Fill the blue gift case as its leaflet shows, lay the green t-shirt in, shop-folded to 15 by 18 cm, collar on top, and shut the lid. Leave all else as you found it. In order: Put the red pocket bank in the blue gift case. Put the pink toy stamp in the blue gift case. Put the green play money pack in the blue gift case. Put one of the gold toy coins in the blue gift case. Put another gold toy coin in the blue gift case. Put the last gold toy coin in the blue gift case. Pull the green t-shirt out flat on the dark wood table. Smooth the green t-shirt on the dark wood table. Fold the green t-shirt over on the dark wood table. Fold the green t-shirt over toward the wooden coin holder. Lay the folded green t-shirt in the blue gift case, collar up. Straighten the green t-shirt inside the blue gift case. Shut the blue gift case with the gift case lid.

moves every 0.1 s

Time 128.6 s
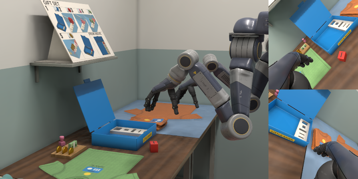C510 R563593687500600500420500559096t515488623i521606624m504606625r487607622l472604602e641591694 L529582607500600500580500441096t515512623i521394624m504394625r487393622l472396602e592590571

R501499500 L501499500
R505499503
R511498509
R519497516500501500500
R527496521500502500500
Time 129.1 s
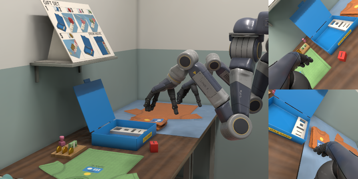C510 R569592692500600500420500560096t515488623i521606624m504606625r487607622l472604602e645592694 L529582607500600500580500441096t515512623i521394624m504394625r487393622l472396602e592590571

R530495524500502500500
R530495525500502500500
R530495524500502500500
R530495524
R530495525500502500500
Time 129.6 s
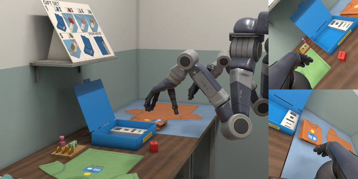C510 R583590704500600500422500563096t515488623i521606624m504606625r487607622l472604602e657596692 L529582607500600500580500441096t515512623i521394624m504394625r487393622l472396602e592590571

R530495525
R530495524500502500500
R530495524
R530495525501502499500
R530495525501502499500
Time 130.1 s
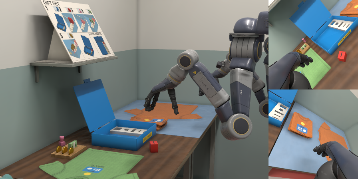C510 R601587719500600500425500566096t515488623i521606624m504606625r487607622l472604602e665597689 L529582607500600500580500441096t515512623i521394624m504394625r487393622l472396602e592590571

R530495524500502500500
R531495524500502500500
R530495525500502500500
R530495525500502500500
R530495525
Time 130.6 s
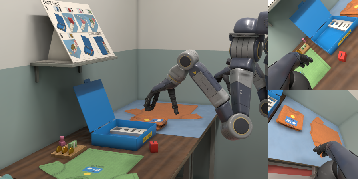C510 R617584733500600500427500568096t515488623i521606624m504606625r487607622l472604602e667597687 L529582607500600500580500441096t515512623i521394624m504394625r487393622l472396602e592590571

R530495524500502500500
R530495524
R530496524500502499500
R530495525500502499500
R530495524500502500500
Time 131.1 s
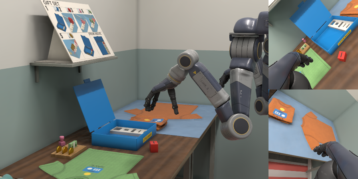C510 R633582746500600500429500571096t515488623i521606624m504606625r487607622l472604602e664596693 L529582607500600500580500441096t515512623i521394624m504394625r487393622l472396602e592590571

R527496522e505497519
R522496518501501500500e515498518
R519497515501502500500e518498515
R515497511e515498511
R511498508500501500500e510497507
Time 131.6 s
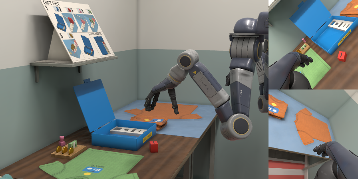C510 R643580755500600500431500572096t515488623i521606624m504606625r487607622l472604602e670595701 L529582607500600500580500441096t515512623i521394624m504394625r487393622l472396602e592590571

hold
R502500501
hold
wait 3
R502499499
hold
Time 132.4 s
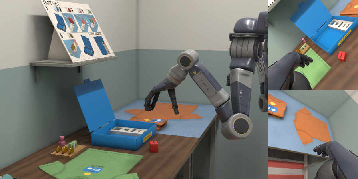C510 R644580755500600500431500572096t515488623i521606624m504606625r487607622l472604602e671595702 L529582607500600500580500441096t515512623i521394624m504394625r487393622l472396602e592590571

hold
R501500499
B502504500
B508513500
B515524500
B521535500
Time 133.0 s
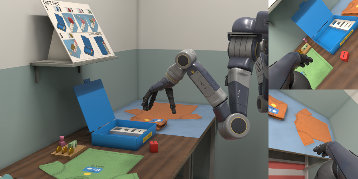C510 R640580754499600500431499572096t515488623i521606624m504606625r487607622l472604602e665595700 L525581605500600500580500441096t515512623i521394624m504394625r487393622l472396602e586590569

R495499497500500499500 B525544500
R497499498 B529550500
B531553500
B531553500
B530550500
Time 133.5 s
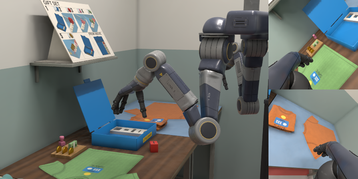C510 R610580741500600500431500572096t515488623i521606624m504606625r487607622l472604602e636595688 L494582592500600500580500441096t515512623i521394624m504394625r487393622l472396602e558590556

B527545500
B522538500
B516528500
B510517500
hold
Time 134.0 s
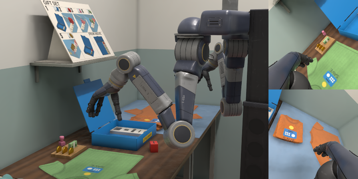C510 R589580732500600500431500572096t515488623i521606624m504606625r487607622l472604602e617595679 L474582584501600500580500441096t515512623i521394624m504394625r487393622l472396602e538590548

L504498502
hold
hold
hold
hold
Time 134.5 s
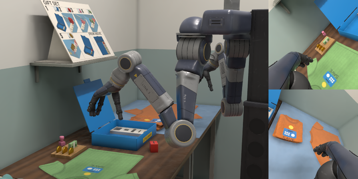C510 R590580733500600500431500572096t515488623i521606624m504606625r487607622l472604602e617595679 L475582584500600500580500441096t515512623i521394624m504394625r487393622l472396602e538590548

hold
hold
L502499500
Lm500502500
Li498500500m500519499r500511501l500502501
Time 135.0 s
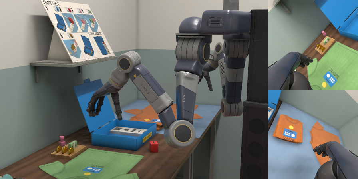C510 R590580732500600500431500572096t515488623i521606624m504606625r487607622l472604602e617595679 L475582584500600500580500441096t515512623i521394624m504394625r487393622l472396602e538590548

Li496500500m500544485r500542494l502524507
Li495500500m502556462r502564467l506554496
Li496500500m502543456r503553447l507562468
Lm502520467r502525452l504540454
Ll502514464
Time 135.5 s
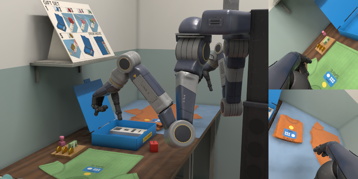C510 R590580732500600500431500572096t515488623i521606624m504606625r487607622l472604602e617595679 L475582584500600500580500441072t515512623i516395624m506456582r490460574l478462578e538590548

Lm500502493r500500493
Lm500500495r500500498l501500497
R501503500e500503500 L501502499l501500498
R501509500e500510500 L501509499r500500499l501500498e500510500
R501517499e500517499 L501517500e500517501
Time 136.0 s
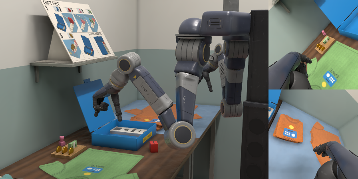C510 R590582732500600500431500572096t515488623i521606624m504606625r487607622l472604602e617597679 L475584584500600500580500441072t515512623i515395624m506457574r490460567l479462562e538592548

R500522499e500521497 L501522500l500500498e501521502
R500522500e500521498 L501523500e502522501
R501519500e500520502 L501519499e499519498
R502512499e500515505 L501511499l500499499e495514496
R501503499e500506504
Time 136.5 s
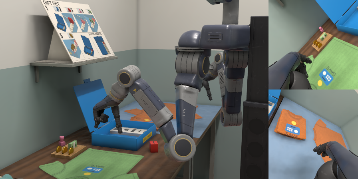C510 R590593732500600500431500572096t515488623i521606624m504606625r487607622l472604602e617607679 L475594584500600500580500441072t515512623i515395624m506457574r490460566l479462560e538602548

hold
hold
hold
hold
L503501503t500493502i500512502
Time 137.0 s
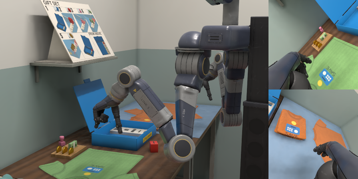C510 R590593732500600500431500572096t515488623i521606624m504606625r487607622l472604602e617607679 L475594584500600500580500441072t515512623i515395624m506457574r490460566l478461560e538602548

L506502507t500488501i500517501
L509502511500499500500t500489501i500515501
L510503514500498500500t500489500i500511500
L512504515t500490500
L512504515500499500500t500496500i500506500
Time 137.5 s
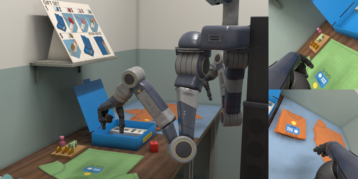C510 R590593732500600500431500572096t515488623i521606624m504606625r487607622l472604602e617607679 L479596590500600500581500442046t515497625i515415626m506457574r490460566l478461560e541605553

L512504515500498500500t500482500i501519498m500500498r500499498l501500498
L512504515t500496500i500501500m500500501r500499500l501500500
L512504515500499500500m500500501
L511504515500499500500r500500501l500500501
L511504515500499500500
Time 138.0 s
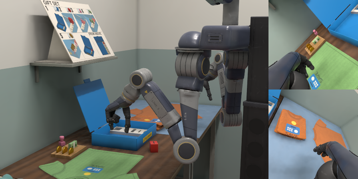C510 R590593732500600500431500572096t515488623i521606624m504606625r487607622l472604602e617607679 L485599599500600500583500444037t515489625i515418626m506457574r490459566l479461560e547608562

L512504515500499500500
L512504515500498500500
L512504515
L512504515500499501500
L511504514500499500500
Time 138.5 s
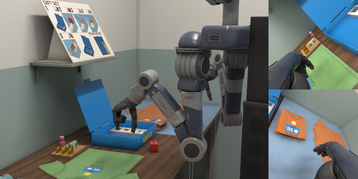C510 R590593732500600500431500572096t515488623i521606624m504606625r487607622l472604602e617607679 L491601608500600500584500446038t515490625i515417626m506457575r490459566l479461560e556609574

L510504513500499500500
L509503511
L508502508500499500500
L505502505
hold
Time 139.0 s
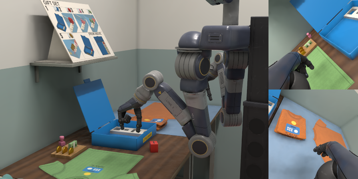C510 R590593732500600500431500572096t515488623i521606624m504606625r487607622l472604602e617607679 L496603614500600500585500448038t515490625i515417626m506457575r490459566l479461560e565608583

hold
hold
hold
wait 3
Le500500497
Le497501492
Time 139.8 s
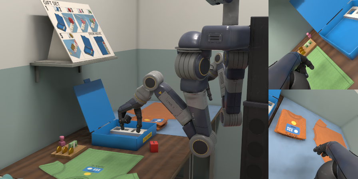C510 R590593732500600500431500572096t515488623i521606624m504606625r487607622l472604602e617607679 L496603614500600500585500448038t515490625i515417626m506457575r490459566l479461560e565608583

Le496502490
Le495502491
Le496502492
L502499500
L505499503500502501500e504500498
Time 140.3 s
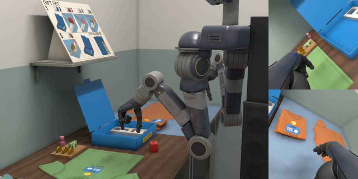C510 R590593732500600500431500572096t515488623i521606624m504606625r487607622l472604602e617607679 L496603614500600500585500448038t515490625i515417626m506457575r490459566l479461560e563609578

L509500506498505503500e511498501
L513501508497508504500e518497504
L516501510497510504500e523495504
L516502512497510504500e524493503
L515503512496510504500e523493501
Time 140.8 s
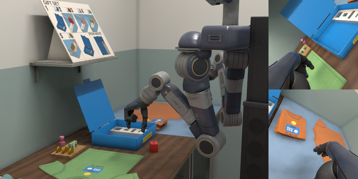C510 R590593732500600500431500572096t515488623i521606624m504606625r487607622l472604602e617607679 L502603619493600495577502436038t515490625i515417626m506457575r490459566l479461560e573606580

L515503511496510504500
L514503511496509504500
L513504511497509505500
L513505511497510505500
L513505511497510504500
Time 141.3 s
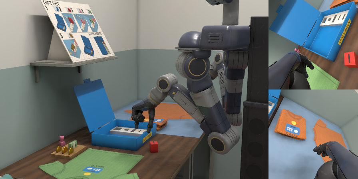C510 R590593732500600500431500572096t515488623i521606624m504606625r487607622l472604602e617607679 L509606625483598490563503423038t515490625i515417626m506457575r490459566l479461560e584602577

L512504511497510504500
L512505511496510504500e502499486
L511506511496509504500e496501484
L510506511497509504500e497501488
L509505511497510505500
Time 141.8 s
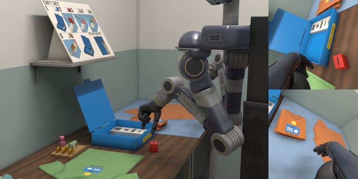C510 R590593732500600500431500572096t515488623i521606624m504606625r487607622l472604602e617607679 L515608632474596487548501412038t515490625i515417626m506457575r490459566l479461560e585602571

L509506511497510505500
L509506511498510504500
L508507510498510504500
L508508510499510505500
L507510510499510505500
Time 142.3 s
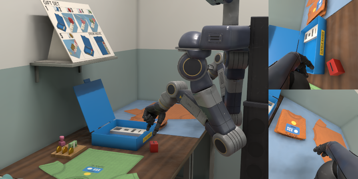C510 R590593732500600500431500572096t515488623i521606624m504606625r487607622l472604602e617607679 L519612638463592489530501405038t515490625i515417626m506457575r490459566l479461560e586601566

L507510510499510505500
L507510510499510505500
L507511509499509505500
L506511508500508504500
L504508506500507503500
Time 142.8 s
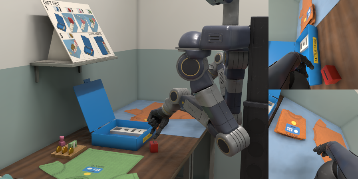C510 R590593732500600500431500572096t515488623i521606624m504606625r487607622l472604602e617607679 L522618644453588494513501401038t515490625i515417626m506457575r490459566l479461560e587599561

L503506504500506503500
L502504503500504502500
hold
hold
hold
L500502499
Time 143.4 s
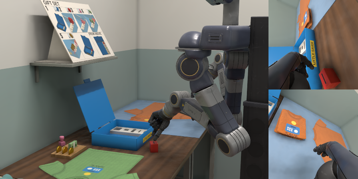C510 R590593732500600500431500572096t515488623i521606624m504606625r487607622l472604602e617607679 L523620646451587497507500400038t515490625i515417626m506457575r490459566l479461560e587599560

L500505499
L500508499
L500509499
L500510498
L501511499499500501500
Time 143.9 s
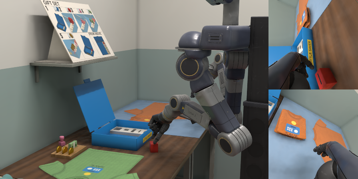C510 R590593732500600500431500572096t515488623i521606624m504606625r487607622l472604602e617607679 L523624646451587497507500400038t515490625i515417626m506457575r490459566l479461560e588598559

L500510499
L500508499
L500505499
L500504499
hold
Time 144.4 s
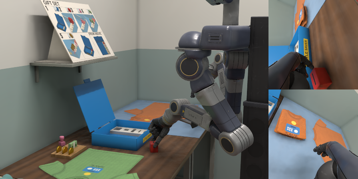C510 R590593732500600500431500572096t515488623i521606624m504606625r487607622l472604602e617607679 L523628646450586496507500400038t515490625i515417626m506457575r490459566l479461560e589597558

hold
hold
Lt500494500i500505500
hold
Lt500494500
Lt500496500i500505500
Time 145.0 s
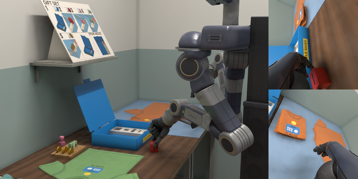C510 R590593732500600500431500572096t515488623i521606624m504606625r487607622l472604602e617607679 L523629646450586496507500400031t515485625i515422626m506457575r490459566l479461560e589597558

Lt500496500i500505500
Li500505500
Lt500499500i500502500
Lt500494499i500506499m500500499r500500499l500500499
Lt501488498i501512498m500500497r500500497l501500497
Lt501485497i501514497
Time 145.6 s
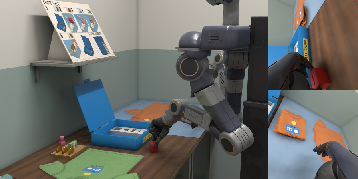C510 R590593732500600500431500572096t515488623i521606624m504606625r487607622l472604602e617607679 L523629646450586496507500400026t515482625i515425626m506457573r490460565l479461559e589597558

Lm500500497r500500497
Lt501485497i502516497m500500497r500500497l501500497
Lm500500497
Lm500500497r500500497
Lm500500497r500500497l500500498
hold
Lm500500497r500499497l500500498
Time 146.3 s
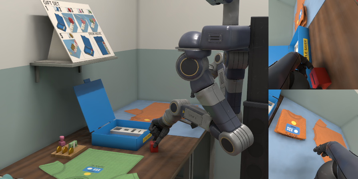C510 R590593732500600500431500572096t515488623i521606624m504606625r487607622l472604602e617607679 L523629646450586496507500400026t515482624i516426625m506456567r490460559l479461554e589597558

hold
Lm500500497l500499498
L501496499
L501490499m500499498r499499499
L500483500e498502505
L500477501r500499499l500499500e494505508
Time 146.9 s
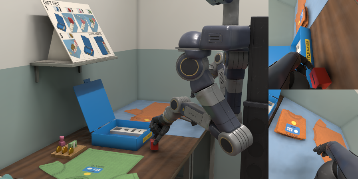C510 R590593732500600500431500572096t515488623i521606624m504606625r487607622l472604602e617607679 L523625646450586496507500400026t515482624i516426625m506456563r490458557l479460551e588598559

L499475501
L499477501
L498480503500502500500
L497483507500504500500
L494484512500505500500
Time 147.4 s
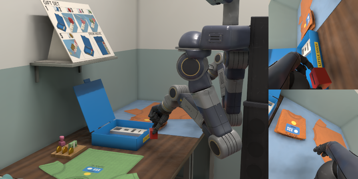C510 R590593732500600500431500572096t515488623i521606624m504606625r487607622l472604602e617607679 L522613648450586498504500400026t515482624i516426625m506455563r490458556l478459551e579603564

L492485517501505500500
L490487521501505500500
L489489523500506500500
L488491523499506499500
L487493523500505499500
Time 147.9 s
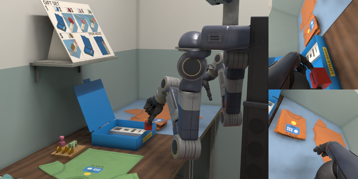C510 R590593733500600500431500572096t515488623i521606624m504606625r487607622l472604602e617607679 L516607660450587502494499400026t515482624i516426625m506455563r490458556l478459551e543609574

L488495523501505500500
L489497522501504500500
L489498521501504500500
L488499521501504500500
L487499521500503500500
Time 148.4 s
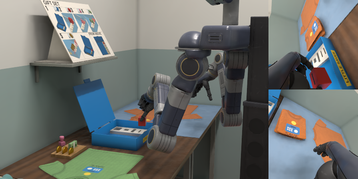C510 R590593732500600500431500572096t515488623i521606624m504606625r487607622l472604602e617607679 L510606673451587507486500401026t515481624i516426625m506455563r490458556l478459551e525604582

L487499520500503500500
L488500521501504500500
L487500521501503501500
L487500521501503501500
L486500521501503500500e483488511
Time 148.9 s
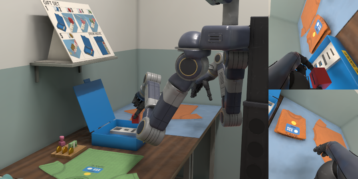C510 R590593732500600500431500572096t515488623i521606624m504606625r487607622l472604602e617607679 L502606685451586509480500402026t515481624i516426625m506455563r490458556l478459551e515599589

L486501521500504500500
L486501521500504500500
L487501521501503500500
L486501520501503500500
L487501519501503500500
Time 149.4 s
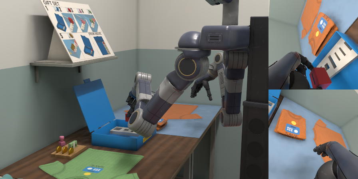C510 R590593732500600500431500572096t515488623i521606624m504606625r487607622l472604602e617607679 L494607698452587512474499403026t515481624i516426625m506455563r490458556l478459551e508592596

L487501519501503500500
L487501519500504500500
L486501518500504500500
L487502518501503500500
L488502517501503500500
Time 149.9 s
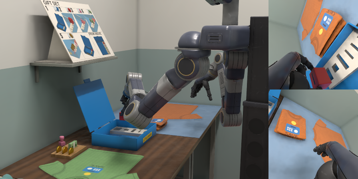C510 R590593733500600500431500572096t515488623i521606624m504606625r487607622l472604602e617607679 L487608709453587516468500405026t515481624i516426625m506455563r490458556l478459551e504586603

L488504517500503500500
L487508517500502501500
L488512515
L491516512501501500500
L493518508501501500500
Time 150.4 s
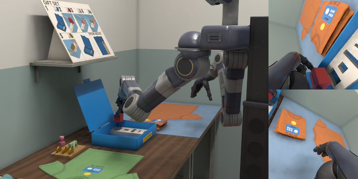C510 R590593733500600500431500572096t515488623i521606624m504606625r487607622l472604602e617607679 L480614718453587517465499406026t515481624i516426625m506455563r490458556l478459551e504581610

L497519503
L499516500
L501512499
L501507498
hold
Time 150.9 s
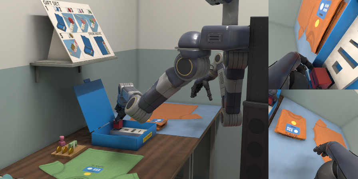C510 R590593732500600500431500572096t515488623i521606624m504606625r487607622l472604602e617607679 L479622719453587518465500407026t515481624i516426625m506455563r490458556l478459551e505582611

L500500499
hold
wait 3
L500498498
hold
hold
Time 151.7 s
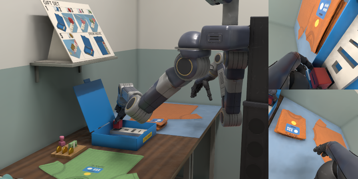C510 R590593733500600500431500572096t515488623i521606624m504606625r487607622l472604602e617607679 L479622719453586518465500406026t515481624i516426625m506455563r490458556l478459551e505582611

hold
L501500499
L501501499
L501502499
L500504499
L500505498500501500500
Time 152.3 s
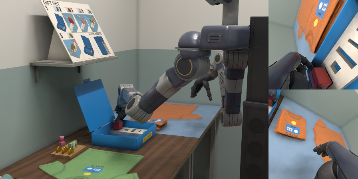C510 R590593733500600500431500572096t515488623i521606624m504606625r487607622l472604602e617607679 L479624719453586518464500407026t515481624i516426625m506455563r490458556l478459551e506583611

L501505498
L500504499
L501504499
L501504499
L500505499
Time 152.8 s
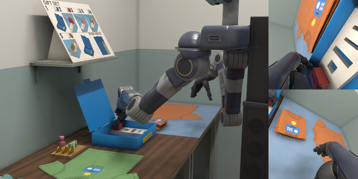C510 R590593732500600500431500572096t515488623i521606624m504606625r487607622l472604602e617607679 L479626719453586518464500407026t516482624i516426626m506455563r490458556l478459551e506583610

L500505499
hold
L501503499
hold
hold
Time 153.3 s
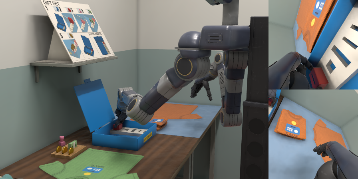C510 R590593732500600500431500572096t515488623i521606624m504606625r487607622l472604602e617607679 L479627719454587519464501407026t516482624i515426626m506455563r490458556l478459551e506584610

hold
hold
hold
hold
hold
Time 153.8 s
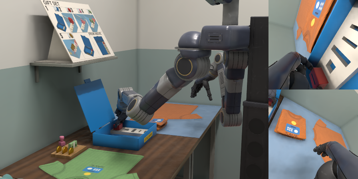C510 R590593732500600500431500572096t515488623i521606624m504606625r487607622l472604602e617607679 L479627719454587519464501407026t516482624i515426626m506455563r490458556l478459551e506584610

hold
hold
hold
Lt498511500i500501500l501500500
Lt498513500i500501500
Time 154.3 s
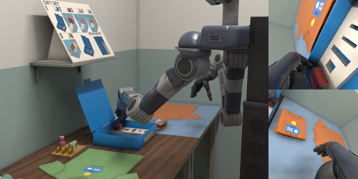C510 R590593732500600500431500572096t515488623i521606624m504606625r487607622l472604602e617607679 L479627719454587519464501407027t516482624i515426626m506455563r490458556l478459551e506584610

Lt498512499i500501500
Lt499508499i500499500
Lt500501500
Lt500497501
hold
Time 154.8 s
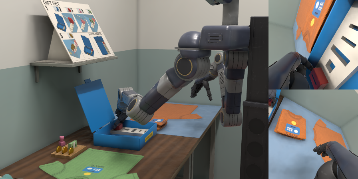C510 R590593732500600500431500572096t515488623i521606624m504606625r487607622l472604602e617607679 L479627719453587519464500407037t514493624i515426626m506455563r490458556l479459551e506584610

hold
hold
L500498499
L500494499
L500489499i500501500
L501486498
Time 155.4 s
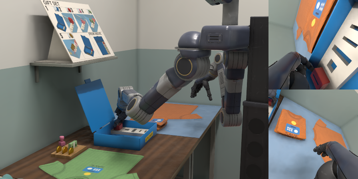C510 R590593733500600500431500572096t515488623i521606624m504606625r487607622l472604602e617607679 L479625719453587518464500407036t514491625i515426626m506455563r490458556l479459551e506583610

L502484497
L502484496
L502486496e495496498
L502487496500498500500e495496499
L503488496500495499500
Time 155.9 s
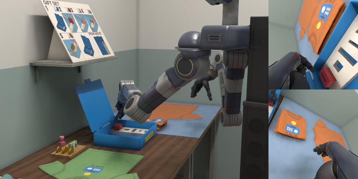C510 R590593733500600500431500572096t515488623i521606624m504606625r487607622l472604602e617607679 L480617717453587517465500406035t514491625i515426626m506455563r490458556l479459551e504582609

L504488494499493498500
L504489493499493497500
L504490491500492497500
L504490489500492497500
L504491488499492497500
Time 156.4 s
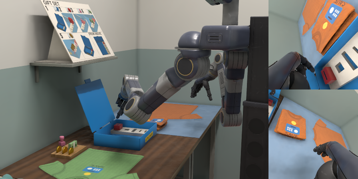C510 R590593733500600500431500572096t515488623i521606624m504606625r487607622l472604602e617607679 L482612713455589510478500402035t514491625i515426626m506455563r490458556l479459551e504583608

L504493488499493498500
L504494489499494498500
L504495491499495499500
L503497493500497499500
hold
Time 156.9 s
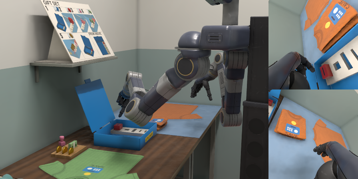C510 R590593733500600500431500572096t515488623i521606624m504606625r487607622l472604602e617607679 L484609708458590505488500401035t514491625i515426626m506455563r490458556l479459551e505585607

L500499498500499500500
hold
hold
L499499493500499500500t501496500i500501500m500501512r500502510l500502508
L496498486500498500500t501488500
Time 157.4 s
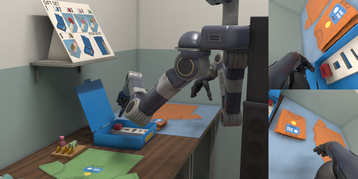C510 R590593733500600500431500572096t515488623i521606624m504606625r487607622l472604602e617607679 L484609707458590504490500401034t514490625i515426626m506456565r490459558l479460552e505585606

L493497479500497500500t501497500i501502500
L491495475500496499500t501496499i501506499m500499502r500500502
L491496473500496499500t500497500i500501500m500500501r500500501
L490496473500495500500t500495499i500503499m500500499r499500500
L490497473500495500500t500490499i500506499m500500498r500499498l500500499
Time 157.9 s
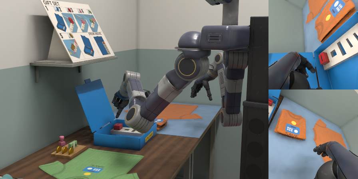C510 R590593732500600500431500572096t515488623i521606624m504606625r487607622l472604602e617607679 L479607694458591501497500400024t515482624i515429625m506457574r490460566l479461559e506590597

L491498474500495499500t500499500i500499500m500499500r500499500l500500501
L490498474500496500500t500499501i500496501m500500501e500505484
L490498474499496500500t500502501r500500501
L491498474499495499500
L491499474500495499500
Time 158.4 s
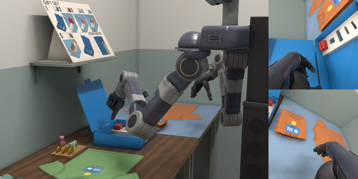C510 R590593732500600500431500572096t515488623i521606624m504606625r487607622l472604602e617607679 L474607680459591497506500400022t515479625i516428626m506457574r490459566l478461560e507593588

L490499474500495500500
L490499474500496500500
L489500474500497500500
L488501473500497500500
L485501472500497500500
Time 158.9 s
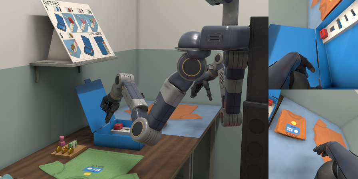C510 R590593732500600500431500572096t515488623i521606624m504606625r487607622l472604602e617607679 L468607666460591495513500401022t515479625i516427626m506457574r490459566l478461560e512598580

L483502472499497500500
L482503472
L480503473500498500500
L479503474500497500500
L479504476500497500500
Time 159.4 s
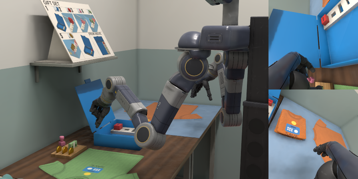C510 R590593732500600500431500572096t515488623i521606624m504606625r487607622l472604602e617607679 L457608651460591492518500402022t515479625i516427626m506457574r490459566l478461560e515600574

L480504480500498500500
L480504483500498500500e496497492
L480504488500497500500
L482504492500497500500
L483504498
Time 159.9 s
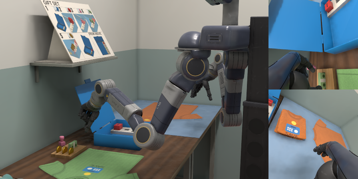C510 R590593732500600500431500572096t515488623i521606624m504606625r487607622l472604602e617607679 L446611643461592491522500403022t515479625i516427626m506457574r490459566l478461560e513599570

L482504501
L478504505
L475504507
L473505508
L472505509
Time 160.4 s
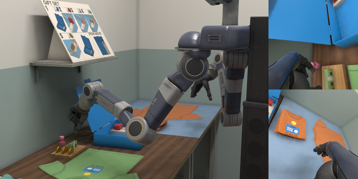C510 R590593732500600500431500572096t515488623i521606624m504606625r487607622l472604602e617607679 L433614646461592490523499403022t515479625i516427626m506457574r490459566l478461560e506593573

L472505509
L474505509
L478505510
L483505512
L487506517500499501500
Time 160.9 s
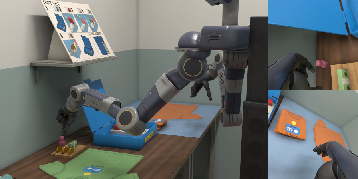C510 R590593732500600500431500572096t515488623i521606624m504606625r487607622l472604602e617607679 L420617652461592490523499403022t515479625i516427626m506457574r490459566l478461560e497586580

L490507523
L493506524
L495505522
L498503517
L500502512
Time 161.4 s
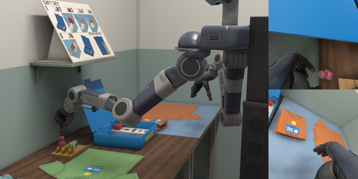C510 R590593732500600500431500572096t515488623i521606624m504606625r487607622l472604602e617607679 L415621664461591490524499403022t515479625i516427626m506457574r490459566l478461560e494580589

L500500506
hold
hold
L501500499
hold
L501502499
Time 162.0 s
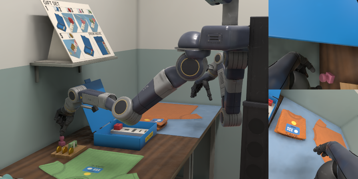C510 R590593732500600500431500572096t515488623i521606624m504606625r487607622l472604602e617607679 L415621666460591490524500403022t515479625i516427626m506457574r490459566l478461560e494580591

L501504499
L501507500
L501509500
L502509500
L502507499
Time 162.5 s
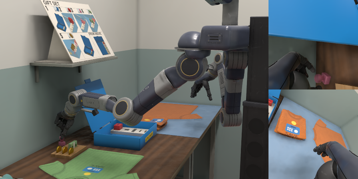C510 R590593732500600500431500572096t515488623i521606624m504606625r487607622l472604602e617607679 L416626666461591490524499403022t515479625i516427626m506457574r490459566l478461560e494580591

L501505499
L500503499501500500500
hold
L501500499
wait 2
Lt500494500i500505500
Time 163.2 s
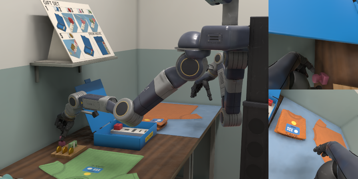C510 R590593732500600500431500572096t515488623i521606624m504606625r487607622l472604602e617607679 L416627666461591491524500403022t515479625i516427626m506457574r490459566l478461560e495581591

Lt500493500i500506500
Li500506500
Lt500494500i500507500
Lt500495500i500507500
Lt500495500i500507500
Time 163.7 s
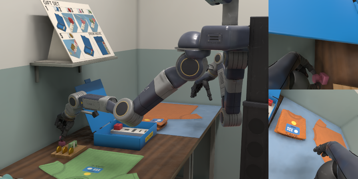C510 R590593732500600500431500572096t515488623i521606624m504606625r487607622l472604602e617607679 L416627666461591491524500403009t515470625i516436626m506457574r490459566l478461560e495581591

Lt500499499i500503499
Lt500494498i501507498m500500499r500500499l501500499
Lt501489496i502511496m500500497r500500497l501500497
Lt501485496i502513496
Lm500500497r500500497
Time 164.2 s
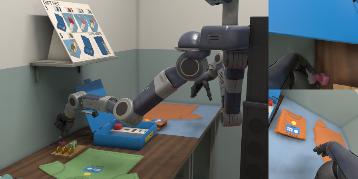C510 R590593732500600500431500572096t515488623i521606624m504606625r487607622l472604602e617607679 L415627666461591491524500403007t515469624i516438626m506456572r490459563l479461557e495581591

Lm500500497r500500497l501500497
Li501513495m500500497
Lm500500497r500500497
Lm500500497r500500497l500500498
hold
Li502513496m500500497r499499497l500500498
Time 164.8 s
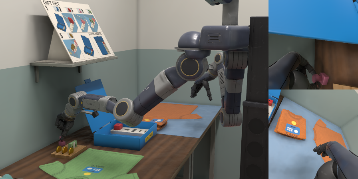C510 R590593732500600500431500572096t515488623i521606624m504606625r487607622l472604602e617607679 L416627666461591491524500403007t515469624i515438625m506456566r490459558l479461553e495581591

hold
Lm500500497l500499498
L500498499
L500492499m500499498r500499499l500499499
L501486498
L501480495
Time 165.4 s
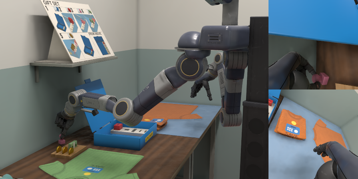C510 R590593732500600500431500572096t515488623i521606624m504606625r487607622l472604602e617607679 L415625666461591491524500403007t515469624i515438625m506455563r490458557l478460551e495581591

L502477492r500498499l500499499
L503480488e497499488
L505486483
L508490478
L512492475
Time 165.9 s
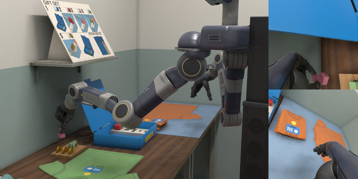C510 R590593732500600500431500572096t515488623i521606624m504606625r487607622l472604602e617607679 L417616658460591491524500403008t515469624i515438625m506455563r490456556l478459550e495583583

L515493476
L518493480
L521494485499499500500
L523494490499498500500
L526494492500497500500
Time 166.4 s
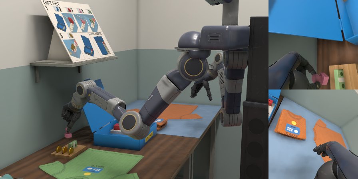C510 R590593732500600500431500572096t515488623i521606624m504606625r487607622l472604602e617607679 L427612649460591490525500403008t515469624i515438625m506455563r490456556l478459550e502590575

L528494492
L528495493500498499500
L528495494500498499500
L527496496500498500500
L525496497499498500500
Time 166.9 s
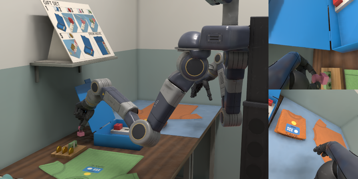C510 R590593732500600500431500572096t515488623i521606624m504606625r487607622l472604602e617607679 L442610645461591489529501404008t515469624i515438625m506455563r490456556l478459550e511597573

L521497499499497500500
L519497501500497500500
L518498505500497500500
L518498508500496500500e501501503
L519498513500496499500e499500505
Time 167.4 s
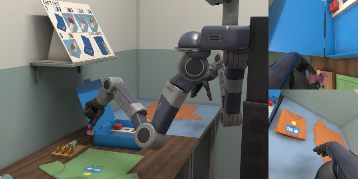C510 R590593732500600500431500572096t515488623i521606624m504606625r487607622l472604602e617607679 L453608647461591486535500406008t515469624i515438625m506455563r490456556l478459550e515600573

L519497515500496500500
L519498518500496500500
L520499520500496500500
L520498522500496500500
L519498524500496500500
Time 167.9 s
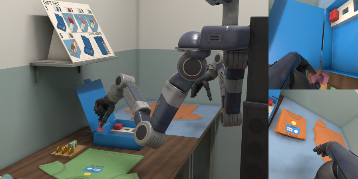C510 R590593732500600500431500572096t515488623i521606624m504606625r487607622l472604602e617607679 L463608658463591483542500409008t515469624i515438625m506455563r490456556l478459550e514599580

L518498524500496500500
L518498524500496500500
L517499524500496500500
L515499524500497500500
L513499524501497500500
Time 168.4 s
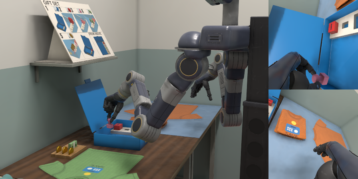C510 R590593732500600500431500572096t515488623i521606624m504606625r487607622l472604602e617607679 L473607671464591480548500412008t515469624i515438625m506455563r490456556l478459550e511596590

L512499523501496500500
L512500522500496500500
L512500523500497500500e495489521
L512500524500497500500e496488522
L512501525501496500500e499488524
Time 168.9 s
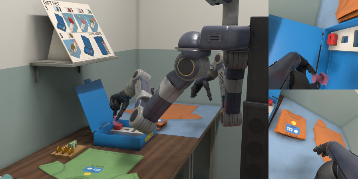C510 R590593732500600500431500572096t515488623i521606624m504606625r487607622l472604602e617607679 L479607685466591478554500416008t515469624i515438625m506455563r490456556l478459550e509591602

L512502525501496500500
L512502524500497500500
L511502524500497500500
L511502523501496500500
L511503522501496500500
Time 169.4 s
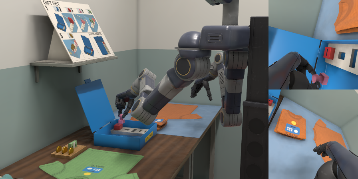C510 R590593733500600500431500572096t515488623i521606624m504606625r487607622l472604602e617607679 L485609699468591475561500420008t515469624i515438625m506455563r490456556l478459550e511584615

L510503522500497500500
L509503521500497501500
L508505519501497501500
L507508516501497500500
L505511514
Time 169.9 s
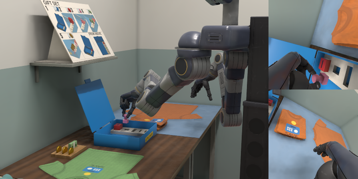C510 R590593733500600500431500572096t515488623i521606624m504606625r487607622l472604602e617607679 L490612710469591473565500424008t515469624i515438625m506455563r490456556l478459550e516578626

L503514512500498500500
L502516510
L502514507
L501509504501500500500
L500504501
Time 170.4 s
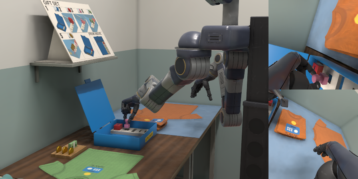C510 R590593733500600500431500572096t515488623i521606624m504606625r487607622l472604602e617607679 L491620716470591473567500426008t515469624i515438625m506455563r490456556l478459550e520576631

hold
hold
hold
L500501499
L500502499
L501503499
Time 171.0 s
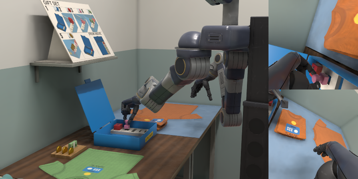C510 R590593733500600500431500572096t515488623i521606624m504606625r487607622l472604602e617607679 L491621716470591473567500426008t515469624i515438625m506455563r490456556l478459550e521576631

L501504498
L500505498
L500505499500499500500
L500505499
L500504499
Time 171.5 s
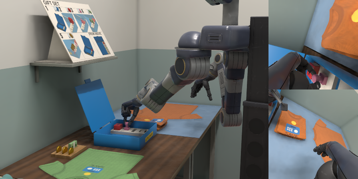C510 R590593733500600500431500572096t515488623i521606624m504606625r487607622l472604602e617607679 L491624716470591473567500426008t515469624i515438625m506455563r490456556l478459550e522576631

L500504498
L500504498
L500504498
L501503499
L501501499
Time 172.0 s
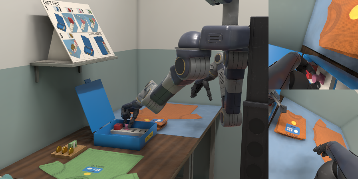C510 R590593733500600500431500572096t515488623i521606624m504606625r487607622l472604602e617607679 L491626716470591472568500426008t515469624i515438625m506455563r490456556l478459550e522577631

hold
hold
Lt500492498i501507498
Lt500499500i500501500
Lt500501500i500499500
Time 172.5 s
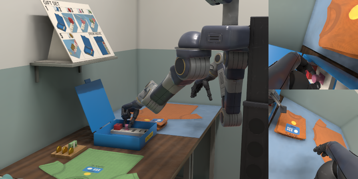C510 R590593733500600500431500572096t515488623i521606624m504606625r487607622l472604602e617607679 L491627716470591473568500426009t515470625i515437626m506455563r490456556l478459550e522577631

Lt500503500i500498500
Lt500504500i500497500
Lt500504500i500496500
Lm500500502r500501502l500501501
Lt500501500m500501505r500502504l501502505
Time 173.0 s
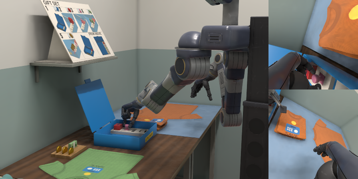C510 R590593733500600500431500572096t515488623i521606624m504606625r487607622l472604602e617607679 L491627716470591473567500426016t515474625i515432626m506455564r490457557l478459551e522577631

Lm500500506r500502507l500501504
Lm500501504r500501504l501502504
Lm500502504l500501504
Lm500502504r500500502l501501504
Ll500499503
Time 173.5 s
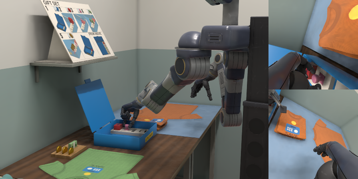C510 R590593733500600500431500572096t515488623i521606624m504606625r487607622l472604602e617607679 L491627716470591473567500426015t515474625i515432626m507458571r490459563l479461558e522577631

Lm500500502l501500502
Lm500499502r500500502l500500501
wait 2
L500493499m500499501r500501501
L500486498
L500480497501499499500r500501501
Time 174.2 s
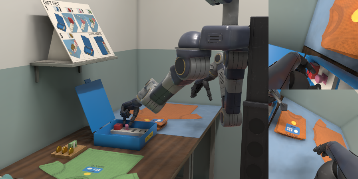C510 R590593733500600500431500572096t515488623i521606624m504606625r487607622l472604602e617607679 L491624716470591473567500426015t515474625i515432626m507457574r490459565l478461559e521577631

L499478494502498498500
L497478487503496497500
L494481478503495497500
L492485473503494497500e486510481
L491489471503494496500
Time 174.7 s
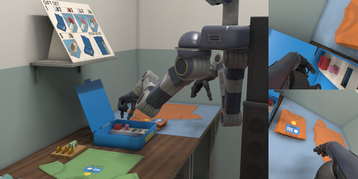C510 R590593733500600500431500572096t515488623i521606624m504606625r487607622l472604602e617607679 L489613708476594476573501431015t515474625i515432626m507457574r490460566l478461559e516580624

L491494472503495497500
L490497474503496498500
L490498475503496498500
L489498474503496498500
L488499474503496498500
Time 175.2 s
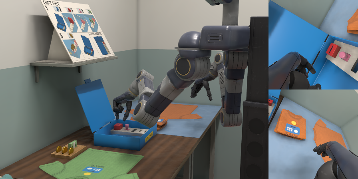C510 R590593733500600500431500572096t515488623i521606624m504606625r487607622l472604602e617607679 L483612692483597481579501438015t515474625i515432626m507457574r490460566l478461559e513587613

L487499474503496498500
L486499474503497498500
L485499473503497498500
L485499473503496498500
L485499474503496498500
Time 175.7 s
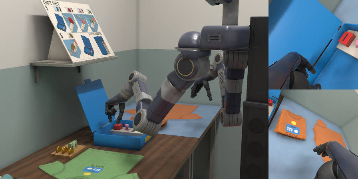C510 R590593732500600500431500572096t515488623i521606624m504606625r487607622l472604602e617607679 L475611679488598486583502444015t515474625i515432626m507457574r490460566l478461559e513594601

L484499474503496498500e499506482
L484499475502496498500
L484499475503496498500
L484500475503497498500
L484500476503497498500
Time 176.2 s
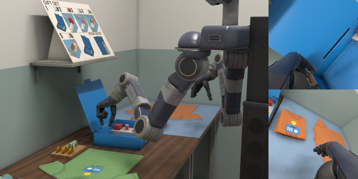C510 R590593732500600500431500572096t515488623i521606624m504606625r487607622l472604602e617607679 L466611665493599491586501450015t515474625i515432626m507457574r490460566l478461559e514597592

L484499477503496498500
L484499478503496498500
L484499479503496498500
L484500480502497498500
L482500480502497499500
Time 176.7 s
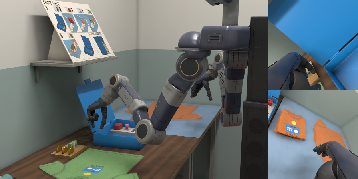C510 R590593732500600500431500572096t515488623i521606624m504606625r487607622l472604602e617607679 L457611654498600495590500456015t515474625i515432626m507457574r490460566l478461559e515599586

L480501481502497499500
L478502482502497499500
L475503484501496500500
L473504485501496500500
L474506487501497499500e490494495
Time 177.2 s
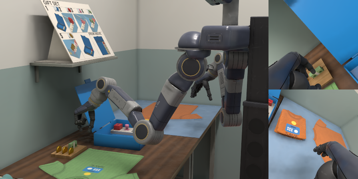C510 R590593732500600500431500572096t515488623i521606624m504606625r487607622l472604602e617607679 L444613646499600498592500462015t515474625i515432626m507457574r490460566l478461559e514599583

L475507490502497500500
L477507493502497500500
L479508495501498500500
L483511498
L487514500
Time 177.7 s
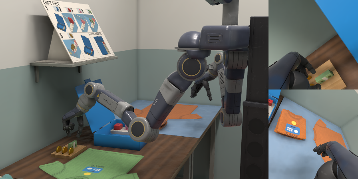C510 R590593732500600500431500572096t515488623i521606624m504606625r487607622l472604602e617607679 L432619643500600500594500465015t515474625i515432626m507457574r490460566l478461559e509596583

L491512501
L494508501
L497504500
hold
hold
hold
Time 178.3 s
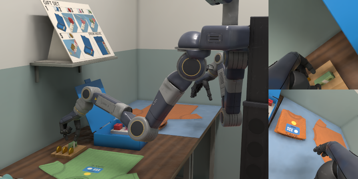C510 R590593732500600500431500572096t515488623i521606624m504606625r487607622l472604602e617607679 L430622644500600500594500465015t515474625i515432626m507457574r490460566l478461559e509595583

L501501500
L501503500
L501506500500499500500
L501508500
L501508500
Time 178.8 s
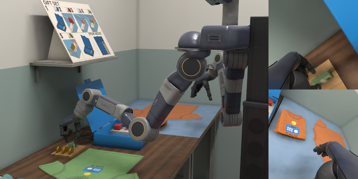C510 R590593732500600500431500572096t515488623i521606624m504606625r487607622l472604602e617607679 L430625644500600500594500466015t515474625i515432626m507457574r490460566l478461559e509596583

L501507499
L501505499
L501503499
hold
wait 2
Lt500494500i500506500
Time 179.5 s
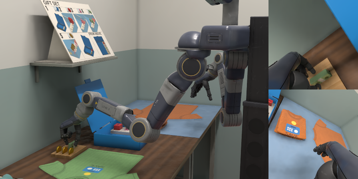C510 R590593732500600500431500572096t515488623i521606624m504606625r487607622l472604602e617607679 L430628644500600500594500466015t515474625i515432626m507457574r490460566l478461559e510597583

hold
Li500506500
Lt500495500i500507500
Lt500495500i500506500
Lt500495500i501507500
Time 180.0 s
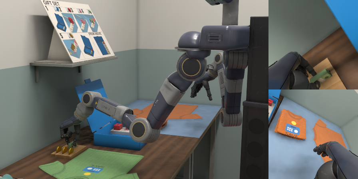C510 R590593732500600500431500572096t515488623i521606624m504606625r487607622l472604602e617607679 L430628644500600500594500466004t515467625i515440626m507456574r490460566l478461559e510596583

Lt501497499i501505499
L501500500t501491497i502511496m500500498r500500498l501499499
Lt502484494i503517493m500500497r500500497l501500497
Lt502481493i503517492m500500497
Lt502481493i503518493m500500497r500500497l501500497
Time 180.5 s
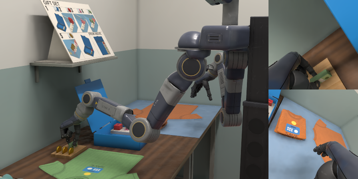C510 R590593732500600500431500572096t515488623i521606624m504606625r487607622l472604602e617607679 L430628644500600500594500466002t515466624i516443626m507456572r490460563l479461557e510597583

Lm500500497r500500497l501499497
Lt502482494m500500497
Lm500500497r500500497l500500498
Lm500500497l500500498
Lm500500497r500499497l500500498
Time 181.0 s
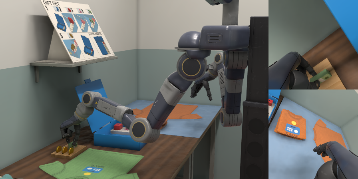C510 R590593732500600500431500572096t515488623i521606624m504606625r487607622l472604602e617607679 L430628644500600500594500466002t515466624i516443626m507456567r491460559l479460554e510597583

hold
Lm500500497l500499499
Lr499499499l500499499
hold
Lm500499499r499499499l500499499
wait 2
L501494500r500498499
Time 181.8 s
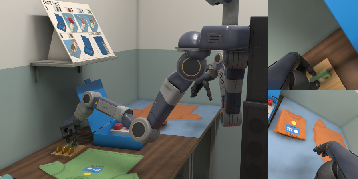C510 R590593732500600500431500572096t515488623i521606624m504606625r487607622l472604602e617607679 L430628644500600500594500466002t515466624i516443626m507455563r490458557l478459551e510597583

L502488500
L504481499
L508477499
L513478500
L518482501
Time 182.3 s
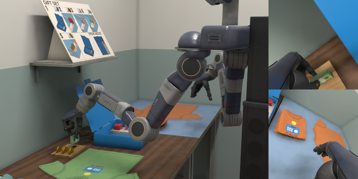C510 R590593732500600500431500572096t515488623i521606624m504606625r487607622l472604602e617607679 L433618644499600500594500466002t515466624i516443626m507455563r490457556l478459551e510596583

L521486502
L522489504
L524490506
L526492507
L527493508
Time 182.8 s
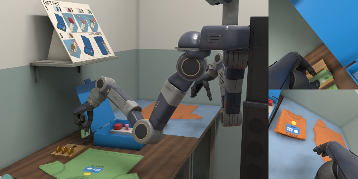C510 R590593732500600500431500572096t515488623i521606624m504606625r487607622l472604602e617607679 L445612647499600500594500466002t515466624i516443626m507455563r490457556l478459551e514599584

L527493510
L526494511e503501502
L524496512
L521498512
L520499514
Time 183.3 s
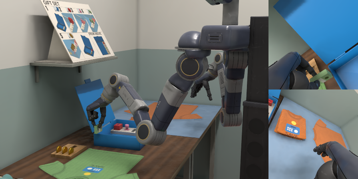C510 R590593732500600500431500572096t515488623i521606624m504606625r487607622l472604602e617607679 L459610653499600500594501466002t515466624i516443626m507455563r490457556l478459551e516600586

L519499515
L518499516
L518499517
L517500518
L517500520501499499500
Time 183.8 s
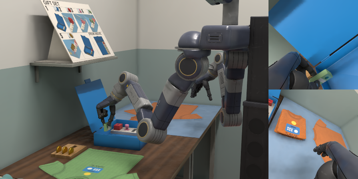C510 R590593732500600500431500572096t515488623i521606624m504606625r487607622l472604602e617607679 L468610662500600500594500466002t515466624i516443626m507455563r490457556l478459551e517599591

L518500521
L518500521500500500500
L517501521
L517501521
L517501522
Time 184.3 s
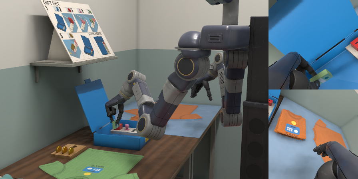C510 R590593732500600500431500572096t515488623i521606624m504606625r487607622l472604602e617607679 L478611675500600500594500467002t515466624i516443626m507455563r490457556l478459551e517597598

L517501522
L516501522e497492516
L515501522501499500500e497491516
L515501522
L515502522
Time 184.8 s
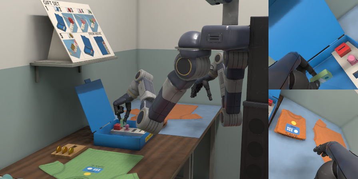C510 R590593733500600500431500572096t515488623i521606624m504606625r487607622l472604602e617607679 L486612688500600500595500467002t515466624i516443626m507455563r490457556l478459551e516593607

L514502521500500500500
L513502520
L513502520
L512502519
L512503518
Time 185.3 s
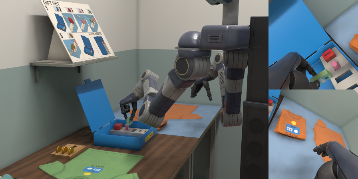C510 R590593733500600500431500572096t515488623i521606624m504606625r487607622l472604602e617607679 L494613700500600500595500468002t515466624i516443626m507455563r490457556l478459551e518588616

L511507517
L509510515
L508514513
L507515511
L505512507
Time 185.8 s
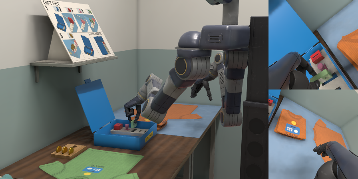C510 R590593733500600500431500572096t515488623i521606624m504606625r487607622l472604602e617607679 L499620708500600500595500468002t515466624i516443626m507455563r490457556l478459551e522586622

L503508504
L501504502
L500500500
hold
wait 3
L500499498
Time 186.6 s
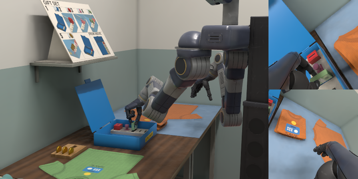C510 R590593733500600500431500572096t515488623i521606624m504606625r487607622l472604602e617607679 L499622710500600500595500467002t515466624i516443626m507455563r490457556l478459551e522585623

hold
hold
L500500498
hold
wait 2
L500499499500499501500
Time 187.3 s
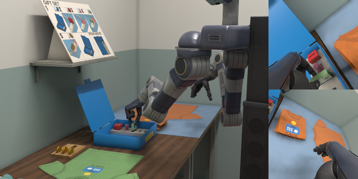C510 R590593733500600500431500572096t515488623i521606624m504606625r487607622l472604602e617607679 L499622710500600500595500468002t515466624i516443626m507455563r490457556l478459551e522586623

L500500499500499502500
L500501498
L500502498501500502500
L500502499501500502500
L500503499
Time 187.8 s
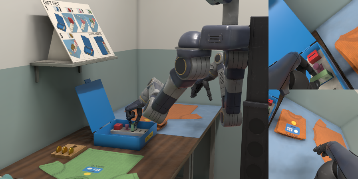C510 R590593733500600500431500572096t515488623i521606624m504606625r487607622l472604602e617607679 L499623710497600501595503468002t515466624i516443626m507455563r490457556l478459551e523586622

L500504499
L500504498
L501505498
L500505499
L500504499
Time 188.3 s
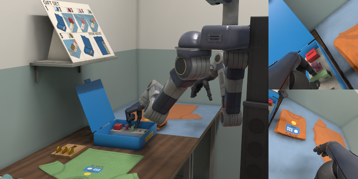C510 R590593733500600500431500572096t515488623i521606624m504606625r487607622l472604602e617607679 L499626710497600501595503468002t515466624i516443626m507455563r490457556l478459551e523587622

L501502499
L501502499
L500501499
hold
hold
Lt501491498i501509497
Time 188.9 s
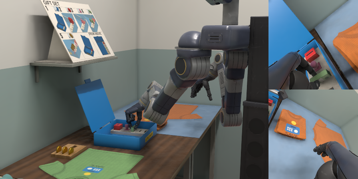C510 R590593733500600500431500572096t515488623i521606624m504606625r487607622l472604602e617607679 L499627710497600501595503468002t515466624i516443626m507455563r490457556l478459551e523587622

Lt501500500i500501500
Lt500501500i500498500
Lt500502500i500497500
Lt500502499i500497499
hold
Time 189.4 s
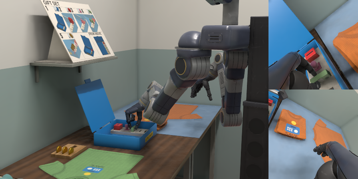C510 R590593733500600500431500572096t515488623i521606624m504606625r487607622l472604602e617607679 L499627710497600501595503468007t515469624i516439626m507455563r490457556l478459551e523587622

Lt500501500i499497500m500500502r500501501l500501501
Lt500499500m500499504r500500503l501502503
Li500499500m500501507r500501504l500502505
Lt500499500m499501504r500503505
Li500501500m499503505r500502506
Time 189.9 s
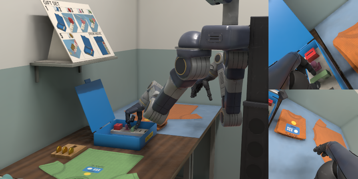C510 R590593733500600500431500572096t515488623i521606624m504606625r487607622l472604602e617607679 L499627710497600501595503468007t515469624i516437625m506456569r490459561l478461556e523587622

Lm499501504r500500504l501500502
Lm500501504r500499503
Lr500500502l501500502
Lm500499502l500500502
L500496498
L501489498r500501501l500500502
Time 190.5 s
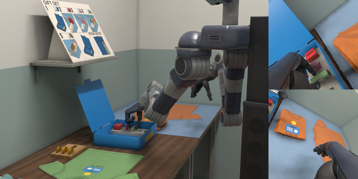C510 R590593733500600500431500572096t515488623i521606624m504606625r487607622l472604602e617607679 L499627709497600501595503468007t515469624i515438626m506457574r490459565l478461558e523587622

L500482498
L499478496
L495478490500501499500
L490479482499502498500e488502490
L487484476e487505485
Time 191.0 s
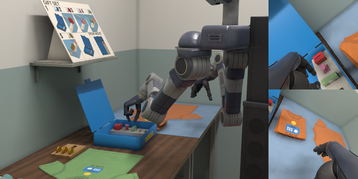C510 R590593733500600500431500572096t515488623i521606624m504606625r487607622l472604602e617607679 L497616706498600501594502467007t515469624i515438626m506456574r490460566l478461560e520587620

L485489473499501498500
L485493473
L486496474
L486499475
L486500476
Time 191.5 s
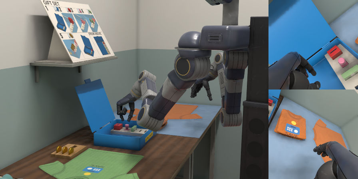C510 R590593733500600500431500572096t515488623i521606624m504606625r487607622l472604602e617607679 L489613692500600500594500466007t515469624i515438626m506456574r490460566l478461560e517592610

L485499475
L485499475
L485499475
L484499474
L483499474
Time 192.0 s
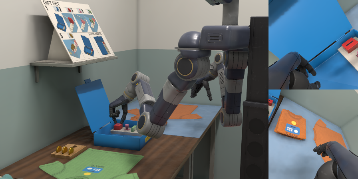C510 R590593732500600500431500572096t515488623i521606624m504606625r487607622l472604602e617607679 L480613678500600500594500466007t515469624i515438626m506456574r490460566l478461560e517597600

L484499474
L484499475
L483500475e500504483
L483500475500501500500e500504483
L483499475
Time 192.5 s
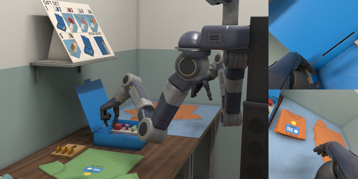C510 R590593732500600500431500572096t515488623i521606624m504606625r487607622l472604602e617607679 L471613665500600500594500465007t515469624i515438626m506456574r490460566l478461560e518600590

L483499475
L483499476
L482500476
L482500476
L482500477
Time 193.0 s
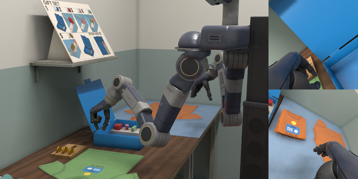C510 R590593732500600500431500572096t515488623i521606624m504606625r487607622l472604602e617607679 L461613652500600500594500465007t515469624i515438626m506456574r490460566l478461560e519602584

L482500478
L480500478
L479501478
L478502477
L478503478
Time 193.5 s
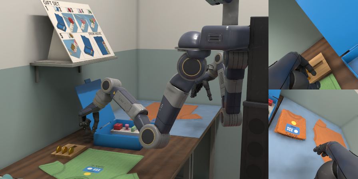C510 R590593732500600500431500572096t515488623i521606624m504606625r487607622l472604602e617607679 L450613640500600500594500465007t515469624i515438626m506456574r490460566l478461560e519602580

L478503480
L478504481e493497492
L479505482
L480507484
L482508487
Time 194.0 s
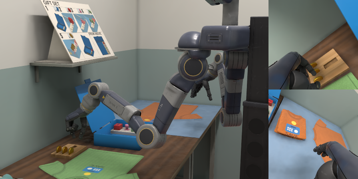C510 R590593732500600500431500572096t515488623i521606624m504606625r487607622l472604602e617607679 L437616630500600500594500465007t515469624i515438626m506456574r490460566l478461560e516600577

L485511490
L489512493
L493511496
L496507497
hold
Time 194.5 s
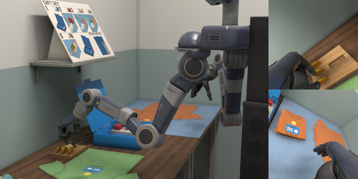C510 R590593732500600500431500572096t515488623i521606624m504606625r487607622l472604602e617607679 L431622627500600500594500465007t515469624i515438626m506456574r490460566l478461560e515600576

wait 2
L501500500
hold
L501501500
L501503500
L502506501
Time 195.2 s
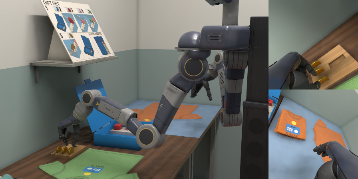C510 R590593732500600500431500572096t515488623i521606624m504606625r487607622l472604602e617607679 L431623627500600500594500465007t515469624i515438626m506456574r490460566l478461560e516600576

L502508502
L501508502
L501506501
L502504500
L501503500
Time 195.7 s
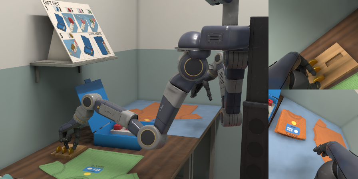C510 R590593732500600500431500572096t515488623i521606624m504606625r487607622l472604602e617607679 L432627628500600500594500465007t515469624i515438626m506456574r490460566l478461560e517601576

hold
L501500500
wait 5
L501499500
hold
hold
hold
Lt500496500i501506500
hold
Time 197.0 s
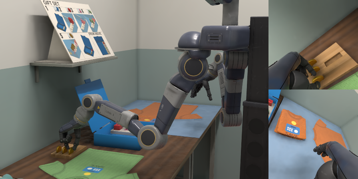C510 R590593732500600500431500572096t515488623i521606624m504606625r487607622l472604602e617607679 L432628628500600500594500465006t515468624i515438626m506456574r490460566l478461560e517601576

Lt500496500i501507500
Lt500496500i501507500
Lt500496500i501506499
Lt500496500i500504499
Lt500496499i500506498r500500499l500500499
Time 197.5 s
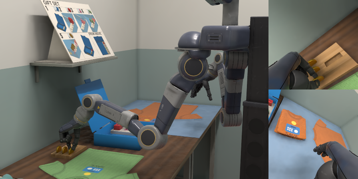C510 R590593732500600500431500572096t515488623i521606624m504606625r487607622l472604602e617607679 L432627628500600500594500465000t515464625i517446626m506456574r490460566l478461560e517601576

Lt501491497i502510497m500500497r500500497l500500498
Lt501487495i502514495l501500497
Lm500500497r500500497
Lt501486495i502515494m500500497r500500497l501499497
Lm500500497r500500497
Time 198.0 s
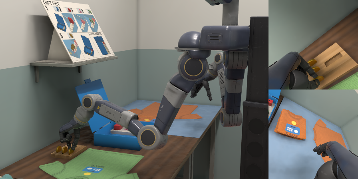C510 R590593732500600500431500572096t515488623i521606624m504606625r487607622l472604602e617607679 L432628628500600500594500465000t515463624i516447626m506456571r490460563l479461557e517601576

Lm500500497r500500497l501500498
Lm500500497r500500497l500500498
hold
Lm500500497r500499497l500500498
hold
Lm500500497l500499498
hold
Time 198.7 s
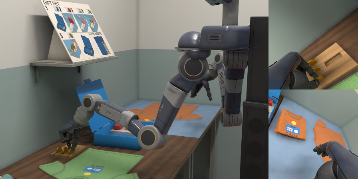C510 R590593732500600500431500572096t515488623i521606624m504606625r487607622l472604602e617607679 L432628628500600500594500465000t515463624i516447626m506456564r490459557l479460552e517601576

L501496499m500499498r499499499
L501491499
L502484500
L506478501r500498499l500499499
L510476503
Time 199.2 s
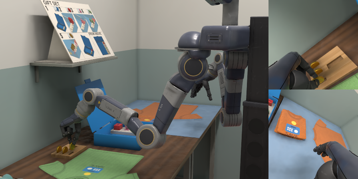C510 R590593732500600500431500572096t515488623i521606624m504606625r487607622l472604602e617607679 L434620628500600500594500465000t515463624i516447626m506455563r490458556l478458551e516600577

L514480505
L517485507
L518490509
L518492511
L520493512
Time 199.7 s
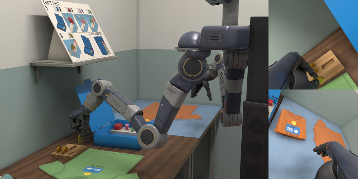C510 R590593732500600500431500572096t515488623i521606624m504606625r487607622l472604602e617607679 L443614634500600500594500465000t515463624i516447626m506455563r490457556l478458551e517601578

L521493513
L521494515
L522495517e500500503
L523495518
L522496518
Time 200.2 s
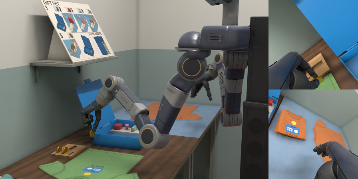C510 R590593732500600500431500572096t515488623i521606624m504606625r487607622l472604602e617607679 L455611643499600500594500465000t515463624i516447626m506455563r490457556l478458551e519602580

L522496519
L522497519
L521497518
L520498518t503486495
L519499518
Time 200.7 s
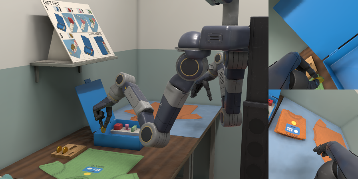C510 R590593732500600500431500572096t515488623i521606624m504606625r487607622l472604602e617607679 L466610653500600500594500465000t515463624i516447626m506455563r490457556l478458551e519602585

L518500519
L517500519
L518500519
L518500520501499500500
L518500520
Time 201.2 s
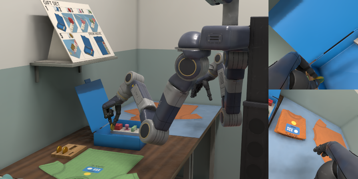C510 R590593732500600500431500572096t515488623i521606624m504606625r487607622l472604602e617607679 L475610665500600500594500466000t515463624i516447626m506455563r490457556l478458551e519601590

L518500520
L517500521
L517500521e494492514
L517500521
L517501521
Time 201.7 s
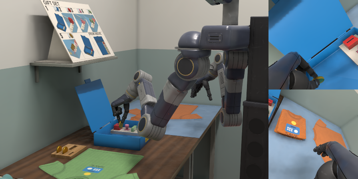C510 R590593732500600500431500572096t515488623i521606624m504606625r487607622l472604602e617607679 L485610677500600500594500466000t515463624i516447626m506455563r490457556l478458551e517597598

L517501521
L516501521500499500500
L516501521
L516501521
L515502520
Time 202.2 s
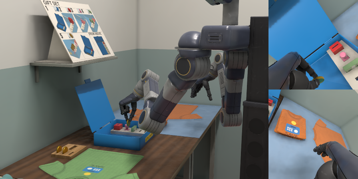C510 R590593733500600500431500572096t515488623i521606624m504606625r487607622l472604602e617607679 L493611688500600500594500467000t515463624i516447626m506455563r490457556l478458551e518594607

L515502520
L515502519
L514502519
L514503518
L513502517
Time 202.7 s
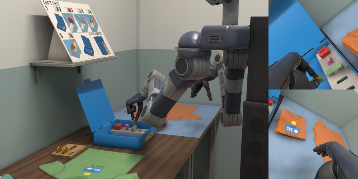C510 R590593733500600500431500572096t515488623i521606624m504606625r487607622l472604602e617607679 L501613700500600500594500467000t515463624i516447626m506455563r490457556l478458551e520590616

L513505516
L512509516
L511513514500499500500
L509514511
L507513508
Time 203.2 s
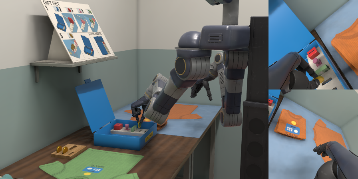C510 R590593733500600500431500572096t515488623i521606624m504606625r487607622l472604602e617607679 L507620708500600500595500468000t515463624i516447626m506455563r490457556l478458551e524587622

L505510506
L503506503i502513495
hold
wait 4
L500499498
hold
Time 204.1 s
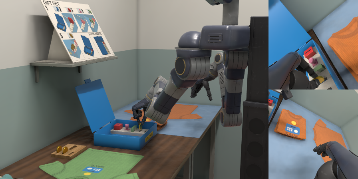C510 R590593733500600500431500572096t515488623i521606624m504606625r487607622l472604602e617607679 L508622709500600500595500468000t515463624i516447626m506455563r490457556l478458551e525587624

hold
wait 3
L500500499501499501500
L500500499501498502500
L501500499501498502500
L501500499501498502500
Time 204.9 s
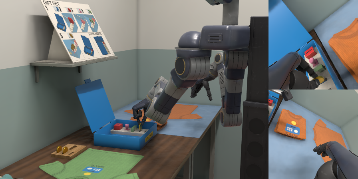C510 R590593733500600500431500572096t515488623i521606624m504606625r487607622l472604602e617607679 L508622710497600501595503470000t515463624i516447626m506455563r490457556l478458551e526587624

L500501498501497502500
L500501498501497502500
L501501499501498502500
L501501499500499502500
L500502499500499501500
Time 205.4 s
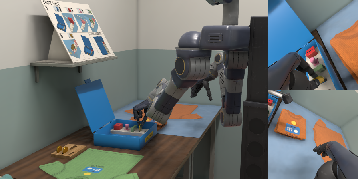C510 R590593733500600500431500572096t515488623i521606624m504606625r487607622l472604602e617607679 L508623709493600502596507474000t515463624i516447626m506455563r490457556l478458551e527587624

L500504499
L500505499
L500505498
L500505498
L500505499
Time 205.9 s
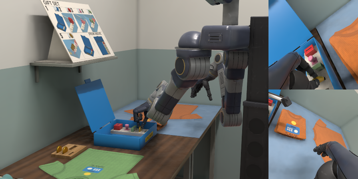C510 R590593733500600500431500572096t515488623i521606624m504606625r487607622l472604602e617607679 L508626709494600502596507475000t515463624i516447626m506455563r490457556l478458551e527588623

L500504499
L500502499
hold
hold
Lt502488496i502512496
Lt501494498i501506498
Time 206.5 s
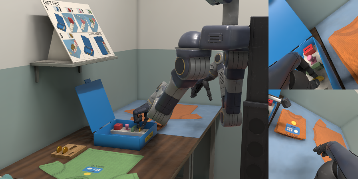C510 R590593733500600500431500572096t515488623i521606624m504606625r487607622l472604602e617607679 L508627709494600502596507474000t515463624i516447626m506455563r490457556l478458551e527588623

Lt500501500i500500499
Lt500502500i500499500
Lt500503500i500497500
Lt500504500i499496500
Lt500505500i499493499m500500502r500501502l500501501
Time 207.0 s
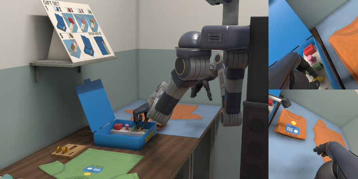C510 R590593733500600500431500572096t515488623i521606624m504606625r487607622l472604602e617607679 L508627709494600502596507474002t515466624i516444626m506455563r490457556l478458551e527588623

L501500499t500503500i499494500m500500504r500502506l501502505
Lt501500500m500501504r500501505l500502504
Lt500499500i500499500m500501507r500501503l501502504
Lm500500504r500502504l500501504
Lt500499500m500499504
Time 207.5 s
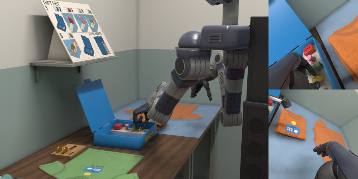C510 R590593733500600500431500572096t515488623i521606624m504606625r487607622l472604602e617607679 L508628710494600502596507474006t515468624i516439625m506456570r490459561l478461556e527588623

Lm500500502l500499503
Lm500500502r500500502l501500502
Lm500500502
Lm500500502
Lr500499501
hold
L500494499
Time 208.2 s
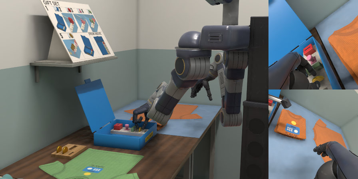C510 R590593733500600500431500572096t515488623i521606624m504606625r487607622l472604602e617607679 L508627709494600502596507474005t515467624i516439625m506456574r490460566l479461560e527588623

L500487499e495496502
L499481498
L497479496
L493479490500501501500
L486481483
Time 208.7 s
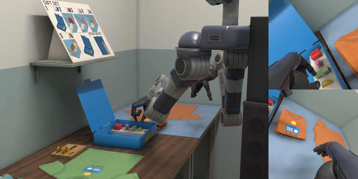C510 R590593733500600500431500572096t515488623i521606624m504606625r487607622l472604602e617607679 L506617707493600502596508474005t515467624i516439625m506456574r490460566l479461560e525587623

L481485478500501500500
L478489475
L478493474500501500500
L480496476
L482498477
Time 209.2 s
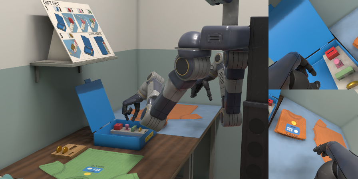C510 R590593732500600500431500572096t515488623i521606624m504606625r487607622l472604602e617607679 L494613694493600503596507472005t515467624i516439625m506456574r490460566l479461560e520592613

L483498476
L482499476e494507480
L482499476
L483499475
L483499474
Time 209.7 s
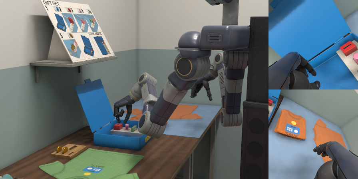C510 R590593733500600500431500572096t515488623i521606624m504606625r487607622l472604602e617607679 L484613681493600502596507472005t515467624i516439625m506456574r490460566l479461560e518596602

L483500474
L482500475
L482499475
L482499474
L482499474
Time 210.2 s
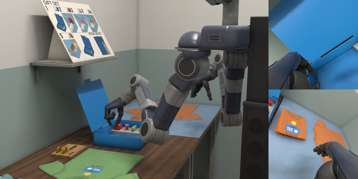C510 R590593732500600500431500572096t515488623i521606624m504606625r487607622l472604602e617607679 L474612668493600502596507472005t515467624i516439625m506456574r490460566l479461560e519600592

L482499475
L482500476
L482500477e501502486
L482499477e500502487
L481499477
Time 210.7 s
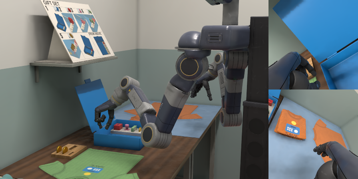C510 R590593732500600500431500572096t515488623i521606624m504606625r487607622l472604602e617607679 L464612655493600502596507472005t515467624i516439625m506456574r490460566l479461560e521602585

L481500478
L480500480
L479500481
L477500481
L476501482
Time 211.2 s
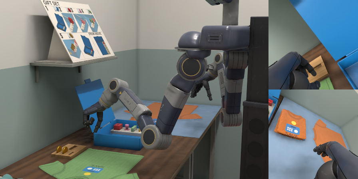C510 R590593732500600500431500572096t515488623i521606624m504606625r487607622l472604602e617607679 L452613645493600502596507472005t515467624i516439625m506456574r490460566l479461560e521603581

L474501482
L473502484
L473503485
L473504485
L474504486
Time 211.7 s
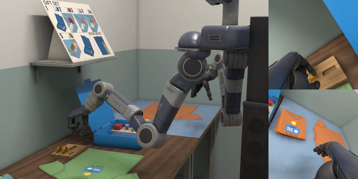C510 R590593732500600500431500572096t515488623i521606624m504606625r487607622l472604602e617607679 L437615636493600502596507472005t515467624i516439625m506456574r490460566l479461560e517601579

L476505487e489494494
L477505488
L481508490
L485512492
L490512494
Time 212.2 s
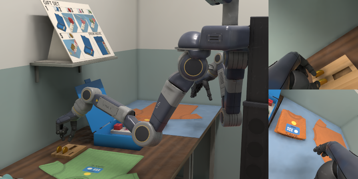C510 R590593732500600500431500572096t515488623i521606624m504606625r487607622l472604602e617607679 L426620631493600502596507472005t515467624i516439625m506456574r490460566l479461560e512598577

L493510496
L497506498
hold
hold
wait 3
L501499501
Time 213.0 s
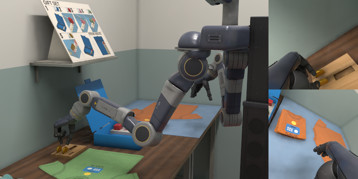C510 R590593732500600500431500572096t515488623i521606624m504606625r487607622l472604602e617607679 L425622630493600502596507472005t515467624i516439625m506456574r490460566l479461560e512598577

hold
hold
hold
L501501499
L501504499
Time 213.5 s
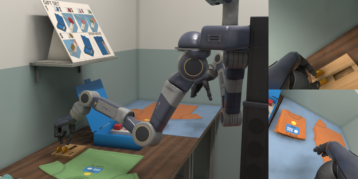C510 R590593732500600500431500572096t515488623i521606624m504606625r487607622l472604602e617607679 L425623631493600502596507472005t515467624i516439625m506456574r490460566l479461560e512598577

L501507499
L501508499
L502507499
L502506499
L501505499
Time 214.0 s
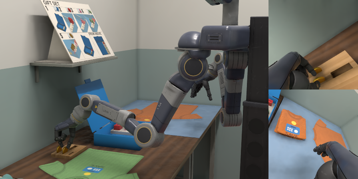C510 R590593732500600500431500572096t515488623i521606624m504606625r487607622l472604602e617607679 L425627630493600502596507472005t515467624i516439625m506456574r490460566l479461560e514599577

L501503499
L501501499
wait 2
Lt500496500i500504500
hold
Lt500496500i501505500
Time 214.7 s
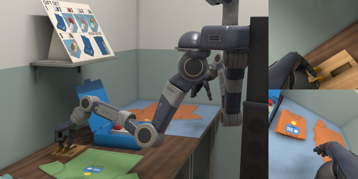C510 R590593732500600500431500572096t515488623i521606624m504606625r487607622l472604602e617607679 L425627630493600502596507472001t515465624i516441625m506456574r490460566l479461560e515600576

Lt500496500i501505500
Lt500496500i501505500
Lt500498500i500504500
Lt500496498i500505498
Lt501491496i501509496m500500497r500500497l500500498
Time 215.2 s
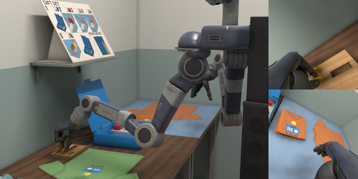C510 R590593732500600500431500572096t515488623i521606624m504606625r487607622l472604602e617607679 L425627630493600502596507472000t515463625i516445626m506456574r490460566l479461560e515600576

Lt501487495i502512495l501500497
Lm500500497r500500497
Lm500500497r500500497l501499497
Lm500500497r500500497
Lm500500497l500500498
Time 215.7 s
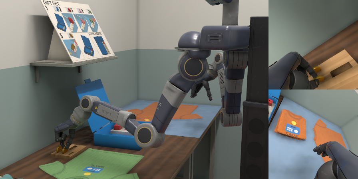C510 R590593732500600500431500572096t515488623i521606624m504606625r487607622l472604602e617607679 L425627630493600502596507472000t515462624i516446625m506456569r490460561l479460555e515600576

Lm500500497r500500497l500500498
hold
Lm500500497r500499497l500499498
hold
Lm500500497l500499498
Lt502488496m500499498r499499499
L501496500
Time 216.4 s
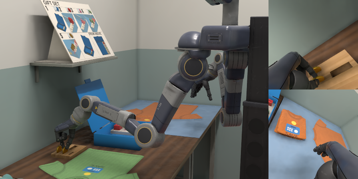C510 R590593732500600500431500572096t515488623i521606624m504606625r487607622l472604602e617607679 L425627630493600502596507472000t515462624i516446625m507455563r490459557l479459552e515600576

L501491499
L503484500m500500499r500499499l500499499
L506477501
L511476503
L515481504
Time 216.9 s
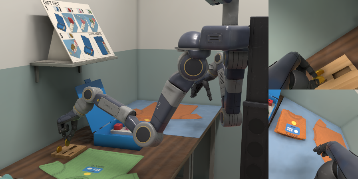C510 R590593732500600500431500572096t515488623i521606624m504606625r487607622l472604602e617607679 L429617631493600502596508472000t515462624i516446625m507455563r490458556l478458551e513599577

L517486506
L518490507
L520492508
L521493510
L523494511
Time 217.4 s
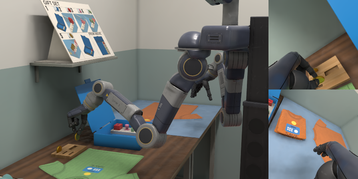C510 R590593732500600500431500572096t515488623i521606624m504606625r487607622l472604602e617607679 L439613636493600502596508473000t515462624i516446625m507455563r490458556l478458551e516600578

L523494512
L524495513
L525496513
L525496514e502501502
L525496515
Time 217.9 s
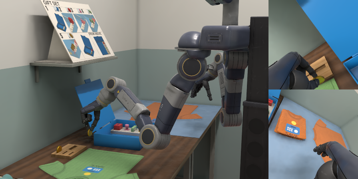C510 R590593732500600500431500572096t515488623i521606624m504606625r487607622l472604602e617607679 L452610644493600502596508473000t515462624i516446625m507455563r490458556l478458551e519602580

L525497515
L525498515
L524498515
L523498516
L521498516
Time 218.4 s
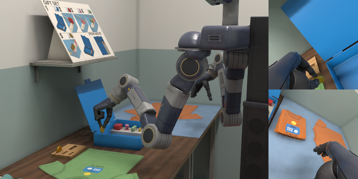C510 R590593732500600500431500572096t515488623i521606624m504606625r487607622l472604602e617607679 L465610653493600502596507473000t515462624i516446625m507455563r490458556l478458551e521603583

L520499516
L520500516
L520500516
L520500517
L521500518
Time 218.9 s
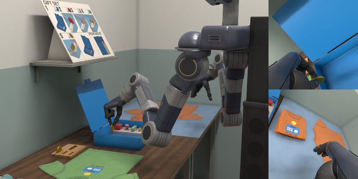C510 R590593732500600500431500572096t515488623i521606624m504606625r487607622l472604602e617607679 L476610662493600502596507473000t515462624i516446625m507455563r490458556l478458551e521602588

L521500518
L520500518
L520500519
L520501519
L520501519e495493515
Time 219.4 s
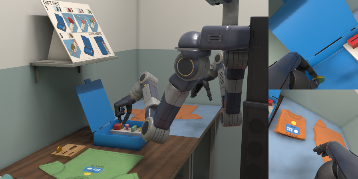C510 R590593732500600500431500572096t515488623i521606624m504606625r487607622l472604602e617607679 L487610673493600502596507473000t515462624i516446625m507455563r490458556l478458551e521600595

L519500519500499500500
L519501519
L519502519
L518501519
L518501519
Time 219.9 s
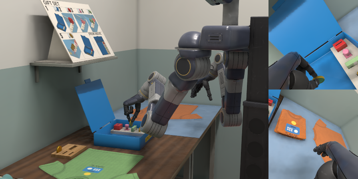C510 R590593733500600500431500572096t515488623i521606624m504606625r487607622l472604602e617607679 L497611684493600502596507473000t515462624i516446625m507455563r490458556l478458551e520596605

L518502518
L517502518
L516502518
L516502518
L515502517
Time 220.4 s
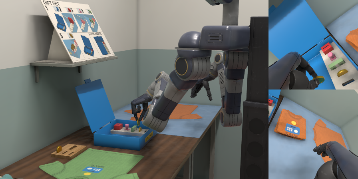C510 R590593733500600500431500572096t515488623i521606624m504606625r487607622l472604602e617607679 L506613695493600502596507473000t515462624i516446625m507455563r490458556l478458551e522593614

L514503517
L513505516
L512509515500499500500
L511512514
L509514512
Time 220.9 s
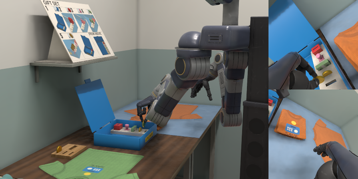C510 R590593733500600500431500572096t515488623i521606624m504606625r487607622l472604602e617607679 L513618704493600501596507474000t515462624i516446625m507455563r490458556l478458551e526589621

L507513509
L505510506
L503506503
hold
L501500499
hold
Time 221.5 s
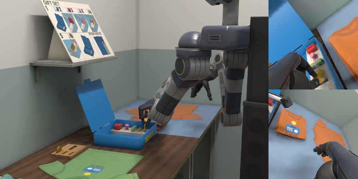C510 R590593733500600500431500572096t515488623i521606624m504606625r487607622l472604602e617607679 L515622707493600502596507474000t515462624i516446625m507455563r490458556l478458551e528588623

hold
hold
hold
L499499498
hold
L500499498
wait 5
L501500499501499501500
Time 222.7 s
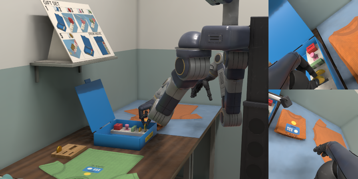C510 R590593733500600500431500572096t515488623i521606624m504606625r487607622l472604602e617607679 L514622707493600502596507474000t515462624i516446625m507455563r490458556l478458551e528589623

L501501499
L501502498501499502500
L501501499501498502500
L501501499
L500501499501499501500
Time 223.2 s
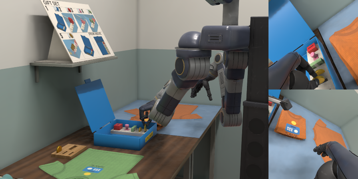C510 R590593733500600500431500572096t515488623i521606624m504606625r487607622l472604602e617607679 L515623707490599503597510477000t515462624i516446625m507455563r490458556l478458551e529589623

L500503498
L500504498
L500504499
L500504499
L501504499
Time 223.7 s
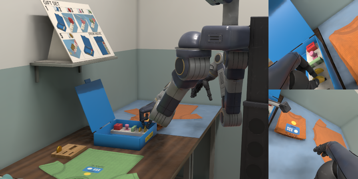C510 R590593733500600500431500572096t515488623i521606624m504606625r487607622l472604602e617607679 L515625707489599503597511478000t515462624i516446625m507455563r490458556l478458551e529590622

L500504499e497498501
L500504499
Lt501489496i502512495r500499500
hold
L501500499
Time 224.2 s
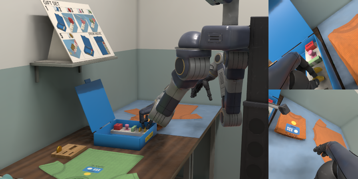C510 R590593733500600500431500572096t515488623i521606624m504606625r487607622l472604602e617607679 L515627707489599503597511477000t515462624i516446625m507455563r490457556l478458551e529589622

hold
hold
Lt501491498i501509497
Lt500497499i500503499
Lt500501500i500499500
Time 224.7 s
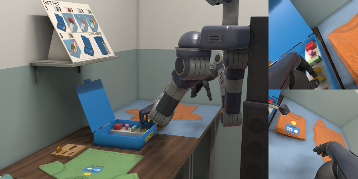C510 R590593733500600500431500572096t515488623i521606624m504606625r487607622l472604602e617607679 L515627707489599503597511477000t515463624i516446625m507455563r490457556l478458551e529589622

Lt500502500i500498500
Lt500503500i500497500
hold
hold
Li499497500m500501505r500502503l500502504
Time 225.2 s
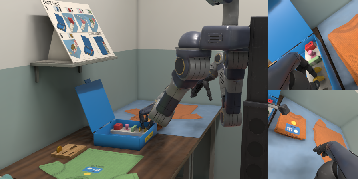C510 R590593733500600500431500572096t515488623i521606624m504606625r487607622l472604602e617607679 L515627707490599503597511477002t515466624i516443625m507455563r490457556l478458551e529589622

Lt500501500m500501504r500503504l500501503
Lm500501508r500502506l501502506
Li500499500m500500505l501501503
Lr500500503l500500502
Lm500500502r500500502l500500502
Lm500500502r500500502
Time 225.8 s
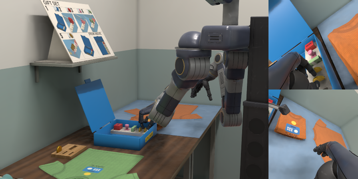C510 R590593733500600500431500572096t515488623i521606624m504606625r487607622l472604602e617607679 L515627707489599503597511477004t515467624i516440625m507456572r490460564l478460557e529589622

Lr500500502
L500498498m499500502r500500502l500500502
L500492498r500500502
L500485498m500500502
L499480498m500500501
L496479495499501499500
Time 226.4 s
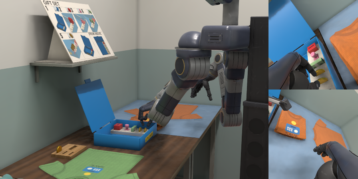C510 R590593733500600500431500572096t515488623i521606624m504606625r487607622l472604602e617607679 L515622706489599504597511477004t515467624i516440625m506456574r490460566l478460559e528589623

L490481488499502499500
L484484481499502499500
L479487476500503499500
L477489474500502499500
L478494475499502500500
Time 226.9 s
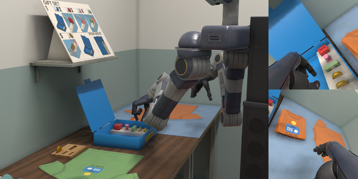C510 R590593732500600500431500572096t515488623i521606624m504606625r487607622l472604602e617607679 L506613697492600503596509473004t515467624i516440625m506456574r490460566l478460559e523592615

L480497477
L481499478
L480499478
L480499477e495506481
L480499476e495506480
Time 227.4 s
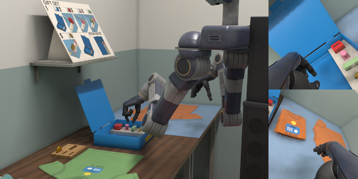C510 R590593733500600500431500572096t515488623i521606624m504606625r487607622l472604602e617607679 L495613685492600502596509472004t515467624i516440625m506456574r490460566l478460559e520596604

L480499476
L481500477
L480499477
L480499476
L480499476
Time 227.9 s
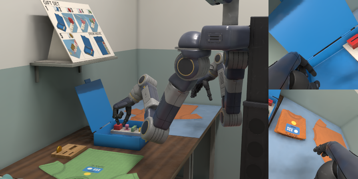C510 R590593732500600500431500572096t515488623i521606624m504606625r487607622l472604602e617607679 L483613672492600502596509472004t515467624i516440625m506456574r490460566l478460559e520600594

L479499477
L479500477
L479500478
L479500478
L479499479
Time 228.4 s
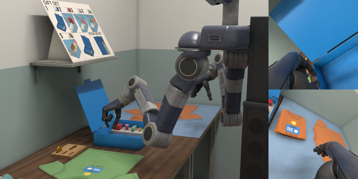C510 R590593732500600500431500572096t515488623i521606624m504606625r487607622l472604602e617607679 L472613660492600502596509472004t515467624i516440625m506456574r490460566l478460559e522603586

L479499480
L479499480
L478499481e496499491
L478500482
L477500484500500500500
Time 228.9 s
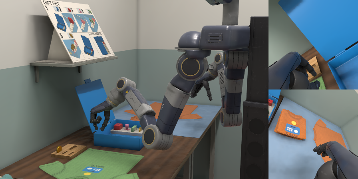C510 R590593732500600500431500572096t515488623i521606624m504606625r487607622l472604602e617607679 L459613650492600502596509472004t515467624i516440625m506456574r490460566l478460559e522603581

L476500485
L474500486
L472500486
L471501487
L471502488
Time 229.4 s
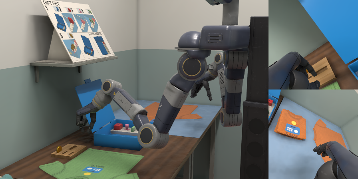C510 R590593732500600500431500572096t515488623i521606624m504606625r487607622l472604602e617607679 L445613643492600502596508472004t515467624i516440625m506456574r490460566l478460559e517601580

L471503489
L471503490
L472503490
L473504490
L475505490
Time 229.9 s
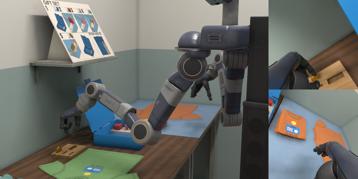C510 R590593732500600500431500572096t515488623i521606624m504606625r487607622l472604602e617607679 L428615637492600502596508472004t515467624i516440625m506456574r490460566l478460559e511597579

L478506490
L482508491
L486511493
L490510494e496497496
L494508496
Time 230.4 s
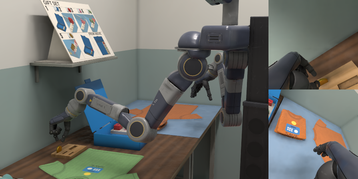C510 R590593732500600500431500572096t515488623i521606624m504606625r487607622l472604602e617607679 L419621633492600502596508472004t515467624i516440625m506456574r490460566l478460559e507595578

L497505498
hold
hold
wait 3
L502499500
hold
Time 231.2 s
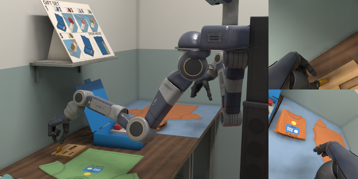C510 R590593732500600500431500572096t515488623i521606624m504606625r487607622l472604602e617607679 L418622633492600502596508472004t515467624i516440625m506456574r490460566l478460559e507595578

hold
hold
L501501500
L501503500
L501506500
L501508500
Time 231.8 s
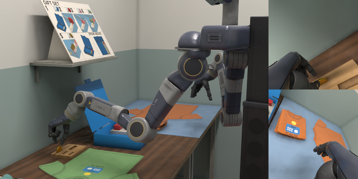C510 R590593732500600500431500572096t515488623i521606624m504606625r487607622l472604602e617607679 L418623633492600502596508472004t515467624i516440625m506456574r490460566l478460559e508595578

L501507500501500500500
L501506499
L500504499
L500503500
L501501500
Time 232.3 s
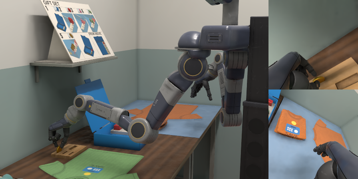C510 R590593732500600500431500572096t515488623i521606624m504606625r487607622l472604602e617607679 L418627633492600503596509472004t515467624i516440625m506456574r490460566l478460559e509596578

hold
hold
Lt500496500i500504500
hold
Lt500496500i500505500
Lt500496500i500505500
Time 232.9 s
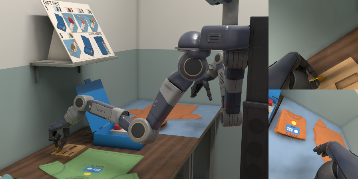C510 R590593732500600500431500572096t515488623i521606624m504606625r487607622l472604602e617607679 L418627633492600503596509472000t515463624i516443626m506456574r490460566l478460559e509596578

Lt500496500i500505500
Lt501498499i501503499
Lt501493497i501508496m500500498r500500498l501500499
Lt501488495i502512494m500500497r500500497l501500497
Lt501487495i502511495
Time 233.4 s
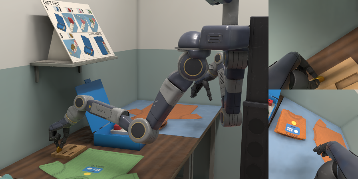C510 R590593732500600500431500572096t515488623i521606624m504606625r487607622l472604602e617607679 L418627633492600503596509472000t515462624i516446625m506456573r490460565l479460558e509596578

Lm500500497r500500497
Lm500500497r500500497l501500498
Lm500500497l501500498
Lm500500497r500500497l500500498
Lm500500497r500500497l500500498
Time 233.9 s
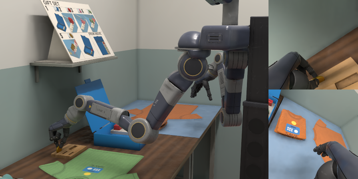C510 R590593732500600500431500572096t515488623i521606624m504606625r487607622l472604602e617607679 L418627633492600503596509472000t515461624i516446625m506456568r490460560l479460555e509596578

hold
Lm500500497r500499497l500499498
hold
L501498499
L501493499m500499498r499499499l500499499
L501487500
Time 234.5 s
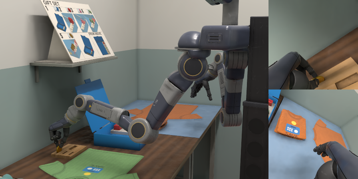C510 R590593732500600500431500572096t515488623i521606624m504606625r487607622l472604602e617607679 L418626633492600503596508472000t515461624i516446625m506456564r490459557l479459552e509596578

L504480500
L509476501500499500500m500500499r500498499l500499499
L515478502
L520483504500499500500
L523488505
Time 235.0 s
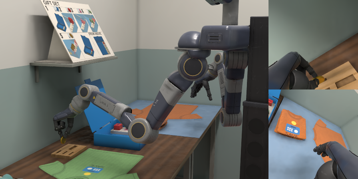C510 R590593732500600500431500572096t515488623i521606624m504606625r487607622l472604602e617607679 L423616634492600503596509473000t515461624i516446625m506455563r490457556l478458551e509596578

L523491506499500499500
L523493507
L524494508500500499500
L526495509500500499500
L526494510
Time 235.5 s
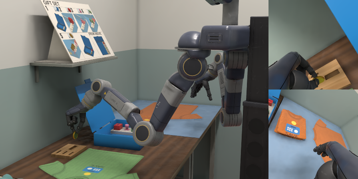C510 R590593732500600500431500572096t515488623i521606624m504606625r487607622l472604602e617607679 L437612639493600502596508474000t515461624i516446625m506455563r490457556l478458551e514599579

L527495511499500499500
L527495512499500498500
L527496513e502502503
L527497513e503502503
L527497513500500499500e504502504
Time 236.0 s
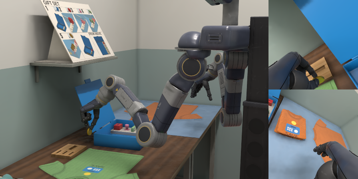C510 R590593732500600500431500572096t515488623i521606624m504606625r487607622l472604602e617607679 L452610645494600501596506474000t515461624i516446625m506455563r490457556l478458551e517601581

L527497514t502489497
L526498514500500499500
L525499514
L523499515499500499500
L522499515499500498500
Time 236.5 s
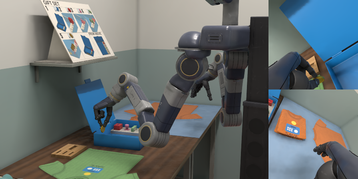C510 R590593732500600500431500572096t515488623i521606624m504606625r487607622l472604602e617607679 L466609654496600501596504474000t515461624i516446625m506455563r490457556l478458551e519601585

L521499515
L522500516500500498500
L522500517
L521500517499500498500
L521500518
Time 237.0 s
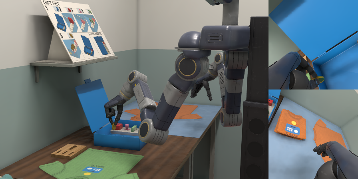C510 R590593732500600500431500572096t515488623i521606624m504606625r487607622l472604602e617607679 L477609663499600500597501474000t515461624i516446625m506455563r490457556l478458551e518600591

L521500519500499498500
L521501520
L521500520500500499500e496493515
L521501519499500498500
L520501519
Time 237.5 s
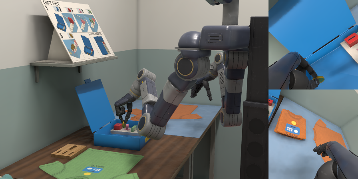C510 R590593732500600500431500572096t515488623i521606624m504606625r487607622l472604602e617607679 L489610674502600499597498475000t515461624i516446625m506455563r490457556l478458551e517597600

L520501520500500498500
L520501520
L520501520500500499500
L519502520500500499500
L519502519500500498500
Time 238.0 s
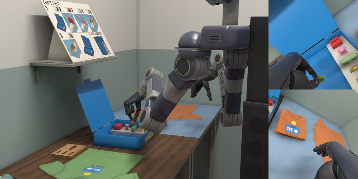C510 R590593733500600500431500572096t515488623i521606624m504606625r487607622l472604602e617607679 L500611686504600498597495475000t515461624i516446625m506455563r490457556l478458551e519593610

L519502518500500498500
L518502518500499498500
L518502518
L517502517500500499500
L517504516
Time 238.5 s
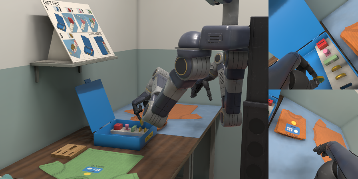C510 R590593733500600500431500572096t515488623i521606624m504606625r487607622l472604602e617607679 L510612696507600497597492476000t515461624i516446625m506455563r490457556l478458551e522589619

L516508515500500498500
L515512513
L513514512500500499500
L511514510499500499500
L508512507
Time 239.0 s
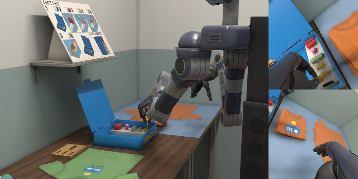C510 R590593733500600500431500572096t515488623i521606624m504606625r487607622l472604602e617607679 L517618704510599496597490476000t515461624i516446625m506455563r490457556l478458551e527586625

L506508504500500499500
L503504501
hold
hold
Lt502488495
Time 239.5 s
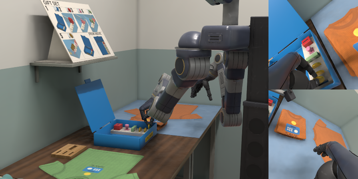C510 R590593733500600500431500572096t515488623i521606624m504606625r487607622l472604602e617607679 L519622706511599496596488476000t515461624i516446625m506455563r490457556l478458551e528586625

hold
hold
hold
L499499498
hold
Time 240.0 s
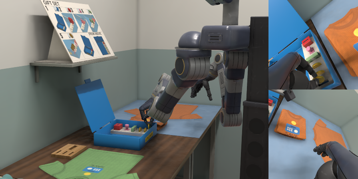C510 R590593733500600500431500572096t515488623i521606624m504606625r487607622l472604602e617607679 L519622705511599496596488476000t515461623i516445625m506455563r490457556l478458551e528586625

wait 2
L501499499
L502500499
L502501499501500501500
L502502498
L502502498501500501500
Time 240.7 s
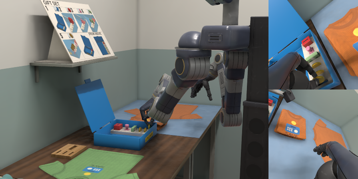C510 R590593733500600500431500572096t515488623i521606624m504606625r487607622l472604602e617607679 L519622705510599496597489476000t515461623i516445625m506455563r490457556l478458551e528587625

L501503498501500501500e497500499
L501503499
L500502499
L501503499
L501503498
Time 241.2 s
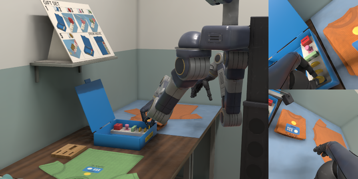C510 R590593733500600500431500572096t515488623i521606624m504606625r487607622l472604602e617607679 L520624705509600497597490476000t515461623i516445625m506455563r490457556l478458551e528587624

L501502498
hold
L500500499
hold
hold
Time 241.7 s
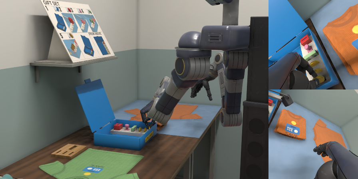C510 R590593733500600500431500572096t515488623i521606624m504606625r487607622l472604602e617607679 L520625705509600497597490476000t515461623i516445625m506455563r490457556l478458551e528587624

hold
Lt500502500i500497500
Lt500504500
Lt500504500
Li499497500
hold
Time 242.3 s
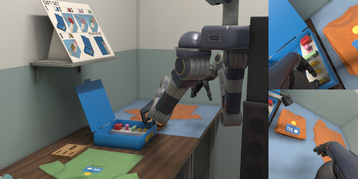C510 R590593733500600500431500572096t515488623i521606624m504606625r487607622l472604602e617607679 L520625705509600497597490476001t515464623i516442625m506455563r490457556l478458551e528587624

Lt500500501
Lt501499501
Lt501497501
Lt500498500i501500500
Lt499500500i501499500
hold
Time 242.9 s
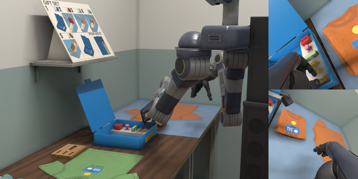C510 R590593733500600500431500572096t515488623i521606624m504606625r487607622l472604602e617607679 L520625705509600497597490476000t515463624i517440625m506455563r490457556l478458551e528587624

Lt499502500i501499500
Rt500504501i500496501m500496500r500496500l500497502 L500498499i501499500
Rt500512501i500488501m500488500r500488500l500491505 L500493499
R500499499t500511501i500488501m500488500r500488500 L500486499i501500500
R499499499t500513500i500488500m500488500r500488500l501491504 L499481499i501500500
R498499499t500511500i500489500m500488500r500488500l501491503 L497479498500501501500
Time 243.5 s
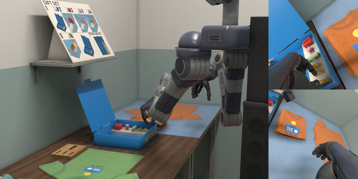C510 R590593733500600500431500572078t515500624i521592626m504594625r488594622l472595607e617607679 L520620705509600497597490476002t515464624i518439625m506455563r490457556l478458551e527586625

R496500499500499500500t500512500i500489500m500488500r500488500l501491502 L494480494501503501500i501500500
R495500498t500506500i500498500m500499500r500494500l500494501 L490482489501504501500
R493500497500499500500t501520498i500492499m500496499r500495500l500495500 L486485483501504502500i501500500
R492500496501499500500t500501500i500499500m500499500l500496500 L483487479501504502500i501500500
R491501496501499500500t501516498i500490499m500492499l500497500 L481489476500504502500
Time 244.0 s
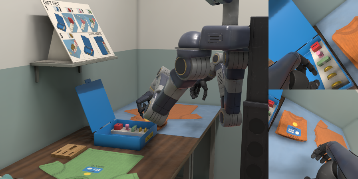C510 R587593732500600500430500571048t516519624i521580625m504584625r488582622l473584609e616607679 L513611699506600498595494469002t515464624i520439625m506455563r490457556l478458551e523588620

R489501495500499500500t499494500i500500501m500497500 L480490474500504502500i501500500
R488501495500499500500t500496500m500498500 L481493474501504502500
R488501495500498500500i500503500 L482496475501504502500
R486502494 L483497477500503501500
R484502493500498500500 L483497477500503501500e493507480
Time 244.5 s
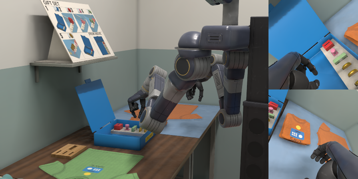C510 R580594730500600500428500569051t515514624i521580625m504581625r488581622l473583609e615608678 L503607686503600499593497463002t515464624i521439625m506455563r490457556l478458551e519594608

R481503492 L482498476500504501500
R478503490501498500500 L482498476500504500500
R476504488 L483498476501504500500
R475504487500498501500 L483498475501503501500
R473504487 L483499475500503501500
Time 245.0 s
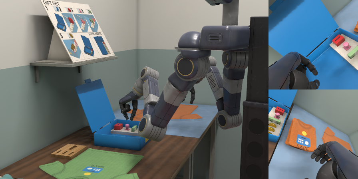C510 R567597725500600500425500567051t515514624i521580625m504581625r488581622l473583609e614608675 L493607673502600500590498456002t515464624i521439625m506455563r490457556l478458551e518599596

R473505487500498500500 L483499476500504501500
R472505487 L484499477500504501500
R472504487500498500500 L485499479500504501500
R473504488 L487499480500504501500
R474504489500498501500 L488499482500503501500
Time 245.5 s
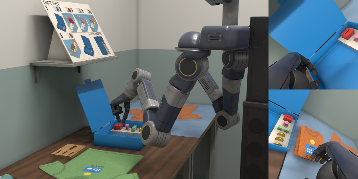C510 R553599719501600500423501564051t515514624i521580625m504581625r488581622l473583609e611608676 L485606662500600500587500450002t515464624i521439625m506455563r490457556l478458551e521602587

R475504490500498501500 L489499484500503500500
R475504490 L490500485500503500500
R475504490500499500500 L491500486
R475504491500498500500 L492500486500502500500e501501490
R476504492 L492500487500502500500
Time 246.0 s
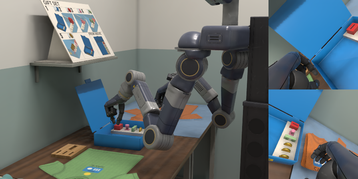C510 R538602713501600500421501562051t515514624i521580625m504581625r488581622l473583609e607607679 L479606653500600500584500445002t515464624i521439625m506455563r490457556l478458551e523603582

R476504492501499501500 L492501488500502500500
R475503492501499501500 L493501489500503500500
R476504492500499500500 L494501490
R478503493500499500500e490495512 L495501491500502500500
R481503494 L496501493
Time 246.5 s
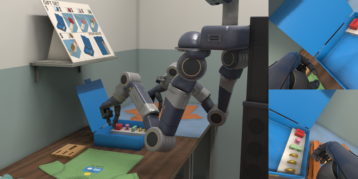C510 R524604709501600500420500560051t515514624i521580625m504581625r488581622l473583609e602605684 L474607648500600500581500442002t515464624i521439625m506455563r490457556l478458551e524604579

R486502496500499501500 L498500495500501500500
R490501496 L499500497500501500500
hold
hold
R501499500
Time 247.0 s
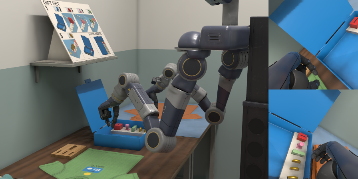C510 R519605708500600500420500560051t515514624i521580625m504581625r488581622l473583609e600604686 L474608647500600500581500441002t515464624i521439625m506455563r490457556l478458551e525605578

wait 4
L502499500
hold
hold
hold
Lt500502500i501497501
Lt500512502i501488503m500504510r500501502l501501501
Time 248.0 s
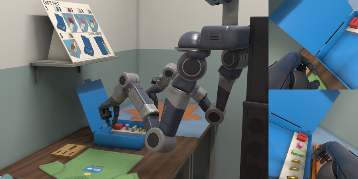C510 R519605708500600500420500560051t515514624i521580625m504581625r488581622l473583609e600604686 L474607647500600500581500441003t515464624i521439625m506455563r490457556l478458551e525605578

Lt500526503i501472503m499494540r500507523l503507512
Lt500540500i500469501m498461559r498485557l503502538
Lt501534498i499469497m498443551r496450564l497473555
Lt501523497m499448525r497431543l488437541
Lt501512497i500488497r499446512l490440518
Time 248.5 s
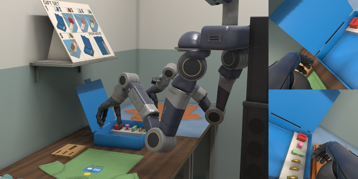C510 R519605708500600500420500560051t515514624i521580625m504581625r488581622l473583609e600604686 L474608647500600500581500441092t515508624i521397625m504404626r487408624l472423610e525605578

Lm500485499
Lt500503499r501492498l501487495
Lr500497499l501492496
hold
B499501501
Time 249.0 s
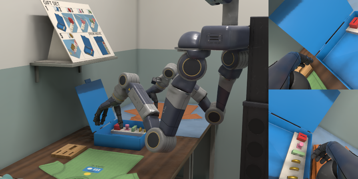C510 R519605708500600500420500560051t515514624i521580625m504581625r488581622l473583609e600604686 L474607647500600500581500441096t515512623i521396625m504394625r487393622l472396602e525605578

B495507506
B489518515
B481529524
B474538532
B469545539
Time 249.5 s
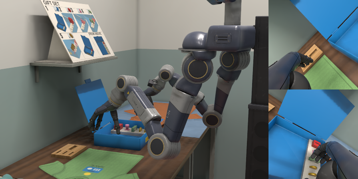C510 R510605684500600500415500553051t515514624i521580625m504581625r488581622l473583609e594604672 L470607619500600500585500448096t515512623i521396625m504394625r487393622l472395602e527605559

B466549542
B466549542
B468547540
B472542536
B477534530
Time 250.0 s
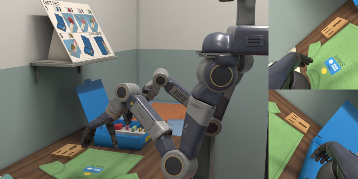C510 R500605638500600501408500540051t515514624i521580625m504581625r488581622l473583609e584604639 L470607568500600500592500461096t515512623i521396625m504394625r487393622l472395602e535605517

B483524521
B491513511
hold
hold
hold
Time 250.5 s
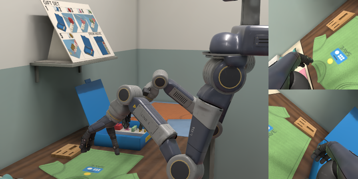C510 R499605631500600500407500537051t515514624i521580625m504581625r488581622l473583609e582604630 L471608560500600500593500464096t515512623i521396625m504394625r487393622l472395602e538604507

hold
hold
hold
hold
hold
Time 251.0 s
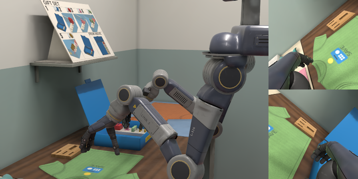C510 R499605630500600500407500537051t515514624i521580625m504581625r488581622l473583609e582604630 L471607559500600500593500464096t515512623i521396625m504394625r487393622l472395602e538605507

hold
hold
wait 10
Lt500498500i500501500m500501500r500501500l500501500
R496500501 L497500501t500486501i500509500m500510500r500509500l500507504
R491500502 L491500503t500483501i500511500m500513500r500512500l501509505
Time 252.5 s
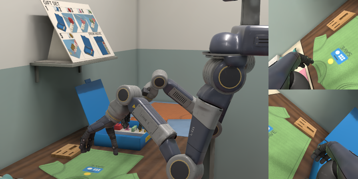C510 R498605631500600500407500537051t515514624i521580625m504581625r488581622l473583609e582604630 L470608560500600500593500464089t516505624i521402626m504399625r487398622l472399604e538604507

R485501502 L486501506t500484501i500509500m500513500r500512500
R481502503 L483502507t499486500i500510499m500512500r500512500l501508503
R480503504 L481503507t499494500i500512500m500512500r500512500l500509503
R480504504 L482503507t500495500i500511500m500511500r500512500l500508502
R481504504 L483504507t500497500m500505500r500505500l500508501
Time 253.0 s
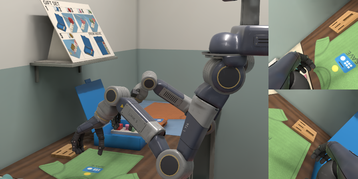C510 R487607633500600500407500537051t515514624i521580625m504581625r488581622l473583609e575600633 L460609564500600500593500464056t515489624i521418625m504418625r487417622l473413609e531601508

R482505504 L484504507i500501500m499500500r500504500l500506500
R483506503 L484505506t501486499i500506500m500502500
R484507503 L484506506t500498500i500502500m500501500
R484507504 L485507506t501490499i500506499m500505499
R485507504 L486507506t500506500i500497500m500501500
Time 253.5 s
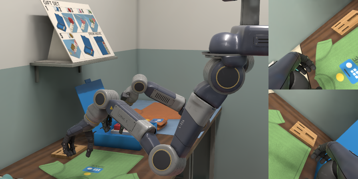C510 R477611635500600500407500537051t515514624i521580625m504581625r488581622l473583609e570597634 L451613567501600500593499464043t516480624i521424625m504421625r487419622l473418609e525598510

R486508503 L487507505
R486509503 L487508505
R487509503 L488508505
R488509504 L488508505
R488509504500499500500 L489509504
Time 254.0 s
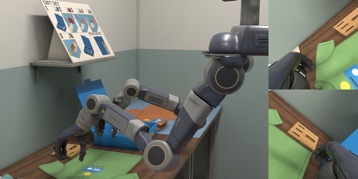C510 R470616637500600500407500537051t515514624i521580625m504581625r488581622l473583609e566595635 L444617570500600500593499464051t515486624i521420625m504420625r487419622l473418609e521596512

R489510504 L489509504
R490510504 L490509504
R491510503 L491509504
R491512503 L491510504
R492514503 L492511503
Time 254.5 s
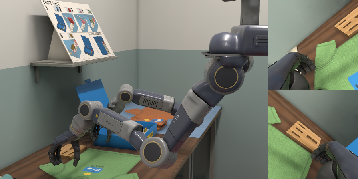C510 R463623639500600500407500536051t515514624i521580625m504581625r488581622l473583609e563593635 L437624573501600500593499464051t515486624i521420625m504420625r487419622l473418609e519594513

R493515503 L493513503
R493515503 L493514503
R494515503 L494514502
R495513502 L495512502
R497510501 L497509501
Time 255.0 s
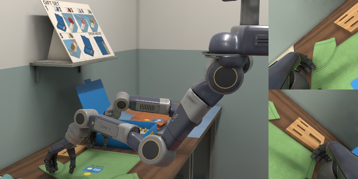C510 R459631640500600500407500536051t515514624i521580625m504581625r488581622l473583609e562592634 L433631574500600500593500464051t515486624i521420625m504420625r487419622l473418609e518593515

R499507501 L499506501
hold
L501500500
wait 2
R501500499 L501500499
R501502499 L501502499
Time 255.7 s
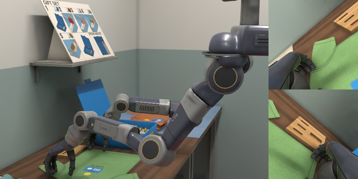C510 R459633641500600500407500536051t515514624i521580625m504581625r488581622l473583609e562592634 L433633574500600500593500464051t515486624i521420625m504420625r487419622l473418609e518593515

R501503500 L501503500
R501502500 L501504500
R501502500 L501504500
L501504500
R501502500 L501505500
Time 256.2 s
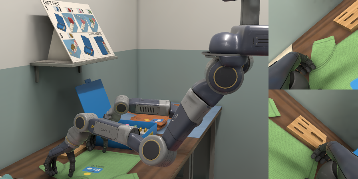C510 R459634641500600500407500536051t515514624i521580625m504581625r488581622l473583609e562593634 L433634574500600500593500464052t515487624i521420625m504420625r487419622l473418609e518593516

R500503500 L501506499t500500501m500499500
R500504500
Rm500500501
R501504500t500500501
hold
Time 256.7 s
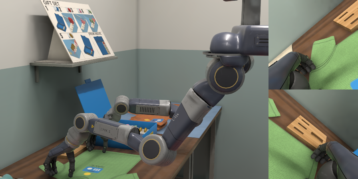C510 R459634641499600500407499536052t515513624i521580625m504580625r488581622l473583609e562592634 L433634574500600500593500464052t515487625i521420625m504420625r487419622l473418609e518593516

L502506499t499500500
Li500498500
Ri500501501
Rt500505499i500495500m500495500r500495500l500495500 Lt500495500i500505500m500505500r500505500l500506500
Li500505500
Rt500505500i500495500m500495500r500495500l500495500 Lr500505500l500506500
Rt500504500i500495500m500495500r500495500l500495500 L502505499t500495500i500505500m500504500r500505500l500506500
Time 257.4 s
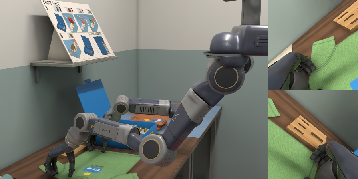C510 R459634641500600500407499536045t515516624i521576625m504576625r488577622l473578609e561592634 L433634574500600500593500464048t515486625i521423625m504424625r487423622l472423609e518593516

Rt500504500i500495500m500495500r500495500l500495500 Li500505500m500504500r500505500l500506500
Ri500495500m500495500r500495500l500495500 Lt500495500m500504500r500505500l500505500
Rt500505500i500495500m500496500r500495500l500495500 L501505499t500495500i500505500m500504500r500505500l500505500
Ri500495500m500496500r500495500l500495500 Lt500494500i500505500m500504500r500505500l500505500
Rt500505500i500495500m500496500r500495500l500495500 Lt500494500m500504500r500505500l500505500
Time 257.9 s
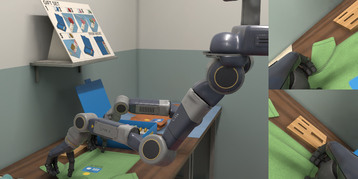C510 R459634641500600500407500536034t515520624i521569625m504568625r488569622l472570609e561592634 L433634574500600500593500464038t515483625i521430625m504430625r487432622l472432609e518593516

Rt500505500i500495500m500496500r500495500l500495500 Lt500494499i500505500m500504500r500505500l500505500
Rt500505500i500495500m500496500r500495500l500495500 Lt501493499i500505500m500504500r500505500l500505500
Rt500505500i500495500m500496501r500495500l500495500 Lm500504500r500505500l500505500
Rt500506500i500495500m500496501r500495500l500495500 Lt500495500i500505500m500504500r500505500l500505500
Rt500506500i500495500m500496500r500495500l500495500 Lt500496500i500505500m500504500r500505500l500505500
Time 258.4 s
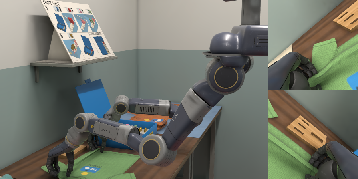C510 R459634641500600500407500536024t515524625i521562625m504563625r488562622l472563609e561592634 L433634574500600500593500464026t515476624i521435625m504435625r487438622l472438609e518593516

Rt500506500i500495500m500495500r500494500l500495500 Lt500496500m500504500r500505500l500505500
Rt500506500i500494500m500495500r500494500l500495500 Lt500495500i500505500m500504500r500505500l501505500
Rt500506500i500494500m500495500r500494500l500495500 L502506499i500505500m500504500r500506500l501505500
Rt500507500i500494500m500495500r500494500l500495500 Lt500495500i500505500m500504500r500506500l500505500
Rt500507499i500494499m500495500r500494500l500495500 Lt500495500i500505500m500504500r500506500l500505500
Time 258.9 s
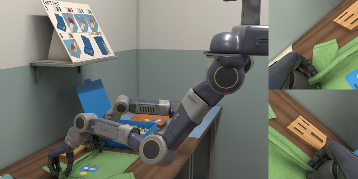C510 R459634641500600500407500536008t515531625i521554626m504555625r488553622l472555609e561592634 L433634574499600500593501464014t515471624i521443625m504442625r487447622l472447609e518593516

Rt500507500i500493499m500495500r500494500l501495500 Lt500495500i500505500m500504500r500506500l500504500
Rt500507500m500495500l501495500 L502505499t500495500i500505500m500504500
Rt500502500i500495499m500495500 Lt500494500i500505500m500504500
R502505500t501513496i499493497m500497498 Lt500494500i500505499m500505500
R502505500t503530488i498484493m501492496 Lt500493500i500505499m500505500
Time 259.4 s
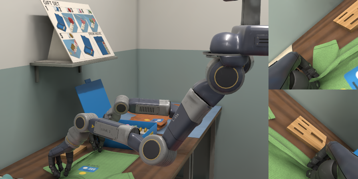C510 R459634641500600500407500536001t515534626i521550626m504550626r488547622l473549609e561592634 L433634574500600500593500464003t515467625i521449626m504448625r487453622l472451609e518593516

R502504500t506544477i497477488m501488493 L501506499t500498500m500505500
Rt507548473i497475487m501487493 Lt501489497i500505498m500502499
L501506498t503471489i498514494m501507496
L502505498t506457478i497521489m501511493
R501505501 Lt507453473i498525487m501512493
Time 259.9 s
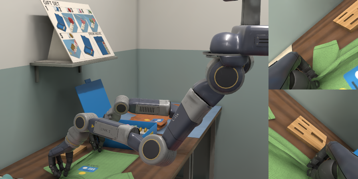C510 R459634640500600500407500536000t514536625i521550625m505550626r488547622l473549609e561592634 L433634575500600500593500464000t513465625i518450625m504451625r487453622l472451609e518593516

Rt507547473i496474486m501486493
hold
R502504501m501485492
Rt508547473 L501505499
hold
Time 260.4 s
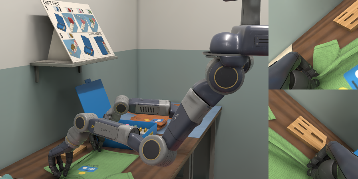C510 R459634641500600500407500536000t514537625i522549625m504550626r488547622l473549609e561592634 L433634574500600500593500464000t514463625i521450626m504451625r487453622l472451609e518593516

hold
R502505500 L501505499
hold
hold
R502504501
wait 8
R502505500
hold
hold
hold
R502502501 L501503499500500500500
R502499501500500500500 L501500499
R502495501 L501495499500500501500
R502491500500501501500 L502491499
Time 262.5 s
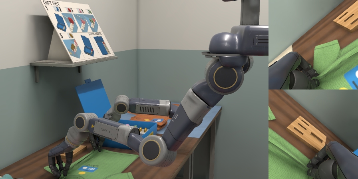C510 R459633641500600500407500536000t514537625i522549625m504550626r488547622l473549609e562593634 L433634574499600500593501464000t514463624i521450626m504451625r487453622l472451609e518594515

R502488500500501502500 L502488499501500502500t507456474
R502487500501500502500 L501487499
R502487500 L501487499501500501500
R501488500501500501500 L501487499500500502500
R501488501500500502500 L501488499500500502500
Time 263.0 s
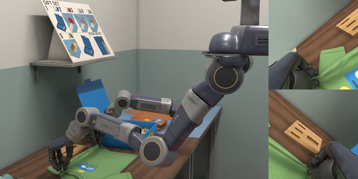C510 R459628641497600501407497536000t514537625i522549625m504550626r488547622l473549609e562593634 L433628574497600502593504464000t514463624i521450626m504451625r487453622l472451609e519594515

R501488501500500502500 L501489500
R501488500 L501488500501500501500
R501488500501500501500 L501487499501500502500
R501488500501500502500 L501488499
R502488500 L501488499500500501500
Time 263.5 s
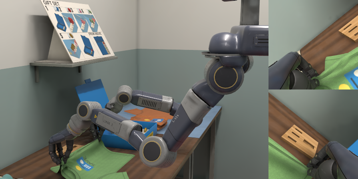C510 R459621641494600502407493536000t514537625i522549625m504550626r488547622l473549609e562593634 L433621574494600502593507464000t514463624i521450626m504451625r487453622l472451609e518594514

R502488501500500501500 L501488499500500502500
R501488501500500502500 L501488499501500502500
R501489500 L501490499
R501491500501500501500 L501491499500500501500
R501493500 L501492500
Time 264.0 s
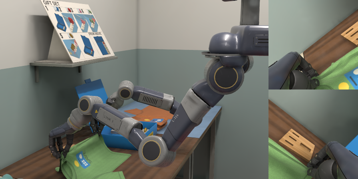C510 R459615641491600503407491536000t514537625i522549625m504550626r488547622l473549609e562592635 L433615574491600503593509464000t514463624i521450626m504451625r487453622l472451609e518593514

R501496500 L501495500500500501500
L500497500
R501499500
hold
hold
R502499500
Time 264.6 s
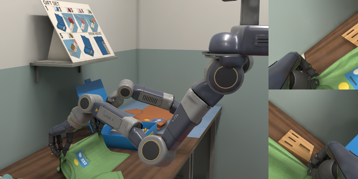C510 R459614641491600503407491536000t514538625i522549625m504550626r488547622l473549609e562592635 L433614574491599503593510464000t514463624i521450626m504451625r487453622l472451609e518593514

R502498500500500501500 L501498499
R501494500501500502500 L502494499501500501500
R501490500501500503500 L502489499501500503500
R502485500501500504500m501484491 L501485499501500504500
R502482500502500504500 L501482499502501504500
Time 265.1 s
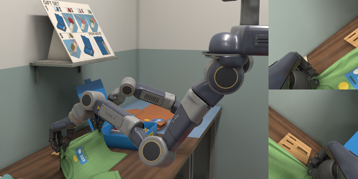C510 R459609641486599505408485536000t514538625i522549625m504550626r488547622l473549609e563593635 L433609574486599505592515464000t514463624i521450626m504451625r487453622l472451609e518593514

R501480500502500504500 L501480499502500505500
R501480500502500505500 L501481500502500505500
R501481501502500505500 L501481500502500505500
R501481501502500505500 L501481499502500505500
R500481500502500505500 L501481499502500504500
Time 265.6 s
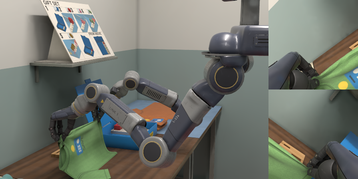C510 R459599641477597508410476535000t514538625i522549625m504550627r488547622l473549609e563593636 L432599574477597509590524465000t515463624i521450626m504451625r487453622l472451609e518593513

R500481500502500505500 L500481500502500504500e496497497
R501481500502500505500 L500481500502500505500
R501481501502500505500 L500481500502500505500
R500481501502500505500e498496505 L500481500502501505500
R500481501502500505500 L500480500502501505500
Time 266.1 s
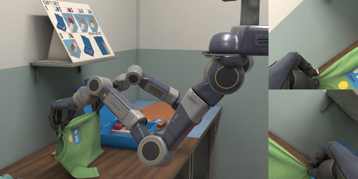C510 R458588642468594512412466534000t514538625i522550625m504550627r488547622l473549609e563592637 L432589574469594513588534466000t515463624i521450626m504451625r487453622l472451609e517592512

R500482500502500504500 L500481500501500505500
R500481500502500504500 L500481500501500504500
R500481500502500504500 L500481500502500504500
R500481501501500504500 L499481500502500504500
R499481501501500504500 L499481500501500504500
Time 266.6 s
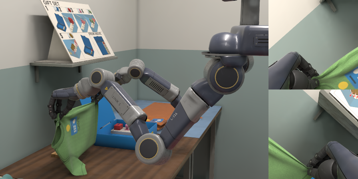C510 R457578642461591515415459533000t514538625i522550625m504550627r488547622l473549609e561590638 L431578575462591515585541467000t515463624i521450626m504451625r487453622l472451609e515591513

R499481501502500505500 L499481500501500505500
R499481501502500505500 L499482500502500505500
R499482501502500504500 L498481501502500504500
R498482501502500504500 L498481501502500504500
R498482501501500504500 L498482500502500504500
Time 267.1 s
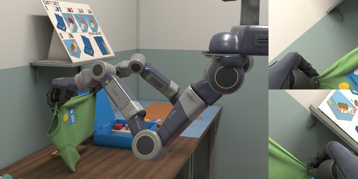C510 R455568643454587518419451532000t514538625i522550625m503550627r488547622l473549609e559588639 L429568575455587518581549468000t515463624i521450626m504451625r487453622l472451609e513589513

R498483501501500504500 L498484500501500504500
R499486501501500503500 L499486501501500503500
R500490501501500502500 L500489501501500502500
R501493501501500502500 L500493500501500502500
hold
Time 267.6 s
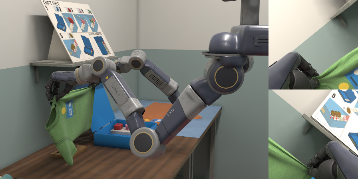C510 R454563643450585519421447531000t514538625i522550626m503551627r488547622l473549609e557586639 L428563576451585520579553469000t515463624i521450626m504451625r487453622l472451609e511587514

R501499500
hold
hold
hold
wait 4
R504502499500500499500 L504502499499500499500
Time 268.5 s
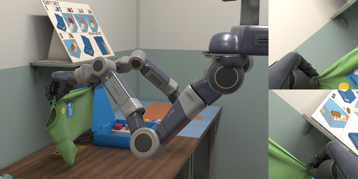C510 R454563643450585519421447531000t514538625i522550626m503551627r488547622l473549609e557586639 L428563576451585520579553469000t515462624i521450626m504451625r487453622l472451609e511587514

R507506498499500498500 L506505498499500498500e501501496
R510509497499500498500 L509508496499500498500
R512511496499500498500 L512511495499500498500
R513513495500500498500 L514512495
R514512495 L515512494
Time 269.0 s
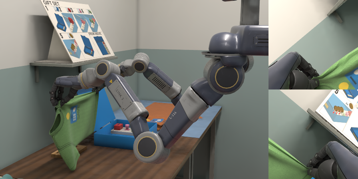C510 R459568641453587518419450531000t514538625i522550626m503551627r488547622l473549609e561590638 L433568574453587518581550468000t515463624i521450626m504451625r487453622l472451609e515590512

R515511495 L515511494
R515511495 L515511494
R515511494e514510498 L515511494
R516511494 L515511494
R516511495 L514511494
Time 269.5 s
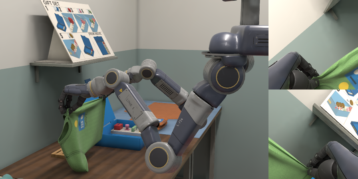C510 R466574638453587518419450531000t514538625i522550626m503551627r488547622l473549609e568596636 L440574571453586518581550468000t515463624i521450626m504451625r487453622l472451609e523597510

R515511495 L514511494
R514512495 L515511494
R514512495 L515512494
R514512495 L514512495
R514512495 L514512495
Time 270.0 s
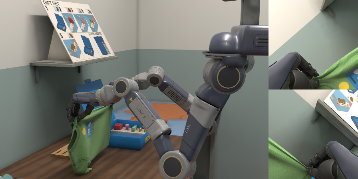C510 R474581635453587518419450531000t514538625i522550626m503551627r488547622l473549609e577602631 L448581568453586518581550468000t515462624i521450626m504451625r487453622l472451609e534603508

R514512495 L514512494
R514512495 L514512495
R514513495 L513512495
R514513495 L513512494
R514513495 L514512494
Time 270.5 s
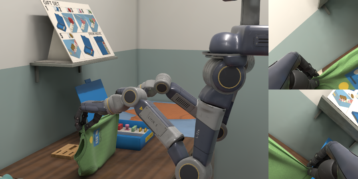C510 R481589632454587518419450531000t514538625i522550626m503551627r488547622l473549609e587606625 L455588565453587518581550468000t515462624i521450626m504451625r487453622l472451609e546607508

R514512495 L514513495
R514512495 L514513495
R514512495 L513513494
R514513495 L513512494
R514513495 L514512495
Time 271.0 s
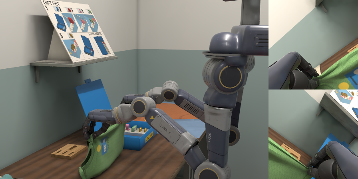C510 R488596630454587518419450531000t514538625i522550626m503551627r488547622l473549609e598609618 L462596562453587518581550468000t515462624i521450626m504451625r487453622l472451609e560609509

R513513495 L514513495
R513513495 L513513494
R514512495 L513512494
R514512496 L513513495
R514513495 L514513495
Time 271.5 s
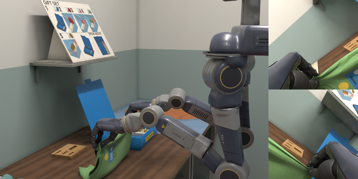C510 R495603627454587518419450531000t514538625i522550626m503551627r488547622l473549609e609609609 L469603560453587518581550468000t515462624i521450626m504451625r487453622l472451609e575609511

R513514495 L513513494
R513513496 L513513494
R513513496 L513513495
R514513495 L513513495
R514513495 L513513495
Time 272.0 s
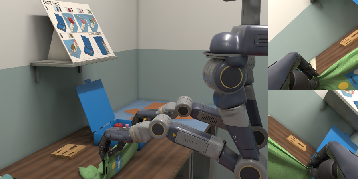C510 R502610625454587518419450531000t514538625i522550626m503551627r488547622l473549609e620607600 L476610557453587518581550468000t515462624i521449626m504451625r487453622l472451609e589605513

R513513495 L513513495
R513513495 L514513495
R514513495 L513513494
R514513495 L513513494
R514513495 L514512495
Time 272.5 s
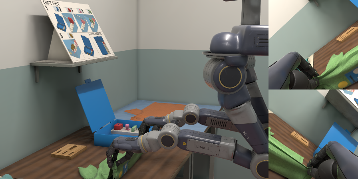C510 R509618622454587518419450531000t514538625i522550626m503551627r488547622l473549609e630602592 L483618554453587518581550468000t515462624i521449626m504451625r487453622l472451609e600601513

R514512495 L514512495
R514512495 L514512494
R514512494 L514512494
R514512494 L514512494
R514512495 L514512494
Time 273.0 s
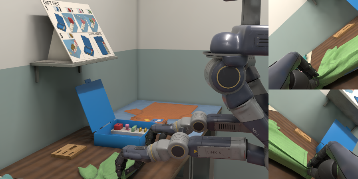C510 R517625619453587518419450531000t514538625i522550626m503551627r488547622l473549609e638596585 L491625551453586518581550468000t515462624i521449626m504451625r487453622l472451609e609595509

R515512495 L514512494
R515511495 L515511494
R515510495 L515509494
R516508494 L516508494
R515507494 L515507494
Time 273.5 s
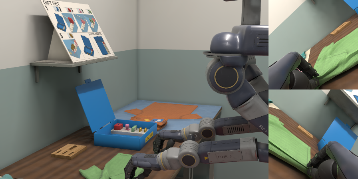C510 R525630616453587518419450531000t514538625i522550626m503551627r488547622l473549609e644589578 L499630548453586518581550468000t515462624i521449626m504451625r487453622l472451609e616589504

R513505495 L513505495
R510503497 L510503496
R507502498 L507502498
R504501499 L503501499
hold
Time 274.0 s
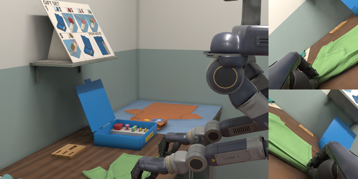C510 R530632614453587518419450531000t514538625i522550626m503551627r488547622l473549609e647584574 L504632546453586518580550468000t515462624i521449626m504451625r487453622l472451609e619585501

hold
hold
Rt507541477i496477488m502487492r500502500l499502500 Lt506461478i497523488m501509494r500498500l500499500
Rt504522490i498495497m501498496r500508500l498508501 L500499500t503479491i499505497m500498498r500492500l497492501
Rt502497498i499511500m501513500r499521502l499517501 Lt501503499i500490500m500487500r499482500l499484501
Rt502487500i499516500m501514500r499516500l500518500 Lt500512501i499484500m499484501r500485500l500482500
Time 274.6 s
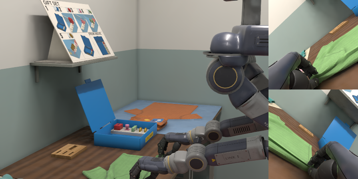C510 R530632614454587518419450531002t515540623i521556626m503557626r487559623l471560610e647584574 L504632546453587518581550468002t515461623i521444626m504443624r487442622l471440610e619585501

Rt502483501i499518500m502515499r501509499 Lt500516501i499484499m500484501r501491499
Rt500486501i500512499m501509499r501505498l501507499 Li499489499m500491501r501493500l501493499
R500499500t500495500i500503499m501504499 Lt500504500i500497500m500497500r500495500
Lm500501500l501499500
Rt499500500i500497500m500499500 L501499500
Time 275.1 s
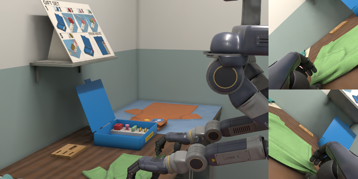C510 R530632614454587518419450531028t515525624i521568625m504568625r488568621l472570609e647584574 L504632546453587518581550468028t515474624i521432626m504432625r487432622l472430609e619585501

R501499500 Li500501500
Rt499501500 L500499500499499500500
R500499500t500501500 L500498500
R500499500 L501498500500500500500
R500498500
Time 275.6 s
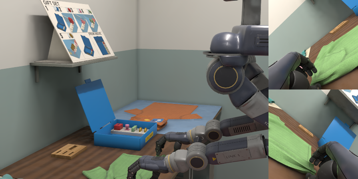C510 R530631614454587518419450531026t515526624i521567625m504568625r488568621l472570609e647584574 L504631546453587517581550469027t515474624i521432626m504433625r487432622l473430609e620585502

hold
hold
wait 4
L499500501
R499500501
hold
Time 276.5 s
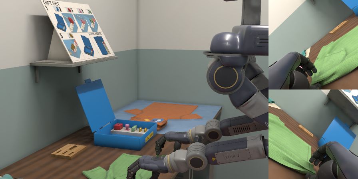C510 R530631614453587518419450531026t515526624i521567625m504568625r488568621l472570609e647584574 L504631546453587518581550469027t515474624i521432626m504433625r487432622l473430609e619585502

R500500500
hold
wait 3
R503497498499501499500 L503496499500500499500e502498496
R505492497 L506492499500500498500e504495497
R506487496499500498500 L507487499499500497500e506493501
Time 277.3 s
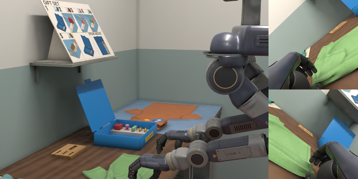C510 R531630613454587518419451532026t515526624i521567625m504568625r488568621l472570609e648583573 L505630546455587517581549468027t515474624i521432626m504433625r487432622l473430609e620584501

R505484497498500496500 L505483499499500497500e506494504
R502481499498500495500 L501481500498500496500e502499508
R498479501498500494500 L498479502498500494500e497505513
R495479502497500493500e494519521 L496478502498500493500
R494479502497500493500e487523520 L494479502497500493500
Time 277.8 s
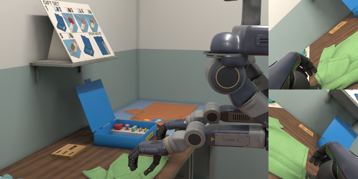C510 R531618613464592514414462534026t515526624i521567625m504568625r488568621l472570609e649587581 L505618546464592514586538467027t515474624i521432626m504433625r487432622l473430609e620585506

R494480502498500493500 L493481503497500493500
R493482502497500493500 L493482503498500493500
R492485503497500493500 L492484503498500493500
R490487504497500493500 L491487503497500493500
R488488505497500492500 L489488504497500492500
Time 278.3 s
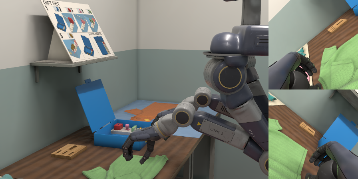C510 R527610614477597509410475536026t515526624i521567625m504568625r488568621l472570609e634600590 L501610548477597509590525465027t515474624i521432626m504433625r487432622l473430609e606598512

R487489505497500492500 L487488506497500492500
R485490506497500492500 L484490507497501492500
R483490507497500492500 L483491507497501492500
R481491508497500492500 L481491507497500492500
R480492509497500493500 L480492507497500492500
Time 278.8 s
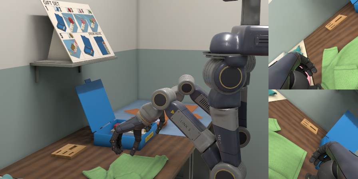C510 R518605618491600503407491537026t515526624i521567625m504568625r488568621l472570609e605610613 L492605551491600503593509464027t515474624i521432626m504433625r487432622l473430609e571609510

R481493508497500493500 L481493507497500493500
R484494507498500494500 L484494507498500495500
R488496505499500496500 L488496505499500496500
R492498503499500498500 L491498503499500497500
R496499501499500499500
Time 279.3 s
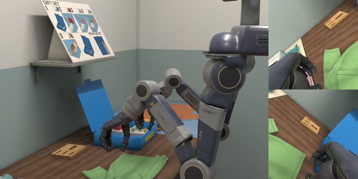C510 R511603620500600500407500537026t515526624i521567625m504568625r488568621l472570609e588606627 L484603554500600500593500464027t515474624i521432626m504433625r487432622l473430609e548608508

R499499500
L501499500
hold
hold
hold
R498501501 L498501503
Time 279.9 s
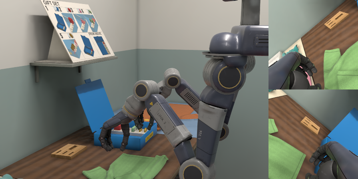C510 R510603620500600500407500537026t515526624i521567625m504568625r488568621l472570609e588606628 L484603554500600500593500464027t515474624i521432626m504433625r487432622l473430609e547608508

R496502502 L495502507
R493503503 L492504511
R491505503 L489506514
R491507503 L489507514
R491507503 L489507514
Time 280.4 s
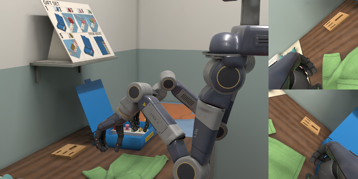C510 R506605622500600500407500537026t515526624i521567625m504568625r488568621l472570609e587605629 L479606560500600500593500464027t515474624i521432626m504433625r487432622l473430609e543606509

R491507503 L489507514
R492508503 L489508513
R492509503 L490509512
R492510503 L491509512
R493510502 L490509511
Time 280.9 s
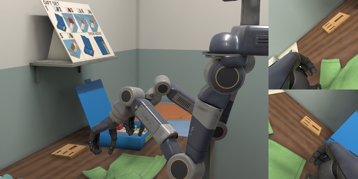C510 R500611624500600500407500537026t515526624i521567625m504568625r488568621l472570609e586605629 L473611568500600500593500464027t515474624i521432626m504433625r487432622l473430609e539605511

R493510502 L490510511
R493510502 L491511511
R493511502 L491511510
R494511502 L491511510
R495511502 L492511509
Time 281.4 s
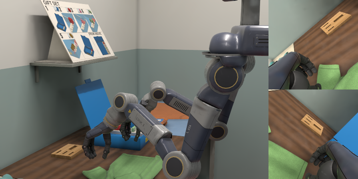C510 R496617625500600500407500537026t515526624i521567625m504568625r488568621l472570609e587606628 L467617574500600500593500464027t515474624i521432626m504433625r487432622l473430609e536604512

R495512501 L492511508
R495512501 L492512508e494497500
R495513501 L493513508
R495514502500499501500 L493514507
R495515502 L493515507
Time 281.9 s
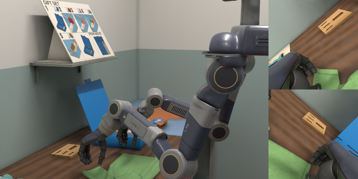C510 R493625626500600500407500536026t515526624i521567625m504568625r488568621l472570609e588606627 L462625579500600500593500464027t515474624i521432626m504433625r487432622l473430609e534603513

R496515501 L494515506
R497515501 L495514505
R498514501 L495513504
R499510501 L496509503
R499506500 L498506502
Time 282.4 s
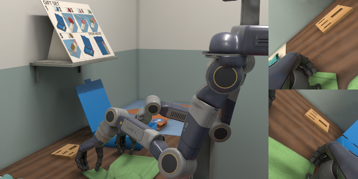C510 R491632627500600500407500536026t515526624i521567625m504568625r488568621l472570609e590607626 L459632581500600500593500464027t515474624i521432626m504433625r487432622l473430609e533602514

R500503500
hold
hold
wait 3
R501498499
hold
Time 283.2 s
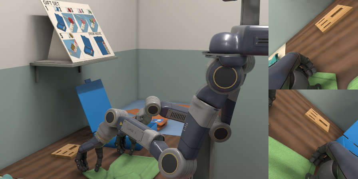C510 R491632627500600500407500536026t515526624i521567625m504568625r488568621l472570609e590607626 L459632581500600500593500464027t515474624i521432626m504433625r487432622l473430609e533603514

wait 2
R501500500 L501500499
R501502500 L501501499
R501503500 L501503500
R501503500 L501503500
R501503500 L501503500
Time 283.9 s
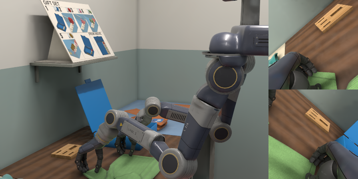C510 R491634627500600500407500536026t515526624i521567625m504568625r488568621l472570609e590607625 L459633581500600500593500464027t515474624i521432626m504433625r487432622l473430609e533603514

R501503500 L501504500
R501502499 L501504500
R501503499 L501504499
L501505499
hold
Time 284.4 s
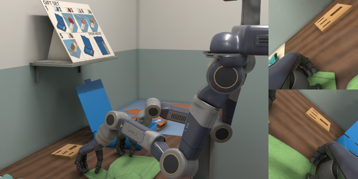C510 R491634627499600500407499536025t515527624i521567625m504567625r488568621l472570609e591607625 L459634581499600500593501464026t515474624i521433625m504433625r487432622l473430609e534603514

Rt501502500r500495500l500495500 Lt500499500i501500500
Rt501506499i500497500m500499500
Rt501510498i500496499m500498499
Ri500496499 Lm500499501
Rt500504499m500498500r500498500l500498500 Li500499500
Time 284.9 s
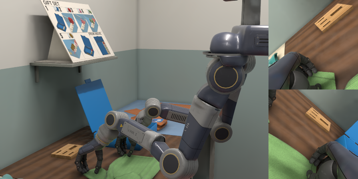C510 R491635627499600500407500536015t516534622i521564624m504566624r488563621l472565609e590607625 L459634581499600500593501464026t515474624i521433625m504433625r487432622l473430609e534603514

Rt500500501 Lm499498501
Rt500497501i500501501m500500501 Lt500498500m499499500r500501500l500501500
Rt501509498i500495499m500497500r500499500l500499500 Lt500495500i500504500m500504500r500505500l500505500
Rt503524490i499486496m500492498r500498500l500498500 L502504499
Rt505534482i499479492m500489496 Lt500495500r500505500l500505500
R501502500t504528484i499482493m500490497r500497500l500497500 Lt500495500i500504500m500504500r500505500l500505500
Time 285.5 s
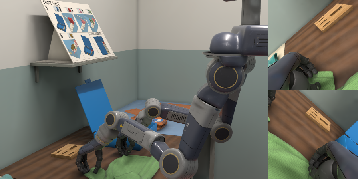C510 R491635627499600500407499536000t516546619i520559624m504559623r488560621l472562609e591607625 L459634581500600500593500464018t515470624i521437625m504437625r487437622l473435609e534603514

R501502500m500492497 Lt500495500i500504500m500504500r500505500l500505500
Rt504520488i500479491m500494498r500497500l501497500 Lt500495500m500504500r500505500l500506500
Rt504520488i500478491m501493498r500497500l501497500 Lt500495500i500504501m500504501r500505500l500506500
R500503499500500499500r500496500l500497500 L501505500t500495500i500504501m500504501r500505500l500506500
R500501499t503513492i495488495m500494499r500496500l500496500 Lt501494500i500505500m500504500r500506500l500506500
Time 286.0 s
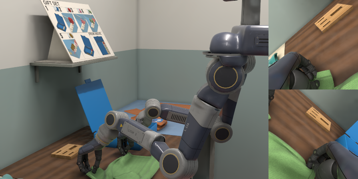C510 R491635627500600500407500536000t517563611i524545619m505551621r488556621l473558609e591607625 L459634581499600500593501464007t514464625i521443626m504443625r487444622l472444610e534603514

Rt503509495i496494498m500495499r500496500l500496500 Lt501494500i500507500m500505500r500506500l500506500
Rt498478513i497510506m499504504l500496500 L501500500500500500500t501494499i500506499m500505500r500506500l500505500
R500500500t499479513i498507505m500502504r500496500l500495500 Lt501493499i500506499r500505500
Rt500481512r500496500l500495500 L500500500t500493499i500506498m500505500
Ri499501502m500499502r500496500 Lt501496499i500504499m500501500
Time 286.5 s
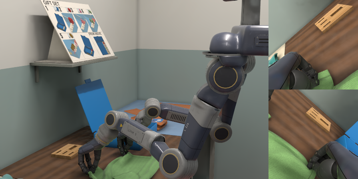C510 R491635627500600500407500536000t514561615i522549624m504550623r488551621l472552609e590607625 L459634581499600500593501464000t515461625i521449626m504449626r487452622l472450610e534603514

Rt501485508i499499501m500498501r500497500 Lt501492497i499506498m500502499
R501503500i499497500m500497501 Lt501488496i499508497m500503498
Rt501486507i499496499 Lt504471488i498516493m501507496
Lt506458477i497524488m501511494
Rt501488506 Lt507454472i497527486m501513493
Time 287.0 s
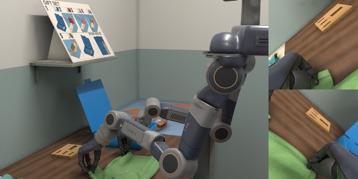C510 R491634627499600500407499536000t514559619i522551626m503547625r488547621l472549609e590607625 L459634581499600500593501464000t514460625i520449626m505449626r487453622l472451610e533603514

Rt503498500i498490496m501495498
Rt505513491i497482492m502491496
Rt507524481i496475487m502488493
Rt506523483
Rt505523483
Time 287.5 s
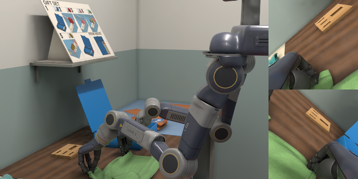C510 R491634627499600500407499536000t514560618i522549625m505541621r488547621l472549609e590607625 L459634581499600500593501464000t513459625i521451625m504449626r487453622l472451610e533603514

hold
Rm501495498
hold
hold
Rt507520485
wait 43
R502501500t507519486i497480489
R501500500t505506495i498490495m500503500r499506501l499506501
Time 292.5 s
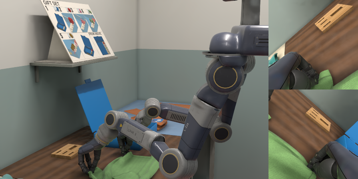C510 R491635627500600500407500536000t513562616i521547624m504540621r488547621l472549609e590607625 L459634581499600500593501464000t513458625i521451625m504449626r487453622l472451610e534603514

R501498500t503480506i500509501m499519504r499514501l497515501
R501496500t502464508i501520501m498527504r499524501l500525500
R500494499i501524502m499528506r500519500l501520499
R500493499t502464510i501521502m499530508r501510499
R500493499t501461511i500522505m499525510r501506499l501505499
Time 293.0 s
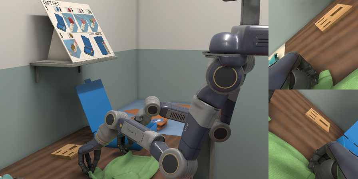C510 R491632626500600500407500536000t514561613i521548619m505543614r487570622l472574609e589607626 L459634581499600500593501464000t513458625i521451625m504449626r487453622l472451610e534603514

R500493499i500523506m499524510
R501494499i500524507m499523510
R501495498t500460512
R501494498
R501494498501500501500
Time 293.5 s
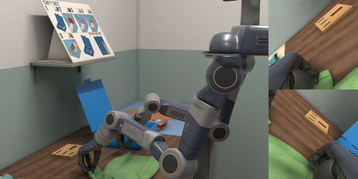C510 R491629626500600500407500536000t514560613i521548619m505543613r488574622l472576609e588606626 L459634581499600500593501464000t513458625i521451625m504449626r487453622l472451610e534603514

R501495498t500460511i501524507m498524510
R501496497t499460510i502524508m498525510
R501497498
R501498499t498462509i503524508
Rt498464509i503523508
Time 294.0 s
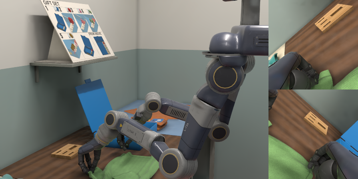C510 R491628625499600501407499536000t515556612i522551622m505544612r488574622l472576609e588606626 L459634581499600500593501464000t513458625i521451625m504449626r487453622l472451610e534603514

Rt498464509i503523508m497525511
R501499500t496474505i501514502m498517506
Rt499491501i499504499m500511502
Rt500496501i498503499m500507502
Rt501498502i498501499
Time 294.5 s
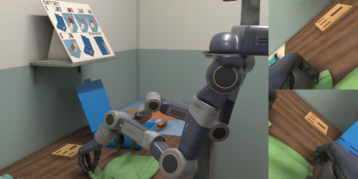C510 R491628625499600501407499536038t512520621i523574627m503574624r488574622l472576609e588606626 L459634581499600500593501464000t513458625i521451625m504449626r487453622l472451610e534603514

Rm501501501
Rt501500502
Rt501500501i499500499
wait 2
Rt501501501i499500499m500499500
Rt501500501i500496499r500498500l500497500
R500500500t501503501m500496501r500497500
R500501500500500501500i500497500m501500500r500497500
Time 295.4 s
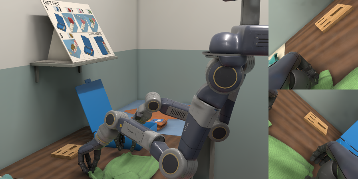C510 R491628625499600501407499536036t515520624i521571625m504573625r488572622l472574609e588606626 L459634581499600500593501464000t513458624i521451625m504449626r487453622l472451610e534603514

R499503500t501500500i499500500m501500500r500499500
R499505500t501504500i500499500m500498500r500499500 Lt508457473
R499506501500500501500t501511498i500494499m500495499
R499505501t500501500i501500500m499500500
R499504501t499498500i500501500m500500501
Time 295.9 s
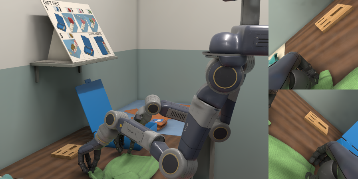C510 R490630626498600501407498536024t516529623i521567625m504569625r488570622l472573609e589607626 L459634581499600500593501464000t513458624i521451625m504449626r487453622l472451610e534603514

R499504500500500501500t499495501m500501501
R500503500
R500502500
hold
hold
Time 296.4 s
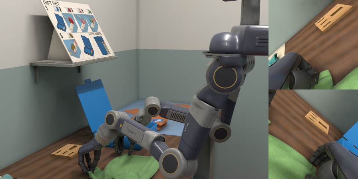C510 R489632626497600501407497536031t515524624i521569625m504570626r488570622l472573609e590607625 L459634581499600500593501464000t513458624i521451625m504449626r487453622l472451610e534603514

hold
R501500500
R501501500
hold
R501501500
hold
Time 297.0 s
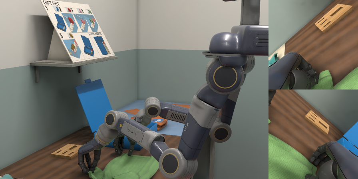C510 R489633626497600501407497536031t515524624i521569625m504570626r488570622l472573609e590607625 L459634581499600500593501464000t513458624i521451625m504449626r487453622l472451610e534603514

R500501500
R500501500
R501501499
hold
hold
Rt500502500i500499500m500498500r500498500l501498500
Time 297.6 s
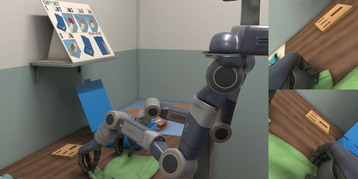C510 R489633626497600501407497536031t515524624i521569625m504570626r488570622l472573609e590607625 L459634581499600500593501464000t513458624i521451625m504449626r487453622l472451610e534603514

Rt500505500i500496500m500494499r500495500l501495500
Rt500505500m500494500l500495500
Rt500505500i500496500m500495500r500495500l500495500
R500500500t500504500i500496500m500495500r500495500l500495500
R500502500t500504500i500496500m500495500r500495500l500495500
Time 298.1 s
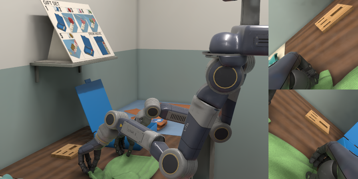C510 R489634626497600501407497536018t515530624i521564625m504562625r488563622l472566609e590607625 L459634581499600500593501464000t513458624i521451625m504449626r487453622l472451610e534603514

R501503500t500504500i500496500m500495500r500495500l500495500
R501503500t500504500i500496500m500495500r500495500l500495500
R501502500t500505500i500496500m500495500r500495500l500495500
Rt500505500i500496500m500495500r500495500l500495500
Rt500505500i500496500m500494500r500495500l500495500
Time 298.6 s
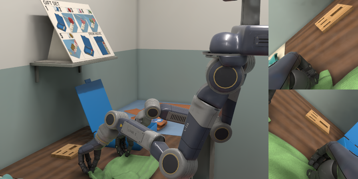C510 R489634626497600501407497536005t515536625i521558625m504555626r488555622l472558609e590607625 L459634581499600500593501464000t513458624i521451625m504449626r487453622l472451610e534603514

R501503500t500505500i500496500m500494500r500495500l500495500
Rt500505500i500495500m500494500r500495500l500495500
Rt500506499i500495500m500494499r500495500l500495500
R501503500t500507499i500495500r500495500l501495500
Rt500503499i500494499m500498499
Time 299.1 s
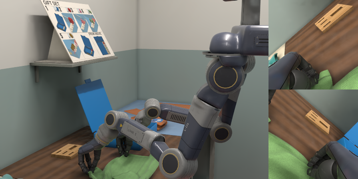C510 R489634626496600501407496536000t515538625i521553626m504550626r487548622l472550609e590607625 L459634581499600500593501464000t513458624i521451625m504449626r487453622l472451610e534603514

Ri500494499
Rt501510497m501496498l500499500
Rt501519493i499491496m501493497
Rt503527489i498488494m501491496
Rt503528489i498487494
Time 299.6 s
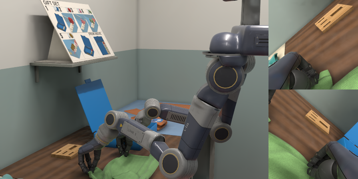C510 R489634626496600501407496536000t515540625i521552626m504549626r488547622l472549609e590607625 L459634581499600500593501464000t513457624i521451625m504449626r487453622l472451610e533603514

hold
hold
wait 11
R502501500501500500500 L501497499500500501500
R502499500501500501500 L501493499501500502500
R502496499501501502500t502525489 L502489499501500502500
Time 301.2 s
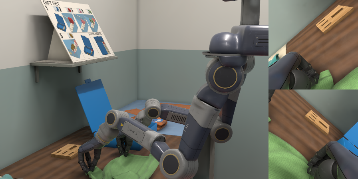C510 R489634626496600502407495536000t515541625i521553626m504550627r488547622l472549609e591607625 L459632581498600501593503464000t513457624i521451625m504449626r487453622l472451610e534603514

R503493499501501503500 L504486499501500503500
R503493499501500503500 L505486499501500503500
R503493499501500503500 L505486498501500503500t508460475
R503494499501500503500 L505487498502500504500t509466478i496525486m501514492
R504495499501500503500 L505488498502500504500i497520488
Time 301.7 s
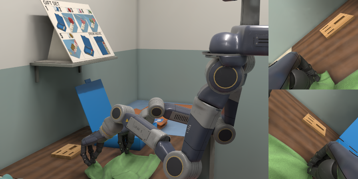C510 R490631626491599504407490537000t515541625i521553626m504549627r488547622l472549609e593608623 L460626581492600503593509464000t512449621i521456623m504447626r487453622l472451610e537604513

R504495499502500503500 L507489497501500504500
R504496498502500504500 L508490497501500504500i497519489
R505496498501500504500 L510491497502500504500
R506496498501500504500 L511490496502500504500
R506496498502500504500 L512491495501500504500t503508503i500494502m501502499r500496500l500497500
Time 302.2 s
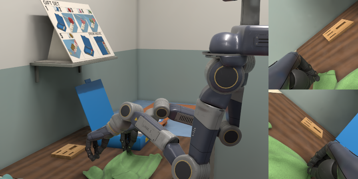C510 R492628625483598507409482536000t515541625i521553626m504549627r488547622l472549609e598609619 L465620579484598507592518465000t512449621i521456623m503447626r487453622l472451610e543606512

R506497498502500504500 L512492495501500504500
R505498498501500503500 L512493495501500504500t503506502
R505498498501500503500 L511494496502500504500t505484493i500508497m501508496
R505499498 L509496497t504485493i500507497m500508496
R504500499501500501500 L507497498500500501500t503493496i500503499m500506497
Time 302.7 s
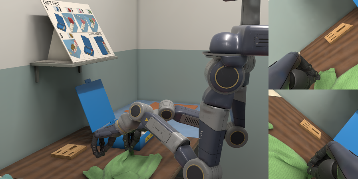C510 R495627624478597509409477535000t515541625i521553626m504549627r488547622l472549609e604609614 L470617577478597509591524465000t513449622i523455624m503447626r487449622l472448610e551608510

L504498499500500501500t500506501i500496501m500503499
Lt500506502i500495502m501502500
Lt501504501
Lt501503500i501496501m500502499
Lt500504500i502496501m500502499
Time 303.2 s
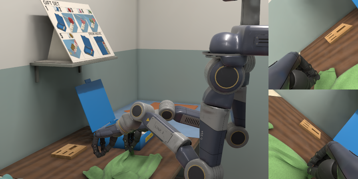C510 R495627624478597509410476535000t515541625i521553626m504549627r488547622l472549609e604609614 L471616577477597509590524465000t512453621i522454624m503447627r487449622l472448610e552609510

Lt500503500
Lt500501500i503496501
L499501499t500505501i502492502m499497500r500497500l500496500
L498502500500500499500t499517503i503482505m498486502r500491500l499487501
L496503500499500498500t499528502i503472504m499476502r500479501l500478500
L495504501499500497500t501526501i502475502m500480500r501483500
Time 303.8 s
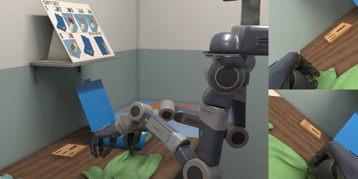C510 R495627624478597509410476535000t515541625i521553626m504549627r488547622l472549609e604609614 L470617577479597508591523465014t511467623i525440628m501436628r487440622l471436610e551608510

L494505501499500497500t502516500i499484500m502488498r501490499l501490499
L494505501499500497500i498492498r500492499l501494499
L495506501499500497500
L495506501499500497500t501500500i498499498
L495506501498500497500t501499501m501500500
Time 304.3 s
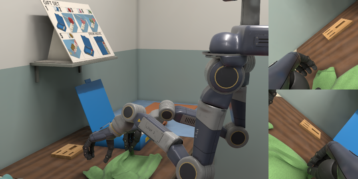C510 R495627624478597509410476535000t515541625i521553626m504549627r488547622l472549609e604609614 L466621578485599506592516465044t513483623i524424626m503424626r487425622l472423609e546607511

L495506500498500497500i498500500
L496506501499500497500t501499501i499500500
L496506501499500497500m500501499
L497506501t501500500i499501499
L497506501499500498500t501500500
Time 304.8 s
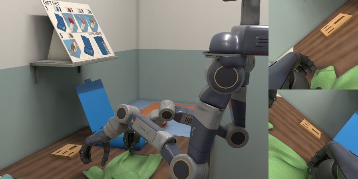C510 R495627624478597509410476535000t515541625i521553626m504549627r488547622l472549609e604609614 L464625578490599504593510464042t514482624i522425626m504425625r487424622l472423609e541606512

L497507500499500498500
L497507500500500498500
L498508501500500498500
L498508501499500498500
L498507501499500498500
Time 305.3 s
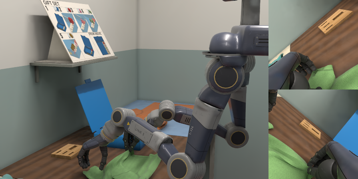C510 R495627624478597509410476535000t515541625i521553626m504549627r488547622l472549609e604609614 L462629578495600502593506464042t515482624i521425625m504425625r487424622l472423609e539605512

L499506500499500498500
L500505500
L500503500
L500502500
hold
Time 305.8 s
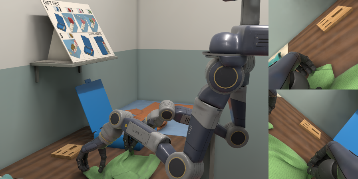C510 R495627624478597509410476535000t515541625i521553626m504549627r488547622l472549609e604609614 L461632579497600501593504464042t515482624i521425625m504425625r487424622l472423609e538605513

hold
hold
L501500500
L501501500
L501503500
L501503500
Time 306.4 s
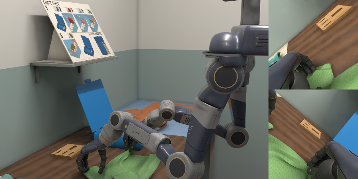C510 R495627624478597509410476535000t515541625i521553626m504549627r488547622l472549609e604609614 L461633579497600501593504464042t515482624i521425625m504425625r487424622l472423609e539605513

L501502499
L500502499
L500503500
L501503500
L501503500
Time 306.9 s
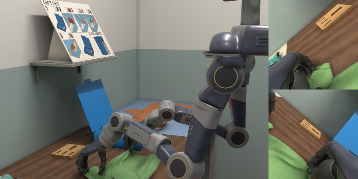C510 R495627624478597509410476535000t515541625i521553626m504549627r488547622l472549609e604609614 L461634579496600501593504464042t514482624i521425625m504425625r487424622l472423609e539605513

L501504500
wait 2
L501504499t501496500i500504500m500505500r500505500l500505500
hold
Lr500505500l500505500
L501503499500500500500t501496500i500504500m500505500r500505500l500505500
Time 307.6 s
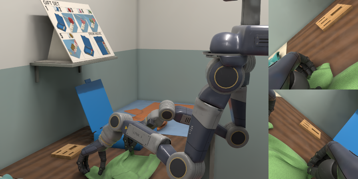C510 R495627624478597509410476535000t515541625i521553626m504549627r488547622l472549609e604609614 L461634579497600501593504464037t514481624i521429625m504429625r487429622l472427609e539605513

Li500504500m500505500r500505500l500505500
Lt500496500r500505500l500505500
L501504500t500496500i500504500m500505500r500505500l500505500
Lt500496500i500504500m500505500r500505500l500505500
L501503499t501495500m500505500r500505500l500505500
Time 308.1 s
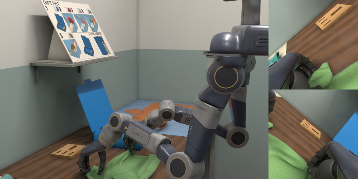C510 R495627624478597509410476535000t515541625i521553626m504549627r488547622l472549609e604609614 L461634579497600501593503464028t514478624i521435625m504436625r487436622l472435609e539605513

Li500504500m500505500r500505500l500505500
Lt501495500i500504500m500505500r500505500l500505500
L501504500t500495500m500505500r500505500l500505500
Lt500495500i500504500m500505500r500505500l500505500
Lt500495500i500504500m500505500r500505500l500505500
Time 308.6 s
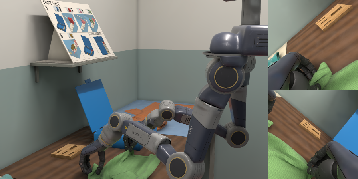C510 R495627624478597509410476535000t515541625i521553626m504549627r488547622l472549609e604609614 L461634579497600501593504464016t514473624i521440625m504444625r487444622l472443609e539605513

Lt501495500i500504500m500505500r500505500l501505500
L501503499t501494500i500504500m500505500r500506500l501505500
Li500504500m500505500r500506500l501505500
Lt500495500i500504500m500505500l500504500
L501504499t500494500i500504500m500504500
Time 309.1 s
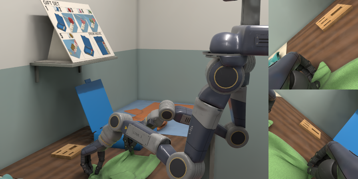C510 R495627624478597509410476535000t515541625i521553626m504549627r488547622l472549609e604609614 L461634579497600501593504464004t515467624i521446625m504451626r487452622l473450609e539605513

Lt500494500i500504500
Lt500493500i500505500
Lt500498499i500505499
L501504499t501494498i500503499m500502499
Lt501484495i499507497m501505497
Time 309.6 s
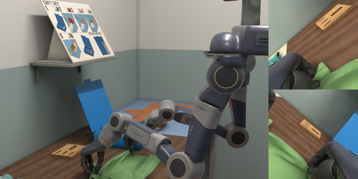C510 R495627624478597509410476535000t515541625i521553626m504549627r488547622l472549609e604609614 L461634579496600501593504464000t515466625i521450626m504452626r487453622l472451609e539605513

Lt502476492i499510496m501507497
Lt503472490i499512495m501508496
hold
hold
hold
Lt502475489
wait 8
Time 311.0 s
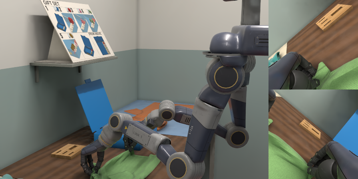C510 R495627624478597509410476535000t515541625i521553626m504549627r488547622l472549609e604609614 L461634579496600501593504464000t516463625i523449626m504452626r487453622l472451609e539605513

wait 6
R500499500500500501500 L502502499
L503499499500500501500
R502499500500500501500 L504495499501500502500
L505491498501500503500
R502499499500500501500 L506489498501500503500
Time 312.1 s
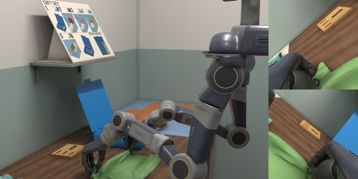C510 R495627624477597509410475535000t515541625i521553626m504549627r488547622l472549609e605610613 L462632578493600502593507464000t516462625i523449626m504453626r487453622l472451609e541606512

R502499499500500502500 L506490499501500503500
R503499499 L505490498501500503500
R503498499501500501500 L506490498502500503500
R502498499501500502500 L507491498502501504500
R503498498501499503500 L507491497501501504500
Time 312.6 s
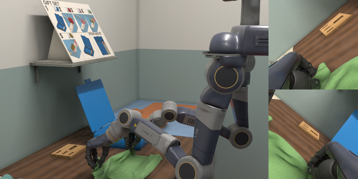C510 R496627624473596510411472535000t515541625i521553626m504549627r488547622l472549609e607609611 L465627577487599505592514464000t516462625i523449626m504452626r487453622l472451609e546607511

R504498499501500503500 L507492497501500504500
R504498499501500503500 L508491497502500505500
R504498498501500503500 L509491497502500505500
R504497498502500503500 L509491496502500505500
R505497498502500503500 L509492496502500505500
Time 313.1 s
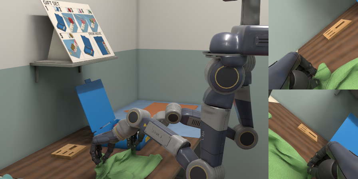C510 R497625623468594512412466534000t515541625i521553626m504549627r488547622l472549609e611609607 L469622576478597509590523464000t516462625i523449626m504452626r487453622l472451609e554609510

R505497498501500504500 L510493496502500505500
R505498498501500504500 L510494496502500505500
R506498498501500503500 L510495496502500505500
R506499498501500503500 L510497496502500505500
R505500498501500504500 L510499495502500505500
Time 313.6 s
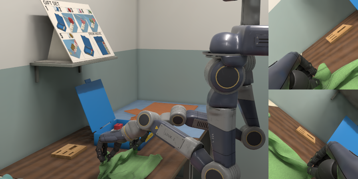C510 R500624622462591514415460533000t515541625i521553626m504549627r488547622l472549609e617608601 L474619574469594512588533465000t516462625i523449626m504452626r487453622l472451609e565610509

R505501498502500504500 L510501495502500505500
R506501498502500504500 L510503496502500505500
R506502498501500503500 L510504496502500505500
R506503498501500503500 L511506496502500506500
R505504498502500504500 L510507496502499506500
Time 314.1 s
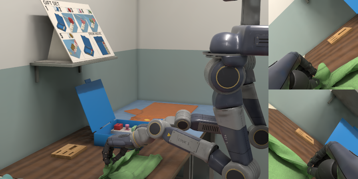C510 R502626621456588517418453532000t515541625i521553626m504549627r488547622l472549609e622606596 L479622572460590516584543467000t516462625i523448626m504452626r487453622l472451609e580608509

R505505498502500504500 L510507496502499505500
R505505498501500503500 L509507496502500504500
R505504499501500503500 L508507496501500504500
R505505499501500503500 L507508497501500504500
R505505498501500503500 L507508498501500503500
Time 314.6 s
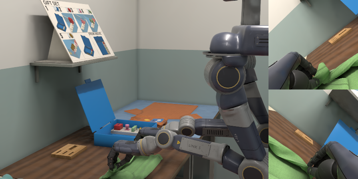C510 R504628620451585519421448531000t515541625i521553626m504549627r488547622l472549609e627603591 L482626570453586518580551469000t516462625i523448626m504452626r487453622l472451609e591605509

R504505498501500503500 L506508498501500503500
R503505499501500503500 L505507498501500503500
R502504499 L504506499
R502502499501500501500 L502504499501500501500
hold
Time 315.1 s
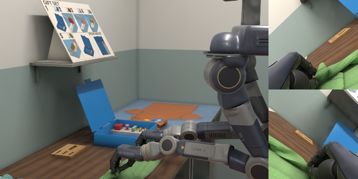C510 R505630620448583520423444530000t515541625i521553626m504549627r488547622l472549609e628601586 L484629569450584519579554469000t516462624i523448626m504452626r487453622l472451609e596603510

R501500499500500501500 Lt502476490
hold
hold
R500499501499500498500t502524489 L501499500499500499500m501507496
R500498501498500496500t501516493i499492496m501498497r499505500l499505501 L501498500499500497500t501484494i497507497m501501498r500495500l499495501
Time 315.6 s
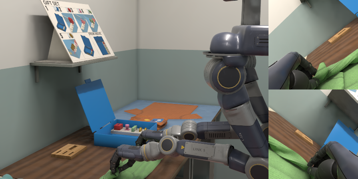C510 R505630620449584519422446530000t515541625i521553626m504549627r488547622l472549609e628601587 L484629569451585519579553469000t516462624i523448626m504452626r487453622l472451609e596603510

R500497501498500494500t500499498i500506500m500509499r500511500l499512501 L500497500498500495500t500500498i499494499m500489499r499485501l499489501
R500497501497500492500t500487500i500514500m500517499r500522502l500519500 L500497500497500493500t499511500i499486500m500483500r499483500l500484500
R500496500497500492500t500484500i500514499m500516499r500516501l500515500 L500497500497500492500t500514500i499483500m500485499r501488500l500487500
R500496500497500492500t500485501m500512500r500511499l501507499 L500497500497500492500t500514501i499488499m500488500r501491499l501493499
R500497500497500492500t500493500i500504499m500504500l501504499 L501497501497500493500t500506501i499496500m500495500l501493499
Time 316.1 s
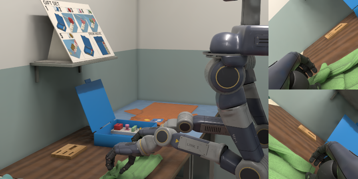C510 R505629620462591514415459533026t515527624i521568625m504568625r487567622l472567609e625605595 L484628569463592514585540467027t515474624i521432625m504433625r488434622l472435609e589605508

R500497500498500493500t500498500 L501497500498500495500t500501500
R501498499498500495500i500499500l500503500 L501497500499500496500i500501500l500496500
R501498499498500497500 L501498500499500497500
hold
hold
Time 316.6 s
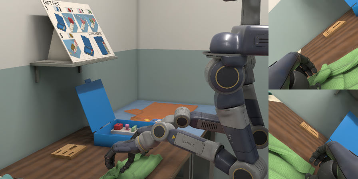C510 R505629620468594512412466534027t515526624i521567625m504568625r487568621l472570609e621606598 L485627569468594512587534466026t515474624i521433625m504432625r488432621l472430609e585607508

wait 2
R505500499500500499500 L504500498500500499500
R509499497500500498500 L508499496499500498500
R513498495500500498500 L513498495499500498500
R515498494499500497500 L515498494499500498500
R515498494499500497500 L515498494499500497500
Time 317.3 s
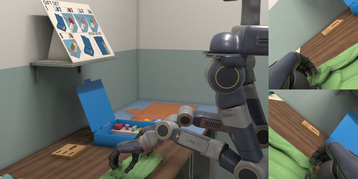C510 R510628618471595511411469534027t515526624i521567625m504568625r487568621l472570609e624605596 L489627567471595511589531466026t515474624i521433625m504432625r488432621l472430609e589605508

R514498495499500497500 L513497494499500496500
R511497496499500496500 L511497495499500496500
R510496496499500496500 L509496495498500497500
R509493497499500497500 L508494495498500497500
R508490497499500496500 L507490494499500496500
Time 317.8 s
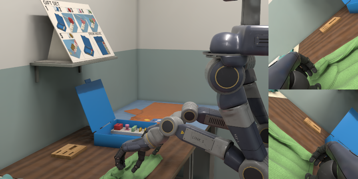C510 R517626616477597509410476535027t515526624i521567625m504568625r487568621l472570609e627604594 L495625564477597509590524465026t515474624i521433625m504432625r488432621l472430609e591605507

R507486497498500496500 L505486493499500496500
R505484498498500496500 L503485493498500496500
R504484499499500496500 L502485493498500496500
R502485500499500496500 L500485494499500496500
R500485501498500497500 L498485494499500496500
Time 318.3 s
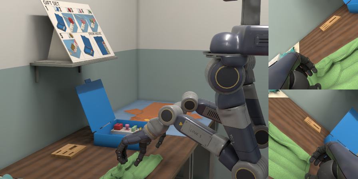C510 R519618615485599507408483535027t515526624i521567625m504568625r487568621l472570609e621607599 L497617561485599506592517465026t515474624i521433625m504432625r488432621l472430609e585607508

R499486501498500496500 L497486495498500496500
R498486501498500496500 L496487495498500496500
R497486502499500496500 L496487494498500497500
R497486502499500496500 L495487494499500497500
R497485502499500496500 L494487494499500496500
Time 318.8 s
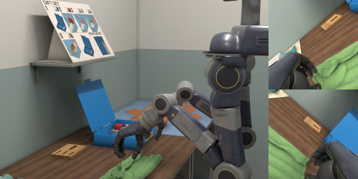C510 R518611616492600504407491536027t515526624i521567625m504567625r487568621l472570609e608609610 L494610558491600503593509464026t515474624i521433625m504432625r488432621l472430609e572609509

R495485502498500496500 L493487494498500496500
R493486503498500496500 L492487495498500496500
R493488503499500497500 L492489496499500496500
R494489503499500497500 L492490496499500497500
R495491502 L494492497499500498500
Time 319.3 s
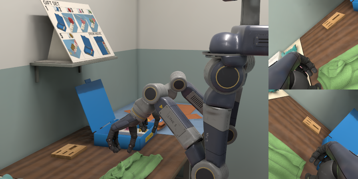C510 R514604617499600501407498536027t515526624i521567625m504567625r487568621l472570609e593608622 L490604555499600501593502464026t515474624i521433625m504432625r488432621l472430609e556609510

R497494501499500499500e486495513 L496494498
R499497501e493497509 L498497499500500499500
Re497498503
R501499500500500500500
hold
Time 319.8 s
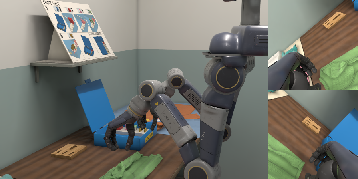C510 R513602618500600500407500536027t515526624i521567625m504568625r487568621l472570609e589607626 L489603555500600500593500464026t515474624i521433625m504432625r488432621l472430609e552609510

R500500499t500496500i500505500m500505500r500505500l500505500 L501500500t500505500i500495500m500495500r500495500l500495500
R499502500t500487500i500513500m500513500r500513500l501511500 L501501503t500513500i500487500m500487500r500487500l501489500
R497504500499500499500t500479500i500521500m500521500r500518501l500518500 L500504508500500499500t500521500i500479500m500479500r500482501l500483500
R496506500498500498500t500481500i500519500m500518500r500516501l501516499 L499506512500500498500t500519500i500481500m500482500r500484501l501485499
R494508500497500498500r500512500 L498508515500500497500r500488500
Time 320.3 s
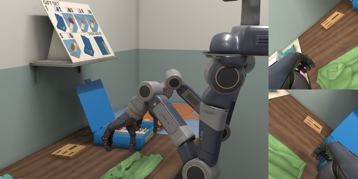C510 R512605618502600498407503536068t515506625i521588625m504588625r487587622l473589609e589607626 L488605559502600500593498464067t515494624i521411625m504412626r488413622l473412609e550608511

R494510500 L498510516501500497500i500496500
R494511500498500499500l500502499 L499511515501500497500
R495511499497500498500m500501500 L499511513501500498500
R495511499497501499500 L499511512501500498500
R495512499497501499500l500499501 L499512511501500497500
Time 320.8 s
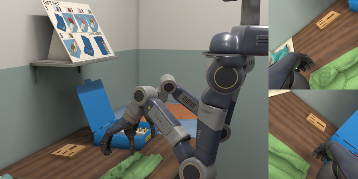C510 R508611617505600493407507537073t515503624i521591625m504591625r487591622l473592608e589607625 L487611566508600502593493464073t515497624i521409625m504410625r488409622l473411608e548608512

R496513500498500498500l500499501 L499512510501500497500
R496513500498500498500l500499501 L499512509501500498500
R496513499498500499500l500501500 L499513508501500498500
R497514499 L500514507
R498515499 L500515507
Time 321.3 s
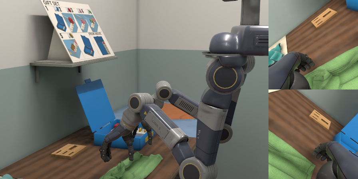C510 R506619617508599490407511536073t515503624i521591625m504591625r487591622l473592608e591607624 L487619571512599503593490464073t515497624i521409625m504410625r488409622l473410608e549608512

R498516498l500501500 L501515506
R498516498 L501515505
R498515499 L500515503
R498513499 L500513502
R499510499 L501510502
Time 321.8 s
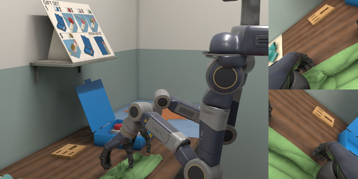C510 R504627616508599490407511536073t515503624i521591625m504591625r487591622l473591608e594608622 L486627573512599503593490464073t515497624i521409625m504410625r488409622l473410608e552609512

R500507499 L501507501500500500500
L501504500
R501501500
hold
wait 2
R503499499 L502499499
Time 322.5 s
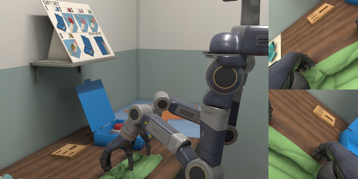C510 R504629616507599490407510536073t515503624i521591625m504591625r487591622l473591608e595608621 L486629574512599503593490464073t515497624i521409625m504410625r488409622l473410608e553609511

R506500498 L505500499
R509501497499500500500 L508501498
R510500496 L510500497
R510500496 L510500496
R511500496 L510500495
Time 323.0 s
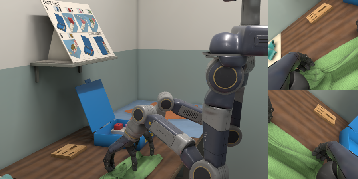C510 R508629615507599489407511536073t515503624i521591625m504591625r487591622l473591608e599609618 L490629573512599503593490464073t515497624i521409625m504410625r488409622l473410608e557609511

R511500496 L511500495
R510500496 L511500496
R510500496 L511500496
R510500496 L511500496
R511500496 L511500495
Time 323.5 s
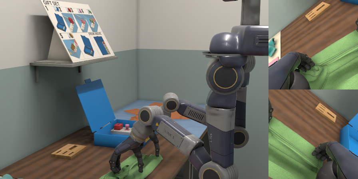C510 R514629613507599489407511536073t515503624i521591625m504591625r487591622l473591608e605610613 L496629570512599503593490464073t515497624i521409625m504410625r488409622l473410608e564610510

R511500496 L511500495
R510500496 L511500496
R509499496 L511500496
R509499496 L511500496
R509500496 L511499496
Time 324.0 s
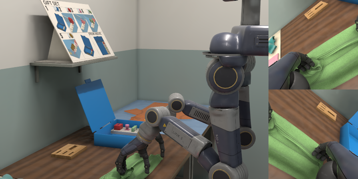C510 R519629611507599489407511536073t515503624i521591625m504591625r487591622l473591608e610609609 L501629568512599503593490464073t515497624i521409625m504410625r488409622l473410608e571609509

R509499497 L512499495
R510498497 L513498495
R510498496 L513498495
R508497496 L512497496
R506496498 L508497497
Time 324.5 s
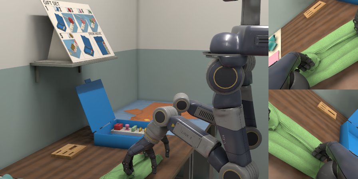C510 R523628609507599489407511536073t515503624i521591625m504591625r487591622l473591608e614609605 L508628566512599503593490464073t515497624i521409625m504410625r488409622l473410608e578608507

R504495499 L504496498
R503493500 L501493499
R502490500 L500490500
R502488501 L499488500
R502487501 L499487499
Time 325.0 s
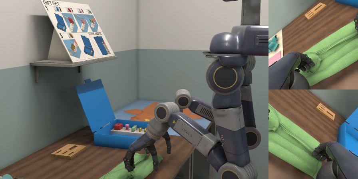C510 R525624609507599489407511536073t515503624i521591625m504591625r487591622l473591608e613609606 L508624565512599503593490464073t515497624i521409625m504410625r488409622l473410608e576609507

R502487502 L499487499
R502489502 L498488499
R502490502501499501500 L497489500500501501500
R502490502502497502500 L497491500500502502500
R502491503502496501500 L497491500499503502500
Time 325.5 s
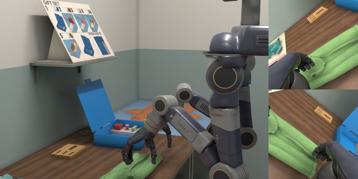C510 R525618610506599491406509534073t515503624i521591625m504591625r487591622l473591608e611609608 L506618565510599502592491462073t515497624i521409625m504410625r488409622l473410608e570609508

R502491503501497501500 L496491499499503502500
R501491503502497502500 L495491500500504502500
R501492503502497502500 L494492500500504502500
R501492503502497501500 L493492500500503503500
R501492503502497501500 L493492501500503503500
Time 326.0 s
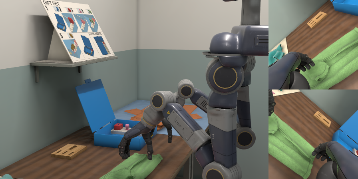C510 R525614612504600495404506529073t515503624i521591625m504591625r487591622l473591608e609609609 L503614565507600501590495456073t515497624i521409625m504410625r488409622l473410608e565610509

R500492503502496502500 L492492501500503502500
R500493503501496502500 L491493500500503502500
R500493504501497501500 L491493500500503502500
R501494504502497501500 L491493501499503503500
R501495504502497502500 L491495501499503502500
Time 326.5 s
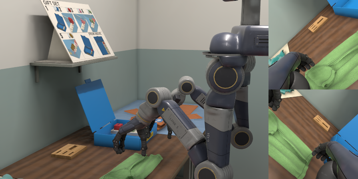C510 R525610614502600498403502523073t515503624i521591625m504591625r487591622l473591608e607610610 L498610566502600500587498451073t515497624i521409625m504410625r488409622l473410608e559609511

R500495503 L492496501500503502500
R500496502501498501500 L494496500e493499497
R500498502 L497497500500501501500
R501499501 L498499500
hold
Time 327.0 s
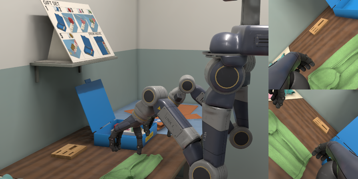C510 R525609616500600499402500520073t515503624i521591625m504591625r487591622l473591608e607609611 L494609566500600500586500448073t515497624i521409625m504410625r488409622l473410608e556609510

hold
hold
R501499500501497500500t500509500i500490500m500492500r500492500l500491501 L500499501500502500500t500490500i500508500m500508500r500508500l499511501
R501500500501494500500t500512500i500487500m500488500r500488500l500488501 L499499503500505500500t500486500i500512500m500512500r500511500l499512501
R501500500501492501500t500512500i500487500m500488500r500488500l500488500 L498500506501507500500t500487500i500512500m500512500r500511500l499506500
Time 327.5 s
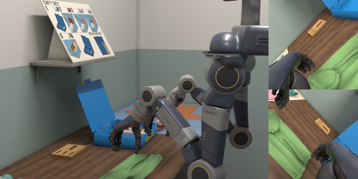C510 R525609616500600500401500514055t515511624i521581625m504582625r487583622l473581610e607609611 L494609567500600500583500444054t515487624i521418625m504418626r488417622l472421609e554609510

R502500500501490501500t500510500i500495500r500494500l499498499 L497500507501509500500t500499500i500501500m501500500
R502500501501489500500t500503500i500496500m500495500r500495500l499498500 L498500508500510500500t500494500i500503500m500501500r500506500l500502500
R502501501501489500500t500502500i500497500m500496500r500496500 L498500509500510500500t500499500i500504500m500504500r500503500
R502502500501488501500i500499500m500499500 L498500510501510500500t500496500i500505500m500505500r500504500
R502502500501488501500t500509499i500496500m500498500 L498500510501510500500t500499500i500501500m500501500
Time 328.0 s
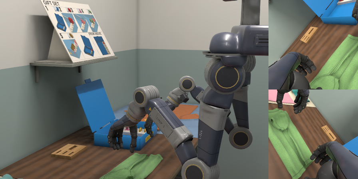C510 R525609616499600502400499492043t515517624i521575625m504575625r487576622l472578609e608609609 L492609572501600501571500430044t515482624i521424626m504424626r488424622l472423609e550608510

R502501500501489500500t500503500i500499500 L499500510500510500500t501489498i500505499m500502499
R501501500501489500500t500510498i500494499m500496499 L499500510500510499500t500499500i500501500m500502500
R501502500501488500500t500497500i500501500m501500500 L499501510501510499500t500494499i500505499m500503499
R501502500501488500500m500501500 L499501511501510500500t499505501i500499500m500501500
R501502500501489501500 L500501511501510500500i500499500
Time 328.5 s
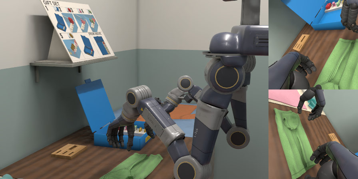C510 R525610617498600504404499470038t515521624i521574625m504574625r487575622l472578609e606609610 L491610578502600501556500417037t515478624i521427625m504426625r488425622l472423609e544607511

R502503500501489501500 L501500511501510500500t500504501
R502503500501489500500 L501501512500510500500
R501502500501489500500 L501501512500510500500
R500502500501488501500 L501501512501510500500
R501503500501488501500 L502501512501510500500
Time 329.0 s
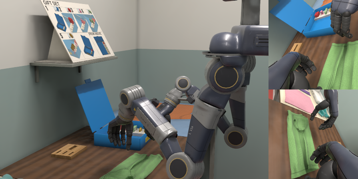C510 R525612617495600505413499450040t515519624i521574625m504575625r487575622l472578609e605609612 L491610585502600501539500408041t515481625i521426625m504425625r488425622l472423609e539605512

R502503499501489500500 L503501512500509499500
R501503499501489500500 L503501512500509499500
R501503500501489501500 L503502512501510500500
R501503500501489501500 L503502513501511500500
R501503499501490501500 L504502514501511499500
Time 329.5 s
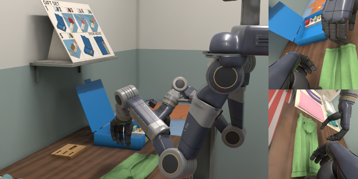C510 R526614617493600506426499433040t515519624i521574625m504575625r487575622l472578609e603609614 L492612592504600501521500402041t515481625i521426625m504425625r488425622l472423609e533603514

R500503499501490501500 L505502515501511499500
R500503498500491501500 L505503516501511500500
R500503497500491501500 L505503517501511500500
R500504497500491501500 L506504518501511499500
R499504496500491501500 L507505519501512499500
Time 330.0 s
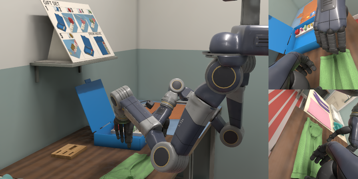C510 R525616616490599505439498421040t515519624i521574625m504575625r487575622l472578609e602609616 L495614602506600501499501400041t515481625i521426625m504425625r488425622l472423609e527599518

R499505496500491501500 L507506519501512500500
R499505496500491501500 L507506519501511500500
R499506496500491501500 L506507518501511499500
R499506496500490502500 L506508517501511499500
R499507496500490502500 L506508516501511499500
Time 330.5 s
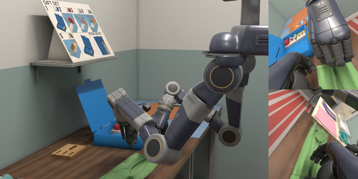C510 R524620614487599503454497411040t515519624i521574625m504575625r487575622l472578609e600609617 L498618612507600501478503403041t515481625i521426625m504425625r488425622l472423609e522595524

R499507496500491501500 L506508514501511500500
R499508496500492501500 L505509510501510500500
R500509497500494501500 L504510508501508500500
R500511497 L504513507500505500500
R499513497500499500500 L503515506500502500500
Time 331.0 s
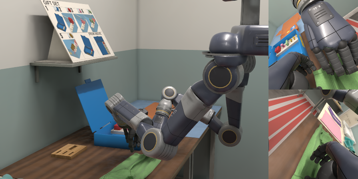C510 R523625612486599502464496407040t515519624i521574625m504575625r487575622l472578609e600609617 L500624618508600501463503407041t515481625i521426625m504425625r488425622l472423609e520592529

R499514498 L503516504
R499513498 L503515503
R500510498 L502512501
R500507499 L501508500
hold
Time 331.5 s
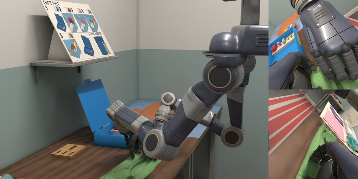C510 R522631612486599502464496407040t515519624i521574625m504575625r487575622l472578609e602609615 L501631619508600501463504407041t515481625i521426625m504425625r488425622l472423609e522593530

hold
hold
R501500499 L501500499
R501501499 L501501499
R500502499 L501502500
R500502500 L501502500
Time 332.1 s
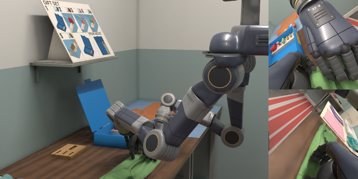C510 R522632612486599502464496407040t515519624i521574625m504575625r487575622l472578609e602609615 L501632619508600501464504407041t515481625i521426625m504425625r488425622l472423609e522594530

R500502500 L501502500
L501502499
R501501499 L501502499
R501501499 L501502499
L501502499
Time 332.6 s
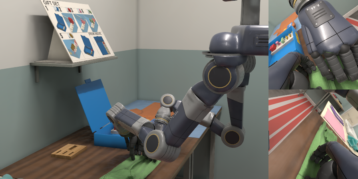C510 R522633612486599502464496407040t515519624i521574625m504575625r487575622l472578609e603609615 L501633619508600501464504407041t515481625i521426625m504425625r488425622l472423609e523594530

L501502500
R500501499 L501502500
R500502499 L501502499
hold
R501501500 L501502499
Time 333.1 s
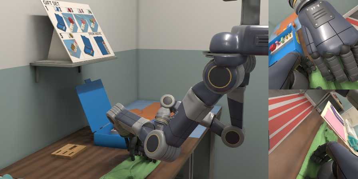C510 R522633611486599502464496407040t515519624i521574625m504575625r487575622l472578609e603609615 L501634619508600501464504407041t515481625i521426625m504426625r488425622l472423609e523594530

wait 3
Rt500500501 Lt500499499
R500501500
L501503499m500499501
R500502500
Rt499499500
Lt500500501
L501503500
hold
hold
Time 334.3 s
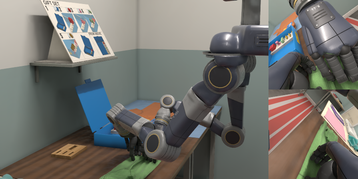C510 R522634612486599502464497407040t515519625i521574625m504575625r487575622l472578609e603609615 L501634619508600501464504407041t515481624i521426625m504425626r488425622l472423609e523594530

Rt500504500i500497500m500496500r500496500l501497500 Lt500496500i500503500m500504500r500505500l500504500
Rt500505500i500496500m500495500r500495500l501496500 Lt500495500i500504500m500505500r500506500
Rt500505500i500496500r500495500 Li500504500m500506500l500505500
R500502499t501505500i500496500m500495500r500495500l500496500 Lt500495500i500504500m500505500r500506500l500505500
Rt501505500i500496500m500495500r500495500l500496500 Lt500495500i500504500m500505500r500506500l500505500
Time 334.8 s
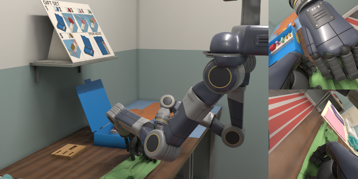C510 R522634612486599502464497407031t514524625i521570625m504569625r487569622l473573610e603609615 L501634619508600501464504407032t515478625i521430625m504432625r488433622l472429609e522594530

Rt501505500i500496500m500495500r500495500l500496500 Lt500495500i500504500m500505500r500506500l500505500
Rt501506500i500496500m500495500r500495500l500495500 Lt500495500i500504500m500505500r500506500l501505500
Rt501506500i500496500m500495500r500495500l500495500 Lt500495500i500504500m500505500r500506500l501506500
Rt501506500i500496500m500495500r500495500l500495500 Lt500494500i500504500m500505500r500506500l500506500
R501503500t501505500i500495500m500495500r500495500l500495500 Lt500494500i500504500m500505500r500506500l500505500
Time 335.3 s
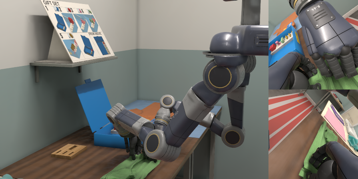C510 R522634612486599502464497407017t514531625i521564625m504561625r487561622l473565610e603609615 L501634619508600501464504407019t515472625i521437625m504439625r488442622l472438609e523594530

Rt501506500i500495500m500495500r500494500l500494500 Lt500494500i500504500m500505500r500506500l500505500
Rt501506500i500495500m500495500r500494500l500494500 Lt500494500i500504500m500505500r500506500l500506500
R500502499t501506500i500495500m500494500r500494500l500494500 Lt500493499i500504500m500506499r500506499l500506500
Rt501507500i500494500m500494500r500494500l500494500 Lt500493499i500505500m500506499r500506499l500506500
Rt501508499i500494499m500494499r500494500l500494500 L501503498t500493499i500505500m500506499r500505500l500506500
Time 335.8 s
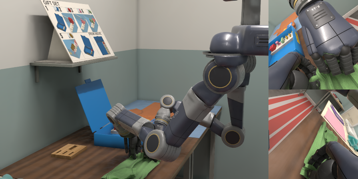C510 R522634612486599502464497407007t514535626i521558626m504555626r487552622l472556610e603609615 L501634619508600501464504407008t515466625i521442626m504445626r488451621l472446610e523594530

Rt501503499i500493500m500493499r500494500l500494500 L501503498i500505500m500505500l500506500
Ri500493500m500493499l500494500 Lt500499500i500506500m500501500
Ri500493499m501493499 Li500507499m500500499
Rt501506498m501497498 Li500508499
R501502500t502515496i499493497m501495497 L501504499i500507498
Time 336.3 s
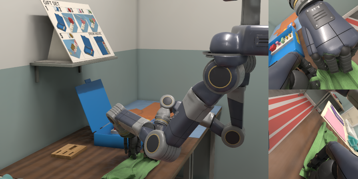C510 R522634611485599502464496407002t514533625i521550626m504551626r487548622l472550610e603609615 L501634619508600501464504407006t515466625i522447626m504445625r488453622l472451610e523594530

Rt503525492i499491496m501494496 L501504499t500489497i499506498m500504499
Rt504530489i498488495m501491496 Lt501480493i499509496m500506498
Lt502473489i498513494m501507497
R501503500 Lm501507497
L501504498
hold
hold
R500502500 L500505499
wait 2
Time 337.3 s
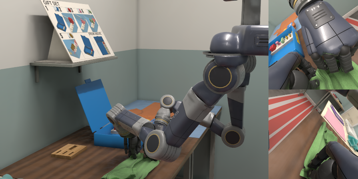C510 R522634612485599502464496407001t513535625i520550625m505552627r487548622l472549610e603609615 L502634619508600502464504407002t515464624i520447626m504446625r488453622l472451610e523594530

hold
L501504498
hold
hold
R501503499
hold
hold
R501502500
L500505499
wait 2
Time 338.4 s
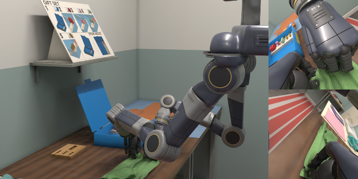C510 R522634612485599502464496407001t513535625i520550625m505552627r487548622l472549610e603609614 L502634619508600501464504407002t515464624i520447626m504446625r488453622l472451610e523594530

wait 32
R500500499 L500502498
R500497497 L500499496
R500493496 L499495495
R500489494 L499490494
R499488493 L499488494
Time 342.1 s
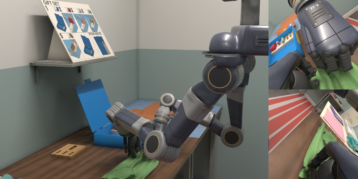C510 R521631610486599502464496407001t513535625i519550625m505552627r487548622l472549610e602609615 L501632618508600501464504407002t515463624i520447626m504446625r488453622l472451610e522594529

R499489493 L499488493
R498490493 L498489493
R498489493 L497489493
R498489492501500499500 L497489493501499499500
R497490491 L497490492
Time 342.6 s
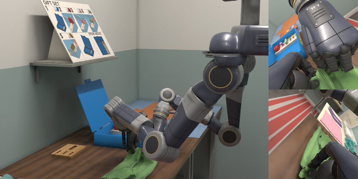C510 R520625607486599502464497407001t513535625i519550625m505552627r487548622l472549610e599609618 L500626614508600502464505407002t515463624i520447626m504446625r488453622l472451610e522594527

R497490491 L497490491501500500500
R497490491 L497490490
R497491491501500500500 L497491490501500499500
R497491491 L497491491501500499500
R497492490 L497491490501501500500
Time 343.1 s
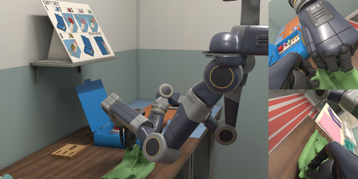C510 R518620602487599504464499407001t513535625i519550625m505552627r487548622l472549610e595608621 L497621609509600503464507407002t515463624i520447626m504446625r488453622l472451610e521595524

R497492490501500500500 L497492490501501500500
R496492490 L496493490501500499500
R496493490501500500500 L496493490
R496493490 L496493490502500500500
R497493489501500500500i500487495 L496493489502500500500
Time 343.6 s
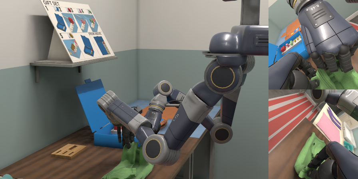C510 R515616597487599505464500407001t513535625i519550625m505552627r487548622l472549610e591607623 L495617604510599506464509407002t515463624i520447626m504446625r488453622l472451610e521595522

R497493489501500499500 L496492489502500499500
R496493489501500499500 L496492489
R495493489501500500500 L496493489501500499500
R496493489501500500500 L496494489
R496494488501500500500 L496495488502500500500
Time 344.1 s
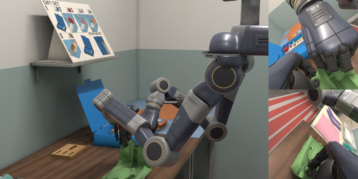C510 R513612591488599507464503407001t513535625i520550626m505552627r487548622l472549610e585606626 L493613598512599508464512407002t515463624i520447626m504446625r488453622l472451610e521595519

R496496488501500500500 L495495488502500500500
R496497488501500500500 L496496488501500499500
R496497489501500500500 L496497488501500499500
R496499489501500499500 L496499489
R496500489502500499500 L496501489502500500500
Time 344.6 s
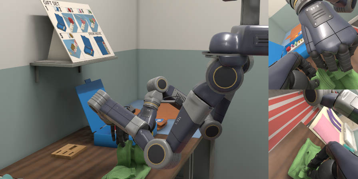C510 R510611585489599509464505407001t513535625i520550626m505552627r487548622l472549610e579604626 L490611592512599511465515408002t515463624i520447626m504446625r488453622l472451610e522596516

R496502488 L496502488502500499500
R496503488501500500500 L496503488502500499500
R496504488501500500500 L495503488
R496504488501500500500 L495504488502500500500
R496505489501500500500 L496505488502500499500
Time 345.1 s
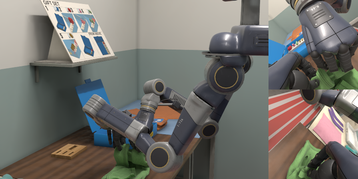C510 R507613578490599512464508407001t513535625i520550626m505552627r487548622l472549610e575602625 L487613586513598515465519408002t515463624i520447626m504446625r488453622l472451610e524597513

R496505489502500500500 L497506489502501499500
R497505489 L496506490
R497506490501500500500 L496506490501500500500
R497506491501500499500 L497506490
R497506491 L497506491501500499500
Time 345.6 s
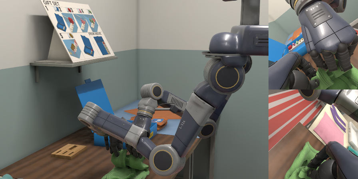C510 R505616573491599515464511407001t513535625i520550626m505552627r487548622l472549610e572601624 L485617580515597518465522409002t515463624i520447626m504446626r488453622l472451610e525598511

R497507491501500500500 L497507491
R498509492 L498508492501500500500t503476491
R498509492501500500500 L498509492501500500500
R498510493501500500500 L498510492501500500500
R498509494501500500500 L498509494501500500500
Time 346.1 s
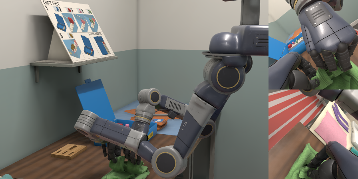C510 R503621568492598517464513408001t513535625i520550626m505552627r487548622l472549610e571601623 L483622575516597520465524410002t515463624i520447626m504446626r488453622l472451610e527599510

R499508494 L498508495t503476490i499515494
R500506496 L499506496
R500504498 L500504497501500500500
R501502499
R501500500501500500500
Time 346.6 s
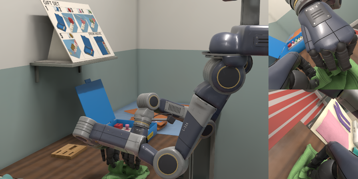C510 R502624566492598517464513408001t513535625i520550626m505552627r487548622l472549610e571601622 L482625574516596521465526410002t514462624i519446626m504446626r488453622l472451610e528600509

R501500500
hold
hold
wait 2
R502499501
hold
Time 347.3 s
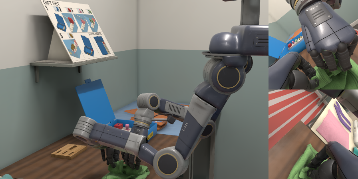C510 R502624566492598518464514408001t513535625i520550626m505552627r487548622l472549610e570601622 L482625574516596521465526410002t514462624i519446626m504446626r488453622l472451610e528600509

hold
R501500500
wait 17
R501499500499500500500t504528489i500488495m500491495 L501500500498500500500t503477491i501515494r500499500l500499500
R501499500498500501500t503515495i501503500m499502498r499510501l498508501 L501500501497500501500t502490496i502503498m500497499r499491501l498493501
R501500500497500501500t502491499i501519501m499516499r498525502l497521502 L501499501496500502500t501512500i502484500m500486500r498474502l497476502
R501500500496500501500t501477499i500531500m499527500r499529501l499530501 L501498501495500503500t500526500i501472499m500474499r498466500l500468500
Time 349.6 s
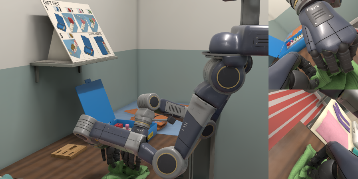C510 R502625566491598515464511407004t515538624i522556627m504557626r486557623l470557611e572602622 L482625574515597518465522409005t515462624i521444626m504441625r487444623l470444611e527599509

R501499500496500502500t501470500i499528499m500523499r500526499l502528499 L501499501495500502500t500530500i500473499m500476499r500473499
R502499500496500502500t500479500m500517499r502513498 L501499501494500502500t500520500m500483500r502487498l502486498
R501500500496500502500t500492500i500506499r502508498l502508498 L501499500494500502500t500507500m500494500r502495499l502493499
R501500501496500502500 L501499500495500503500i500499500
R501500501496500501500 L502499501495500503500
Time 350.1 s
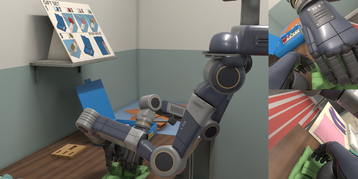C510 R502625566488599508464503407058t515510625i521583625m504583625r487583622l472585610e576603622 L481625573511599508464511407058t515490625i521417625m504417625r488417622l472415610e526599510

R501499500496500502500t500501500 L502499501494500502500
R501499500496500502500 L501499501494500502500
R501500500496500501500 L501499500494500503500e494496498
R501500499496500502500 L501499500495500503500
R501500499497500502500 L500499500495500502500
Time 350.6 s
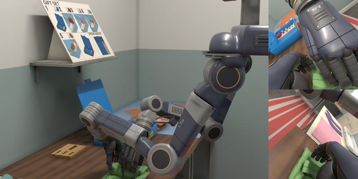C510 R502625565485599500464495407057t515511625i521583625m504583625r488584621l472586609e580605622 L481625573506600497464499407057t515489625i521417625m504417625r488417622l473415610e524597509

R501499500497500501500 L501500501495500502500
R501499501497500501500 L501500501496500502500
R501500500497500501500 L501499501497500501500
L502499500498500501500
hold
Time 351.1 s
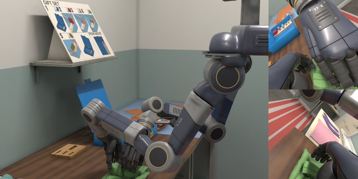C510 R502625565484599495464490407057t515511625i521583625m504583625r488584621l472586609e582605621 L481625573503599490464492407057t515489625i521417625m504417625r488417622l473415610e523596510

L501500500499500500500
hold
hold
R499500498 L501500497
R498501496 L500500494
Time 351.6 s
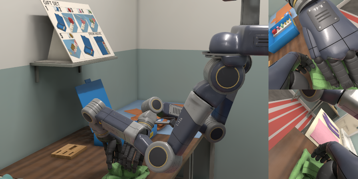C510 R502625565484599495464490407057t515511625i521583625m504583625r488584621l472586609e581605621 L481625573503599489464491407057t515489625i521417625m504417625r488417622l473415610e522596510

R497501493500500501500 L499500491501500500500
R495501490 L498501489
R495501489 L497501487501499500500
R496500489 L497500487
R496500488 L497500488500499500500
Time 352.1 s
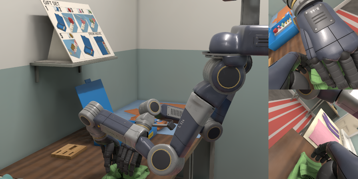C510 R499626560483598495464490407057t515511625i521583625m504583625r488584621l472586609e578604621 L480625567504599490465492407057t515489625i521417625m504417625r488417622l473415610e524597508

R496500488 L497500488500499500500
R496500488 L496500488500499500500
R496500488 L496500488500499500500
R496500488 L496500488500499500500
R497500488 L496500488501499500500
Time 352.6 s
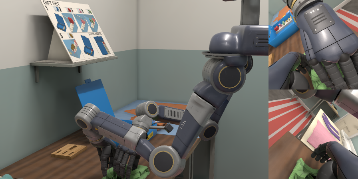C510 R496626553483598495464490407057t515511625i521583625m504583625r488584621l472586609e573602619 L477626560504599491467493406057t515489625i521417625m504417625r488417622l473415610e525598505

R497500488 L497500488501499500500
R496500487 L497500487501499500500
R496500487 L496500487501498500500
R496500486 L495500487
R496501486 L495501487501498500500
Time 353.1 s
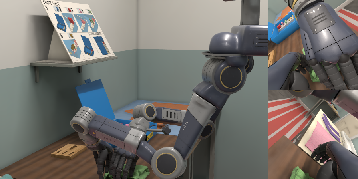C510 R493626545483598495464490407057t515511625i521583625m504583625r488584621l472586609e568600617 L474626553504600493469495405057t515489625i521417625m504417625r488417622l473415610e526598503

R496500487 L496500487501498499500
R497500490 L497500488501498499500
R498499493 L497499490501498500500
R500497497500500500500 L498498492501497501500
R501494500501501499500 L498495493501497501500
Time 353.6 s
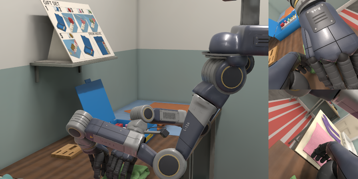C510 R491626540483598496464490407057t515511625i521583625m504583625r488584621l472586609e564598615 L472627547505600496473497404057t515489625i521417625m504417625r488417622l473415610e527598501

R503489501501502499500 L497490495502497501500
R503485501501502499500 L497486496502496501500
R504484502e492495503 L498486497502496501500
R504485502501501499500 L499488497501496501500
R504488503501502498500 L500490499501496501500
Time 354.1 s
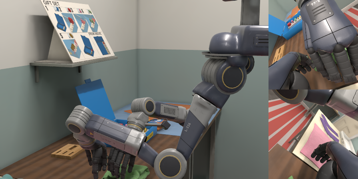C510 R493620541485599498461493408057t515511625i521583625m504583625r488584621l472586609e562597616 L470621544504600499480500402057t515489625i521417625m504417625r488417622l473415610e527598500

R505490503500503499500 L500492501500497501500
R505491504500503499500 L500492501500497501500
R505492505501502499500 L501492501500497501500
R504492505501502499500 L501493501500497500500
R505492506500503499500 L501493501500497500500
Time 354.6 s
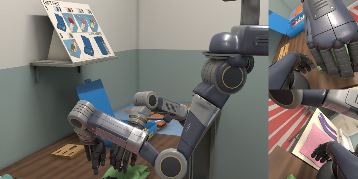C510 R495615543488599500457494410057t515511625i521583625m504583625r488584621l472586609e561596616 L470617545503600500486500401057t515489625i521417625m504417625r488417622l473415610e527598500

R506492507500503499500 L501493501500497501500
R506492508500503499500 L501493501500497501500
R506492509500503499500 L500493501500497500500
R507493509501502499500 L500493501500497500500
R507494509501502499500 L501494501500497501500
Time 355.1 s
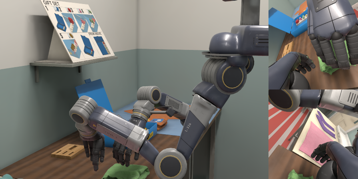C510 R498611547489599501452495412057t515511625i521583625m504583625r488584621l472586609e563597618 L469613545502600500492500400057t515489625i521417625m504417625r488417622l473415610e526598500

R507494510500503498500 L501494501500497501500
R507494512500503499500 L501494502500497500500
R508495512500502499500 L501494502500497500500
R508495513500502499500 L502495502500497501500
R508495513501503499500 L502496502500497501500
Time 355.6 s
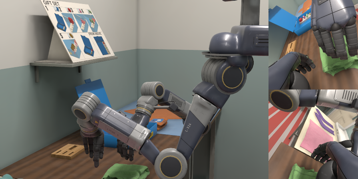C510 R501608554492600501448497415057t515511625i521583625m504583625r488584621l472586609e566599619 L469610546501600500498500400057t515489625i521417625m504417625r488417622l473415610e527598500

R509496514501503499500 L501496502500497500500
R509496515500503499500 L501496502500497500500
R509497515500502498500 L502497502500497501500
R509497515501502498500 L502498503500497501500
R508498515501502499500 L502498503500497501500
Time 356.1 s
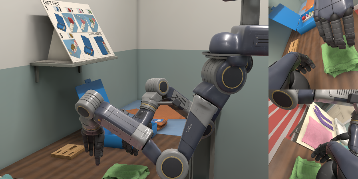C510 R506607561494600503443499418057t515511625i521583625m504583625r488584621l472586609e570601621 L469609547500600500504500400057t515489625i521417625m504417625r488417622l473415610e528599501

R507499513500502499500 L502498502500497500500
R506499510500502499500 L502499502500498500500
R505499507
hold
hold
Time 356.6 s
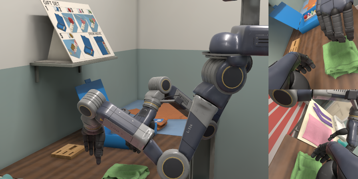C510 R508606566496600503441500419057t515511625i521583625m504583625r488584621l472586609e573602622 L470609547500600501506501400057t515489625i521417625m504417625r488417622l473415610e528599501

R501499500
hold
R502499501 L502499501t500496500i500505500m500504500r500504500l500503500
R504498508500501500500 L505499506499501500500t500495500m500505500r500505500l500504500
R507495516499502500500 L510499512498503500500i500505500m500505500r500505500
R511493525498502501500 L515499518498505501500t500498500i500501500m500501500r500503500l500503500
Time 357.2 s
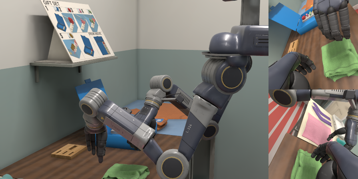C510 R510605571496600502440499420057t515511625i521583625m504583625r488584621l472586609e575603623 L472609551500600499503499400048t515485625i521422625m504422625r488422622l473419610e528599502

R514491532498503501500 L518500523497506501500t501491499i500505500m500502500
R515491536498503500500 L519500524497506500500t500497500i500501500m500501500
R514491536498503500500 L519500523497507500500t501489498i500506499m500504499
R514491535498503500500 L517501522497507500500t500503500i500499500m500501500
R514492534499503500500 L516501521497507500500
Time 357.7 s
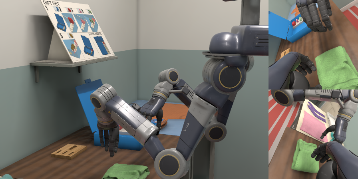C510 R517600590494600498435495424057t515511625i521583625m504583625r488584621l472586609e584606624 L482609563499600493491493401039t516479624i521426625m504425625r488422622l473420610e528600506

R515492535499503500500 L516501520498507500500t499506501m500499501
R515492535498503500500 L515502519498507501500m500499500
R514492535498503500500 L515502518497506501500e495497504
R514493535498504500500 L514502517497506500500
R514493535498504500500 L512502516497506500500
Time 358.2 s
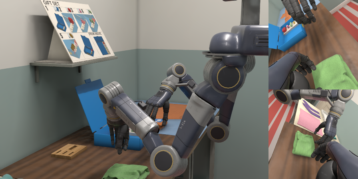C510 R525596609493600494430491429057t515511625i521583625m504583625r488584621l472586609e590607625 L489611573497599488479487403045t515483625i521424625m504423625r488422622l473420610e526599509

R514493535499503500500 L512503515498506500500
R514493535499503501500 L512505514498505501500
R514494535498504501500e505498511 L511507513498504501500
R513494535498504502500e509497518 L510510512498504500500
R512494536499504502500e511496521 L510512512498503500500
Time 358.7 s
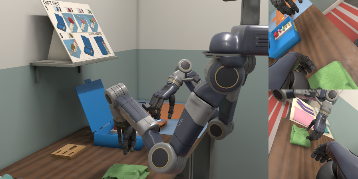C510 R532593629490599492426487434057t515511625i521583625m504583625r488584621l472586609e593606630 L495615580495599484470483406045t515483625i521424625m504423625r488422622l473420610e525598512

R512494536499505502500e512495521 L509514511498503501500
R512495535499505501500e512494520 L509516510498503501500
R510495531499504501500e510494517 L508516508499503501500
R508496527499503502500e508495514 L506514507499503501500
R507497521499502501500e506496511 L504510504
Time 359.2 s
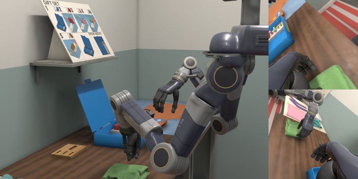C510 R537590646486599490422483440057t515511625i521583625m504583625r488584621l472586609e599603640 L498623585493598480466479408045t515483625i521424625m504423625r488422622l473420610e527599514

R505498514499502501500e504497508 L503507502500501500500
R502498506e502498504 L501503501500501500500
Re500499502 L501501500
hold
R501500499
hold
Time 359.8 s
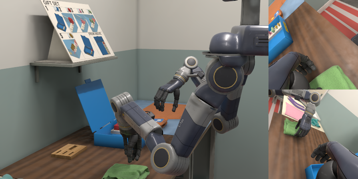C510 R537590649486598489421482441057t515511625i521583625m504583625r488584621l472586609e600603642 L499625586492598480465479409045t515483625i521424625m504423625r488422622l473420610e527600515

L500501499
L500503499
L501506498
L501507498501500500500
L500508499
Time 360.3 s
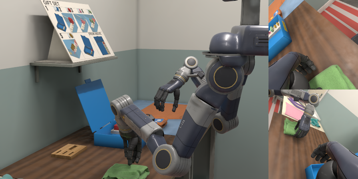C510 R538590649486598489421482441057t515511625i521583625m504583625r488584621l472586609e600603642 L499627586493598481465480409045t515483625i521424625m504423625r488422622l473420610e529600514

L500508499501500500500
L500507499
L500506499
L500504499
L500503499501500500500
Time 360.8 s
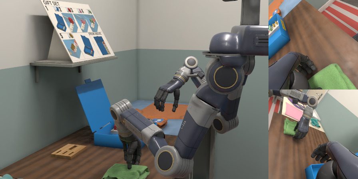C510 R538590649486598489421482441057t515511625i521583625m504583625r488584621l472586609e600603642 L498631586493598482465480409045t515483625i521424625m504423625r488422622l473420610e530601513

hold
hold
L501499499
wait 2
L500501499
L500502498
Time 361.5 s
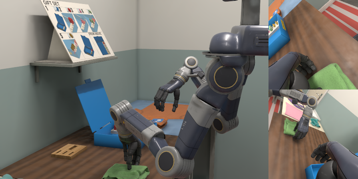C510 R538590649486598489421482441057t515511625i521583625m504583625r488584621l472586609e600603642 L498632586493598482464481408045t515483625i521424625m504423625r488422622l473420610e531601513

L501502498
L501502499
L500503499
L500503499
L501503499
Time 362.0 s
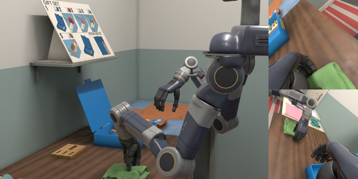C510 R538590649486598489421482441057t515511625i521583625m504583625r488584621l472586609e600603642 L498633585493598482464481408045t515483625i521424625m504423625r488422622l473420610e531602513

L501502499
hold
Li500499500
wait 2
L501502498500500499500t500494500i500504501m500505501r500505500l500503500
L500502498502500499500m500505501
L500503498503500499500i500504500m500505500r500505500l500503500
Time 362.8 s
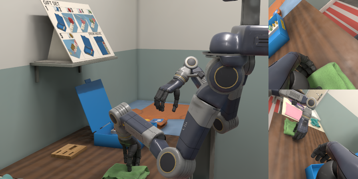C510 R538590649486598489421482441057t515511625i521583625m504583625r488584621l472586609e600603642 L498633585494599484464483408039t515480625i521426626m504427626r488426622l473422610e532602513

L500503498503500499500t500495500i500506500m500506500r500506500l500503500
L500503497502500499500t500495500i500506500m500506500r500506500l500503500
L500503498502500499500t500495500i500505500m500506500r500506500l500503500
L501503499502500499500t500494500i500506500m500506500r500506500l500504500
L501503499t500493500i500506500m500506500r500506500l500504500
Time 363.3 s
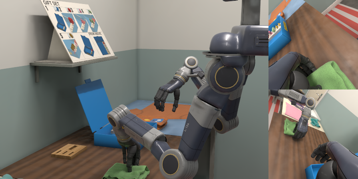C510 R538590649486598490421482441057t515511625i521583625m504583625r488584621l472586609e600603642 L498634585495599489464488407028t515477625i521433626m504435626r488434622l472427610e534603512

Lt500498500i500506500m500506500r500506500l500504500
Lt500498499i500506499m500506499r500506500l500505500
Lt500499499i500506500m500506500r500506500l500505500
Li500506500m500506500r500506500l500506500
Li500505500m500505500r500506500l500506500
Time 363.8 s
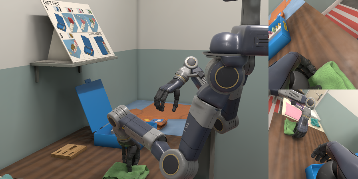C510 R538590649486598489421482441057t515511625i521583625m504583625r488584621l472586609e600603642 L498634585495599489464488407020t515477625i521442626m504444626r488443622l472434610e534603512

Li500506500m500506500r500506500l500506500
L501504499i500506500m500506500r500506499l500506500
Li500507499m500507499r500506499l500506500
Li500508498l500506500
Lt501487498m500504498l501509499
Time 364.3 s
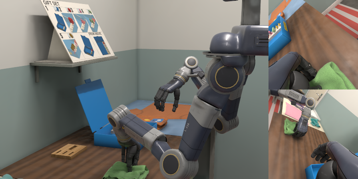C510 R538590649485598490421482441057t515511625i521583625m504583625r488584621l472586609e600603642 L498634585495599489464488407013t515478625i521450626m504452626r488452621l472444610e534603512

L501503499t502478495i499509496m500504497
Lt502470492i498512495m501506497
L501503499501500499500i499511495m501506497l500502500
hold
Lt503477492i499513494m500506497
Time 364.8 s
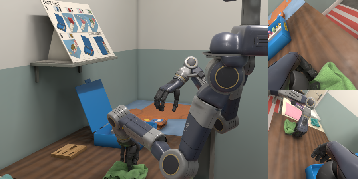C510 R538590649486598490421482441057t515511625i521583625m504583625r488584621l472586609e600603642 L498634585496599489464488407001t515469624i524453625m505454625r488453621l472451609e534603512

Lt503476492
Li495510495
hold
hold
Lt503476492
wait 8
L501499499500500500500
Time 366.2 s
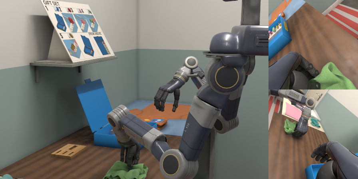C510 R538590649486598490421482441057t515511625i521583625m504583625r488584621l472586609e600603642 L498634585496599489465488407000t515469624i526454624m504454625r488453621l472451609e534603512

L501498499501500500500
L502497499502500499500
L502491498503500498500
L501486498504500498500
L500483497504500499500t502477492
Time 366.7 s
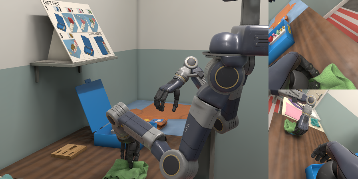C510 R538590649486598490421482441057t515511625i521583625m504583625r488584621l472586609e600603642 L498629585498600494464493407000t515467624i526453624m504453625r488453621l472451609e534603511

L500483497503501499500
L499483497503500499500
L499483497503500498500
L499483496502500499500
L500483496502499499500
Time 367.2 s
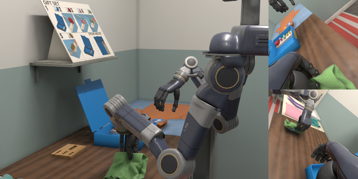C510 R537590649486598489421482441057t515511625i521583625m504583625r488584621l472586609e600603642 L498620583500600498464498407000t515467624i526453624m504453625r488453621l472451609e532602511

L499483496502499499500
L499483496502499499500
L499484495502499499500
L499484494502499499500
L499485495
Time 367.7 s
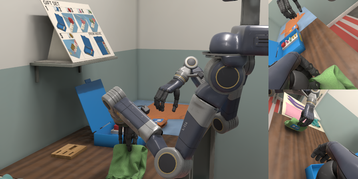C510 R537590649486598489421482441057t515511625i521583625m504583625r488584621l472586609e600603642 L497611581501600502466503406000t515467624i526453624m504453625r488453621l472451609e529601511

L499487495501499500500
L500490496
L500493497501500500500
hold
hold
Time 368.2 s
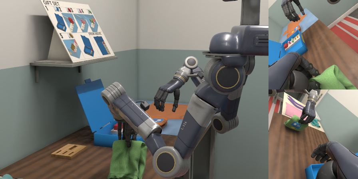C510 R537590649486598489421482441057t515511625i521583625m504583625r488584621l472586609e600603642 L496607580501600504467504406000t515467624i526453624m504453625r488453621l472451609e528600511

hold
hold
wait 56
L500494498501499500500
L499488496
L498483494501498500500
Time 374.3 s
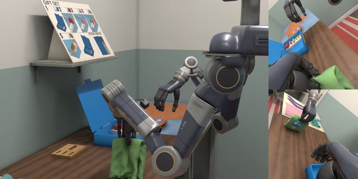C510 R538590649486598489421482441057t515511625i521583625m504583625r488584621l472586609e600603642 L496604579501600504468505405000t515467624i526453624m504453625r488453621l472451609e527600510

L498479493501497499500
L498478493502497499500t503477492
L498479495502498500500
L498481496502498500500
L499484497502497499500
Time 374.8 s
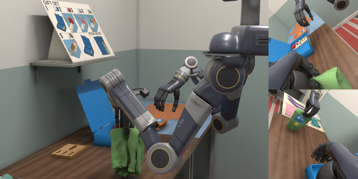C510 R537590649486598489421482441057t515511625i521583625m504583625r488584621l472586609e600603642 L494593577502600508473508404000t515466624i526453625m503453625r488453621l472451609e523597510

L499486499502494499500
L499488501502492500500
L498490502502491500500
L497491504502490500500
L497491506502489500500
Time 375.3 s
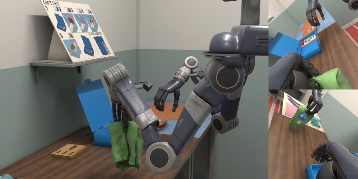C510 R538590649486598490421482441057t515511625i521583625m504583625r488584621l472586609e600603642 L493588578501599512489512401000t515466624i526453625m503453625r488453621l472451609e522596511

L497492507502489501500
L496492508502489501500
L495492509502489500500
L495493509502489500500
L495493510502489500500
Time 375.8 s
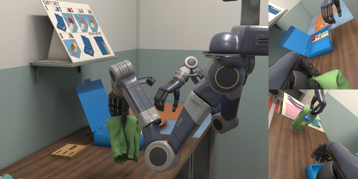C510 R537590649486598490421482441057t515511625i521583625m504583625r488584621l472586609e600603642 L490584584498599515510515402000t514466624i526453625m503453626r488453621l472451609e522596513

L494494511502489500500
L494494512502489501500
L494495512502489501500
L495495511502489501500
L495496511502489501500
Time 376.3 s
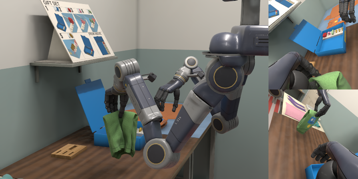C510 R537590649486598490421482441057t515511625i521583625m504583625r488584621l472586609e600603642 L486581591494598518530519407000t514466624i526453625m503453626r488453621l472451609e521596516

L494496511502490500500
L494497511502490500500
L495497511502489501500
L495497510501488501500
L495497510501489501500
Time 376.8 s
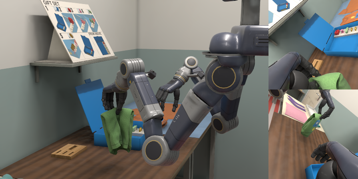C510 R538590649486598490421482441057t515511625i521583625m504583625r488584621l472586609e600603642 L482580597489598519549521415000t514466624i526453624m503452626r488453621l472451609e521595520

L494498511501489501500e495496506
L494498511501489501500e495495507
L494497511501489501500
L495498512500489501500
L494498512500489501500
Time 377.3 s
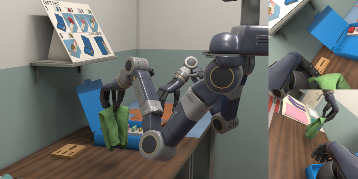C510 R538590649486598490421482441057t515511625i521583625m504583625r488584621l472586609e600603642 L478579604484597516565523427000t514466624i526453624m503452626r488453621l472451609e519592525

L494498512501489501500
L494498512501489500500
L494498512501489500500
L493498512501489501500
L493498512500489501500
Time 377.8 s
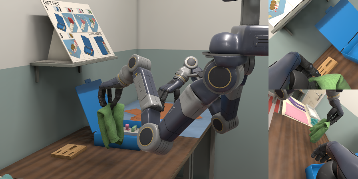C510 R538590649486598489421482441057t515511625i521583625m504583625r488584621l472586609e600603642 L474578611480597514578524443000t513465624i526454624m503452626r488453621l472451609e517589532

L494498513500489501500
L494499513501489501500
L493499513501489501500
L493499513501489501500
L493499511501490501500
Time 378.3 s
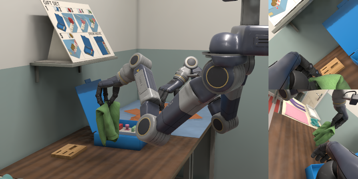C510 R538590649486598489421482441057t515511625i521583625m504583625r488584621l472586609e600603642 L470578619476597511588526461000t513465624i526454624m503452626r488453621l472451609e516584541

L494499510500492501500
L496499507500494500500
L498499504501495500500
L499499501
hold
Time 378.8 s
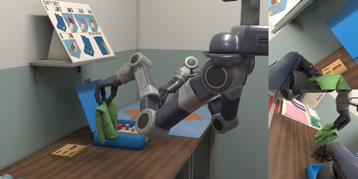C510 R538590649486598489421482441057t515511625i521583625m504583625r488584621l472586609e600603642 L468578622475597509591526469000t513465624i526454624m503452626r488453621l472451609e516581546

hold
L501499499
hold
hold
hold
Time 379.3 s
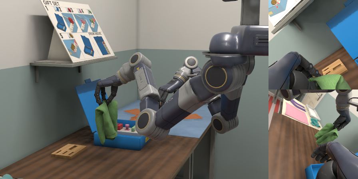C510 R538590649486598489421482441057t515511625i521583625m504583625r488584621l472586609e600603642 L468578622475597509591526469000t513465624i526454624m503452626r488453621l472451609e516581546

hold
hold
hold
hold
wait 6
L497498500500500502500
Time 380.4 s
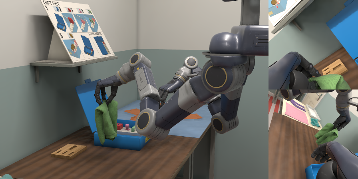C510 R538590649486598489421482441057t515511625i521583625m504583625r488584621l472586609e600603642 L468578622475596509591526469000t513465624i526454624m503452626r488453621l472451609e516581546

L494496502501500503500
L490493503502500505500
L487492504502500507500
L486492505502500507500
L486492505502500507500
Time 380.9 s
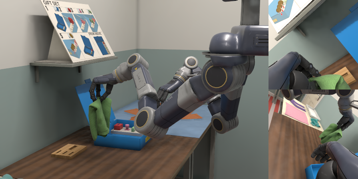C510 R538590649486598489421482441057t515511625i521583625m504583625r488584621l472586609e600603642 L461574625465593512588537469000t513465624i526454624m503452626r488453621l472451609e515580546

L488493505503500507500
L489493504503500506500
L492495502502500504500
L495496501501500503500
L498498500
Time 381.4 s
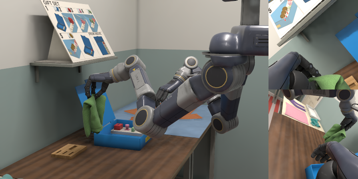C510 R538590649486598489421482441057t515511625i521583625m504583625r488584621l472586609e600603642 L456572627457589514584545471000t513465624i526454624m503452626r488453621l472451609e514579546

hold
hold
hold
hold
L501499498
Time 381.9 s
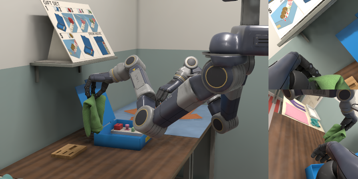C510 R538590649486598489421482441057t515511625i521583625m504583625r488584621l472586609e600603642 L456572628457589514584545471000t513465624i526454624m503452626r488453621l472451609e514579546

hold
hold
hold
hold
B500498500
B500491500
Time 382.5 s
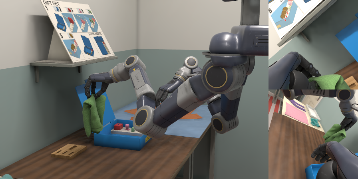C510 R538590649486598490421482441057t515511625i521583625m504583625r488584621l472586609e600603642 L456572627457589514584545471000t513465624i526454624m503452626r488453621l472451609e514579546

L501499499 B501480500
B501468500
B501457500
B502449500
B502444500
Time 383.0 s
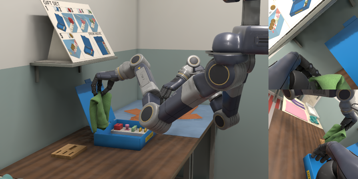C510 R544590667486598490421482441057t515511625i521583625m504583625r488584621l472586609e607603659 L462572645457589515584545471000t513465624i526454624m503452626r488453621l472451609e520579563

B502442501
B502442501
B502444500
B502449500
B501456500
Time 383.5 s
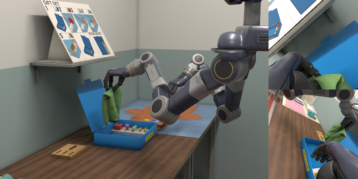C510 R554590696485598489421482441057t515511625i521583625m504583625r488584621l472586609e617603689 L472572675457589514584545471000t513465624i526454624m503452626r488453621l472451609e530579592

B501465500
B501476500
B501488500
hold
hold
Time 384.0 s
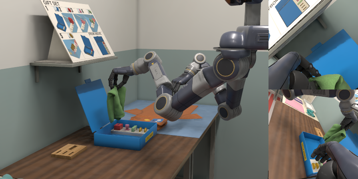C510 R558590707486598489421482441057t515511625i521583625m504583625r488584621l472586609e620603699 L476572685457589514584545471000t513465624i526454624m503452626r488453621l472451609e534579603

hold
hold
R502500502500500500500
hold
hold
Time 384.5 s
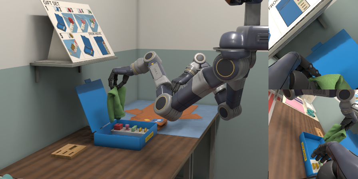C510 R558590707486598489421482441057t515511625i521583625m504583625r488584621l472586609e620603699 L476572685457589514584545471000t513465624i526454624m503452626r488453621l472451609e534579603

hold
hold
L501499499
hold
hold
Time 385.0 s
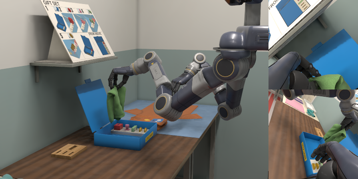C510 R558590707486598490421482441057t515511625i521583625m504583625r488584621l472586609e620603699 L476572685457589514584545471000t513465624i526454624m503452626r488453621l472451609e534579603

hold
hold
hold
hold
hold
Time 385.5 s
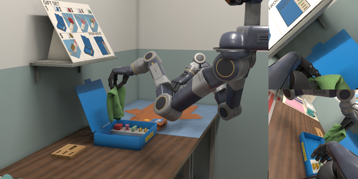C510 R558590707486598490421482441057t515511625i521583625m504583625r488584621l472586609e620603699 L476572685457589514584545471000t513465624i526454624m503452626r488453621l472451609e534579603

hold
hold
hold
hold
hold
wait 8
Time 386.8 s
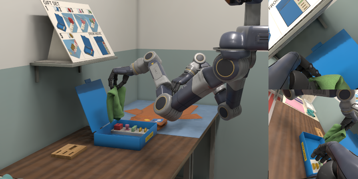C510 R558590707486598490421482441057t515511625i521583625m504583625r488584621l472586609e620603699 L476572685457589514584545471000t513465624i526454624m503452626r488453621l472451609e534579603

L498501499
L496502499501500501500
L493504499501500502500
L491505500501500502500
L491506500501500502500
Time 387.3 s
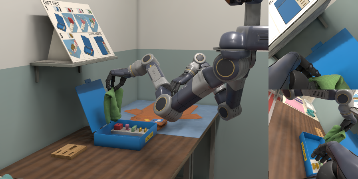C510 R558590707486598490421482441057t515511625i521583625m504583625r488584621l472586609e620603699 L473574685456588515583547471000t513465624i526454624m503452626r488453621l472451609e534579602

L492506500501500502500
L493507500501500503500
L493507499501500503500
L494507499501500502500
L496507499501500502500
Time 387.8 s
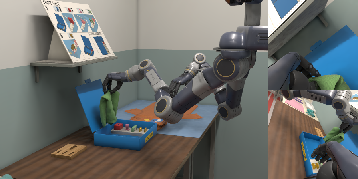C510 R558590707486598490421482441057t515511625i521583625m504583625r488584621l472586609e620603699 L468578686452586517581551472000t513465624i526454624m503452626r488453621l472451609e535581601

L498508499501501502500
L499508499501500502500
L499509499
L500510499501500501500
L500510499
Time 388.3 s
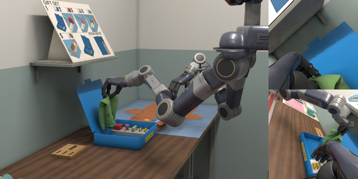C510 R558590707486598490421482441057t515511625i521583625m504583625r488584621l472586609e620603699 L467583686449584518580554472000t513465624i526454624m503452626r488453621l472451609e536583599

L501510499500500501500
L501511499500500501500
L501511499
L500511498501500501500
L500510498
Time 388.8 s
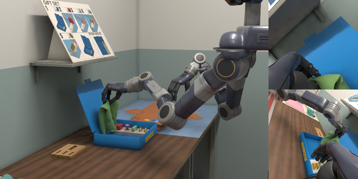C510 R558590707486598490421482441057t515511625i521583625m504583625r488584621l472586609e620603699 L467590686448583518579555473000t513465624i526454624m503452626r488453621l472451609e538586598

L501509499
L501508499500500501500
L503508498
L504507497
L507506496
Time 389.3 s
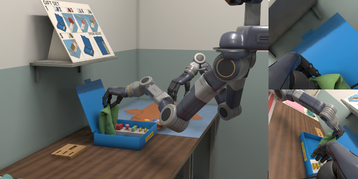C510 R558590707486598490421482441057t515511625i521583625m504583625r488584621l472586609e620603699 L468595686447583518578556473000t513465624i526454624m503452626r488453621l472451609e539588596

L509505496
L510506496
L510506496
L510506495
L509506495
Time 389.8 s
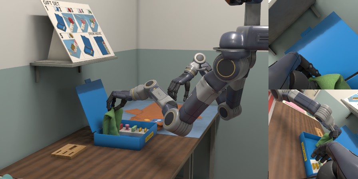C510 R558590707486598490421482441057t515511625i521583625m504583625r488584621l472586609e620603699 L473598684447583518578556473000t513465624i526454624m503452626r488453621l472451609e542592594

L508506496500500499500
L508506496
L508506496
L508507496
L507506497500500499500
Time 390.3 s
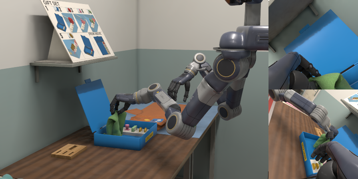C510 R558590707486598490421482441057t515511625i521583625m504583625r488584621l472586609e620603699 L477602683448583518579555472000t513465624i526454624m503452626r488453621l472451609e545594592

L506505497
L505504497
L503502498
L502500499
hold
hold
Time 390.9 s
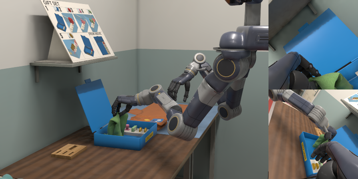C510 R558590707486598490421482441057t515511625i521583625m504583625r488584621l472586609e620603699 L479604682449584518579554472000t513465624i526454624m503452626r488453621l472451609e547595591

hold
hold
L502500498e497499498
L504500497500500501500
L506501496
L509502496501500501500
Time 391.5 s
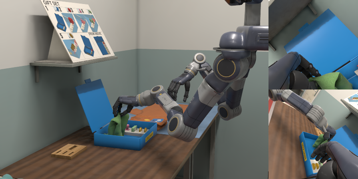C510 R558590707486598490421482441057t515511625i521583625m504583625r488584621l472586609e620603699 L481604681448583518579555472000t513465624i526454624m503452626r488453621l472451609e547596590

L510502495501500502500
L510502495
L509502496500500501500
L509503496500500501500
L509503496
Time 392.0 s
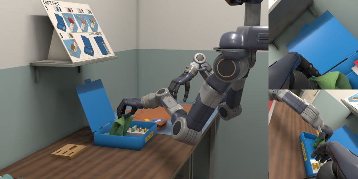C510 R558590707486598490421482441057t515511625i521583625m504583625r488584621l472586609e620603699 L486606680446582519577557473000t513465624i526454624m503452626r488453621l472451609e550599587

L509503496500499501500
L508503496
L509503496501500501500
L509504496
L508503496
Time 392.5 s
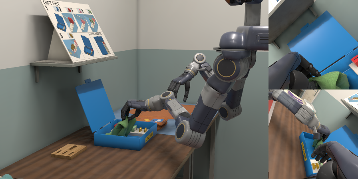C510 R558590707486598490421482441057t515511625i521583625m504583625r488584621l472586609e620603699 L490608678445581519577558474000t513465624i526454624m503452626r488453621l472451609e553601585

L507503496
L506503497
L505502497
L504501498500500501500
hold
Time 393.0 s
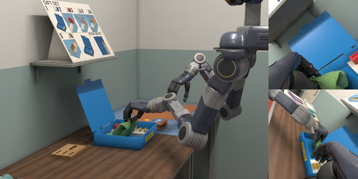C510 R558590707486598490421482441057t515511625i521583625m504583625r488584621l472586609e620603699 L493610677444581519576559474000t513465624i526454624m503452626r488453621l472451609e555602584

L501500499
hold
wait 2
L497495500500500499500
L492490502500500498500
L487486504499501498500
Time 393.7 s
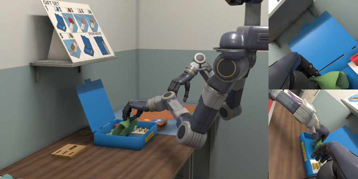C510 R558590707486598490421482441057t515511625i521583625m504583625r488584621l472586609e620603699 L491608678445582519577558473000t513465624i526454624m503452626r488453621l472451609e554601585

L484482505499501497500
L486480504499500497500
L489479503500500497500
L494477501499500496500
L497475499499500496500
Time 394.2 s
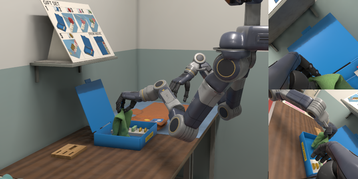C510 R558590707486598490421482441057t515511625i521583625m504583625r488584621l472586609e620603699 L484598680451585517580552472000t513465624i526454624m503452626r488453621l472451609e547596591

L499473497499500497500
L499471496499500497500e487487508
L499471495499500496500e486486508
L498472494499500496500
L498476493499500496500
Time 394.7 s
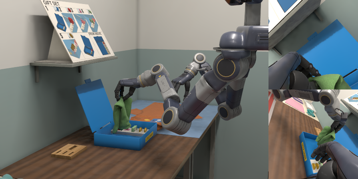C510 R558590707486598490421482441057t515511625i521583625m504583625r488584621l472586609e620603699 L483583679457589516584546471000t513465624i526454624m503452626r488453621l472451609e541589595

L498480493498500496500
L498486491499500497500
L499491489499500498500
L500493485499500498500
L501493481500500498500
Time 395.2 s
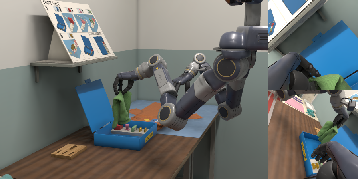C510 R558590707486598490421482441057t515511625i521583625m504583625r488584621l472586609e620603699 L483576674462591514586541469000t513465624i526454624m503452626r488453621l472451609e538587596

L502494477500500498500
L503495474499500498500
L504495473
L504496471499500498500
L505497470
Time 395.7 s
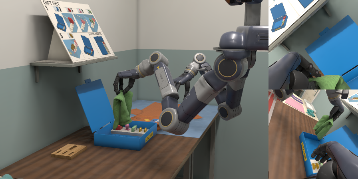C510 R558590707486598490421482441057t515511625i521583625m504583625r488584621l472586609e620603699 L484574660465593513587537469000t513465624i526454624m503452626r488453621l472451609e539590590

L506496470499501498500
L506497471
L506498472500500498500e502505485
L505499473500500498500
L505499474499500498500
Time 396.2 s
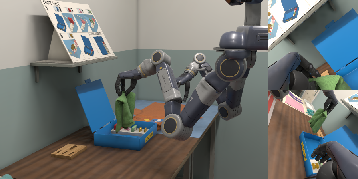C510 R558590707486598490421482441057t515511625i521583625m504583625r488584621l472586609e620603699 L487573645468594512588534468000t513465624i526454624m503452626r488453621l472451609e541594582

L506500475499500498500
L507501475499500498500
L507501474499501498500
L507501473499501498500
L507503473499500498500
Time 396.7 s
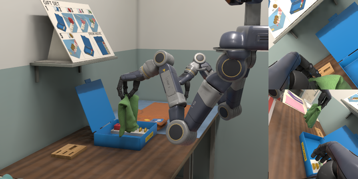C510 R558590707486598490421482441057t515511625i521583625m504583625r488584621l472586609e620603699 L491573631471595511589531466000t513465624i526454624m503452626r488453621l472451609e544597576

L507503473499500498500
L507504474499500498500
L507504475499500498500
L508504477499500498500
L508505478499500498500
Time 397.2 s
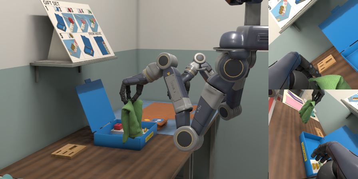C510 R558590707486598490421482441057t515511625i521583625m504583625r488584621l472586609e620603699 L494576617475596510590527466000t513465624i526454624m503452626r488453621l472451609e550601571

L508506480499500498500
L508506482499500498500
L508507484499501497500
L507509486499500496500
L506514488498500496500
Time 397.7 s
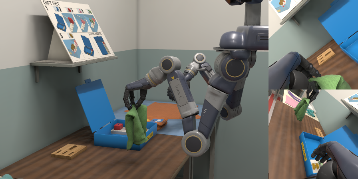C510 R558590707486598490421482441057t515511625i521583625m504583625r488584621l472586609e620603699 L499580608480598508591522465000t513465624i526454624m503452626r488453621l472451609e557604568

L506519489498500496500
L506520492499500496500
L505518494499500496500
L504514495499500497500
L503510496499500498500
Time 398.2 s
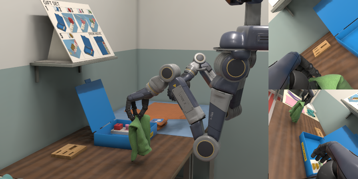C510 R558590707486598490421482441057t515511625i521583625m504583625r488584621l472586609e620603699 L501590604487599506592515464000t513465624i526454624m503452626r488453621l472451609e566607567

L502505498
hold
hold
hold
hold
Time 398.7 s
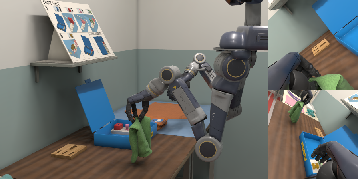C510 R558590707486598490421482441057t515511625i521583625m504583625r488584621l472586609e620603699 L502591604488599505592514464000t513465624i526454624m503452626r488453621l472451609e568607567

hold
L500500500
hold
hold
hold
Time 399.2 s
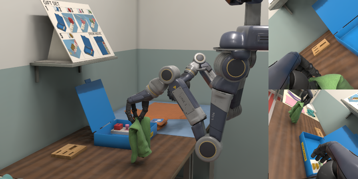C510 R558590707486598490421482441057t515511625i521583625m504583625r488584621l472586609e620603699 L501591604488599505592514464000t513465624i526454624m503452626r488453621l472451609e568607567

hold
hold
hold
hold
hold
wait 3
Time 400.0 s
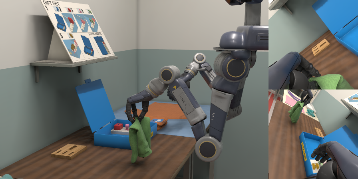C510 R558590707486598490421482441057t515511625i521583625m504583625r488584621l472586609e620603699 L501591604488599505592514464000t513465624i526454624m503452626r488453621l472451609e568607567

L500503500499500499500
L498507501499500498500
L496509502499500497500
L493510502499500497500
L490508503498500497500
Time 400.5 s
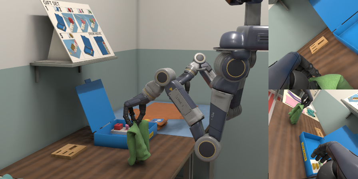C510 R558590707486598490421482441057t515511625i521583625m504583625r488584621l472586609e620603699 L499596605492600503593508464000t513465624i526454624m503452626r488453621l472451609e567607567

L489506504498500496500
L487504505499500496500
L485503505499500497500
L485503505499500497500
L486504506499500497500
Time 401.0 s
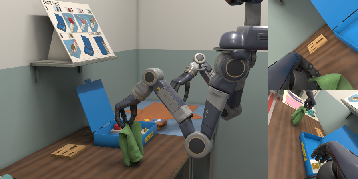C510 R558590707486598490421482441057t515511625i521583625m504583625r488584621l472586609e620603699 L491598608499600500593501464000t513465624i526454624m503452626r488453621l472451609e559605568

L487505506499500497500
L487505505499500497500
L487505504499500498500
L487506504499500498500e488495499
L487507505499500497500
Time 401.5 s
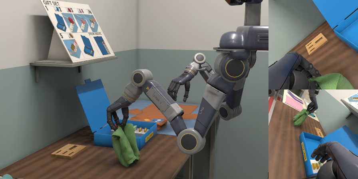C510 R558590707486598490421482441057t515511625i521583625m504583625r488584621l472586609e620603699 L484602611505600498593495464000t513465624i526454624m503452626r488453621l472451609e552602568

L487508505499500497500
L488508504499500498500
L489508504499500498500
L489508504499500498500
L488508504499500498500
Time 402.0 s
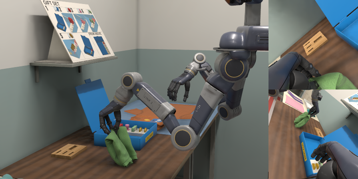C510 R558590707486598490421482441057t515511625i521583625m504583625r488584621l472586609e620603699 L477607613510599496593489464000t513465624i526454624m503452626r488453621l472451609e547599569

L489509504500500498500
L489509504500500498500
L490509504
L490510504499500499500
L490511504499500498500
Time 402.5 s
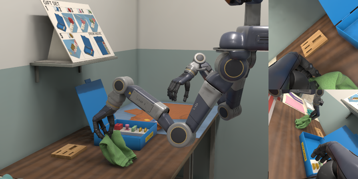C510 R558590707486598490421482441057t515511625i521583625m504583625r488584621l472586609e620603699 L471612616514599494592485464000t513465624i526454624m503452626r488453621l472451609e543597571

L490511503
L491511503500500499500
L492511503499500499500
L492511503499500499500
L492512503500500499500
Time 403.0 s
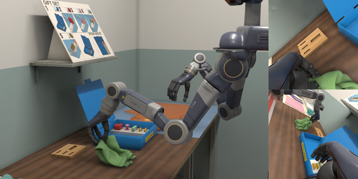C510 R558590707486598490421482441057t515511625i521583625m504583625r488584621l472586609e620603699 L465619618517598493592482464000t513465624i526454624m503452626r488453621l472451609e540595572

L493513502500500499500
L493513502
L494513502500500499500
L494513502
L495512502
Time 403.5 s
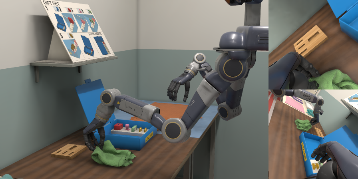C510 R558590707486598490421482441057t515511625i521583625m504583625r488584621l472586609e620603699 L461627619519598493591480464000t513465624i526454624m503452626r488453621l472451609e539594573

L496510501499500500500
L498508501
L499505500500500499500
L499502500
hold
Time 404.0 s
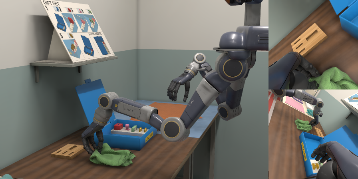C510 R558590707486598490421482441057t515511625i521583625m504583625r488584621l472586609e620603699 L460630620520598492591479464000t513465624i526454624m503452626r488453621l472451609e538593574

hold
hold
L499501500500499501500t504482493i494507497m501505497r500498501l499498501
L496502501501499502500t503496498i496494501m500491500r499487502l497489502
L493502503501500502500t502512501i498479502m500479501r499476501l498478501
L491501503501500503500t502518501i500475501m501475501r499475500l500476500
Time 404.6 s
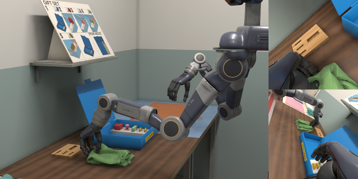C510 R558590707486598490421482441057t515511625i521583625m504583625r488584621l472586609e620603699 L457631621517598493592481464014t515469624i522442626m503439626r487437623l470436611e538593575

L491499503502501503500t501521501i499477499m501482499r501483499
L491497503503502503500t500511500i498486499m501489499r501491499l501491499
L491495502503502503500t500504500m500495499r501496499l502494499
L492493501503502503500i500498500
L494491500503502503500t500499500r500499500
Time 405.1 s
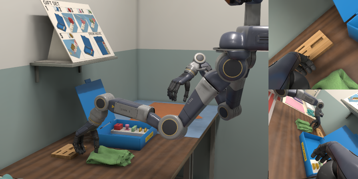C510 R558590707486598490421482441057t515511625i521583625m504583625r488584621l472586609e620603699 L452629623512599498591488461046t515484624i521423625m504423625r488423621l473421609e536591575

L497491499503503502500
L499491498503503501500
L500491497503503501500
L500491496502504500500
L500491496502504500500
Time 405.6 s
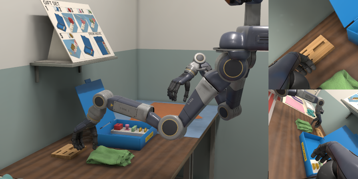C510 R558590707486598490421482441057t515511625i521583625m504583625r488584621l472586609e620603699 L451624622510599502589492454045t515483624i521423625m504423625r488423622l473421609e536591574

L499490495503504500500
L500489495503504500500
L500488494503504500500
L500488493503504500500
L500488492503503500500
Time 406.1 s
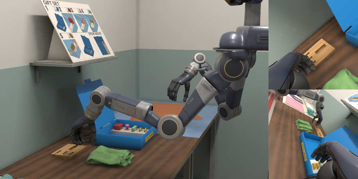C510 R558590707486598490421482441057t515511625i521583625m504583625r488584621l472586609e620603699 L451619619510599506585494448045t515483624i521423625m504423625r488423622l473421609e534590572

L500487492502503501500
L501488493502504500500
L501489494502503500500
L501492494501502500500
L501494496501501500500
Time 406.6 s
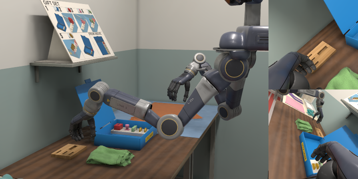C510 R558590706486598490421482441057t515511625i521583625m504583625r488584621l472586609e620603699 L451613616510599509582497443045t515483624i521423625m504423625r488423622l473421609e533589570

L501497498501501500500
hold
hold
R496499493500501500500t500504500i500496500m500496500r500496500l500496500e502500501 L501499499
R490499486499502500500i500495500m500495500r500495500e504499501 L501499498501500500500
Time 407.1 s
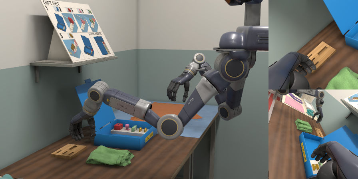C510 R556590705486598490421482442054t515512625i521581625m504581625r488582621l472583609e621603700 L451613615510599510582497442045t515483624i521423625m504423625r488423622l473421609e533589569

R484500478498504500500t500504500i500495500m500495500r500495500l500496500e505499501 L501499497
R479500473498505499500t500501500i500499500m500499500r500496500l500497500e501500500 L501500497502499499500
R477500471498505500500t500507499i500497500m500499500r500498500e494501498 L501500497502499499500
R476500471497505500500t500502500i500499500m500499500 L501500497502500499500
R475500471497505500500t500507499i500496500m500497500 L501500496502500499500
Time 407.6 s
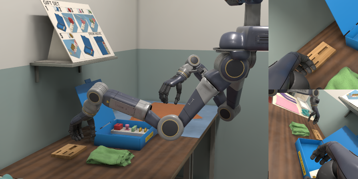C510 R544590690486598486415481450044t515518624i521577625m504578625r488577621l472580609e620603699 L451613614512598513582498443045t515483624i521423625m504423625r488423622l473421609e534589569

R475500471498505500500t500499500i499500500m500499500 L501500496
R476500472498505500500 L502500497502500500500
R476500473497505500500i500501500 L502499497502500500500
R475500474497506500500 L502499497502499499500
R474501475498506500500 L502500498502499499500
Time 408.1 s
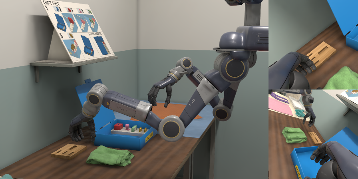C510 R529591675486598483411480460044t515517624i521576625m504577625r488577621l472580609e612602698 L451613613513598517583499444045t515483624i521423625m504423625r488423622l473421609e534590568

R474501475498505500500 L502500498
R474501475497505500500 L501499498502500500500
R474500476497505500500 L501499498
R474501477497505500500 L502500498502500499500
R473502477498505499500 L503500498502500499500
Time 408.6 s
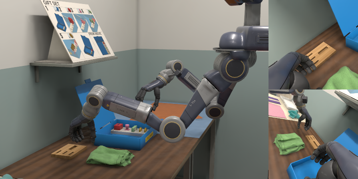C510 R514592662486597480407480469044t515517624i521576625m504577625r488577621l472580609e601599699 L452613612514597520583500444045t515483624i521423625m504423625r488423622l473421609e535591568

R472503477498504498500 L502500497
R471503477498504498500 L502500497501499500500e501500495
R470504477498504498500 L502500498502499500500
R469506478498504498500 L503500498502500500500
R469507479498504498500 L503500498502500500500
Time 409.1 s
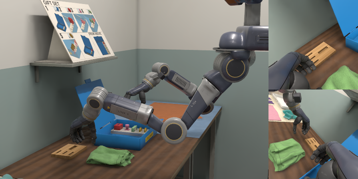C510 R497595649489597478404484477044t515517624i521576625m504577625r488577621l472580609e587593697 L452614610514596523583501444045t515483624i521423625m504423625r488423622l473421609e536591566

R469508480497504498500 L502500498
R469509481497504498500 L502500499501500500500
R469511482498505498500 L502501499502500500500
R470512482498505498500 L503501499
R471512484498504498500 L503501498501499500500
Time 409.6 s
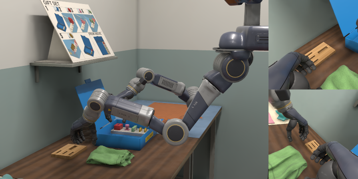C510 R480601638493596474402489485044t515517624i521576625m504577625r488577621l472580609e574586690 L453614610514596526583503445045t515483624i521423625m504423625r488423622l473421609e537592565

R472513486498504498500 L503501499501499500500
R474514487498504498500 L502502500501500500500
R476516488498504497500 L502503500501500500500
R478521490498503497500 L502506499
R480525491498503498500 L503508500
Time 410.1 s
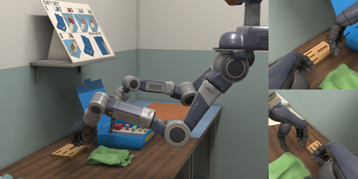C510 R466611631497596471401494492044t515517624i521576625m504577625r488577621l472580609e564579681 L453617609514595527584503445045t515483624i521423625m504423625r488423622l473421609e539594565

R483526493498503499500 L503510500
R486525494498502499500 L503510501
R490520497499502499500 L502507501
R494513499 L501504501
R498506500500501500500
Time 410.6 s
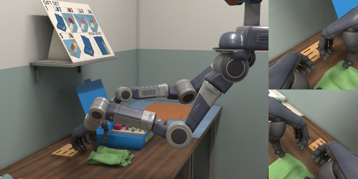C510 R459621628498595469400497495044t515517624i521576625m504577625r488577621l472580609e560575673 L454622609514595527584503445045t515483624i521423625m504423625r488423622l473421609e541595565

hold
R501499500 L502499500
hold
hold
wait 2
R502499501 L501499502
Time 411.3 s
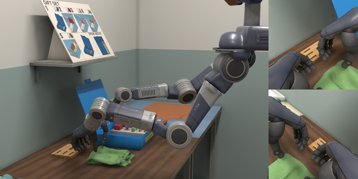C510 R459622628498595469400497496044t515517624i521576625m504577625r488577621l472580609e560575673 L454622609514595527584503445045t515483624i521423625m504423625r488423622l473421609e541595565

L502498502
R502498501
hold
R502499501
hold
R502500501 L501501501
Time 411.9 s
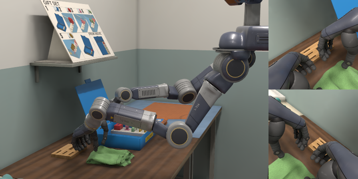C510 R459621628498595469400497496044t515517624i521576625m504577625r488577621l472580609e560575673 L454621609514595527584503445045t515483624i521423625m504423625r488423622l473421609e541595566

R502502500 L501503501
R502505500 L501505501
R502508500 L501508500
R502510501 L502510500
R502510501 L502510501
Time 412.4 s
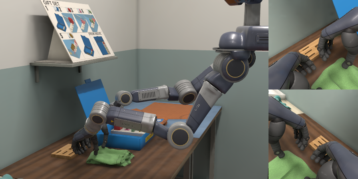C510 R459626628498595469400497496044t515517624i521576625m504577625r488577621l472580609e561576672 L454626610514595527584503445045t515483624i521423625m504423625r488423622l473421609e542596566

R501510501 L502510501
R502510501 L501510501
R502509500 L501509500
R502509500499499500500 L501508500
R502506501 L502506501501500500500
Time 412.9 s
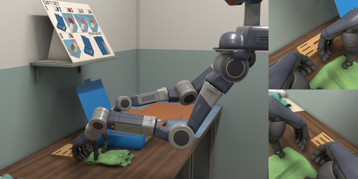C510 R459631628499595469400497495044t515517624i521576625m504577625r488577621l472580609e561576670 L454631610514595528584503445045t515483624i521423625m504423625r488423622l473421609e543596566

R502504501500500500500 L502505501
R502503500
L501501500
Rt499499500
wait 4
R502501501t499499501 L501501501
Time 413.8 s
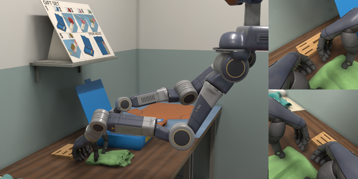C510 R459632628499595469400497495045t515517624i521576625m504577625r488577621l472580609e560576670 L454632610514595528584503445045t515483624i521423625m504423625r488423622l473421609e543597566

R502502501 L501502501
hold
R502502501 L501502500
hold
L501502500
R502503501 L502503501t498501501
Rt499498500
hold
Rt499498499 Lt498501500
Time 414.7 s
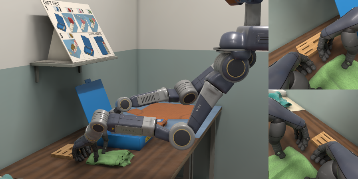C510 R459632628499595469400497495044t515517624i521576625m504577625r488577621l472580609e560575670 L454633610514595528584504445045t515483625i521423625m504423625r488423622l473421609e543596566

hold
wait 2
Rt499502501i500496500m500496500r500496500l500497500 Lt499496500i500504500m500504500r500504500l500503500
R501502501500500499500t500504501i500495500m500495500r500495500l500496500 L501503500499500499500t499495500i500505500m500505500r500505500l500504500
R501503501500500498500i500495500m500495500r500495500l500496500 L501504500498500498500t499495500i500505500m500505500r500505500l500504500
R501503500500500497500t500505500i500495500m500495500r500495500l500496500 L501504501498500498500t499495500i500505500m500505500r500505500l500504500
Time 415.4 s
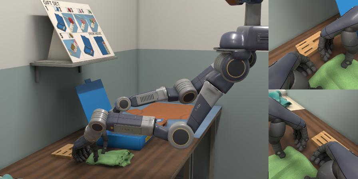C510 R459633628501595468400499495038t516519625i521571625m504572625r488573621l472576609e559574669 L454633610517595526584500445038t516481625i521428625m504428625r488428622l473425609e542596566

R502503500500500497500t499505500i500495500m500495500r500495500l500495500 L501503501499500498500t499494500i500505500m500505500r500505500l500504500
R502503501501500497500t499505500i500495500m500495500r500495500 L501503501499500498500i500505500m500505500r500505500l500504500
Rt499505500i500495500m500495500r500495500l501495500 L501503501499500498500t499493499i500505500m500505500r500505500l500505500
R502502501500500499500t499506500i500495500m500495500r500495500l501495500 L501503500t499493499i500505500m500505500r500505500l500505500
Rt499507500i500495500m500495500r500495500l500495500 Lt499493499i500505500m500505500r500505500l500505500
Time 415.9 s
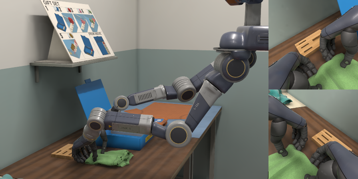C510 R460633628505595469400504495025t516524625i521564625m504564625r488565621l473568609e558571667 L454633609520595525584497445025t517475625i521435625m504436626r488435621l473432609e540595567

R502503501t499507499i500495500m500495500r500495500l500495500 L502503500i500505500m500506500r500505500l500505500
Rt499507499i500495500m500495500r500495500l500495500 L502503500t498495500i500505500m500506500r500505500l500505500
R503502501t498507499i500494500m500495500r500495500l500494500 Lt498495500i500506500m500506500r500505500l500505500
Ri500494500m500495500r500495500l500494500 L502504499t498494500i500506500m500506500r500505500l500505500
R502503502t499506500i500494500m500494500r500495500l500494500 Lt498493500i500506500m500506500r500505500l500505500
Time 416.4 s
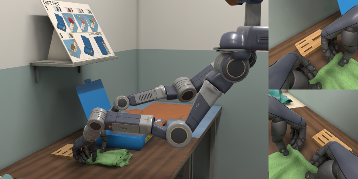C510 R460633628505595469400503495013t516529625i521557626m504557626r488557622l472560609e558572667 L455633609519595525584497445014t517472625i521443626m504444626r488443621l472439609e540595566

R502503502t499506500i500493500m500494500r500495500l500494500 Lt498498499i500507499m500506499r500505500l500505500
Rt499502499i500492499m500494499r500495500l500494500 L501503500i500507499m500507499r500505500l500505500
R502503502i500491498m500493499r500495500l500494500 Li499507499m500507499r500505500l500506500
Rm500493499r500495500l500494500 Li499506499m500506499r500505500l500506500
Rt498504499i499496499m500498499r500495500 L502503499t498495499i499503499m500502499r500505500l500506500
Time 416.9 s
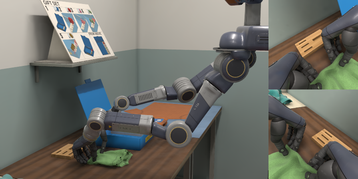C510 R460633628505595469400503495007t517528625i522551626m504550626r488550622l472551610e558572668 L454633609520595525584497445009t517473625i521449626m504450626r488450622l472448610e540595566

Rt499513497i499493497m501498498 Lt499486497i499506498m500504498
Rt500522494i498489496m501496497 Lt500477494i499509496m501506497
Rt501527491i498486494m501494497 Lt500473491i499512495m501508496
Rt501526491 Lt500475491
Ri499485494 Lt500476491m500508496
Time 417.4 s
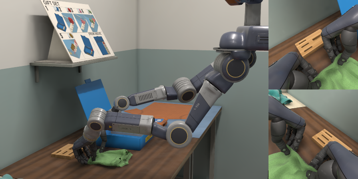C510 R460633628505595469400503495003t515533624i518551626m504551625r487548622l472549610e558572668 L455633609520595525584497445003t518467624i521449626m504450626r488453621l472451609e540595566

Rt502524491m500493497 Lt500476491i498514494m500509496
Rt502525491 Li498515494m501509496
hold
Ri502484493 L501503500499500500500t501476491m502509496
Rm501492496
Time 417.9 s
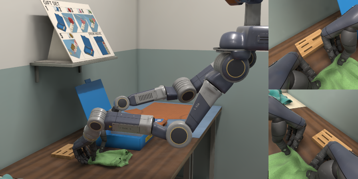C510 R460633628505595469400503495003t515533624i517551626m504550626r487548622l472549610e558572668 L454633609520595525584497445002t517467624i517450625m504451626r488453621l472451609e540595566

hold
hold
Lt501475491
Rt502525491
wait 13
R503502503
R503499503 L502500499500501501500
R503496503501501501500 L502496499
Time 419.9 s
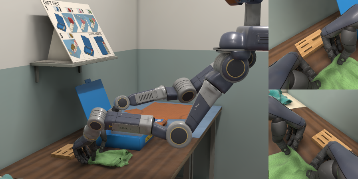C510 R460632628504595469400503495002t515534624i517552626m504551626r488548622l472549610e559573668 L455633609519595524583497445002t517467624i517450625m504451626r488453621l472451609e540595566

R504491503501501503500 L502490498501500503500
R505486502501501504500 L503485497501500504500i502515494
R505483502501501504500 L504482497501501504500
R505482502501501504500 L503481497502501504500
R505483502501501504500 L503482498502501504500t499474490
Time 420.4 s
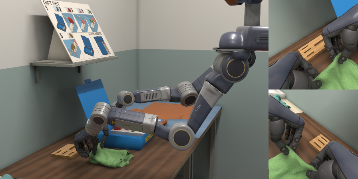C510 R461625628497595470400496497002t515534624i517552626m504551626r488547622l472549610e562578674 L455625608513595527583504444002t519467625i525450626m504451627r488453621l472451609e543596565

R505484502501501504500 L503483498501501504500
R506484502501502504500 L504483498501500504500
R506484502501502504500 L505482497501499504500
R507484502501501503500 L505482497501499504500
R507484501501501503500 L506483497501500503500
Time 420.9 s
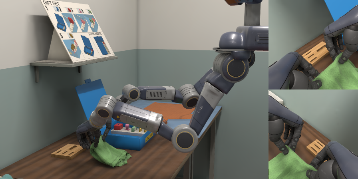C510 R464616628490595472401489499002t516534624i517552626m504551626r488547622l472549610e565581677 L457617608507596528582511444002t519467625i525450626m504451627r488453621l472451609e545598565

R508484501501502503500 L506483497501500503500
R508484502501502503500 L507483497502499504500
R509484501501501504500 L508483497502499504500
R509485501501501504500 L508484496501499503500
R509486501501502503500 L507485496501500503500
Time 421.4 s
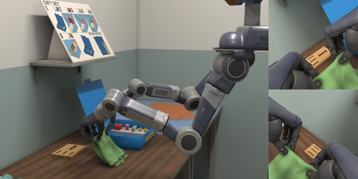C510 R467608627482595474402482501002t516534624i517552626m504551626r488547622l472549610e568585679 L461609607501595531582517445002t519467625i525450626m504451627r488453621l472451609e548600565

R508488501501502502500 L506487497501500503500
R506491501501501502500 L505490497
R505494502 L504492497500499502500
hold
R502498503
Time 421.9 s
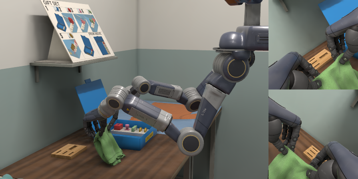C510 R470605627480595475402480502002t516534624i517552626m504551626r488547622l472549610e570586679 L463605606498595532582520446002t519467625i525450626m504451627r488453621l472451609e550601564

hold
hold
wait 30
R503494501500501501500 L503493497500500501500
R506489501500501502500e500499504 L506488496501500502500
R509483500501501503500 L508482496501500503500
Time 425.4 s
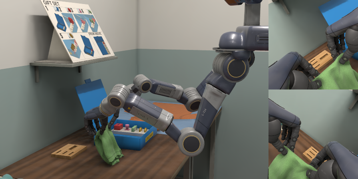C510 R471602627478594475402478503002t516534624i517552626m504551626r488547622l472549610e570586680 L464602606496594533581522446002t519467625i525450626m504451627r488453621l472451609e550601564

R510479500501501504500 L509478496501500503500
R510478500501501504500 L509476496502499503500
R509479501501502503500 L508477496502499503500
R507479501501502503500 L507478497501500504500
R506479501501501504500 L506478498501500504500
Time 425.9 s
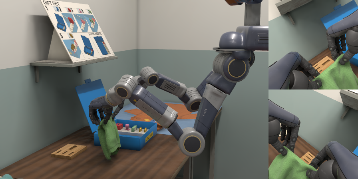C510 R475591625471593477404471505002t516534624i517552626m504551626r488547622l472549610e570586681 L468591605490593535580528447002t519467624i525450626m504451627r488453621l472451609e550601564

R505479503501501504500 L505478499502499503500
R504479505501501503500 L503478501502499503500
R503479508501501502500 L503478504501500503500
R503478511501501502500 L503478508500500502500
R504478515501501502500 L504478511500499502500
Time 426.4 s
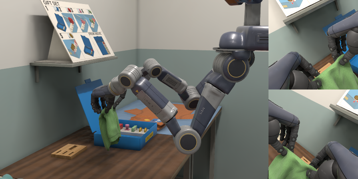C510 R476580628466592479406467506002t516534624i517552626m504551626r488547622l472549610e569584682 L469580607486592537579533448002t519467624i525450626m504451627r488453621l472451609e547599564

R505478517500501502500 L504478514501499503500
R505480519500501502500e499495512 L504479516501499503500
R505483521501501502500 L505481517501499502500
R505487521501501502500 L505486517501499502500
R504490520501501502500 L504490517501499503500
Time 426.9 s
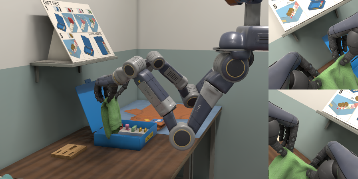C510 R478571638462590480407463507002t516534624i517552626m504551626r488547622l472549610e569583687 L471571617482590539578537450002t519467624i525450626m504451627r488453621l472451609e543597567

R504494520501501502500 L504493517
R504496521 L504495518500500502500
R503497522500501501500 L503496519
R503497523501501502500 L502497519
R503497523 L502497520501500501500
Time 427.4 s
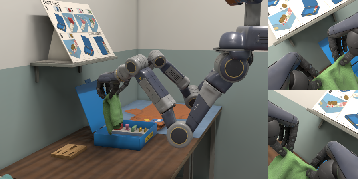C510 R479570648459589481409460507002t516534624i517552626m504551626r488547622l472549610e573585691 L472570627480590539578539450002t519467624i525450626m504451627r488453621l472451609e542596570

R502497524 L502497521501500502500
R502498525500500501500 L501497522
R502498525500501502500 L501498522500500502500
R502498526501501502500 L501497522
R501498526 L501498523501500502500e495496505
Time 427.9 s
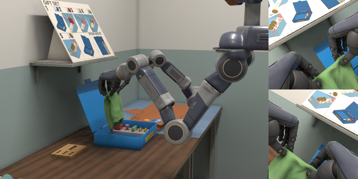C510 R479569661457589482410458508002t516534624i517552626m504551626r488547622l472549610e577587695 L472569640478589540577541451002t519467624i525450626m504451627r488453621l472451609e541595575

R501498526 L500498523e495496506
R501499526500501501500 L500498522
R501499525501501502500e508500511 L500498522500500502500
R501499525 L500498521
R500499525 L500499521501500502500
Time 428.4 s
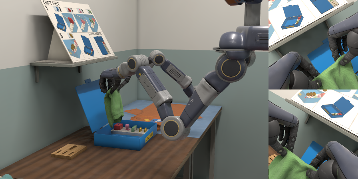C510 R479569673456588483410456508002t516534624i517552626m504551626r488547622l472549610e580587700 L472569652476588540575543451002t519467624i525450626m504451627r488453621l472451609e539593579

R500499524500501501500 L499499520
R500500523500501502500 L499500520
R500502523 L499501520501499501500
R499504524501500501500 L499503520
R499505523501500501500 L498504520501500502500
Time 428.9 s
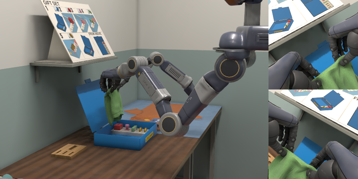C510 R478570685454587483411455508002t516534624i517552626m504551626r488547622l472549610e584588703 L471570664475587541575545452002t519467624i525450626m504451627r488453621l472451609e538591584

R499506523500500502500 L498505519
R498506523 L498506519t499475491
R498506521 L498506517500500501500
R499505518 L498505514
R500503514 L498503510501500501500
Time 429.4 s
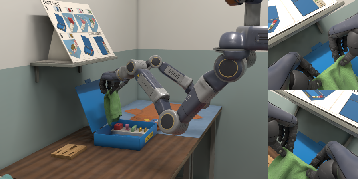C510 R477574695453586483412454508002t516534624i517552626m504551626r488547622l472549610e587588705 L470574674474587542574546451001t519467625i525450626m504451627r488453621l472451609e538590588

R500502510501501501500 L499502507
R500500506
L500499499
hold
R501499501
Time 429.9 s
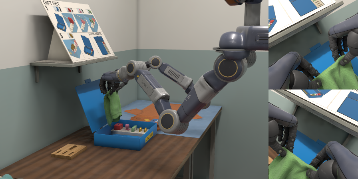C510 R476575697452586484412453508002t516534624i517552626m504551626r488547622l472549610e587589705 L470575676473586543574547452001t519467625i525450626m504451627r488453621l472451609e538590589

hold
hold
hold
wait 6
R499500501500500501500 L498500498
R497502501 L496502498500499501500
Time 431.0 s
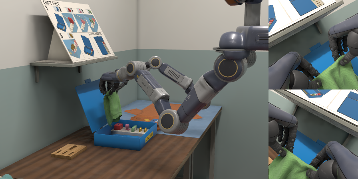C510 R476575697452586483413452508002t516534624i517552626m504551626r488547622l472549610e587589705 L469575676473586543574547452001t519467625i525450626m504451627r488453621l472451609e538590589

R496504500500500501500 L494503498501499502500
R495505500 L494505498501500502500
R494506500500500502500 L493506497
R494507501 L493506497501500501500
R495507501500500502500 L494506498501500502500
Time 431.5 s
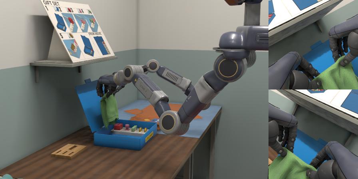C510 R472579697450585483414450508002t516534624i517552626m504551626r488547622l472549610e587589704 L465578676471585544573550453001t519467625i525450626m504451627r488453621l472451609e539591588

R496506501 L494507498501499502500
R496507501501500502500 L495507498501499502500
R496507501 L495507498
R497508501 L495507499
R497508501 L495508499501500501500
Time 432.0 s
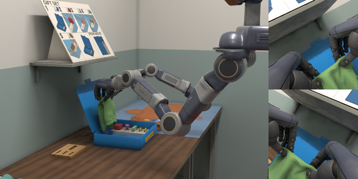C510 R470583697448584483415449507002t516535624i517552626m504551626r488547622l472549610e587590703 L463583677469584545572552453001t519467625i525450626m504451627r488453621l472451609e540592588

R497508502500501501500 L496508499
R497509502 L496508498
R497509501 L497509498
R497509501 L497509498
R498509502500500501500 L497509499
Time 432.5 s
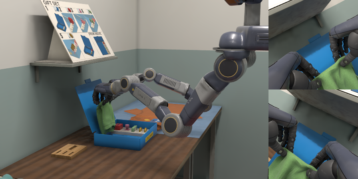C510 R468588698447583483415448508002t516535624i517552626m504551626r488547622l472549610e588591702 L461588677468583545572552454001t519467625i525450626m504451627r488453621l472451609e541593587

R499508501 L497509499
R500508502 L498508498501500501500
R500508501 L499508498
R502508500501500501500 L501508497
R504508500 L503507497500500501500
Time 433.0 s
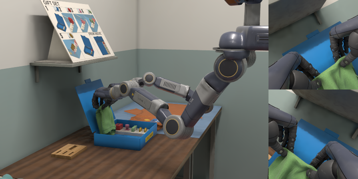C510 R468593698447583484416447507002t516535624i517552626m504551626r488547622l472549610e589593701 L460593677468583546571553454001t519467625i525450626m504451627r488453621l472451609e542594586

R506507499500500501500 L505506496
R507506498e508504500 L507506496
R508506498500501501500 L507507495501499501500
R507507499 L506507496
R505508499500500501500 L505508496
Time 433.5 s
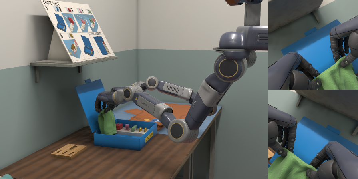C510 R471598696445582484416446508002t516535624i517552626m504551626r488547622l472549610e593596699 L463597676466582546571555455001t519467625i525450626m504451627r488453621l472451609e547597585

R504508500 L503508497500500501500
R504508500500500501500 L502508497
R504508500 L502508497501500501500
R503507500501500501500 L502508497
R502507500 L502507497
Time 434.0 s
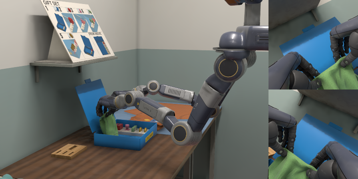C510 R472602696444582484417445507002t516535624i517552626m504551626r488547622l472549610e596598698 L465602675465581547570556455001t519467625i525450626m504451627r488453621l472451609e550599583

R502505501500500501500 L501505498
R501503501 L500503498
R501502501 L500501498
L500500498
hold
hold
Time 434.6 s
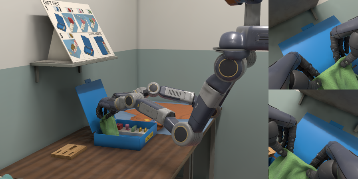C510 R472604696444581483417444507002t516535624i517552626m504551626r488547622l472549610e597598697 L465604675465581547570556455001t519466625i525450626m504451627r488453621l472451609e550600583

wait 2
R503499500 L502499497500500501500
R505499499501501501500 L505500496
R508500499 L508501496501500501500
R510501499501501501500 L509501495
R511501498 L510501495501500501500
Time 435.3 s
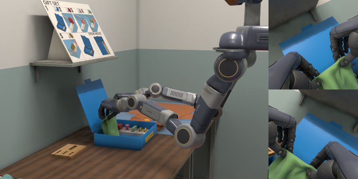C510 R475604695443581485418443507002t516535624i517552626m504551626r488547622l472549610e600600695 L468604674464580548569557455001t519466625i525450626m504451627r488453621l472451609e553602582

R511501497500501502500 L510501494
R511501497 L510501494500500501500
R512501497 L510501494500500501500
R512500497 L511500495
R511500498501500501500 L511500495501500501500
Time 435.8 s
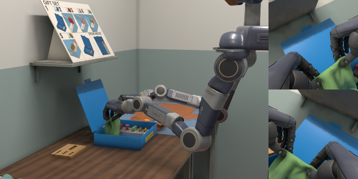C510 R480605693442580485419442508002t516535624i517552626m504551626r488547622l472549610e605603692 L473606672463580548568558455001t519466625i525450626m504451627r488453621l472451609e559604579

R511501498 L510501494
R511501497 L510501494
R511502497 L510501494
R511502498 L510501495499500500500
R511502498500500499500 L510502495
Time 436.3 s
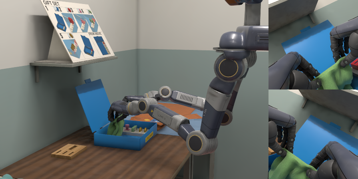C510 R486607691441579485419441507002t516535624i517552626m504551626r488547622l472549610e610606688 L479607670463579548568559455001t519466625i525450626m504451627r488453621l472451609e564606577

R511501498 L510502495499500499500
R511502498501500499500 L510502495499500499500
R511502497 L510502495
R511502497501500499500 L510502495499500500500
R511502498 L510503495499500499500
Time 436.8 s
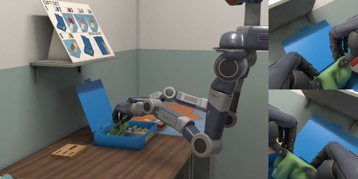C510 R491608689443581486418443506002t516535624i517552626m504551626r488547622l472549610e614607684 L484608669464580547568557454001t519466625i525450626m504451627r488453621l472451609e568608575

R510503498500500499500 L510502495499500499500
R510503498500500498500 L510503495499500499500
R510504498500500498500 L510504495499500499500
R510503498500500498500 L510504495499500499500
R511504498 L510504495499500498500
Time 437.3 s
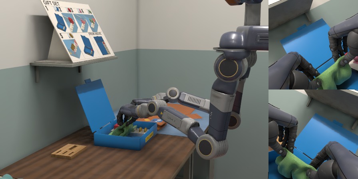C510 R497611687446582485416446506002t516535624i517552626m504551626r488547622l472549610e618608680 L490611667466582546569555453001t519466625i525450626m504451627r488453621l472451609e572609574

R510504499500500499500 L509503496499500498500
R510504498500500498500 L509504496499500499500
R510504498 L509505495499500499500
R510505498501500498500 L509505495499500499500
R509505498 L509505495499500498500
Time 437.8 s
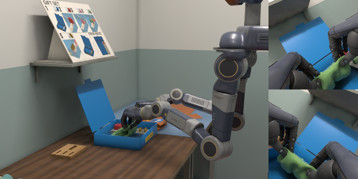C510 R502613686448584485415448506002t516535624i517552626m504551626r488547622l472549610e621609676 L494613665468584544571552452001t519466625i525450626m504451627r488453621l472451609e576609572

R509505499500501499500 L509505496499500498500
R509505499500501498500 L508505496499500499500
R508505499 L508505496499500499500
R507505499500500499500 L506504496499500499500
R506504500500500499500 L505503497t499474490
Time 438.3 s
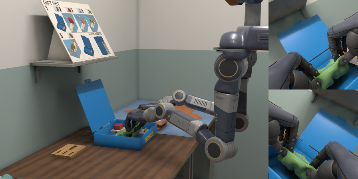C510 R506617684450585485413451506002t516535624i517552626m504551626r488547622l472549610e624610671 L499617664471585543572550451001t519466625i525450626m504451627r488453621l472451609e580609570

R504502501 L503503498
R502500501 L502501498
hold
R501499501
hold
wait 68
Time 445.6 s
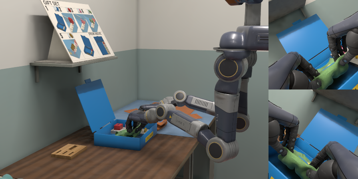C510 R507618684451586485413451506002t516534624i517552626m504551626r488547622l472549610e625610671 L500618663471585543572549451001t519466625i525450626m504451627r488453621l472451609e581610570

Rt502522491i503483493m501493496 L499499499499500500500t499476491i495514494m500508495r500499500
R500499502t500512496i503491497m500502499r499508501l499506501 Lt498486495i496504498m500499498r499491501l499494501
R499500502500500499500t499496499i503508500m500514499r499521502l498520501 L499500499499500499500t496503499i496488501m500488499r499479502l498482501
R499500502t499487500i503519500m500519499r499522500l499523500 L498500499t496513500i495478501m500478500r499477500l500478500
R499499501500500499500t499484500i502521500m500516499r501515499l501516499 L498500499500499499500t497517500i498479499m500480499r501485500
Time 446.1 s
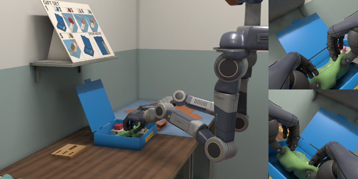C510 R506618685452586485412452506021t515528624i520563626m504566625r487567623l470569610e624610672 L499618663472586542573548451021t516472624i522436626m504436626r487433622l471433610e579609570

R499500500500500499500i502517499m500512500r501508498l501507499 L499500500500500499500i498485498m500486499r501491499
R499500500500500499500t500495500i501507499m500505500r501505499l502505499 L499499500499500499500t500505500i499494499m500495499l501494499
R499500500500500499500i500501499 L498499500499500499500i499499500
Rt500501500i500499500 Lt500499500
R500500500500500499500 L500500500t500499500
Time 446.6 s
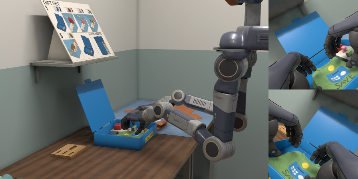C510 R505618685454587485411454506038t515520624i521573625m504573625r488573621l473575609e623610673 L498618664473587541574546450039t515480624i521427625m504427625r488427622l472424609e578609571

L500500500500500499500
R500499500
hold
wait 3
R500500499
R500500498 L500500499
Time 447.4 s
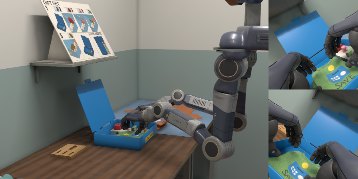C510 R505618685454588485411455507038t515520624i521573625m504573625r488573621l473575609e623609674 L498618664474588541574545450038t515480624i521427625m504427625r488427622l472424609e577609571

hold
hold
hold
R500494500500501501500 L499494498499500499500
R499488501501502501500 L498487496499501497500
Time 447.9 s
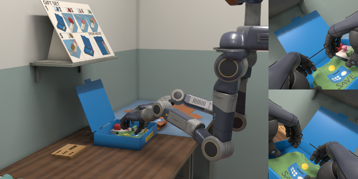C510 R505617685453587485412454507038t515520624i521573625m504573625r488573621l473575609e623609674 L497617663475588540574544450038t515480624i521427625m504427625r488427622l472424609e577609572

R497482502502503502500 L495480494499503496500
R496479502503504503500 L493477492499504495500
R495478503503504503500 L492478490499504494500
R494479503503504502500 L492481490499505494500
R493481503502504502500 L490485489498505493500
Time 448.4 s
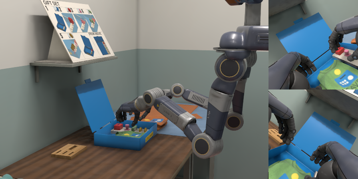C510 R502606687449586493414450511038t515520624i521573625m504573625r488573621l473575609e620609677 L493606659488591540574535443038t515480624i521427625m504427625r488427622l472424609e568608574

R492482503502504502500 L488488487498505493500e474492501
R491484504502504502500 L486490486498505492500
R491484504502504502500 L485490485498504492500
R490485504503504502500e488496513 L485490485498504493500
R489486504503504502500 L484492483498505493500
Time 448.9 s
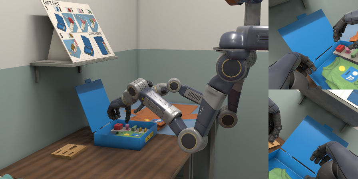C510 R496597690446584501417446515038t515520624i521573625m504573625r488573621l473575609e614607683 L486601651504593536573522435038t515480624i521427625m504427625r488427622l472424609e554603575

R488487505502504502500 L482493482498505492500
R487488504502503502500 L480494481498505492500
R488490504502503502500 L481496482498504494500
R490492504502503502500 L484497483498503495500
R492494503 L489497487499503496500
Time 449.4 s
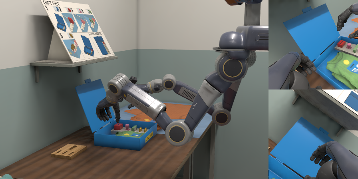C510 R489592692443582507420443518038t515520624i521573625m504573625r488573621l473575609e607605687 L476599641519593532570510429038t515480624i521427625m504427625r488427622l472424609e542596574

R495496502501502501500 L492498491499502497500
R498497501 L496500496
L499499499
L501499500500500500500
hold
R501500499t500504500i500497500m500496500r500496500l500496500
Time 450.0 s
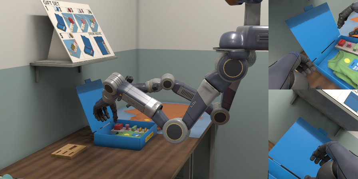C510 R488591693443582508420443519038t515520624i521573625m504573625r488573621l473575609e605605688 L474599639521593531569508428038t515480624i521427625m504427625r488427622l472424609e539594574

R499502497500499499500t500511500i500489500m500488500r500488500l500488500
R496504495499499498500t500511500i500489500l500488500
R493507492498499497500t500510500i500488500m500488500r500488500l500488500
R491510491497499496500t500508500i500495500m500495500r500495500l500495500
R490511490497499495500t500502500i500495500m500496500r500496500l500496500
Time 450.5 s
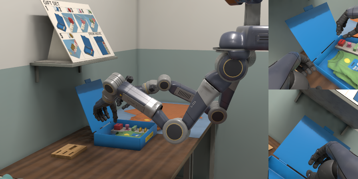C510 R484596689448585504417448519010t515534624i521559625m504559625r488559622l472561609e602603688 L474599639521593531569508428038t515480624i521427625m504427625r488427622l472424609e539594574

R491511490497500496500t500503500
R492511490497499496500t500501499l500499500
R492511491497499496500t500509497i500495498m500497499
R492512491497499495500t500502500i500498500m500499500
R492512492497499495500t500507498i500496499m500498499
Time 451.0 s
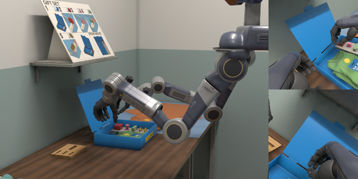C510 R479602684456590498412457521001t515539623i521555625m504556625r488558621l472559609e596601689 L474599639521593531569508428038t515480624i521427625m504427625r488427622l472424609e539594574

R492512492497499496500t501511496i499494498m500497498
R493513493497499496500t500497501i500502500m500501500
R494513493497499496500m500502501
R494513494497499496500i500503501
R494513495497499496500
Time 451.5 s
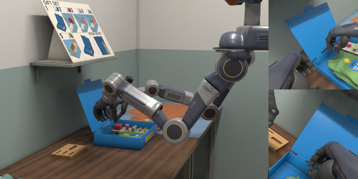C510 R475610680463593492409465521005t515537624i521557625m504557625r488558621l472559609e592599690 L474599639521593531569508428038t515480624i521427625m504427625r488427622l472424609e539594574

R494514494498499496500
R495515494498500496500
R495515495498500496500
R495516495498499497500
R495516496497499497500
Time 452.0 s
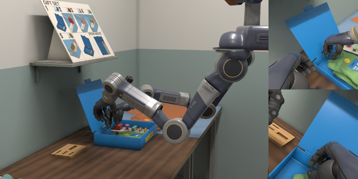C510 R472619677470595488406473522005t515537624i521557625m504557625r488558621l472559609e588597689 L474599639521593531569508428038t515480624i521427625m504427625r488427622l472424609e539594574

R496516497497500497500
R497516497498500497500
R499517498498500497500
R500517500499500498500
R501515500
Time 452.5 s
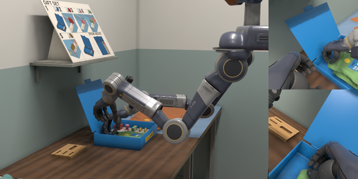C510 R470629676475596485405479522005t515537624i521557625m504557625r488558621l472559609e586596689 L474599639521593531569508428038t515480624i521427625m504427625r488427622l472424609e539594574

R502513500
R501509500
R501507500
hold
hold
hold
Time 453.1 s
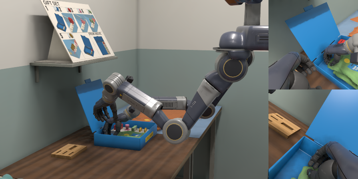C510 R470633676475596485405479522005t515537624i521557625m504557625r488558621l472559609e586597688 L475599639521593531569508428038t515480624i521427625m504427625r488427622l472424609e539594574

R502500499t499500501
R503500499
R505500498
R506500497499500499500e502501503
R507500497t500497500e502501503
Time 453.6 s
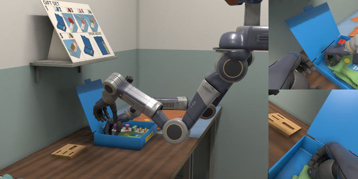C510 R472633675476596484405479523002t515540624i521557625m504557625r488558621l472559609e587597688 L474599639521593531569508428038t515480624i521427625m504427625r488427622l472424609e539594574

R507500497t500496501
R506500497t500495501
R505500498
R504500499t500495501
R503500499t500494501
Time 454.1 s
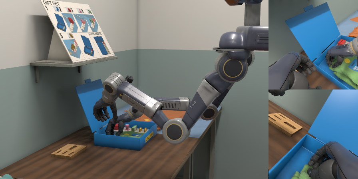C510 R474633674476596484405480523003t515539624i521557625m504557625r488558621l472559609e589598688 L474599639521593531569508428038t515480624i521427625m504427625r488427622l472424609e539594574

R503500499
hold
Rt500494501
hold
R501499500t500489501i500505500m500505500r500504500l500505500
R501494500t500479501i500513500m500513500r500513500l501510500
R501488499501500501500t501469499i500520500m500520500r500518500l500519500
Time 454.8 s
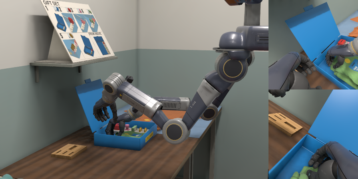C510 R475632674476596484405480522016t515530624i521561625m504562625r488562622l472564609e590599688 L474599639521593531569508428038t515480624i521427625m504427625r488427622l472424609e539594574

R502481500502500503500t501472498r500513500
R502477501502501503500t500489499r500510500l500511500
R503476502503501504500t499504500
R504476503504501506500t499509501
R505478506505502507500t500507501
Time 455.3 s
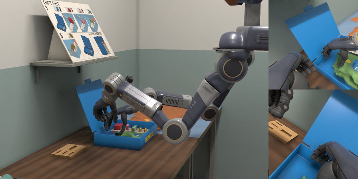C510 R476621675469594489407472522050t515512624i521577625m504578625r488578622l473580609e591600688 L474599639521593531569508428038t515480624i521427625m504427625r488427622l472424609e539594574

R506478509505503508500t500504500
R507478511505503508500t500502500
R507479512505502508500
R507479512505502508500
R507479512505502507500
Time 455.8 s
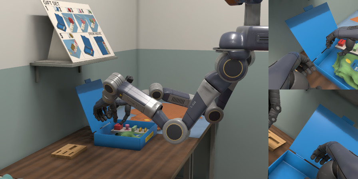C510 R478609681455589500413456523047t515516624i521577625m504578625r488578622l473580609e597602687 L474599639521593531569508428038t515480624i521427625m504427625r488427622l472424609e539594574

R506480511504503506500
R504480511504503506500
R503479511504503506500
R503480512503503506500
R502480513503503506500
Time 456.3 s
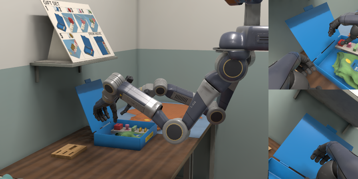C510 R480598688445583509420445524047t515516624i521577625m504578625r488578622l473580609e599603686 L474599639521593531569508428038t515480624i521427625m504427625r488427622l472424609e539594574

R501480513504502506500
R501482512504502505500
R501485511503502504500e498498506
R500488508502502504500
R500492505
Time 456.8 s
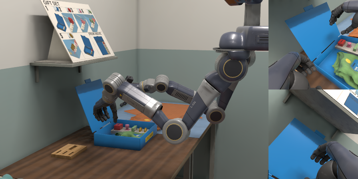C510 R479589694439577516426437524047t515516624i521577625m504578625r488578622l473580609e599603688 L474599639521593531569508428038t515480624i521427625m504427625r488427622l472424609e539594574

R501496503
R501498501
R501499500
hold
Rt500504500i500496500m500496500r500496500l500497500
R500502497500500499500t500512500i500488500m500488500r500488500l500489500
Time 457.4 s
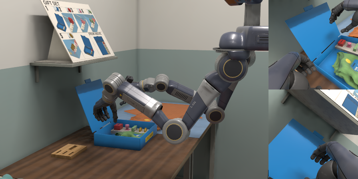C510 R479588695438577516427436524046t515516624i521577625m504577625r488578622l473580609e599603688 L474599639521593531569508428038t515480624i521427625m504427625r488427622l472424609e539594574

R499506494499499497500i500488500m500488500r500488500
R497509491498498495500t500511500i500488500m500488500r500488500l500489500
R497512490497497494500t500510500i500489500m500489500r500489500l500488500
R497513489497497493500t500509500i500495500m500495500r500495500l500494500
R497513489497497493500t500503500i500495500m500495500r500495500l500494500
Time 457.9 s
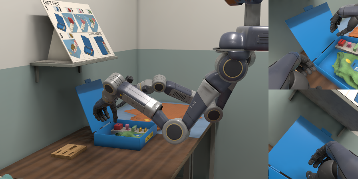C510 R478594690445583511420444524012t515533624i521559626m504559625r488560622l472562610e596602689 L474599639521593531569508428038t515480624i521427625m504427625r488427622l472424609e539594574

R497513489497497493500t500504500
R497514490497497493500t500503499i500496499m500498499
R497514490498497494500t500502500i500499500m500499500
R497514490498497493500t500501500
R498514491497498493500
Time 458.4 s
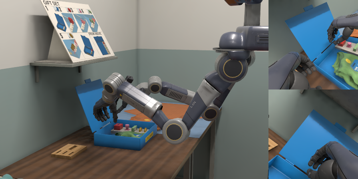C510 R476602685457590504412457521006t515536624i521557626m504557625r488558622l472560610e592599690 L474599639521593531569508428038t515480624i521427625m504427625r488427622l472424609e539594574

R498514492497498493500
R498515492497497493500
R498515491497497494500
R498515491498498494500
R498515491498499493500
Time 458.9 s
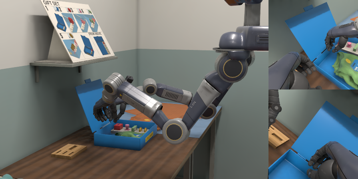C510 R475611680468595498407469519006t515537624i521557626m504557625r488558622l472560610e588597690 L474599639521593531569508428038t515480624i521427625m504427625r488427622l472424609e539594574

R498515491498499493500
R499516491498498494500
R500516492499498494500
R500516494498499494500
R500516495498499493500
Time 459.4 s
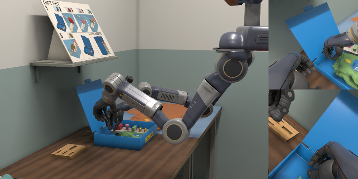C510 R474620675481598494403482518006t515537624i521557626m504557625r488558622l472560610e584595689 L474599639521593531569508428038t515480624i521427625m504427625r488427622l472424609e539594574

R501517496498498494500
R502517498499499496500
R503517498e500499501
R503515499
R503513500
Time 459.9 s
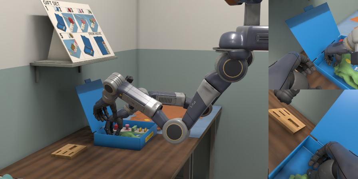C510 R475630674487599492402489517006t515537624i521557626m504557625r488558622l472560610e583594689 L474599639521593531569508428038t515480624i521427625m504427625r488427622l472424609e539594574

R503510500
R502507499500499500500
hold
R501501500500500500500
hold
hold
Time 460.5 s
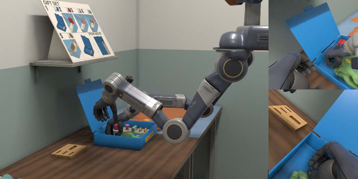C510 R475633673488599492402489516005t515537624i521557626m504557625r488558622l472560610e584595688 L474599639521593531569508428038t515480624i521427625m504427625r488427622l472424609e539594574

R501500500
hold
R500500501
R499500501
R497500502500501501500
R496500504t499500500
R495500504
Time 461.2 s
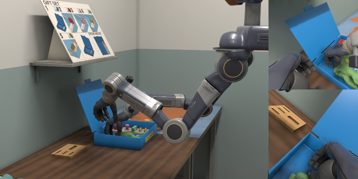C510 R473633675487599492402489517007t516535625i521557626m504557625r488558622l472560610e583594689 L475599639521593531569508428038t515480624i521427625m504427625r488427622l472424609e539594574

R495501504500500501500t499501500
R495501504t499502500
R495501504501501501500
R495502504501501502500t498504499
R496502504t498505499
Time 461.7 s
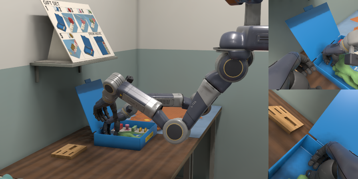C510 R471633676485599492402487518009t516533626i521557626m504557625r488558622l472560610e581593689 L475599639521593531569508428038t515480624i521427625m504427625r488427622l472424609e539594574

R497502503t498506498
R498502502
R499502502t498506498
hold
hold
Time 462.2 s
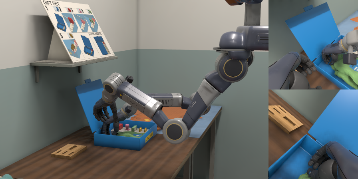C510 R470633677485599493402486518003t515539624i521557626m504557625r488558622l472560610e581593689 L475599639521593531569508428038t515480624i521427625m504427625r488427622l472424609e539594574

hold
Rt499501500
hold
Rt499500500
hold
R500500501500500502500t499499500
R499500502500501504500m500501500
R499500503500501505500
R499501503501501505500
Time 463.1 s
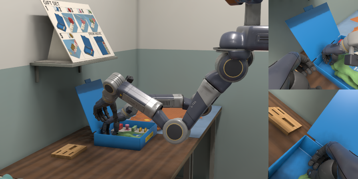C510 R469633677480598493403482518005t515537624i521557626m504556625r488558622l472560610e582594689 L475599639521593531569508428038t515480624i521427625m504427625r488427622l472424609e539594574

R498501503501501506500
R498501503501501506500t499501500m500503501
R498502503501501505500
hold
hold
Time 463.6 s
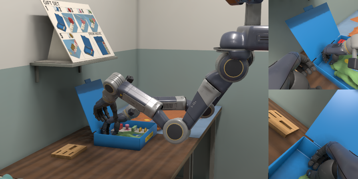C510 R468632677472596495405474519007t515535625i521557626m504556625r488558622l472560610e585596688 L475599639521593531569508428038t515480624i521427625m504427625r488427622l472424609e539594574

Rt499503499m499503501
hold
R499500503t499504499
R499496503500500501500m500503500
R499488503500500502500
R500480502501500503500
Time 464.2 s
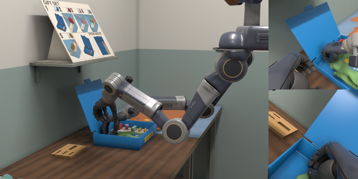C510 R468630679471595495406472519004t514539624i521557626m504559625r488558622l472560610e585596688 L474599639521593531569508428038t515480624i521427625m504427625r488427622l472424609e539594574

R503476502501500503500t501499500m500501500
R506477502502501505500t501498501m500498500
R507479504502502506500
R509480505502502506500
R511480507503502506500
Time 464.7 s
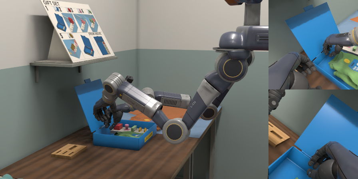C510 R471618681461592500410462520005t515537625i521557626m504557625r488558622l472560610e589598688 L474599639521593531569508428038t515480624i521427625m504427625r488427622l472424609e539594574

R512481508503503505500
R510481509502503505500
R508480509502502506500
R507480509503502506500
R506480509503503505500
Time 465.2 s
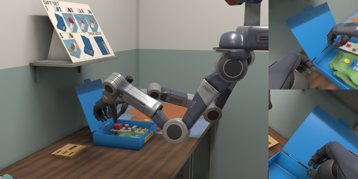C510 R475607686452588506415452522005t515537625i521557626m504557625r488558622l472560610e595601687 L474599639521593531569508428038t515480624i521427625m504427625r488427622l472424609e539594574

R506481510502503505500
R506481510502502505500
R506481510503502505500e503501504
R505481510503503506500e503500504
R505482510502503505500e503500501
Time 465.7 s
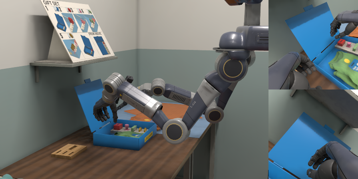C510 R477597692444582513422443524005t515537625i521557626m504557625r488558622l472560610e597602688 L474599639521593531569508428038t515480624i521427625m504427625r488427622l472424609e539594574

R505483508502502504500e502501500
R505487507502502504500
R504490506501501503500
R502493504
R501496502501500501500
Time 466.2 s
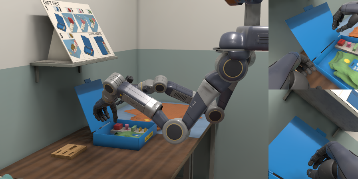C510 R478591695441579516425439525005t515537625i521557626m504557625r488558622l472560610e598603688 L474599639521593531569508428038t515480624i521427625m504427625r488427622l472424609e539594574

hold
hold
R501500499
R502500498499500499500
R503501494499500498500
R504502490499499498500
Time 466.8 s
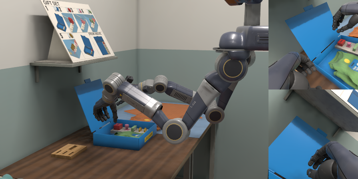C510 R479592694442580515424440525005t515537625i521557626m504557625r488558622l472560610e598603687 L474599639521593531569508428038t515480624i521427625m504427625r488427622l472424609e539594574

R506505487498498496500
R507507485498498495500
R507507485498498494500
R506507485497497494500
R506508485497497495500
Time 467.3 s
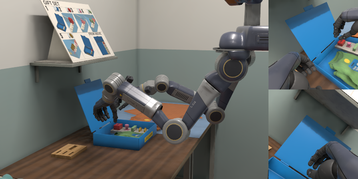C510 R482596685449586509418449524005t515537625i521557626m504557625r488558622l472560610e598603686 L474599639521593531569508428038t515480624i521427625m504427625r488427622l472424609e539594574

R506509486498498495500
R506509487498498495500
R505509487498498495500
R505510488497498494500
R505510488497497494500
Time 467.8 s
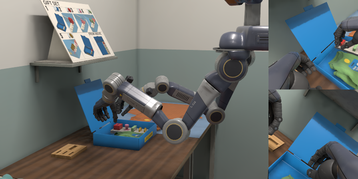C510 R485602678458591503412459522005t515537625i521557626m504557625r488558622l472560610e598603686 L474599639521593531569508428038t515480624i521427625m504427625r488427622l472424609e539594574

R505510489498497495500
R505511489498498494500
R505512490498498494500
R505512490497498493500
R505512489497498492500
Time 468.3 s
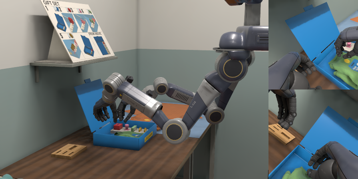C510 R488609672469595497407471520005t515537625i521557626m504557625r488558622l472560610e597603685 L474599639521593531569508428038t515480624i521427625m504427625r488427622l472424609e539594574

R504512490498498492500
R504514491498498491500
R503515491497498491500
R502515494497498491500
R502515497498498493500
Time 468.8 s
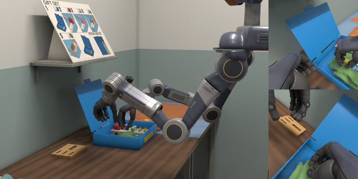C510 R489616668484598492403486518005t515537625i521557626m504557625r488558622l472560610e593601686 L474599639521593531569508428038t515480624i521427625m504427625r488427622l472424609e539594574

R501516498499499496500
R501516499
R501517500
R502516500
R502515500
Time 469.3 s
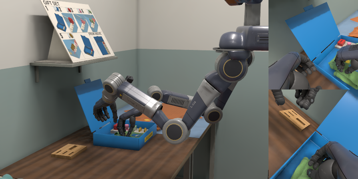C510 R490626667488599491402490517005t515537625i521557626m504557625r488558622l472560610e594602685 L474599639521593531569508428038t515480624i521427625m504427625r488427622l472424609e539594574

R501512500
R501509500
R501506500
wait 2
Rt500499499
hold
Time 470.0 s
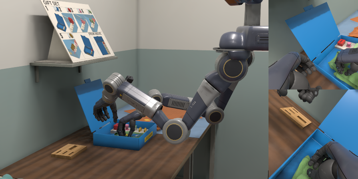C510 R490630667488599491402489517005t515538625i521557626m504557625r488558622l472560610e596603684 L475599639521593531569508428038t515480624i521427625m504427625r488427622l472424609e539594574

R501496501
R501486501500500501500t500498500e497497505
R501479501501500503500
R501477502501501503500t500500501
R501477502501501504500
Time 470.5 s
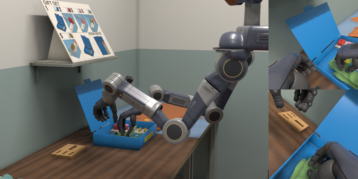C510 R490623668485599492402487517006t515536624i521557626m504557625r488558622l472560610e595602685 L474599639521593531569508428038t515480624i521427625m504427625r488427622l472424609e539594574

R500477503502502507500
R500478506503502509500
R499479508504502510500
R498480509504503510500
R497481511503503510500
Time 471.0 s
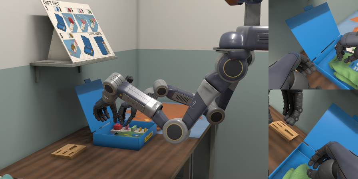C510 R488611671469595499407470520006t515537625i521557626m504557625r488558622l472560610e598603685 L475599639521593531569508428038t515480624i521427625m504427625r488427622l472424609e539594574

R497484510503502508500
R499492505
hold
R501500500500500501500
hold
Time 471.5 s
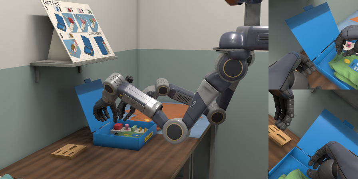C510 R487607674462593502410463521006t515537625i521557626m504557625r488558622l472560610e599604684 L474599639521593531569508428038t515480624i521427625m504427625r488427622l472424609e539594574

R501499500
R500497501t500493500i500507500m500507500r500507500l500507500
R500494503501501502500t500485500i500515500m500515500r500509499l500512500
R499489507502502505500t500477500i500521500m500520500r500522500l500519500
R497484510502502507500t500473500i500526500m500522501r500525500l500525499
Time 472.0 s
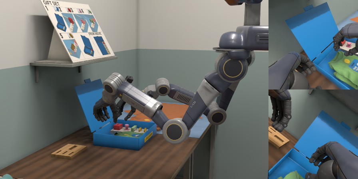C510 R486604676459591504411459521031t515524625i521570626m504570625r487568621l472571610e599604684 L474599639521593531569508428038t515480624i521427625m504427625r488427622l472424609e539594574

R496482512503502507500t500477500i500522500m500522500r500521501l500520499
R495481512503502508500t500486499r500515500l501512498
R494481512503502508500l501505498
R493482512503503508500l500503499
R492482512503503508500t500499500
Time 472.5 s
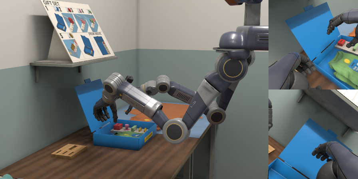C510 R482594683447584511419446523075t515502624i521592626m504592625r487592622l473590609e599603685 L474599639521593531569508428038t515480624i521427625m504427625r488427622l472424609e539594574

R492483511503502508500
R492483511504502508500l500502499
R492484510504502508500
R491484509503502508500
R489484510502502507500
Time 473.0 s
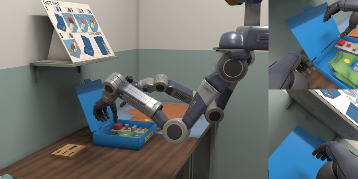C510 R476585689436574518429433522076t515501624i521592626m504592625r487592622l473592608e596602686 L474599639521593531569508428038t515480624i521427625m504427625r488427622l472424609e539594574

R488484510502502506500e490494507
R488485510502502506500
R488485510502502506500
R487485509503502506500
R487486509503502505500
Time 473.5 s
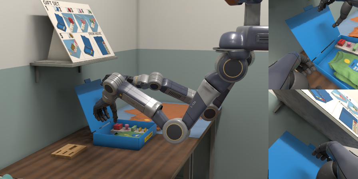C510 R469577695429566524438425521076t515501624i521592626m504592625r487593622l473591608e591599688 L474599639521593531569508428038t515480624i521427625m504427625r488427622l472424609e539594574

R488487508502501505500
R490490506501501505500
R493493504501501503500
R496495502501501502500
R499497502
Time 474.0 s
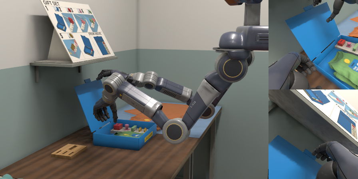C510 R463572698425560527443420520076t515501624i521592626m504592625r487593622l473591608e587597688 L474599639521593531569508428038t515480624i521427625m504427625r488427622l472424609e539594574

hold
hold
hold
hold
R499498501t500496500i500504500m500504500r500504500l499506498
R496497502500500499500t500495500i500505500m500506500r500506500l499507497
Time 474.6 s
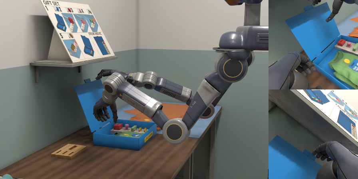C510 R462571698425560527443420520080t515499624i521594626m504594625r487594622l473593608e586597688 L474599639521593531569508428038t515480624i521427625m504427625r488427622l472424609e539594574

R494495503m500505500
R492494503499500499500
R491495504499500498500
R491495504
R491496505500500498500
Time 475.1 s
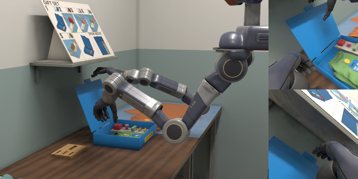C510 R457569700427563526441422521086t515496624i521597626m504597625r487598622l472596607e581593690 L474599639521593531569508428038t515480624i521427625m504427625r488427622l472424609e539594574

R491497504
R490498504499500499500
R490498504499500499500
R490498505500500498500
R490500505
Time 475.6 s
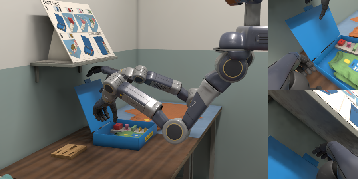C510 R452569703429565526439424522086t515496624i521597626m504597625r487598622l472596607e576588692 L474599639521593531569508428038t515480624i521427625m504427625r488427622l472424609e539594574

R490499504499500499500
R490499504499500499500
R491500503
R493502503499500499500
R495505503499500498500
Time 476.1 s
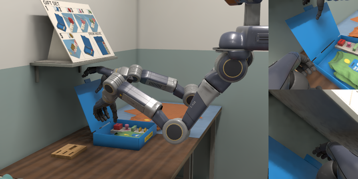C510 R445570705431568525436426523086t515496624i521597626m504597625r487598622l472596607e572583692 L474599639521593531569508428038t515480624i521427625m504427625r488427622l472424609e539594574

R496508502
R498509501
R501508500
R502506500
R502504500
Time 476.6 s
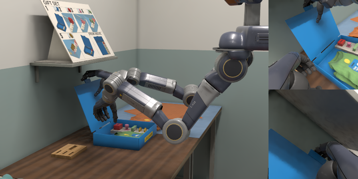C510 R444574705431568525436427523086t515496624i521597626m504597625r487598622l472596607e572584691 L474599639521593531569508428038t515480624i521427625m504427625r488427622l472424609e539594574

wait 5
R502499500
hold
hold
hold
R503499500t500509500i500493500m500492500r500493500l500492503
R505498499500499499500t500512500i500490500m500488500r500489500l500488503
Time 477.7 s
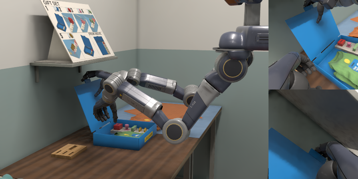C510 R445575705431568525436427523083t515498624i521596626m504596625r487597622l472594607e572584691 L474599639521593531569508428038t515480624i521427625m504427625r488427622l472424609e539594574

R507496498t500512500i500494500m500488500r500489500l500487502
R509494497500500500500t500511500i500505500m500488500r500489500l500491500
R510494496500500501500t500511500m500488500r500489500e505503503
R510492497501500502500t500510500m500493500r500489500l500500499e505504503
R511492497501500502500t500502500i500493500m500501500r500499500l500505500e505505501
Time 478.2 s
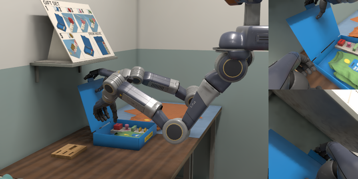C510 R449572704430567525436426522056t515516625i521597626m504577626r487580622l473579610e575586693 L474599639521593531569508428038t515480624i521427625m504427625r488427622l472424609e539594574

R511493497501500502500t501509499i500486500m500500499r500499499l500503500e506505500
R511493496501500503500t501517497i500482500m500496499l500500499
R511493496t502520495i500485499m500493498r500497499l500497500
R511494497500500502500t501518496i500487499m500491499r500497500l500495500
R511494497501500502500i500490498
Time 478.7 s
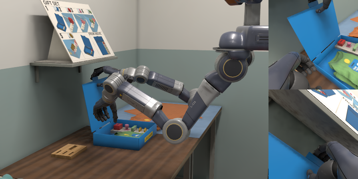C510 R454568702428564525439423521023t517536621i521576625m504572624r487578621l473580609e578589692 L474599639521593531569508428038t515480624i521427625m504427625r488427622l472424609e539594574

R511495497501500502500t498483504i500498500m500502501r500497501
R511494496t498477504
R510495497500500501500t498475503i500501501r500499500
R509495497t500491501m500502501
R508496497t500501500
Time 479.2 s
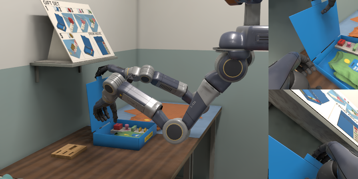C510 R459566700426563526441422521045t514514624i521574626m504574625r487575622l473577609e581592692 L474599639521593531569508428038t515480624i521427625m504427625r488427622l472424609e539594574

R508497497501500501500
R507499497t500504500
R506499498
hold
hold
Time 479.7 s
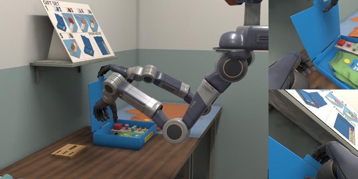C510 R462565699426562526442421520040t515519625i521574626m504575626r487575622l473577609e583594691 L474599639521593531569508428038t515480624i521427625m504427625r488427622l472424609e539594574

hold
R505497498t500505500i500494500m500494500r500495500l500493500
R510495496499501501500l500490500
R515495494t500505500i500494500m500494500r500495500l500495500
R518496493t500505500i500495500m500495500r500495500l500496500
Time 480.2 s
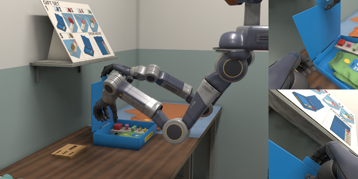C510 R466564697426561526442421521029t515524625i521568626m504569626r487570622l473570609e585595690 L474599639521593531569508428038t515480624i521427625m504427625r488427622l472424609e539594574

R520497493t500502500i500499500m500499500r500495500
R522498493t500506498i500496499m500498499
R524501492t500503500i500499500m500498500
R525503491t500507498i500495499m500497499
R526505491t501512497i500493498m500496499
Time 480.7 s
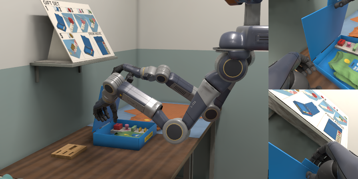C510 R479565693426561526442421521018t515531624i521563625m504565625r487566622l472568610e593600687 L474599639521593531569508428038t515480624i521427625m504427625r488427622l472424609e539594574

R526506491t500499500i500501500m501500500
R525508492i500503501m500501501
R524509492e521509493
R523511492
R522512492
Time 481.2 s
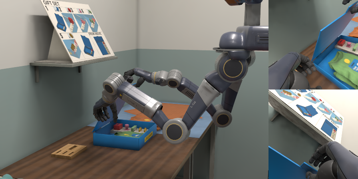C510 R492570689426561526442421521021t515529624i521565626m504565626r487566622l472568610e606606682 L474599639521593531569508428038t515480624i521427625m504427625r488427622l472424609e539594574

R522513492
R521514493
R521515493500500499500
R520516493
R519517493
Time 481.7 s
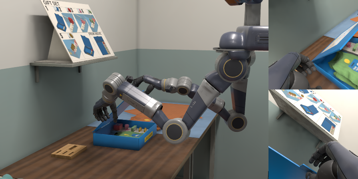C510 R503578685426562526442422521022t515528624i521565626m504565626r487566622l472568610e620610673 L474599639521593531569508428038t515480624i521427625m504427625r488427622l472424609e539594574

R518518494
R517518494500500499500t500500501
R516519494
R515520495499500499500
R514521496t500502500
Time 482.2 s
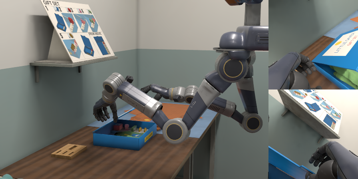C510 R511589682427563526441422522023t515527625i521565626m504565626r487566622l472568610e635609663 L474599639521593531569508428038t515480624i521427625m504427625r488427622l472424609e539594574

R512521496
R511521496500500499500
R510520497
R509520497t500501499
R508520497
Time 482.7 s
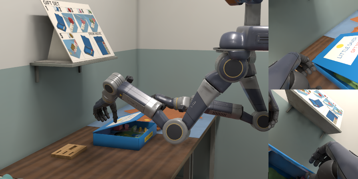C510 R516601680428564526440423522021t515529625i521565626m504565626r487566622l472568610e645605655 L474599639521593531569508428038t515480624i521427625m504427625r488427622l472424609e539594574

R507519498t500501499
R506518498e504493477
R505517499e500491471
R504516499e497491473
R504516498500500499500e503499499
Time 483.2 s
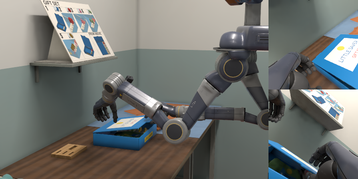C510 R519610679428564526440423522021t515529624i521565626m504565626r487566622l472568610e647601642 L474599639521593531569508428038t515480624i521427625m504427625r488427622l472424609e539594574

R503514498
R502511500
R502508501
R502507500
hold
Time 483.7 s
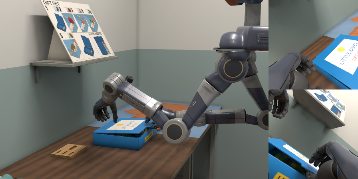C510 R519616679428565526439424522021t515529624i521565626m504565626r487566622l472568610e650603650 L474599639521593531569508428038t515480624i521427625m504427625r488427622l472424609e539594574

R501501500
Rt500501500
R501500500
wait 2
R501500500
R501501500500500501500
R501503500t500501500
R501504500
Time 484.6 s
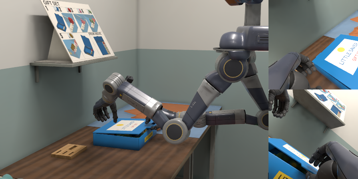C510 R519617679428564526440423522022t515528624i521565626m504565626r487566622l472568610e650603652 L474599639521593531569508428038t515480624i521427625m504427625r488427622l472424609e539594574

R501504500
R501504500
R501504500t500499500
R501504500
R501503500
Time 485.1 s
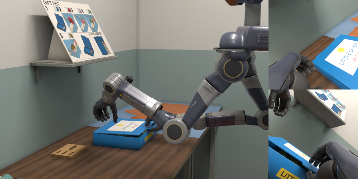C510 R519619679428564526440423522021t515529624i521565626m504565626r487566622l472568610e650604654 L474599639521593531569508428038t515480624i521427625m504427625r488427622l472424609e539594574

R501503500
R501503500
R501503500
R501503500
R501504500
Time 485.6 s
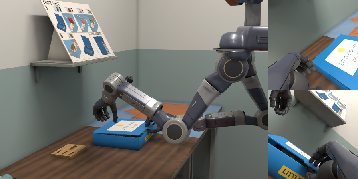C510 R519621679428564526440423522022t515528624i521565626m504566626r487566622l472568610e650604656 L475599639521593531569508428038t515480624i521427625m504427625r488427622l472424609e539594574

R501504500
R501504500m500499499
R501505500m500498499
R501505500
R500505500i500498499m501496499
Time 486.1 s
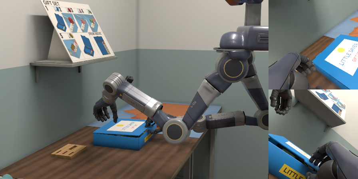C510 R520621679427563526440423522024t515528624i521567626m504568626r487566622l472568610e650604657 L475599639521593531569508428038t515480624i521427625m504427625r488427622l472424609e539594574

R500506500i500497499
R500507500m501495499
R500507500i500497499
R500500500500500500500i500496499m500494499
R500499500499500499500
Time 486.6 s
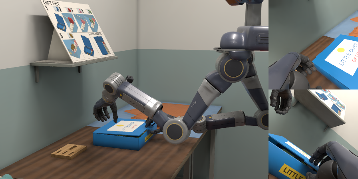C510 R519621679427562527441422521023t515528624i521566625m504567625r487566622l472568610e650604658 L475599639521593531569508428038t515480624i521427625m504427625r488427622l472424609e539594574

Rm500494499
hold
Rm500495499
hold
R501503500500499499500
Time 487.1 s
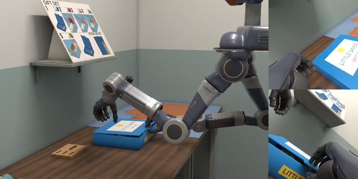C510 R519621679427563527441423522022t515528624i521564625m504565625r487566622l472568610e650604657 L475599639521593531569508428038t515480624i521427625m504427625r488427622l472424609e539594574

hold
R502504499499500499500i499498500
R502505499
R501506500
R501507500i500498500m500494498
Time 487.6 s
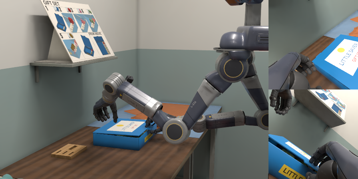C510 R519621679427563526441423522022t515528624i520565625m504566626r487566622l472568610e650604657 L475599639521593531569508428038t515480624i521427625m504427625r488427622l472424609e539594574

R501507500
R501508500m500493498
hold
R500509500m500492498
R500510500i500497499
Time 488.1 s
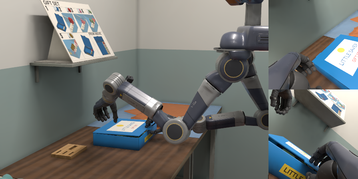C510 R519622679427563527441422522023t515528624i521566626m504567626r487566622l472568610e650604658 L475599639521593531569508428038t515480624i521427625m504427625r488427622l472424609e539594574

R501510500m500491498
R501511500
R500507501m500494498
R501508501
R501509501
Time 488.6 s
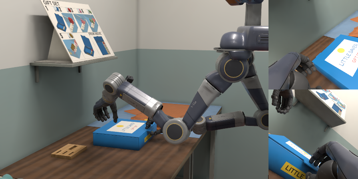C510 R520623679427563527441422521022t515528624i521564625m504566625r487566622l472568610e650604659 L475599639521593531569509428038t515480624i521427625m504427625r488427622l472424609e539594574

R500510501m500494499
R500510501
R501511501
R500512501i501499500
R500513501
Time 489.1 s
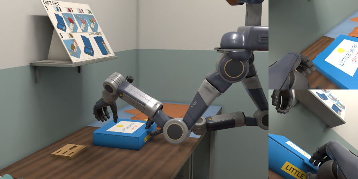C510 R520623679426562527442422521023t515528624i521565625m504566625r487566622l472568610e650604659 L475599639521593531569509428038t515480624i521427625m504427625r488427622l472424609e539594574

R500514501m500492499
R500514501
R499515501i500497499
R499516501m501490498
R500501501500500500500i499496499
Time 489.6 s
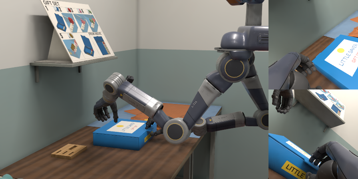C510 R520624679426561528442421521024t515528624i522567625m504568626r487566622l472568610e650605660 L475598639521593531569509428038t515480624i521427625m504427625r488427622l472424609e539594574

Rm501488498
hold
Ri500499500
Ri500501500m500494498
R501504500i500502500m500494498
Rm500494498
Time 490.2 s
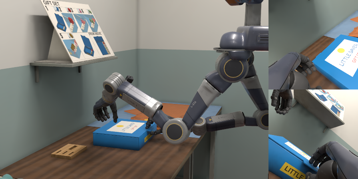C510 R519623679426561528443421521020t515528624i521564625m504563626r487566622l472568610e650605660 L475599639521593531569508428038t515480624i521427625m504427625r488427622l472424609e539594574

Rm500495498
Re500501505
Rm499496498
R502503499t500493500i500508500m499504498r500507500l500507500e501500507 L502499499t500508500i500492500m500492500r500492500l500492500
R506501498498500498500t500484500i500516500m499511498r500512500l500513500e504498505 L503499497500499501500t500516500i500484500m500484500r500485500l501487500
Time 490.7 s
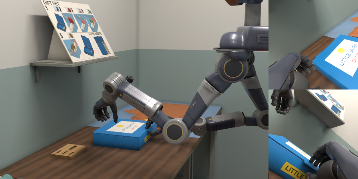C510 R520623678426561527442421521027t515525624i521568625m503566625r487569622l472571610e650605662 L475599639521593531569509428045t515483624i521423626m504423625r488423622l472420609e539594574

R510498498498499496500t500477500i500523500m500520499r500519501l499520500e509496498 L506498494500498503500t500522500i500478500m500479500r500482501l500482498
R515493497498499494500t500475500i500524500m500527501r500523500l500521497 L510497491501497504500i500484500m500484500r500484499
R517491496497500493500m501522501r500518500 L511496487501497504500r500490499l500494498
R516490497497500493500r500512499l501508497 L511496485501497504500l500497499
R514489499498499493500e509492485 L512496486500497504500
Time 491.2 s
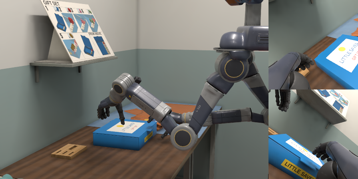C510 R528620677434571523433430525082t515498624i521595625m504595625r487595622l473593608e657601654 L479597633513593534572515432084t515503624i521404626m504404625r488404621l472404607e546599571

R513488501498499493500e509496505 L512497486500497504500
R512489503497499493500 L513497487500497505500
R511490503497499493500 L514497487500497504500
R509489503497499493500 L514496486499497504500
R509488504497499493500 L514497486499497504500
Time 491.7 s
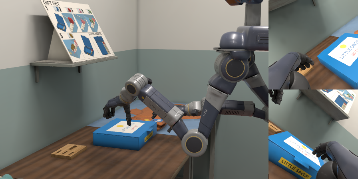C510 R534614678443580518424440527083t515497624i521595625m504596625r487596622l472597606e660600661 L486595625502594534575521437084t515503624i521404626m504404625r488404621l472404606e555604569

R509487505497499493500 L515497487500497504500
R509487506497499493500 L515497487500497504500
R509487507497499494500 L515497487499498503500
R508486507498499494500 L515497487499497503500
R507485508498499493500 L515497487500497504500
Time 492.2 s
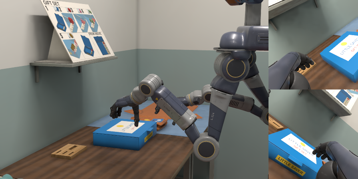C510 R538607682453588513417452527083t515497624i521595625m504596625r487596622l472597606e658601667 L493594618494594533577526441084t515503624i521404626m504404625r488404621l472404606e565607568

R507485509497499493500 L516497488500497504500
R507485510497499494500 L516497488499497504500
R506486509498499495500 L515498489499498503500
R505488508498499495500 L513498491500498502500
R503491507498500496500 L509499493500498502500
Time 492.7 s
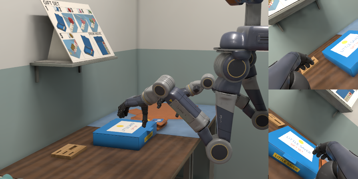C510 R541600687463593508412462528083t515497624i521595625m504596625r487597622l472597606e649605667 L500593613486594532578530445084t515503624i521404626m504404625r488404621l472404606e576609568

R502494505499500498500 L506499496
R502497502 L504499498
hold
R501499500500500500500
hold
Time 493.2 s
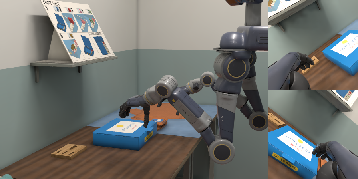C510 R542599687464593507411464528083t515497624i521595625m504596625r487597622l472597606e645606666 L502593612486594532578531445084t515503624i521404626m504404625r488404621l472404606e579609568

R500500500
hold
hold
hold
hold
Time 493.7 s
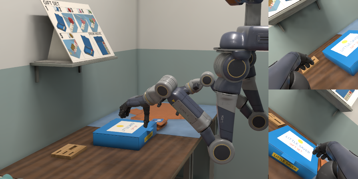C510 R542599687464593507411464528083t515497624i521595625m504596625r487597622l472597606e645607666 L501593612486594532578531445084t515503624i521404626m504404625r488404621l472404606e578609568

hold
hold
hold
hold
hold
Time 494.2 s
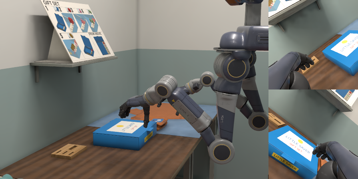C510 R542599687464593507411464528083t515497624i521595625m504596625r487597622l472597606e645607666 L501593612486594532578531445084t515503624i521404626m504404625r488404621l472404606e578609568

done
